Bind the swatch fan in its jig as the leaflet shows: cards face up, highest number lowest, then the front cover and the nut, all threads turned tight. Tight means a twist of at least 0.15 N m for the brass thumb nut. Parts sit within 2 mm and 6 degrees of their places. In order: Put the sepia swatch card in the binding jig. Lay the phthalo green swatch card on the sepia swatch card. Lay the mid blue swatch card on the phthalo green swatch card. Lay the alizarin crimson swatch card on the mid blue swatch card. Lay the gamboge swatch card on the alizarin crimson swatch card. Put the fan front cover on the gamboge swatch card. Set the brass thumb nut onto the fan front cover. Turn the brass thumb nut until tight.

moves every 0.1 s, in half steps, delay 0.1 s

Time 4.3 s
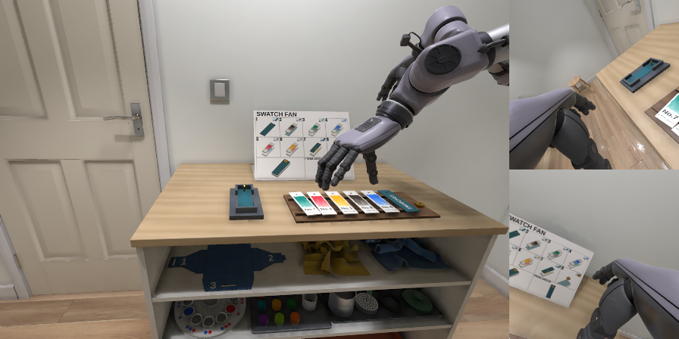C520 R614510449483598501507500600096t515488623i526605624m505606625r484606622l460602603e697490415 L552548363500600500600500508096t515512623i526395624m505394625r484394622l460398603e637456329

hold
B502501499
B506502498
B512504496
B518506495
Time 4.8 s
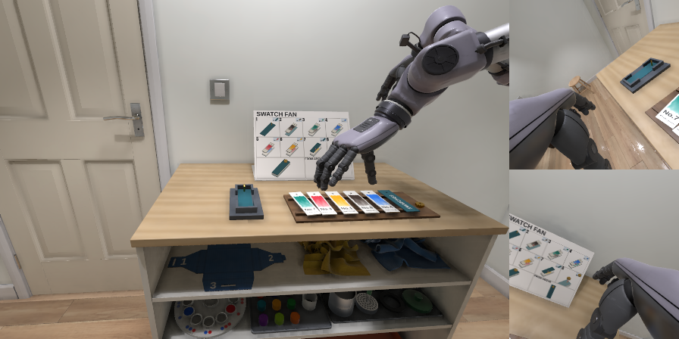C520 R612510449483599501507500600096t515488623i526605624m505606625r484606622l460602603e695490414 L550548363500600500600500508096t515512623i526395624m505394625r484394622l460398603e635456329

B523509493
B529511490
B535513488
B540514487
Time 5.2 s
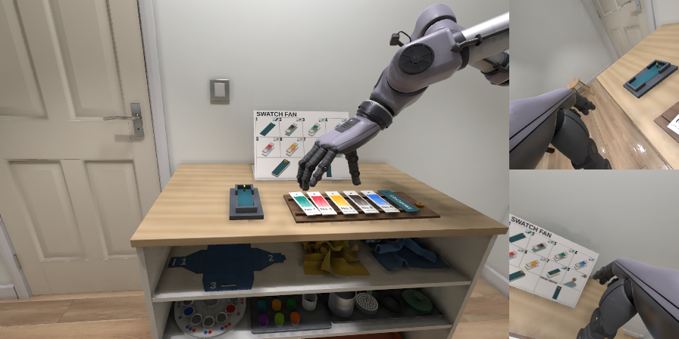C520 R603510446483598502510500600096t515488623i526605624m505606625r484606622l460602603e685490409 L538548362500600500600500505096t515512623i526395624m505394625r484394622l460398603e622456325

B544515486
B548517484
B552519483
B557521482
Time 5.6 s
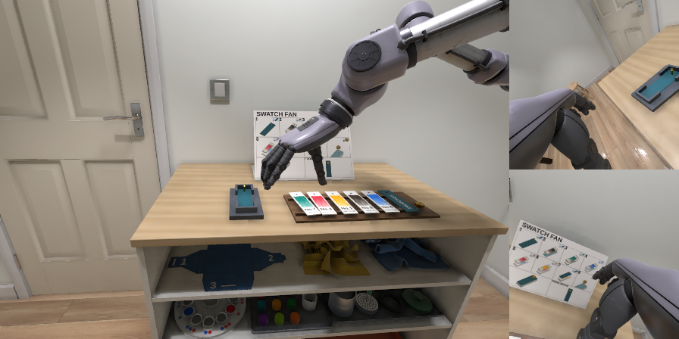C520 R587510442483599502515500599096t515488623i526605624m505606625r484606622l460602603e667490401 L519548361500600500600500500096t515512623i526395624m505394625r484394622l460398603e600456320

B559521481
B562521480
B565523479
B566523478
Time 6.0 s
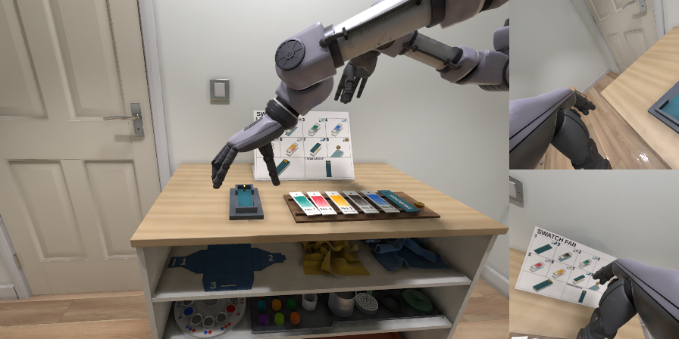C520 R565510438483598503521500598096t515488623i526605624m505606625r484606622l460602603e643490392 L492548361500600500600500494096t515512623i526395624m505394625r484394622l460398603e572456316

B569524477
B570524477
B570525478
B569524478
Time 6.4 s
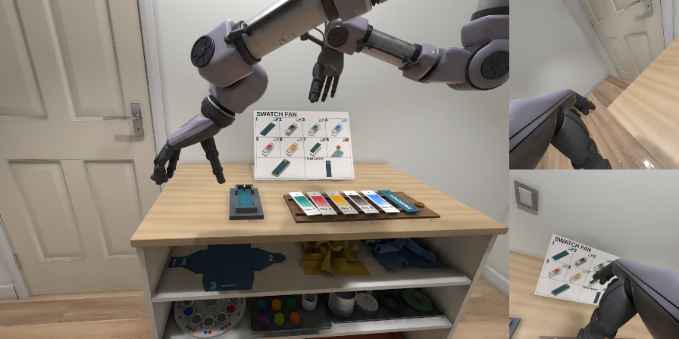C520 R541510435483598505527500596096t515488623i526605624m505606625r484606622l460602603e616490384 L463548364500600500599500487096t515512623i526395624m505394625r484394622l460398603e539456312

B567523478
B567523478
B565523479
B563522480
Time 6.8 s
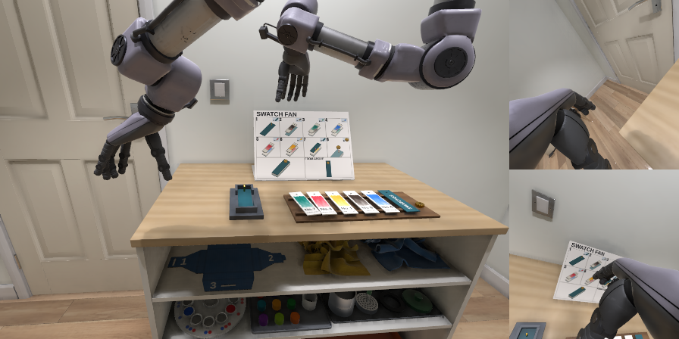C520 R518510433484598506534500594096t515488623i526605624m505606625r484606622l460602603e589490378 L435548368500600500598500481096t515512623i526395624m505394625r484394622l460398603e508456311

B560521480
B557520481
B554519482
B549518484
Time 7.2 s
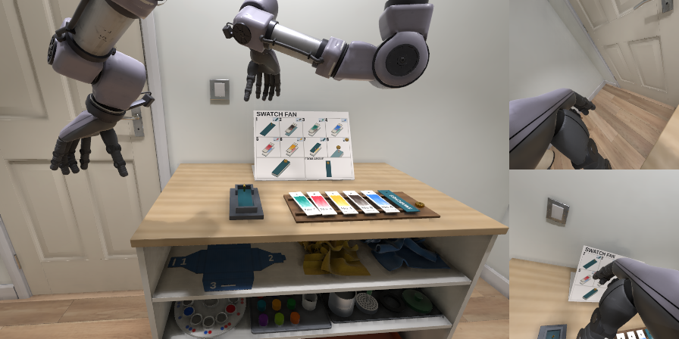C520 R498510433484598507539500592096t515488623i526605624m505606625r484606622l460602603e565490374 L411548373500600500597500475096t515512623i526395624m505394625r484394622l460398603e481456312

B546517485
B541515487
B535513489
B529510491
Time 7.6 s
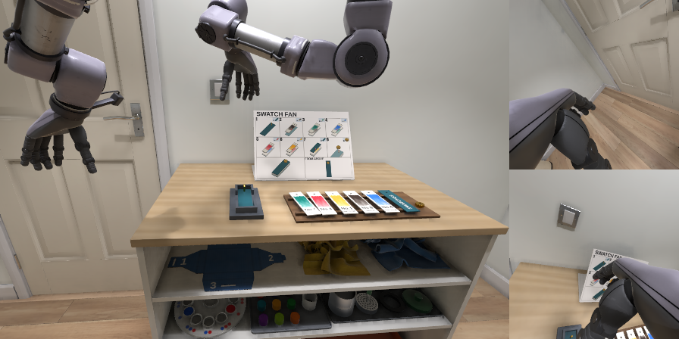C520 R482510434484598507543500590096t515488623i526605624m505606625r484606622l460602603e548490372 L393548377500600500596500471096t515512623i526395624m505394625r484394622l460398603e461456314

B525509492
B519507493
B513505495
B507503498
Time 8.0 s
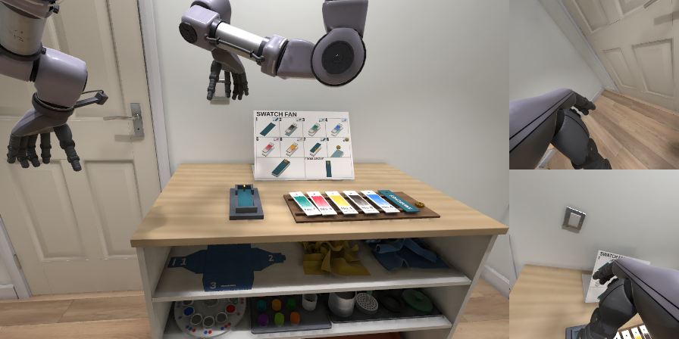C520 R476510435484598508545500590096t515488623i526605624m505606625r484606622l460602603e540490371 L386548379500600500595500469096t515512623i526395624m505394625r484394622l460398603e452456315

hold
hold
hold
hold
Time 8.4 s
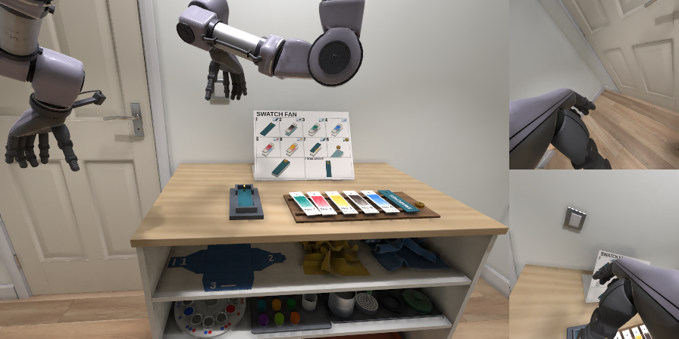C520 R476510435485599508545500590096t515488623i526605624m505606625r484606622l460602603e540490371 L386548379500600500595500469096t515512623i526395624m505394625r484394622l460398603e451456315

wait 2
Rr501494501l500499500
Rr503467498l504482506
Rr505439474l510452499
Rr504447453l512440473
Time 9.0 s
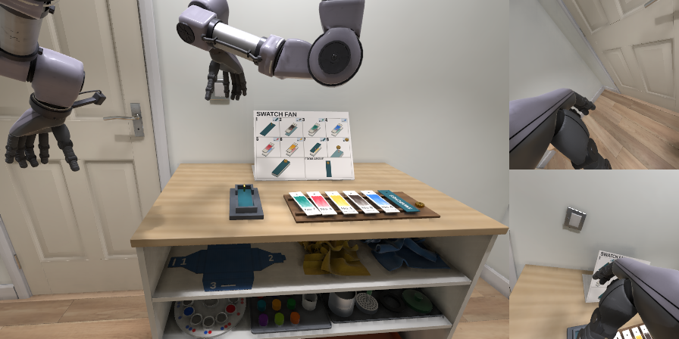C520 R476510435485598508545500590096t515488623i526605624m505606625r486581622l463589608e540490371 L386548379500600500595500469096t515512623i526395624m505394625r484394622l460398603e451456315

Rr501473452l507460454
Rr500494472l502486461
hold
Rr500500496l500500494
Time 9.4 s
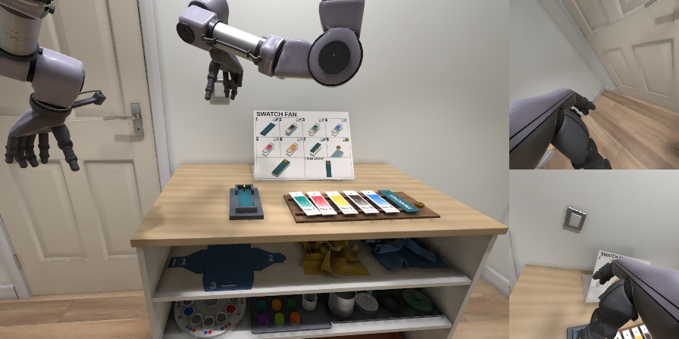C520 R476510435485599508545500590096t515488623i526605624m505606625r489539568l473537562e540490371 L386548379500600500595500469096t515512623i526395624m505394625r484394622l460398603e451456315

R503504500
R512518498497504500500
R532548494494512500500
R561580488490520501500
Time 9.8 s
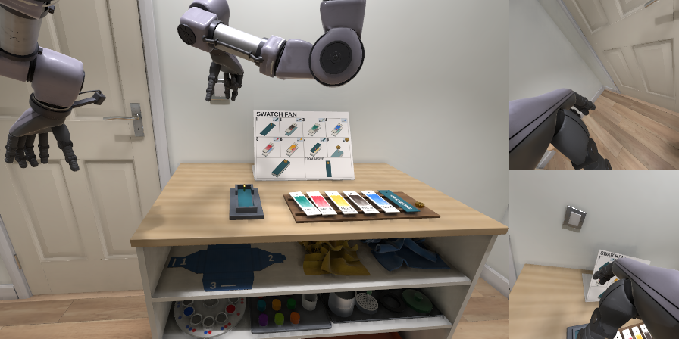C520 R478513434485599507547501588096t515488623i526605624m505606625r489540566l473537560e543490371 L386548379500600500595500469096t515512623i526395624m505394625r484394622l460398603e451456315

R591606480487528500500
R624624473486538496500
R655628466486546493500
R670614463489550491500
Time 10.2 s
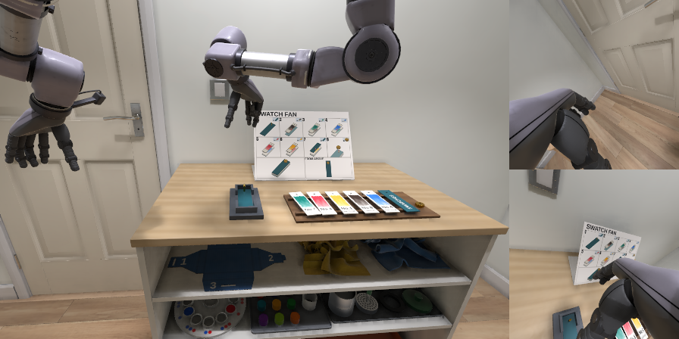C520 R500537429487599501567508574096t515488623i526605624m505606625r489540566l473537559e565486371 L386548379500600500595500469096t515512623i526395624m505394625r484394622l460398603e451456315

R679596464492550488500
R673574463496548485500
R653552467498542486500
R611530476501530489500
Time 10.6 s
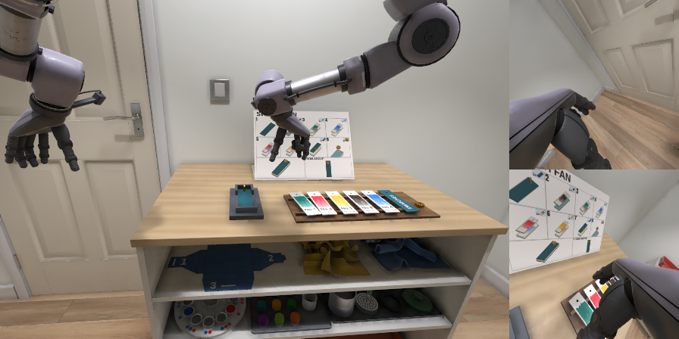C520 R542558420497600500591503542096t515488623i526605624m505606625r489540566l473537559e584476372 L386548379500600500595500469096t515512623i526395624m505394625r484394622l460398603e451456315

R559514489500516494500
R520504496
hold
hold
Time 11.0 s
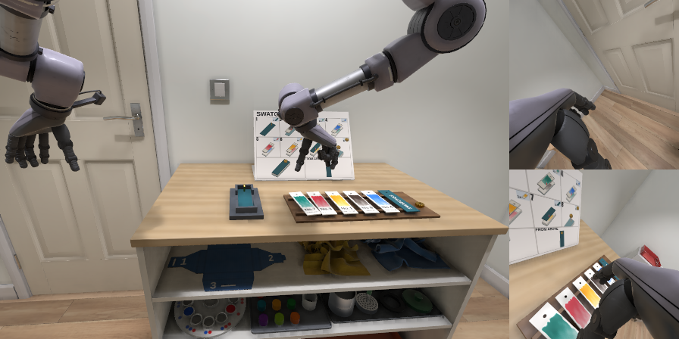C520 R550559418499600500594501535096t515488623i526605624m505606625r489540566l473537559e588474372 L386548379500600500595500469096t515512623i526395624m505394625r484394622l460398603e451456315

hold
R511502501499502498500t500502501i500498501m500498500
R527506501500506500500t500505501i499495501m500494500
R545508501502510499500t500508501i499492501m500491500
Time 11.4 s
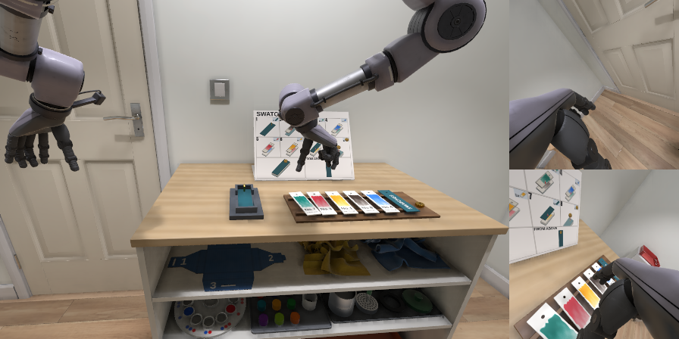C520 R552560418500600500594500533096t515490624i526603625m505604625r489540566l473537559e589473373 L386548379500600500595500469096t515512623i526395624m505394625r484394622l460398603e451456315

R561510501502512499500t500510501i499490500m500490500
R578514502500512500500t500511500i499490500m500490500
R592516500499512498500t500511500i499490500m500489500
R592516500499512498500t500510500i499490500m500489500
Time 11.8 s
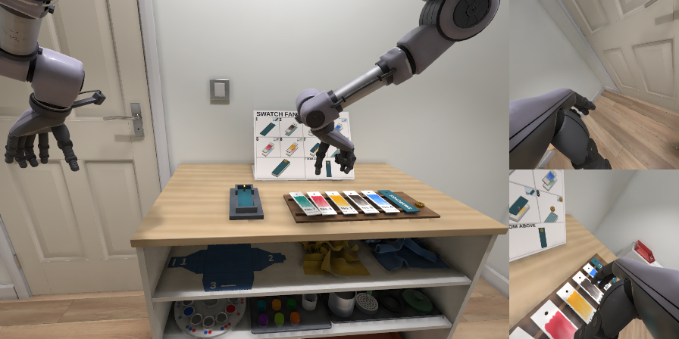C520 R571564418501600500597499524067t515505624i524587626m505588625r489540566l473537559e597466377 L386548379500600500595500469096t515512623i526395624m505394625r484394622l460398603e451456315

R589516500500512500500t500506500i499490500m500489500
R574512500500512500500t500504500i500496500m500495500
R562510499500514500500t500504500i500497500m500496500
R543508501500512500500t500504500
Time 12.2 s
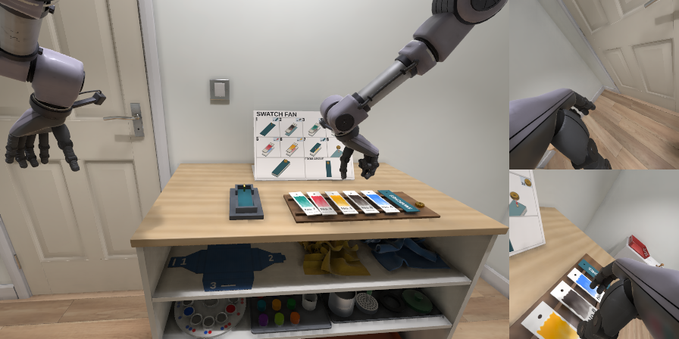C520 R586566419500600500599500514054t515512624i524580626m505580625r489540566l473537559e603459381 L386548379500600500595500469096t515512623i526395624m505394625r484394622l460398603e451456315

R527504501500508500500t500502500
R516502500500506500500t500511499i499493499m500494499r500500498l500501498
Rt499500500i500499500m500499500r500501500l500501500
Rt500499500m500502500r500500501
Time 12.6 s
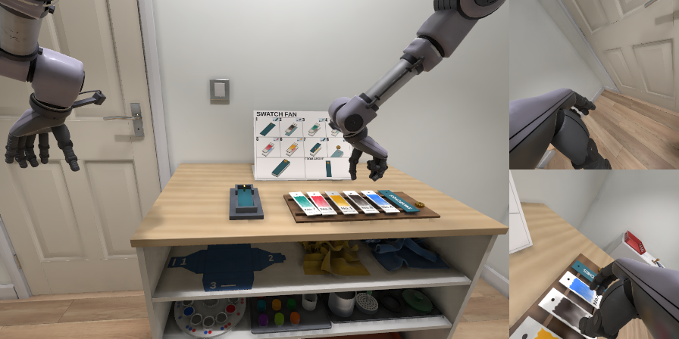C520 R589567419500600500599500510043t515518624i523576625m505576625r489540565l473538558e605457383 L386548379500600500595500469096t515512623i526395624m505394625r484394622l460398603e451456315

R500500500i500503500r500500501l500500501
Rt500499500
hold
R500502500
R500512500
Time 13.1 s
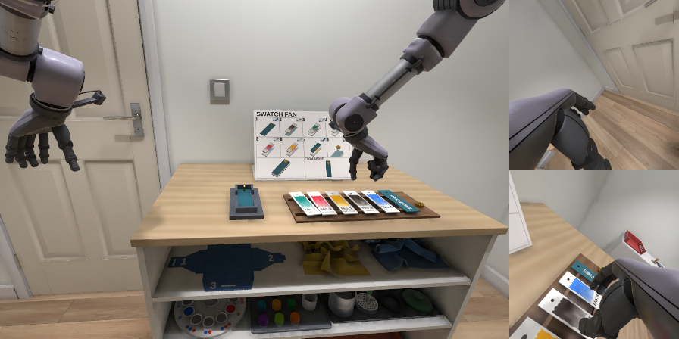C520 R589567419500600500599500511050t515514624i523579625m505580625r489540566l473538559e604457383 L386548379500600500595500469096t515512623i526395624m505394625r484394622l460398603e451456315

R502526499
R502542499
R502554499
R502552499498502501500
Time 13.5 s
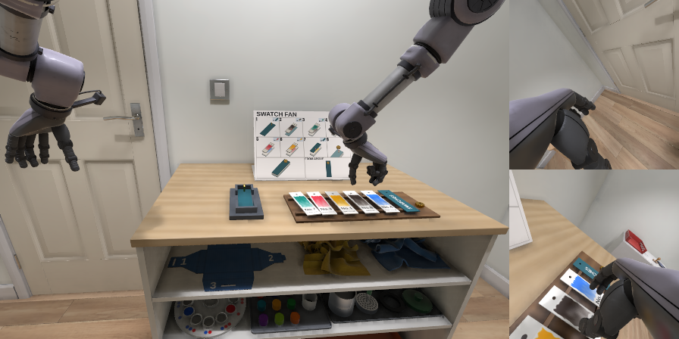C520 R590574418500600500599500510050t515514624i523579625m505580625r489540566l473538559e599463381 L386548379500600500595500469096t515512623i526395624m505394625r484394622l460398603e451456315

R502544499
R502532499
R502524499
R500522500
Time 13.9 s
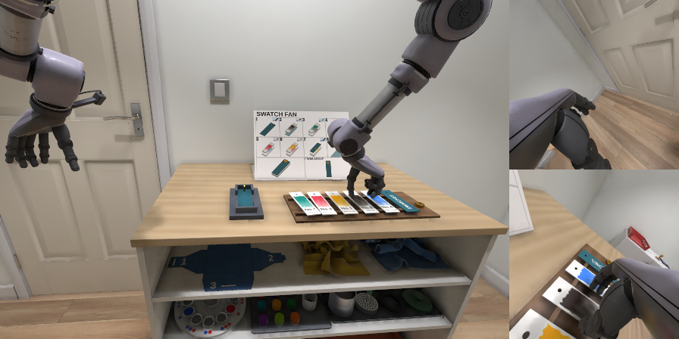C520 R590583418500600499600500510050t515514624i523579625m505580625r489540566l473538559e594469380 L386548379500600500595500469096t515512623i526395624m505394625r484394622l460398603e451456315

R500520500
R498516501
R500512500
R500506500
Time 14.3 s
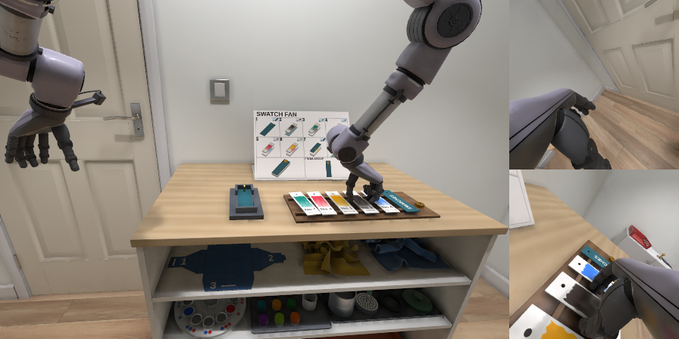C520 R590587418500600499600500510050t515514624i523579625m505579625r489540566l473538559e591471380 L386548379500600500595500469096t515512623i526395624m505394625r484394622l460398603e451456315

hold
hold
Rt500504500i500497500m500497500
Rt500505500i500495500m500495500
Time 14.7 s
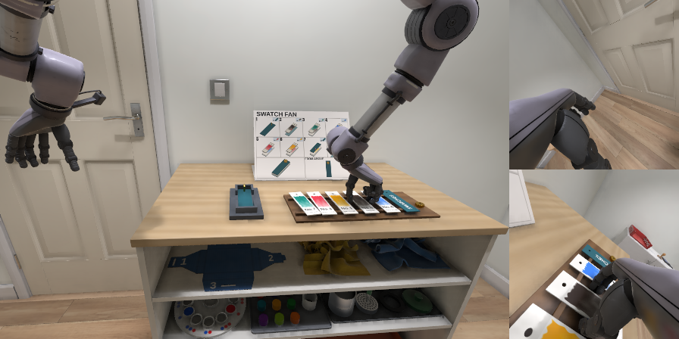C520 R590587418500600499600500510048t515515624i523578625m505579625r489540566l473538559e591471380 L386548379500600500595500469096t515512623i526395624m505394625r484394622l460398603e451456315

Rt500505500
Rt500504500i500495500m500495500
Ri500499500m500499500r500500499
Rt500506499i500499499m500499499r500500497l500500498
Ri500499500
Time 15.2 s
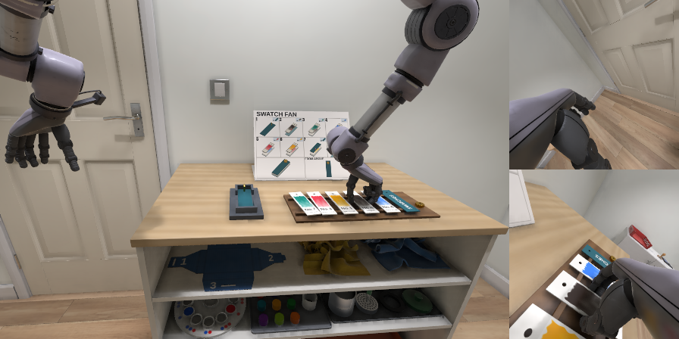C520 R590587418500600499600500510042t515518625i523575625m505575625r489540565l473538559e591471380 L386548379500600500595500469096t515512623i526395624m505394625r484394622l460398603e451456315

Rt501507499i500496500m500497499r500500497l500500497
Rm500496500r500500497
hold
Rr500501498l500500498
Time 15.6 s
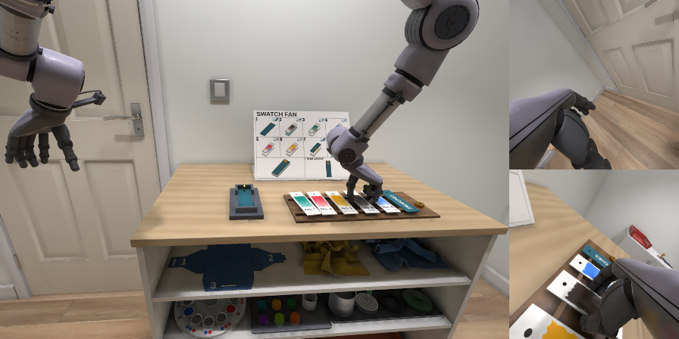C520 R590587418500600499600500510041t515519624i523575626m505575625r489540561l473538556e591471380 L386548379500600500595500469096t515512623i526395624m505394625r484394622l460398603e451456315

R500496500
R500488500
R494476500t500506499r500501499l500501499
R484464500
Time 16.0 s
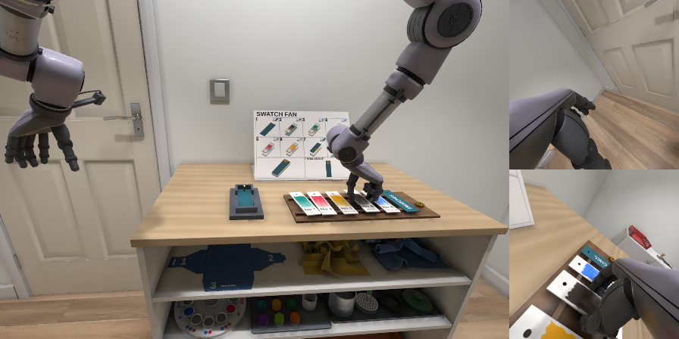C520 R589584418500600499600500510041t515519624i523575626m505575626r488542560l473538554e593470380 L386548379500600500595500469096t515512623i526395624m505394625r484394622l460398603e451456315

R463462500
R433470502
R409480501
R395486500
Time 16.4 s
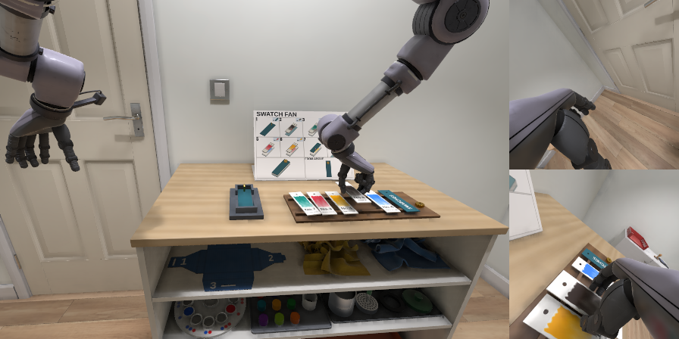C520 R574577418500600500600500510041t515519624i523575626m505575626r488542559l473539554e592470379 L386548379500600500595500469096t515512623i526395624m505394625r484394622l460398603e451456315

R389492499
R385494501
R385496501
R389498499
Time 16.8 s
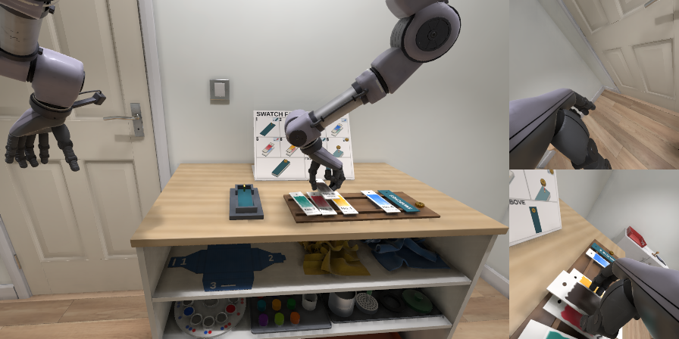C520 R549576418500600499600500510041t515519624i523575626m505575626r488542559l473539554e579479377 L386548379500600500595500469096t515512623i526395624m505394625r484394622l460398603e451456315

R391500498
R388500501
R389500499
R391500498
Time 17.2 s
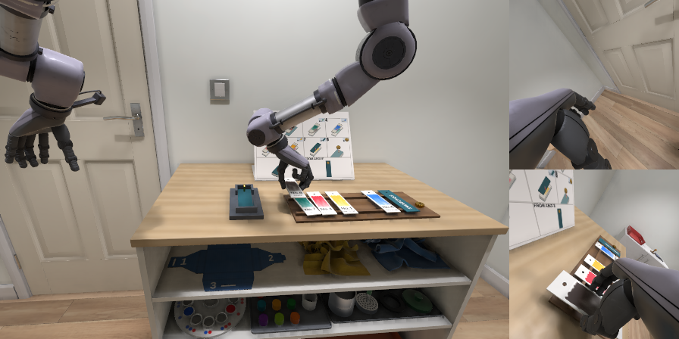C520 R528576418500600499600500510041t515519624i523575626m505575626r488542559l473539554e560487376 L386548379500600500595500469096t515512623i526395624m505394625r484394622l460398603e451456315

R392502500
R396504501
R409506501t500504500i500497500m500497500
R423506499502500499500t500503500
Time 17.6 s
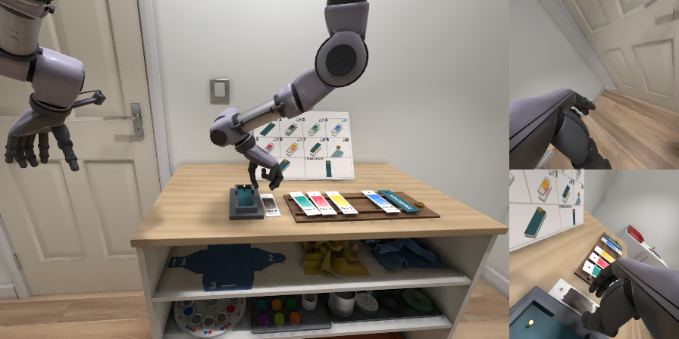C520 R506577419500600499600500510032t515525624i523571625m505572625r488542559l473539554e539490377 L386548379500600500595500469096t515512623i526395624m505394625r484394622l460398603e451456315

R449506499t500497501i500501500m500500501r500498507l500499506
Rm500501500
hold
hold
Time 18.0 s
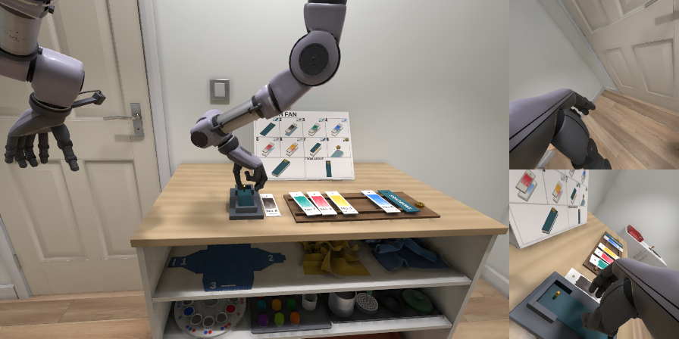C520 R500577418501600500600499510035t515522624i523572625m505572625r489540566l473538560e532490377 L386548379500600500595500469096t515512623i526395624m505394625r484394622l460398603e451456315

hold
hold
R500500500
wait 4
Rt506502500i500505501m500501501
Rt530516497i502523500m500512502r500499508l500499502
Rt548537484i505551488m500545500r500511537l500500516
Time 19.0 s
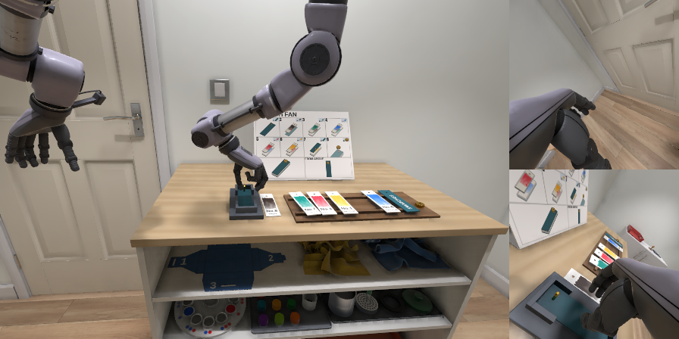C520 R500577418501600500600499510037t527526625i524581626m505575626r489539568l473538560e532490377 L386548379500600500595500469096t515512623i526395624m505394625r484394622l460398603e451456315

Rt543555468i506557476m500564488r496555552l495527541
Rt515560457i505541475m500561475r492598524l486571532
Rt487548465r492585495l484578507
Rt488523484i501508492m500510492l489550487
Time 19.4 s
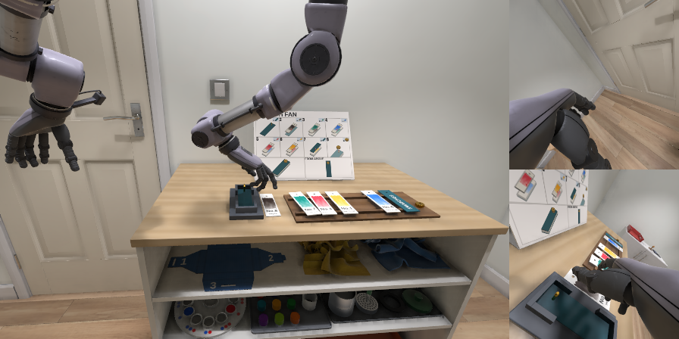C520 R500577418501600500600499510034t566595580i530639601m505648607r482629611l460601601e532490377 L386548379500600500595500469096t515512623i526395624m505394625r484394622l460398603e451456315

Rt493506497i500499502m500497502
Rt499491508i497475520m500473517r501495504l499504496
Rt492477512i494442530m500423512r505450517l505479512
Rt481464510i492422520m500407480r508411495l513438507
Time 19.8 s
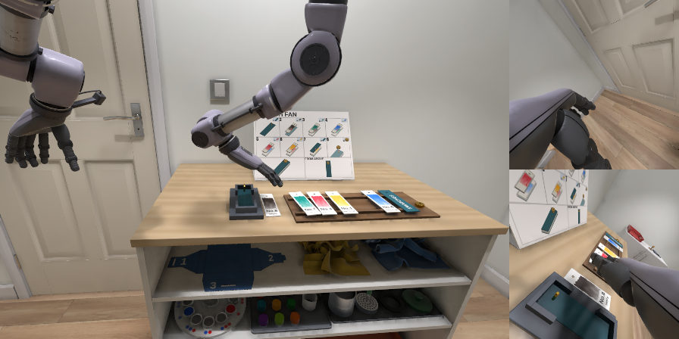C520 R500577418501600500600499510016t558596581i528625614m505630619r481633608l457617590e532490377 L386548379500600500595500469096t515512623i526395624m505394625r484394622l460398603e451456315

Rt469456500i494436505m500432452r507417456l515426479
Rt473466494i497466497m500474458r503457449l510450458
Rt482479493m500495481l503482468
Rt491493495i500498499m500499494l500497489
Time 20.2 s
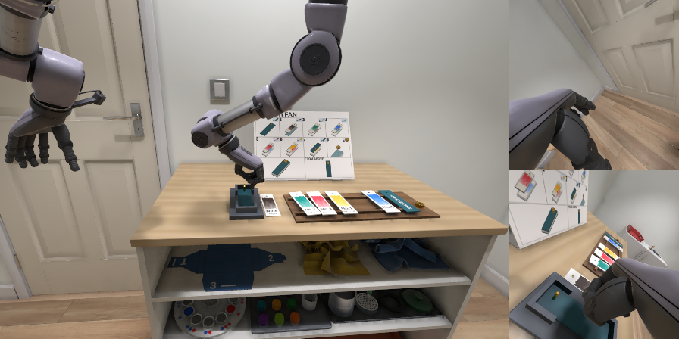C520 R500577418501600500600499510000t528548585i521553626m505544577r489540571l473538568e532490377 L386548379500600500595500469096t515512623i526395624m505394625r484394622l460398603e451456315

Rt497498498i500497499r500500497l500500495
R506502500t499499499i500496499
R514504498i500496499
R527508498i500498499l500500499
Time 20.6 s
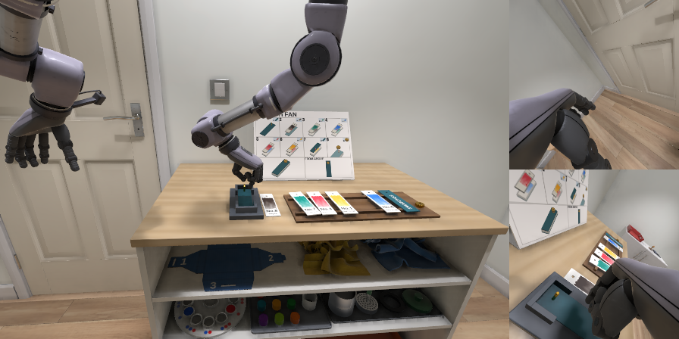C520 R500578418501600500600499510000t521545581i521549625m505544574r489540567l473538560e534490377 L386548379500600500595500469096t515512623i526395624m505394625r484394622l460398603e451456315

R537510497
R550516497500498500500
R563522497
R557528496
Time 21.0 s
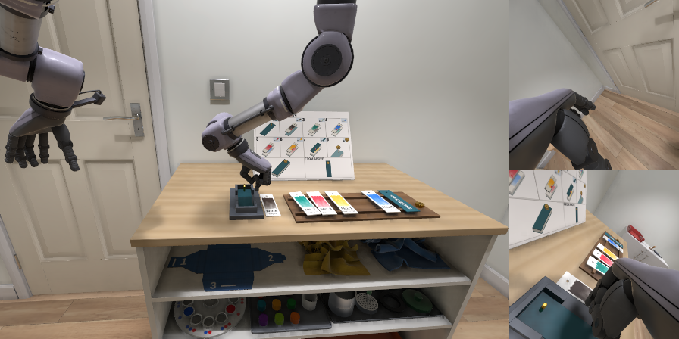C520 R510581418501600500599499510000t521544580i520545624m505544574r489540566l473538560e542490376 L386548379500600500595500469096t515512623i526395624m505394625r484394622l460398603e451456315

R536532496i500502501
R517534499
R507526499500498500500
R500516500
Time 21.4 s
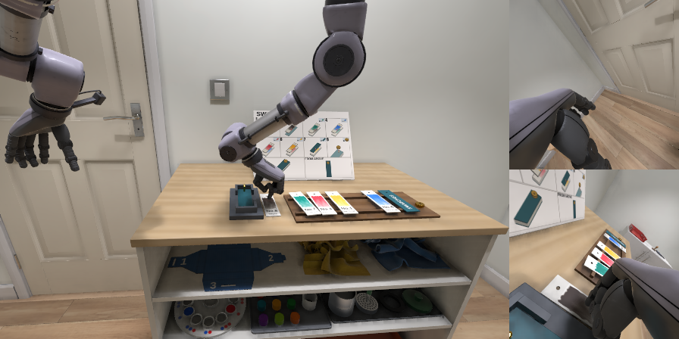C520 R517588417501600500599499511000t521544580i520547624m505544574r489540566l473538560e542490377 L386548379500600500595500469096t515512623i526395624m505394625r484394622l460398603e451456315

R499510498
R497506500
R500502500
hold
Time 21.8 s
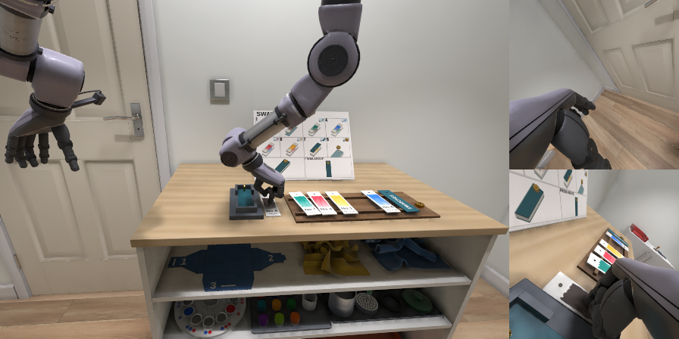C520 R517590417501600500599499511000t521544580i520547625m505544574r489540566l473538560e541490377 L386548379500600500595500469096t515512623i526395624m505394625r484394622l460398603e451456315

hold
hold
R502502499501500502500
R503506500
R502506499
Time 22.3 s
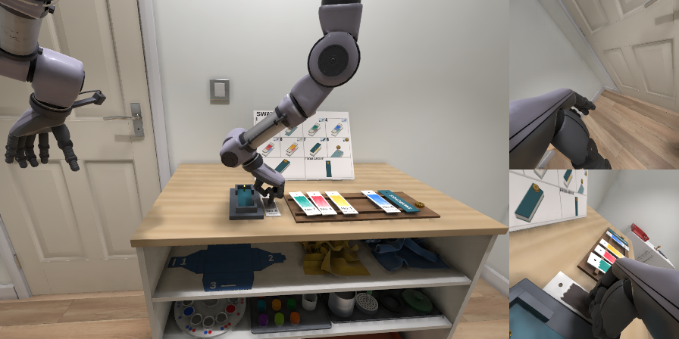C520 R517590417500600501599500511000t521544580i520546624m505544574r489540566l473538560e541490377 L386548379500600500595500469096t515512623i526395624m505394625r484394622l460398603e451456315

R499500498
hold
R500500500
hold
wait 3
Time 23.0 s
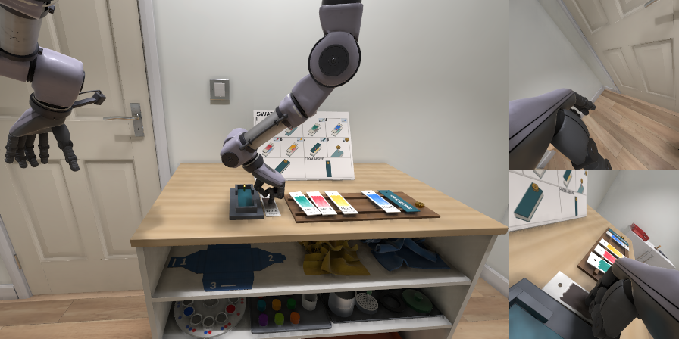C520 R517590417500600500599500511000t521544580i520547624m505544574r489540566l473538560e541490377 L386548379500600500595500469096t515512623i526395624m505394625r484394622l460398603e451456315

R500502500498500501500
R500502497i500501500
R501502492
R501502486
R503502479i500503501
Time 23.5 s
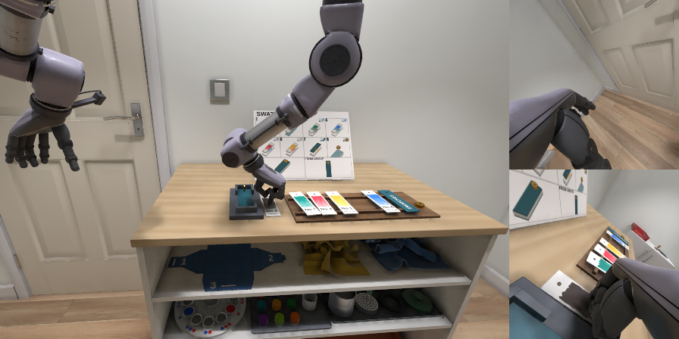C520 R517590415499600500599501511000t521544580i520545624m505544574r489540566l473538560e542490376 L386548379500600500595500469096t515512623i526395624m505394625r484394622l460398603e451456315

R505502475
R504502471
R504502465
R506502461i500504501
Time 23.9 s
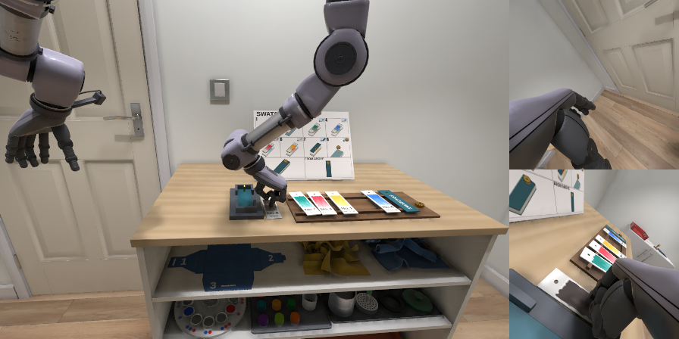C520 R518590410499600500599501512000t521544580i520546624m505544574r489540566l473538560e543490371 L386548379500600500595500469096t515512623i526395624m505394625r484394622l460398603e451456315

R507502462
R507502462i500505502
R506502464
R505502462
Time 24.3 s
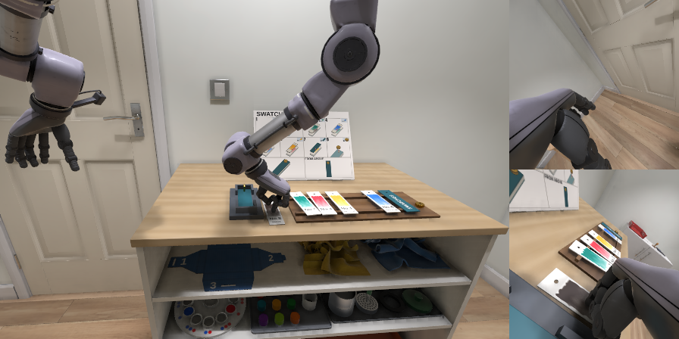C520 R519590402499600500599501512000t521544580i520547625m505544574r489540566l473538560e545489366 L386548379500600500595500469096t515512623i526395624m505394625r484394622l460398603e451456315

R506504461
R507504462
R506502461
R505502462
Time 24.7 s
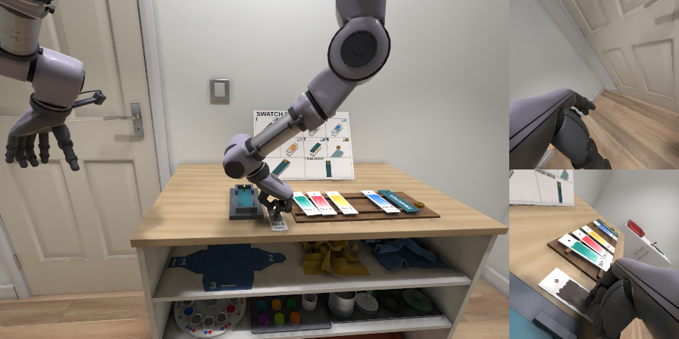C520 R520590394499600500599501512000t521544580i520548625m505544574r489540566l473538560e546488360 L386548379500600500595500469096t515512623i526395624m505394625r484394622l460398603e451456315

R507502465i500502500
R507502471
R503502476
R501502483i500504501
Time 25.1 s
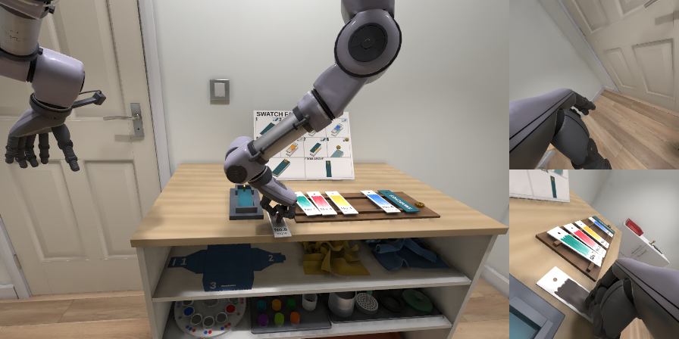C520 R521590388499600500599501511000t521544580i520547624m505544574r489540566l473538560e547488356 L386548379500600500595500469096t515512623i526395624m505394625r484394622l460398603e451456315

R501502489
R502502493
R502500496i500505502
hold
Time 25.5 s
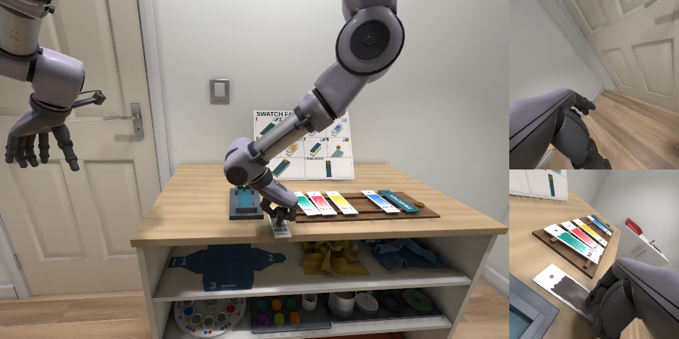C520 R521590386499600500599501511000t521544580i520547624m505544574r489540566l473538560e547487355 L386548379500600500595500469096t515512623i526395624m505394625r484394622l460398603e451456315

R502502499
Ri500503501
hold
R500500500
R500496503
R500492506i500502500
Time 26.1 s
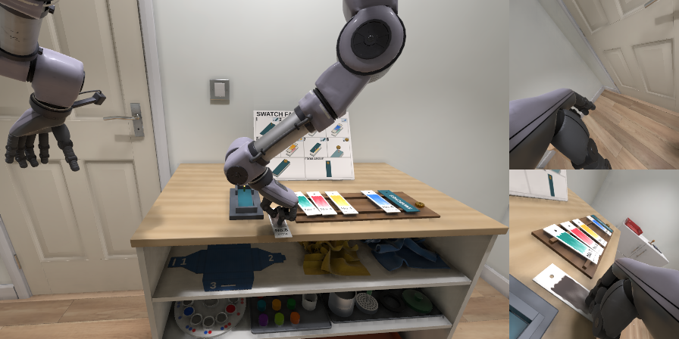C520 R521590386499600500599501511000t521544580i521549625m505544574r489540566l473538560e548487355 L386548379500600500595500469096t515512623i526395624m505394625r484394622l460398603e451456315

R498482513i500498499
R496474517i500498499
R497466521502500499500
R497466521
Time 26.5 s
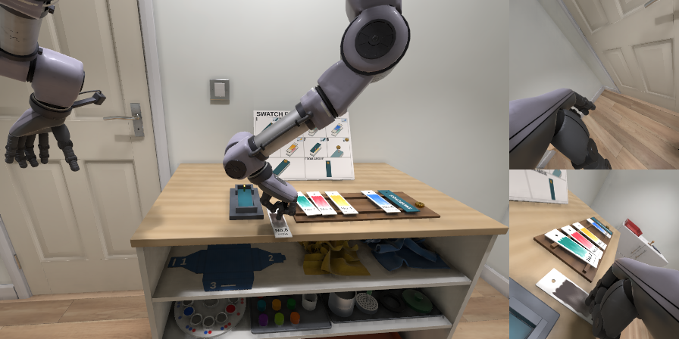C520 R521585389499600500599501511000t521544580i520546624m505544574r489540566l473538560e550487355 L386548379500600500595500469096t515512623i526395624m505394625r484394622l460398603e451456315

R499474517i500502501
R499482511
R500490506
R497496503
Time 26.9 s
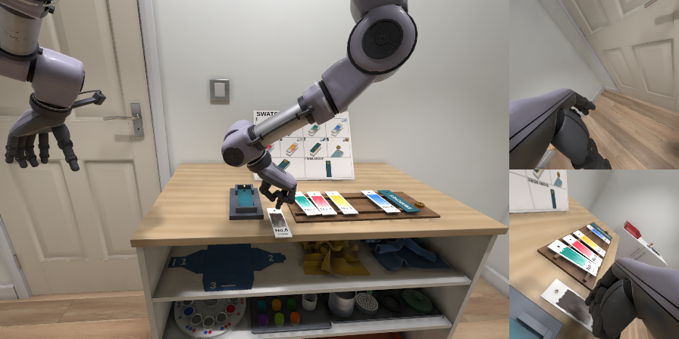C520 R520580392500600500599500512000t521544580i520547625m505544574r489540566l473538560e552487355 L386548379500600500595500469096t515512623i526395624m505394625r484394622l460398603e451456315

R498498501
hold
hold
hold
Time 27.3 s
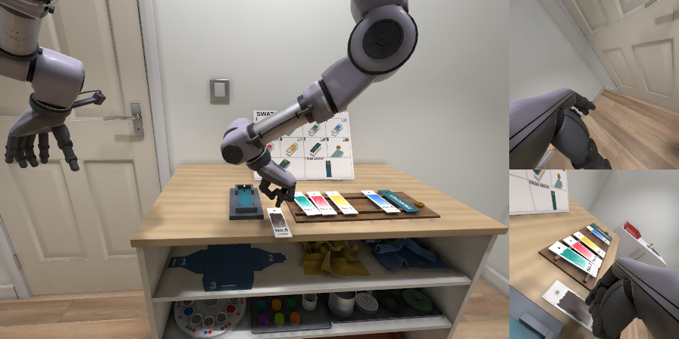C520 R520579393500600500599500512000t521544580i520548625m505544574r489540566l473538560e552487355 L386548379500600500595500469096t515512623i526395624m505394625r484394622l460398603e451456315

Rt500500502i500503501
Rt499499516i501516504
Rt496483537i503536504
Rt494454540i504545501
Rt496449524i504539496
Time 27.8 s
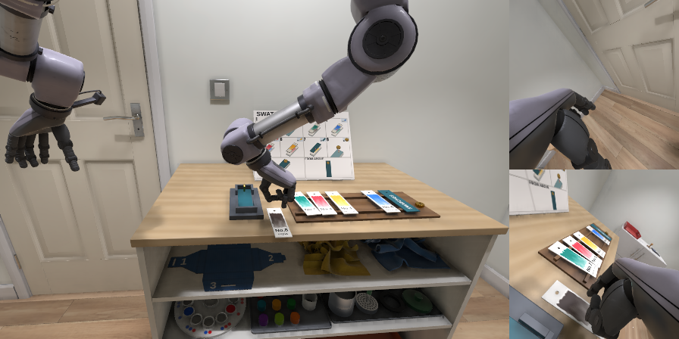C520 R520579393500600500599500512020t517526619i523580629m505544574r489540566l473538560e552487355 L386548379500600500595500469096t515512623i526395624m505394625r484394622l460398603e451456315

Rt498465505
Rt499484498i501512497
Rt500493498
Rt500496499
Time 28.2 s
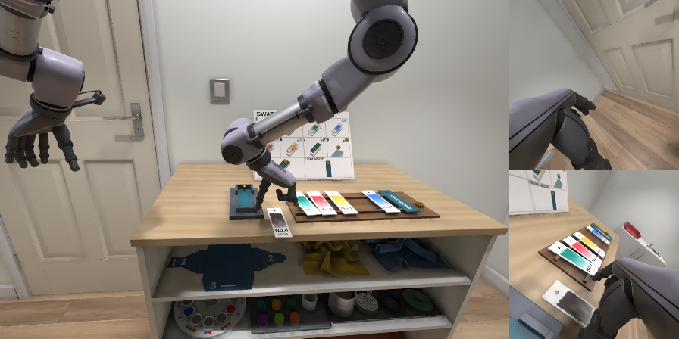C520 R520579393500600500599500512069t515490623i526604625m505544574r489540566l473538560e552487355 L386548379500600500595500469096t515512623i526395624m505394625r484394622l460398603e451456315

Rt500505501i500498501
R500502500t500510501i499493501
R500504500t500512501i499490501
R502506499500502500500t500511498i499491499
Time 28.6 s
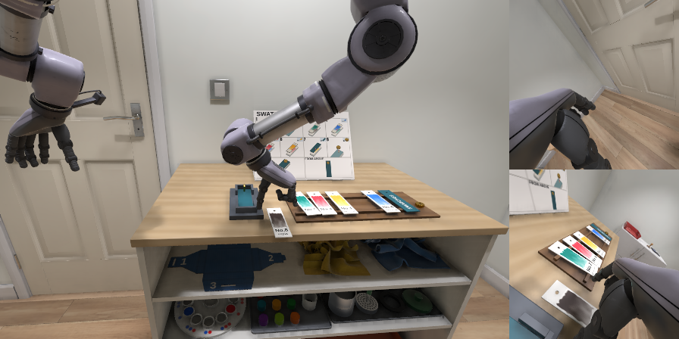C520 R520580392500600500599500511054t515500624i525594627m505544574r489540566l473538560e552487356 L386548379500600500595500469096t515512623i526395624m505394625r484394622l460398603e451456315

R503510500t500511493
R503514500500502500500t500510489i500495497
R503516500t500504493i500493493
R504516499500502500500t500504493i499491489
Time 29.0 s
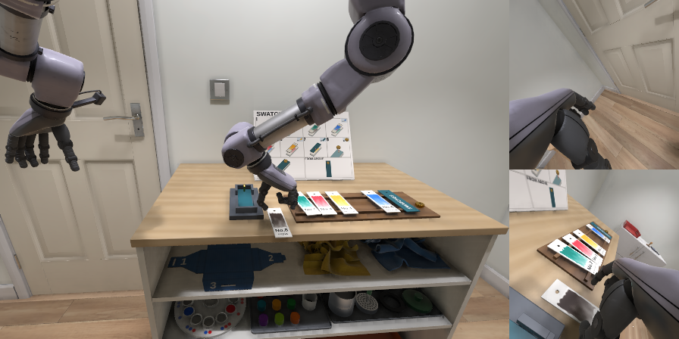C520 R521583392500600500599500510039t515511615i524586623m505544574r489540566l473538560e551487357 L386548379500600500595500469096t515512623i526395624m505394625r484394622l460398603e451456315

R504518499t500503495i500496493
R503518500500502500500i500496493
R502518499t500502500i500498500r500500499l500500499
R502518499500502500500t500504499i500496499m500500497r500500497l500500497
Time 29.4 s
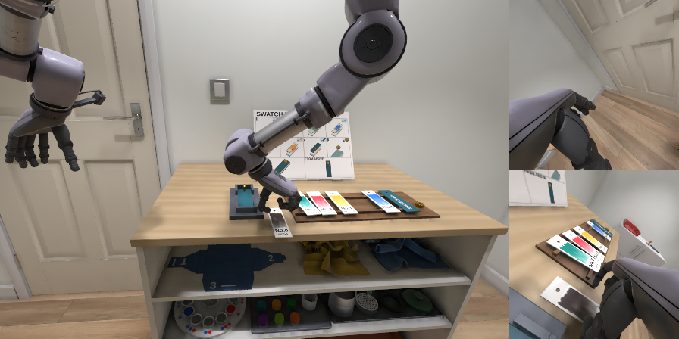C520 R521587392500600500600500509032t516515611i524579614m505544574r489540566l473538559e549488358 L386548379500600500595500469096t515512623i526395624m505394625r484394622l460398603e451456315

R502518499t500501500i500500499m500500501r500501500l500499500
R501518502500502500500t500502499i500498498m500500499r500501500l500499500
R500518500500502500500i500498499m500500497r500501498l500501498
R500514500500502500500t500498500i500500499m500500501r500499501l500501501
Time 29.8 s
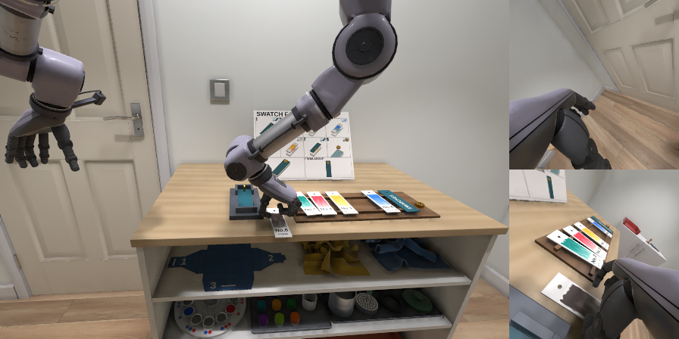C520 R522591392500600500600500507028t516517610i524577612m505544572r489541565l473537558e546488360 L386548379500600500595500469096t515512623i526395624m505394625r484394622l460398603e451456315

R500512500
R500508500500502500500t500498500i500502499
R500506500
R500504500497502500500
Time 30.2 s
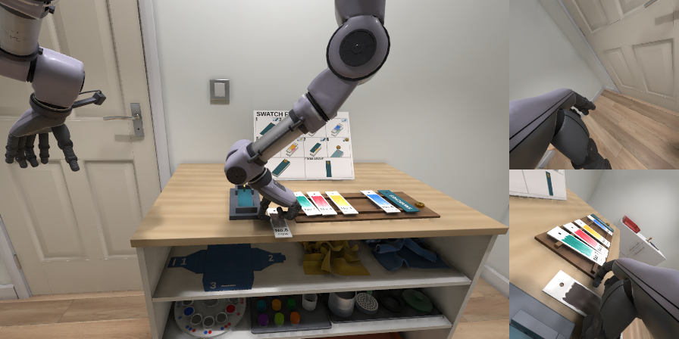C520 R522593392500600501600500506031t516515610i524578611m505543574r489540566l473538560e545489361 L386548379500600500595500469096t515512623i526395624m505394625r484394622l460398603e451456315

R500502500
R498500501500500500500
hold
hold
R500502500
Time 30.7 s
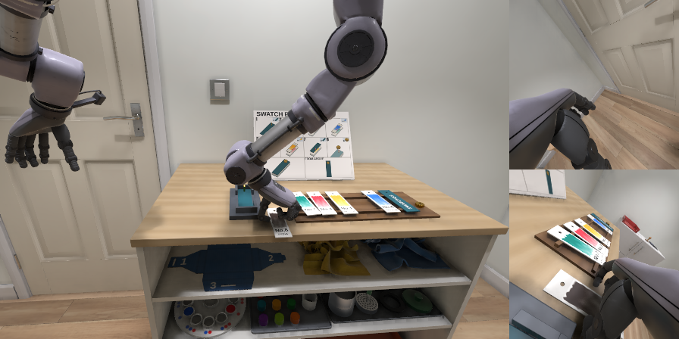C520 R522593392500600500600500505031t516515610i524578611m505543574r489540566l473538560e545489361 L386548379500600500595500469096t515512623i526395624m505394625r484394622l460398603e451456315

R502504499
R500504500
R500504500
R500506500
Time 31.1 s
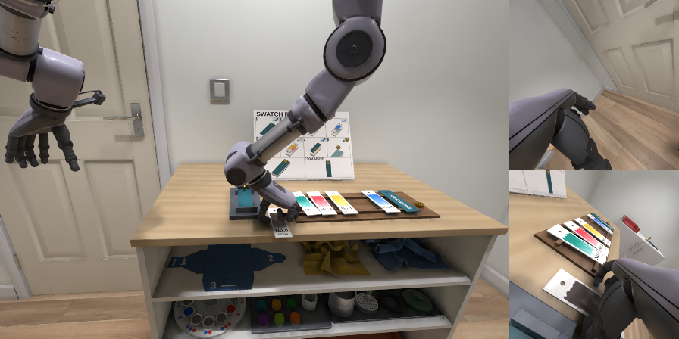C520 R522594392500600500600500505031t516515610i524578611m505543574r489540566l473538560e544489362 L386548379500600500595500469096t515512623i526395624m505394625r484394622l460398603e451456315

R500506500
R500500500
hold
hold
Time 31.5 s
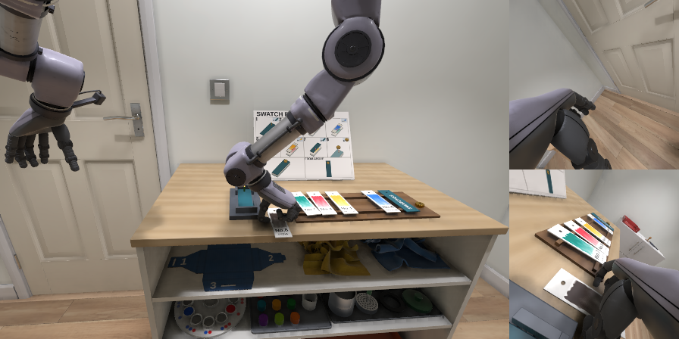C520 R522594392500600500600500505031t516515610i524578611m505543574r489540566l473538560e544489362 L386548379500600500595500469096t515512623i526395624m505394625r484394622l460398603e451456315

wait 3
Rt500502499i500498499
Rt500505499i500494499
Rt500508499i499491499
Rt500510499i499490499
Rt500507500i500499500
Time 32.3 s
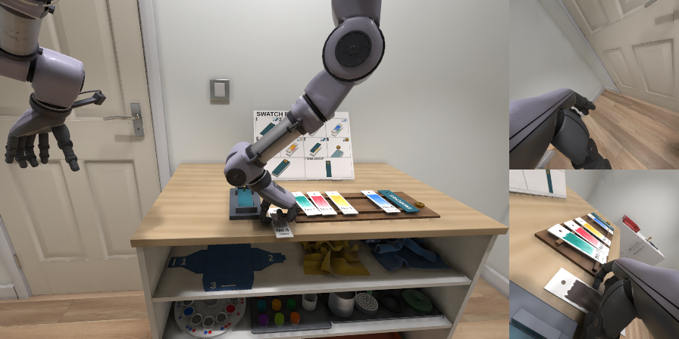C520 R522594392500600500600500505024t515519609i523573610m505543574r489540566l473538560e544489362 L386548379500600500595500469096t515512623i526395624m505394625r484394622l460398603e451456315

Rt501502499i500497499m500500499r500501499l500500499
Rt501504498i500495498m500500497r500500497l500500497
R502502499t501503498
R499502498t501505498i500494498m500500497r500500497l500500498
R499502498t501505499m500500497r500500497l500500498
hold
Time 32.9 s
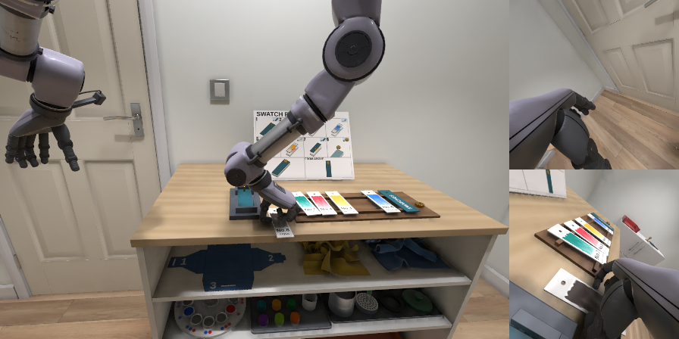C520 R522594392501600500600499505024t515519609i523572610m505544571r489540563l473538557e544489362 L386548379500600500595500469096t515512623i526395624m505394625r484394622l460398603e451456315

Rm500500497r500500497l500500498
hold
R500504500m500500497r500501498l500501498
hold
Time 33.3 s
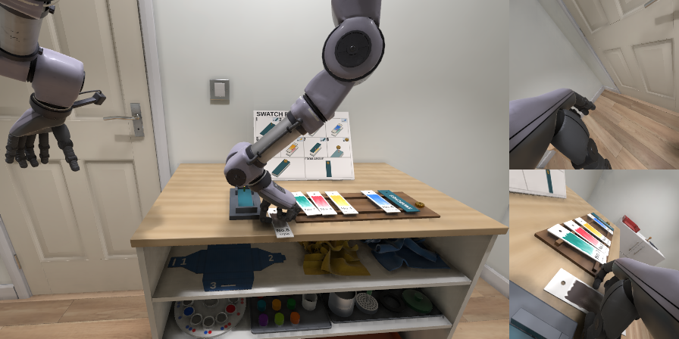C520 R522594392500600500600500505024t515519609i523572609m505544566r488541559l473539553e544489362 L386548379500600500595500469096t515512623i526395624m505394625r484394622l460398603e451456315

R499502498
Rm500501498r500501499l500501499
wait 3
R500496500
R500488500
R500470500
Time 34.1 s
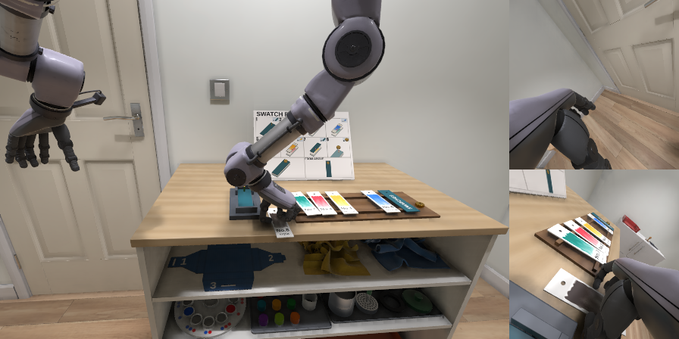C520 R522594392500600500600500505025t515519609i523572610m505545564r488542558l472540552e545489361 L386548379500600500595500469096t515512623i526395624m505394625r484394622l460398603e451456315

R504456502
R526456509
R554462520500502500500
R581472531
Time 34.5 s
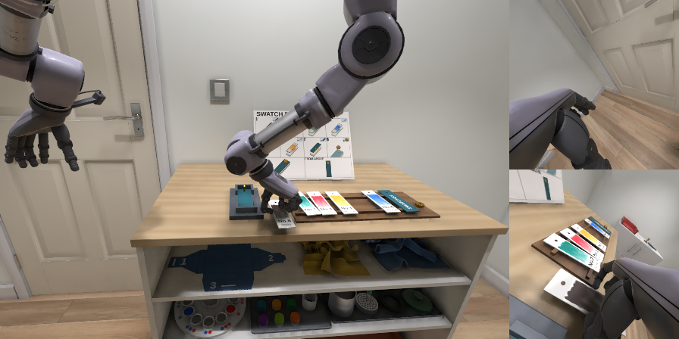C520 R525585393500600500600500505025t515519609i523572610m505545564r488542558l472540552e555487359 L386548379500600500595500469096t515512623i526395624m505394625r484394622l460398603e451456315

R598484538
R605494540500502500500
R605496540
R602498540
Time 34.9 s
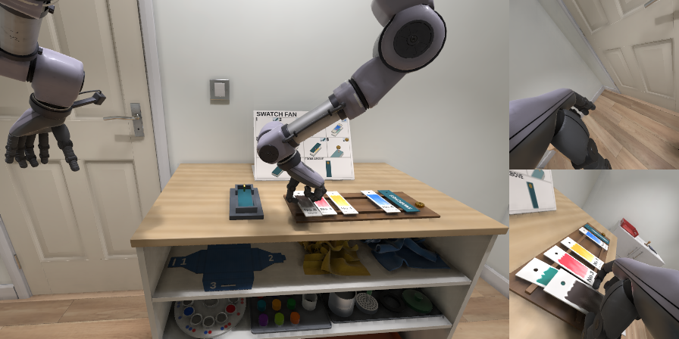C520 R546582401500600500600500504025t515519609i523572610m505545564r488542558l472540552e573482365 L386548379500600500595500469096t515512623i526395624m505394625r484394622l460398603e451456315

R605500540
R603500538500502500500
R603502538
R598506538501502502500
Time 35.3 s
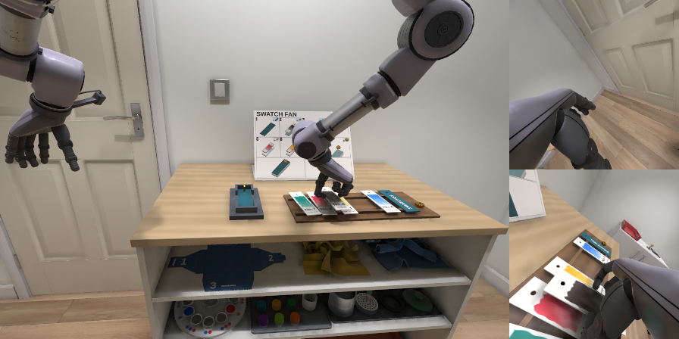C520 R572582411500600500600500503025t515519609i523572610m505545564r488542558l472540552e587474374 L386548379500600500595500469096t515512623i526395624m505394625r484394622l460398603e451456315

R592510534
R577514529500502500500
R558520522
R529524512
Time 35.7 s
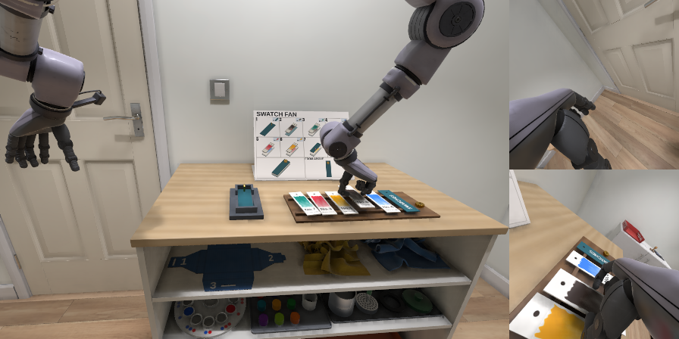C520 R587585416499600500600501501025t515519609i523572610m505545564r488542558l472540552e592470380 L386548379500600500595500469096t515512623i526395624m505394625r484394622l460398603e451456315

R510524502
R499518498
R500510500
hold
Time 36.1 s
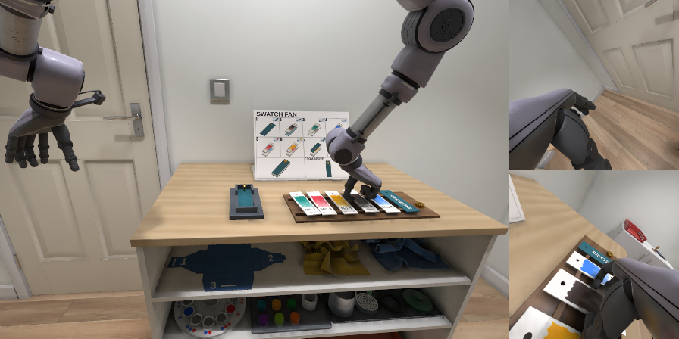C520 R590589417499600500600501501025t515519609i523572610m505545564r488542558l472540552e589473380 L386548379500600500595500469096t515512623i526395624m505394625r484394622l460398603e451456315

R500500500
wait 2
Rt501503499i500498499
R500502500t501500500i500499500
R500498500500498500500t500499500i500501500
R500490500500496500500
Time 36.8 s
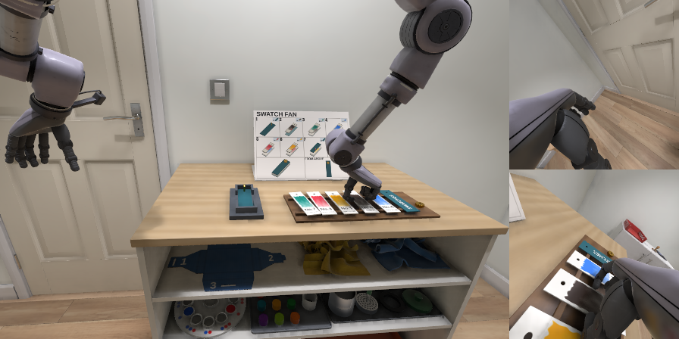C520 R590589417499600500600501502025t515519609i523572610m505545564r488542558l472540552e589473380 L386548379500600500595500469096t515512623i526395624m505394625r484394622l460398603e451456315

R501478502500496500500t499498500i500502500m500500501
R501468504500494500500t500496501i500505501m500499505r500499504l500499503
R503462503502494499500t500495502i500506502m500499507r500499506l500498505
R501462502500494500500i500505502m500499507r500499506l500498505
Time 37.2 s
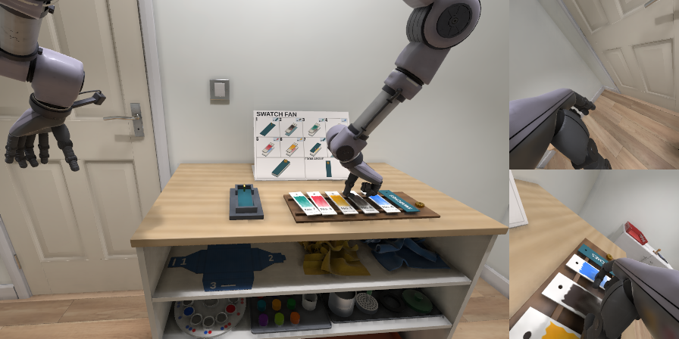C520 R590584418500600500600500505029t515515609i524576610m505544567r489541560l473539554e594468380 L386548379500600500595500469096t515512623i526395624m505394625r484394622l460398603e451456315

R500470503500494500500r500499504l500499504
R500480503500494500500m500500503
R500490500
R500496500r500500501
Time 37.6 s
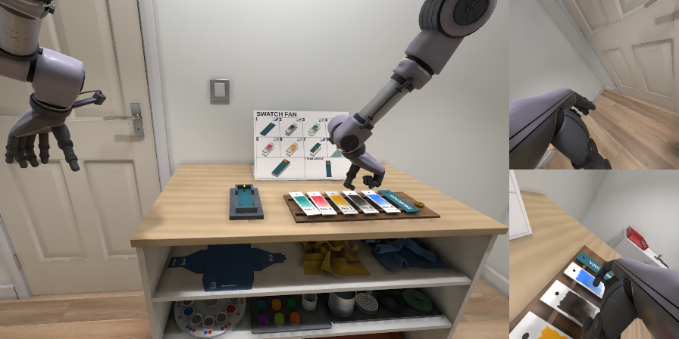C520 R590578418500600500600500510033t515513611i524580612m505543573r489540565l473537559e598465380 L386548379500600500595500469096t515512623i526395624m505394625r484394622l460398603e451456315

hold
hold
Rt501500500
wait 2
Rt500499504i500503505m500500505
Rt499492510i501511511m500505523
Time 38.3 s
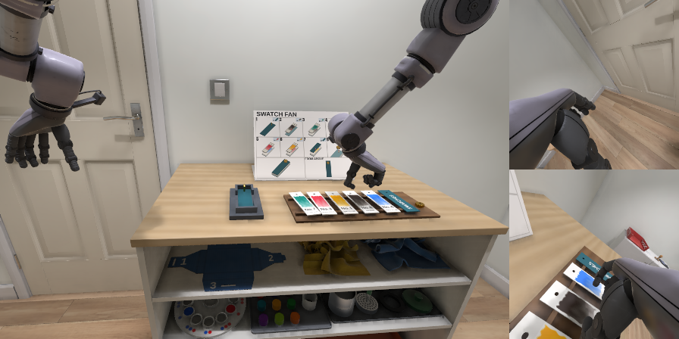C520 R590578418500600500600500510034t516513611i524580612m505543574r489540566l473537559e598465380 L386548379500600500595500469096t515512623i526395624m505394625r484394622l460398603e451456315

Rt499482512i502520511m500528543
Rt500480508i501517507m500552542
Rt501484502m500554524
Ri500504500m500533506
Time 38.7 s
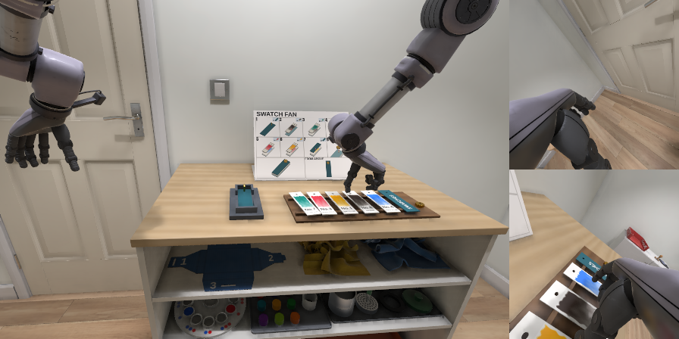C520 R590578418500600500600500510085t515493624i526602625m505582624r489540566l473537559e598465380 L386548379500600500595500469096t515512623i526395624m505394625r484394622l460398603e451456315

Rt500497499i500503499m500515500
hold
Rt500501500i500498500m500497500
Rt500505501i499495500m500492500
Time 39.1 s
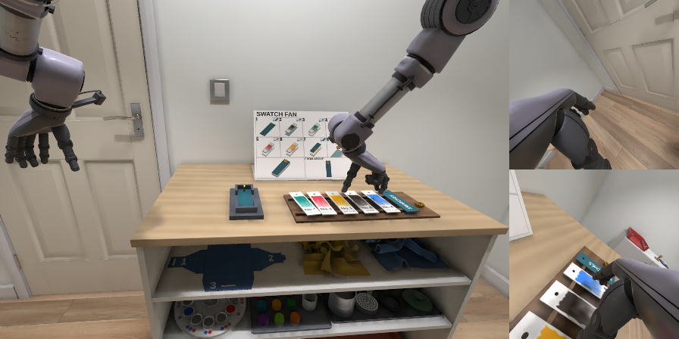C520 R590578418500600500600500510096t515488623i526604625m505605625r489540566l473537559e598465380 L386548379500600500595500469096t515512623i526395624m505394625r484394622l460398603e451456315

Rt500508501i499493500m500489500
Rt500510501i499491499m500490500
Rt500510501i499491500m500490500
Rt500510500i499490500m500490500
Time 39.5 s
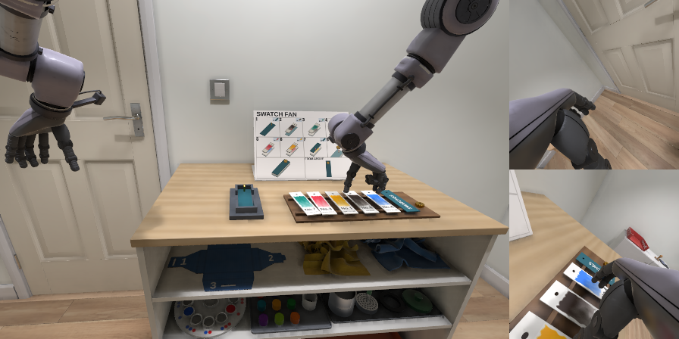C520 R590578418500600500600500510080t515498624i525593625m505592625r489540566l473537559e598465380 L386548379500600500595500469096t515512623i526395624m505394625r484394622l460398603e451456315

Rt500511500i499490500m500489500
Rt500511500i500495500m500495500
Rt500504500i500496500m500495500
Rt500503500i500496500
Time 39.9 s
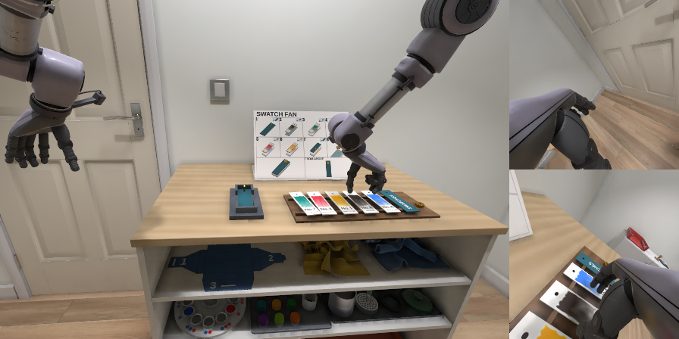C520 R590578418500600500600500510056t516511625i524583625m505581625r489540566l473537559e598465380 L386548379500600500595500469096t515512623i526395624m505394625r484394622l460398603e451456315

Rt499500500i500499500m500499500
Rt500506500i500498500m500497500r500501498l500500499
Rt500502500i500499500m500499500r500501500l500500501
Rt500502500i500498500m500499500l500500501
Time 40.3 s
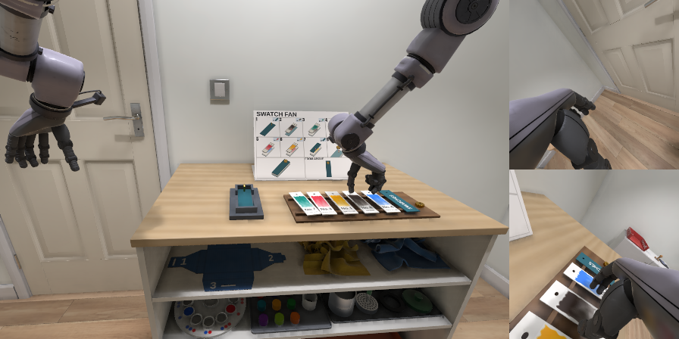C520 R590578418500600500600500510049t515515625i523579625m505578625r489541565l473537559e598465380 L386548379500600500595500469096t515512623i526395624m505394625r484394622l460398603e451456315

Ri500499500m500501500r500500501
hold
Rm500501500
hold
R500506500
R500514500500498500500
R497520500
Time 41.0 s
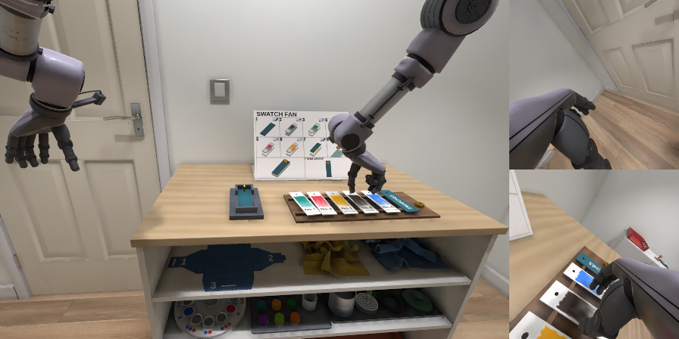C520 R590579418500600500600500510049t515515625i523579625m505579625r489541566l473537560e597466380 L386548379500600500595500469096t515512623i526395624m505394625r484394622l460398603e451456315

R498522501
R498518501
R498516501
R500518500
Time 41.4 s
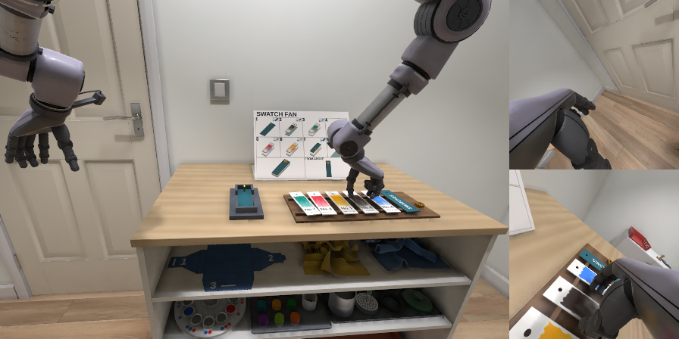C520 R589583418500600500599500511049t515515625i523579625m505579625r489541566l473537560e594469380 L386548379500600500595500469096t515512623i526395624m505394625r484394622l460398603e451456315

R500520500
R500516500
R500512500
R500506500
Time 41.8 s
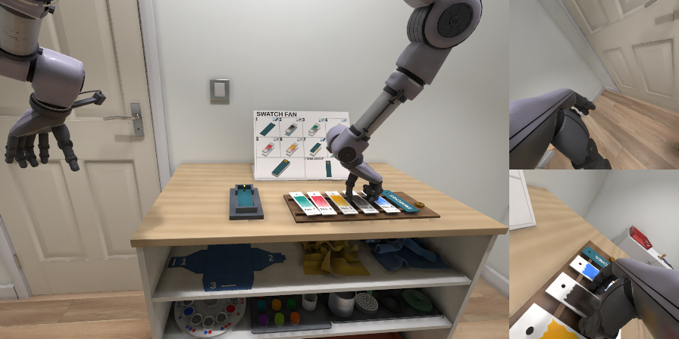C520 R590587418500600500599500511049t515515625i523579625m505579625r489541566l473537560e591471379 L386548379500600500595500469096t515512623i526395624m505394625r484394622l460398603e451456315

hold
hold
Rt500503500i500496500m500496500
Rt500505500i500495500m500495500
Rt500505500i500495500m500495500
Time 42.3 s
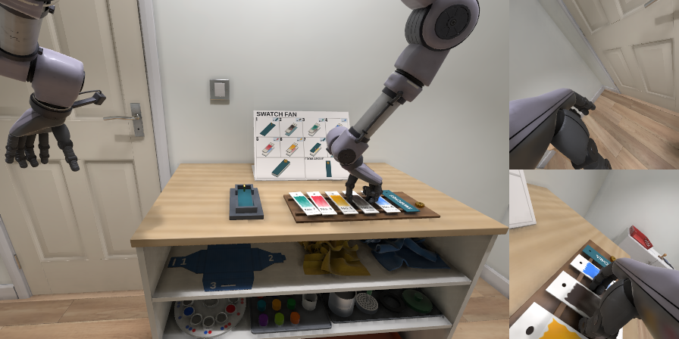C520 R589587418500600500599500511046t515516625i523577626m505577625r489541566l473537560e591471379 L386548379500600500595500469096t515512623i526395624m505394625r484394622l460398603e451456315

Rt500501500i500496500m500496500
Rt500504499i500498499m500498499r500500499l500500499
Rt500506499i500498499r500500497l500500497
Rt500508499i500498500m500498499
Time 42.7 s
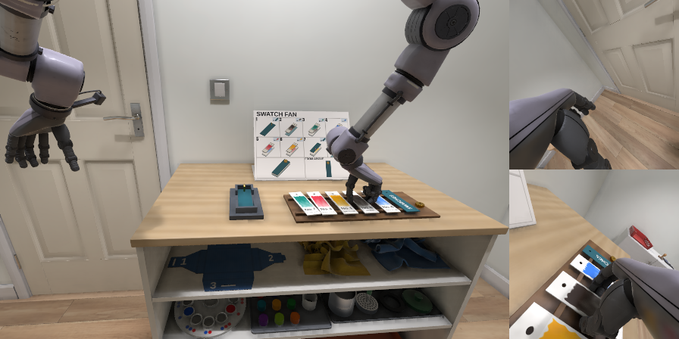C520 R589587418500600500599500511042t515517624i523574625m505575625r489541565l473538559e591471379 L386548379500600500595500469096t515512623i526395624m505394625r484394622l460398603e451456315

Ri500497500r500500497l500500497
Ri500496500r500500497l500500498
Rt501506499l500500498
Rr500501498l500501498
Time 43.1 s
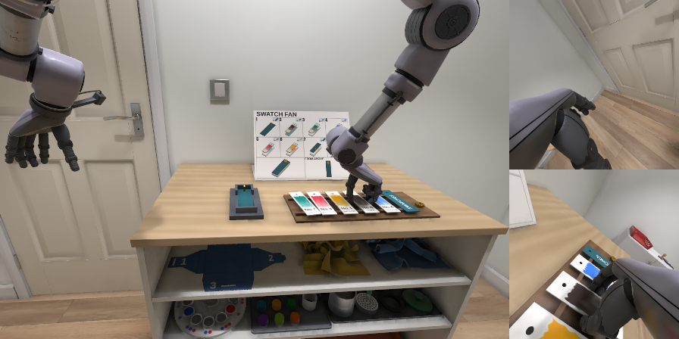C520 R590587418500600500599500511042t515518624i523574626m505575625r489541561l473538555e591471379 L386548379500600500595500469096t515512623i526395624m505394625r484394622l460398603e451456315

R500496500
R500488500
R494476500
R484464500
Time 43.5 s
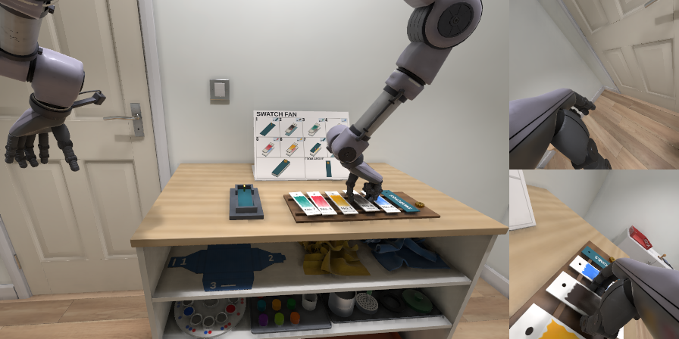C520 R589584418500600500599500511042t515518624i523574626m505575625r488542560l473538554e593470379 L386548379500600500595500469096t515512623i526395624m505394625r484394622l460398603e451456315

R463462500
R435470500
R408478500
R397488499
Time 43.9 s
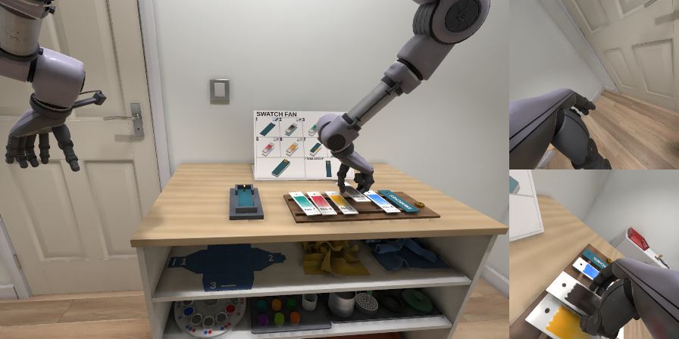C520 R573577418500600500599500511042t515518624i523574626m505575625r488542560l473538554e592470379 L386548379500600500595500469096t515512623i526395624m505394625r484394622l460398603e451456315

R391492498
R387494499
R388496501
R391498501
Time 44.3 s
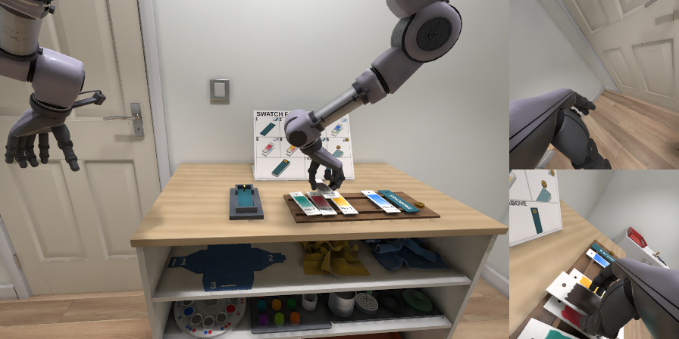C520 R549576418500600500599500511042t515518624i523574626m505575625r488542560l473538554e579479377 L386548379500600500595500469096t515512623i526395624m505394625r484394622l460398603e451456315

R388500501
R388500498
R389500499500502500500
R389502499
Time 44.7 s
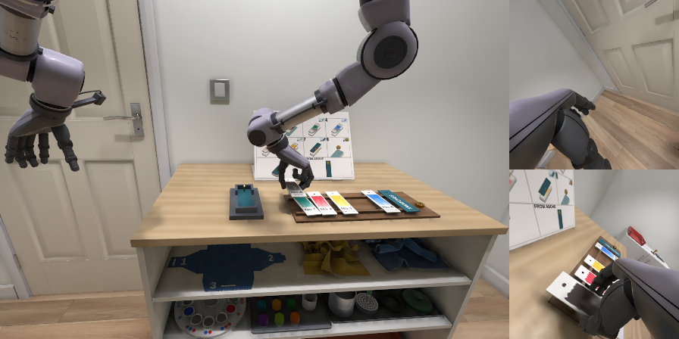C520 R528576418500600500600500510042t515518624i523574626m505575625r488542560l473538554e560487376 L386548379500600500595500469096t515512623i526395624m505394625r484394622l460398603e451456315

R392502500
R398502500
R408506500
R426508500
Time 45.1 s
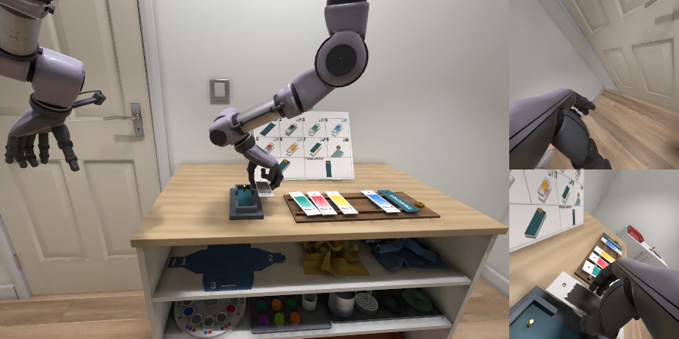C520 R504577418500600500600500510042t515518624i523574626m505575625r488542560l473538554e540490376 L386548379500600500595500469096t515512623i526395624m505394625r484394622l460398603e451456315

R443508498
R463508500
R479508500
R492506499
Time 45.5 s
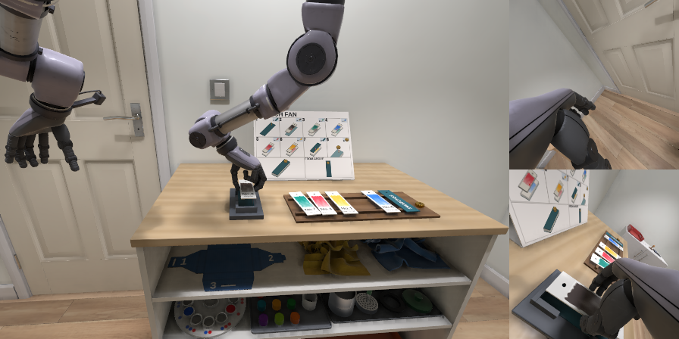C520 R497578418500600500600500510042t515518624i523574626m505575625r488542560l473538554e530490377 L386548379500600500595500469096t515512623i526395624m505394625r484394622l460398603e451456315

R497504500
R500504500
hold
hold
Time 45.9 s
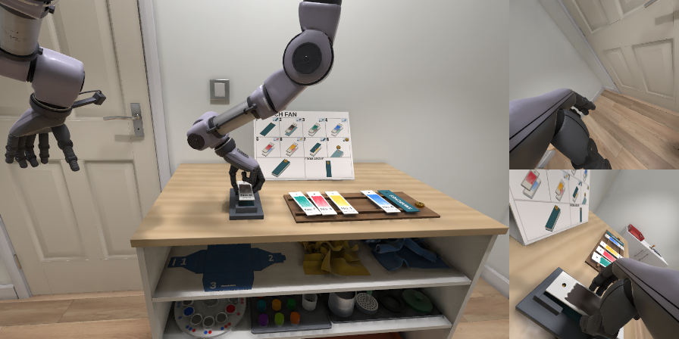C520 R497579418500600500600500510042t515518624i523574626m505575625r488542560l473538554e529490377 L386548379500600500595500469096t515512623i526395624m505394625r484394622l460398603e451456315

hold
R500502500503502500500
R502504499504502499500
R500506497504500499500
R499506498
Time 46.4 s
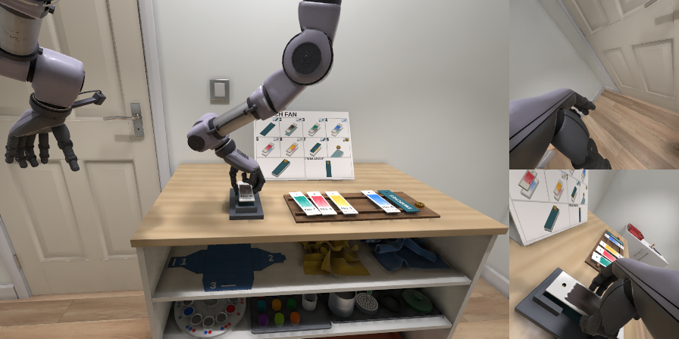C520 R497580418500600502600499509042t515518624i523574626m505575625r488542560l473538554e528490377 L386548379500600500595500469096t515512623i526395624m505394625r484394622l460398603e451456315

R500504503
hold
R501500502
R502502499
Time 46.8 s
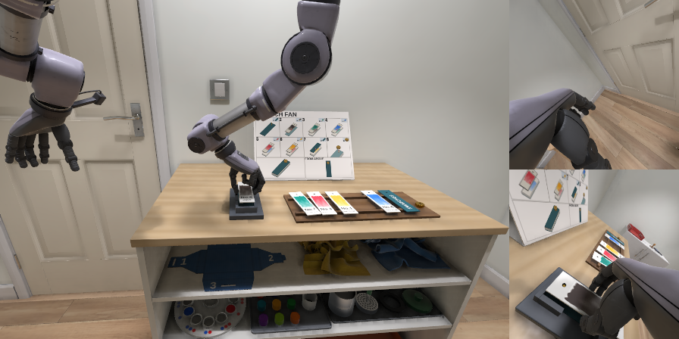C520 R497581418500600503600499509042t515518624i523574626m505575625r488542560l473538554e528490377 L386548379500600500595500469096t515512623i526395624m505394625r484394622l460398603e451456315

R500502497
R497500497
R496500498
R497502503
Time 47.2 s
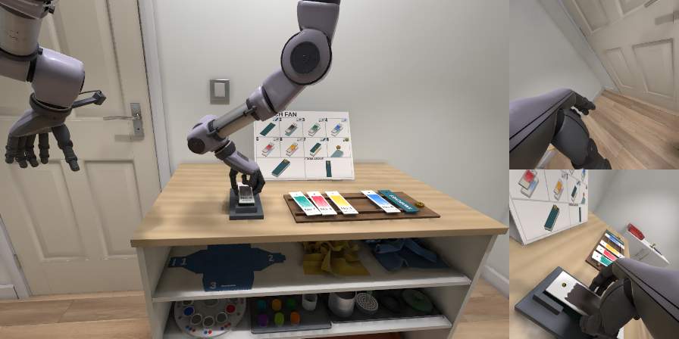C520 R497581418500600503600499509042t515518624i523574626m505575625r488542560l473538554e528490377 L386548379500600500595500469096t515512623i526395624m505394625r484394622l460398603e451456315

hold
R503500503
R503502500
hold
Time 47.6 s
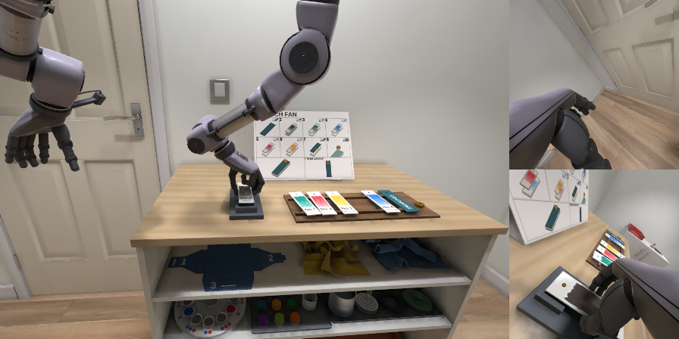C520 R497581418500600503600499509042t515518624i523574626m505575625r488542560l473538554e527490377 L386548379500600500595500469096t515512623i526395624m505394625r484394622l460398603e451456315

R499502498
R502502499
R502502499
hold
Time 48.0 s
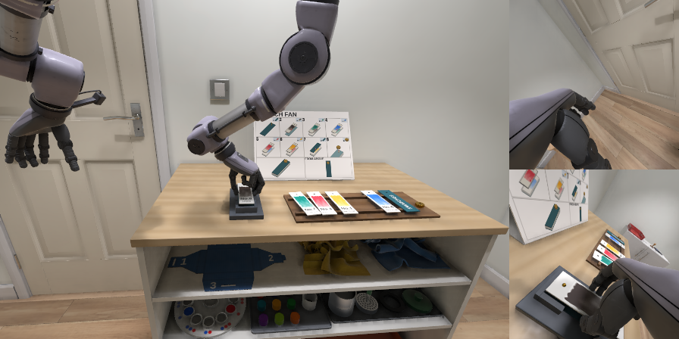C520 R497582418500600503600499509042t515518624i523574626m505575625r488542560l473538554e527490377 L386548379500600500595500469096t515512623i526395624m505394625r484394622l460398603e451456315

hold
hold
R500500500498502504500
R500500500496504508500
R501502502496502508500
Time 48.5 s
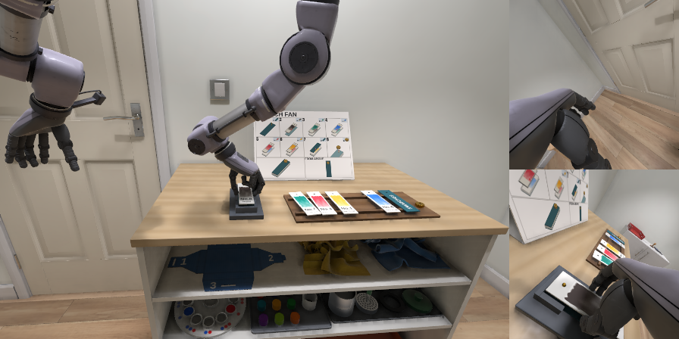C520 R497582418498600502600502508042t515518624i523574626m505575625r488542560l473538554e529490377 L386548379500600500595500469096t515512623i526395624m505394625r484394622l460398603e451456315

R500506500
R500506500
R500504500
R501504502500498500500
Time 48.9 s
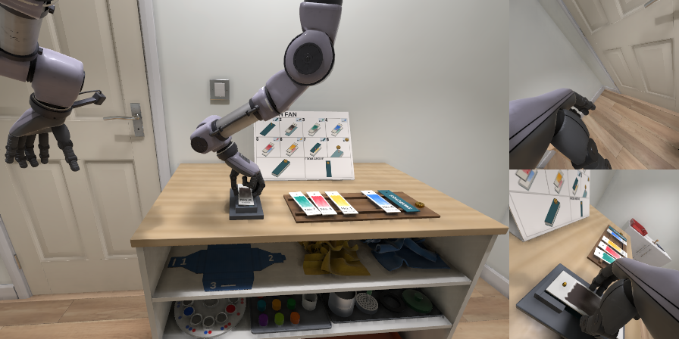C520 R497583418495600501600504508042t515518624i523574626m505575625r488542560l473538554e529490378 L386548379500600500595500469096t515512623i526395624m505394625r484394622l460398603e451456315

R503504500
R502504499502498496500
R499504498502498493500
R497504500502500493500
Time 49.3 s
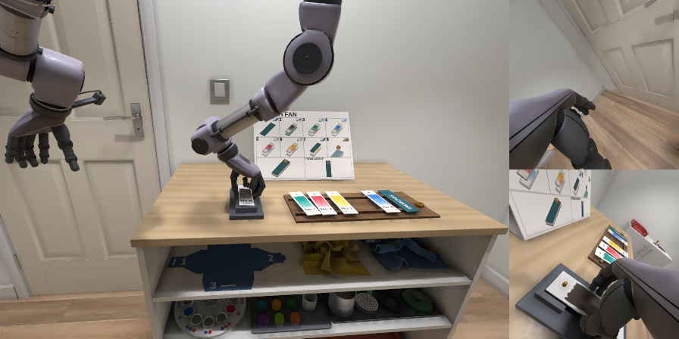C520 R497584418498600502600502509042t515518624i523574626m505574625r488542560l473538554e527490378 L386548379500600500595500469096t515512623i526395624m505394625r484394622l460398603e451456315

R497502500502502493500
R499504498
R499506498
R501508502
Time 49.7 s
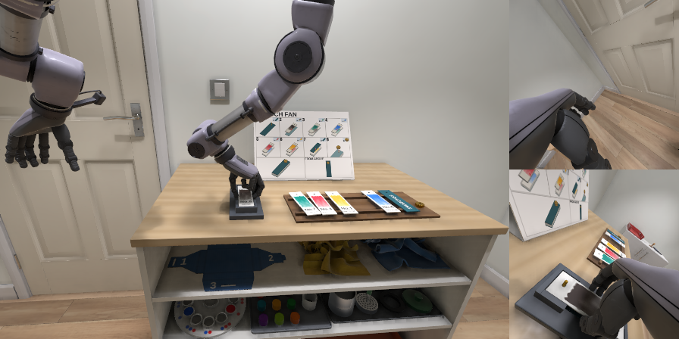C520 R497585418501600502600499508042t515518624i523574626m505574625r488542560l473538554e524489378 L386548379500600500595500469096t515512623i526395624m505394625r484394622l460398603e451456315

R501508502
hold
R500502500
hold
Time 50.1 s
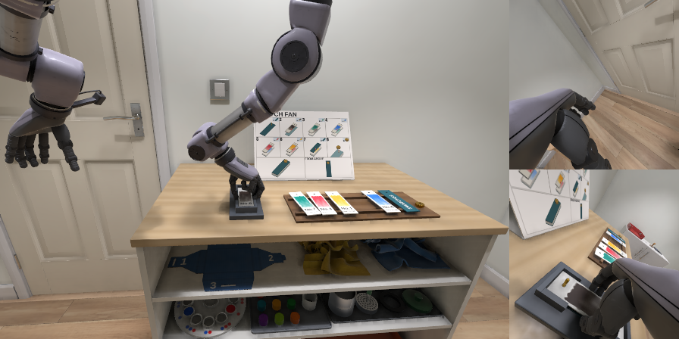C520 R497586418501600502600499508042t515518624i523574626m505574625r488542560l473538554e523489379 L386548379500600500595500469096t515512623i526395624m505394625r484394622l460398603e451456315

hold
Rt501505500i500497500m500498500r500500499
Rt500502500i500499500m500499500r500500499
Rt500499500i500501500m500501500r500500501
Rr500500501
Rt500499500i500501500m500501500
Rt500499500i500501500m500501500
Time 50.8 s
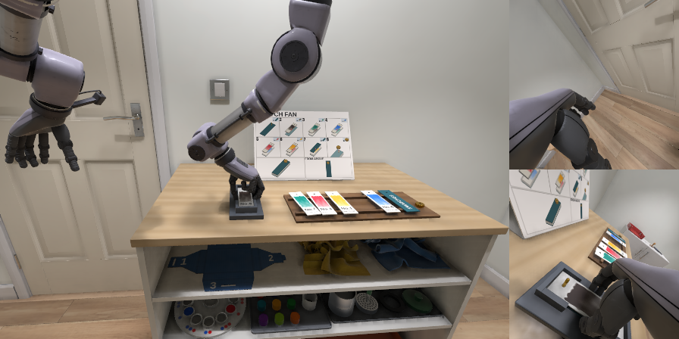C520 R497586418501600502600499508044t515516624i523575626m505576625r488542560l473538554e523489379 L386548379500600500595500469096t515512623i526395624m505394625r484394622l460398603e451456315

Rt500497500i500503500m500503500
Rt500498500i500504500r500500501l500500501
Rt500499500m500502500r500499503l500499503
Rm500501500r500499504l500499504
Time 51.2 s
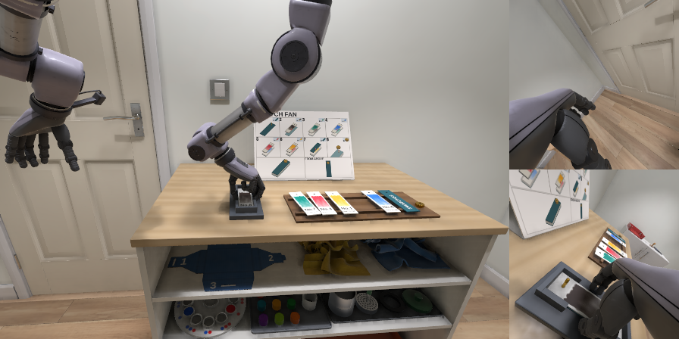C520 R497586418501600502600499508050t515514624i523579626m505579625r488541561l473538555e523489379 L386548379500600500595500469096t515512623i526395624m505394625r484394622l460398603e451456315

R500498500r500499504l500500504
R500490500l500500502
R500478500r500500502l500500501
R504464499r500500501
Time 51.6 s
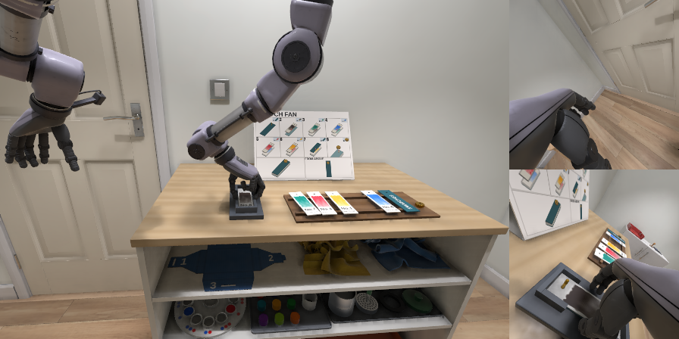C520 R497582418501600502600499508050t515514624i523579626m505579625r489540566l473538559e525489378 L386548379500600500595500469096t515512623i526395624m505394625r484394622l460398603e451456315

R512452498
R536448496504498499500
R560452494509494498500
R583468490512490498500
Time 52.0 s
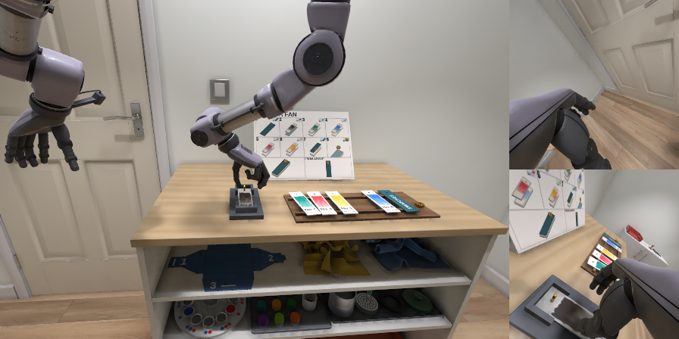C520 R504573417501600505599498510050t515514624i523580626m505579625r489540566l473538559e539490373 L386548379500600500595500469096t515512623i526395624m505394625r484394622l460398603e451456315

R594484491513488497500
R599496490515488496500
R596504489516488497500
R590508489513490497500
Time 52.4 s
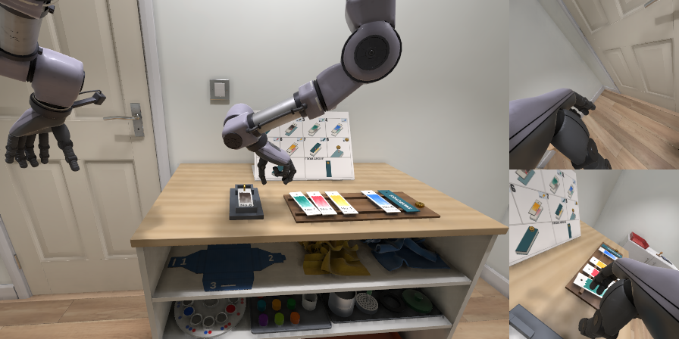C520 R524571416503599516598494519050t515514624i523580626m505579625r489540566l473538559e558487366 L386548379500600500595500469096t515512623i526395624m505394625r484394622l460398603e451456315

R586510490510494497500
R573512493506496498500
R556512495
R537514497
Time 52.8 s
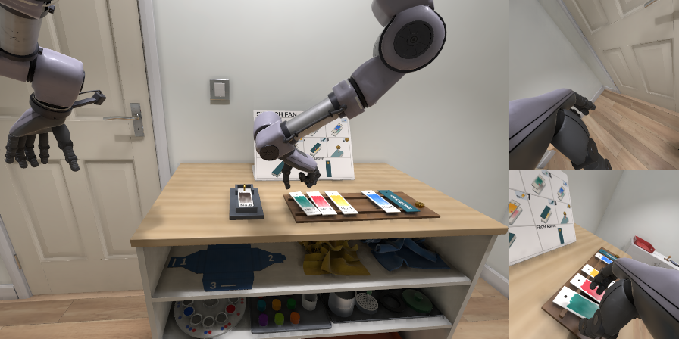C520 R540573414504598521597492522050t515514624i523580626m505579625r489540566l473538559e569483363 L386548379500600500595500469096t515512623i526395624m505394625r484394622l460398603e451456315

R523514499
R513510500
R504506499
hold
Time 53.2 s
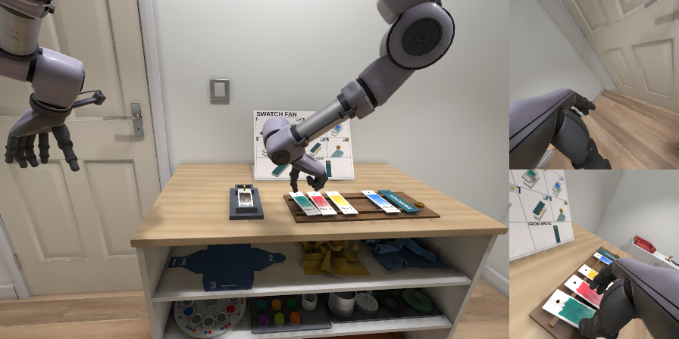C520 R543576414504598521597492522050t515514624i523580626m505579625r489540566l473538559e570483363 L386548379500600500595500469096t515512623i526395624m505394625r484394622l460398603e451456315

hold
hold
R508508504493502495500
R516516507485502489500
R519522510480502486500
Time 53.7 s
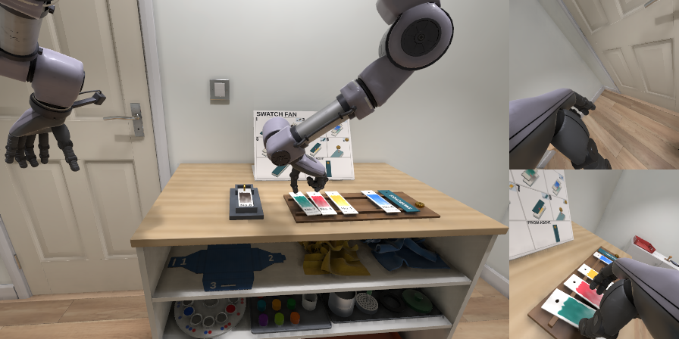C520 R545577414506598517597490521050t515514624i523580626m505579625r489540566l473538559e569483366 L386548379500600500595500469096t515512623i526395624m505394625r484394622l460398603e451456315

R518526509478502487500
R512524505484502490500
R507520502492500494500
R503514500
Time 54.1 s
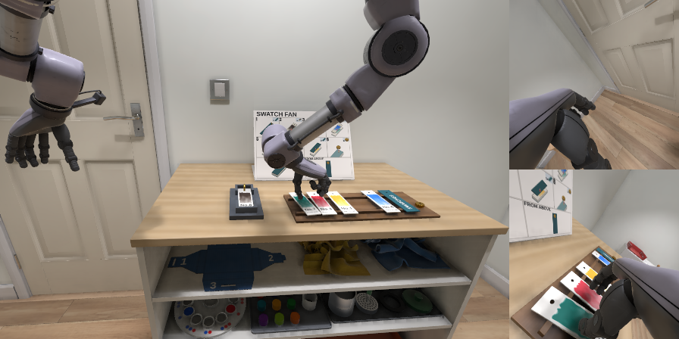C520 R548582415515599504596485522050t515514624i523580626m505579625r489540566l473538559e565486371 L386548379500600500595500469096t515512623i526395624m505394625r484394622l460398603e451456315

R498510501
R497506500
R495504497
R489502496
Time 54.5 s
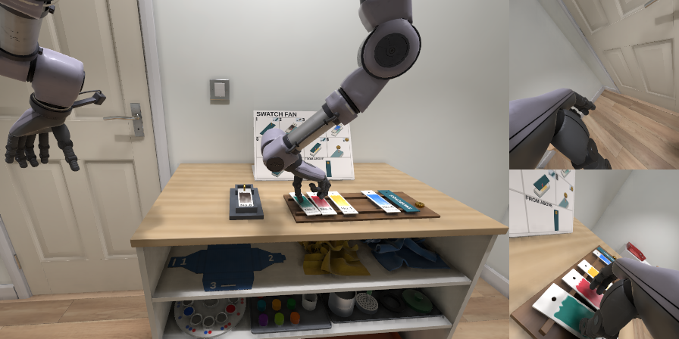C520 R548584415515599504596484522049t515515624i523580626m505579625r489540566l473538559e563486371 L386548379500600500595500469096t515512623i526395624m505394625r484394622l460398603e451456315

R483502496
R479502494t500497500
R482502494t500496501
R489498496498500504500
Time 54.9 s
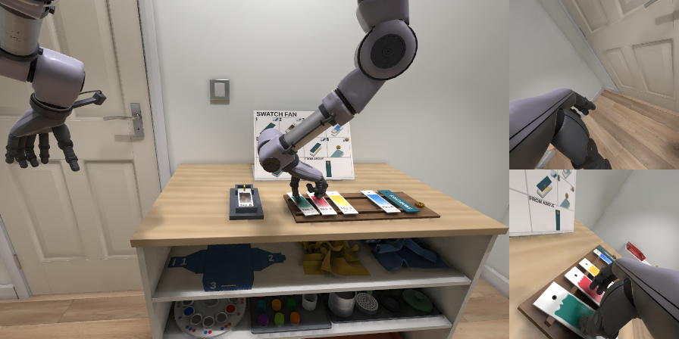C520 R545584414515599504596484522047t515517624i523580626m505579625r489540566l473538559e561487371 L386548379500600500595500469096t515512623i526395624m505394625r484394622l460398603e451456315

R495494497496500508500t500495501
R493490498498500513500
R487486500497500515500t500500499
R486492499496500514500t500501499
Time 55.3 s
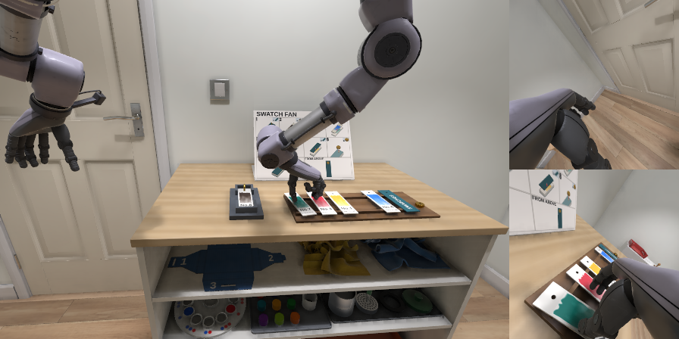C520 R543582414508600502597492523052t515513625i523580626m505579625r489540566l473538559e565485370 L386548379500600500595500469096t515512623i526395624m505394625r484394622l460398603e451456315

R487500498496500511500
R489502496498500507500t500501500
R493502498500500506500
hold
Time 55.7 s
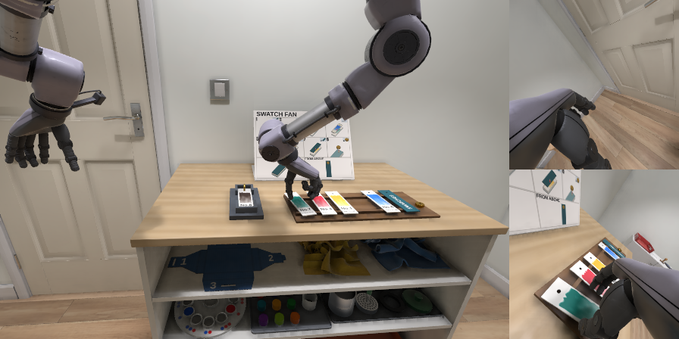C520 R539582413500600500597500523050t515514624i523580626m505579625r489540566l473538559e567485370 L386548379500600500595500469096t515512623i526395624m505394625r484394622l460398603e451456315

hold
hold
R501506502
R501512502500498500500
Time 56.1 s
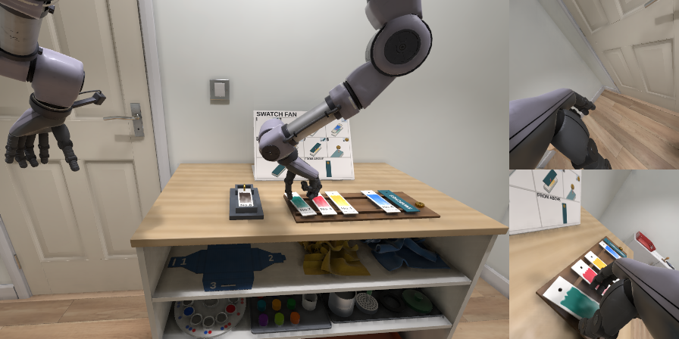C520 R540583413500600500597500523050t515514624i523580626m505579625r489540566l473538559e567485370 L386548379500600500595500469096t515512623i526395624m505394625r484394622l460398603e451456315

R498518501
R500522500
R500518500
R500512500
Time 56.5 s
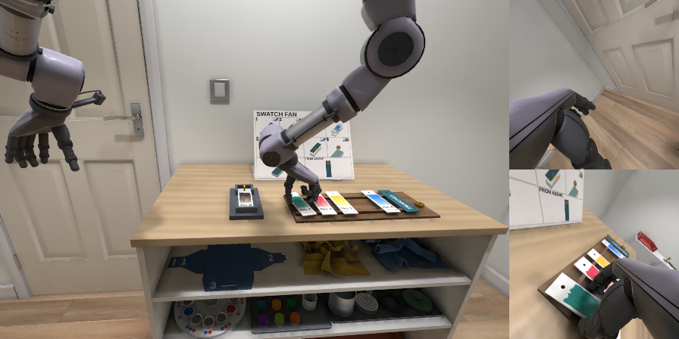C520 R540587413500600500597500523050t515514624i523580626m505579625r489540566l473538559e564486371 L386548379500600500595500469096t515512623i526395624m505394625r484394622l460398603e451456315

hold
R500502500
Rt500502500i500498500m500498500
Rt500505500i499495500m500495500
Ri499495500m500495500
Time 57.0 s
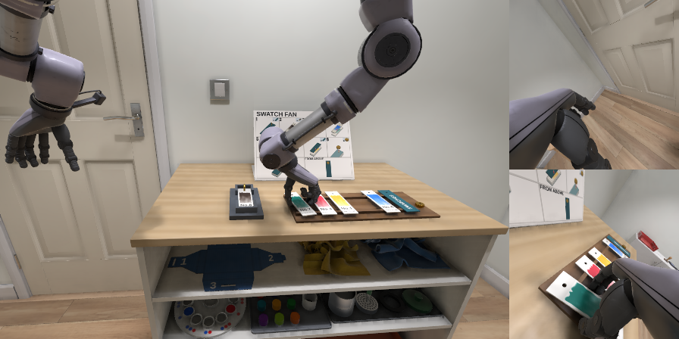C520 R540587413500600500597500523046t515516624i523577626m505577625r489540566l473538559e564486371 L386548379500600500595500469096t515512623i526395624m505394625r484394622l460398603e451456315

Rt500504500i499494499m500495500
Rt500502500i500498500m500499500
Rt500506499i500497499m500498499r500500498l500500499
Rm500499499r500500497l500500497
Rt500507499i500496499m500497499r500500497
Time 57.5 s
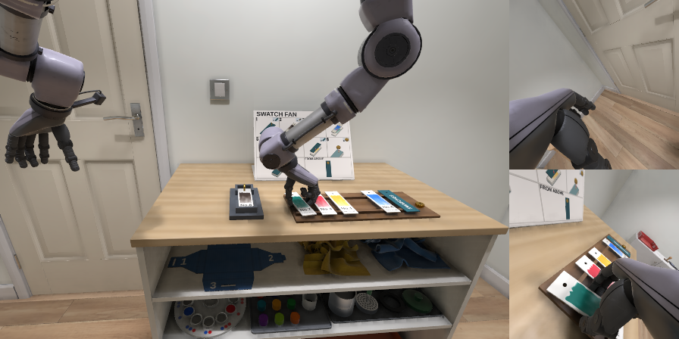C520 R540587413500600500597500523042t515518624i523574625m505575625r489540565l473538558e564486371 L386548379500600500595500469096t515512623i526395624m505394625r484394622l460398603e451456315

Rr500500497l500500498
Rr500500497l500501498
hold
R500498500
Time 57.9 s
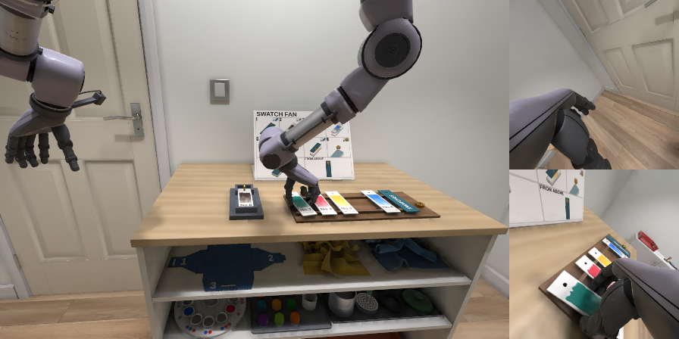C520 R540587413500600500597500523042t515518624i523574625m505575625r489540560l473538555e564486371 L386548379500600500595500469096t515512623i526395624m505394625r484394622l460398603e451456315

R500492500r500501499l500501499
R500482500
R493466501
R481456503
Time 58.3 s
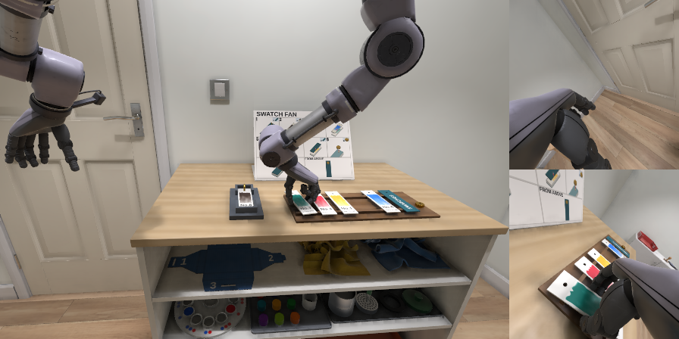C520 R540585413500600500597500523042t515518624i523574625m505575625r488541559l472539554e566485370 L386548379500600500595500469096t515512623i526395624m505394625r484394622l460398603e451456315

R453458506
R426470508499504498500
R401482510499508498500
R391490511500508500500
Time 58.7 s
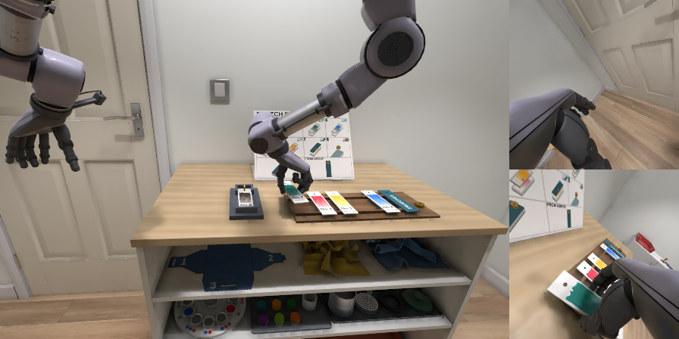C520 R528577415500600500598500522042t515518624i523574625m505575625r488541559l472539554e558488371 L386548379500600500595500469096t515512623i526395624m505394625r484394622l460398603e451456315

R394496511500508500500
R404500511500508500500
R417504510500508500500
R433508507500508500500
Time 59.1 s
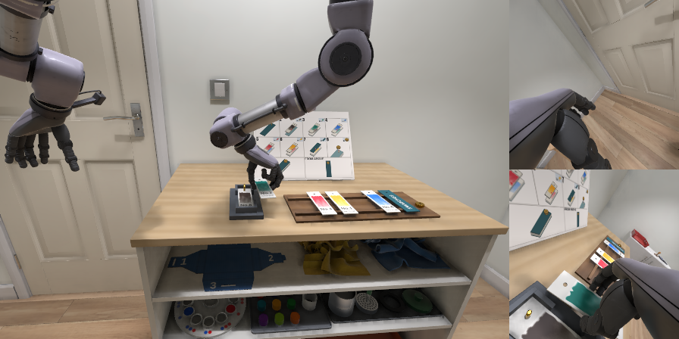C520 R506576417500600500599500515041t515518624i523574625m505575625r488541559l472539554e538490375 L386548379500600500595500469096t515512623i526395624m505394625r484394622l460398603e451456315

R459510504500508500500
R473510502500508500500t502506500
R487510500
R494508500
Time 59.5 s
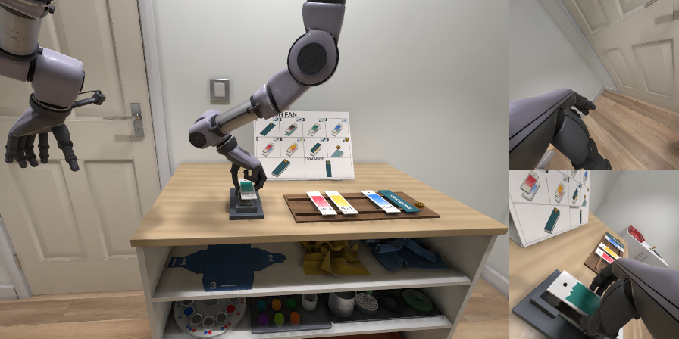C520 R497578418500600500600500510042t516518625i523574625m505575625r488541559l472539554e529490377 L386548379500600500595500469096t515512623i526395624m505394625r484394622l460398603e451456315

R500504500
hold
hold
Rt500507499i500497500
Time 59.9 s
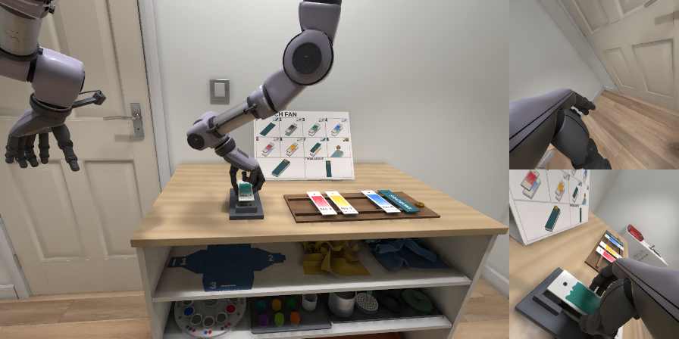C520 R497579418500600500600500510042t516518625i523574625m505574625r488541559l472539554e529490377 L386548379500600500595500469096t515512623i526395624m505394625r484394622l460398603e451456315

hold
hold
R500504500498500501500
R500508500
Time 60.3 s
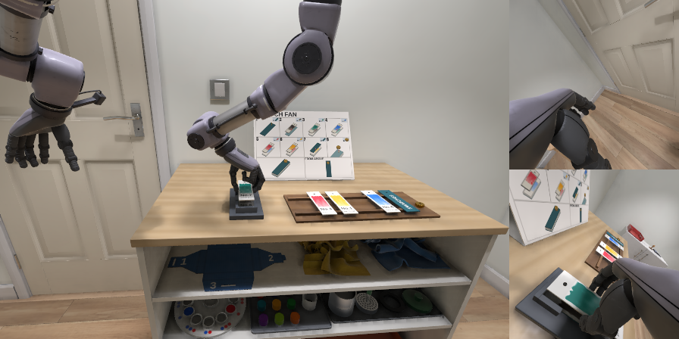C520 R497579418500600499600500510041t516518625i523575626m505575625r488541559l472539554e529490378 L386548379500600500595500469096t515512623i526395624m505394625r484394622l460398603e451456315

R500508500498500501500
R500506500
R500504503
R500502503
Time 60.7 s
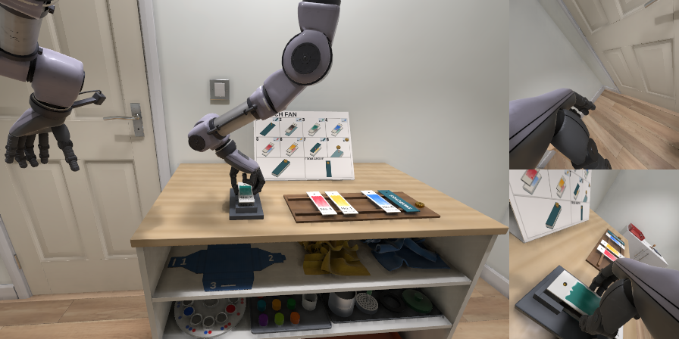C520 R497581418499600499600501510041t516518625i523575626m505575625r488541559l472539554e528490378 L386548379500600500595500469096t515512623i526395624m505394625r484394622l460398603e451456315

hold
R503502497t499506499
hold
R499500496
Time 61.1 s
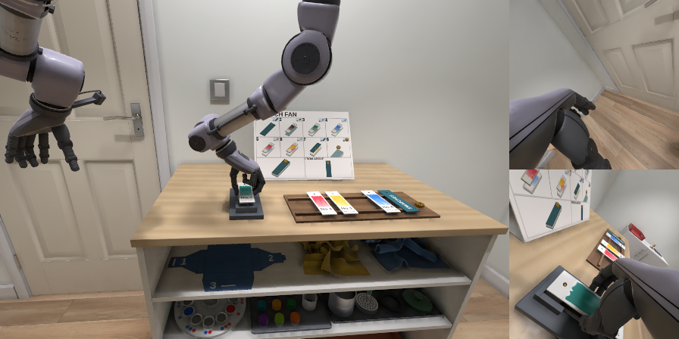C520 R497581418499600499600501510042t515518625i523574626m505575625r488541559l472539554e528490378 L386548379500600500595500469096t515512623i526395624m505394625r484394622l460398603e451456315

R496500498
R496502501
R498502504
R501500504
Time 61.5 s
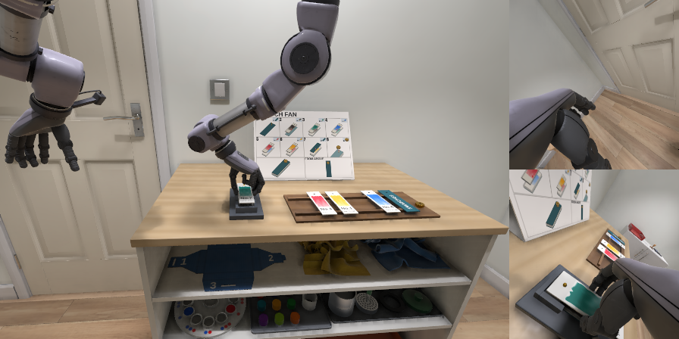C520 R496581419499600499600501510042t515518625i523574626m505575625r488541559l472539554e528490378 L386548379500600500595500469096t515512623i526395624m505394625r484394622l460398603e451456315

R501502502
R502502499
R500502497
hold
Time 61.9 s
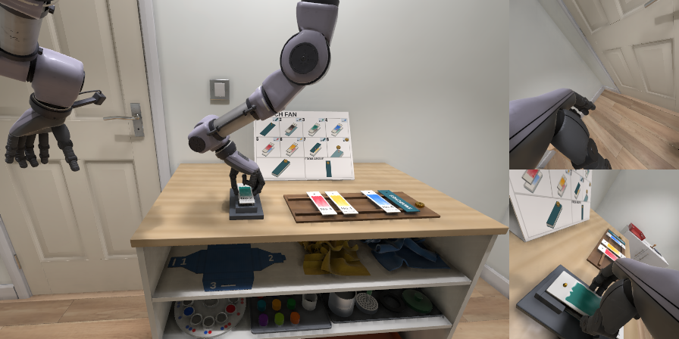C520 R497582418499600499600501510042t514518624i523574626m505575625r488541559l472539554e528490378 L386548379500600500595500469096t515512623i526395624m505394625r484394622l460398603e451456315

Rt502506499
hold
hold
R500502500500502503500
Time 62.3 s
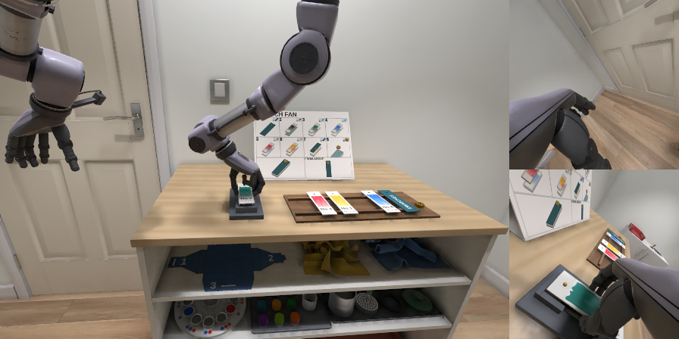C520 R497582418499600499600501510042t516518624i523574626m505575625r488541559l472539554e528490378 L386548379500600500595500469096t515512623i526395624m505394625r484394622l460398603e451456315

R501502502501504507500
R501502502502504509500
R502504499501502507500
R500506500
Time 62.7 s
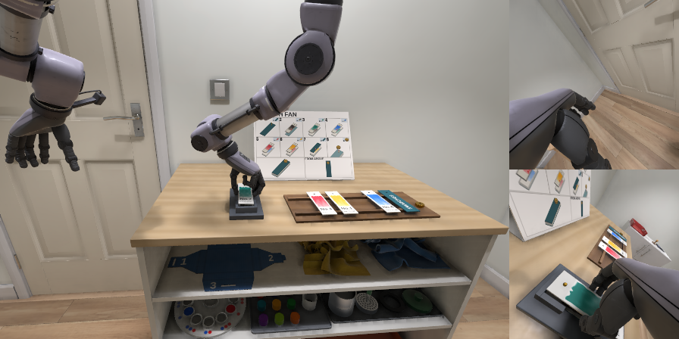C520 R497583418494600500600506507042t516518624i523574626m505575625r488541559l472539554e530490378 L386548379500600500595500469096t515512623i526395624m505394625r484394622l460398603e451456315

R501504502
R500504503500498500500
R501504502500496500500
R500504500502498499500
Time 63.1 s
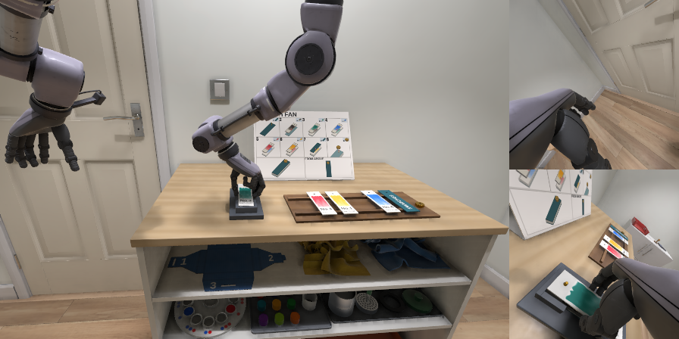C520 R497583419494600499599506509042t516518624i523574626m505575625r488541559l472539554e530490378 L386548379500600500595500469096t515512623i526395624m505394625r484394622l460398603e451456315

R502502499502500496500t499507499
R499502498502500493500
R499504498502500493500
R499504498502502493500
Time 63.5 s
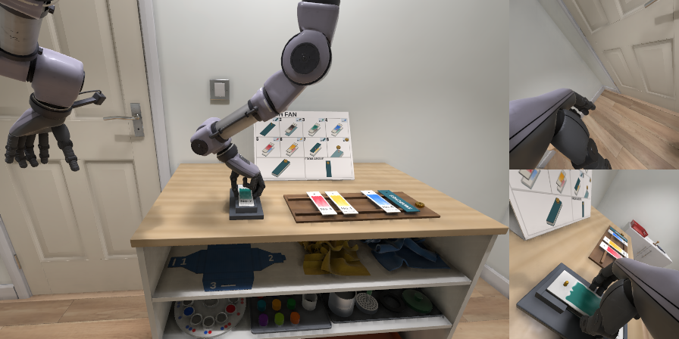C520 R497584418498600501600502509041t515518624i523574626m505575625r488541559l472539554e527490378 L386548379500600500595500469096t515512623i526395624m505394625r484394622l460398603e451456315

R500506500
R500508500
R500508500
hold
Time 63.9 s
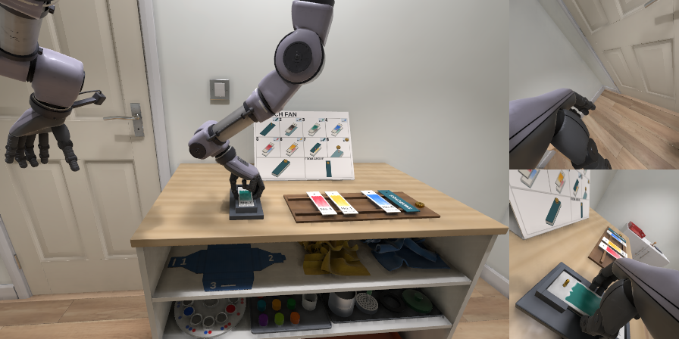C520 R497586418500600501600500508041t515518624i523574626m505575625r488541559l472539554e524489379 L386548379500600500595500469096t515512623i526395624m505394625r484394622l460398603e451456315

hold
hold
Rt501503500i500498500m500499500
Rt501500500i500499500m500499500
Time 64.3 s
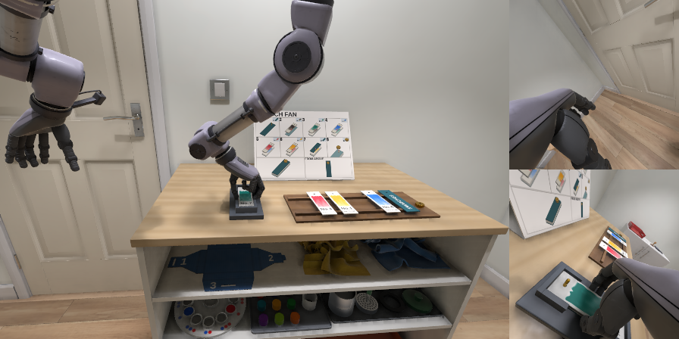C520 R497586418500600501600500508042t515518624i523575626m505575625r488541559l472539554e524489379 L386548379500600500595500469096t515512623i526395624m505394625r484394622l460398603e451456315

Rt500499500i500501500m500501500
hold
Rt499499500i500502500m500502500
hold
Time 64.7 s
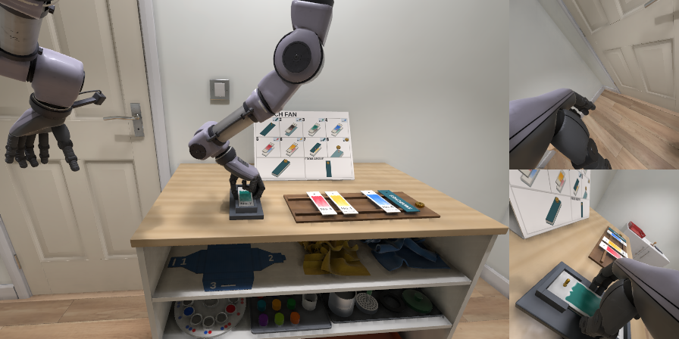C520 R497586418500600501600500508045t515516624i523576626m505577625r488541559l472539554e524489379 L386548379500600500595500469096t515512623i526395624m505394625r484394622l460398603e451456315

Rt500497500i500503500m500503500
Rt500498500i500503500r500499502l500499502
Rr500499504l500499504
Rr500499505l500499504
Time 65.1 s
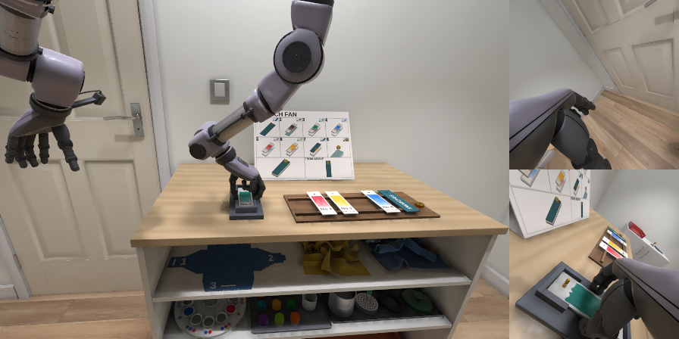C520 R497586418500600501600500508050t514514624i523579626m505579625r489540562l473539556e524489379 L386548379500600500595500469096t515512623i526395624m505394625r484394622l460398603e451456315

R500496500r500500504l500499503
R500486500
R504470499t501500500
R511456501r500500501l500500501
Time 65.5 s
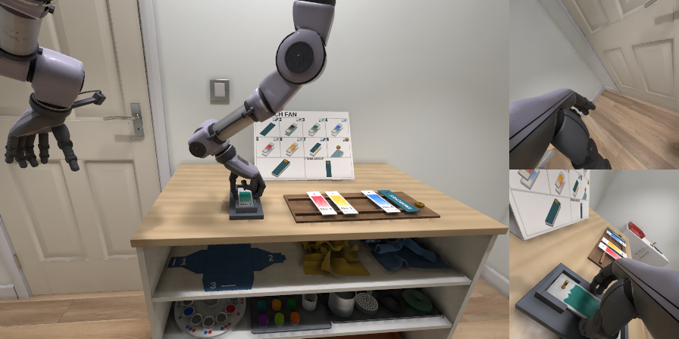C520 R497582418499600501600500508050t515514624i523579626m505579625r489540565l473538559e527490378 L386548379500600500595500469096t515512623i526395624m505394625r484394622l460398603e451456315

R534454500498500501500
R562458502497500503500
R588468504495498504500
R599478505495498507500
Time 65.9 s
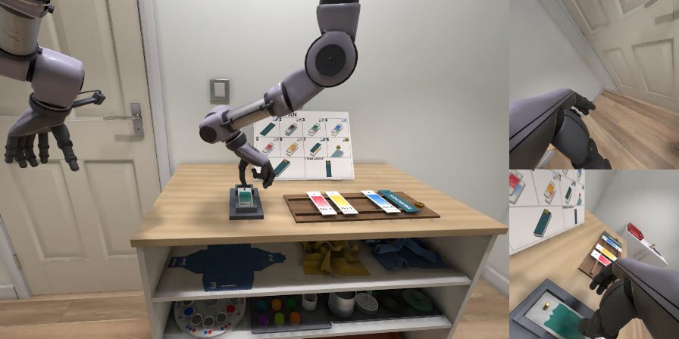C520 R512573419497600499600504509050t515514624i523579626m505579625r489540566l473538560e546490376 L386548379500600500595500469096t515512623i526395624m505394625r484394622l460398603e451456315

R603486504495500507500
R605490503495500507500
R605494503495500507500
R603498501495500504500
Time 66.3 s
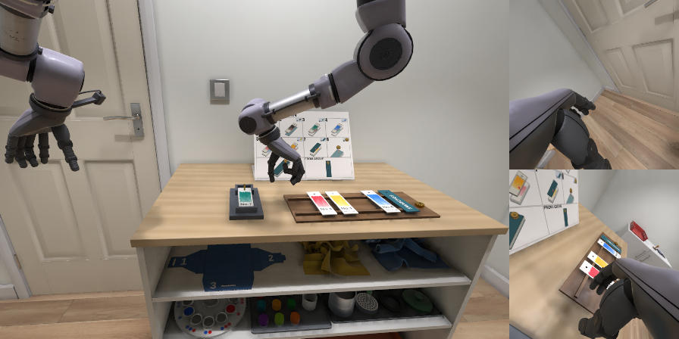C520 R532571419492600496599508509050t515514624i523579626m505579625r489540566l473538560e570484378 L386548379500600500595500469096t515512623i526395624m505394625r484394622l460398603e451456315

R605498503497498503500
R605500503497498503500
R602502503497500503500
R605502503
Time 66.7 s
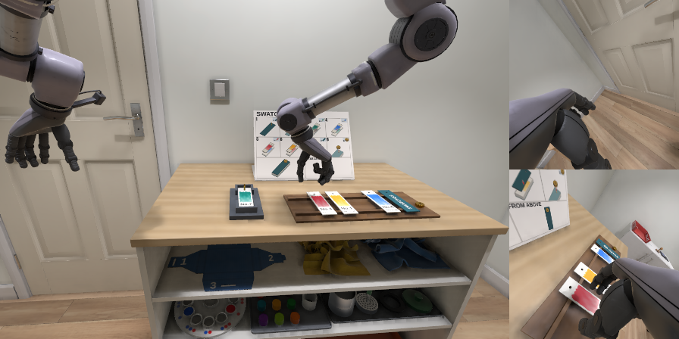C520 R557571419490599494599511509050t515514624i523579626m505579625r489540566l473538560e588473382 L386548379500600500595500469096t515512623i526395624m505394625r484394622l460398603e451456315

R602502503
R603502501
R603504501503498497500
R603504501503498495500
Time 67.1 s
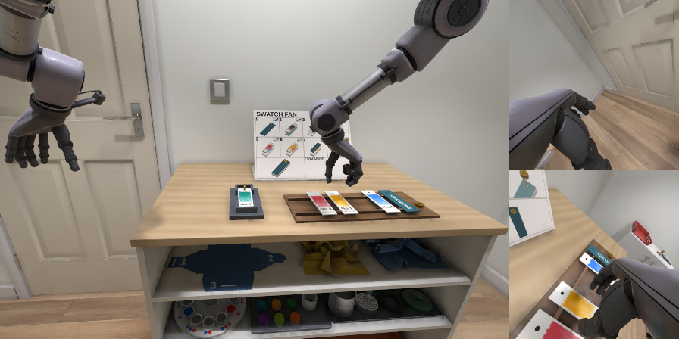C520 R577572420490599494599510510050t515514624i523579626m505579625r489540566l473538560e600462385 L386548379500600500595500469096t515512623i526395624m505394625r484394622l460398603e451456315

R601506501
R596508502503500495500
R588508501505500493500
R567510498505500493500
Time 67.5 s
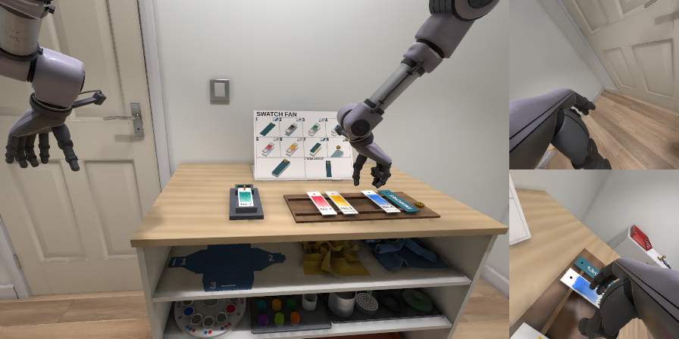C520 R598573420494600496599506510050t515514624i523579626m505579625r489540566l473538560e605456385 L386548379500600500595500469096t515512623i526395624m505394625r484394622l460398603e451456315

R550510500505498493500
R533510498504498492500
R517508499503500495500
R506508500503500497500
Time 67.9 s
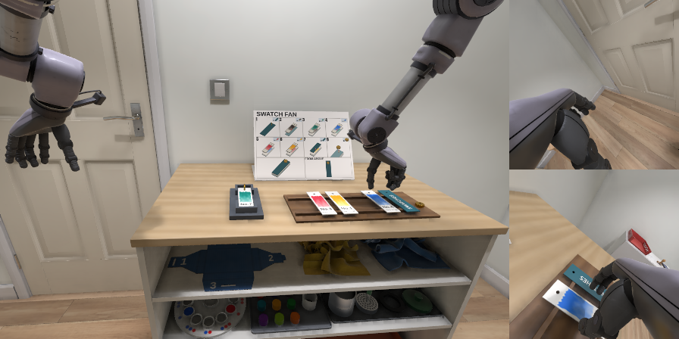C520 R606575420499600499599501511050t515514624i523579626m505579625r489540566l473538560e604457383 L386548379500600500595500469096t515512623i526395624m505394625r484394622l460398603e451456315

hold
R500502500
hold
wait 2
R501508502
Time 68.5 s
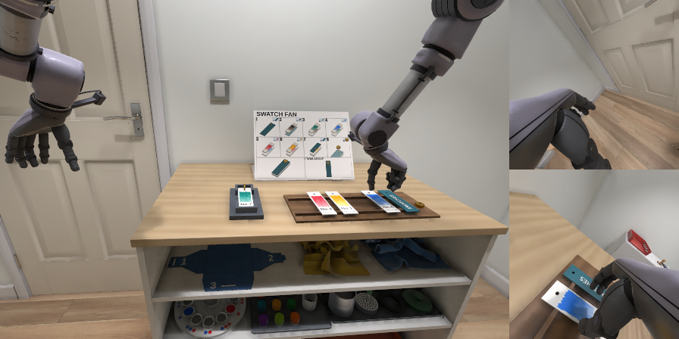C520 R606576420499600500599501511050t515514624i523579626m505579625r489540566l473538560e604458383 L386548379500600500595500469096t515512623i526395624m505394625r484394622l460398603e451456315

R501518502
R500526500
R500528500
R502524499
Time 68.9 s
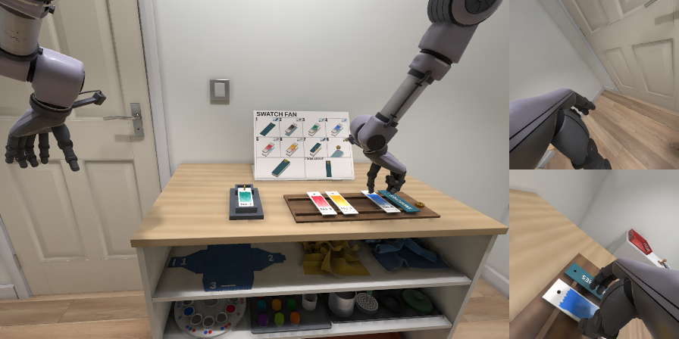C520 R606581420499600500599501511050t515514624i523579626m505579625r489540566l473538560e600462382 L386548379500600500595500469096t515512623i526395624m505394625r484394622l460398603e451456315

R502520499
R500520500
R500520500500500497500
R500518500
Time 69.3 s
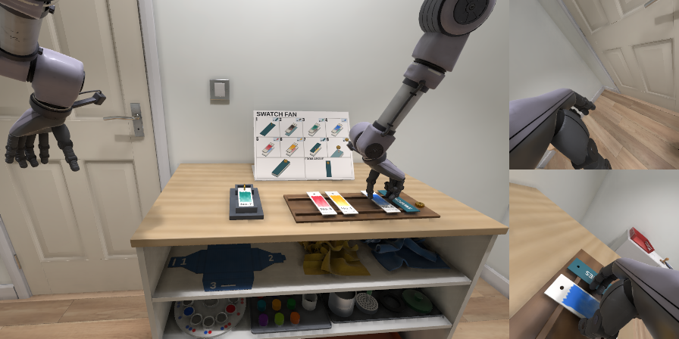C520 R607585420500600500599500511050t515514624i523579626m505579625r489540566l473538560e596466382 L386548379500600500595500469096t515512623i526395624m505394625r484394622l460398603e451456315

R500512500500500500500
R500506500
hold
hold
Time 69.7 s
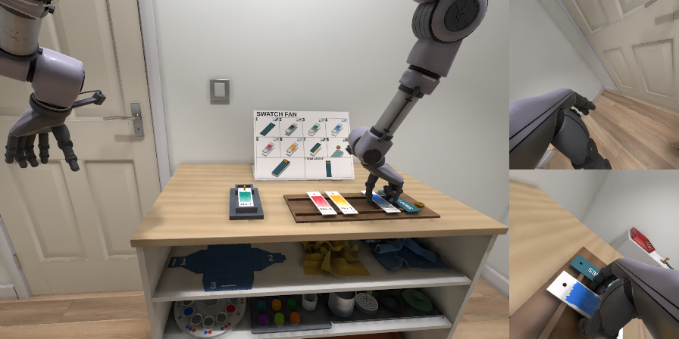C520 R607587420500600500599500511050t515514624i523579626m505579625r489540566l473538560e595468382 L386548379500600500595500469096t515512623i526395624m505394625r484394622l460398603e451456315

Rt500502500i500498500m500498500
Rt500505500i500495500m500495500
Ri500495500m500495500
Rt500505500i499495500m500495500
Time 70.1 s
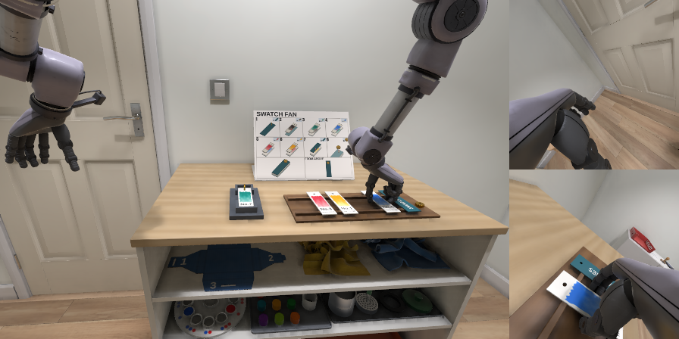C520 R607587420500600500599500511043t515517624i523575626m505575625r489540566l473538560e595468382 L386548379500600500595500469096t515512623i526395624m505394625r484394622l460398603e451456315

Rt500502500i500498500m500499500
Rt500506499i500497499m500498499r500500498l500500498
Ri500498499r500500497
Rt500507499i500496499m500496499r500500497l500500497
Rr500500497
Rr500500497l500500498
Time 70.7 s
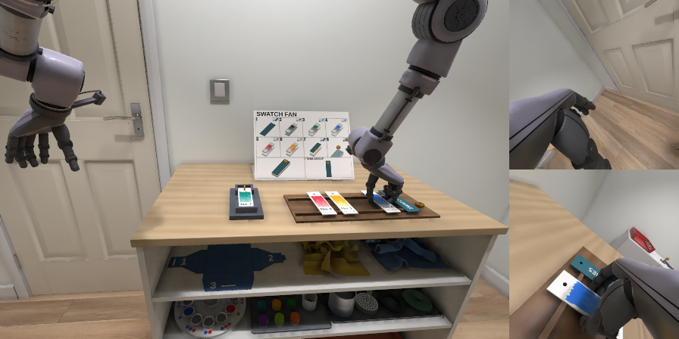C520 R607587420500600500599500511041t515518624i523574625m505575625r489540563l473538557e595468382 L386548379500600500595500469096t515512623i526395624m505394625r484394622l460398603e451456315

Rr500500497l500500498
R500498500
R500492500r500501499l500501498
R500482500
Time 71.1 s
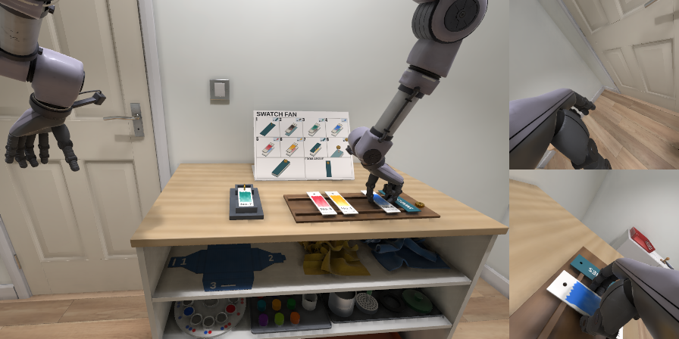C520 R606587420500600500599500511041t515518624i523574625m505574625r489541560l473538554e596467382 L386548379500600500595500469096t515512623i526395624m505394625r484394622l460398603e451456315

R493470501
R480462501
R453466500
R426476500
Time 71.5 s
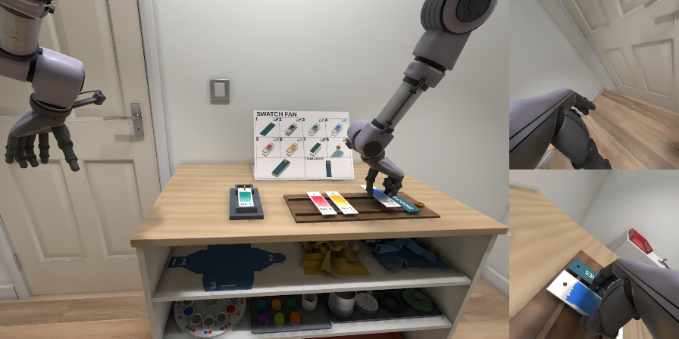C520 R604580420500600500599500511041t515518624i523574625m505574625r488541559l473539553e600462382 L386548379500600500595500469096t515512623i526395624m505394625r484394622l460398603e451456315

R404484498
R395488497
R397492499
R394496498500502500500
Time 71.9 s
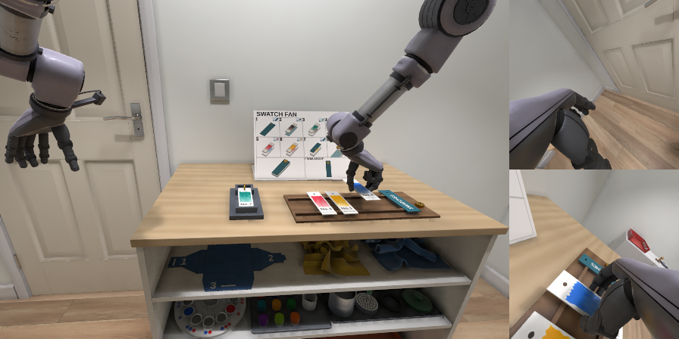C520 R583577420500600500599500511041t515518624i523574625m505574625r488541559l473539553e595468381 L386548379500600500595500469096t515512623i526395624m505394625r484394622l460398603e451456315

R395498497
R394498498
R394498498
R395500497
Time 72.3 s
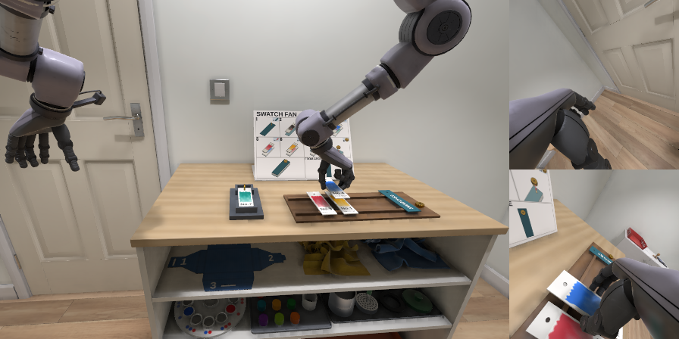C520 R560576420500600500599500510041t515518624i523574625m505574625r488541559l473539553e582477378 L386548379500600500595500469096t515512623i526395624m505394625r484394622l460398603e451456315

R398500497
R398500497
R395500500
R397500499
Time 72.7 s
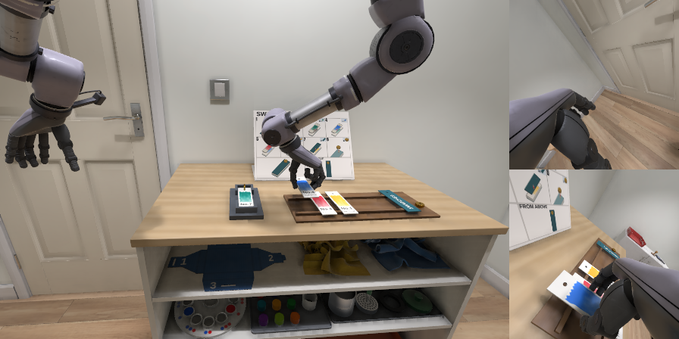C520 R535576419500600500599500510041t515518624i523574625m505574625r488541559l473539553e566485376 L386548379500600500595500469096t515512623i526395624m505394625r484394622l460398603e451456315

R395502497
R395502497
R399504499500502500500
R407504498
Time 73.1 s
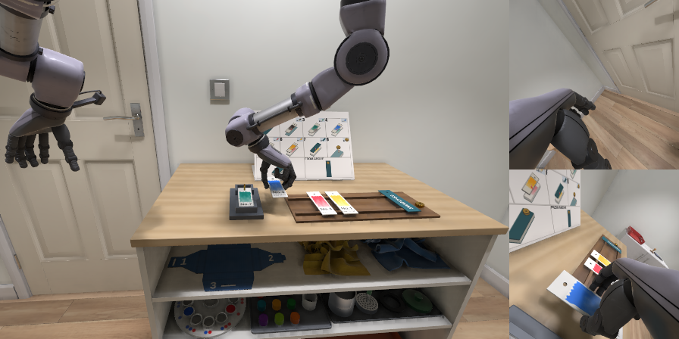C520 R515576419500600500599500510041t515518624i523574625m505574625r488541559l473539553e546490376 L386548379500600500595500469096t515512623i526395624m505394625r484394622l460398603e451456315

R421506499
R438508498
R459508498
R474506501t502507499r500500499
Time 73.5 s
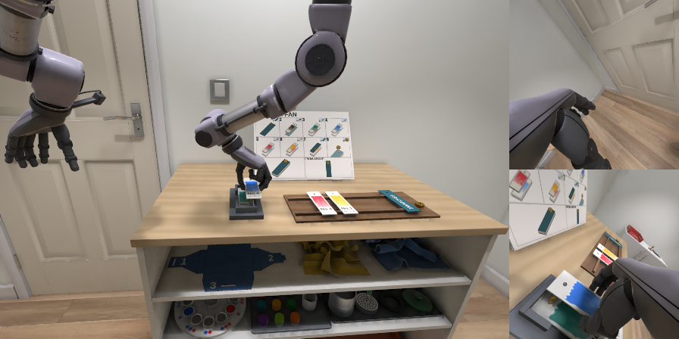C520 R499578418501600500600499509041t515518624i523574625m505574625r488541559l473539553e531490377 L386548379500600500595500469096t515512623i526395624m505394625r484394622l460398603e451456315

R487506500
R494506500
hold
R500502500
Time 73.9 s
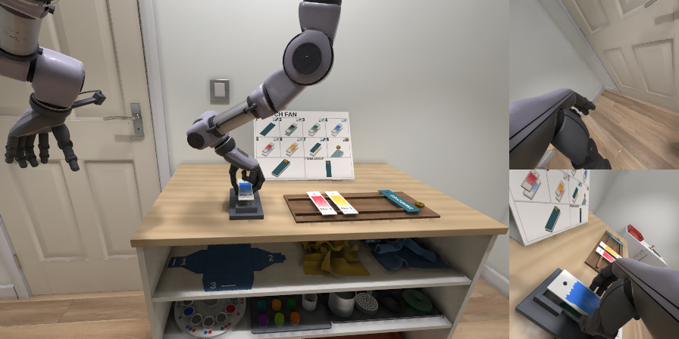C520 R497579418501600500600500509041t516518624i523574625m505574625r488541559l473539553e529490378 L386548379500600500595500469096t515512623i526395624m505394625r484394622l460398603e451456315

Rt499506499
hold
hold
R500504500497500500500
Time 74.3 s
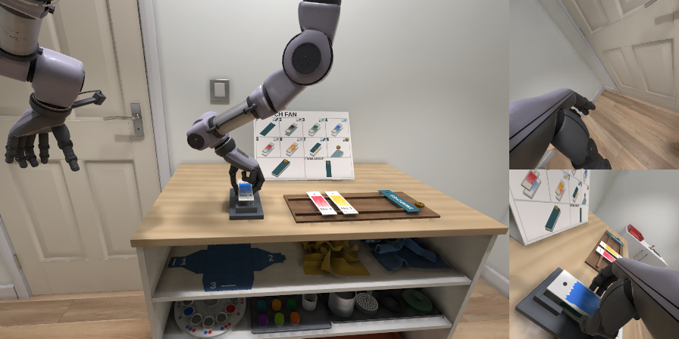C520 R497579418500600500600500509041t515518624i523574625m505574625r488541559l473539553e529490378 L386548379500600500595500469096t515512623i526395624m505394625r484394622l460398603e451456315

R500506500497498500500
R500506500497498500500
R499506498
R498504501
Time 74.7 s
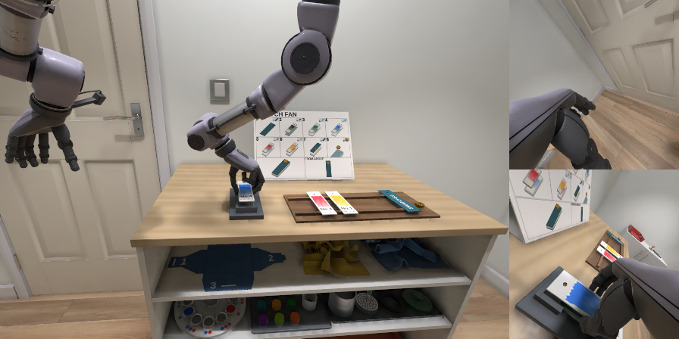C520 R497580418501600498599500510041t515518624i523574625m505574625r488541559l473539553e528490378 L386548379500600500595500469096t515512623i526395624m505394625r484394622l460398603e451456315

R500502503
R503502500
R503502497
R502500496
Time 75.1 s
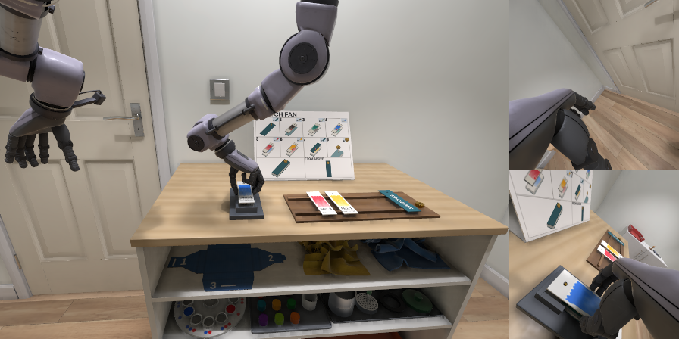C520 R497581418501600498599500510041t515518624i523574625m505574625r488541559l473539553e527490378 L386548379500600500595500469096t515512623i526395624m505394625r484394622l460398603e451456315

R499500496
R497502500
R497502503
R498500504
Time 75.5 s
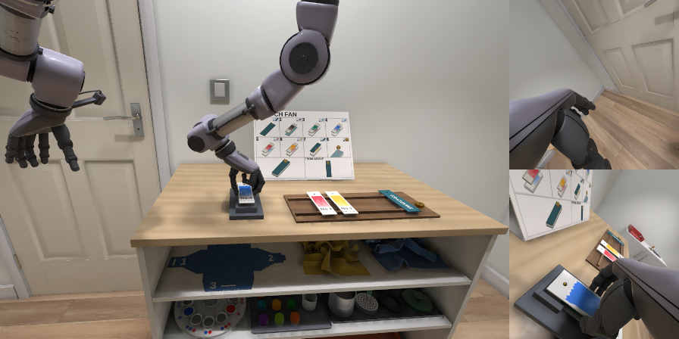C520 R497581418501600498599500510041t515518624i523574625m505574625r488541559l473539553e527490378 L386548379500600500595500469096t515512623i526395624m505394625r484394622l460398603e451456315

hold
R503502500
R502504499
Rt502507499i500497500
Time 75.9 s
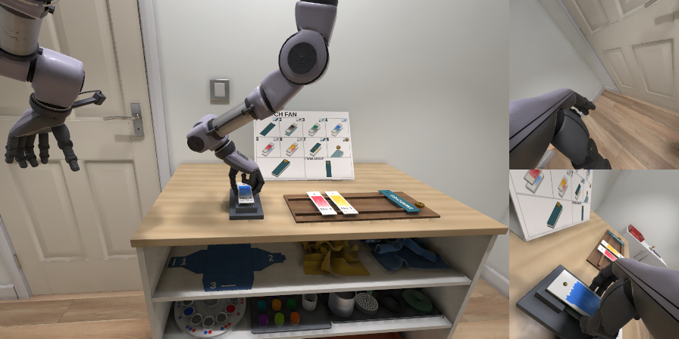C520 R497581418501600498599500510041t515518624i523574625m505574625r488541559l473539553e527490379 L386548379500600500595500469096t515512623i526395624m505394625r484394622l460398603e451456315

R499502498
hold
hold
hold
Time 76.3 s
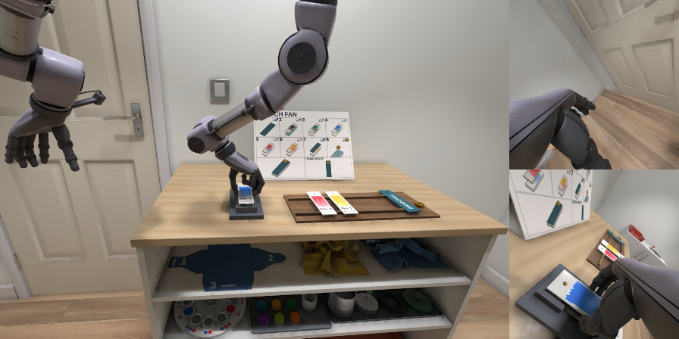C520 R497582418501600498599500510041t516518624i523574626m505574625r488541559l473539553e527489379 L386548379500600500595500469096t515512623i526395624m505394625r484394622l460398603e451456315

R500500500500502503500t499507499
R500502500502502509500
R503502500501502510500
R502504499499502508500
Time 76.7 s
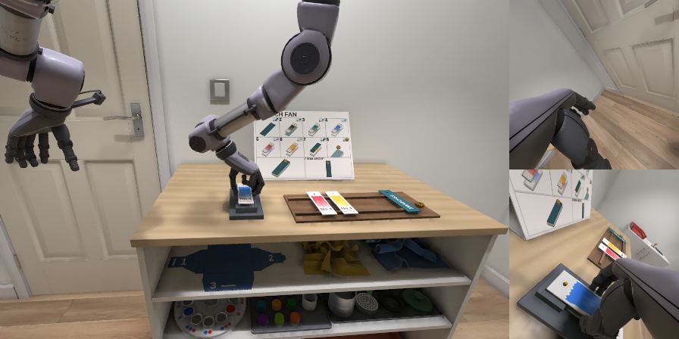C520 R497582418496600498599504509041t515518624i523574626m505574625r488541559l473539553e529490378 L386548379500600500595500469096t515512623i526395624m505394625r484394622l460398603e451456315

R498504501
R501504502
R501504502500498500500
R501504502502496499500
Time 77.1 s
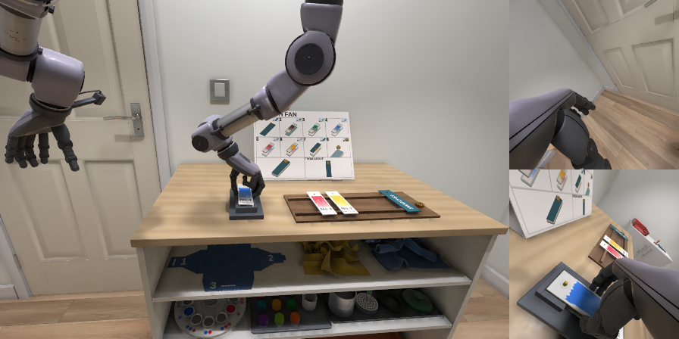C520 R497583418494600498599506509041t515518624i523574626m505574625r488541559l473539553e530490378 L386548379500600500595500469096t515512623i526395624m505394625r484394622l460398603e451456315

R500504500500498497500
R500504500502500496500
R500504500502500493500
R497504497502500493500
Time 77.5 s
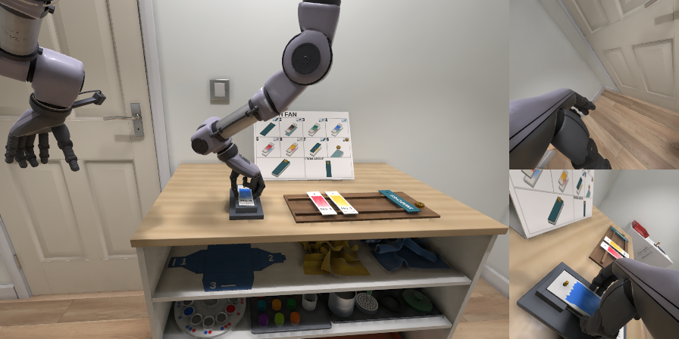C520 R497584418497600499599503510041t515518624i523574626m505574625r488541559l473539553e528490378 L386548379500600500595500469096t515512623i526395624m505394625r484394622l460398603e451456315

R496504498502502493500
R500504500
R500504500
R502506499
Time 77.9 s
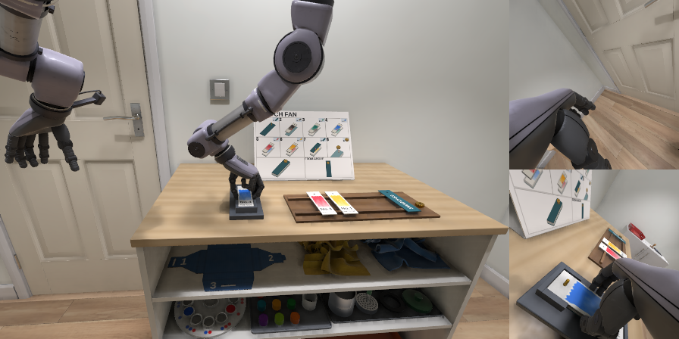C520 R497585418500600500600500509041t515518624i523574626m505574625r488541559l473539553e524489379 L386548379500600500595500469096t515512623i526395624m505394625r484394622l460398603e451456315

hold
R498502501
Rt501506499
R500500500
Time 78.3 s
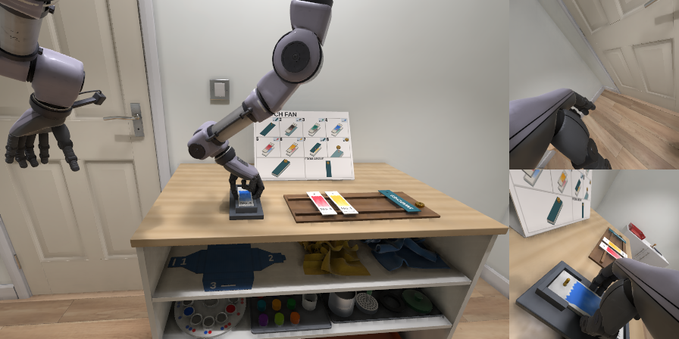C520 R496586418500600500600500509041t515518624i523574626m505574625r488541559l473539553e524489379 L386548379500600500595500469096t515512623i526395624m505394625r484394622l460398603e451456315

hold
Rt500503500i500498500m500498500
Rt499500500i500501500m500500501
Rm500501500
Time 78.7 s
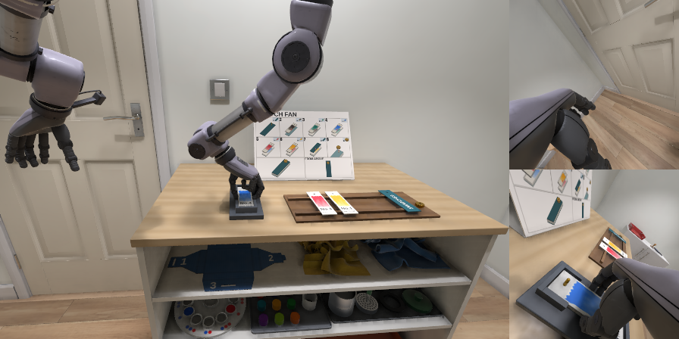C520 R497586418500600500600500509043t515517624i523575626m505575626r488541559l473539553e524489379 L386548379500600500595500469096t515512623i526395624m505394625r484394622l460398603e451456315

Rt500499500i500501500
Ri500501500m500501499
Rt500498500i500501500m500501500
Rt500497500i500503500m500503500
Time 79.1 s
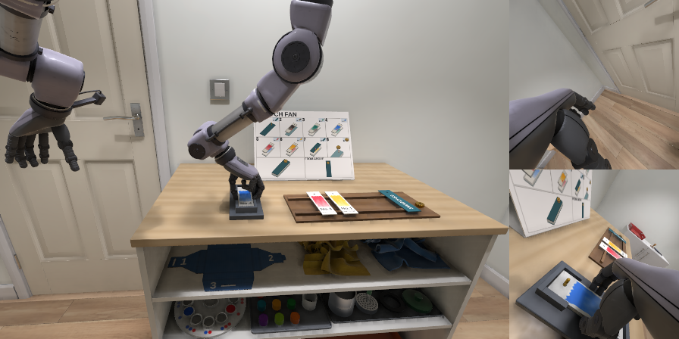C520 R497586418500600500600500509046t515515624i523576626m505576625r488541559l473539553e524489379 L386548379500600500595500469096t515512623i526395624m505394625r484394622l460398603e451456315

Rt500498500i500504500m500503500r500500502l500500501
Ri500503500r500499504l500499503
Ri500501500r500499505l500499504
R500494500r500499505l500499504
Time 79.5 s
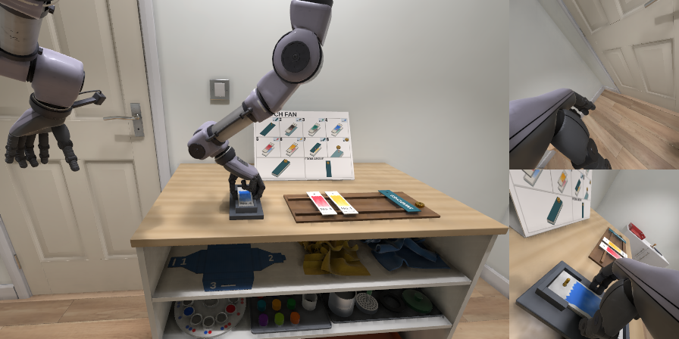C520 R497586418500600500600500509050t515514624i523580626m505579625r489540562l473538556e524489379 L386548379500600500595500469096t515512623i526395624m505394625r484394622l460398603e451456315

R500484500l500500503
R503470500
R508456501r500500501
R526452499502498499500
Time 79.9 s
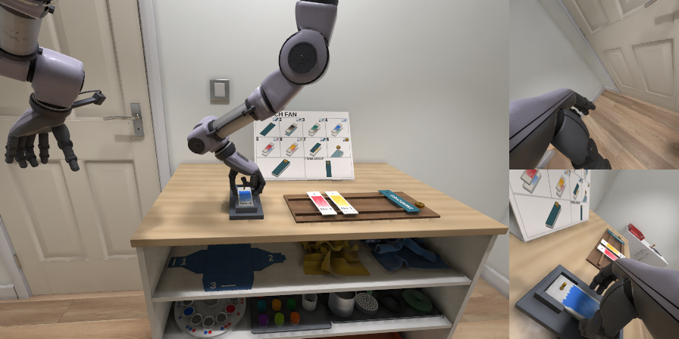C520 R497579418500600500600500509050t515514624i523579626m505579625r489540566l473538559e529490377 L386548379500600500595500469096t515512623i526395624m505394625r484394622l460398603e451456315

R554452496506498498500
R579462494507498496500
R594478494509498495500
R601490495507498496500
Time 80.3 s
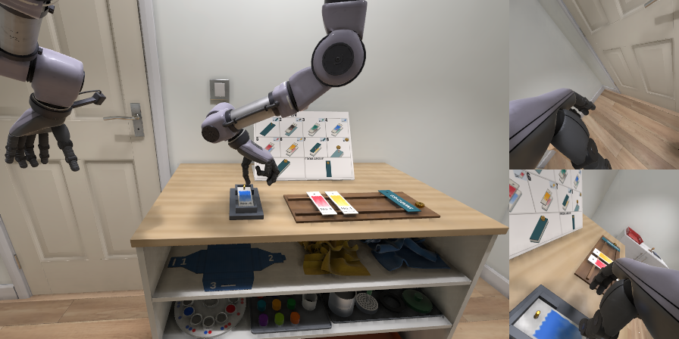C520 R515571417503600506599497511050t515514624i523579626m505579625r489540566l473538559e547490372 L386548379500600500595500469096t515512623i526395624m505394625r484394622l460398603e451456315

R604498496
R602502497
R598504495
R598506495
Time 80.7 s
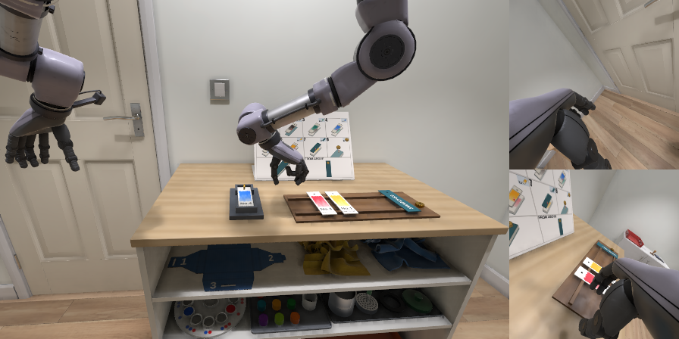C520 R537571416503600507599496511050t515514624i523579626m505579625r489540566l473538559e566485371 L386548379500600500595500469096t515512623i526395624m505394625r484394622l460398603e451456315

R595508495
R583510495
R566512497
R547512500
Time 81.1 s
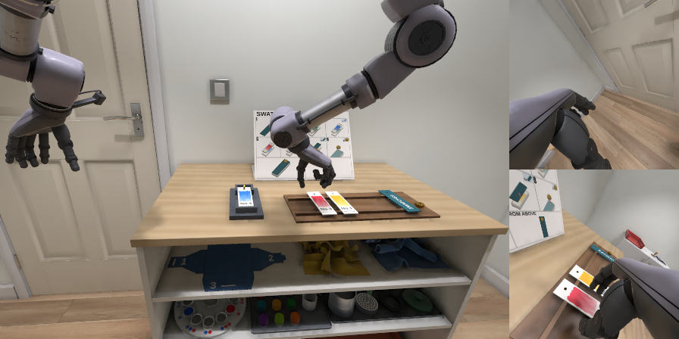C520 R552573415503600506599496511050t515514624i523579626m505579625r489540566l473538559e579479371 L386548379500600500595500469096t515512623i526395624m505394625r484394622l460398603e451456315

R531512500
R519512497
R506510498
R500504500
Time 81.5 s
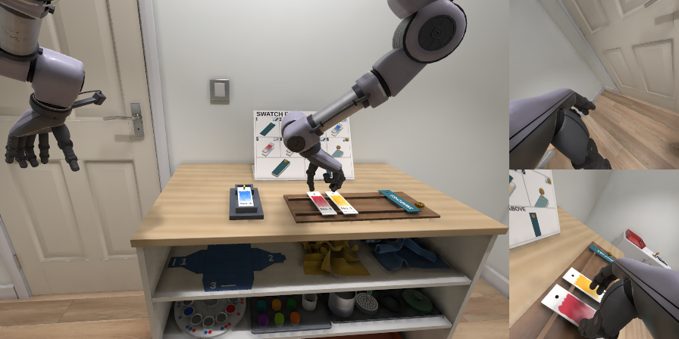C520 R557576415503600506599496511050t515514624i523579626m505579625r489540566l473538559e581478372 L386548379500600500595500469096t515512623i526395624m505394625r484394622l460398603e451456315

hold
hold
hold
R500510500498500501500
R501520502494502502500
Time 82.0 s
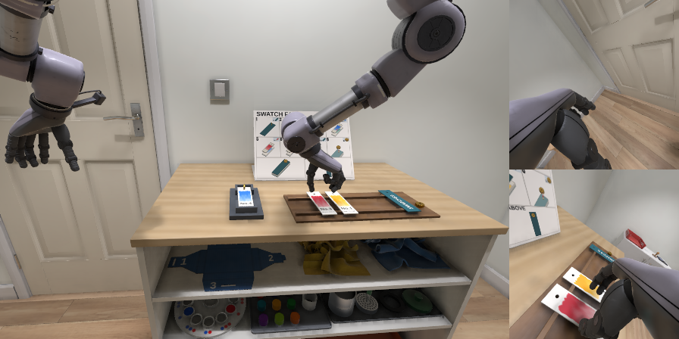C520 R557577415503600506599497511050t515514624i523579626m505579625r489540566l473538559e580479372 L386548379500600500595500469096t515512623i526395624m505394625r484394622l460398603e451456315

R501526502493502504500
R501528502493500504500
R500524500494500502500
R500520500496500501500
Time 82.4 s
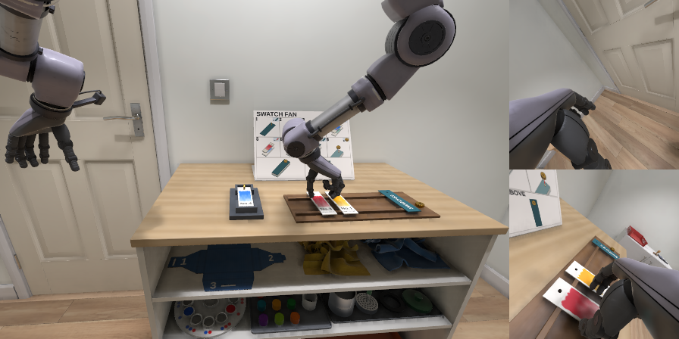C520 R557582415500600501599499511050t515514624i523579626m505579625r489540566l473538559e578480374 L386548379500600500595500469096t515512623i526395624m505394625r484394622l460398603e451456315

R501520502
R501520502
R498516501
R500512500
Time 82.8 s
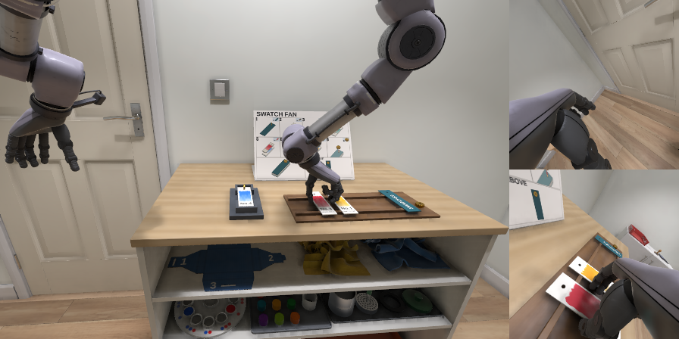C520 R557587415500600500599500511050t515514624i523579626m505579625r489540566l473538559e575481375 L386548379500600500595500469096t515512623i526395624m505394625r484394622l460398603e451456315

hold
hold
R499500498t500502500i500498500m500498500
Rt500505500i500495500m500495500
Ri500495500m500495500
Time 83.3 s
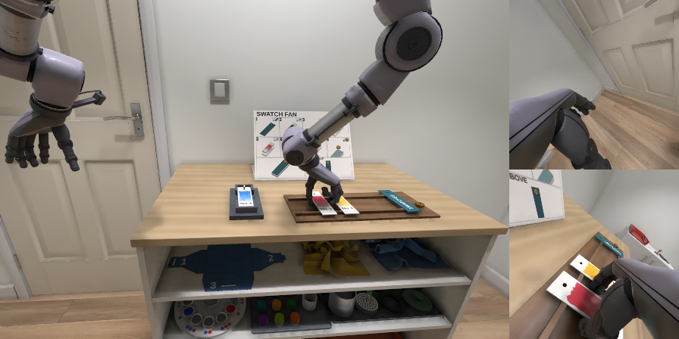C520 R557587415500600500599500511048t515515624i523578626m505578625r489540566l473538559e574482375 L386548379500600500595500469096t515512623i526395624m505394625r484394622l460398603e451456315

Rt500505500i499494500m500495500
Rt500501500i500499500m500499500
Rt501506499i500498499m500498499r500500498l500500499
Rr500500497l500500497
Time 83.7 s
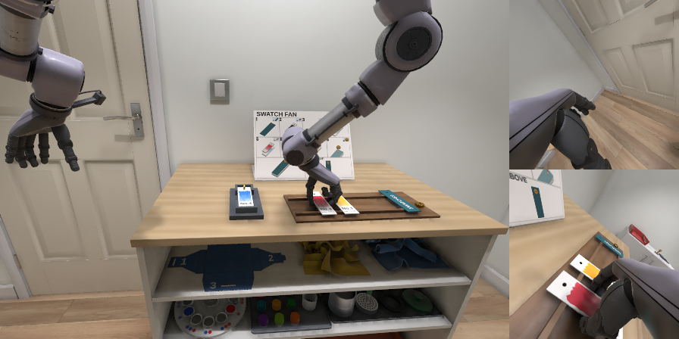C520 R557587415500600500599500511042t515517624i523575626m505575625r489540566l473538559e574482375 L386548379500600500595500469096t515512623i526395624m505394625r484394622l460398603e451456315

Rt500507499i500496499m500497499r500500497
Rt500506500r500500497l500500498
Rr500500497l500500498
hold
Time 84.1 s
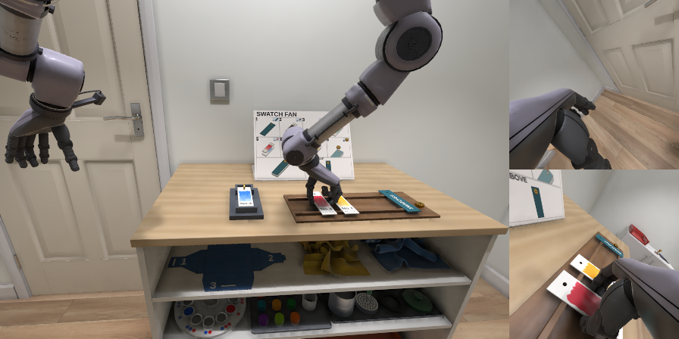C520 R557587415500600500599500511042t515518624i523574625m505575625r489540561l473538556e574482375 L386548379500600500595500469096t515512623i526395624m505394625r484394622l460398603e451456315

hold
R500492500r500501499l500501499
R500482500
R496470501
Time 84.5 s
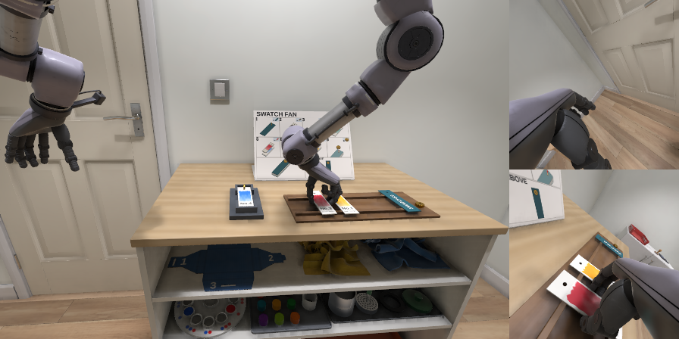C520 R557586415500600500599500511042t515518625i523574625m505575625r489541560l473539554e576481375 L386548379500600500595500469096t515512623i526395624m505394625r484394622l460398603e451456315

R486460502
R460462502
R433470504
R412480504
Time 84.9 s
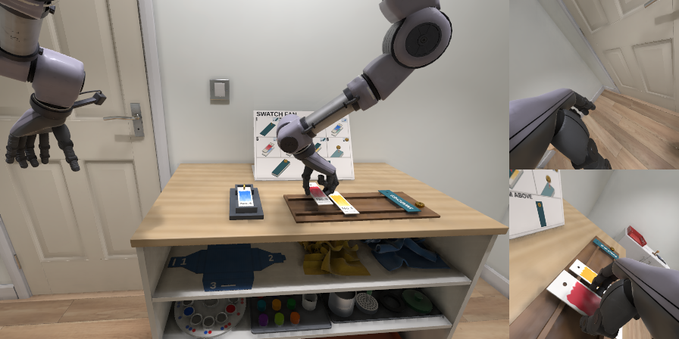C520 R549578416500600500599500511042t515518625i523574625m505575625r488541560l473539554e575481374 L386548379500600500595500469096t515512623i526395624m505394625r484394622l460398603e451456315

R402488505
R402494505
R402496505
R400498503500502500500
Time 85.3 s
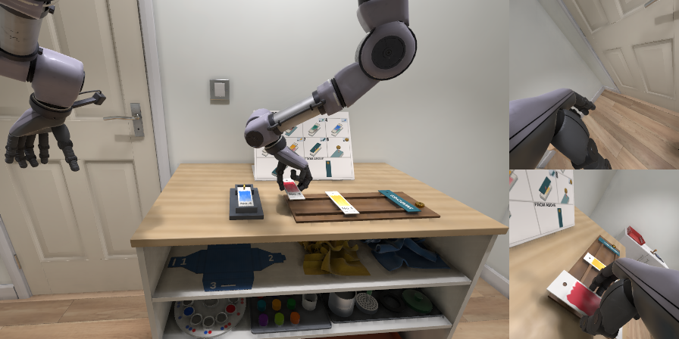C520 R528576417500600500599500511042t515518625i523574625m505574625r488541560l473539554e559487374 L386548379500600500595500469096t515512623i526395624m505394625r484394622l460398603e451456315

R399500505
R406502504
R413502506
R427504504
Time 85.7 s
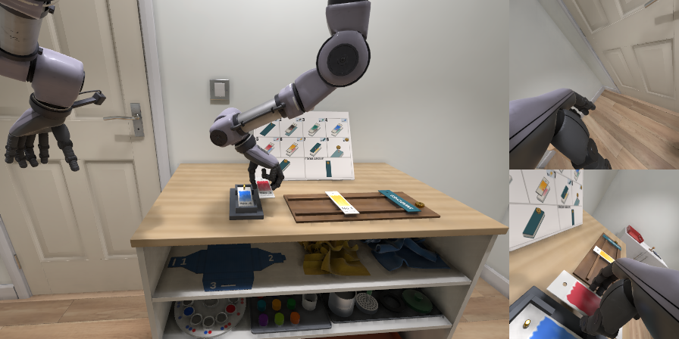C520 R507576418500600500600500510042t515518625i523574625m505574625r488541560l473539554e540490376 L386548379500600500595500469096t515512623i526395624m505394625r484394622l460398603e451456315

R442508502
R460510502501500502500
R476510502
R490508501
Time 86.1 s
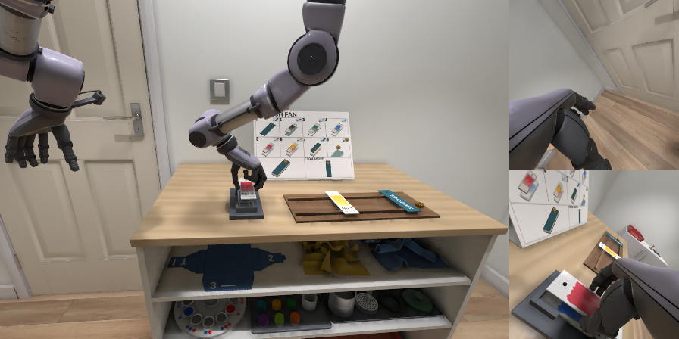C520 R497578418500600500600500510042t515518625i523574625m505574625r488541560l473539554e530490377 L386548379500600500595500469096t515512623i526395624m505394625r484394622l460398603e451456315

R494506500
hold
R500502500
hold
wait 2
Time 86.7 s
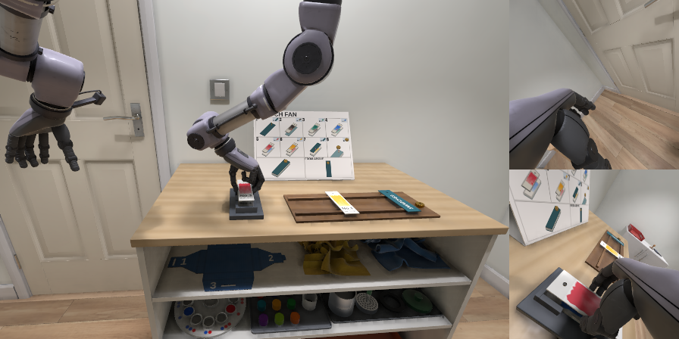C520 R496579418500600500600500510042t515518625i523574625m505574625r488541560l473539554e529490377 L386548379500600500595500469096t515512623i526395624m505394625r484394622l460398603e451456315

R502504499497502500500
R502508499
R500506500
R500506500
R500504503
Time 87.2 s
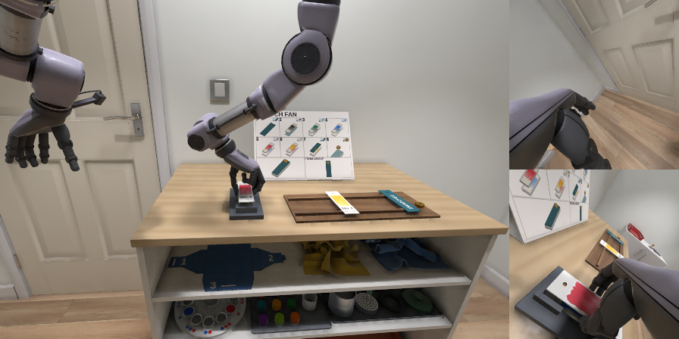C520 R497581418500600499600500509042t515518625i523574625m505574625r488541560l473539554e528490378 L386548379500600500595500469096t515512623i526395624m505394625r484394622l460398603e451456315

hold
R501500502
R503502497
R502502496
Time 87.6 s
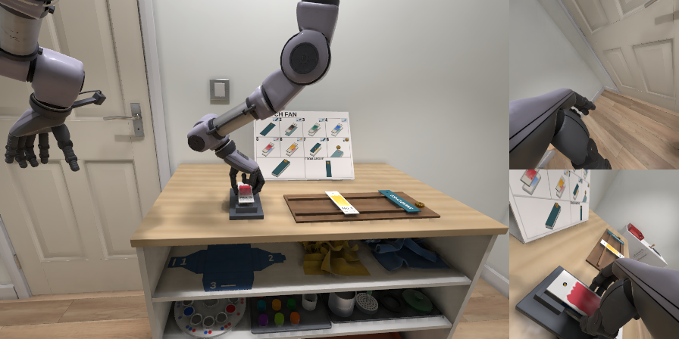C520 R497581418500600499600500509042t515518625i523574625m505574625r488541560l473539554e528490378 L386548379500600500595500469096t515512623i526395624m505394625r484394622l460398603e451456315

R497502497
hold
R496500501
R500500503
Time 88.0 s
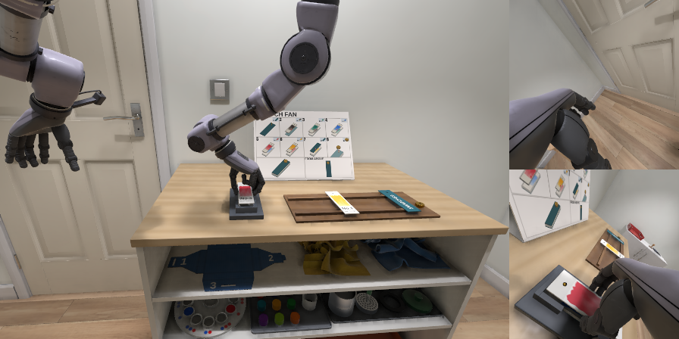C520 R497581418500600499600500509042t515518625i523574625m505574625r488541560l473539554e527490378 L386548379500600500595500469096t515512623i526395624m505394625r484394622l460398603e451456315

hold
R501502502
R502504499
hold
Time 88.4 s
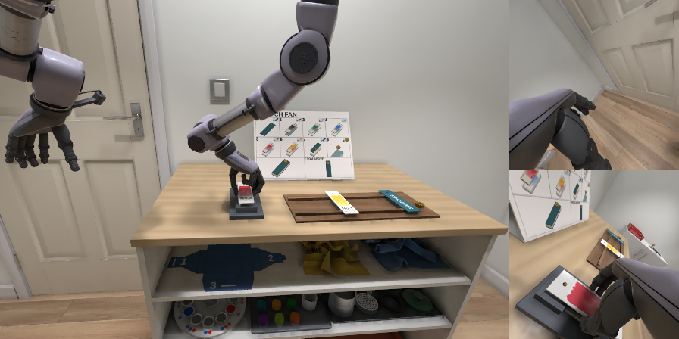C520 R497581418500600499600500509042t515518625i523574625m505574625r488541560l473539554e527490378 L386548379500600500595500469096t515512623i526395624m505394625r484394622l460398603e451456315

R502502499
hold
hold
hold
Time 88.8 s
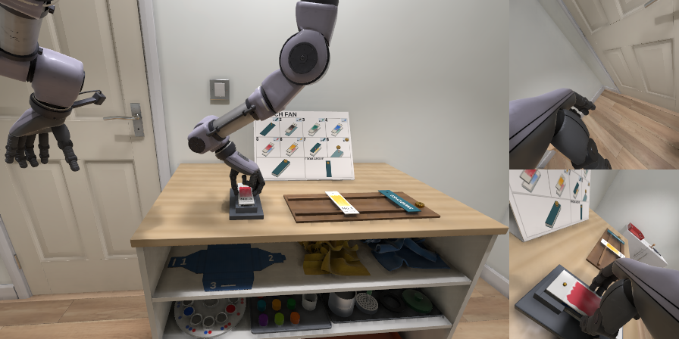C520 R497582418500600499600500509042t515518625i523574625m505574625r488541560l473539554e527490378 L386548379500600500595500469096t515512623i526395624m505394625r484394622l460398603e451456315

R500500500498500504500
R500502500496502508500
R501504502496502508500
R501504502498502507500
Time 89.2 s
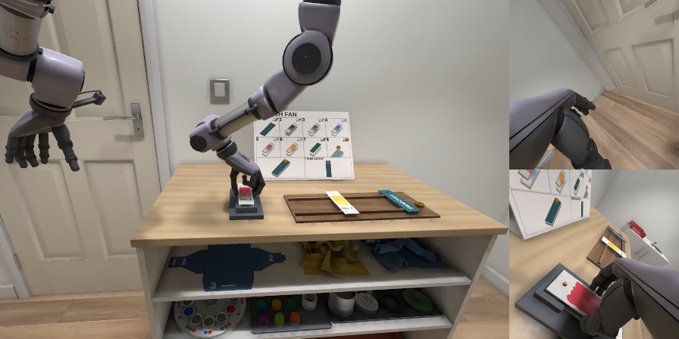C520 R497582418495600497600505508042t515518625i523574625m505574625r488541560l473539554e529490379 L386548379500600500595500469096t515512623i526395624m505394625r484394622l460398603e451456315

R500506500
R501506502498500501500
hold
R501502502500496500500
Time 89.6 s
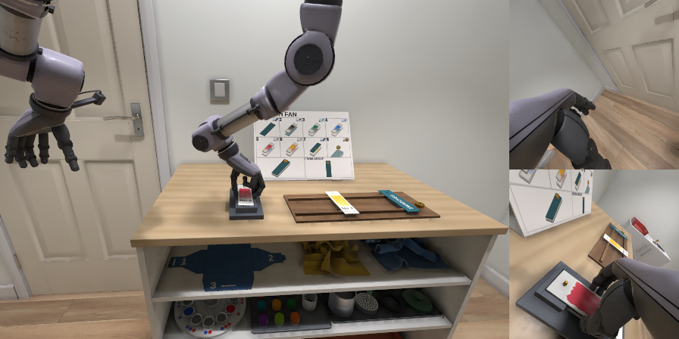C520 R497583418494600496600507507042t515518625i523574625m505574625r488541560l473539554e530490379 L386548379500600500595500469096t515512623i526395624m505394625r484394622l460398603e451456315

R502504499500496497500
R500504497502498496500
R497504500503500495500
R497504500504502492500
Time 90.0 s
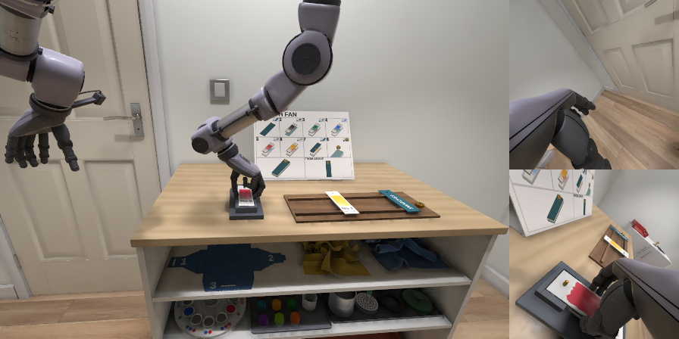C520 R497584418496600498599504509042t515518625i523574625m505574625r488541560l473539554e528490379 L386548379500600500595500469096t515512623i526395624m505394625r484394622l460398603e451456315

R497502500502502493500
R500502500
R502504499
hold
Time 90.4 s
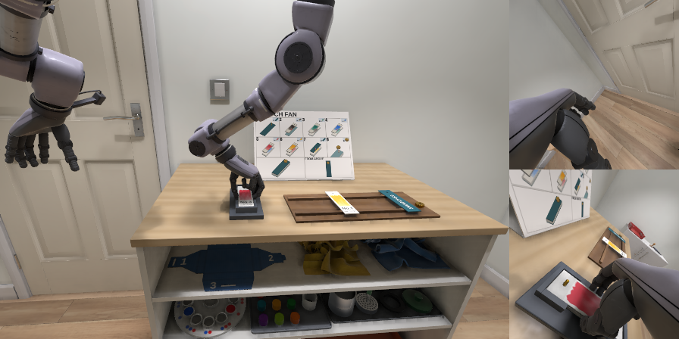C520 R497585418500600498600501508041t515518625i523574625m505574625r488541560l473539554e525489379 L386548379500600500595500469096t515512623i526395624m505394625r484394622l460398603e451456315

hold
hold
Rt501505499i500498500m500498500r500501499
Rt500502500i500499500m500499500r500500499
Rt500499500i500501500m500501500r500499500
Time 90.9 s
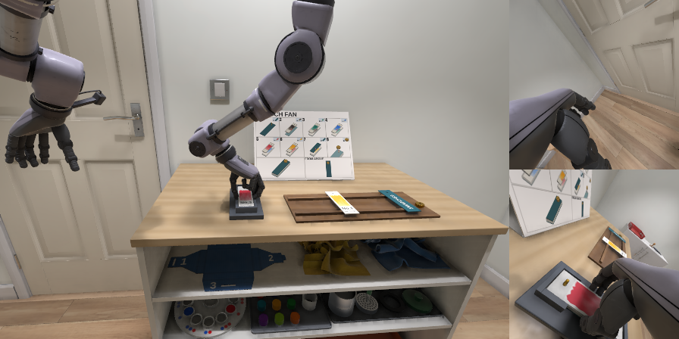C520 R497585418499600498600501508042t515518625i523575625m505575625r488541559l473539554e525489379 L386548379500600500595500469096t515512623i526395624m505394625r484394622l460398603e451456315

Rr500499501
Rt500499500i500501500m500501500
Rt500499500i500501500m500501500
Rt500497500i500503500m500503500
hold
Rm500502500r500500502l500499502
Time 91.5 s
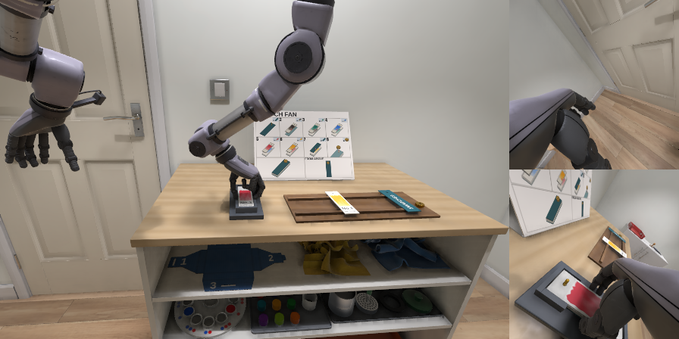C520 R497585418500600498600501508049t515514625i523578625m505578625r489540560l473539554e525489379 L386548379500600500595500469096t515512623i526395624m505394625r484394622l460398603e451456315

Ri500501500m500501500r500500504l500499504
R500498500t500501500i500501500r500500505l500499504
R500490500l500500503
R501478502r500500502
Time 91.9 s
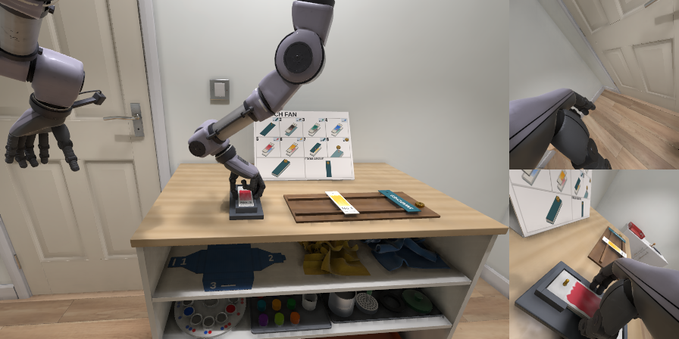C520 R497583418499600498600501508050t515514625i523579625m505579625r489540565l473538559e526489379 L386548379500600500595500469096t515512623i526395624m505394625r484394622l460398603e451456315

R508462501
R521452500
R548452498502500499500
R575462499502498499500
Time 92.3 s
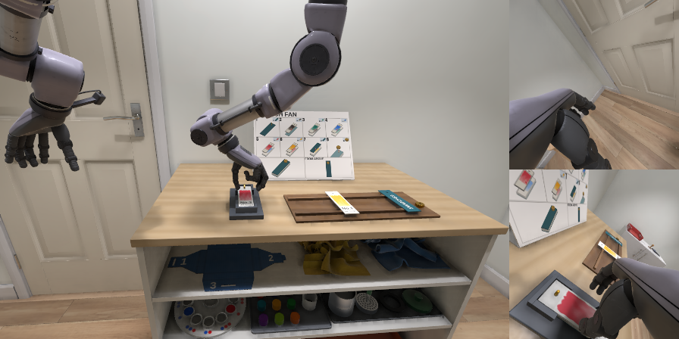C520 R502575418499600499600501509049t515515625i523579625m505579625r489540566l473538559e537490376 L386548379500600500595500469096t515512623i526395624m505394625r484394622l460398603e451456315

R595476498502498499500
R604486499502498499500
R607492499
R608498500
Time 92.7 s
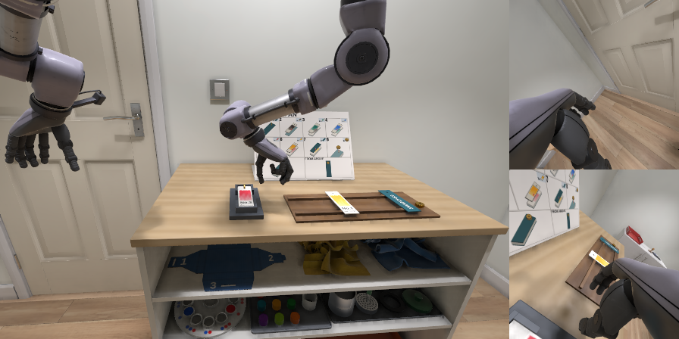C520 R523571418500600500599500510049t515515625i523579625m505579625r489540566l473538559e559487375 L386548379500600500595500469096t515512623i526395624m505394625r484394622l460398603e451456315

R605502500
R607504499
R605504497
R607506499
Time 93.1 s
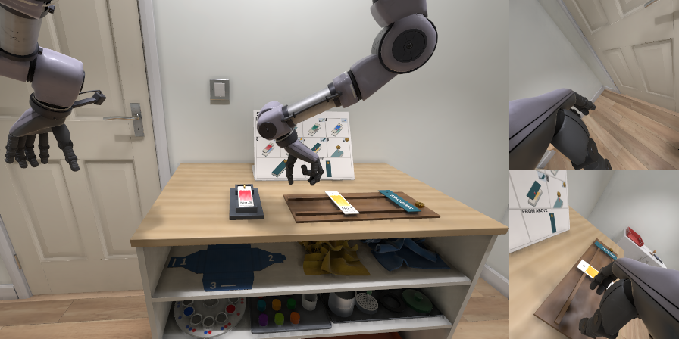C520 R546571417500600500599500510049t515515625i523579625m505579625r489540566l473538559e577480376 L386548379500600500595500469096t515512623i526395624m505394625r484394622l460398603e451456315

R604506499
R591508499
R578510499
R562512499
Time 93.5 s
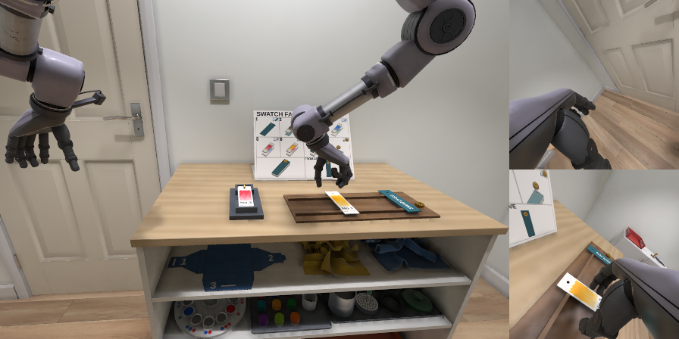C520 R566573417500600500599500510049t515515625i523579625m505579625r489540566l473538559e590472378 L386548379500600500595500469096t515512623i526395624m505394625r484394622l460398603e451456315

R541512499
R526510499
R513508500
R506506500
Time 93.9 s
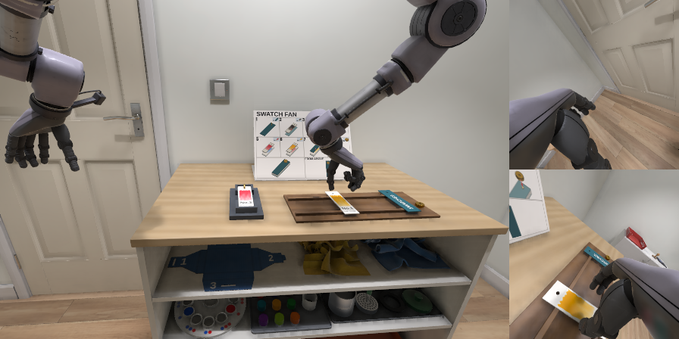C520 R573576417500600500600500510049t515515625i523579625m505579625r489540566l473538559e592470378 L386548379500600500595500469096t515512623i526395624m505394625r484394622l460398603e451456315

R500504500
hold
hold
R500508500
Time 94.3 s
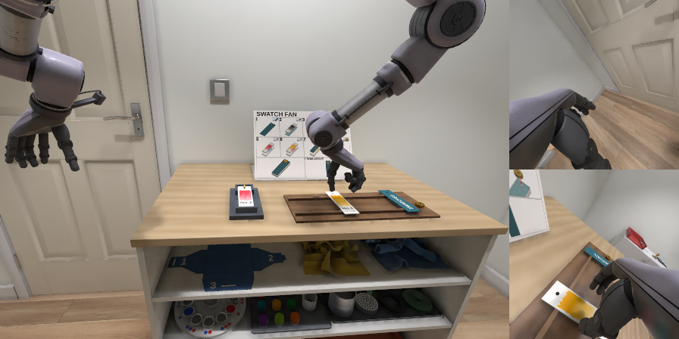C520 R573576417500600500599500510049t515515625i523579625m505579625r489540566l473538559e592471378 L386548379500600500595500469096t515512623i526395624m505394625r484394622l460398603e451456315

R500518500
R500526500
R500530500
R502524499
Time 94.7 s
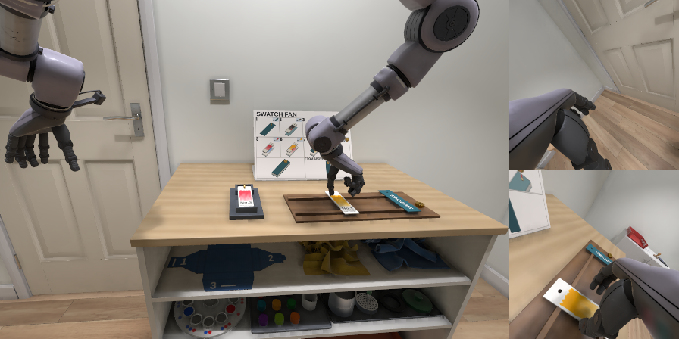C520 R573582417500600500599500510049t515515625i523579625m505579625r489540566l473538559e588473378 L386548379500600500595500469096t515512623i526395624m505394625r484394622l460398603e451456315

R502518499
R502520499
R498522501
R498518501
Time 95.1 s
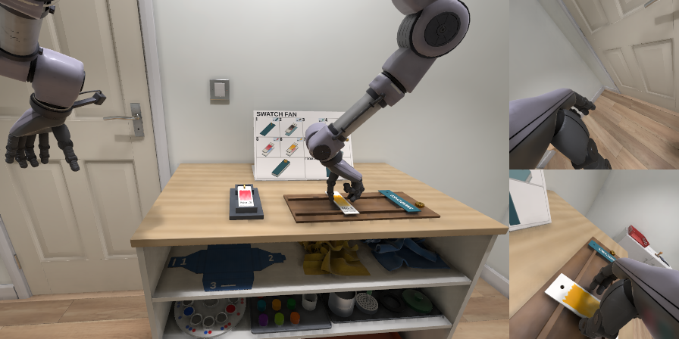C520 R573586417500600500600500510049t515515625i523579625m505579625r489540566l473538559e585476377 L386548379500600500595500469096t515512623i526395624m505394625r484394622l460398603e451456315

R500512500
hold
hold
Rt500502500i500498500m500498500
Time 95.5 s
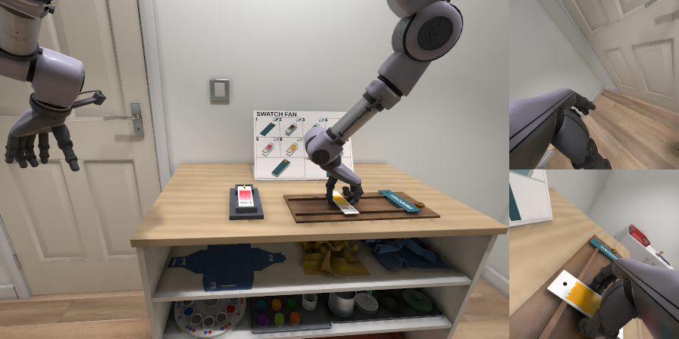C520 R573587417500600500599500510049t515515625i523579625m505579625r489540566l473538559e583477377 L386548379500600500595500469096t515512623i526395624m505394625r484394622l460398603e451456315

Rt500505500i500495500m500495500
Rm500495500
Rt500505500i500495500m500495500
Rt500503499i500499500m500499499
Rt501506499i500499500m500498499r500500498l500500498
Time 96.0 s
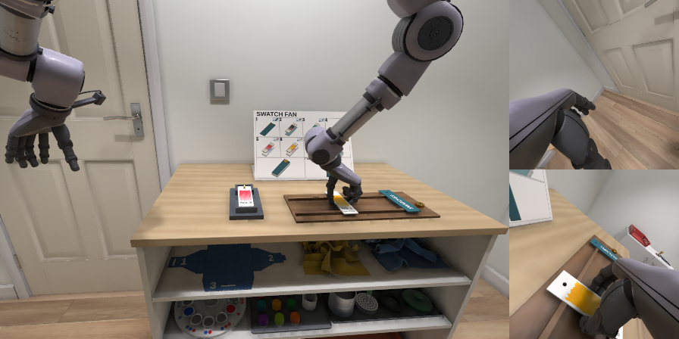C520 R573587417500600500600500510042t515517625i523575625m505575625r489540566l473538559e583477377 L386548379500600500595500469096t515512623i526395624m505394625r484394622l460398603e451456315

Rr500500497
Rt501507499i500497499m500497499r500500497l500500497
Rt500506499r500500497
hold
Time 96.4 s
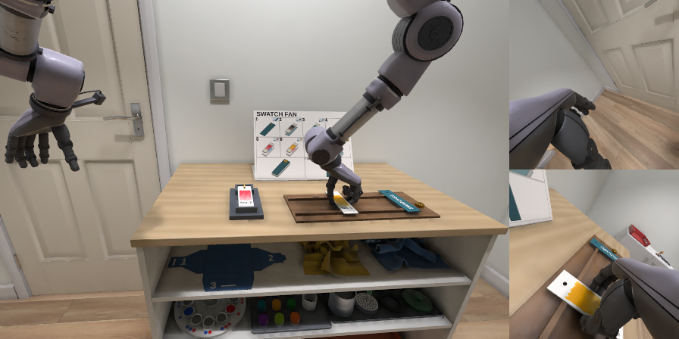C520 R573587417500600500599500510042t515518624i523575625m505575625r489540561l473538556e583477377 L386548379500600500595500469096t515512623i526395624m505394625r484394622l460398603e451456315

Ri500497500m500497500r500501498l500501498
R500498500
R500492500
R500482500
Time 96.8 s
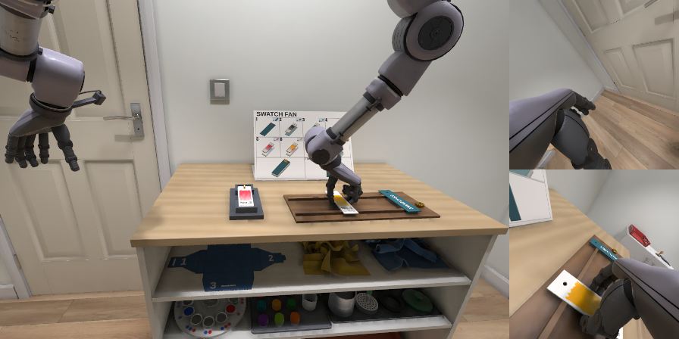C520 R573587417500600500599500510042t515518624i523575625m505575625r488541560l473539554e584476377 L386548379500600500595500469096t515512623i526395624m505394625r484394622l460398603e451456315

R493468501
R480460501
R454464502
R426474502
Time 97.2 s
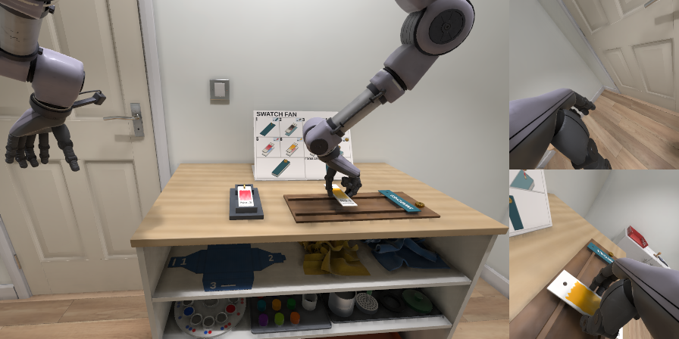C520 R569579417500600500599500510042t515518624i523575625m505575625r488541560l473539554e587474377 L386548379500600500595500469096t515512623i526395624m505394625r484394622l460398603e451456315

R403482501
R396488501
R393492501
R392496503
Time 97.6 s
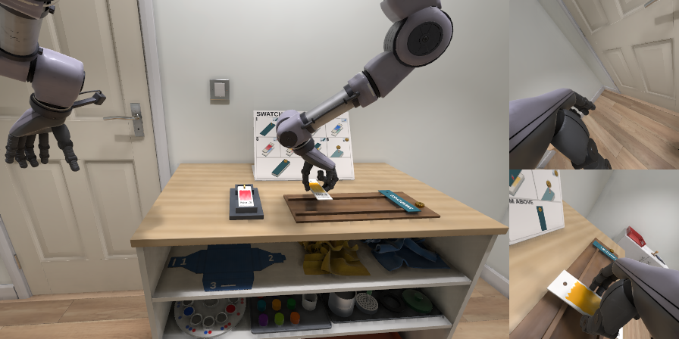C520 R547576417500600500599500510042t515518624i523575625m505575625r488541560l473539554e575481376 L386548379500600500595500469096t515512623i526395624m505394625r484394622l460398603e451456315

R392498503
R393498501
R393500501
R396502501501500502500
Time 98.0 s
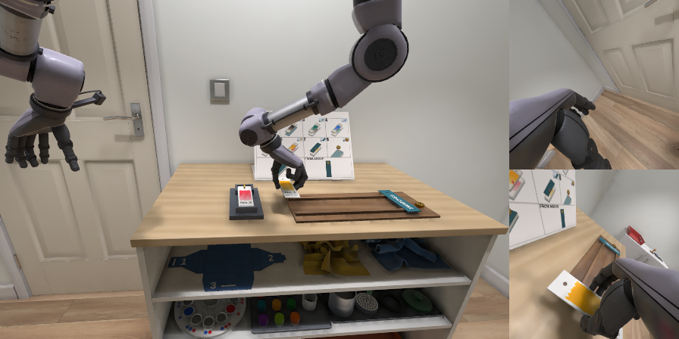C520 R524576418500600500600500510042t515518624i523575625m505575625r488541560l473539554e556488375 L386548379500600500595500469096t515512623i526395624m505394625r484394622l460398603e451456315

R398502503
R406504501
R420506502
R435508500
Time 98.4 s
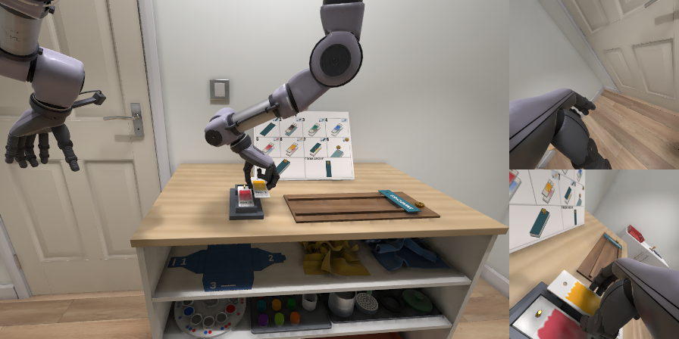C520 R503577418500600500600500510042t515518624i523575625m505575625r488541560l473539554e537490376 L386548379500600500595500469096t515512623i526395624m505394625r484394622l460398603e451456315

R459508501
R472508501
R487508500500502500500
R494506500
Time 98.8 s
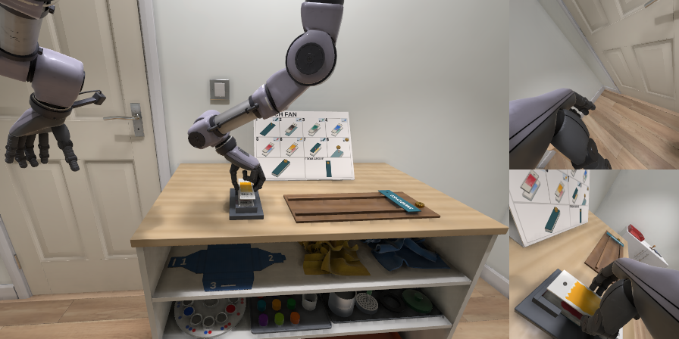C520 R496578418500600500600500509042t515518624i523575625m505575625r488541560l473539554e529490377 L386548379500600500595500469096t515512623i526395624m505394625r484394622l460398603e451456315

R500504500
hold
hold
R500504500
R500508500499500498500
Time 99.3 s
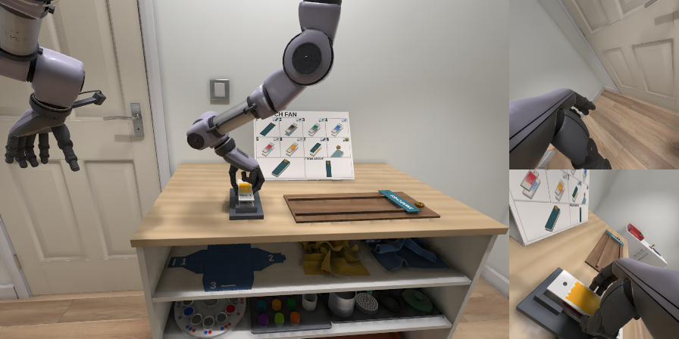C520 R496579418500600500600500509042t515518624i523575625m505575625r488541560l473539554e529490378 L386548379500600500595500469096t515512623i526395624m505394625r484394622l460398603e451456315

R499508498
R500504500
R500504500
R501502502
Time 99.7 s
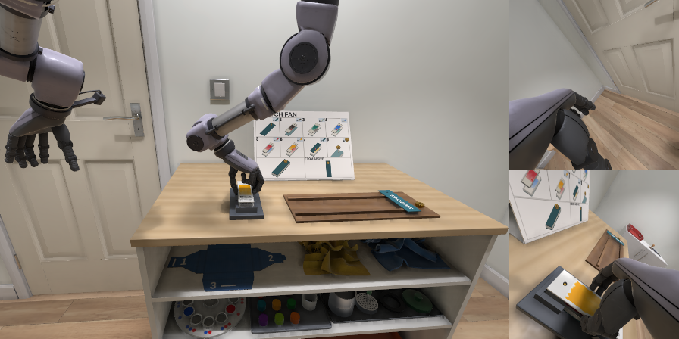C520 R496580418500600500600500509042t515518624i523575625m505575625r488541560l473539554e527490378 L386548379500600500595500469096t515512623i526395624m505394625r484394622l460398603e451456315

hold
R504502499
R502502496
hold
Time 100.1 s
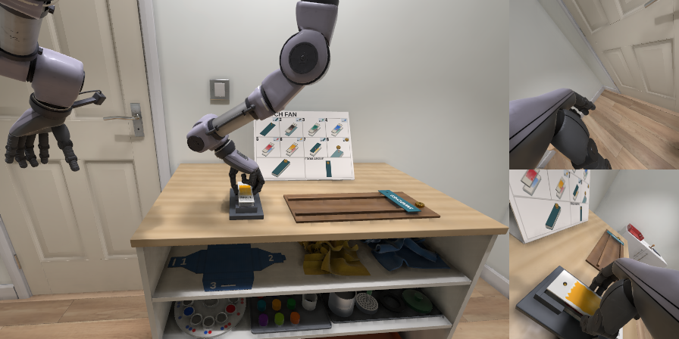C520 R497581418501600500600499509042t515518624i523575625m505575625r488541560l473539554e527490378 L386548379500600500595500469096t515512623i526395624m505394625r484394622l460398603e451456315

R494500500
hold
R500502503
R503502503
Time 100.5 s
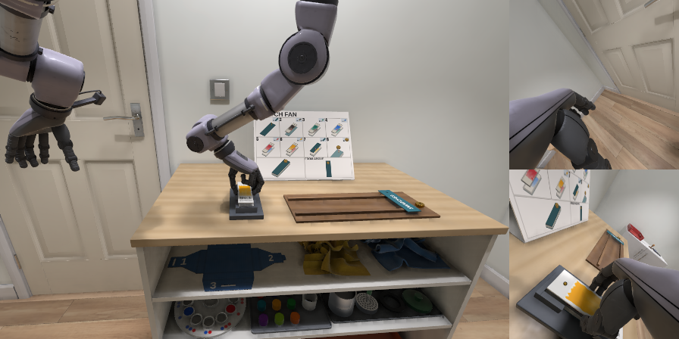C520 R496581418500600500600500509042t515518624i523575625m505575625r488541560l473539554e527490378 L386548379500600500595500469096t515512623i526395624m505394625r484394622l460398603e451456315

R501502502
R500502497
R500502497
R500502500
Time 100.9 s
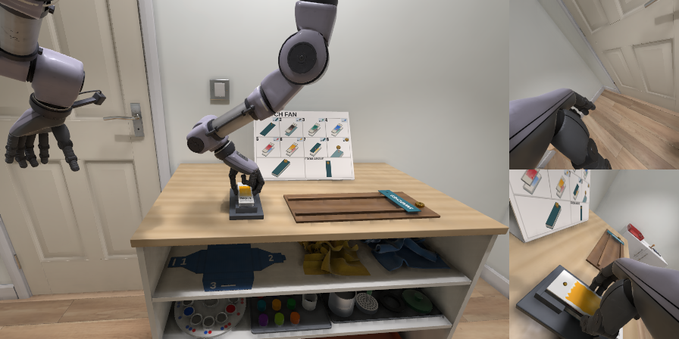C520 R496581418500600500600500509042t515518624i523575625m505575625r488541560l473539554e527490378 L386548379500600500595500469096t515512623i526395624m505394625r484394622l460398603e451456315

hold
R500500500
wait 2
R500500500498500501500
R500502500498500507500
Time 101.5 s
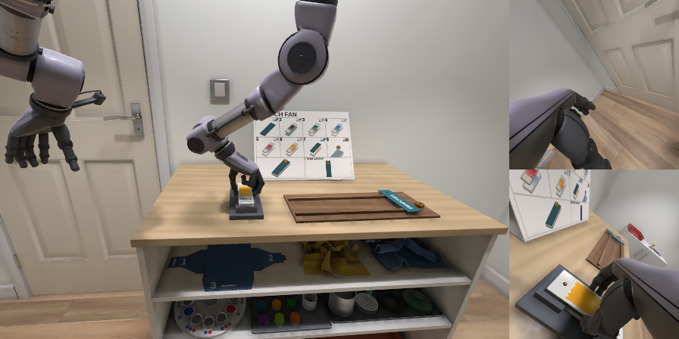C520 R496582418500600500600500509042t515518624i523575625m505575625r488541560l473539554e527490378 L386548379500600500595500469096t515512623i526395624m505394625r484394622l460398603e451456315

R501504502496502508500
R503504500497502505500
R498504501
R500506500
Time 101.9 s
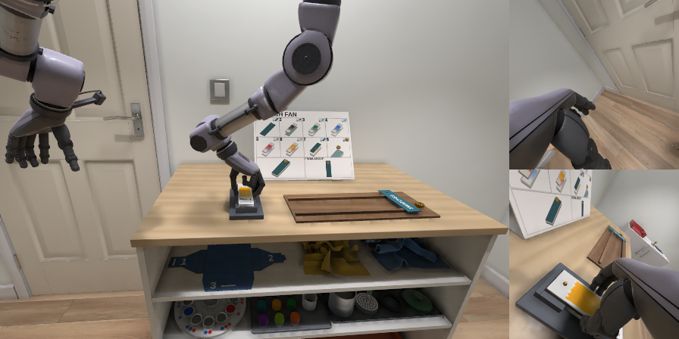C520 R496582418496600498600504508042t515518624i523575625m505575625r488541560l473539554e529490379 L386548379500600500595500469096t515512623i526395624m505394625r484394622l460398603e451456315

R501504502501498502500
R501502502
R500504500500498497500
R499504498502498493500
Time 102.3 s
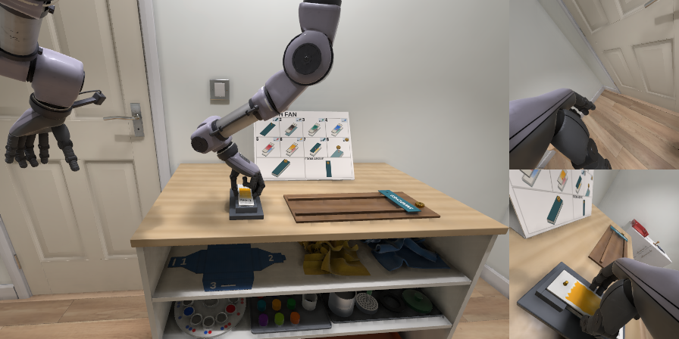C520 R497583418495600498599505509042t515518624i523575625m505575625r488541560l473539554e528490379 L386548379500600500595500469096t515512623i526395624m505394625r484394622l460398603e451456315

R497502500504500492500
R499502498502502493500
hold
R500500500500500497500
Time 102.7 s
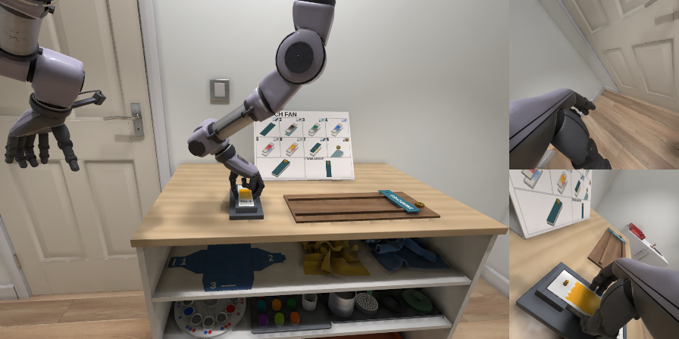C520 R496584418501600499600500509042t515518624i523575625m505575625r488541560l473539554e525489379 L386548379500600500595500469096t515512623i526395624m505394625r484394622l460398603e451456315

hold
hold
hold
Rt501503500i500499500m500498499r500500499
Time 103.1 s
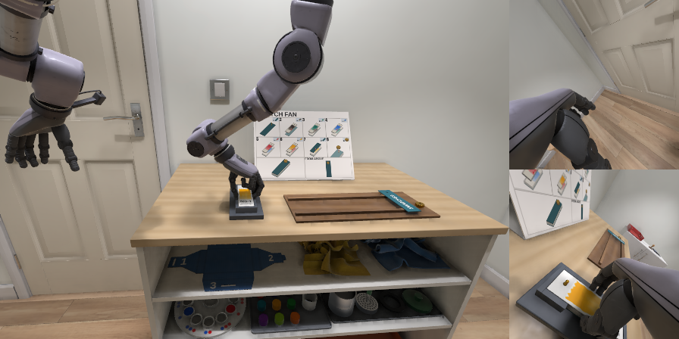C520 R496584418501600500600499509042t515518624i523575625m505575625r488541560l473539554e524489379 L386548379500600500595500469096t515512623i526395624m505394625r484394622l460398603e451456315

Rt500501500i500499500m500499500r500500499
Rt500499500i500501500m500501500r500500501
Rr500500501
Rt500499500i500502500m500502500
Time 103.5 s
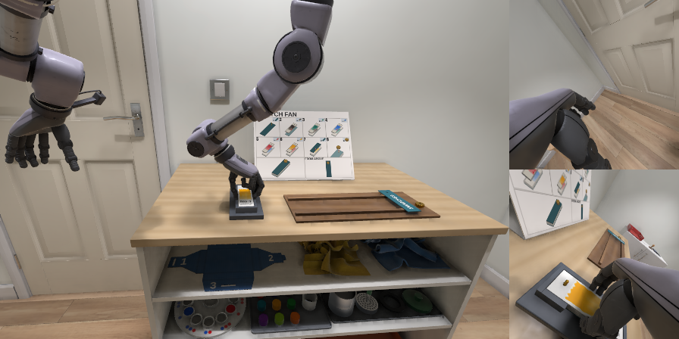C520 R496584418501600500600499509044t515517624i523576625m505576625r488541560l473539554e524489379 L386548379500600500595500469096t515512623i526395624m505394625r484394622l460398603e451456315

Rt500499500
Rt500497500i500503500m500503500
Rt500498500r500499502l500499502
Rr500499504l500499504
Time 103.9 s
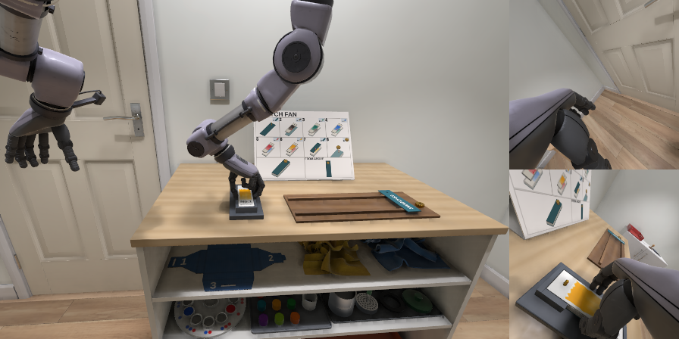C520 R496584418501600500600499509049t515515624i523579625m505579626r489541561l473538555e524489379 L386548379500600500595500469096t515512623i526395624m505394625r484394622l460398603e451456315

Rr500499504l500499504
R500494500r500500503l500500503
R500484500r500500502
R506470500l500500501
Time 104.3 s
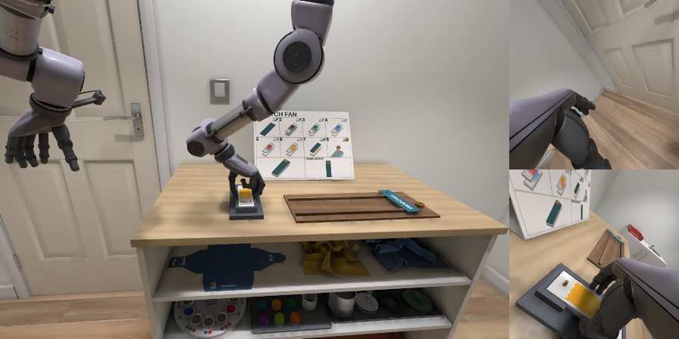C520 R497582418501600499600499509050t515515624i523579625m505579626r489540566l473538559e525489379 L386548379500600500595500469096t515512623i526395624m505394625r484394622l460398603e451456315

R516458500
R541458502499500498500
R571466503498500494500
R593474505497500490500
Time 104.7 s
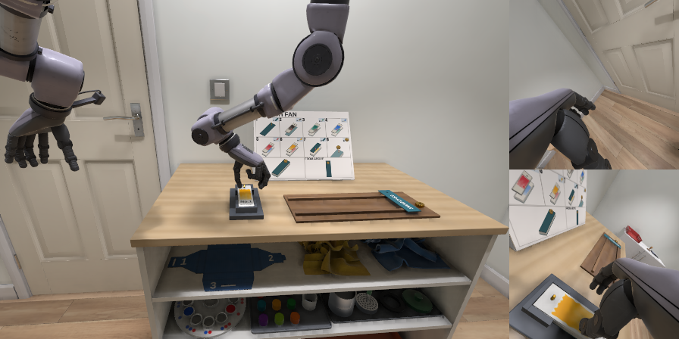C520 R505574418503600499600497509050t515515624i523579625m505579626r489540566l473538559e538490377 L386548379500600500595500469096t515512623i526395624m505394625r484394622l460398603e451456315

R599484505495500488500
R603490504494500487500
R606492504494500487500
R606496504494500487500
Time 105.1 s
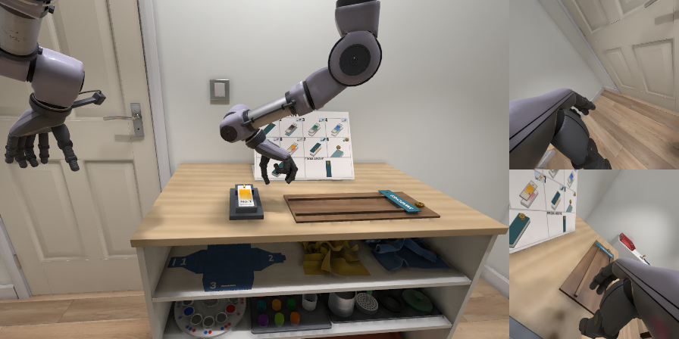C520 R528571419512599495599489510050t515515624i523579625m505579626r489540566l473538559e555488378 L386548379500600500595500469096t515512623i526395624m505394625r484394622l460398603e451456315

R606498504494500490500
R605498506495500491500
R606500504496500493500
R605502503498500494500
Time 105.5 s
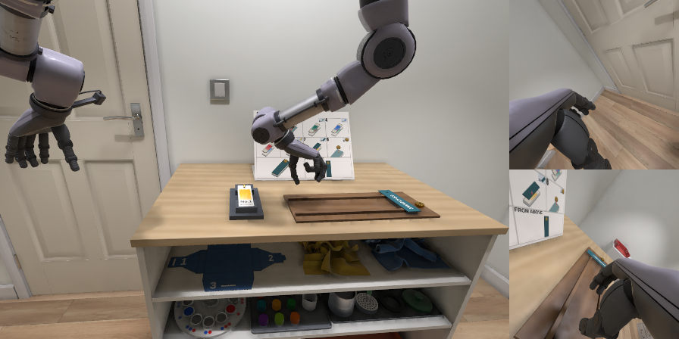C520 R551571420519598491598482510050t515515624i523579625m505579626r489540566l473538559e571483381 L386548379500600500595500469096t515512623i526395624m505394625r484394622l460398603e451456315

R606502504499500496500
R606502504
R608502503
R606502502500498503500
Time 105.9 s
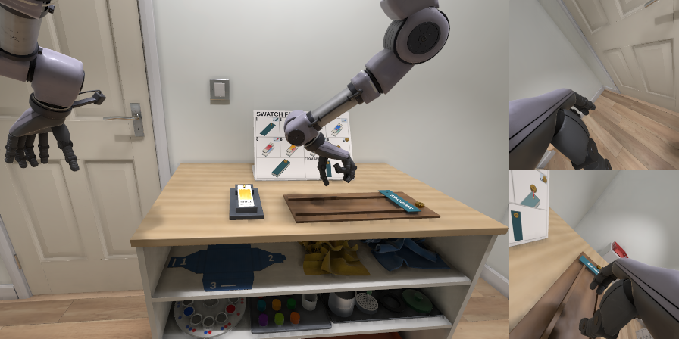C520 R574571420521597491598480510050t515515624i523579625m505579626r489540566l473538559e585475383 L386548379500600500595500469096t515512623i526395624m505394625r484394622l460398603e451456315

R610502503501498504500
R608504503502500506500
R606504504504500507500
R603504501505500509500
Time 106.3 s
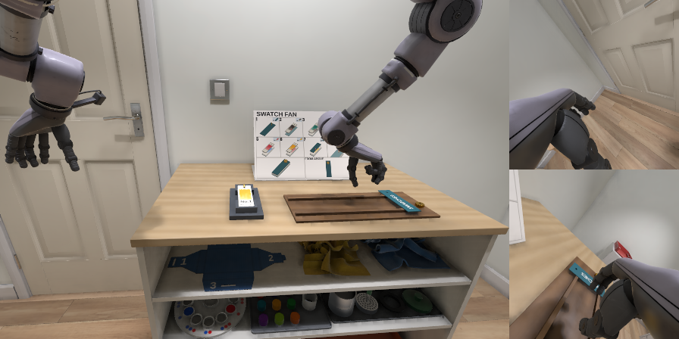C520 R600572421515599493598485511050t515515624i523579625m505579626r489540566l473538559e598464386 L386548379500600500595500469096t515512623i526395624m505394625r484394622l460398603e451456315

R603506501505500512500
R591508502506500513500
R574508503506498513500
R554508502506498513500
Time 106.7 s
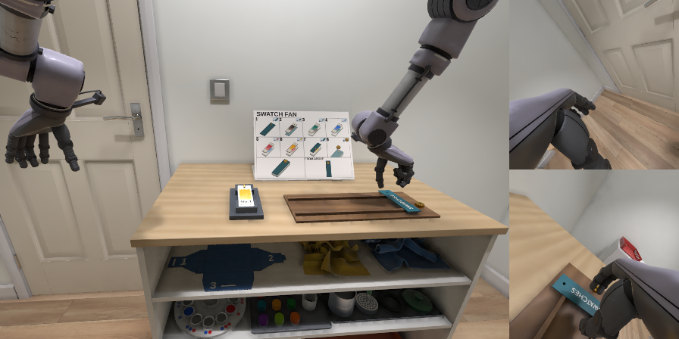C520 R617574422507600496599493511050t515515624i523579625m505579626r489540566l473538559e605456386 L386548379500600500595500469096t515512623i526395624m505394625r484394622l460398603e451456315

R537508500506500510500
R523508499505500509500
R510506499502500506500
R504504499
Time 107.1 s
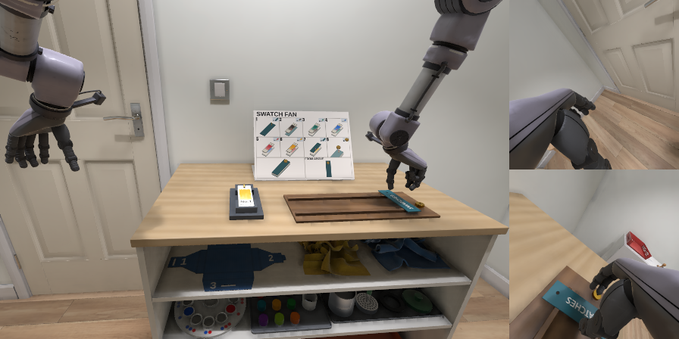C520 R623576422500600500599500511050t515515624i523579625m505579626r489540566l473538559e606455385 L386548379500600500595500469096t515512623i526395624m505394625r484394622l460398603e451456315

R500502500
hold
hold
hold
R500508500
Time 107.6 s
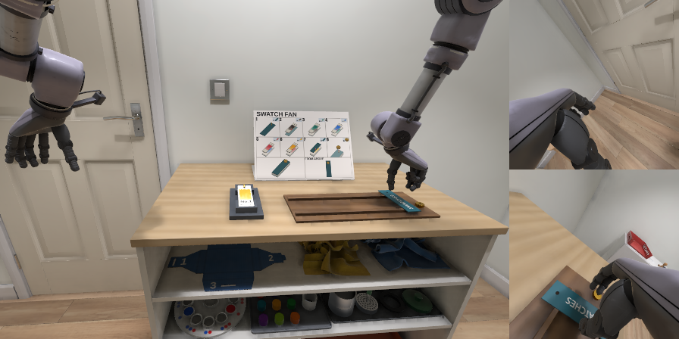C520 R623576422500600500599500511050t515515624i523579625m505579626r489540566l473538559e606455385 L386548379500600500595500469096t515512623i526395624m505394625r484394622l460398603e451456315

R500518500
R503526500501500502500
R503528500
R503526500
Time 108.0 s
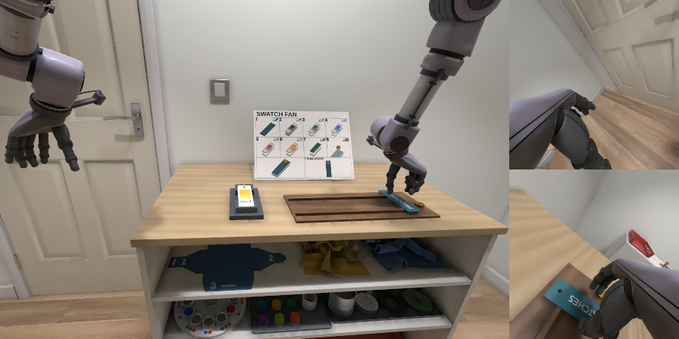C520 R623581422499600500599501511050t515515624i523579625m505579626r489540566l473538559e602460384 L386548379500600500595500469096t515512623i526395624m505394625r484394622l460398603e451456315

R502522499
R502520499
R500520500
R498518501
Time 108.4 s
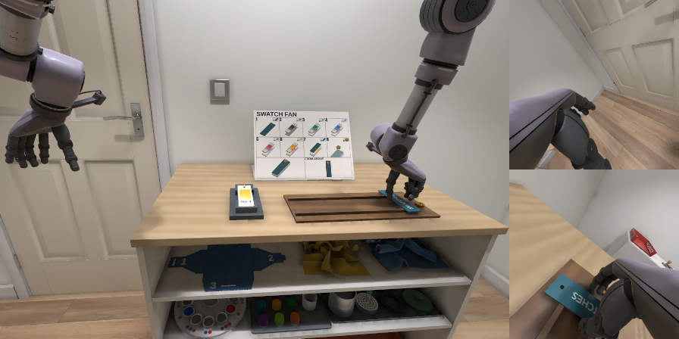C520 R623586422499600500599501511050t515515624i523579625m505579626r489540566l473538559e598464383 L386548379500600500595500469096t515512623i526395624m505394625r484394622l460398603e451456315

R500512500
hold
hold
Rt500502500i500498500m500498500
Rt500505500i500495500m500495500
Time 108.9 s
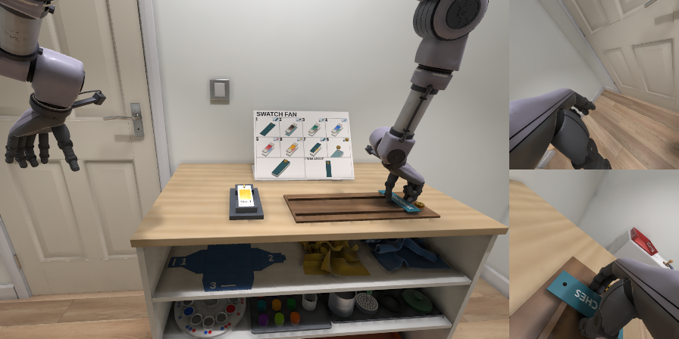C520 R623587422500600500599500511049t515515624i523579625m505579626r489540566l473538559e596466383 L386548379500600500595500469096t515512623i526395624m505394625r484394622l460398603e451456315

Rm500495500
Rt500504500i500495500m500495500
Rt501502500i500499500m500499500
Rt501506499i500498500m500498499r500500498l500500498
Rr500500497
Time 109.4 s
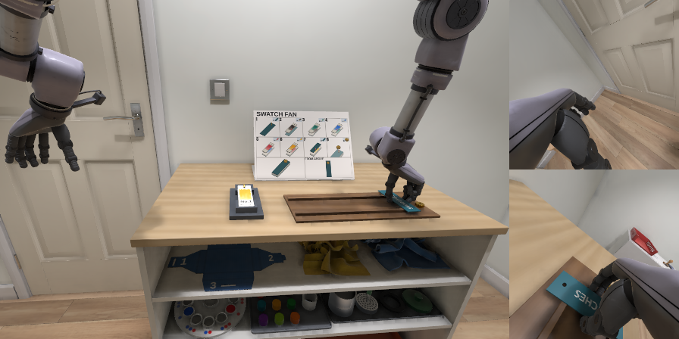C520 R623587422500600500599500511043t515517625i523575626m505575626r489540566l473538559e596466383 L386548379500600500595500469096t515512623i526395624m505394625r484394622l460398603e451456315

Rt500507499i500497499m500497499r500500497l500500497
Rm500496499r500500497
Rr500500497l500500498
Rl500501498
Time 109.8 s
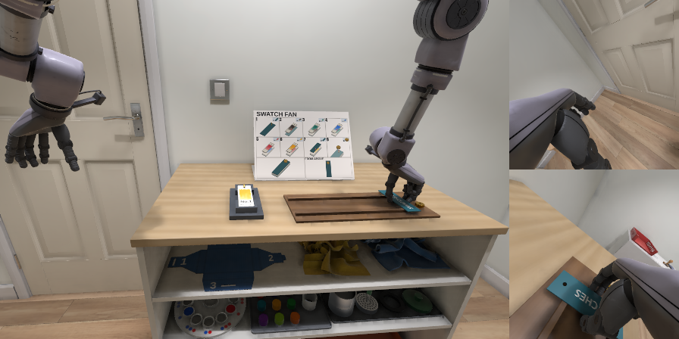C520 R623587422500600500599500511041t515518624i523575625m505575625r489540562l473538556e596466383 L386548379500600500595500469096t515512623i526395624m505394625r484394622l460398603e451456315

hold
R500492500i500497500r500501499l500501498
R498482501
R493470501
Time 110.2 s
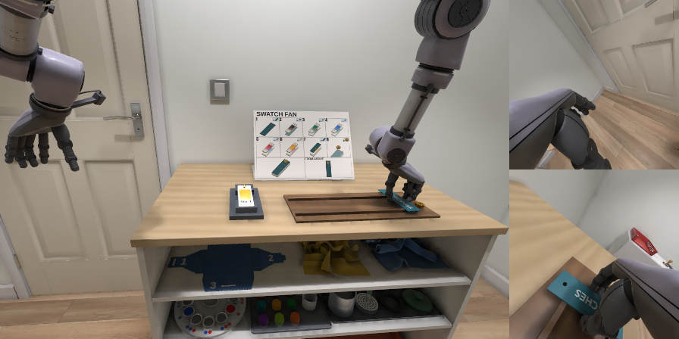C520 R623585422500600500599500511041t515518624i523575625m505575625r488541560l473539553e598464383 L386548379500600500595500469096t515512623i526395624m505394625r484394622l460398603e451456315

R477462498
R449466499
R422476498
R404486498
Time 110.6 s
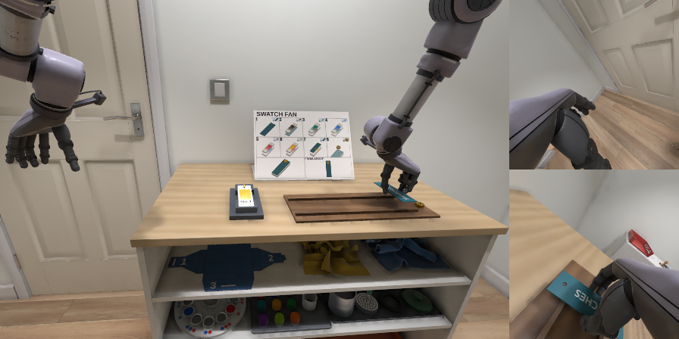C520 R610578421500600500599500511041t515518624i523575625m505575625r488541559l473539553e603459384 L386548379500600500595500469096t515512623i526395624m505394625r484394622l460398603e451456315

R394490496
R390492497
R390494497
R388498498
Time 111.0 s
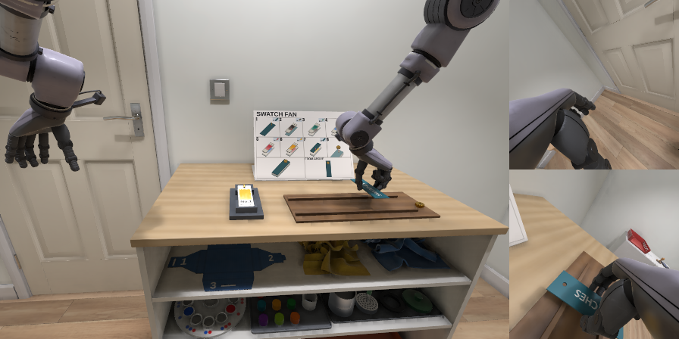C520 R590576421500600500599500511041t515518624i523575625m505575625r488541559l473539553e599464382 L386548379500600500595500469096t515512623i526395624m505394625r484394622l460398603e451456315

R387500496
R391498498
R392498497
R390500497
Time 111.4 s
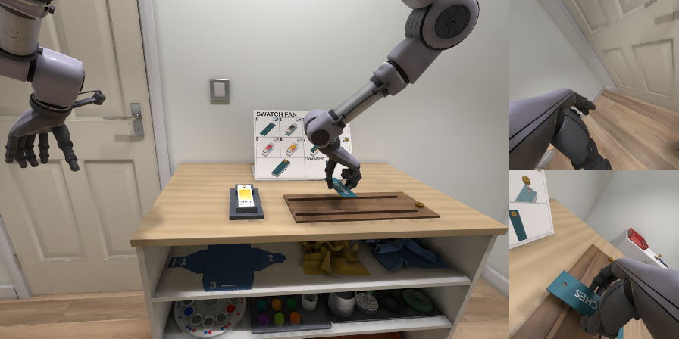C520 R566576420500600500599500511041t515518624i523575625m505575625r488541559l473539553e588473380 L386548379500600500595500469096t515512623i526395624m505394625r484394622l460398603e451456315

R391502495
R394500496
R391500498
R390500497500502500500
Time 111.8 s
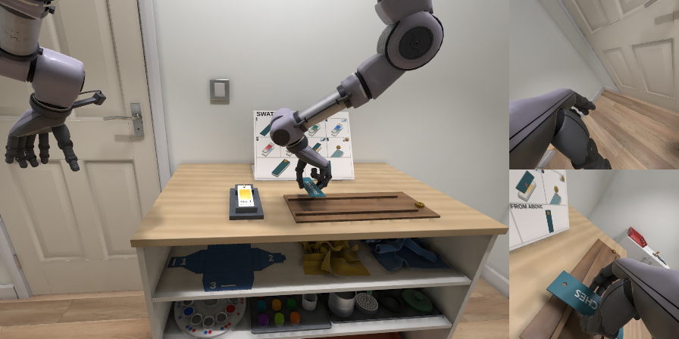C520 R539576420500600500599500511041t515518624i523575625m505575625r488541559l473539553e572483377 L386548379500600500595500469096t515512623i526395624m505394625r484394622l460398603e451456315

R391500495
R391502495
R392504497
R395504497
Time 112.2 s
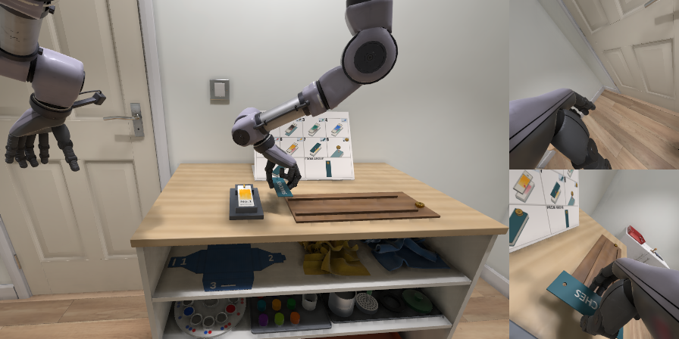C520 R519576419500600500600500510041t515518624i523575625m505575625r488541559l473539553e552489376 L386548379500600500595500469096t515512623i526395624m505394625r484394622l460398603e451456315

R401504498
R418506496
R438506498
R457508499
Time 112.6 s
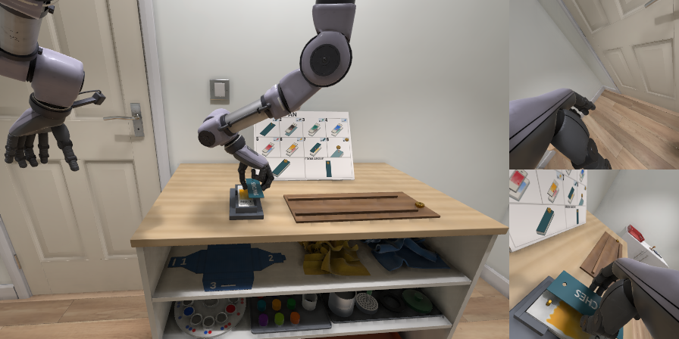C520 R501577418500600500600500510041t515518624i523575625m505575625r488541559l473539553e534490377 L386548379500600500595500469096t515512623i526395624m505394625r484394622l460398603e451456315

R472508501
R486506499
R494504500
R497504500
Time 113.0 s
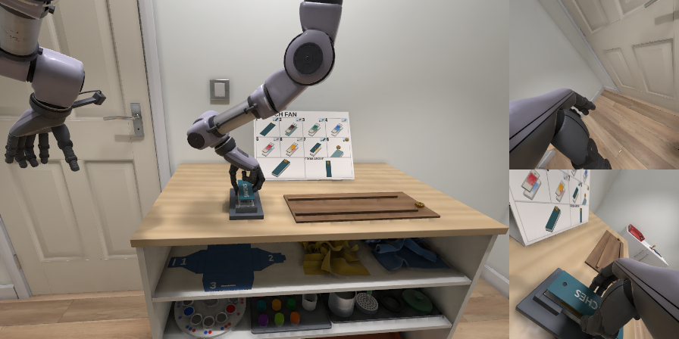C520 R496579418500600500599500510041t515518624i523575625m505575625r488541559l473539553e529490377 L386548379500600500595500469096t515512623i526395624m505394625r484394622l460398603e451456315

hold
hold
hold
R502502499502502499500
R500504497503502500500
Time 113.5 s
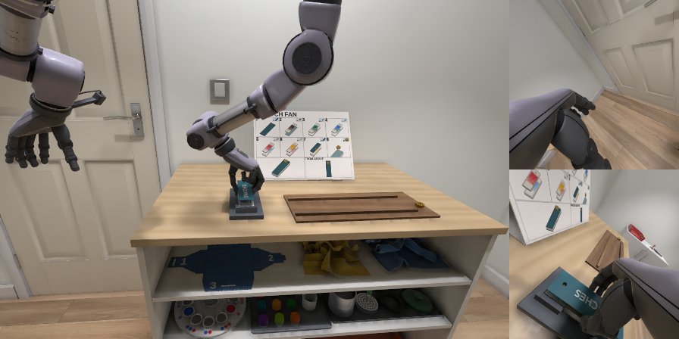C520 R496579418500600501600500509041t515518624i523575625m505575625r488541559l473539553e529490377 L386548379500600500595500469096t515512623i526395624m505394625r484394622l460398603e451456315

R499506498
R500506500
R500504503
R500502503
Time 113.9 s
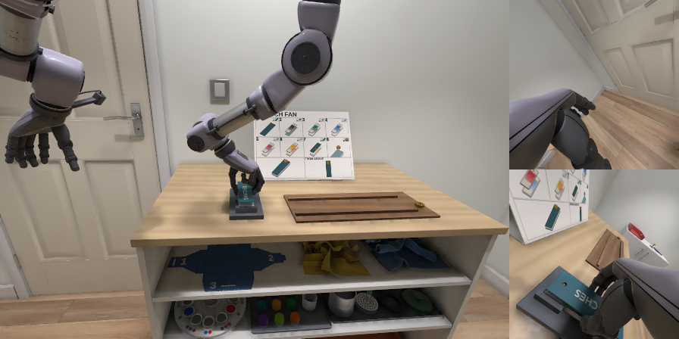C520 R496580418500600501600500509041t515518624i523575625m505575625r488541559l473539553e528490377 L386548379500600500595500469096t515512623i526395624m505394625r484394622l460398603e451456315

hold
R502500499
R502502496
R499502496
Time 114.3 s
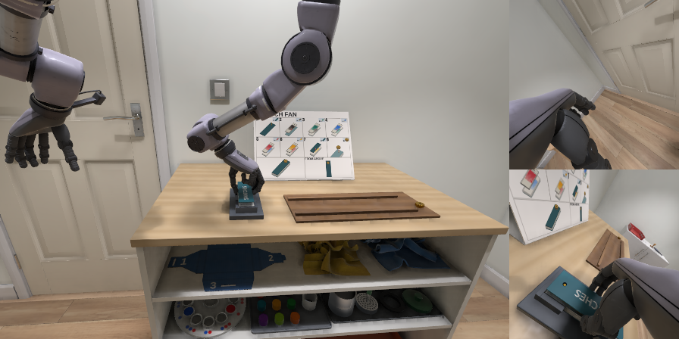C520 R496581418500600501600500509041t515518624i523575625m505575625r488541559l473539553e528490377 L386548379500600500595500469096t515512623i526395624m505394625r484394622l460398603e451456315

hold
R497500503
hold
R501502504
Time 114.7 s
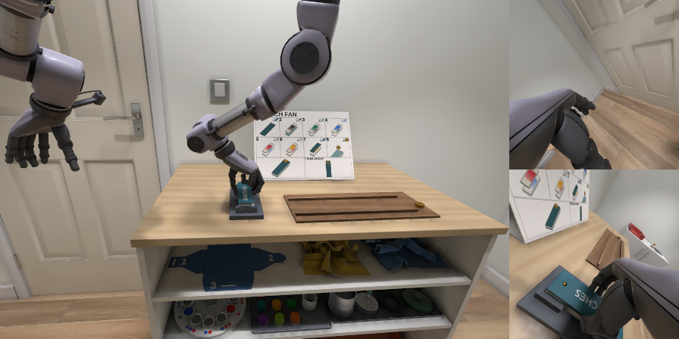C520 R496581418500600501600500509041t515518624i523575625m505575625r488541559l473539553e528490377 L386548379500600500595500469096t515512623i526395624m505394625r484394622l460398603e451456315

R501502502
R502502499
R500502497
hold
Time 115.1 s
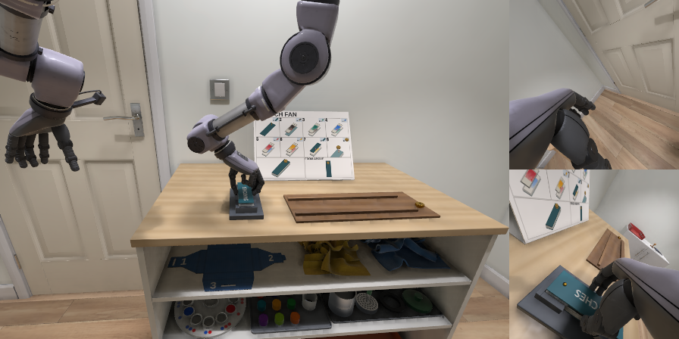C520 R496581418500600501600500509041t515518624i523575625m505575625r488541559l473539553e528490377 L386548379500600500595500469096t515512623i526395624m505394625r484394622l460398603e451456315

hold
hold
R500502500498500501500
R501502502497502505500
R501504502496502508500
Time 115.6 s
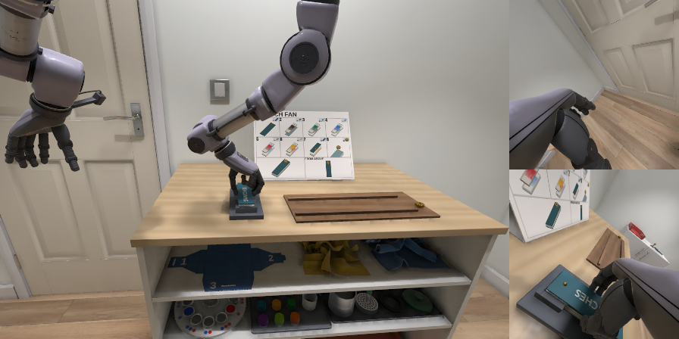C520 R496582418498600500600502508041t515518624i523575625m505575625r488541559l473539553e528490378 L386548379500600500595500469096t515512623i526395624m505394625r484394622l460398603e451456315

R501504502498502507500
R500506500
R498504501502500496500
R498502501504498492500
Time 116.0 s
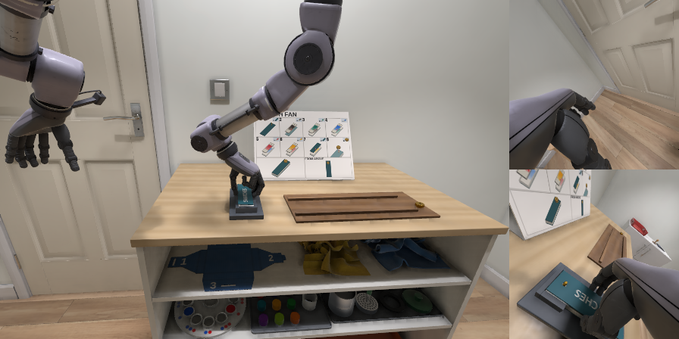C520 R496583418496600500600504508041t515518624i523575625m505575625r488541559l473539553e529490378 L386548379500600500595500469096t515512623i526395624m505394625r484394622l460398603e451456315

R499502498502496493500
R502502499
hold
hold
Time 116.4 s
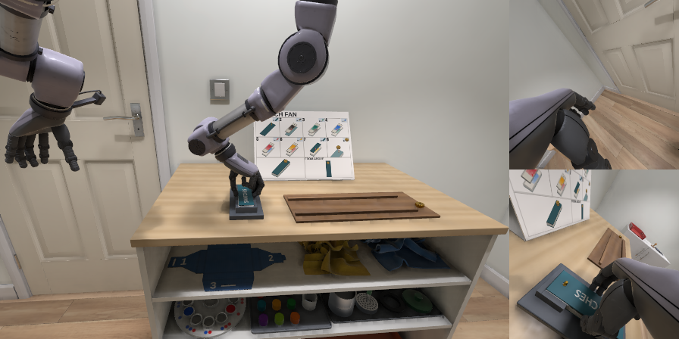C520 R496583418499600501600501509041t515518624i523575625m505575625r488541559l473539553e527490378 L386548379500600500595500469096t515512623i526395624m505394625r484394622l460398603e451456315

R500500500500502497500
hold
R497500500
hold
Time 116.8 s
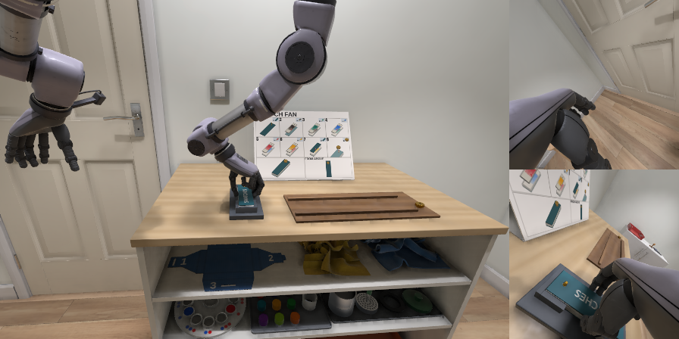C520 R496583418500600501600499509041t515518624i523575625m505575625r488541559l473539553e526489378 L386548379500600500595500469096t515512623i526395624m505394625r484394622l460398603e451456315

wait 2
Rt500503500i500498500m500498500
Rt500501500i500499500m500499500
Rt500499500i500501500m500501500
hold
Rt500499500i500502500m500501500
Rt500499500m500502500
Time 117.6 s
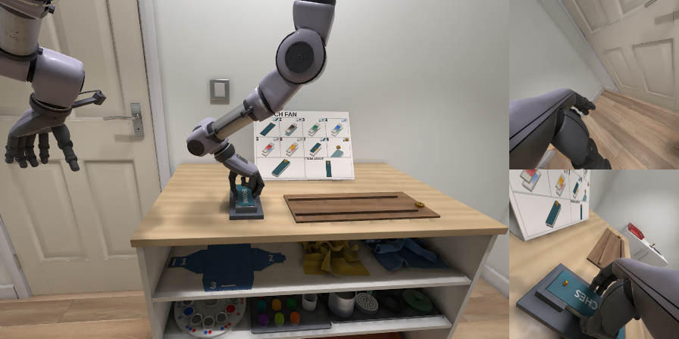C520 R496583418500600501600500509044t514517624i523576625m505576625r488541559l473539553e525489378 L386548379500600500595500469096t515512623i526395624m505394625r484394622l460398603e451456315

Rt500497500i500503500m500503500
Rt500498500r500499502l500499502
Rr500499504l500499504
Rr500499505l500499505
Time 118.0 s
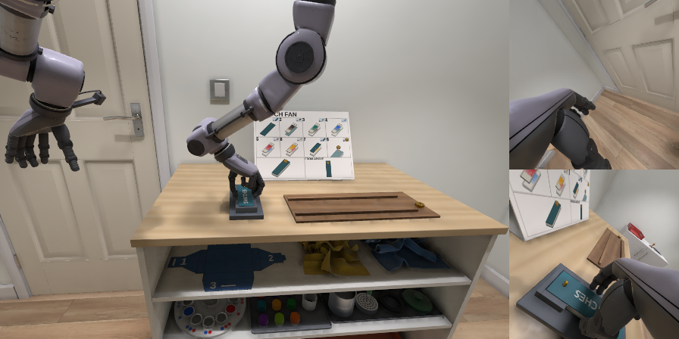C520 R496583418500600501600500509049t514515624i523579625m505579626r489541561l473538554e525489378 L386548379500600500595500469096t515512623i526395624m505394625r484394622l460398603e451456315

R500494500t501500500r500500504
R500484500l500500502
R508472501
R523460499r500500501l500500501
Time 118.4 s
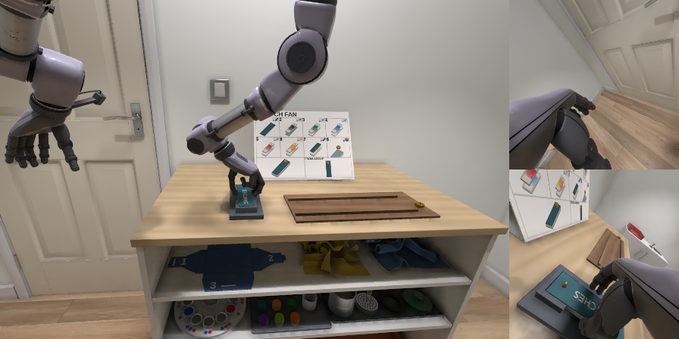C520 R496581418500600501600500509050t515515624i523579625m505579626r489540565l473538559e528490377 L386548379500600500595500469096t515512623i526395624m505394625r484394622l460398603e451456315

R547460500499500498500t500504500i500496500m500496500
R572468499498500494500t500505500i500495500m500495500
R592478500497500490500t500502500i500499500m500499500
R602486500495500488500t500506499i500497499m500497499r500500498l500500498
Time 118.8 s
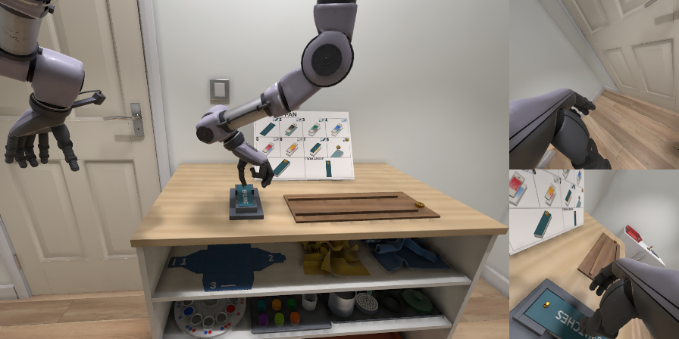C520 R508573418503600500600497509042t515518624i523575625m505575626r489540566l473538559e544490376 L386548379500600500595500469096t515512623i526395624m505394625r484394622l460398603e451456315

R608492500494500487500t500502500i500498500m500498500r500499500l500499500
R608494500494500487500t500503500m500497500r500500499l500500499
R605496500494500490500t500499500m500500501r500500501l500500501
R609498499494500490500t500499500
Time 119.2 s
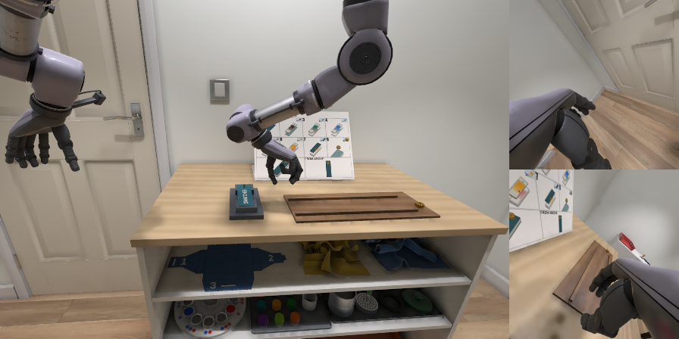C520 R532571418512599496599489509037t515521624i523574625m505573625r489540565l473537559e561487377 L386548379500600500595500469096t515512623i526395624m505394625r484394622l460398603e451456315

R608498500497500490500m500501500
R607498499497500490500
R609500499496500493500
R607502499496500495500
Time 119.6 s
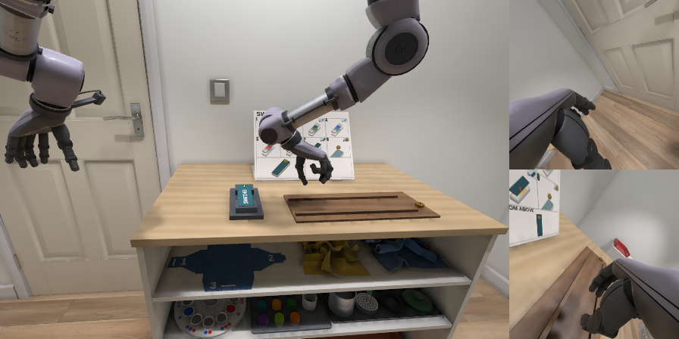C520 R559571417519598492598482509039t515520624i523574625m505574626r489540566l473537559e577480379 L386548379500600500595500469096t515512623i526395624m505394625r484394622l460398603e451456315

R609502499
R612502499
R609502499
R609502499
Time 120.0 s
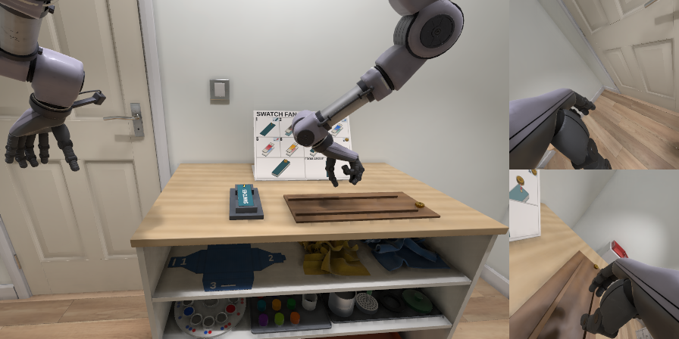C520 R582571417520598491598481510039t515520624i523574625m505574626r489540566l473537559e591471381 L386548379500600500595500469096t515512623i526395624m505394625r484394622l460398603e451456315

R609502499503500503500
R610502496502502506500
R611502498502500506500
R612504499504500507500
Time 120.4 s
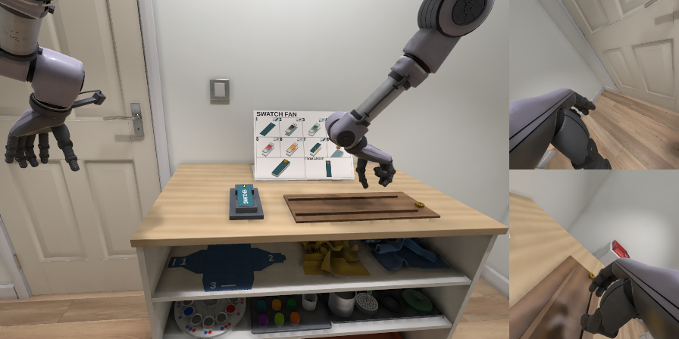C520 R606572416517598492598484509039t515520624i523574625m505574626r489540566l473537559e601461383 L386548379500600500595500469096t515512623i526395624m505394625r484394622l460398603e451456315

R608504497505500509500
R601504498505500512500
R590506497505500512500
R576508496505500512500
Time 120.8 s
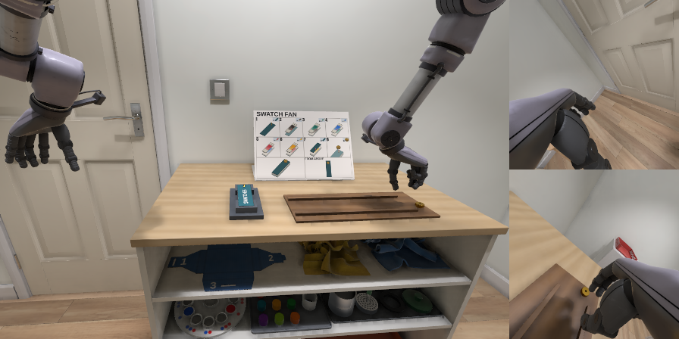C520 R626573416510599495599490509039t515520624i523574625m505574626r489540566l473537559e607454383 L386548379500600500595500469096t515512623i526395624m505394625r484394622l460398603e451456315

R557510496506500510500
R538508499506500510500
R520508499505500509500
R510506499
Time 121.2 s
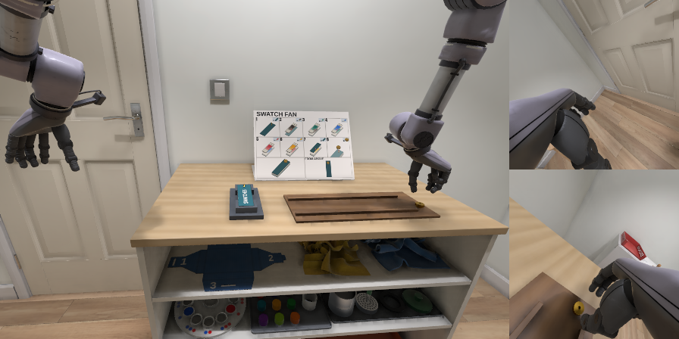C520 R637575416502600499600498508039t515520624i523574625m505574626r489540566l473537559e608453381 L386548379500600500595500469096t515512623i526395624m505394625r484394622l460398603e451456315

R503504500501500502500
hold
hold
hold
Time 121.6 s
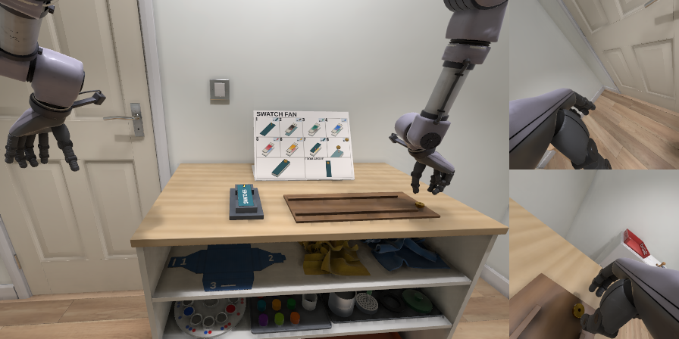C520 R638576416500600500600500508039t515520624i523574625m505574626r489540566l473537559e607453381 L386548379500600500595500469096t515512623i526395624m505394625r484394622l460398603e451456315

R500508500
R500516500
R499522498
R502524499
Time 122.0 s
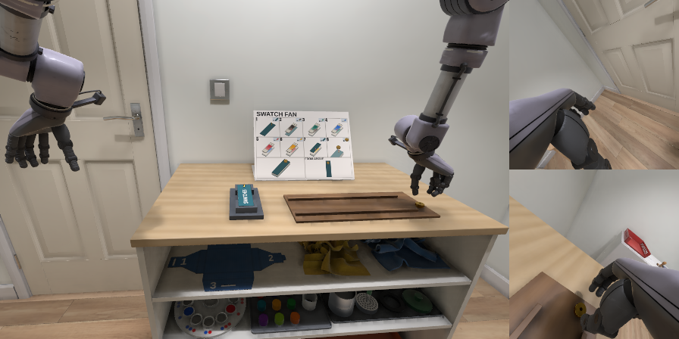C520 R638579416500600500600500508039t515520624i523574625m505574626r489540566l473537559e605457381 L386548379500600500595500469096t515512623i526395624m505394625r484394622l460398603e451456315

R502522499
R500518500
R500518500
R500522500
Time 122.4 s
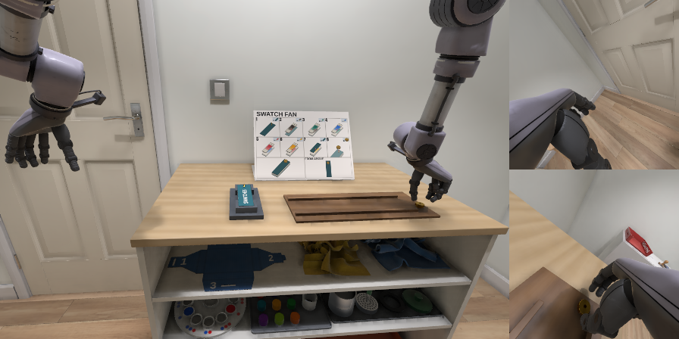C520 R638584416500600500600500508039t515520624i523574625m505574626r489540566l473537559e601462381 L386548379500600500595500469096t515512623i526395624m505394625r484394622l460398603e451456315

R498522501
R498518501
R502512499
R500508497
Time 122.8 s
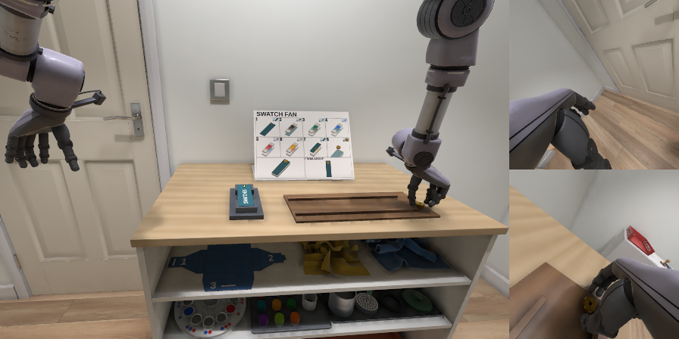C520 R638587416500600500600500508039t515520624i523574625m505574626r489540566l473537559e596467381 L386548379500600500595500469096t515512623i526395624m505394625r484394622l460398603e451456315

R502504499
hold
R498500501
Rt500501500i500498500m500498500
Rt500505500i499495500m500494500
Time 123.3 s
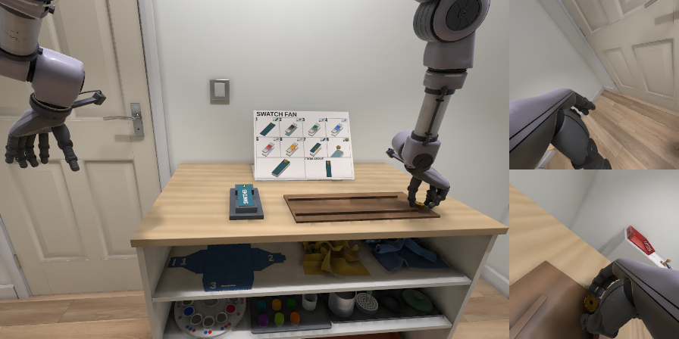C520 R638588416500600500600500508039t515520624i523573625m505574626r489540566l473537559e595467381 L386548379500600500595500469096t515512623i526395624m505394625r484394622l460398603e451456315

Rt500508500i499492500m500491500
Rt500510500i499490500m500490500
Rt500505500i499494500m500494500
Rt500503500i500496500m500496500
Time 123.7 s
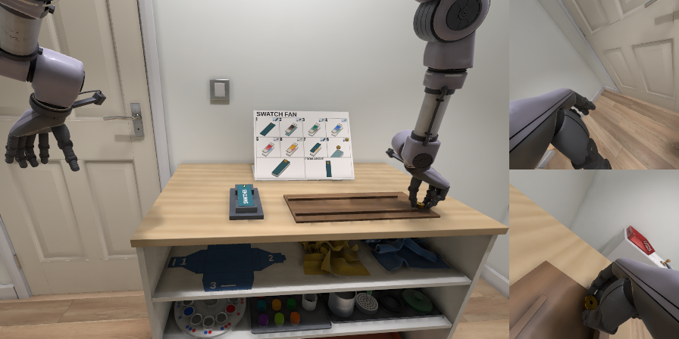C520 R638588416500600500600500508020t515529624i522564626m505564626r489540566l473537559e595467381 L386548379500600500595500469096t515512623i526395624m505394625r484394622l460398603e451456315

Ri500497499m500499499
R500500500498500501500t501506498i500496498m500497498r500500498l500500498
Rt501509497i500495498m500496498r500500497
Rm500497499r500500497l500500497
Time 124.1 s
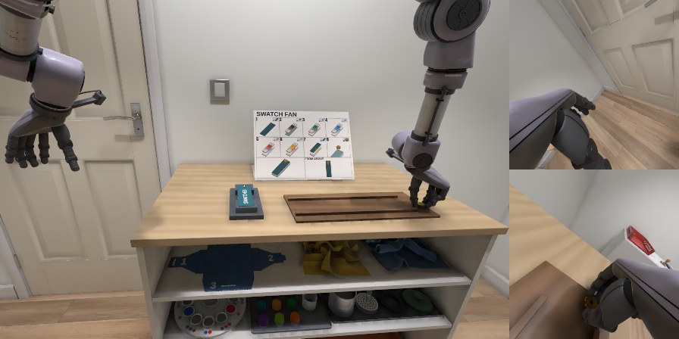C520 R638588416500600500600500508018t515529624i522563625m505561625r489540565l473537558e595467381 L386548379500600500595500469096t515512623i526395624m505394625r484394622l460398603e451456315

Ri500494499r500500497
Rt500506499i500495499r500500497l500500498
Rr500500497l500500498
Rr500500497l500500498
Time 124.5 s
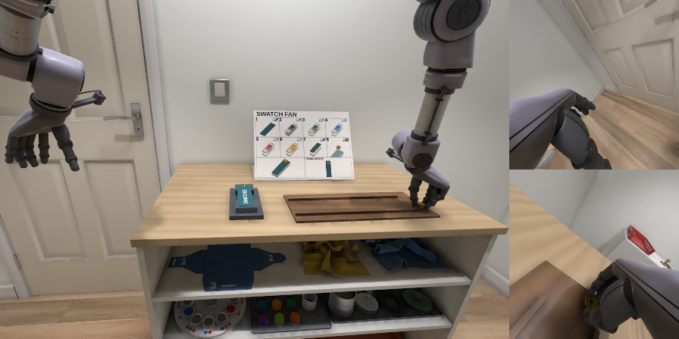C520 R638588416500600500600500508018t515529624i522563625m505561625r489540560l473537555e595467381 L386548379500600500595500469096t515512623i526395624m505394625r484394622l460398603e451456315

R500492500t501506499r500501498l500501498
R500482500
R500466500
R490454501m500498500r500501499l500501499
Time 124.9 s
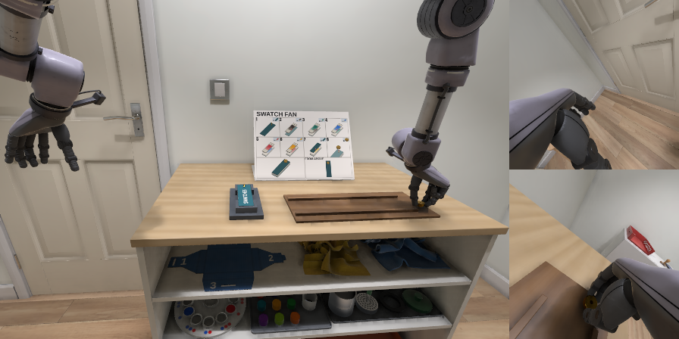C520 R637584416500600500600500508018t515529624i522563625m505561625r488541558l473538553e600462381 L386548379500600500595500469096t515512623i526395624m505394625r484394622l460398603e451456315

R463456505500492500500
R431468509500484500500t501508498i500495499m500498499r500501499l500501499
R407478511501476502500t501509498i500494499m500497499r500501499l500501499
R400486512501470502500t501510497r500501499l500501499
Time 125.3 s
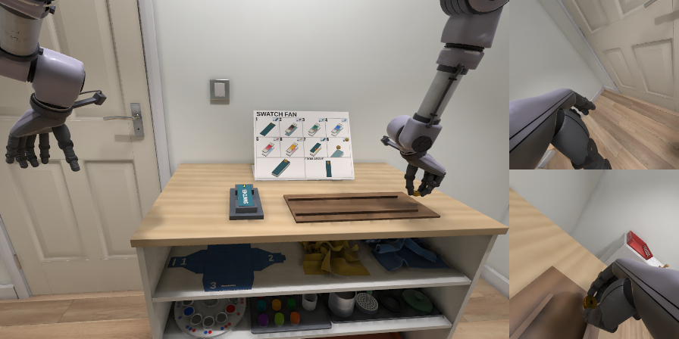C520 R627577417500600500599500516018t515529624i522563626m505561625r488542557l472539552e607454380 L386548379500600500595500469096t515512623i526395624m505394625r484394622l460398603e451456315

R397490511500468500500i499493498m500496498r500501499
R391494511500468500500l500500499
R395496513501468502500
R393496513500468503500
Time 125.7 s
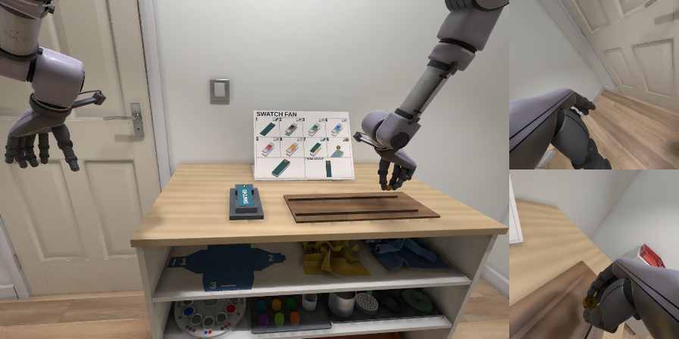C520 R605574419501600500592499539017t515530624i522563626m505560625r488543556l472540551e605457377 L386548379500600500595500469096t515512623i526395624m505394625r484394622l460398603e451456315

R395498513500470500500
R393498513500468500500t502509498m500498499
R394500511500468500500t502507499i500495499m500499500
R397500511501468502500r500499500l500500501
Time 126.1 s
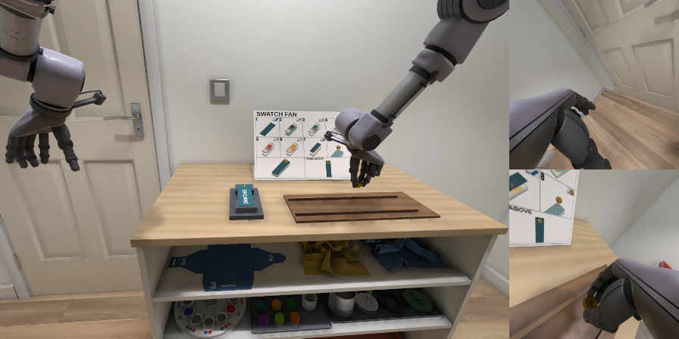C520 R582574422500600500580500559017t515529624i522563626m505560624r488543556l472540551e600463374 L386548379500600500595500469096t515512623i526395624m505394625r484394622l460398603e451456315

R393500513501468502500r500499501
R394498511500468500500t500507498m500498499
R395498513500468500500
R398500513501468502500
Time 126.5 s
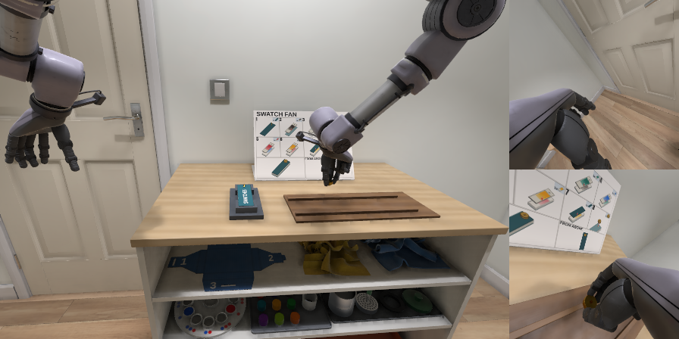C520 R556573425501600500562499579018t515529624i522563626m505561625r488542557l472540552e591471372 L386548379500600500595500469096t515512623i526395624m505394625r484394622l460398603e451456315

R394502511500468503500
R396500510498470501500
R395500513500470500500
R398502513501468502500
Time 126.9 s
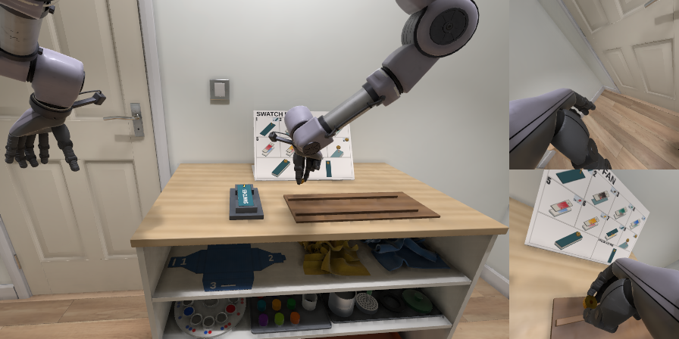C520 R533574428500600500541500591018t515529624i522563626m505561625r488542557l472540552e580479371 L386548379500600500595500469096t515512623i526395624m505394625r484394622l460398603e451456315

R398502513501468502500
R398502513500470500500
R400504512500470500500
R408504510498468501500
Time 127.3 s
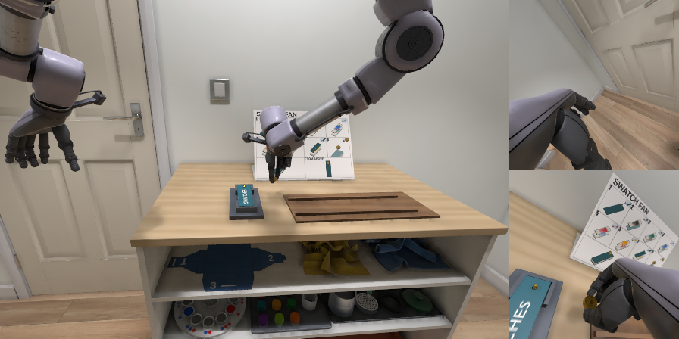C520 R514574431501600500522500598018t515529624i522563626m505561625r488542557l472540552e568485372 L386548379500600500595500469096t515512623i526395624m505394625r484394622l460398603e451456315

R423506508498468501500t502508498i499493498
R440506506501470502500t502509498m500497500r500500499
R457508505501472502500t502510497m500497499
R474508504500476500500i499492498r500501499l500500499
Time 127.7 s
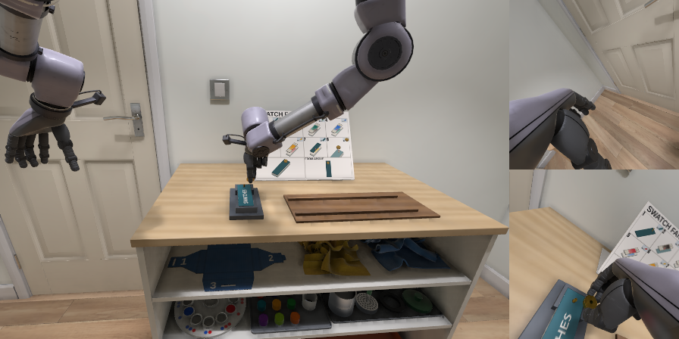C520 R498576432500600500498500600017t515529624i522563626m505561625r488542557l472540552e560487374 L386548379500600500595500469096t515512623i526395624m505394625r484394622l460398603e451456315

R487504503500484500500
R494504502t501508498i499493497
R500502500498498501500t500507499i500494498m500499500
R500500500r500499501l500500501
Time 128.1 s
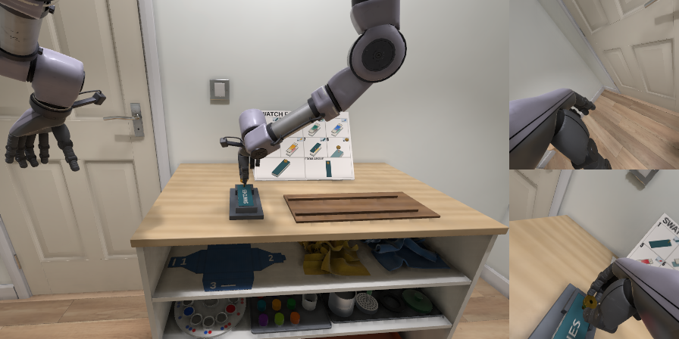C520 R495577433500600500488500599017t515529624i522563626m505560625r488543556l472540551e560487375 L386548379500600500595500469096t515512623i526395624m505394625r484394622l460398603e451456315

hold
hold
hold
R502502499
R502506499
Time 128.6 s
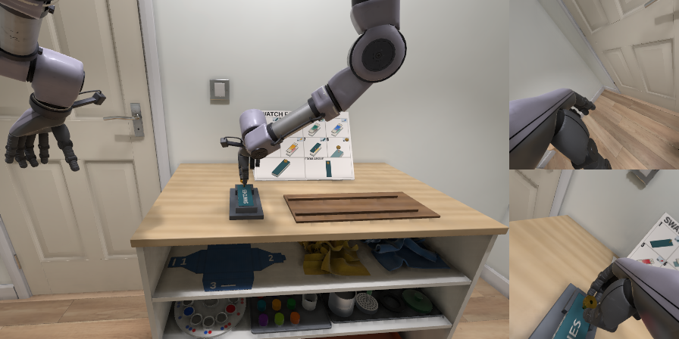C520 R495577433500600500488500599018t515529624i522563626m505561625r488542557l472540552e560487375 L386548379500600500595500469096t515512623i526395624m505394625r484394622l460398603e451456315

R502508499
hold
R500502500
R497502500
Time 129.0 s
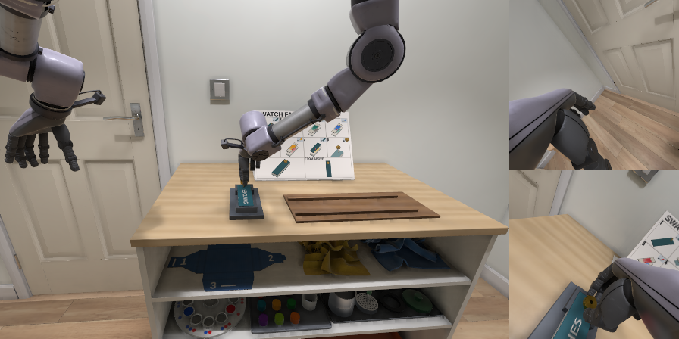C520 R495578432500600500488500599018t515529624i522563626m505561625r488542557l472540552e559487375 L386548379500600500595500469096t515512623i526395624m505394625r484394622l460398603e451456315

R499502498
R502502499
hold
R503502500
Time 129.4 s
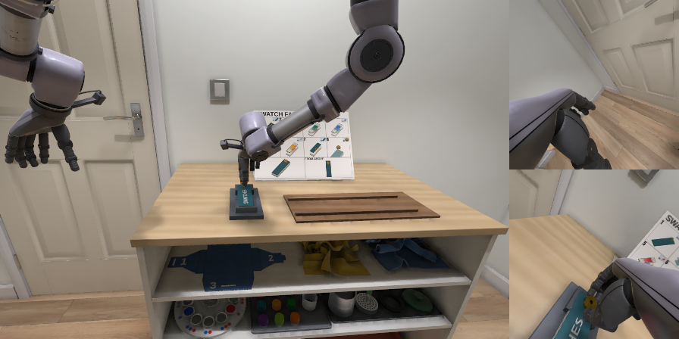C520 R495579432500600500488500599018t515529624i522563626m505561625r488542557l472540552e559487375 L386548379500600500595500469096t515512623i526395624m505394625r484394622l460398603e451456315

R501502502
R500502503
R498502501
R499502498t502507498m500498499
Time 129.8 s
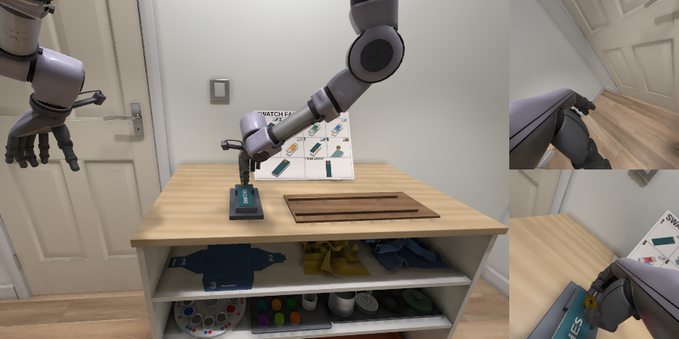C520 R495579433500600500488500599018t515529624i522563626m505561626r488542557l472540552e559487375 L386548379500600500595500469096t515512623i526395624m505394625r484394622l460398603e451456315

R499504498
R500504500
hold
hold
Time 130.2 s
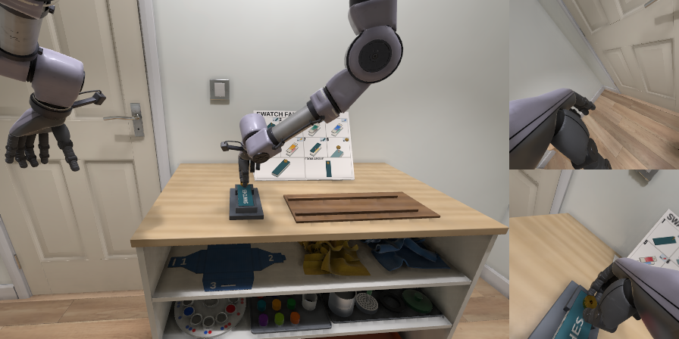C520 R495580433500600500488500599018t515529624i522563626m505561625r488542557l472540552e559487375 L386548379500600500595500469096t515512623i526395624m505394625r484394622l460398603e451456315

R500500500500516500500t501504499i500497499m500499499
R500500500500536500500t499500500i500499500m500500501
R497502500500564500500t500501500m500499500
R500502500502590499500m500499500
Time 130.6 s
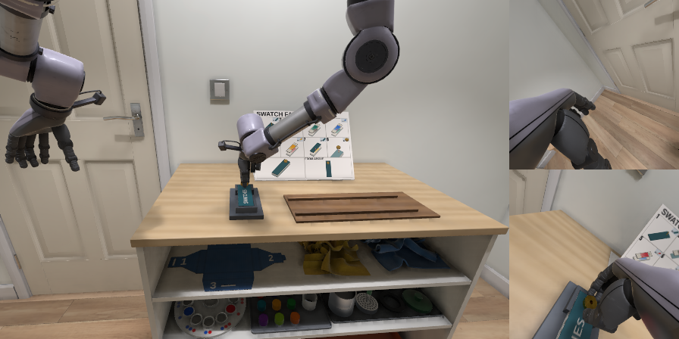C520 R496580433500600500506500600019t515528624i522564626m505561626r488542557l472540552e553489374 L386548379500600500595500469096t515512623i526395624m505394625r484394622l460398603e451456315

R499500498502604499500i500499500
R499500498499604498500
R497500500499604498500
R497498500500602497500
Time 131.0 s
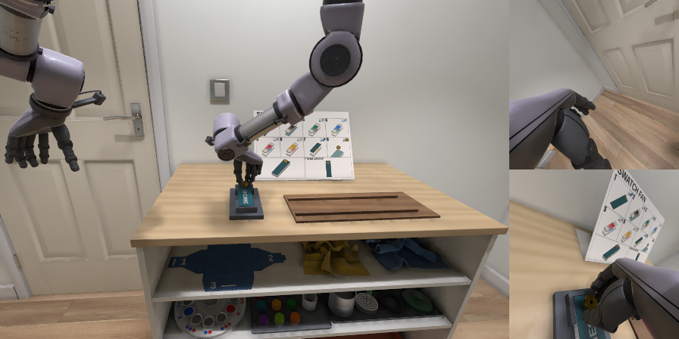C520 R495580433499600500573501568019t515528625i522564626m505561626r488542557l472540552e534490379 L386548379500600500595500469096t515512623i526395624m505394625r484394622l460398603e451456315

R499498498499602498500t501503499
R498500501499600498500
R498500501497578497500t502503499i500498499m500498499
R500498500499550498500t502501500i500500499m500500499
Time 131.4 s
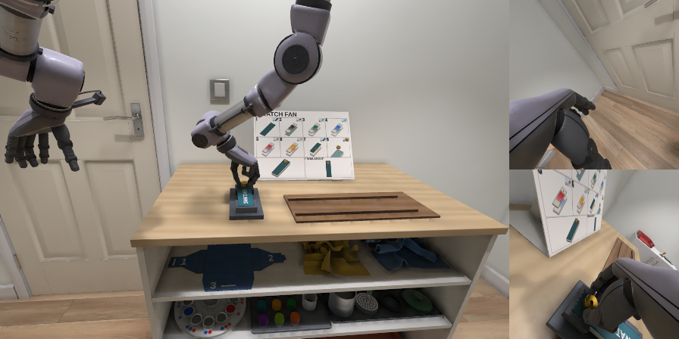C520 R495580432500600501600500496019t515529624i522563626m505562626r488542557l472540552e521487390 L386548379500600500595500469096t515512623i526395624m505394625r484394622l460398603e451456315

Rt501497500i500505499m500504499
R500500500499500498500t501494500i501508499m500509499r500499503l500499503
R500500500497482500500t500494500m500509500r500499505l500499504
R500500500498464501500t499497500i500503500m500505500r500498506l500499505
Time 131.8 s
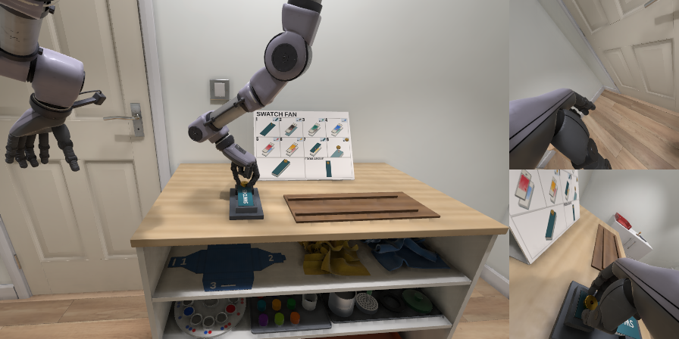C520 R495580432500600500600500493032t516523624i523571625m505569625r488541560l473539554e521487391 L386548379500600500595500469096t515512623i526395624m505394625r484394622l460398603e451456315

R503500500500432500500t499500500r500499505l500499504
R500500500500404500500t499501500i500499500m500499500r500499504l500499503
R500502497501392502500i500499500l500499502
R502502499501388502500
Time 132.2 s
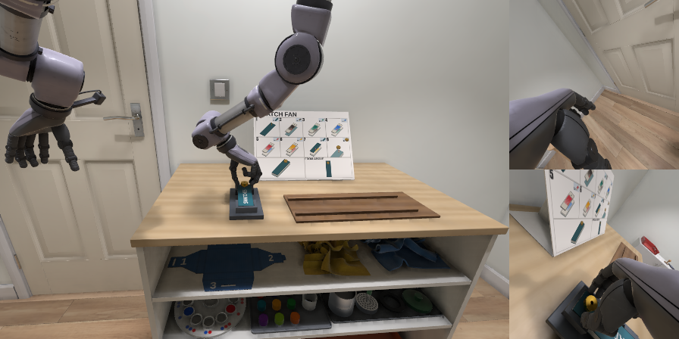C520 R495580432500600499590500544032t515523624i523571625m505570625r489540565l473538558e532490381 L386548379500600500595500469096t515512623i526395624m505394625r484394622l460398603e451456315

R503500500501388502500
R498500501501390502500
R498500501501388502500
R500500500501386502500
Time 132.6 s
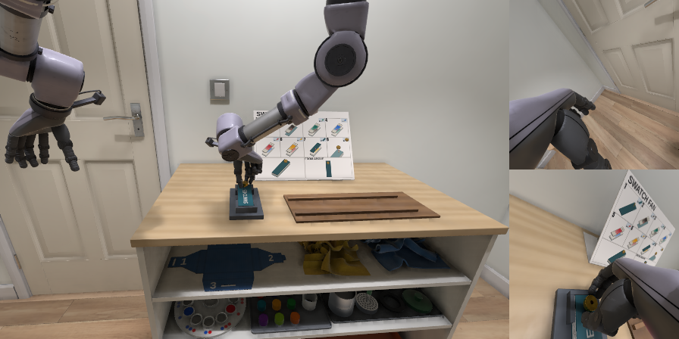C520 R495580433501600499528500596032t515523624i523570625m505570625r489540566l473538559e551489374 L386548379500600500595500469096t515512623i526395624m505394625r484394622l460398603e451456315

R503498500500388503500
R500498500500392503500
R500498503501410504500
R498498501500430503500
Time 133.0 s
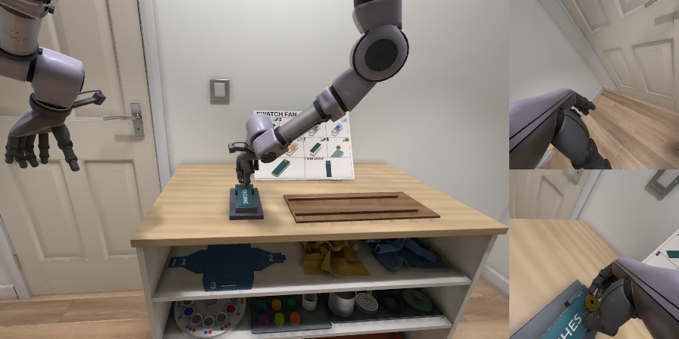C520 R495580433501600501450500587032t515523624i523570625m505570625r489540566l473538559e566485379 L386548379500600500595500469096t515512623i526395624m505394625r484394622l460398603e451456315

R500498500498440501500
R500500500498442501500
R500500503498444501500
R500500503498446501500
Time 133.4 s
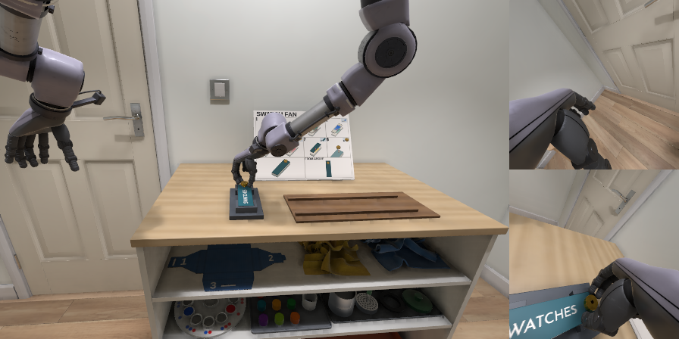C520 R495580433500600500417500556032t515523624i523570625m505570625r489540566l473538559e569483385 L386548379500600500595500469096t515512623i526395624m505394625r484394622l460398603e451456315

R500500500500446500500
R502500499500446500500
R499500498499440498500
R497498500499432498500
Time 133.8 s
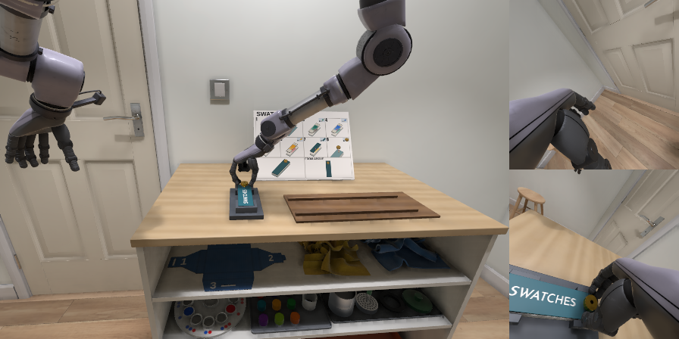C520 R495580433500600501402500520032t515523624i523570625m505570625r489540566l473538559e571481395 L386548379500600500595500469096t515512623i526395624m505394625r484394622l460398603e451456315

R497498500497426500500
R500498500497412500500
R500498500497402500500t500501500
R497498500497416500500t500504500i500497500m500496500
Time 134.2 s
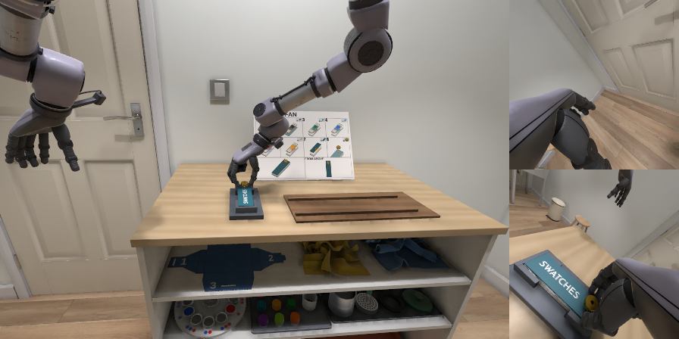C520 R495580433500600501408500461032t515523624i523570625m505570625r489540566l473538559e563479409 L386548379500600500595500469096t515512623i526395624m505394625r484394622l460398603e451456315

R499498498497444500500t500504500
R504500499499472498500t500504500i500497500m500496500
Rt500499500i500497500m500496500
Ri500497500
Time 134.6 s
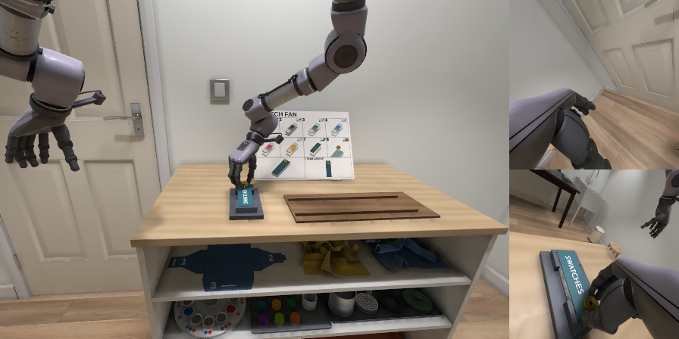C520 R495580432499600500428500431024t515527624i522567625m505565625r489540566l473538559e557480411 L386548379500600500595500469096t515512623i526395624m505394625r484394622l460398603e451456315

R500500500499500498500i500497500
Rt500505499i500501500
Rt501518495i500495498m500494497r500501498l500500499
R500500500500506500500t500502500i500499500m500500501r500500501l500500501
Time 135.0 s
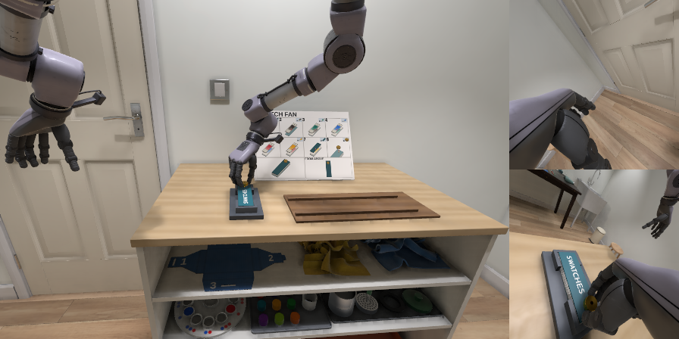C520 R495580432500600500428500431021t515528624i522565625m505563625r489540566l473538559e557480411 L386548379500600500595500469096t515512623i526395624m505394625r484394622l460398603e451456315

R499500498500520500500t501507499i500497500m500496499r500501500l500500499
R500500500500544500500t503520493i499490497m500490495r500500498l500500498
R502502499500574500500t504532486i499484494m500485492
R502502499502594499500t504527489i499487495m500489495r500500497l500500498
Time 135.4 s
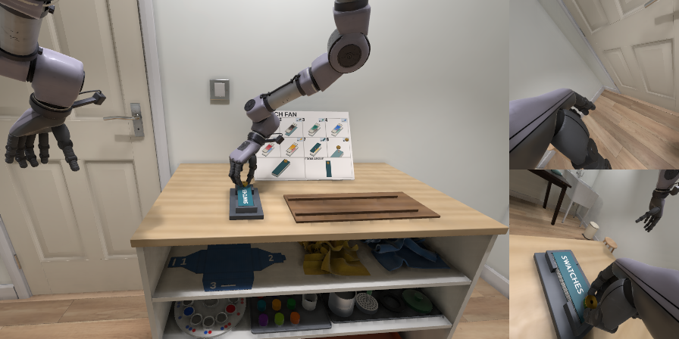C520 R495580433500600500414500450016t515531623i522564625m505560624r489540564l473538558e564479408 L386548379500600500595500469096t515512623i526395624m505394625r484394622l460398603e451456315

R502500499500590500500t504524491i499486496r500500497l500500498
R500500500501576502500t504522492i499487496m500490497l500500498
R500500500501572502500t504520493i499488496m500491497r500500497l500500498
R499500498503564500500t503517494i499490497m500493497l500500498
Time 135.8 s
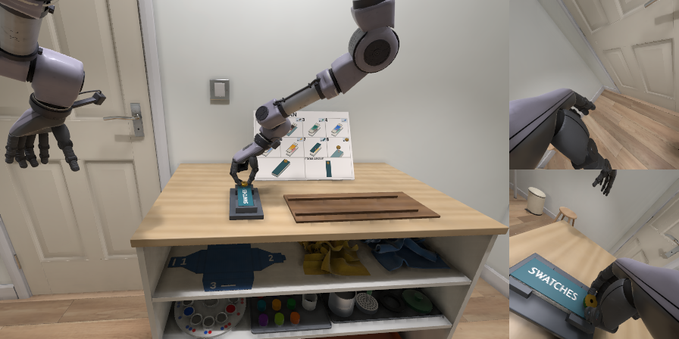C520 R495580433501600499401501510015t514532623i522564625m505559624r489540561l473538555e571481395 L386548379500600500595500469096t515512623i526395624m505394625r484394622l460398603e451456315

R499500498503558500500t503514496i499492498m500495498r500501497l500501498
R499500498503554500500t502511497i499493498m500496498l500501498
R500502497503554500500t502509498i500494499m500497499r500501498l500501498
R499502498501556502500m500497499r500501499
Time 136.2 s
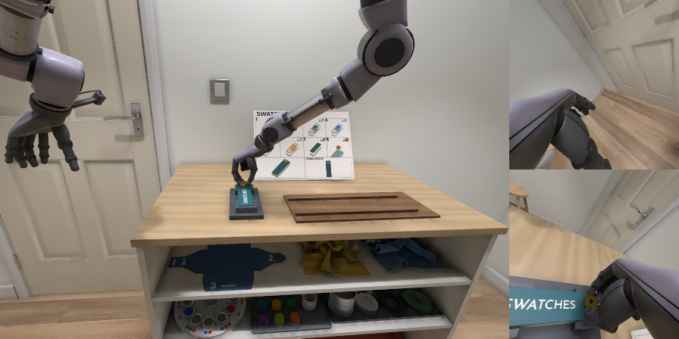C520 R495580433500600499414501551016t515531624i522564625m505560624r488541557l473538553e569483384 L386548379500600500595500469096t515512623i526395624m505394625r484394622l460398603e451456315

R499500498501560502500r500501499l500501499
R499500498501560502500m500497499r500501499
R499502498502566499500t501508498i500495498m500498499l500501499
R500502500502586499500
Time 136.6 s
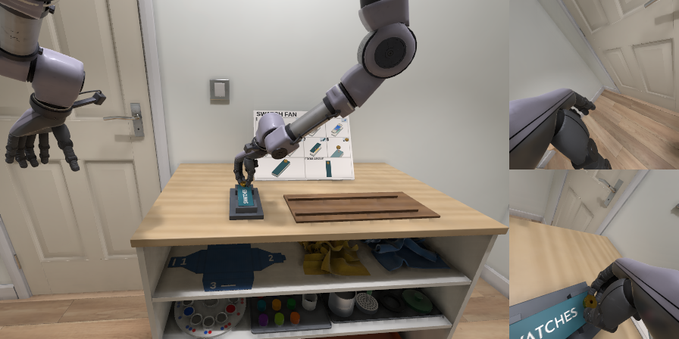C520 R495580433499600500444500583017t515530624i522564625m505560625r488543556l472540551e566485379 L386548379500600500595500469096t515512623i526395624m505394625r484394622l460398603e451456315

R499502498500604500500
R500500500500612500500t502510498
R500500500500614497500t503512497i500494499m500496499
R499500498500612497500t503514496i499494498
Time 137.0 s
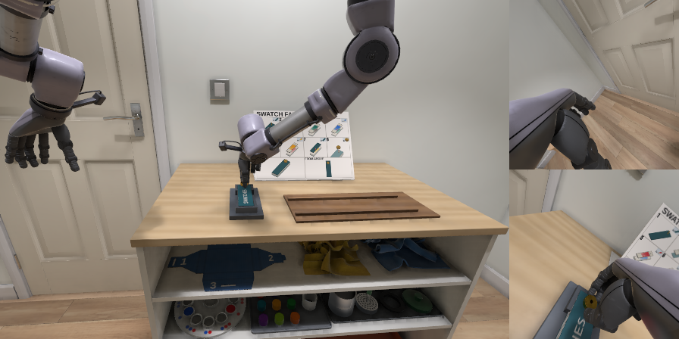C520 R495580433498600500517501599017t514530624i522563625m505560624r488543556l472540551e550489374 L386548379500600500595500469096t515512623i526395624m505394625r484394622l460398603e451456315

R497500500500612497500t502513496
R500502500500610497500t502511497m500497499
R500500500499612496500
R500500500497610497500
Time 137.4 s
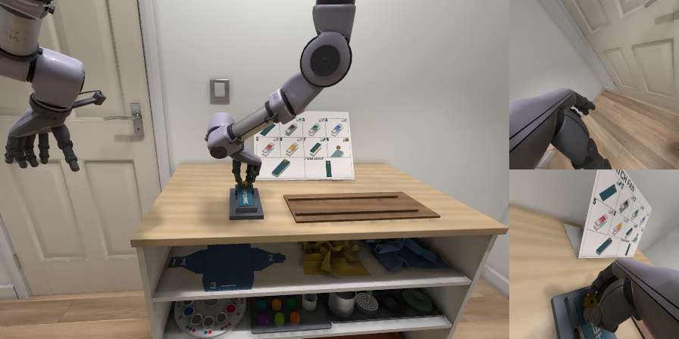C520 R495580432499600501585501553016t514530624i522563625m505560625r488543556l472540551e530490381 L386548379500600500595500469096t515512623i526395624m505394625r484394622l460398603e451456315

R500500500497602497500
R500500500497576497500t503512497
R501500502499546498500t502508498i500496499m500498499
R503500500497518500500t500502500i500499500m500499500
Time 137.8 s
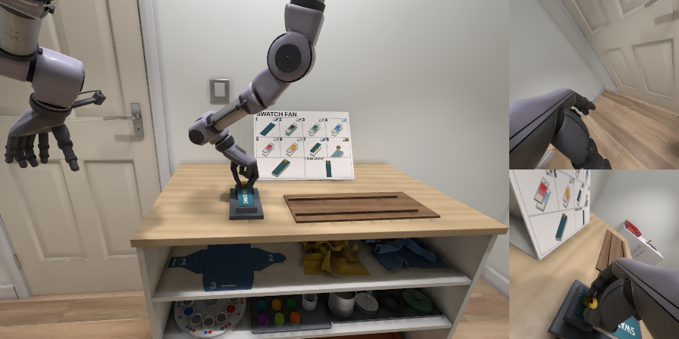C520 R495580432500600501600500491017t515530624i522563625m505560625r488543556l472540551e520487391 L386548379500600500595500469096t515512623i526395624m505394625r484394622l460398603e451456315

R503500500497498500500t500499500i500501500m500501500
R503500500499478498500
R502502499500458500500t500500499i500501500m500501500
R500502500500426500500t500500499i500501500m500502500
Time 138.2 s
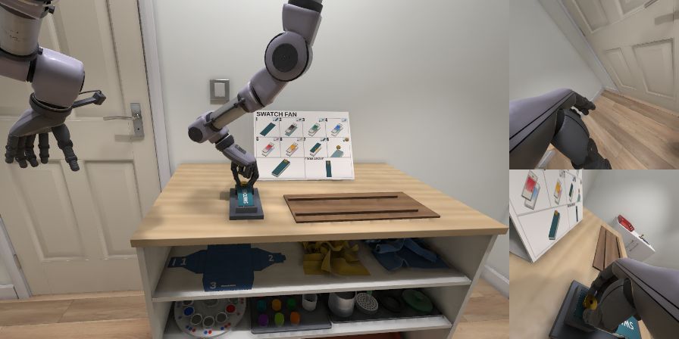C520 R495580432500600500600500499020t515528624i522565625m505561625r488543556l472540551e522488389 L386548379500600500595500469096t515512623i526395624m505394625r484394622l460398603e451456315

R501500502500402500500t500497500i500504500m500504500
R502500499500392500500t500495500i500505500m500508500r500499504l500499503
R502500499501388502500r500499505l501498505
R500500500501388502500t500498500r500499505l501498506
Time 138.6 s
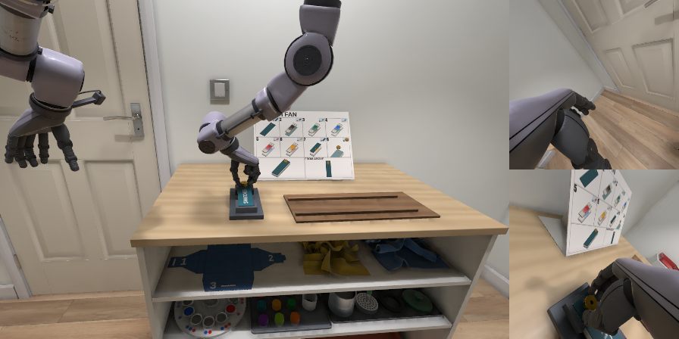C520 R495580433500600500576500565029t515524624i522569625m505567625r488542558l472539552e537490378 L386548379500600500595500469096t515512623i526395624m505394625r484394622l460398603e451456315

R500500500501388502500r500499505l500499505
R500500500501388502500r500499505
R500500500500388503500r500499504l500500502
R500500500500388503500
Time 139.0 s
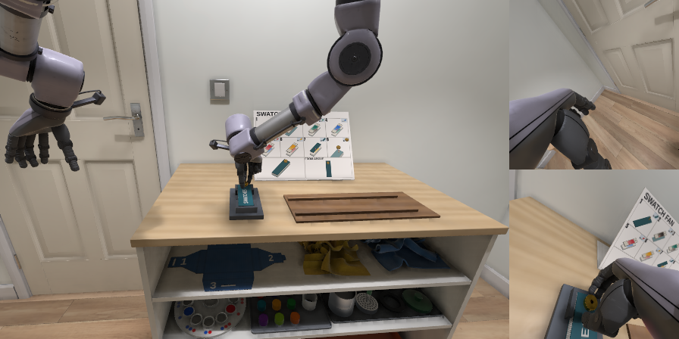C520 R495580433501600500493500600032t515523624i523570625m505570625r489540565l473538559e557488375 L386548379500600500595500469096t515512623i526395624m505394625r484394622l460398603e451456315

R501500502500394503500l500500501
R500498500500414503500
R498498501500432503500
R498498501498440501500
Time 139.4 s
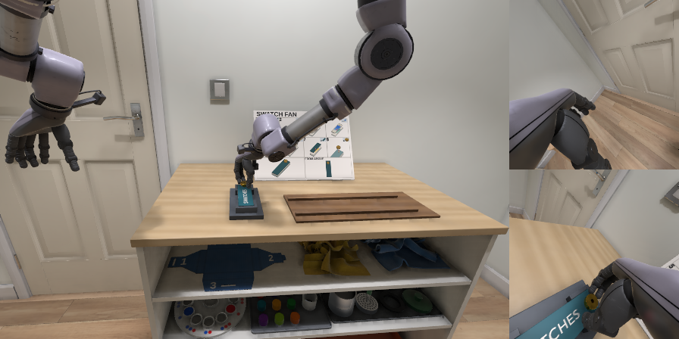C520 R495580433501600500438500578032t515523624i523570625m505570625r489540566l473538559e567484381 L386548379500600500595500469096t515512623i526395624m505394625r484394622l460398603e451456315

R501500502498444501500
R500500503498446501500
R498500501500446500500
R499498498500446500500
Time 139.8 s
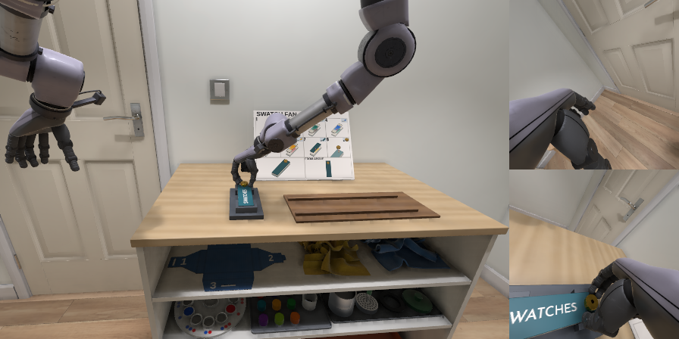C520 R495580433500600500411500546032t515523624i523570625m505570625r489540566l473538559e570483387 L386548379500600500595500469096t515512623i526395624m505394625r484394622l460398603e451456315

R500500497500446500500
R500500500499438498500
R498500501499430498500
R497498500497424500500
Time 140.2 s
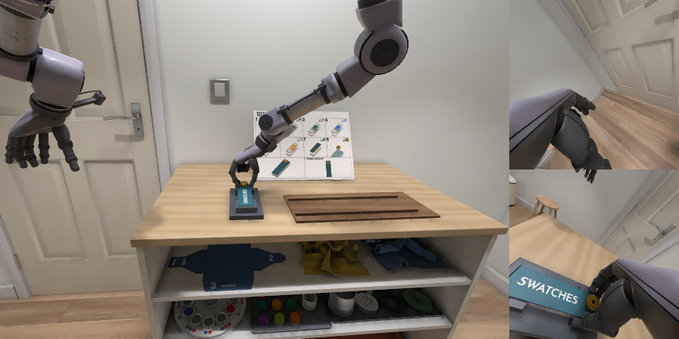C520 R495580433500600501400500504032t515523624i523570625m505570625r489540566l473538559e570480399 L386548379500600500595500469096t515512623i526395624m505394625r484394622l460398603e451456315

R500498497497410500500
R500498500497402500500t500501500m500499500
R498498501497422500500t500504500i500497500m500496500
R500498500497452500500m500496500
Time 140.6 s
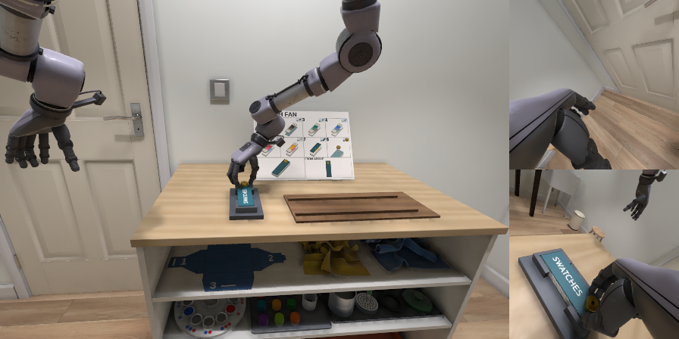C520 R494580433499600501421499439029t515525624i522569625m505568625r489540566l473538559e559479410 L386548379500600500595500469096t515512623i526395624m505394625r484394622l460398603e451456315

R504500499497476497500t500503500i500497500m500496500
Rt500498500i500497500m500496500
R499500498i500497500
Ri500497500
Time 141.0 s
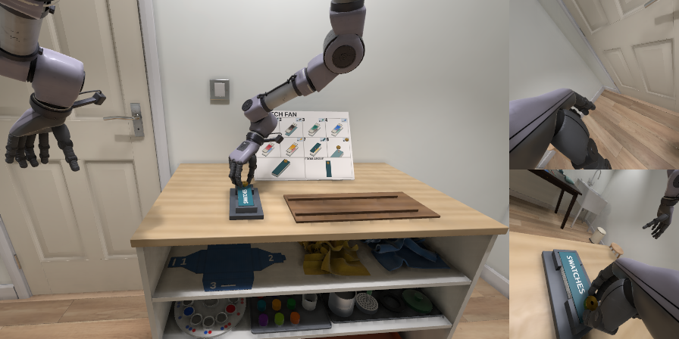C520 R495580432500600500428500431024t515526624i522566625m505564625r489540566l473538559e556480411 L386548379500600500595500469096t515512623i526395624m505394625r484394622l460398603e451456315

Rt501506499i500499500m500498499
R500500500500508500500t502520495i500494498m500493497r500500498l500500498
R500500500500524500500t500501501i500499501m500500501r500500501l500500501
R500502500500550500500t501508498i500496499m500496499r500500499l500500499
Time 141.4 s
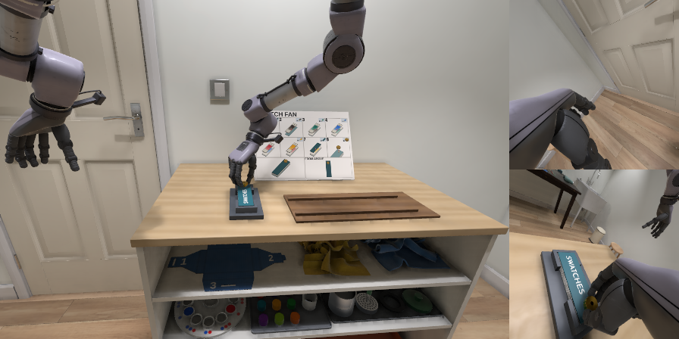C520 R495580432500600499422500437018t515529624i522563625m505562625r489540565l473538559e558479411 L386548379500600500595500469096t515512623i526395624m505394625r484394622l460398603e451456315

R500502500502580499500t503522492i499489496m500488495r500500498l500500498
R503502500502594499500t504530488i499486495m500486493r500500497
R502500499501588502500t503525490i499487495m500488494r500500497l500500498
R500500500501578502500t503524492i499486496m500487495r500500497l500500498
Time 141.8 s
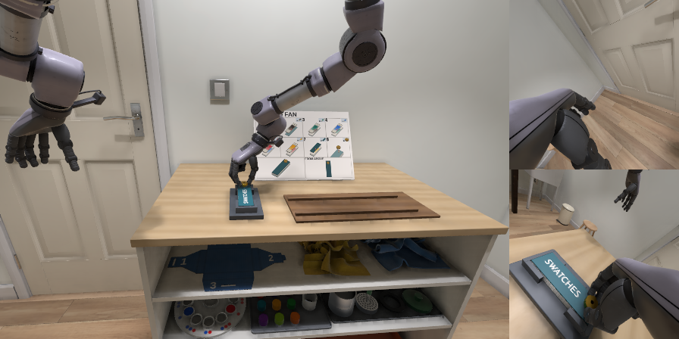C520 R495580433501600499401501486015t515531623i522562625m505560624r489540563l473538557e569480401 L386548379500600500595500469096t515512623i526395624m505394625r484394622l460398603e451456315

R500500500501570502500t503520493i499488496m500489495r500500497l500500498
R500500500503562500500t502518494i499490497m500491496r500500497l500500498
R500500500503554500500t502515496i499492498m500493497r500501497l500501498
R499500498503554500500t502511497i500494498m500495498r500501497l500501498
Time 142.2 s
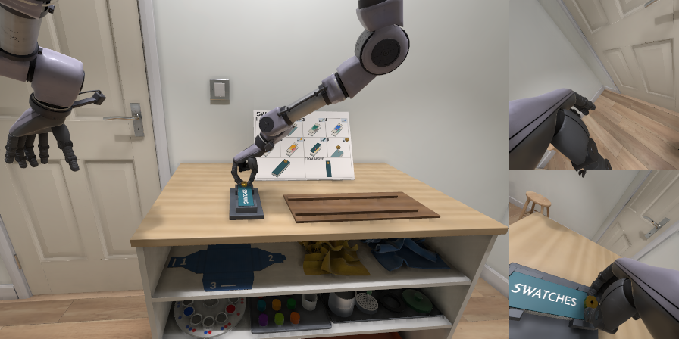C520 R495580433501600499406501535016t515530624i522562625m505560624r489540559l473538554e570482388 L386548379500600500595500469096t515512623i526395624m505394625r484394622l460398603e451456315

R500500497503554500500t502510497i500495498l500501498
R500502497501556502500t501508498i500496499m500496499r500501498l500501498
R499502498501558502500
R497500500503558500500t501510498i500494499m500494498r500502499l500501499
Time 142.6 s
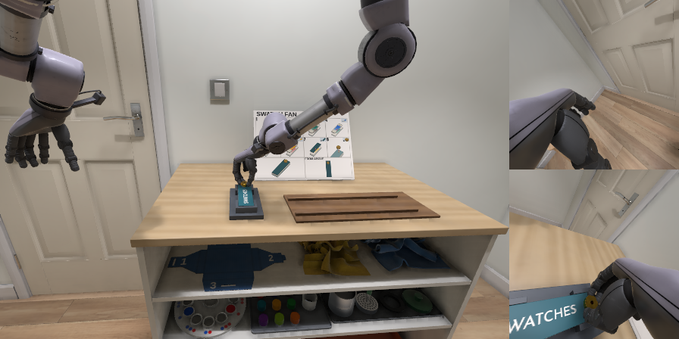C520 R495580433500600499428500569017t515529624i522563625m505561625r488542556l472539552e568484382 L386548379500600500595500469096t515512623i526395624m505394625r484394622l460398603e451456315

R499500498502568499500t502511497r500501500
R500502500500586500500t502510498m500495498
R500502500500604500500t502508498i500496499m500496498
R500500500502610499500t501507498
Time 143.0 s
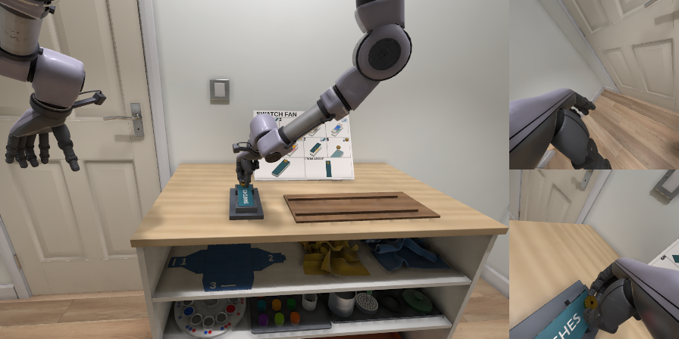C520 R495580433499600500488500599017t515529624i522562625m505560625r488543556l472540551e558487375 L386548379500600500595500469096t515512623i526395624m505394625r484394622l460398603e451456315

R499502498500610497500i500497499m500497499
R499502498499612498500
R499500498499614498500t502508498
R500500497499612498500t502510498i500496499m500495498
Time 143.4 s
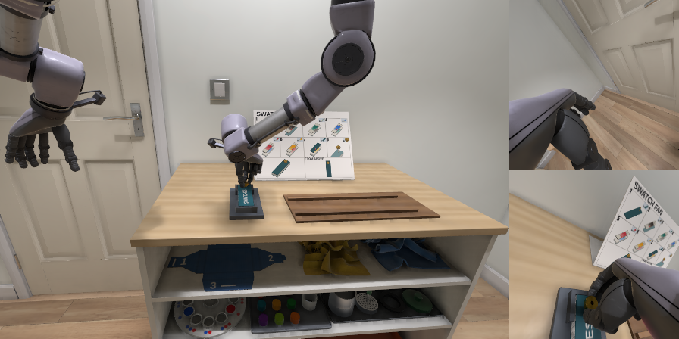C520 R495580433498600500557501582018t514529624i522562625m505560625r488543556l472540551e539490377 L386548379500600500595500469096t515512623i526395624m505394625r484394622l460398603e451456315

R497502497497612497500t502511498
R499502498497612497500i500495498
R499500498497602497500t502509498
R499500498496574498500t502508498i500496499m500496498
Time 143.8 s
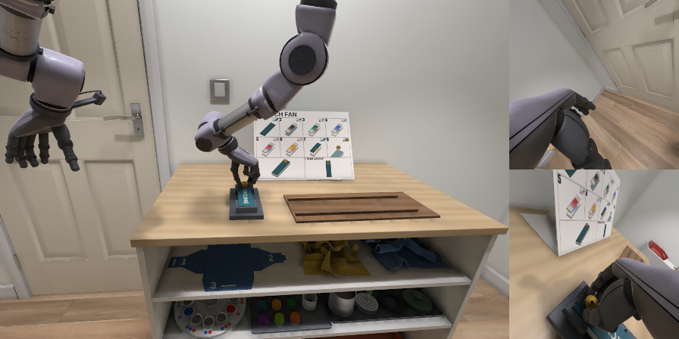C520 R495580432499600502599501513017t515529624i522562625m505560625r488543556l472540551e523488388 L386548379500600500595500469096t515512623i526395624m505394625r484394622l460398603e451456315

R499500498497542500500t501505499i500497500m500497499
Rt500501500i500499500m500499500
R499500498497494500500t499500500i500500499m500501500
R499500498497476500500t500499500i500501500
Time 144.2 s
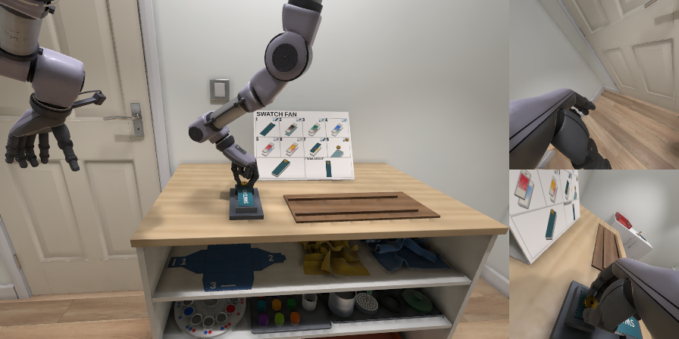C520 R495580432500600501599500488019t515529624i522563625m505561625r488543556l472540551e521487391 L386548379500600500595500469096t515512623i526395624m505394625r484394622l460398603e451456315

R499502498500454500500i500501500m500501500
R500502500500424500500t500499500i500501500m500501500
R503502500500400500500t500496500i500503500m500504500
R501500502501392502500t500495500i501506500m500509500r500498504l500499503
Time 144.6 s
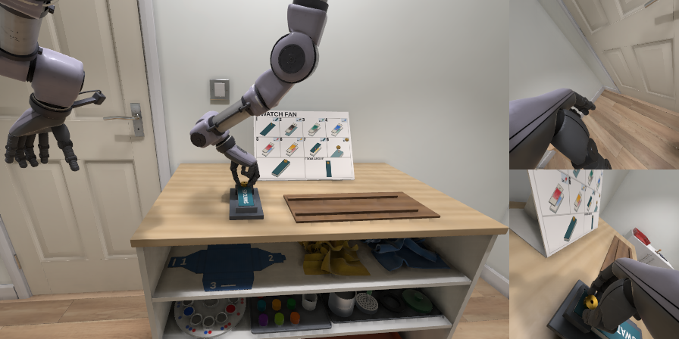C520 R495580432500600499595500531022t515527624i522565625m505563625r488543556l472540551e528489383 L386548379500600500595500469096t515512623i526395624m505394625r484394622l460398603e451456315

R500500500501388502500t500497500i500504500m500507500r500497506l500499504
R500500500503388500500r500498507l500499505
R500500500501388502500r500499506l500499505
R502500499501388502500
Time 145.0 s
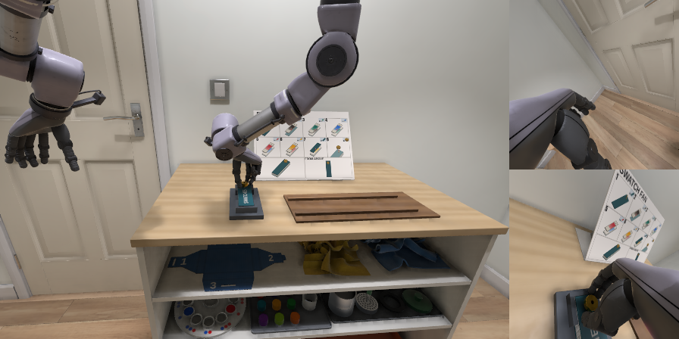C520 R495580433501600500542500591031t515524624i523570625m505570625r489540563l473539556e547490375 L386548379500600500595500469096t515512623i526395624m505394625r484394622l460398603e451456315

R503500500501388502500r500500502l500499502
R501500502500388503500l500499501
R500498503500396503500
R501498502500416503500
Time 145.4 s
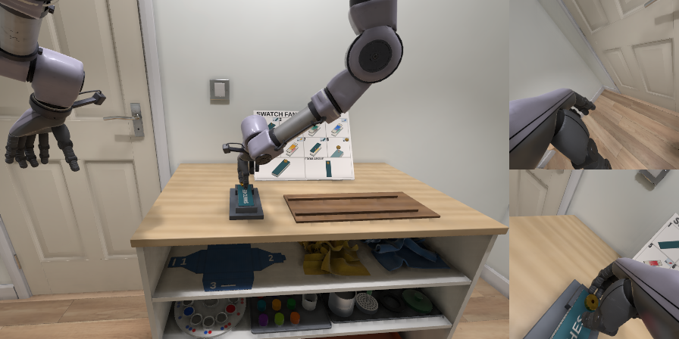C520 R495581433501600500454500589032t515524624i523570625m505570625r489540566l473537559e564486378 L386548379500600500595500469096t515512623i526395624m505394625r484394622l460398603e451456315

R500498500498434501500
R500498500498442501500
R500500503498444501500
R501500502498444501500
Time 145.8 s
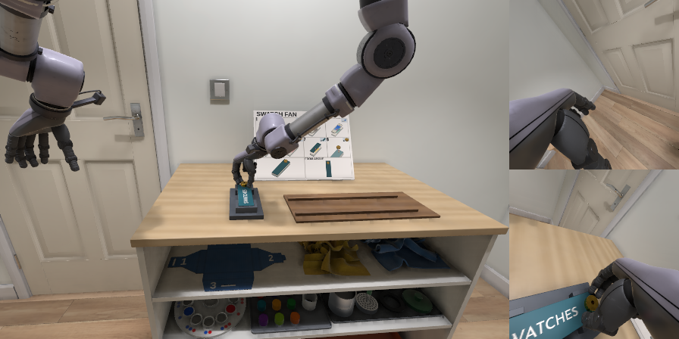C520 R495581432501600500422501562032t515524624i523570625m505570625r489540566l473537559e569484384 L386548379500600500595500469096t515512623i526395624m505394625r484394622l460398603e451456315

R498498501500446500500
R500500500500448500500
R500500500500444500500
R500500500499436498500
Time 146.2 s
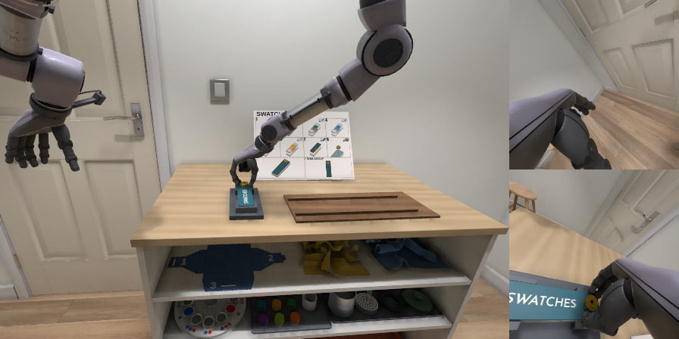C520 R495581433500600500404500527032t515524624i523570625m505570625r489540566l473537559e570481392 L386548379500600500595500469096t515512623i526395624m505394625r484394622l460398603e451456315

R499500498499430498500
R499498498497424500500
R499498498497408500500
R498498501497402500500t500502500i500498500m500498500
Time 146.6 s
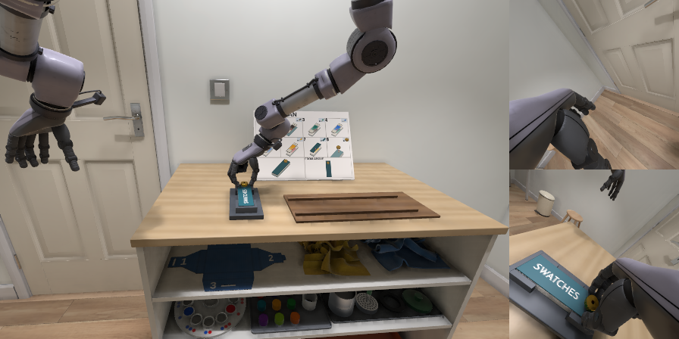C520 R495581432500600501404500473032t515524624i523570625m505570625r489540566l473537559e565479406 L386548379500600500595500469096t515512623i526395624m505394625r484394622l460398603e451456315

R498498501497426500500t500505500i500495500m500495500
R502498499499456498500m500495500
R504500499499478498500t500502500i500495500m500495500
Rt501505499i500498499m500498499
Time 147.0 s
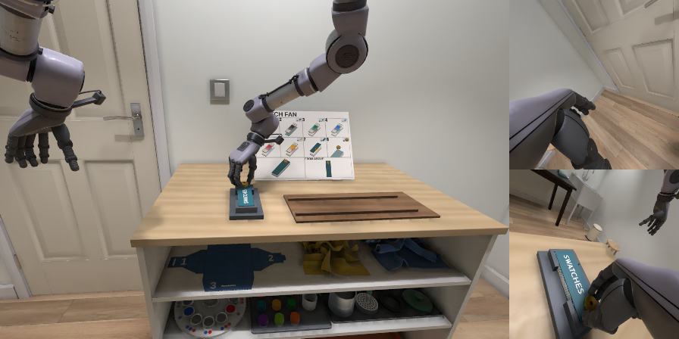C520 R495580432499600501427500432024t515527625i522565625m505566625r489540566l473537559e557480411 L386548379500600500595500469096t515512623i526395624m505394625r484394622l460398603e451456315

Rt502518495i499493498m500493497r500500498l500501498
Rt503528490i499488496m500489495r500500497l500500497
Rt503528489i499486495m500489495r500500497
R499500498499510498500t504527489i499483494m500488495r500500497l500500498
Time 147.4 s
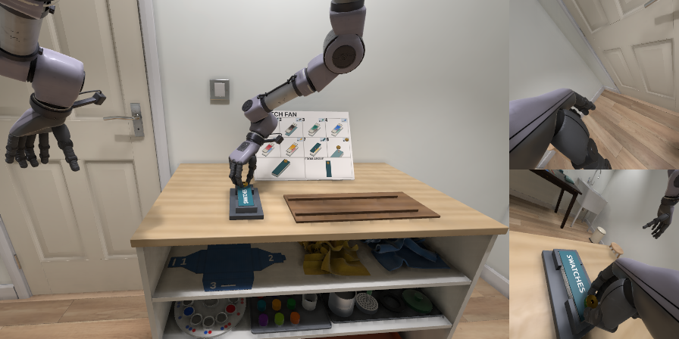C520 R495580433500600500428500431016t514532623i522564625m505562624r489540563l473537557e556480411 L386548379500600500595500469096t515512623i526395624m505394625r484394622l460398603e451456315

R499500498499526498500t503519494i499487496m500492497r500500497l500500498
R499500498500554500500t503517495i499488497m500493498r500500497l500500498
R502502499502586499500t503514496i499491498m500496499r500501497l500501498
R503502500502596499500t503513496i499493498r500501497l500501498
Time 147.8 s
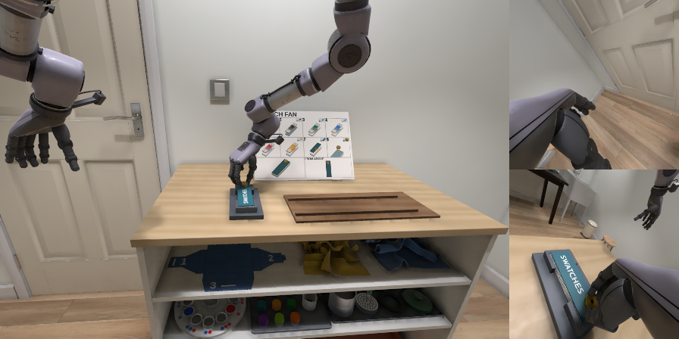C520 R495580433501600500411501455016t514531624i522563625m505561624r489540559l473538554e565479407 L386548379500600500595500469096t515512623i526395624m505394625r484394622l460398603e451456315

R500500500501586502500t503512497m500497499l500501498
R501500502501578502500t503511497i499493498r500501498l500501498
R500500500501568502500t502510497m500498499
R500502500503562500500r500501499l500501499
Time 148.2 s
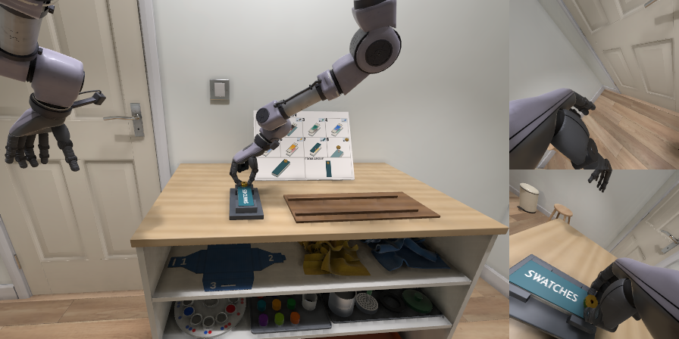C520 R495580433501600499401501516017t515530624i522564625m505562624r488542556l473539552e571481393 L386548379500600500595500469096t515512623i526395624m505394625r484394622l460398603e451456315

R500502500503556500500r500501499l500501499
R500500500503552500500t502511497m500497499
R499500498503554500500t502513496i499492497r500501500
R499502498503554500500t502514496i499490497m500495498
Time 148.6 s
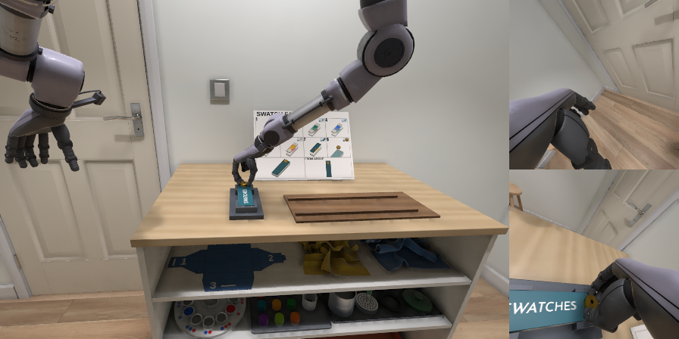C520 R495580433500600499416501554017t515530624i522563625m505562624r488543555l472540551e569484384 L386548379500600500595500469096t515512623i526395624m505394625r484394622l460398603e451456315

R499502498501558502500
R499500498501560502500t503515495
R499500498500572500500
R500500500500592500500
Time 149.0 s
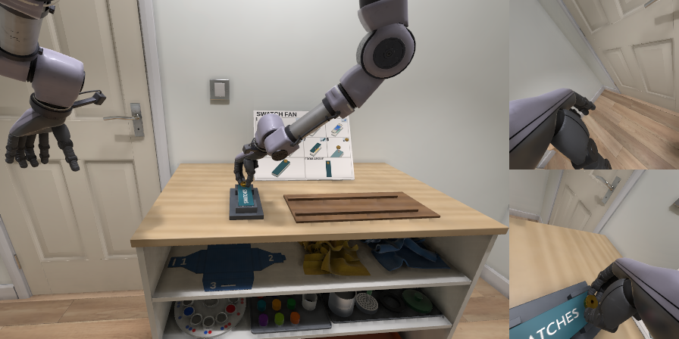C520 R495580433499600500448500585017t514531624i522563625m505561624r488543556l472540551e565486378 L386548379500600500595500469096t515512623i526395624m505394625r484394622l460398603e451456315

R500500500500606500500
R500500500500612497500
R499500498500614497500
R499500498499612498500
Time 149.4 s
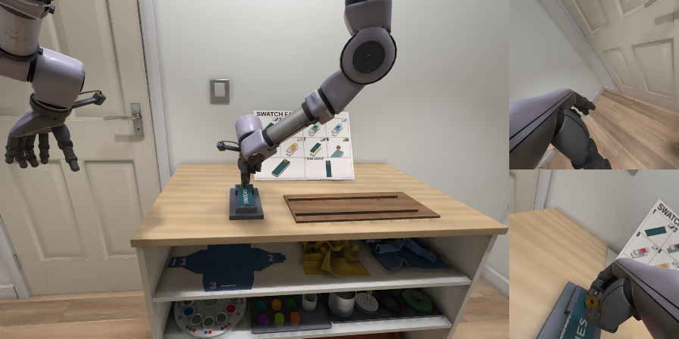C520 R495580433499600500524500597017t514531624i522563625m505561624r488543556l472540551e548489375 L386548379500600500595500469096t515512623i526395624m505394625r484394622l460398603e451456315

R500500500499610498500
R499500498497612497500
R500500497497612497500t504515496
R500500497497612497500
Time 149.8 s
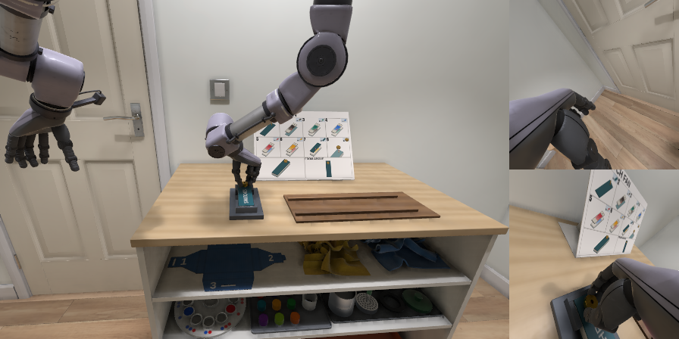C520 R495581432498600501592501539017t515531624i522563625m505561624r488543556l472540551e529490382 L386548379500600500595500469096t515512623i526395624m505394625r484394622l460398603e451456315

R502500499497598497500
R502500499496564498500
R500500497496536498500t501508498i500495498m500498499
R500500497497512500500t499500500i500499500m500501500
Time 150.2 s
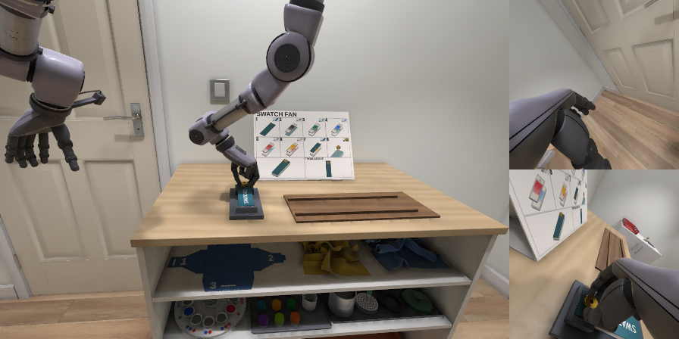C520 R495580432500600501599500490017t515530624i522563625m505561624r488543556l472540551e520487391 L386548379500600500595500469096t515512623i526395624m505394625r484394622l460398603e451456315

R502500499498492501500t500499500i500501500
R502500499500474500500
R500502500499448498500t500500499i500501500m500501500
R500502500499416498500t500500499i500501500m500502500
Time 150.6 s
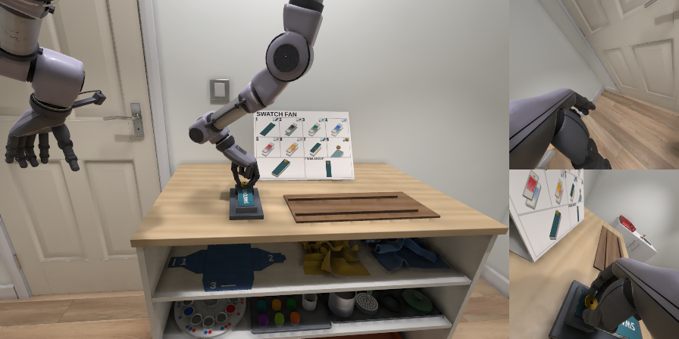C520 R495580432500600501600500501020t515528624i522565625m505562624r488543556l472540551e522488388 L386548379500600500595500469096t515512623i526395624m505394625r484394622l460398603e451456315

R500500500500396500500t500496500i500505500m500505500
R502500499501390502500t500495501m500506501r500498504l500499504
R501500502501388502500r500499505l501497505
R501500502501390502500r500499505l501498506
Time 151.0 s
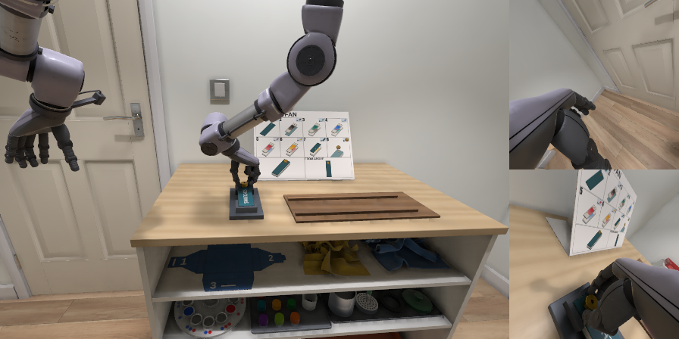C520 R495581432500600500571500570029t515524624i522569625m505568625r488542558l472539553e539490377 L386548379500600500595500469096t515512623i526395624m505394625r484394622l460398603e451456315

R500500500501390502500r500499505l500499505
R500500500501388502500m500501500r500499505
R500500500500388503500r500499504
R500500500500388503500l500500501
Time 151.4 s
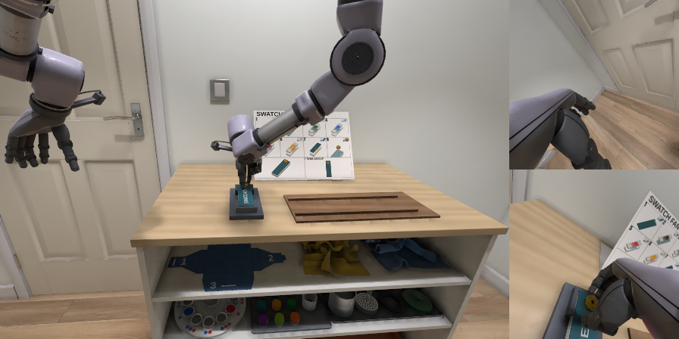C520 R495581433501600500497500600032t515523625i523570625m505570625r489541565l473538559e558488375 L386548379500600500595500469096t515512623i526395624m505394625r484394622l460398603e451456315

R501498502500400503500
R500498500500422503500
R498498501498438501500
R498498501498442501500
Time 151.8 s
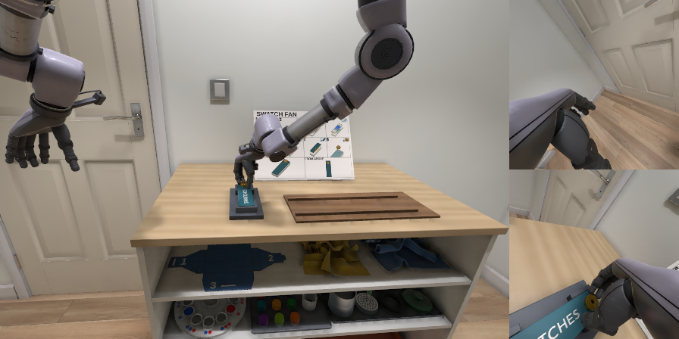C520 R495581432501600500435500576032t515523625i523570625m505570625r489540566l473537559e567484381 L386548379500600500595500469096t515512623i526395624m505394625r484394622l460398603e451456315

R500498503498444501500
R501500502498448501500
R500500500500448500500
R500500500500446500500
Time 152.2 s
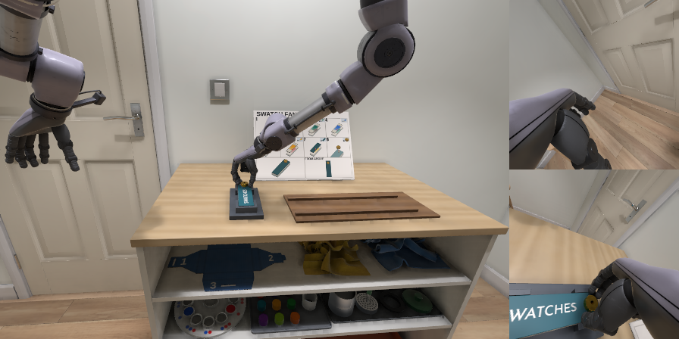C520 R495581433500600500410500544032t515523625i523570625m505570625r489540566l473538560e570483388 L386548379500600500595500469096t515512623i526395624m505394625r484394622l460398603e451456315

R500500500500442500500
R497500500499434498500
R497498500499430498500
R499498498497420500500
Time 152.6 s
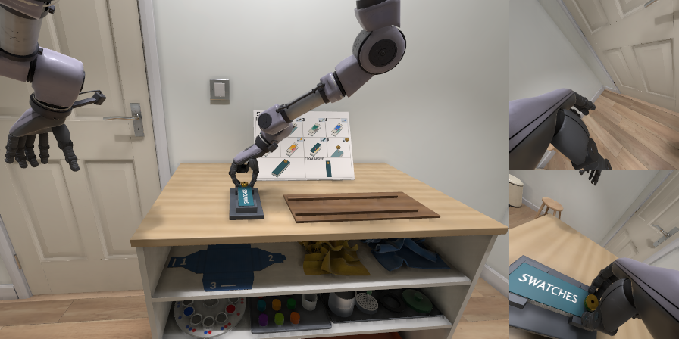C520 R495581433500600501400501493032t515523625i523570625m505570625r489540566l473538560e569480400 L386548379500600500595500469096t515512623i526395624m505394625r484394622l460398603e451456315

R502500499497406500500
R498498501497406500500t500504500i500497500m500497500
R498496501497432500500t500506500i500495500m500496500
R502498499496460498500t500506500i499495500m500496500
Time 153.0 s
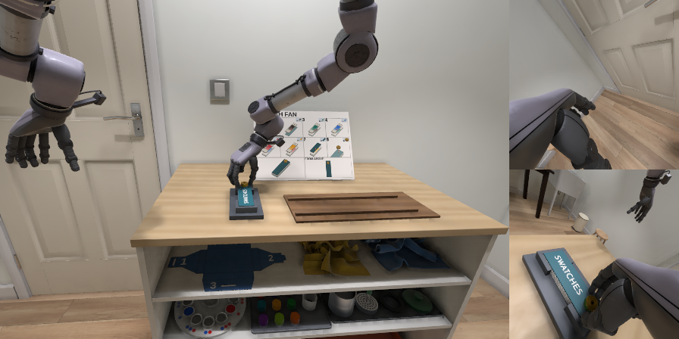C520 R494580433499600501420500440028t515525625i522568625m505568625r489540566l473538560e558480410 L386548379500600500595500469096t515512623i526395624m505394625r484394622l460398603e451456315

R502500499497482497500t500500499i500495500m500495500
Rt500504499i500498500m500499500
Rt501513496i500495498m500496498r500500498l500500498
Rt502524492i499491496m500493496r500500497
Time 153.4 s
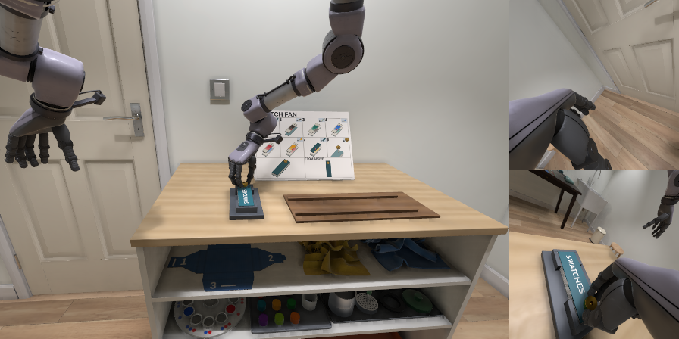C520 R495580432500600500428500431021t515528624i522563625m505564625r489540566l473538559e556480411 L386548379500600500595500469096t515512623i526395624m505394625r484394622l460398603e451456315

R500500500500508500500t502515496i500494498m500496498r500500497l500500497
R500500500500522500500t502517495i499492497m500495498r500500497
R500500500500546500500t502519494i499490497m500494498r500500497l500500498
R500502500502576499500t503518494r500500497l500500498
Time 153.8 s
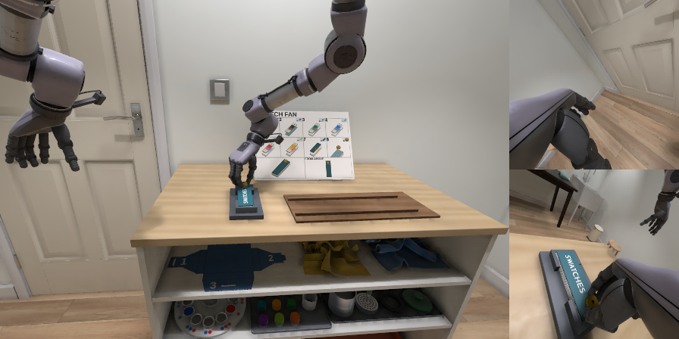C520 R495580433501600499420500440017t514532623i522563625m505563624r489540562l473538556e560479410 L386548379500600500595500469096t515512623i526395624m505394625r484394622l460398603e451456315

R500502500503592500500t503519494i499489497m500492497r500500497l500500498
R500500500501590502500t503521493i499488496m500491497r500501497l500501498
R500500503501578502500t503523492i499487496l500501498
R500500503503570500500t503521492i499488496r500501498l500501498
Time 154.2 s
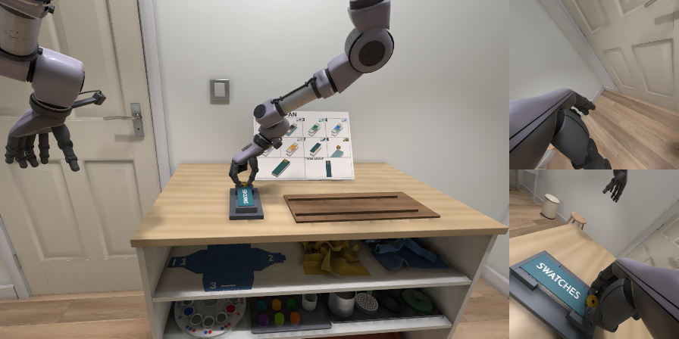C520 R495581433501600499400501507016t514532624i522563625m505562624r488541558l473538553e570480398 L386548379500600500595500469096t515512623i526395624m505394625r484394622l460398603e451456315

R500500500503560500500t503519493m500492497r500501498l500501498
R500500500503554500500t503517494i499490497m500493497r500501499
R501500502503554500500t503516495m500494498r500501499l500501499
R500502500501554502500t503513496i499492498m500495498l500501499
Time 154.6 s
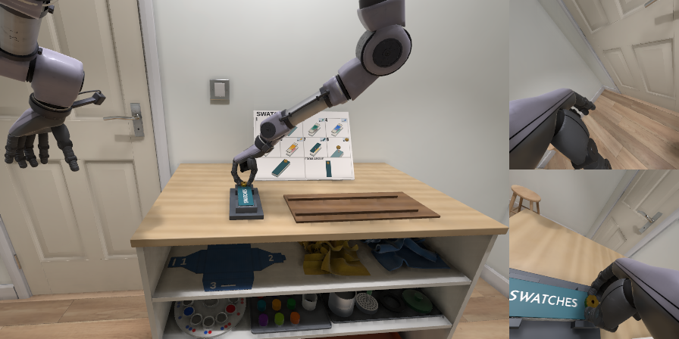C520 R495580433500600499412501548016t515532624i522563625m505563624r488542556l472539551e570483386 L386548379500600500595500469096t515512623i526395624m505394625r484394622l460398603e451456315

R500502500500556500500t502511497i499493498m500496499
R498500501502558499500t502513496m500496498
R500500500503558500500t502514496i499491497m500495498
R500500500501566502500i499492498
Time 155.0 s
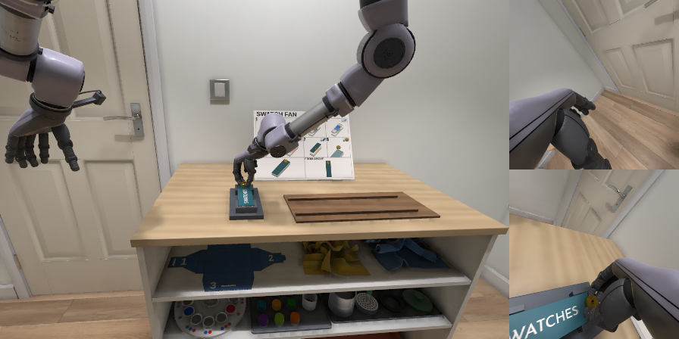C520 R495581433500600499435501576017t515531624i522563625m505563624r488543555l472540551e566485380 L386548379500600500595500469096t515512623i526395624m505394625r484394622l460398603e451456315

R501500502500586500500
R500500500500602500500
R500500500502612499500
R500502500502612499500
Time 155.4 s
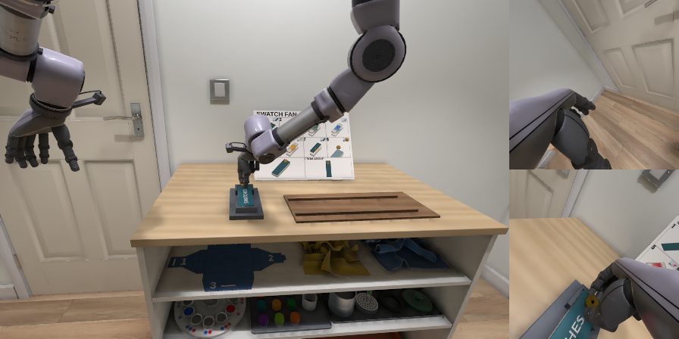C520 R495581433499600500497500600017t515531624i522563625m505562624r488543555l472540551e554488375 L386548379500600500595500469096t515512623i526395624m505394625r484394622l460398603e451456315

R500502500499610498500t502513496m500496498
R502500499499612498500
R502500499499610498500t503512497i499493498m500497499
R500502497497612497500m500496499
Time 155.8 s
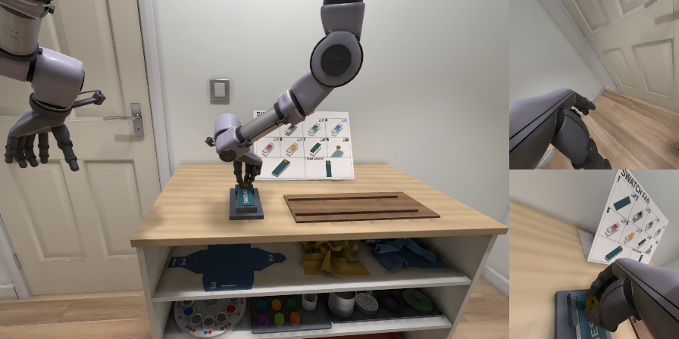C520 R495581433498600501572500569017t515531624i522563625m505563624r488543555l472540551e535490379 L386548379500600500595500469096t515512623i526395624m505394625r484394622l460398603e451456315

R500502497496612498500
R500500497497602500500
R500500497497574500500
R500500497496546498500t501508498i500495499m500498500
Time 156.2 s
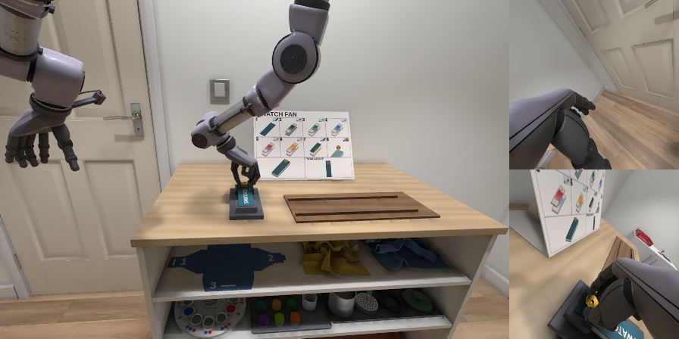C520 R495581432499600501600501495017t516531624i522563625m505562624r488543555l472540551e521487390 L386548379500600500595500469096t515512623i526395624m505394625r484394622l460398603e451456315

Rt500502500i500499500m500499500
R502502499499496498500t500500499i500501500m500501500
R502502499500478500500t500499500
R502502499500458500500i500501500m500501500
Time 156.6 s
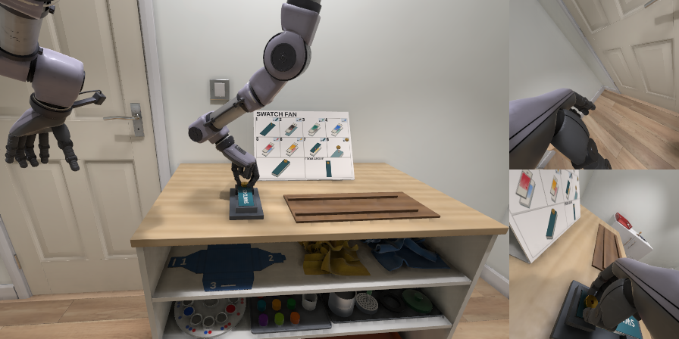C520 R495581432500600500600500494020t515529624i522565626m505563624r488543555l472540551e521487390 L386548379500600500595500469096t515512623i526395624m505394625r484394622l460398603e451456315

R502502499500426500500t500499500i500501500m500502500
R500500500500400500500t500497500i500504500m500504500
R500500500500390500500t500495500i500505500m500505500r500499504l500499503
R501500502501390502500r500499505l500499504
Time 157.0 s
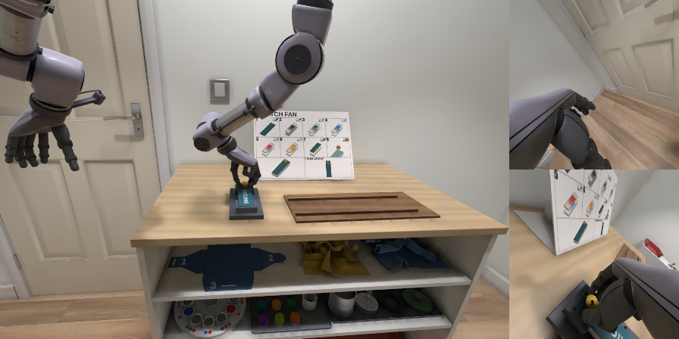C520 R495581432500600500588500547025t515527624i522567626m505566624r488543556l472540551e532490380 L386548379500600500595500469096t515512623i526395624m505394625r484394622l460398603e451456315

R501500502501386502500t500498500m500502501r500499506l500499505
R500500500501388502500m500501501r500499505l500499505
R498500501500390503500r500499505l500499504
R498498501500390503500l500499503
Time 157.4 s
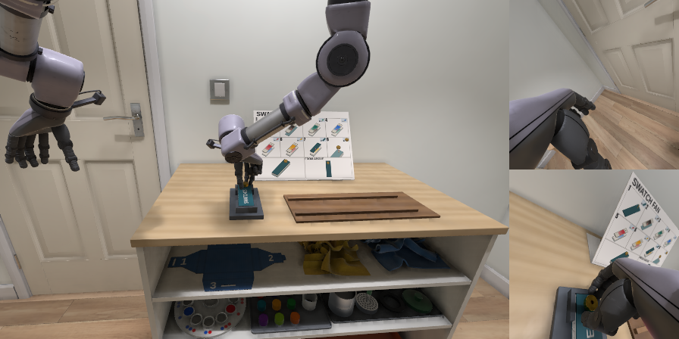C520 R495581432501600499524500597031t515524624i523570626m505570625r489541563l473538557e552489375 L386548379500600500595500469096t515512623i526395624m505394625r484394622l460398603e451456315

R498498501500388503500r500499502
R500498500500392503500
R498498501501416504500
R498498501500434503500
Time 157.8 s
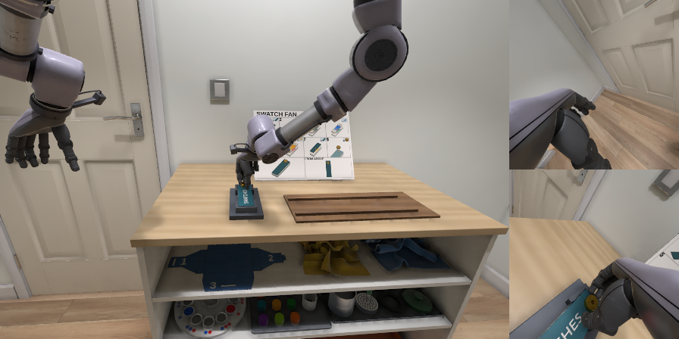C520 R495581433501600500449501586031t515524624i523570626m505570625r489540566l473538559e566485380 L386548379500600500595500469096t515512623i526395624m505394625r484394622l460398603e451456315

R500500500498440501500
R501498502498442501500
R501498502498446501500
R498500501501448502500
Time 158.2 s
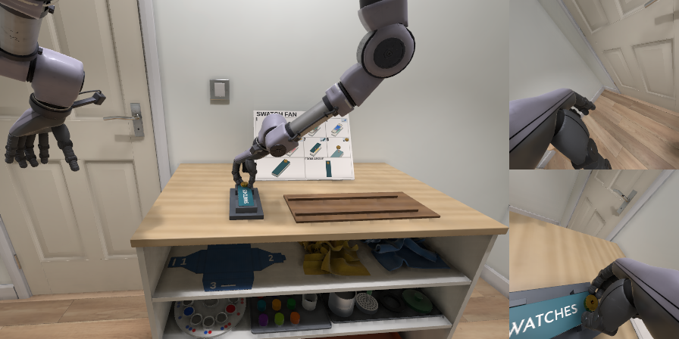C520 R495581433500600499414501551031t515524624i523570626m505570625r489540566l473538559e569483385 L386548379500600500595500469096t515512623i526395624m505394625r484394622l460398603e451456315

R497500500500448500500
R499500498499444498500
R499498498499438498500
R499498498500432500500
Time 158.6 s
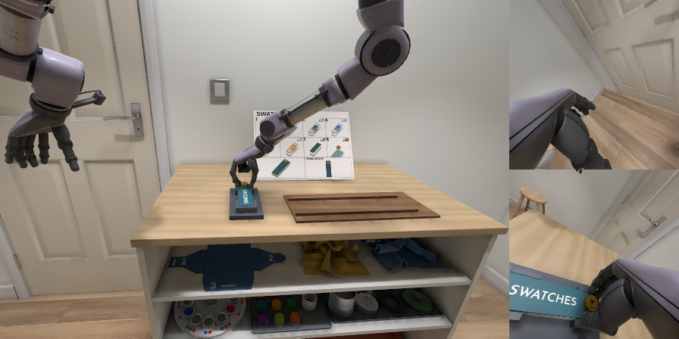C520 R495581433501600500402501518031t515524624i523570626m505569625r489540566l473538559e570481395 L386548379500600500595500469096t515512623i526395624m505394625r484394622l460398603e451456315

R497500500498426501500
R500500500497410500500
R500498500497402500500t500502500i500497500m500498500
R500498500497420500500t500505500i500498500m500495500
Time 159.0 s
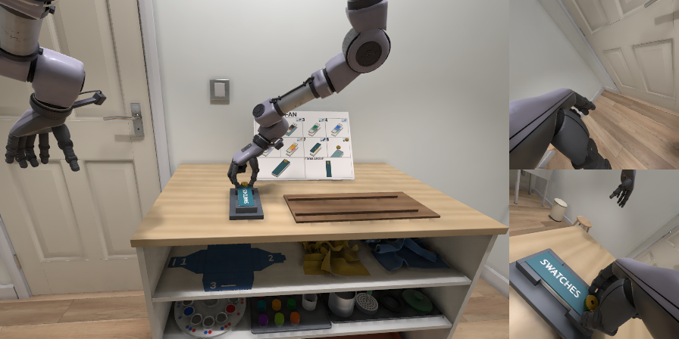C520 R495581433500600501409500459032t515524624i523572626m505569625r489540566l473538559e562479409 L386548379500600500595500469096t515512623i526395624m505394625r484394622l460398603e451456315

R503500500497448497500m500495500
R504500499497474497500t499505500m500495500
Rt500509498i499493499m500497499r500500499
Rt502522492i499487496m500492495r500500497l500500498
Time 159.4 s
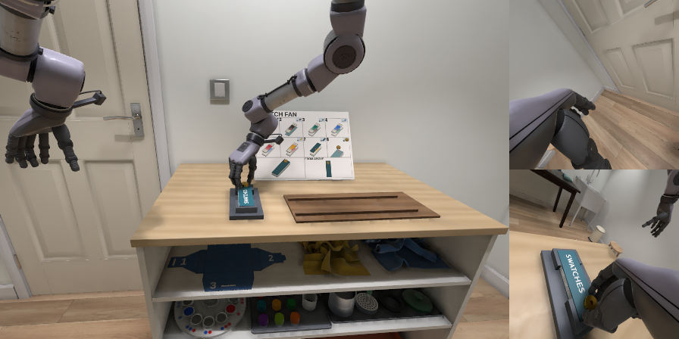C520 R495581432500600500428500431021t515529624i522567626m505563625r489540566l473538559e556480411 L386548379500600500595500469096t515512623i526395624m505394625r484394622l460398603e451456315

Rt503524491i499486496m500491495
Rt503521492i499490497r500500497l500500497
R499500498500508500500t503522492i499488497m500489496r500500497
R499500498500522500500t503524491i499487496m500488496l500500498
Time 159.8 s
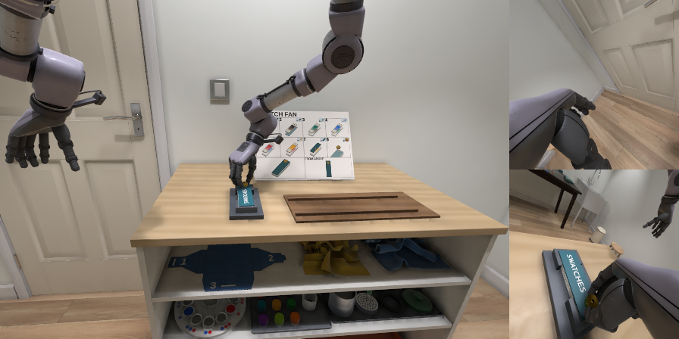C520 R495581433500600500427500431016t514532623i522564625m505562624r489540562l473538556e556480411 L386548379500600500595500469096t515512623i526395624m505394625r484394622l460398603e451456315

R499500498500546500500t503523491m500489496r500500497l500500498
R500500500502576499500t503520493i499490497m500491496l500500498
R500502500502592499500t502512496i500494498m500495498r500501497l500501498
R500502500501588502500l500501498
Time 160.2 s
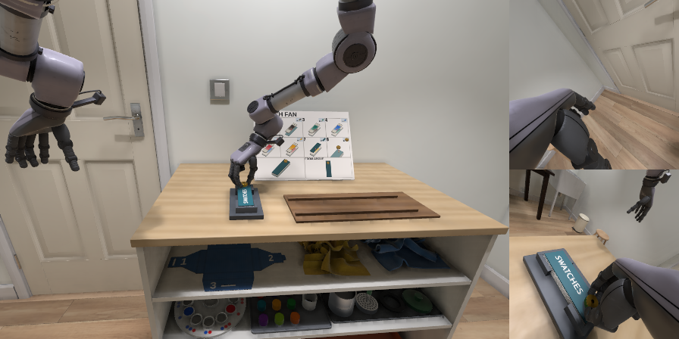C520 R495581433502600500405501468016t514532624i522563625m505562624r489540559l473538554e566480404 L386548379500600500595500469096t515512623i526395624m505394625r484394622l460398603e451456315

R500500500501578502500r500501498l500501498
R501500502501572502500r500501499l500501498
R500500500503562500500t502516495i499492498m500493497r500501499
R500500500503554500500t502517495r500502499l500501499
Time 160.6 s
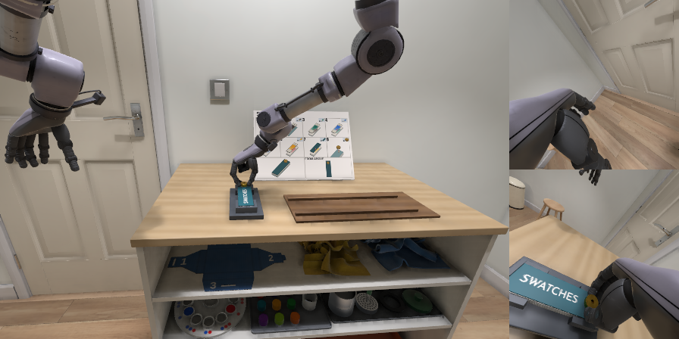C520 R495581433501600498403501524017t514531623i522564625m505562624r488541556l472539551e570482391 L386548379500600500595500469096t515512623i526395624m505394625r484394622l460398603e451456315

R499500498503552500500
R499500498503554500500
R499500498503554500500t503516495
R497500500501556502500t503515495
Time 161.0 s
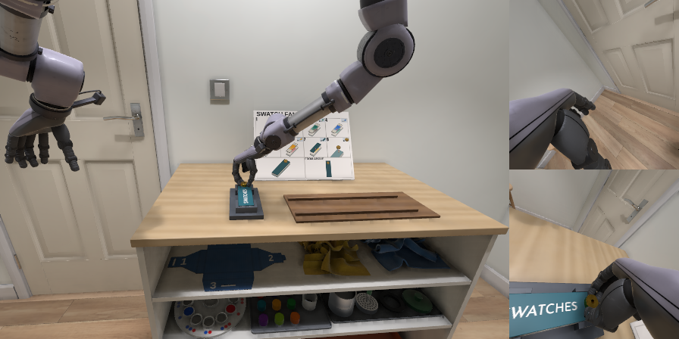C520 R495581433501600499420501560016t514532624i522564625m505562624r488543556l472540551e568484383 L386548379500600500595500469096t515512623i526395624m505394625r484394622l460398603e451456315

R497500500501558502500t502514496
R500500500500564500500i499493498m500494498
R500500500500584500500
R500502500500602500500
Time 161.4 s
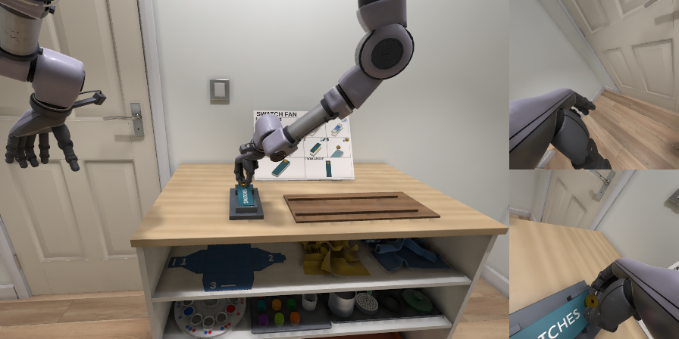C520 R495581433500600499465501594017t515531624i522564625m505562624r488543556l472540551e563486377 L386548379500600500595500469096t515512623i526395624m505394625r484394622l460398603e451456315

R499500498502610499500
R500500500500614497500t502513496m500495498
R500500500499612498500t502512496i500494498
R500500500499612498500
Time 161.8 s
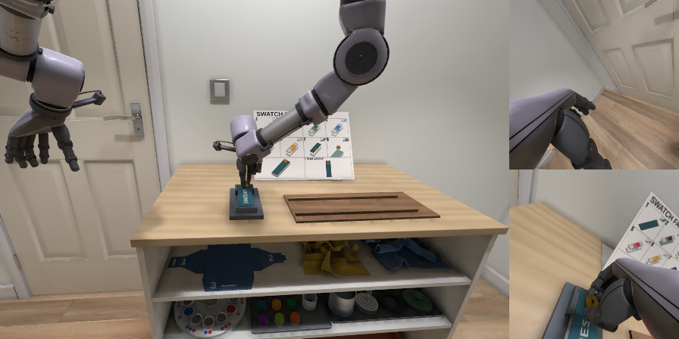C520 R495581433499600500535501594017t514531624i522564625m505562625r488543556l472540551e545490375 L386548379500600500595500469096t515512623i526395624m505394625r484394622l460398603e451456315

R500500497500614497500
R499500498497614497500t502514496
R500500497496612498500t502516495i499492498m500493497
R502500499497606497500
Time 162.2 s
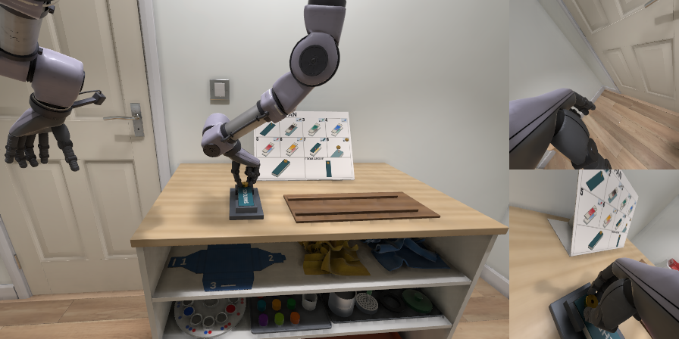C520 R495581432498600501593501536017t515531624i522564625m505562624r488543556l472540551e526489385 L386548379500600500595500469096t515512623i526395624m505394625r484394622l460398603e451456315

R500500497497578497500t502518494i499491497m500492497
R500500497496548498500t502512496i500493498m500495498
R502498499497520500500t501504499i500498499m500498499
R502498499497498500500t500499500i500501500m500501500
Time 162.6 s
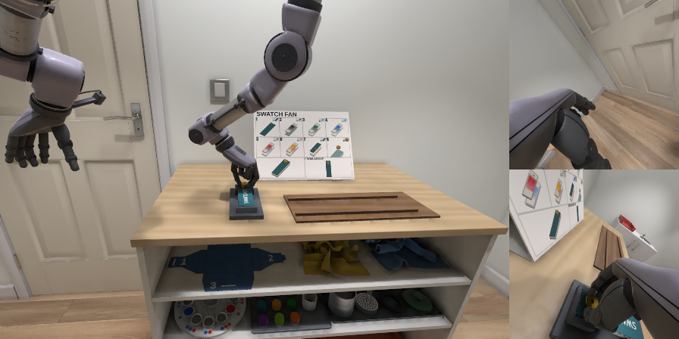C520 R495581432500600501599500488017t515531624i522563625m505562624r488543556l472540551e520487391 L386548379500600500595500469096t515512623i526395624m505394625r484394622l460398603e451456315

R502498499498480501500i500501500
R500500500500460500500i500501500m500501500
R500500500500430500500t500500499i500501500m500501500
R500500500500404500500t500497500i500504500m500504500
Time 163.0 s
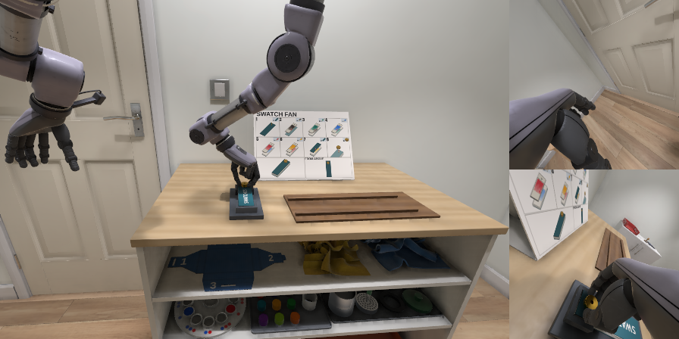C520 R495581433500600500598500518021t515529624i522565625m505564625r488543556l472540551e524488386 L386548379500600500595500469096t515512623i526395624m505394625r484394622l460398603e451456315

R502502499500392500500t500496500m500505500
R500502500501388502500m500503500
R500500500501386502500m500502500r500498503l500499503
R502500499501390502500i500501500m500502500r500499505l500499504
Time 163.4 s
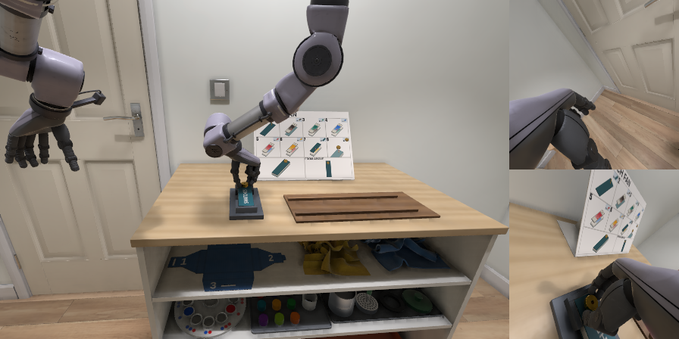C520 R495581433500600499562500578028t515525624i522569625m505568625r488543556l472540551e542490376 L386548379500600500595500469096t515512623i526395624m505394625r484394622l460398603e451456315

R500500500501390502500t500499500r500499505l500499504
R501500502501388502500t500499501m500501501r500499506l500499505
R501498502500386503500r500499505
R500498500500394503500r500499504l500499503
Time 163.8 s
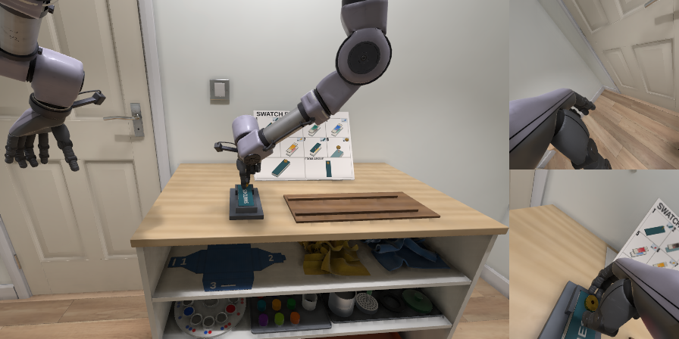C520 R495581433501600500485500599030t515524624i523570625m505570625r489541563l473538557e560487376 L386548379500600500595500469096t515512623i526395624m505394625r484394622l460398603e451456315

R498498501500410503500
R498498501500432503500
R498498501498440501500l500500501
R500500500498444501500
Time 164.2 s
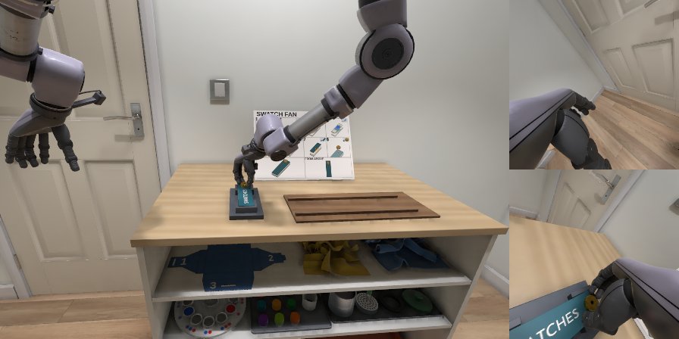C520 R495581433501600500427501568031t515524625i523570625m505570626r489540566l473538559e568484382 L386548379500600500595500469096t515512623i526395624m505394625r484394622l460398603e451456315

R498500501498444501500
R500498503500446500500
R500498500500448500500
R499500498500446500500
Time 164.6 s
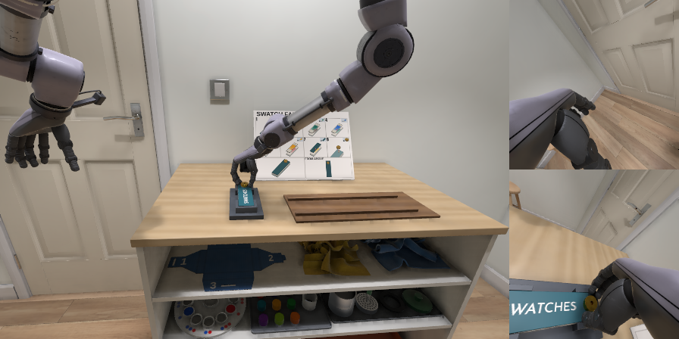C520 R495581433500600500408500538031t515524625i523570625m505570626r489540566l473538560e570482389 L386548379500600500595500469096t515512623i526395624m505394625r484394622l460398603e451456315

R499500498499438498500
R499500498499432498500
R500498500497426500500
R500498500497412500500
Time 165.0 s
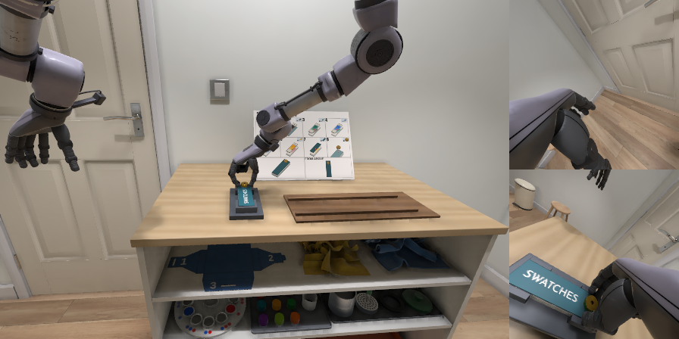C520 R495581432501600501400501492031t515524625i523570625m505570626r489540566l473538560e568480402 L386548379500600500595500469096t515512623i526395624m505394625r484394622l460398603e451456315

R498498501497402500500t500503500m500498500
R497498500497418500500t500506500i500496501m500494500
R499500498497448500500t500506500
R504504499499476498500t500501500i500495500m500495500
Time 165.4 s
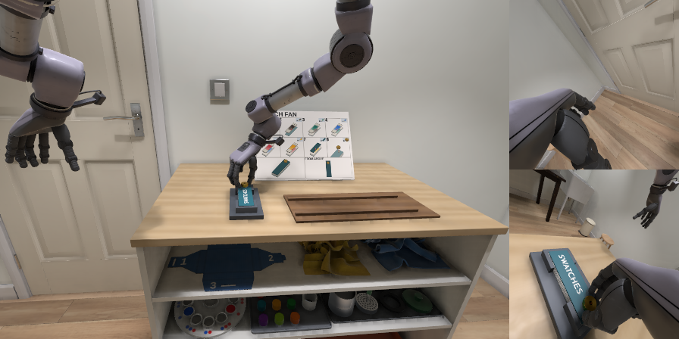C520 R495581432499600501423500436025t515527625i522568626m505566626r489540566l473538560e557480411 L386548379500600500595500469096t515512623i526395624m505394625r484394622l460398603e451456315

R500502500499492498500t501504499i500498499m500499499
Rt501510497i500496498m500497498r500500498l500500498
Rt501513497i500495499m500496498r500500497
R502500499t501512497r500500497l500500497
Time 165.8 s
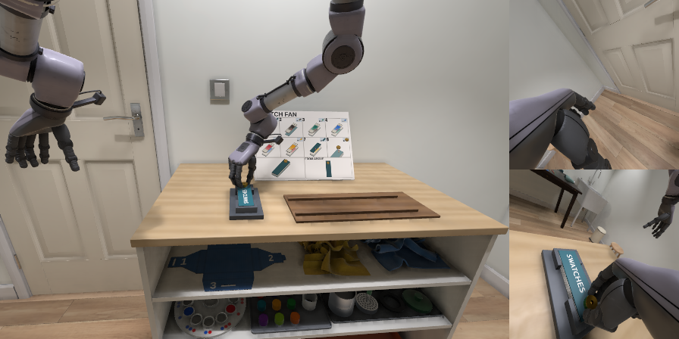C520 R495581433500600500428500431018t515530624i522564625m505563624r489540565l473538559e556480411 L386548379500600500595500469096t515512623i526395624m505394625r484394622l460398603e451456315

R502500499500508500500t502515495i499493498m500494498r500500497
R502500499500524500500t503516495r500500497l500500498
R500500500499552498500t503516495i499491497m500493497r500500497l500500498
R500502500499584498500t503517495r500501497l500500498
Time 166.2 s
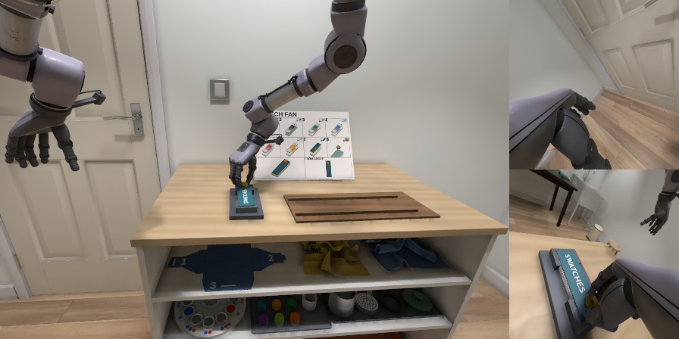C520 R495581433501600500415500447017t514531624i522564625m505562624r489540560l473538555e560479409 L386548379500600500595500469096t515512623i526395624m505394625r484394622l460398603e451456315

R502502499500594500500t503518494i499490497m500493497r500501497l500500498
R502500499501586502500m500494498l500501498
R502500499503578500500t503516495i499491497r500501498l500501498
R500500500503568500500l500501498
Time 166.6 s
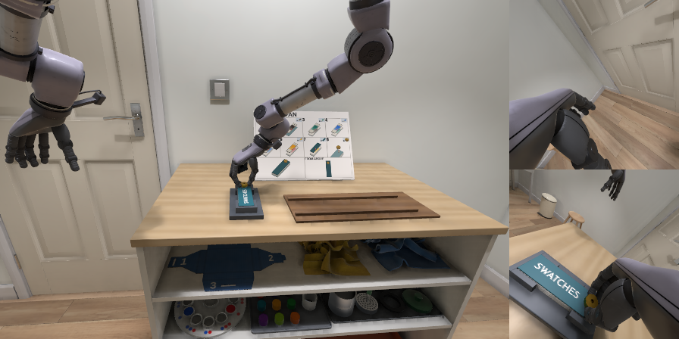C520 R495581433501600499400501502016t514532624i522564625m505561624r488541557l473538553e570481397 L386548379500600500595500469096t515512623i526395624m505394625r484394622l460398603e451456315

R500500500501560502500t503515496i499491498r500501499
R500500500501556502500m500495498l500501499
R499500498503554500500t503514496i499492498
R499500498503552500500t502513496i499493498m500496499l500501499
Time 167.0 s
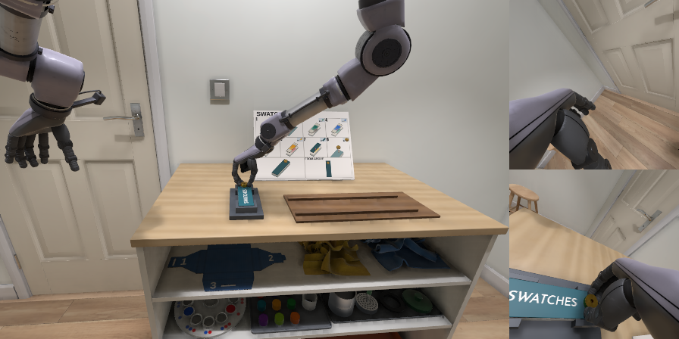C520 R496581433501600499413501549016t515531624i522564625m505561624r488543556l472539551e569483386 L386548379500600500595500469096t515512623i526395624m505394625r484394622l460398603e451456315

R499500498501554502500t502510497i500494498m500497499
R496500498501558502500t502509498i500495499
R497500500503558500500t502508498m500498499
R499500498501568502500t502508498
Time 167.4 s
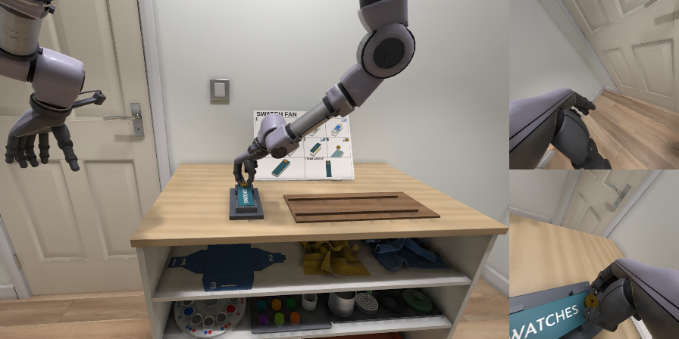C520 R495581433500600499436501577017t515530624i522564625m505561624r488543556l472540551e566485380 L386548379500600500595500469096t515512623i526395624m505394625r484394622l460398603e451456315

R499500498500588500500t502507498m500499500
R497500500500604500500i500496499l500500501
R499500498500612500500r500500501
R500500500502612499500
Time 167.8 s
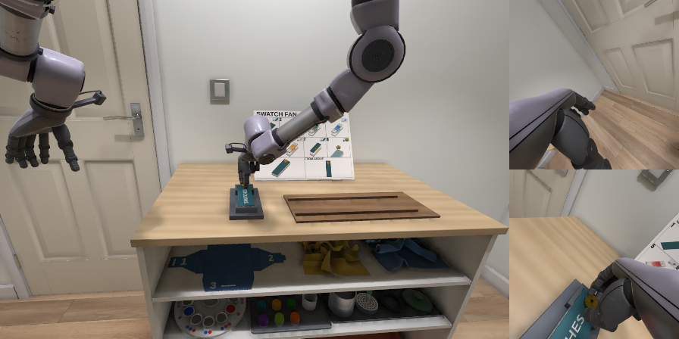C520 R495581432499600500510500600018t515530624i522564626m505562625r488543556l472540551e554489375 L386548379500600500595500469096t515512623i526395624m505394625r484394622l460398603e451456315

R500500500500610497500t501508498m500498499
R499500498499612498500i500495498
R499502498499612498500t501509498r500500499
R500502500497612497500t502510498m500497499
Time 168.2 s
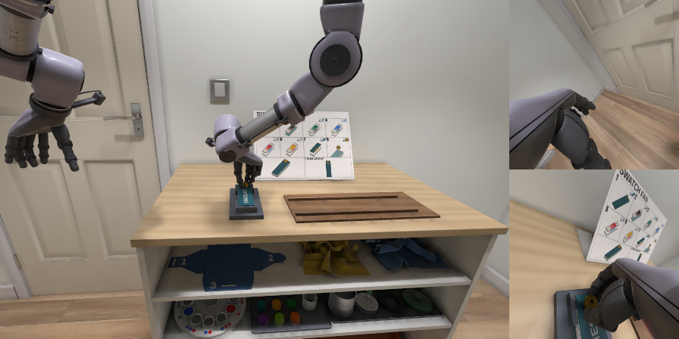C520 R495581432498600501573501569018t514530624i522564625m505562625r488543557l472540552e534490379 L386548379500600500595500469096t515512623i526395624m505394625r484394622l460398603e451456315

R499500498496614498500t503512497i499494498l500500499
R502500499496602498500t503513496i499493498m500496498
R502500499496574498500t503512497m500496499
R502500499499542498500t502507498i500496499m500498499
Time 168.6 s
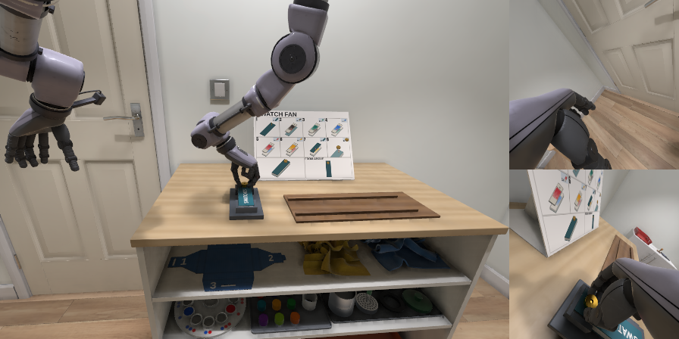C520 R495581433499600501600501499017t514531624i522564625m505561624r488543556l472540551e521487390 L386548379500600500595500469096t515512623i526395624m505394625r484394622l460398603e451456315

R502498499499516498500t500501500i500499500m500500501
R502498499497494500500t500499500i500501500m500501500
R502498499497478500500m500501500
R502500499500454500500t500499500i500501500m500501500l500500501
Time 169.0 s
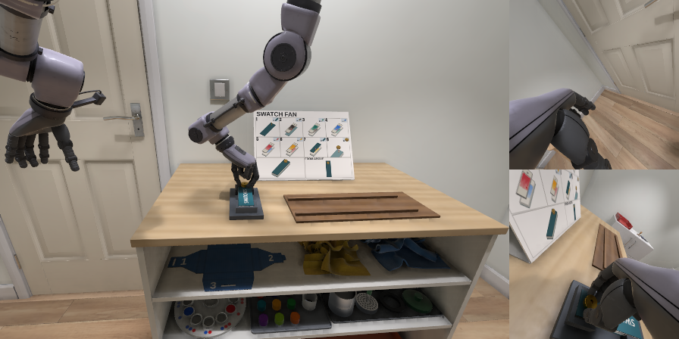C520 R495581432500600500600500494020t514528625i522565625m505562625r488543556l472540551e521487390 L386548379500600500595500469096t515512623i526395624m505394625r484394622l460398603e451456315

R500500500500422500500i500502500m500502500
R502502499500398500500t500497500i500504500m500505500
R502502499500390500500t500495500i500504500m500506500r500499504l500499503
R500500500501390502500r500499505l501498505
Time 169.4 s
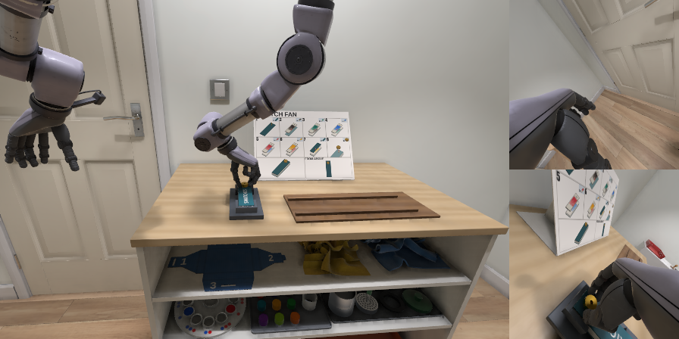C520 R496581432500600500587500550025t514527625i522568625m505566625r488542556l472540552e533490380 L386548379500600500595500469096t515512623i526395624m505394625r484394622l460398603e451456315

R498500501501388502500t501498500m500503500r500499505l501498506
R500500500501390502500r500499505
R500500500500388503500r500499505l500500503
R500500500500386503500
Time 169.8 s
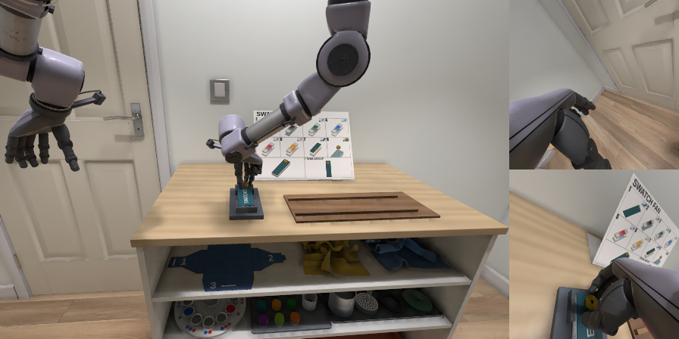C520 R495581433501600500522500597031t515524625i523570625m505570625r489541563l473538558e552489375 L386548379500600500595500469096t515512623i526395624m505394625r484394622l460398603e451456315

R500498500500388503500l500500501
R500498500500394503500
R498498501500418503500
R498498501500436503500
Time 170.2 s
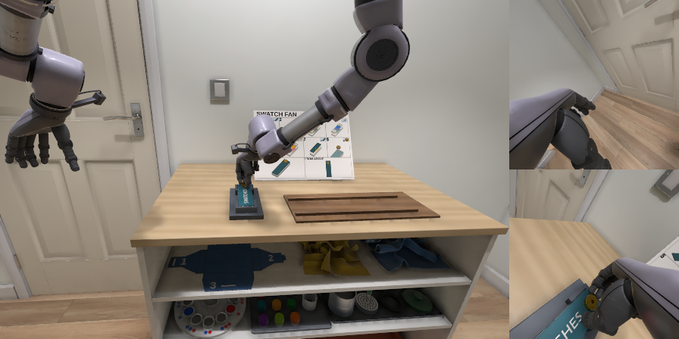C520 R495581433501600500442501582031t515523625i523570625m505570625r489540566l473538559e566485380 L386548379500600500595500469096t515512623i526395624m505394625r484394622l460398603e451456315

R497498500498442501500
R501500502498444501500
R500500500498444501500
R500500500500448500500
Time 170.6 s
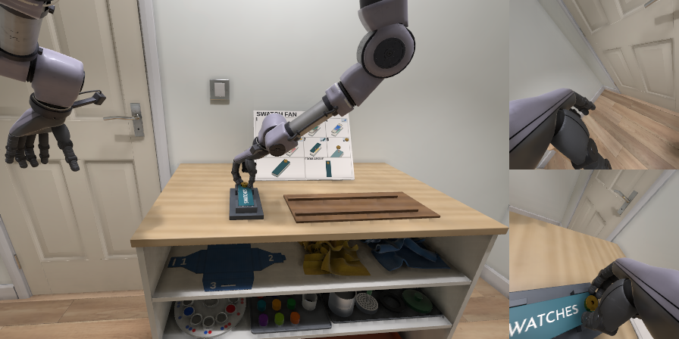C520 R495581433500600499416500555031t515523625i523570625m505570625r489540566l473538559e569483385 L386548379500600500595500469096t515512623i526395624m505394625r484394622l460398603e451456315

R499500498500448500500
R500500500500444500500
R498498501499438498500
R497498500499432498500
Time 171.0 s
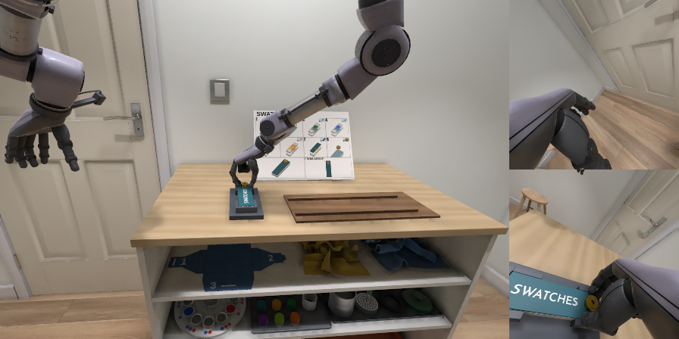C520 R495581433500600500401500517031t515523625i523570625m505570625r489540566l473538559e570481396 L386548379500600500595500469096t515512623i526395624m505394625r484394622l460398603e451456315

R497498500497424500500
R499500498497408500500
R500498500497402500500t500503500i500499500m500499500
R502500499497424500500t500506500i500500501m500496500
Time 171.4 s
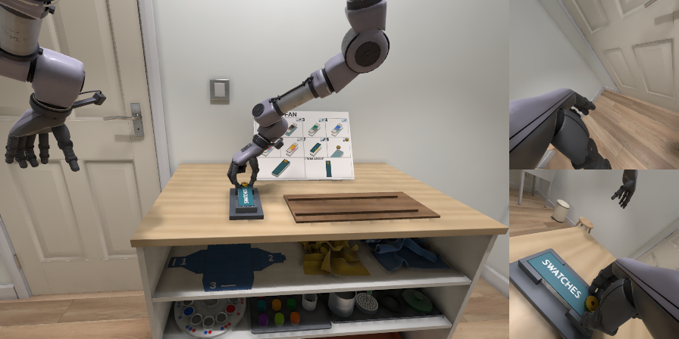C520 R495581433500600501410501456032t515524625i523570625m505570625r489540566l473538559e561479409 L386548379500600500595500469096t515512623i526395624m505394625r484394622l460398603e451456315

R502502499497452500500i500501500
R502502499499476498500t500501500m500496501
Rt500499500m500496501
Rt501511497i499493499m500497498
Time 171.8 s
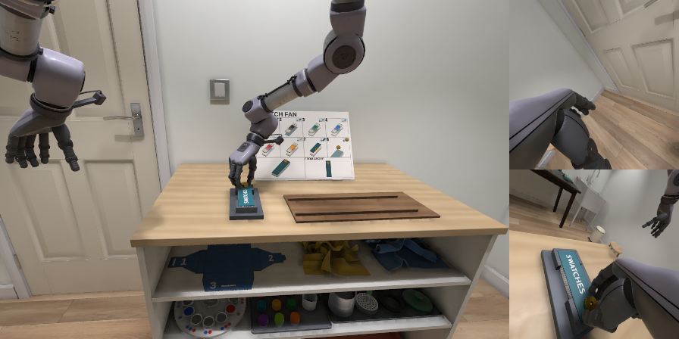C520 R495581432499600500428500431026t515527625i523571625m505565626r489540566l473538559e556480411 L386548379500600500595500469096t515512623i526395624m505394625r484394622l460398603e451456315

Rt502527491i499485497m500490495r500500497l500500498
R500500500t504540482i498480494m500485492
R499500498499510498500r500500497l500500497
R499500498499524498500t504534484i499484494m500484492r500500497
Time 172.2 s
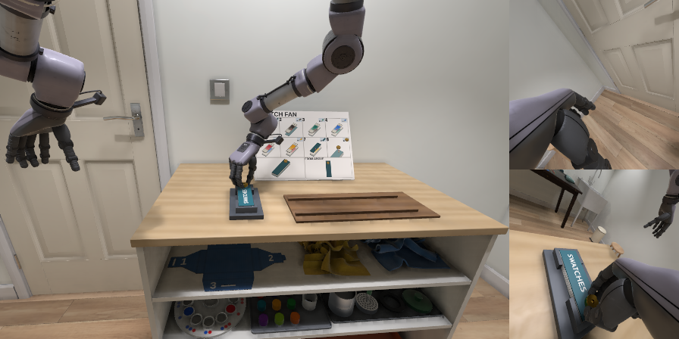C520 R495581433500600500427500431015t515533623i522564624m505563624r489540563l473538558e556480411 L386548379500600500595500469096t515512623i526395624m505394625r484394622l460398603e451456315

R499500498500550500500t504530486i499485495m500485493l500500498
R497502500500582500500t505527489i499487496m500487495r500500497l500500498
R500502500500596500500t504523491i499490497m500490496r500501497l500500498
R498500501501586502500t504520493i499491498m500492497l500501498
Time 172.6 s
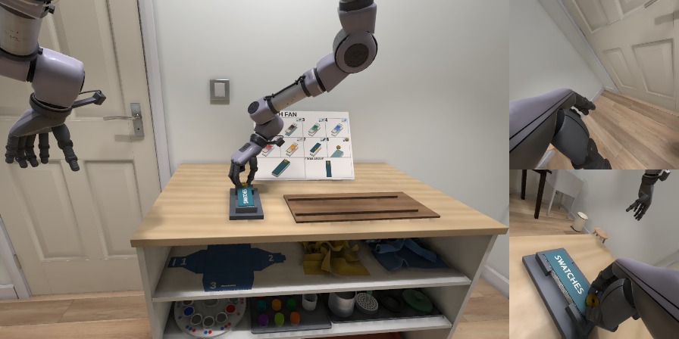C520 R495581433502600499404501471015t515533623i522564624m505563624r489541559l473538555e567480404 L386548379500600500595500469096t515512623i526395624m505394625r484394622l460398603e451456315

R498500501501576502500t503517494i499493498m500493497r500501498l500501498
R498500501503568500500t502515495i499494498r500501498l500501498
R498500501503558500500t502513496m500494498l500501498
R500500500503554500500r500501499
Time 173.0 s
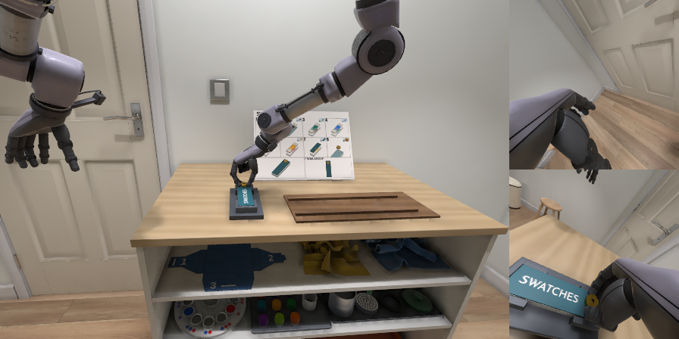C520 R495581433501600498403501525016t515532624i522564625m505563624r488542557l473539552e570482391 L386548379500600500595500469096t515512623i526395624m505394625r484394622l460398603e451456315

R500500500503554500500t502515495m500493498l500501499
R498500501503552500500t502518494i499493498m500492497
R498500501501552502500t502519494i499491498m500491497
R498500501501554502500
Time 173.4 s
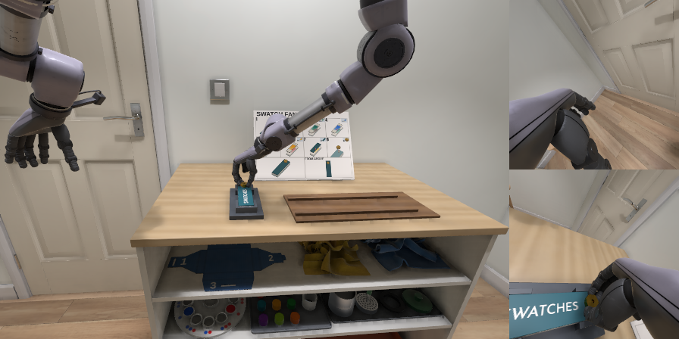C520 R495581432500600499420501561016t515532624i522564625m505563624r488543556l472540551e568484383 L386548379500600500595500469096t515512623i526395624m505394625r484394622l460398603e451456315

R498500501501554502500i499492498
R498500501500564500500t503517494i499493498m500492497
R501500502500586500500t504516495i500495498m500493497
R501500502502602499500t504514496m500494498
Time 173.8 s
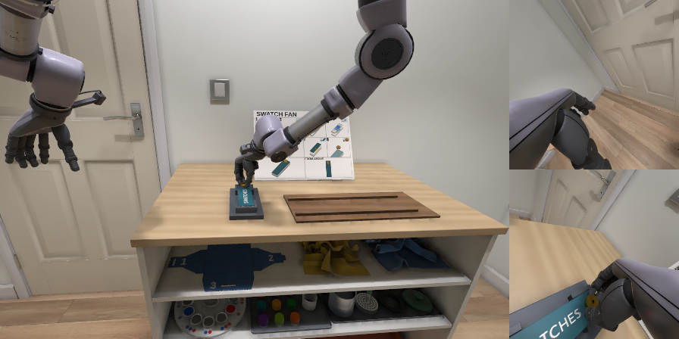C520 R495581432499600499455501590016t514532624i522563625m505563625r488543556l472540551e563486378 L386548379500600500595500469096t515512623i526395624m505394625r484394622l460398603e451456315

R501500502502610499500t504513496i500496499
R501500502500608500500
R503500500499608498500
R498500501499608498500i499494498m500496498
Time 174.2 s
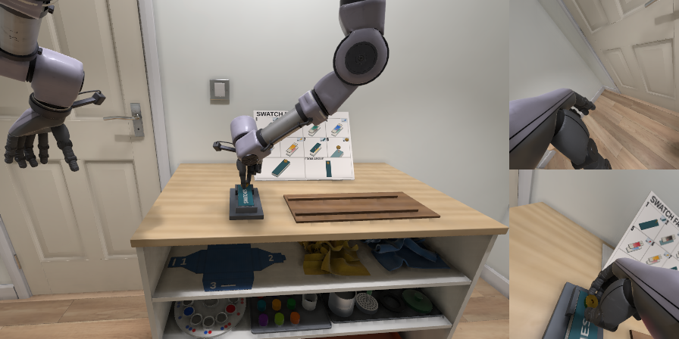C520 R496581432498600500543501590016t513532624i522565625m505560624r488543556l472540551e546490375 L386548379500600500595500469096t515512623i526395624m505394625r484394622l460398603e451456315

R496500501500610497500t506513496m500499499
R495500504500596497500t507510498i500495499m500502501
R498498504499570498500t507511497i499494499m500501500
R500498503499540498500t504506498i500497499
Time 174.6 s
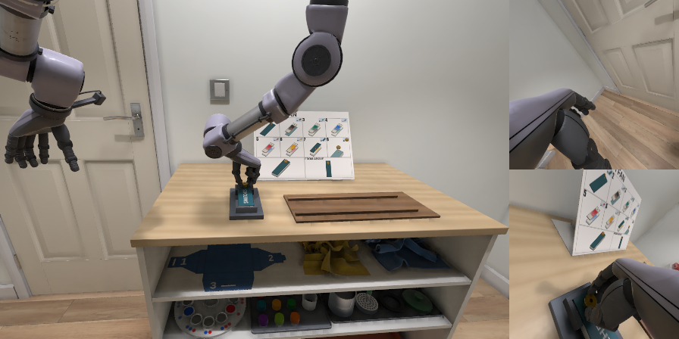C520 R495581432499600501588500547016t513532624i522565625m505561624r488543556l472540551e530490381 L386548379500600500595500469096t515512623i526395624m505394625r484394622l460398603e451456315

R501498504499514498500t500501499i500499499m500498499
R500498506497498500500t499500500i500500499m500499500
R500498506498490501500t499500500m500501500
R500498503500488500500t501500500i500501500
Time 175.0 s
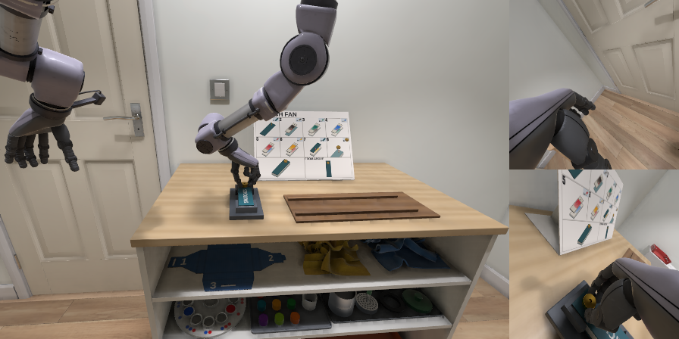C520 R495581432500600500592500539018t512530624i522566625m505560624r488543556l472540551e529489382 L386548379500600500595500469096t515512623i526395624m505394625r484394622l460398603e451456315

R498500501500486500500t501500500m500502500
R498500501500486500500t501497500i500505501m500504500
R500500500500488500500t502494500m500506501r500498504l500499504
R500502500498470501500t503494500m500506501r500499505l501498505
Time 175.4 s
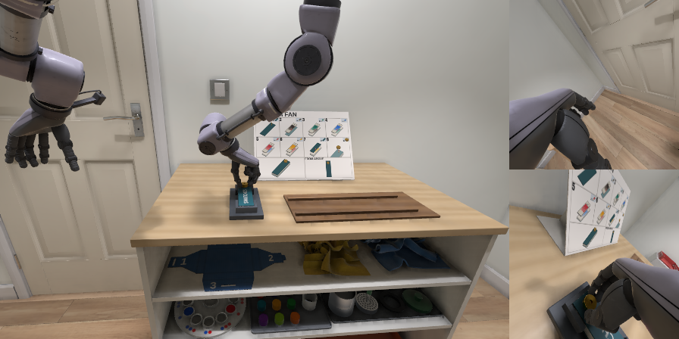C520 R495581432500600501588500548024t512528624i522569625m505564624r488543556l472540551e530490381 L386548379500600500595500469096t515512623i526395624m505394625r484394622l460398603e451456315

R501502502498434501500t502497500i500501500m500504501r500499505l501498506
R504502499500420500500i500499500m500503501r500499505l500499504
R503502497500434500500i500499500r500499505l500500503
R499502498501458502500
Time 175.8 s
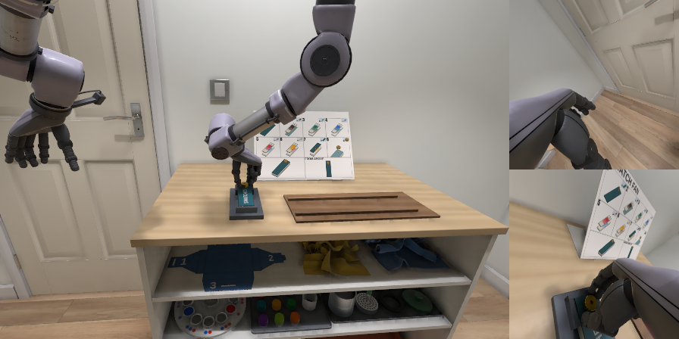C520 R496581432500600500558500581031t515524624i523570625m505569625r489541563l473538558e542490376 L386548379500600500595500469096t515512623i526395624m505394625r484394622l460398603e451456315

R497500500501482502500l500500501
hold
hold
hold
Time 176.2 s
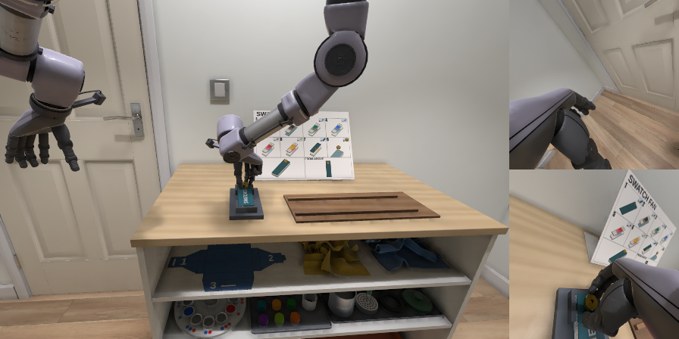C520 R495581432500600500548500588031t515524624i522570625m505570625r489540566l473538559e544490375 L386548379500600500595500469096t515512623i526395624m505394625r484394622l460398603e451456315

Rt500502500i500498500m500497500
R500500503t501505499i500497499m500497499
R498500504t500500501i500499500m500499500
Rt500502500i500497500m500497500
Rt500503501i500497501m500496501
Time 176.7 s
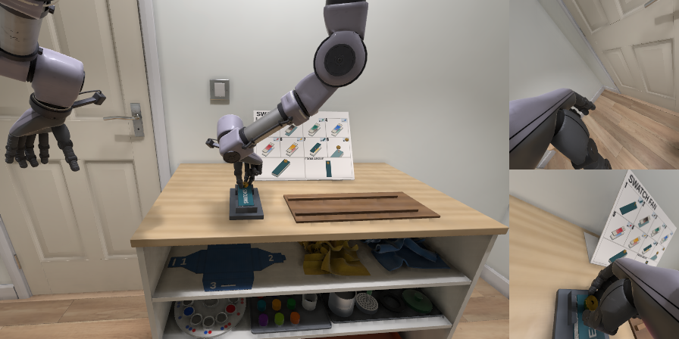C520 R495581433500600500548500588027t515526624i522567625m505567625r489540566l473538559e543490376 L386548379500600500595500469096t515512623i526395624m505394625r484394622l460398603e451456315

Rt500505500i500496500m500495500
Rt500504500i500495500m500495500
Rt500500499i499494500m500495500
Rt500503499i500498499m500498499
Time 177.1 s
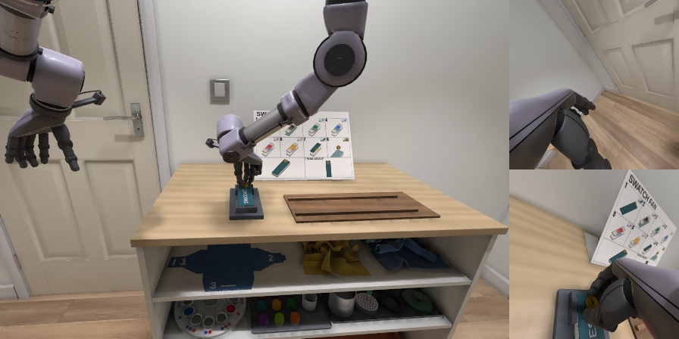C520 R495581433500600500548500588019t515527624i522562626m505562626r489540566l473538559e543490376 L386548379500600500595500469096t515512623i526395624m505394625r484394622l460398603e451456315

Rt502520494i499492497m500492496r500500499l500500499
Rt504536486i499485494m500486493r500500497l500500497
Rt505542479i498480492m500481490
R500500503500506500500r500500497l500500498
R500500503500520500500i498478491m500480490r500500497l500500498
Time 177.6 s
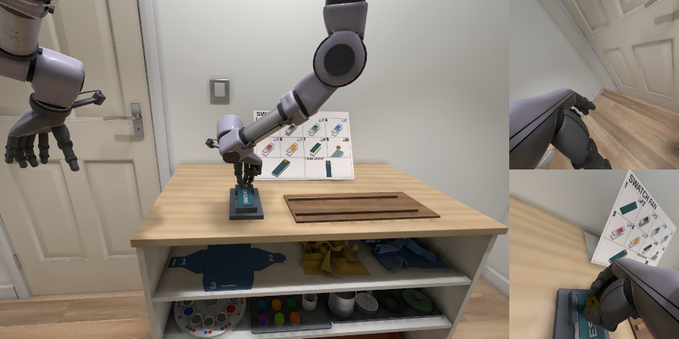C520 R495581433499600500548500588015t515532624i522562625m505561625r489540563l473538556e543490376 L386548379500600500595500469096t515512623i526395624m505394625r484394622l460398603e451456315

R501500502500530500500l500500498
R501500502500534500500r500500497l500500498
R501500502499534498500
R503500500499534498500t509540479i498480491m500479489r500501497l500501498
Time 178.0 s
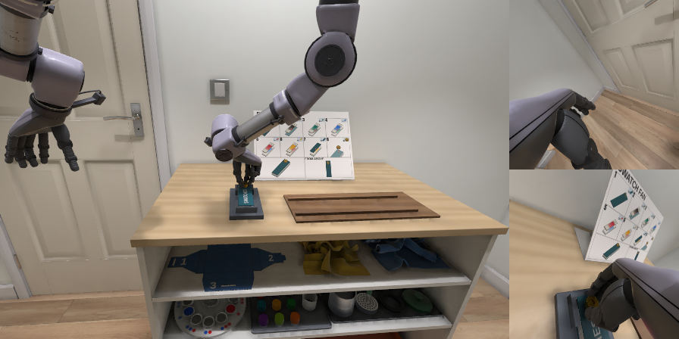C520 R495581433499600500568500573014t511532624i522560625m505562625r489541559l473538554e537490378 L386548379500600500595500469096t515512623i526395624m505394625r484394622l460398603e451456315

R503500500499536498500
R504500499500536500500
R503500497500534500500t514540479i498482492r500501499l500501499
R503500497499534498500
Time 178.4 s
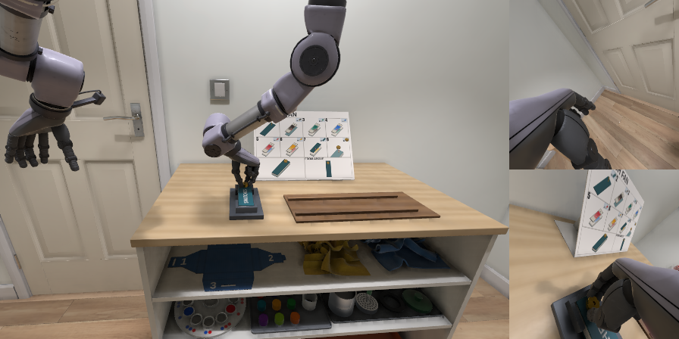C520 R495581433499600500583500556014t508532623i522559624m505562625r488542557l473539552e531490381 L386548379500600500595500469096t515512623i526395624m505394625r484394622l460398603e451456315

R503500500499532498500
R503500500500522500500
R502500499500514500500t515541478m500478488r500501499l500501499
R502500499499512498500
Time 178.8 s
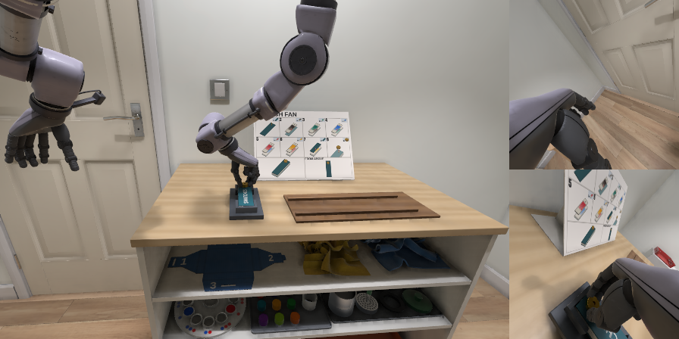C520 R495581433499600500592501539014t509531624i522559624m505562625r488542556l472540552e528489383 L386548379500600500595500469096t515512623i526395624m505394625r484394622l460398603e451456315

R502500499499514498500
R500500500500496500500t516541478
hold
hold
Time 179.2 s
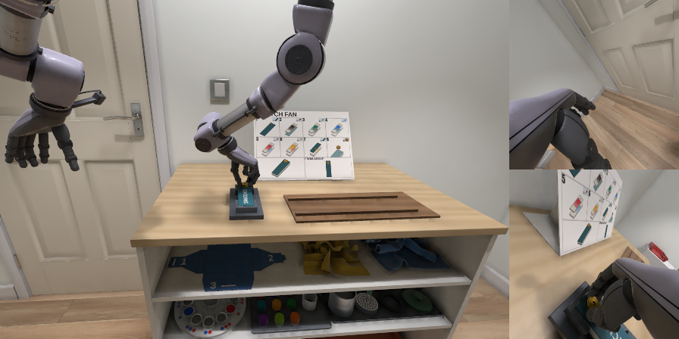C520 R495581433500600500592500538015t511531624i522560624m505562625r488543555l472540551e527489384 L386548379500600500595500469096t515512623i526395624m505394625r484394622l460398603e451456315

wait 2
Rt509525491i499489496m500488494
Rt501502500i500499500m500499500
Rt500499500i500501500m500501500
hold
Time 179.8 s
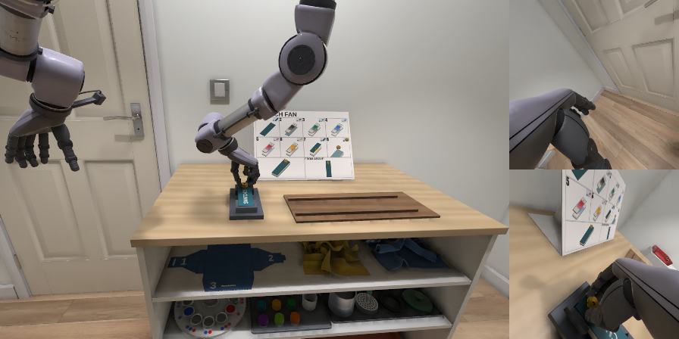C520 R495581433500600500592500538018t510529624i522561625m505563626r488543555l472540551e527489384 L386548379500600500595500469096t515512623i526395624m505394625r484394622l460398603e451456315

Rt501501500i500501500
Rt501500500i500501500m500501500
Rt501497499i500504500m500504500
Rt503493499i501510500m500508499r500498504l500498504
Rt504494500m500506500r500497506l501497505
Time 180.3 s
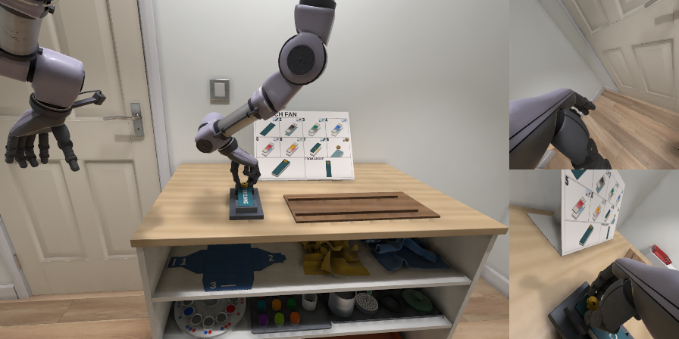C520 R495581433500600500593500538027t512525624i522567625m505568625r488543556l472540552e527489384 L386548379500600500595500469096t515512623i526395624m505394625r484394622l460398603e451456315

Rt503498500i500504500m500502500r500498507l501498506
R500496500t501499500i500502500m500502500r500499506l500499505
R500488500t500496500i500505500m500505500r500500504
R502476499t500493500i501507500m500507500
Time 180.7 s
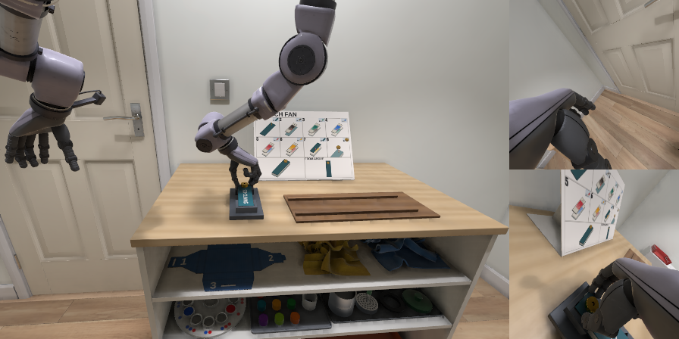C520 R495579433500600500593500538039t514520624i523574625m505574625r489540565l473537559e528489383 L386548379500600500595500469096t515512623i526395624m505394625r484394622l460398603e451456315

R502462499i500505500r500500501
R502448496
R502434490501500502500r500500501
R507426478503500503500
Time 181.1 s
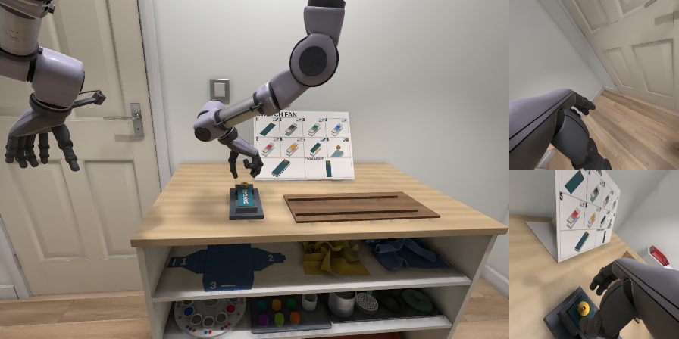C520 R495569432499600501593501538047t515516624i523578625m505578625r489540566l473537559e535490381 L386548379500600500595500469096t515512623i526395624m505394625r484394622l460398603e451456315

R513426460504500502500
R517430449504500502500
R516446447504500505500
R515460456504500505500
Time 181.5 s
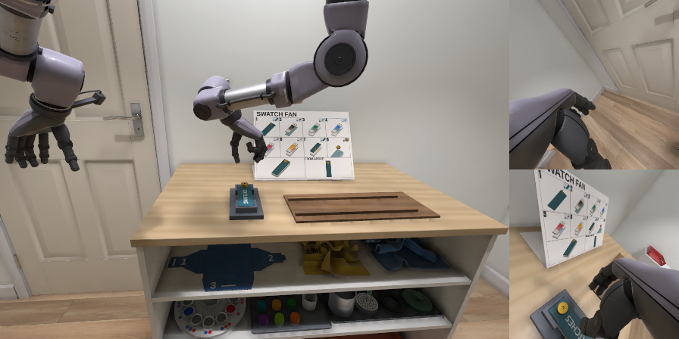C520 R498554423496600504592502538047t515515624i523578625m505578625r489540566l473537559e545490371 L386548379500600500595500469096t515512623i526395624m505394625r484394622l460398603e451456315

R511472467504500502500
R508478475
R506486482
R504492489501500502500
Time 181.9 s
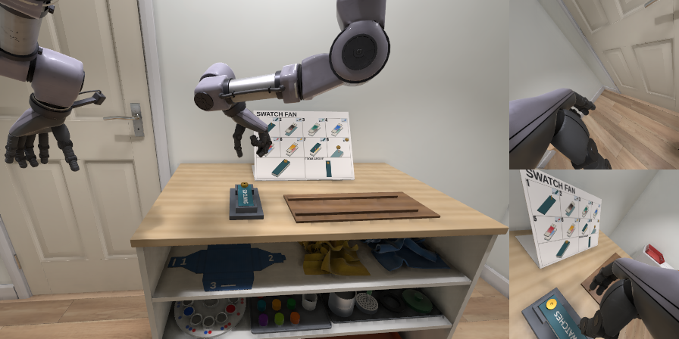C520 R500549417495600505592503538047t515515624i523578625m505578625r489540566l473537559e548489364 L386548379500600500595500469096t515512623i526395624m505394625r484394622l460398603e451456315

hold
hold
hold
hold
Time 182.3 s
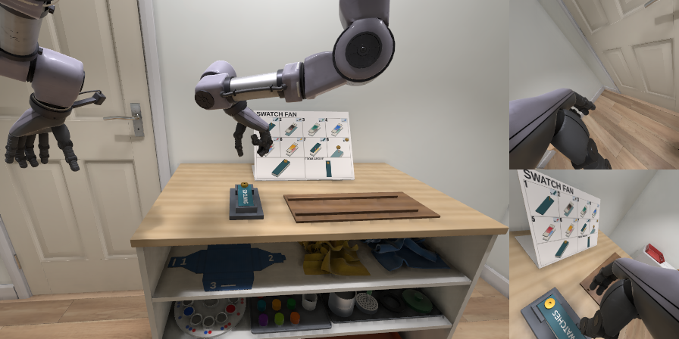C520 R500549416494600506592503538047t515515624i523578625m505578625r489540566l473537559e548489363 L386548379500600500595500469096t515512623i526395624m505394625r484394622l460398603e451456315

hold
hold
hold
hold
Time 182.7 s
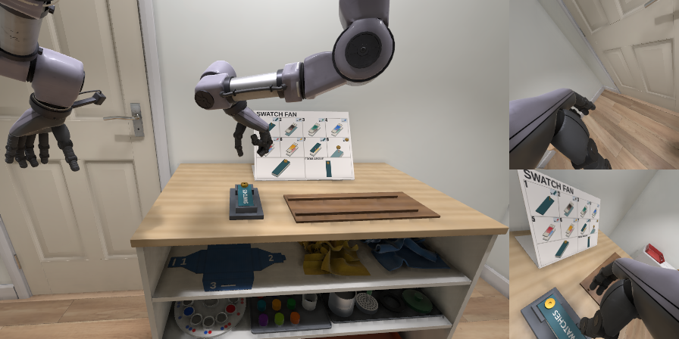C520 R500549416494600506592503538047t515515624i523578625m505578625r489540566l473537559e548489363 L386548379500600500595500469096t515512623i526395624m505394625r484394622l460398603e451456315

hold
hold
hold
hold
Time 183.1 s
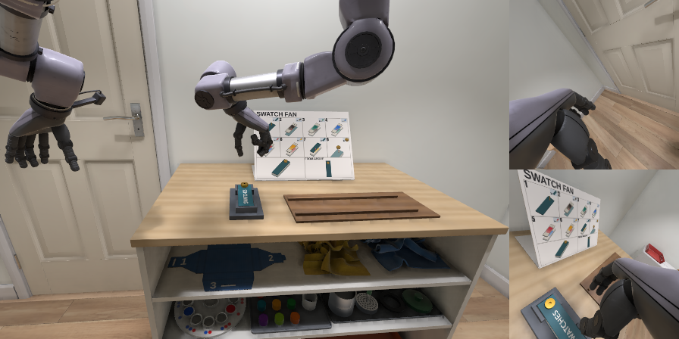C520 R500549416494600506592503538047t515515624i523578625m505578625r489540566l473537559e548489363 L386548379500600500595500469096t515512623i526395624m505394625r484394622l460398603e451456315

done
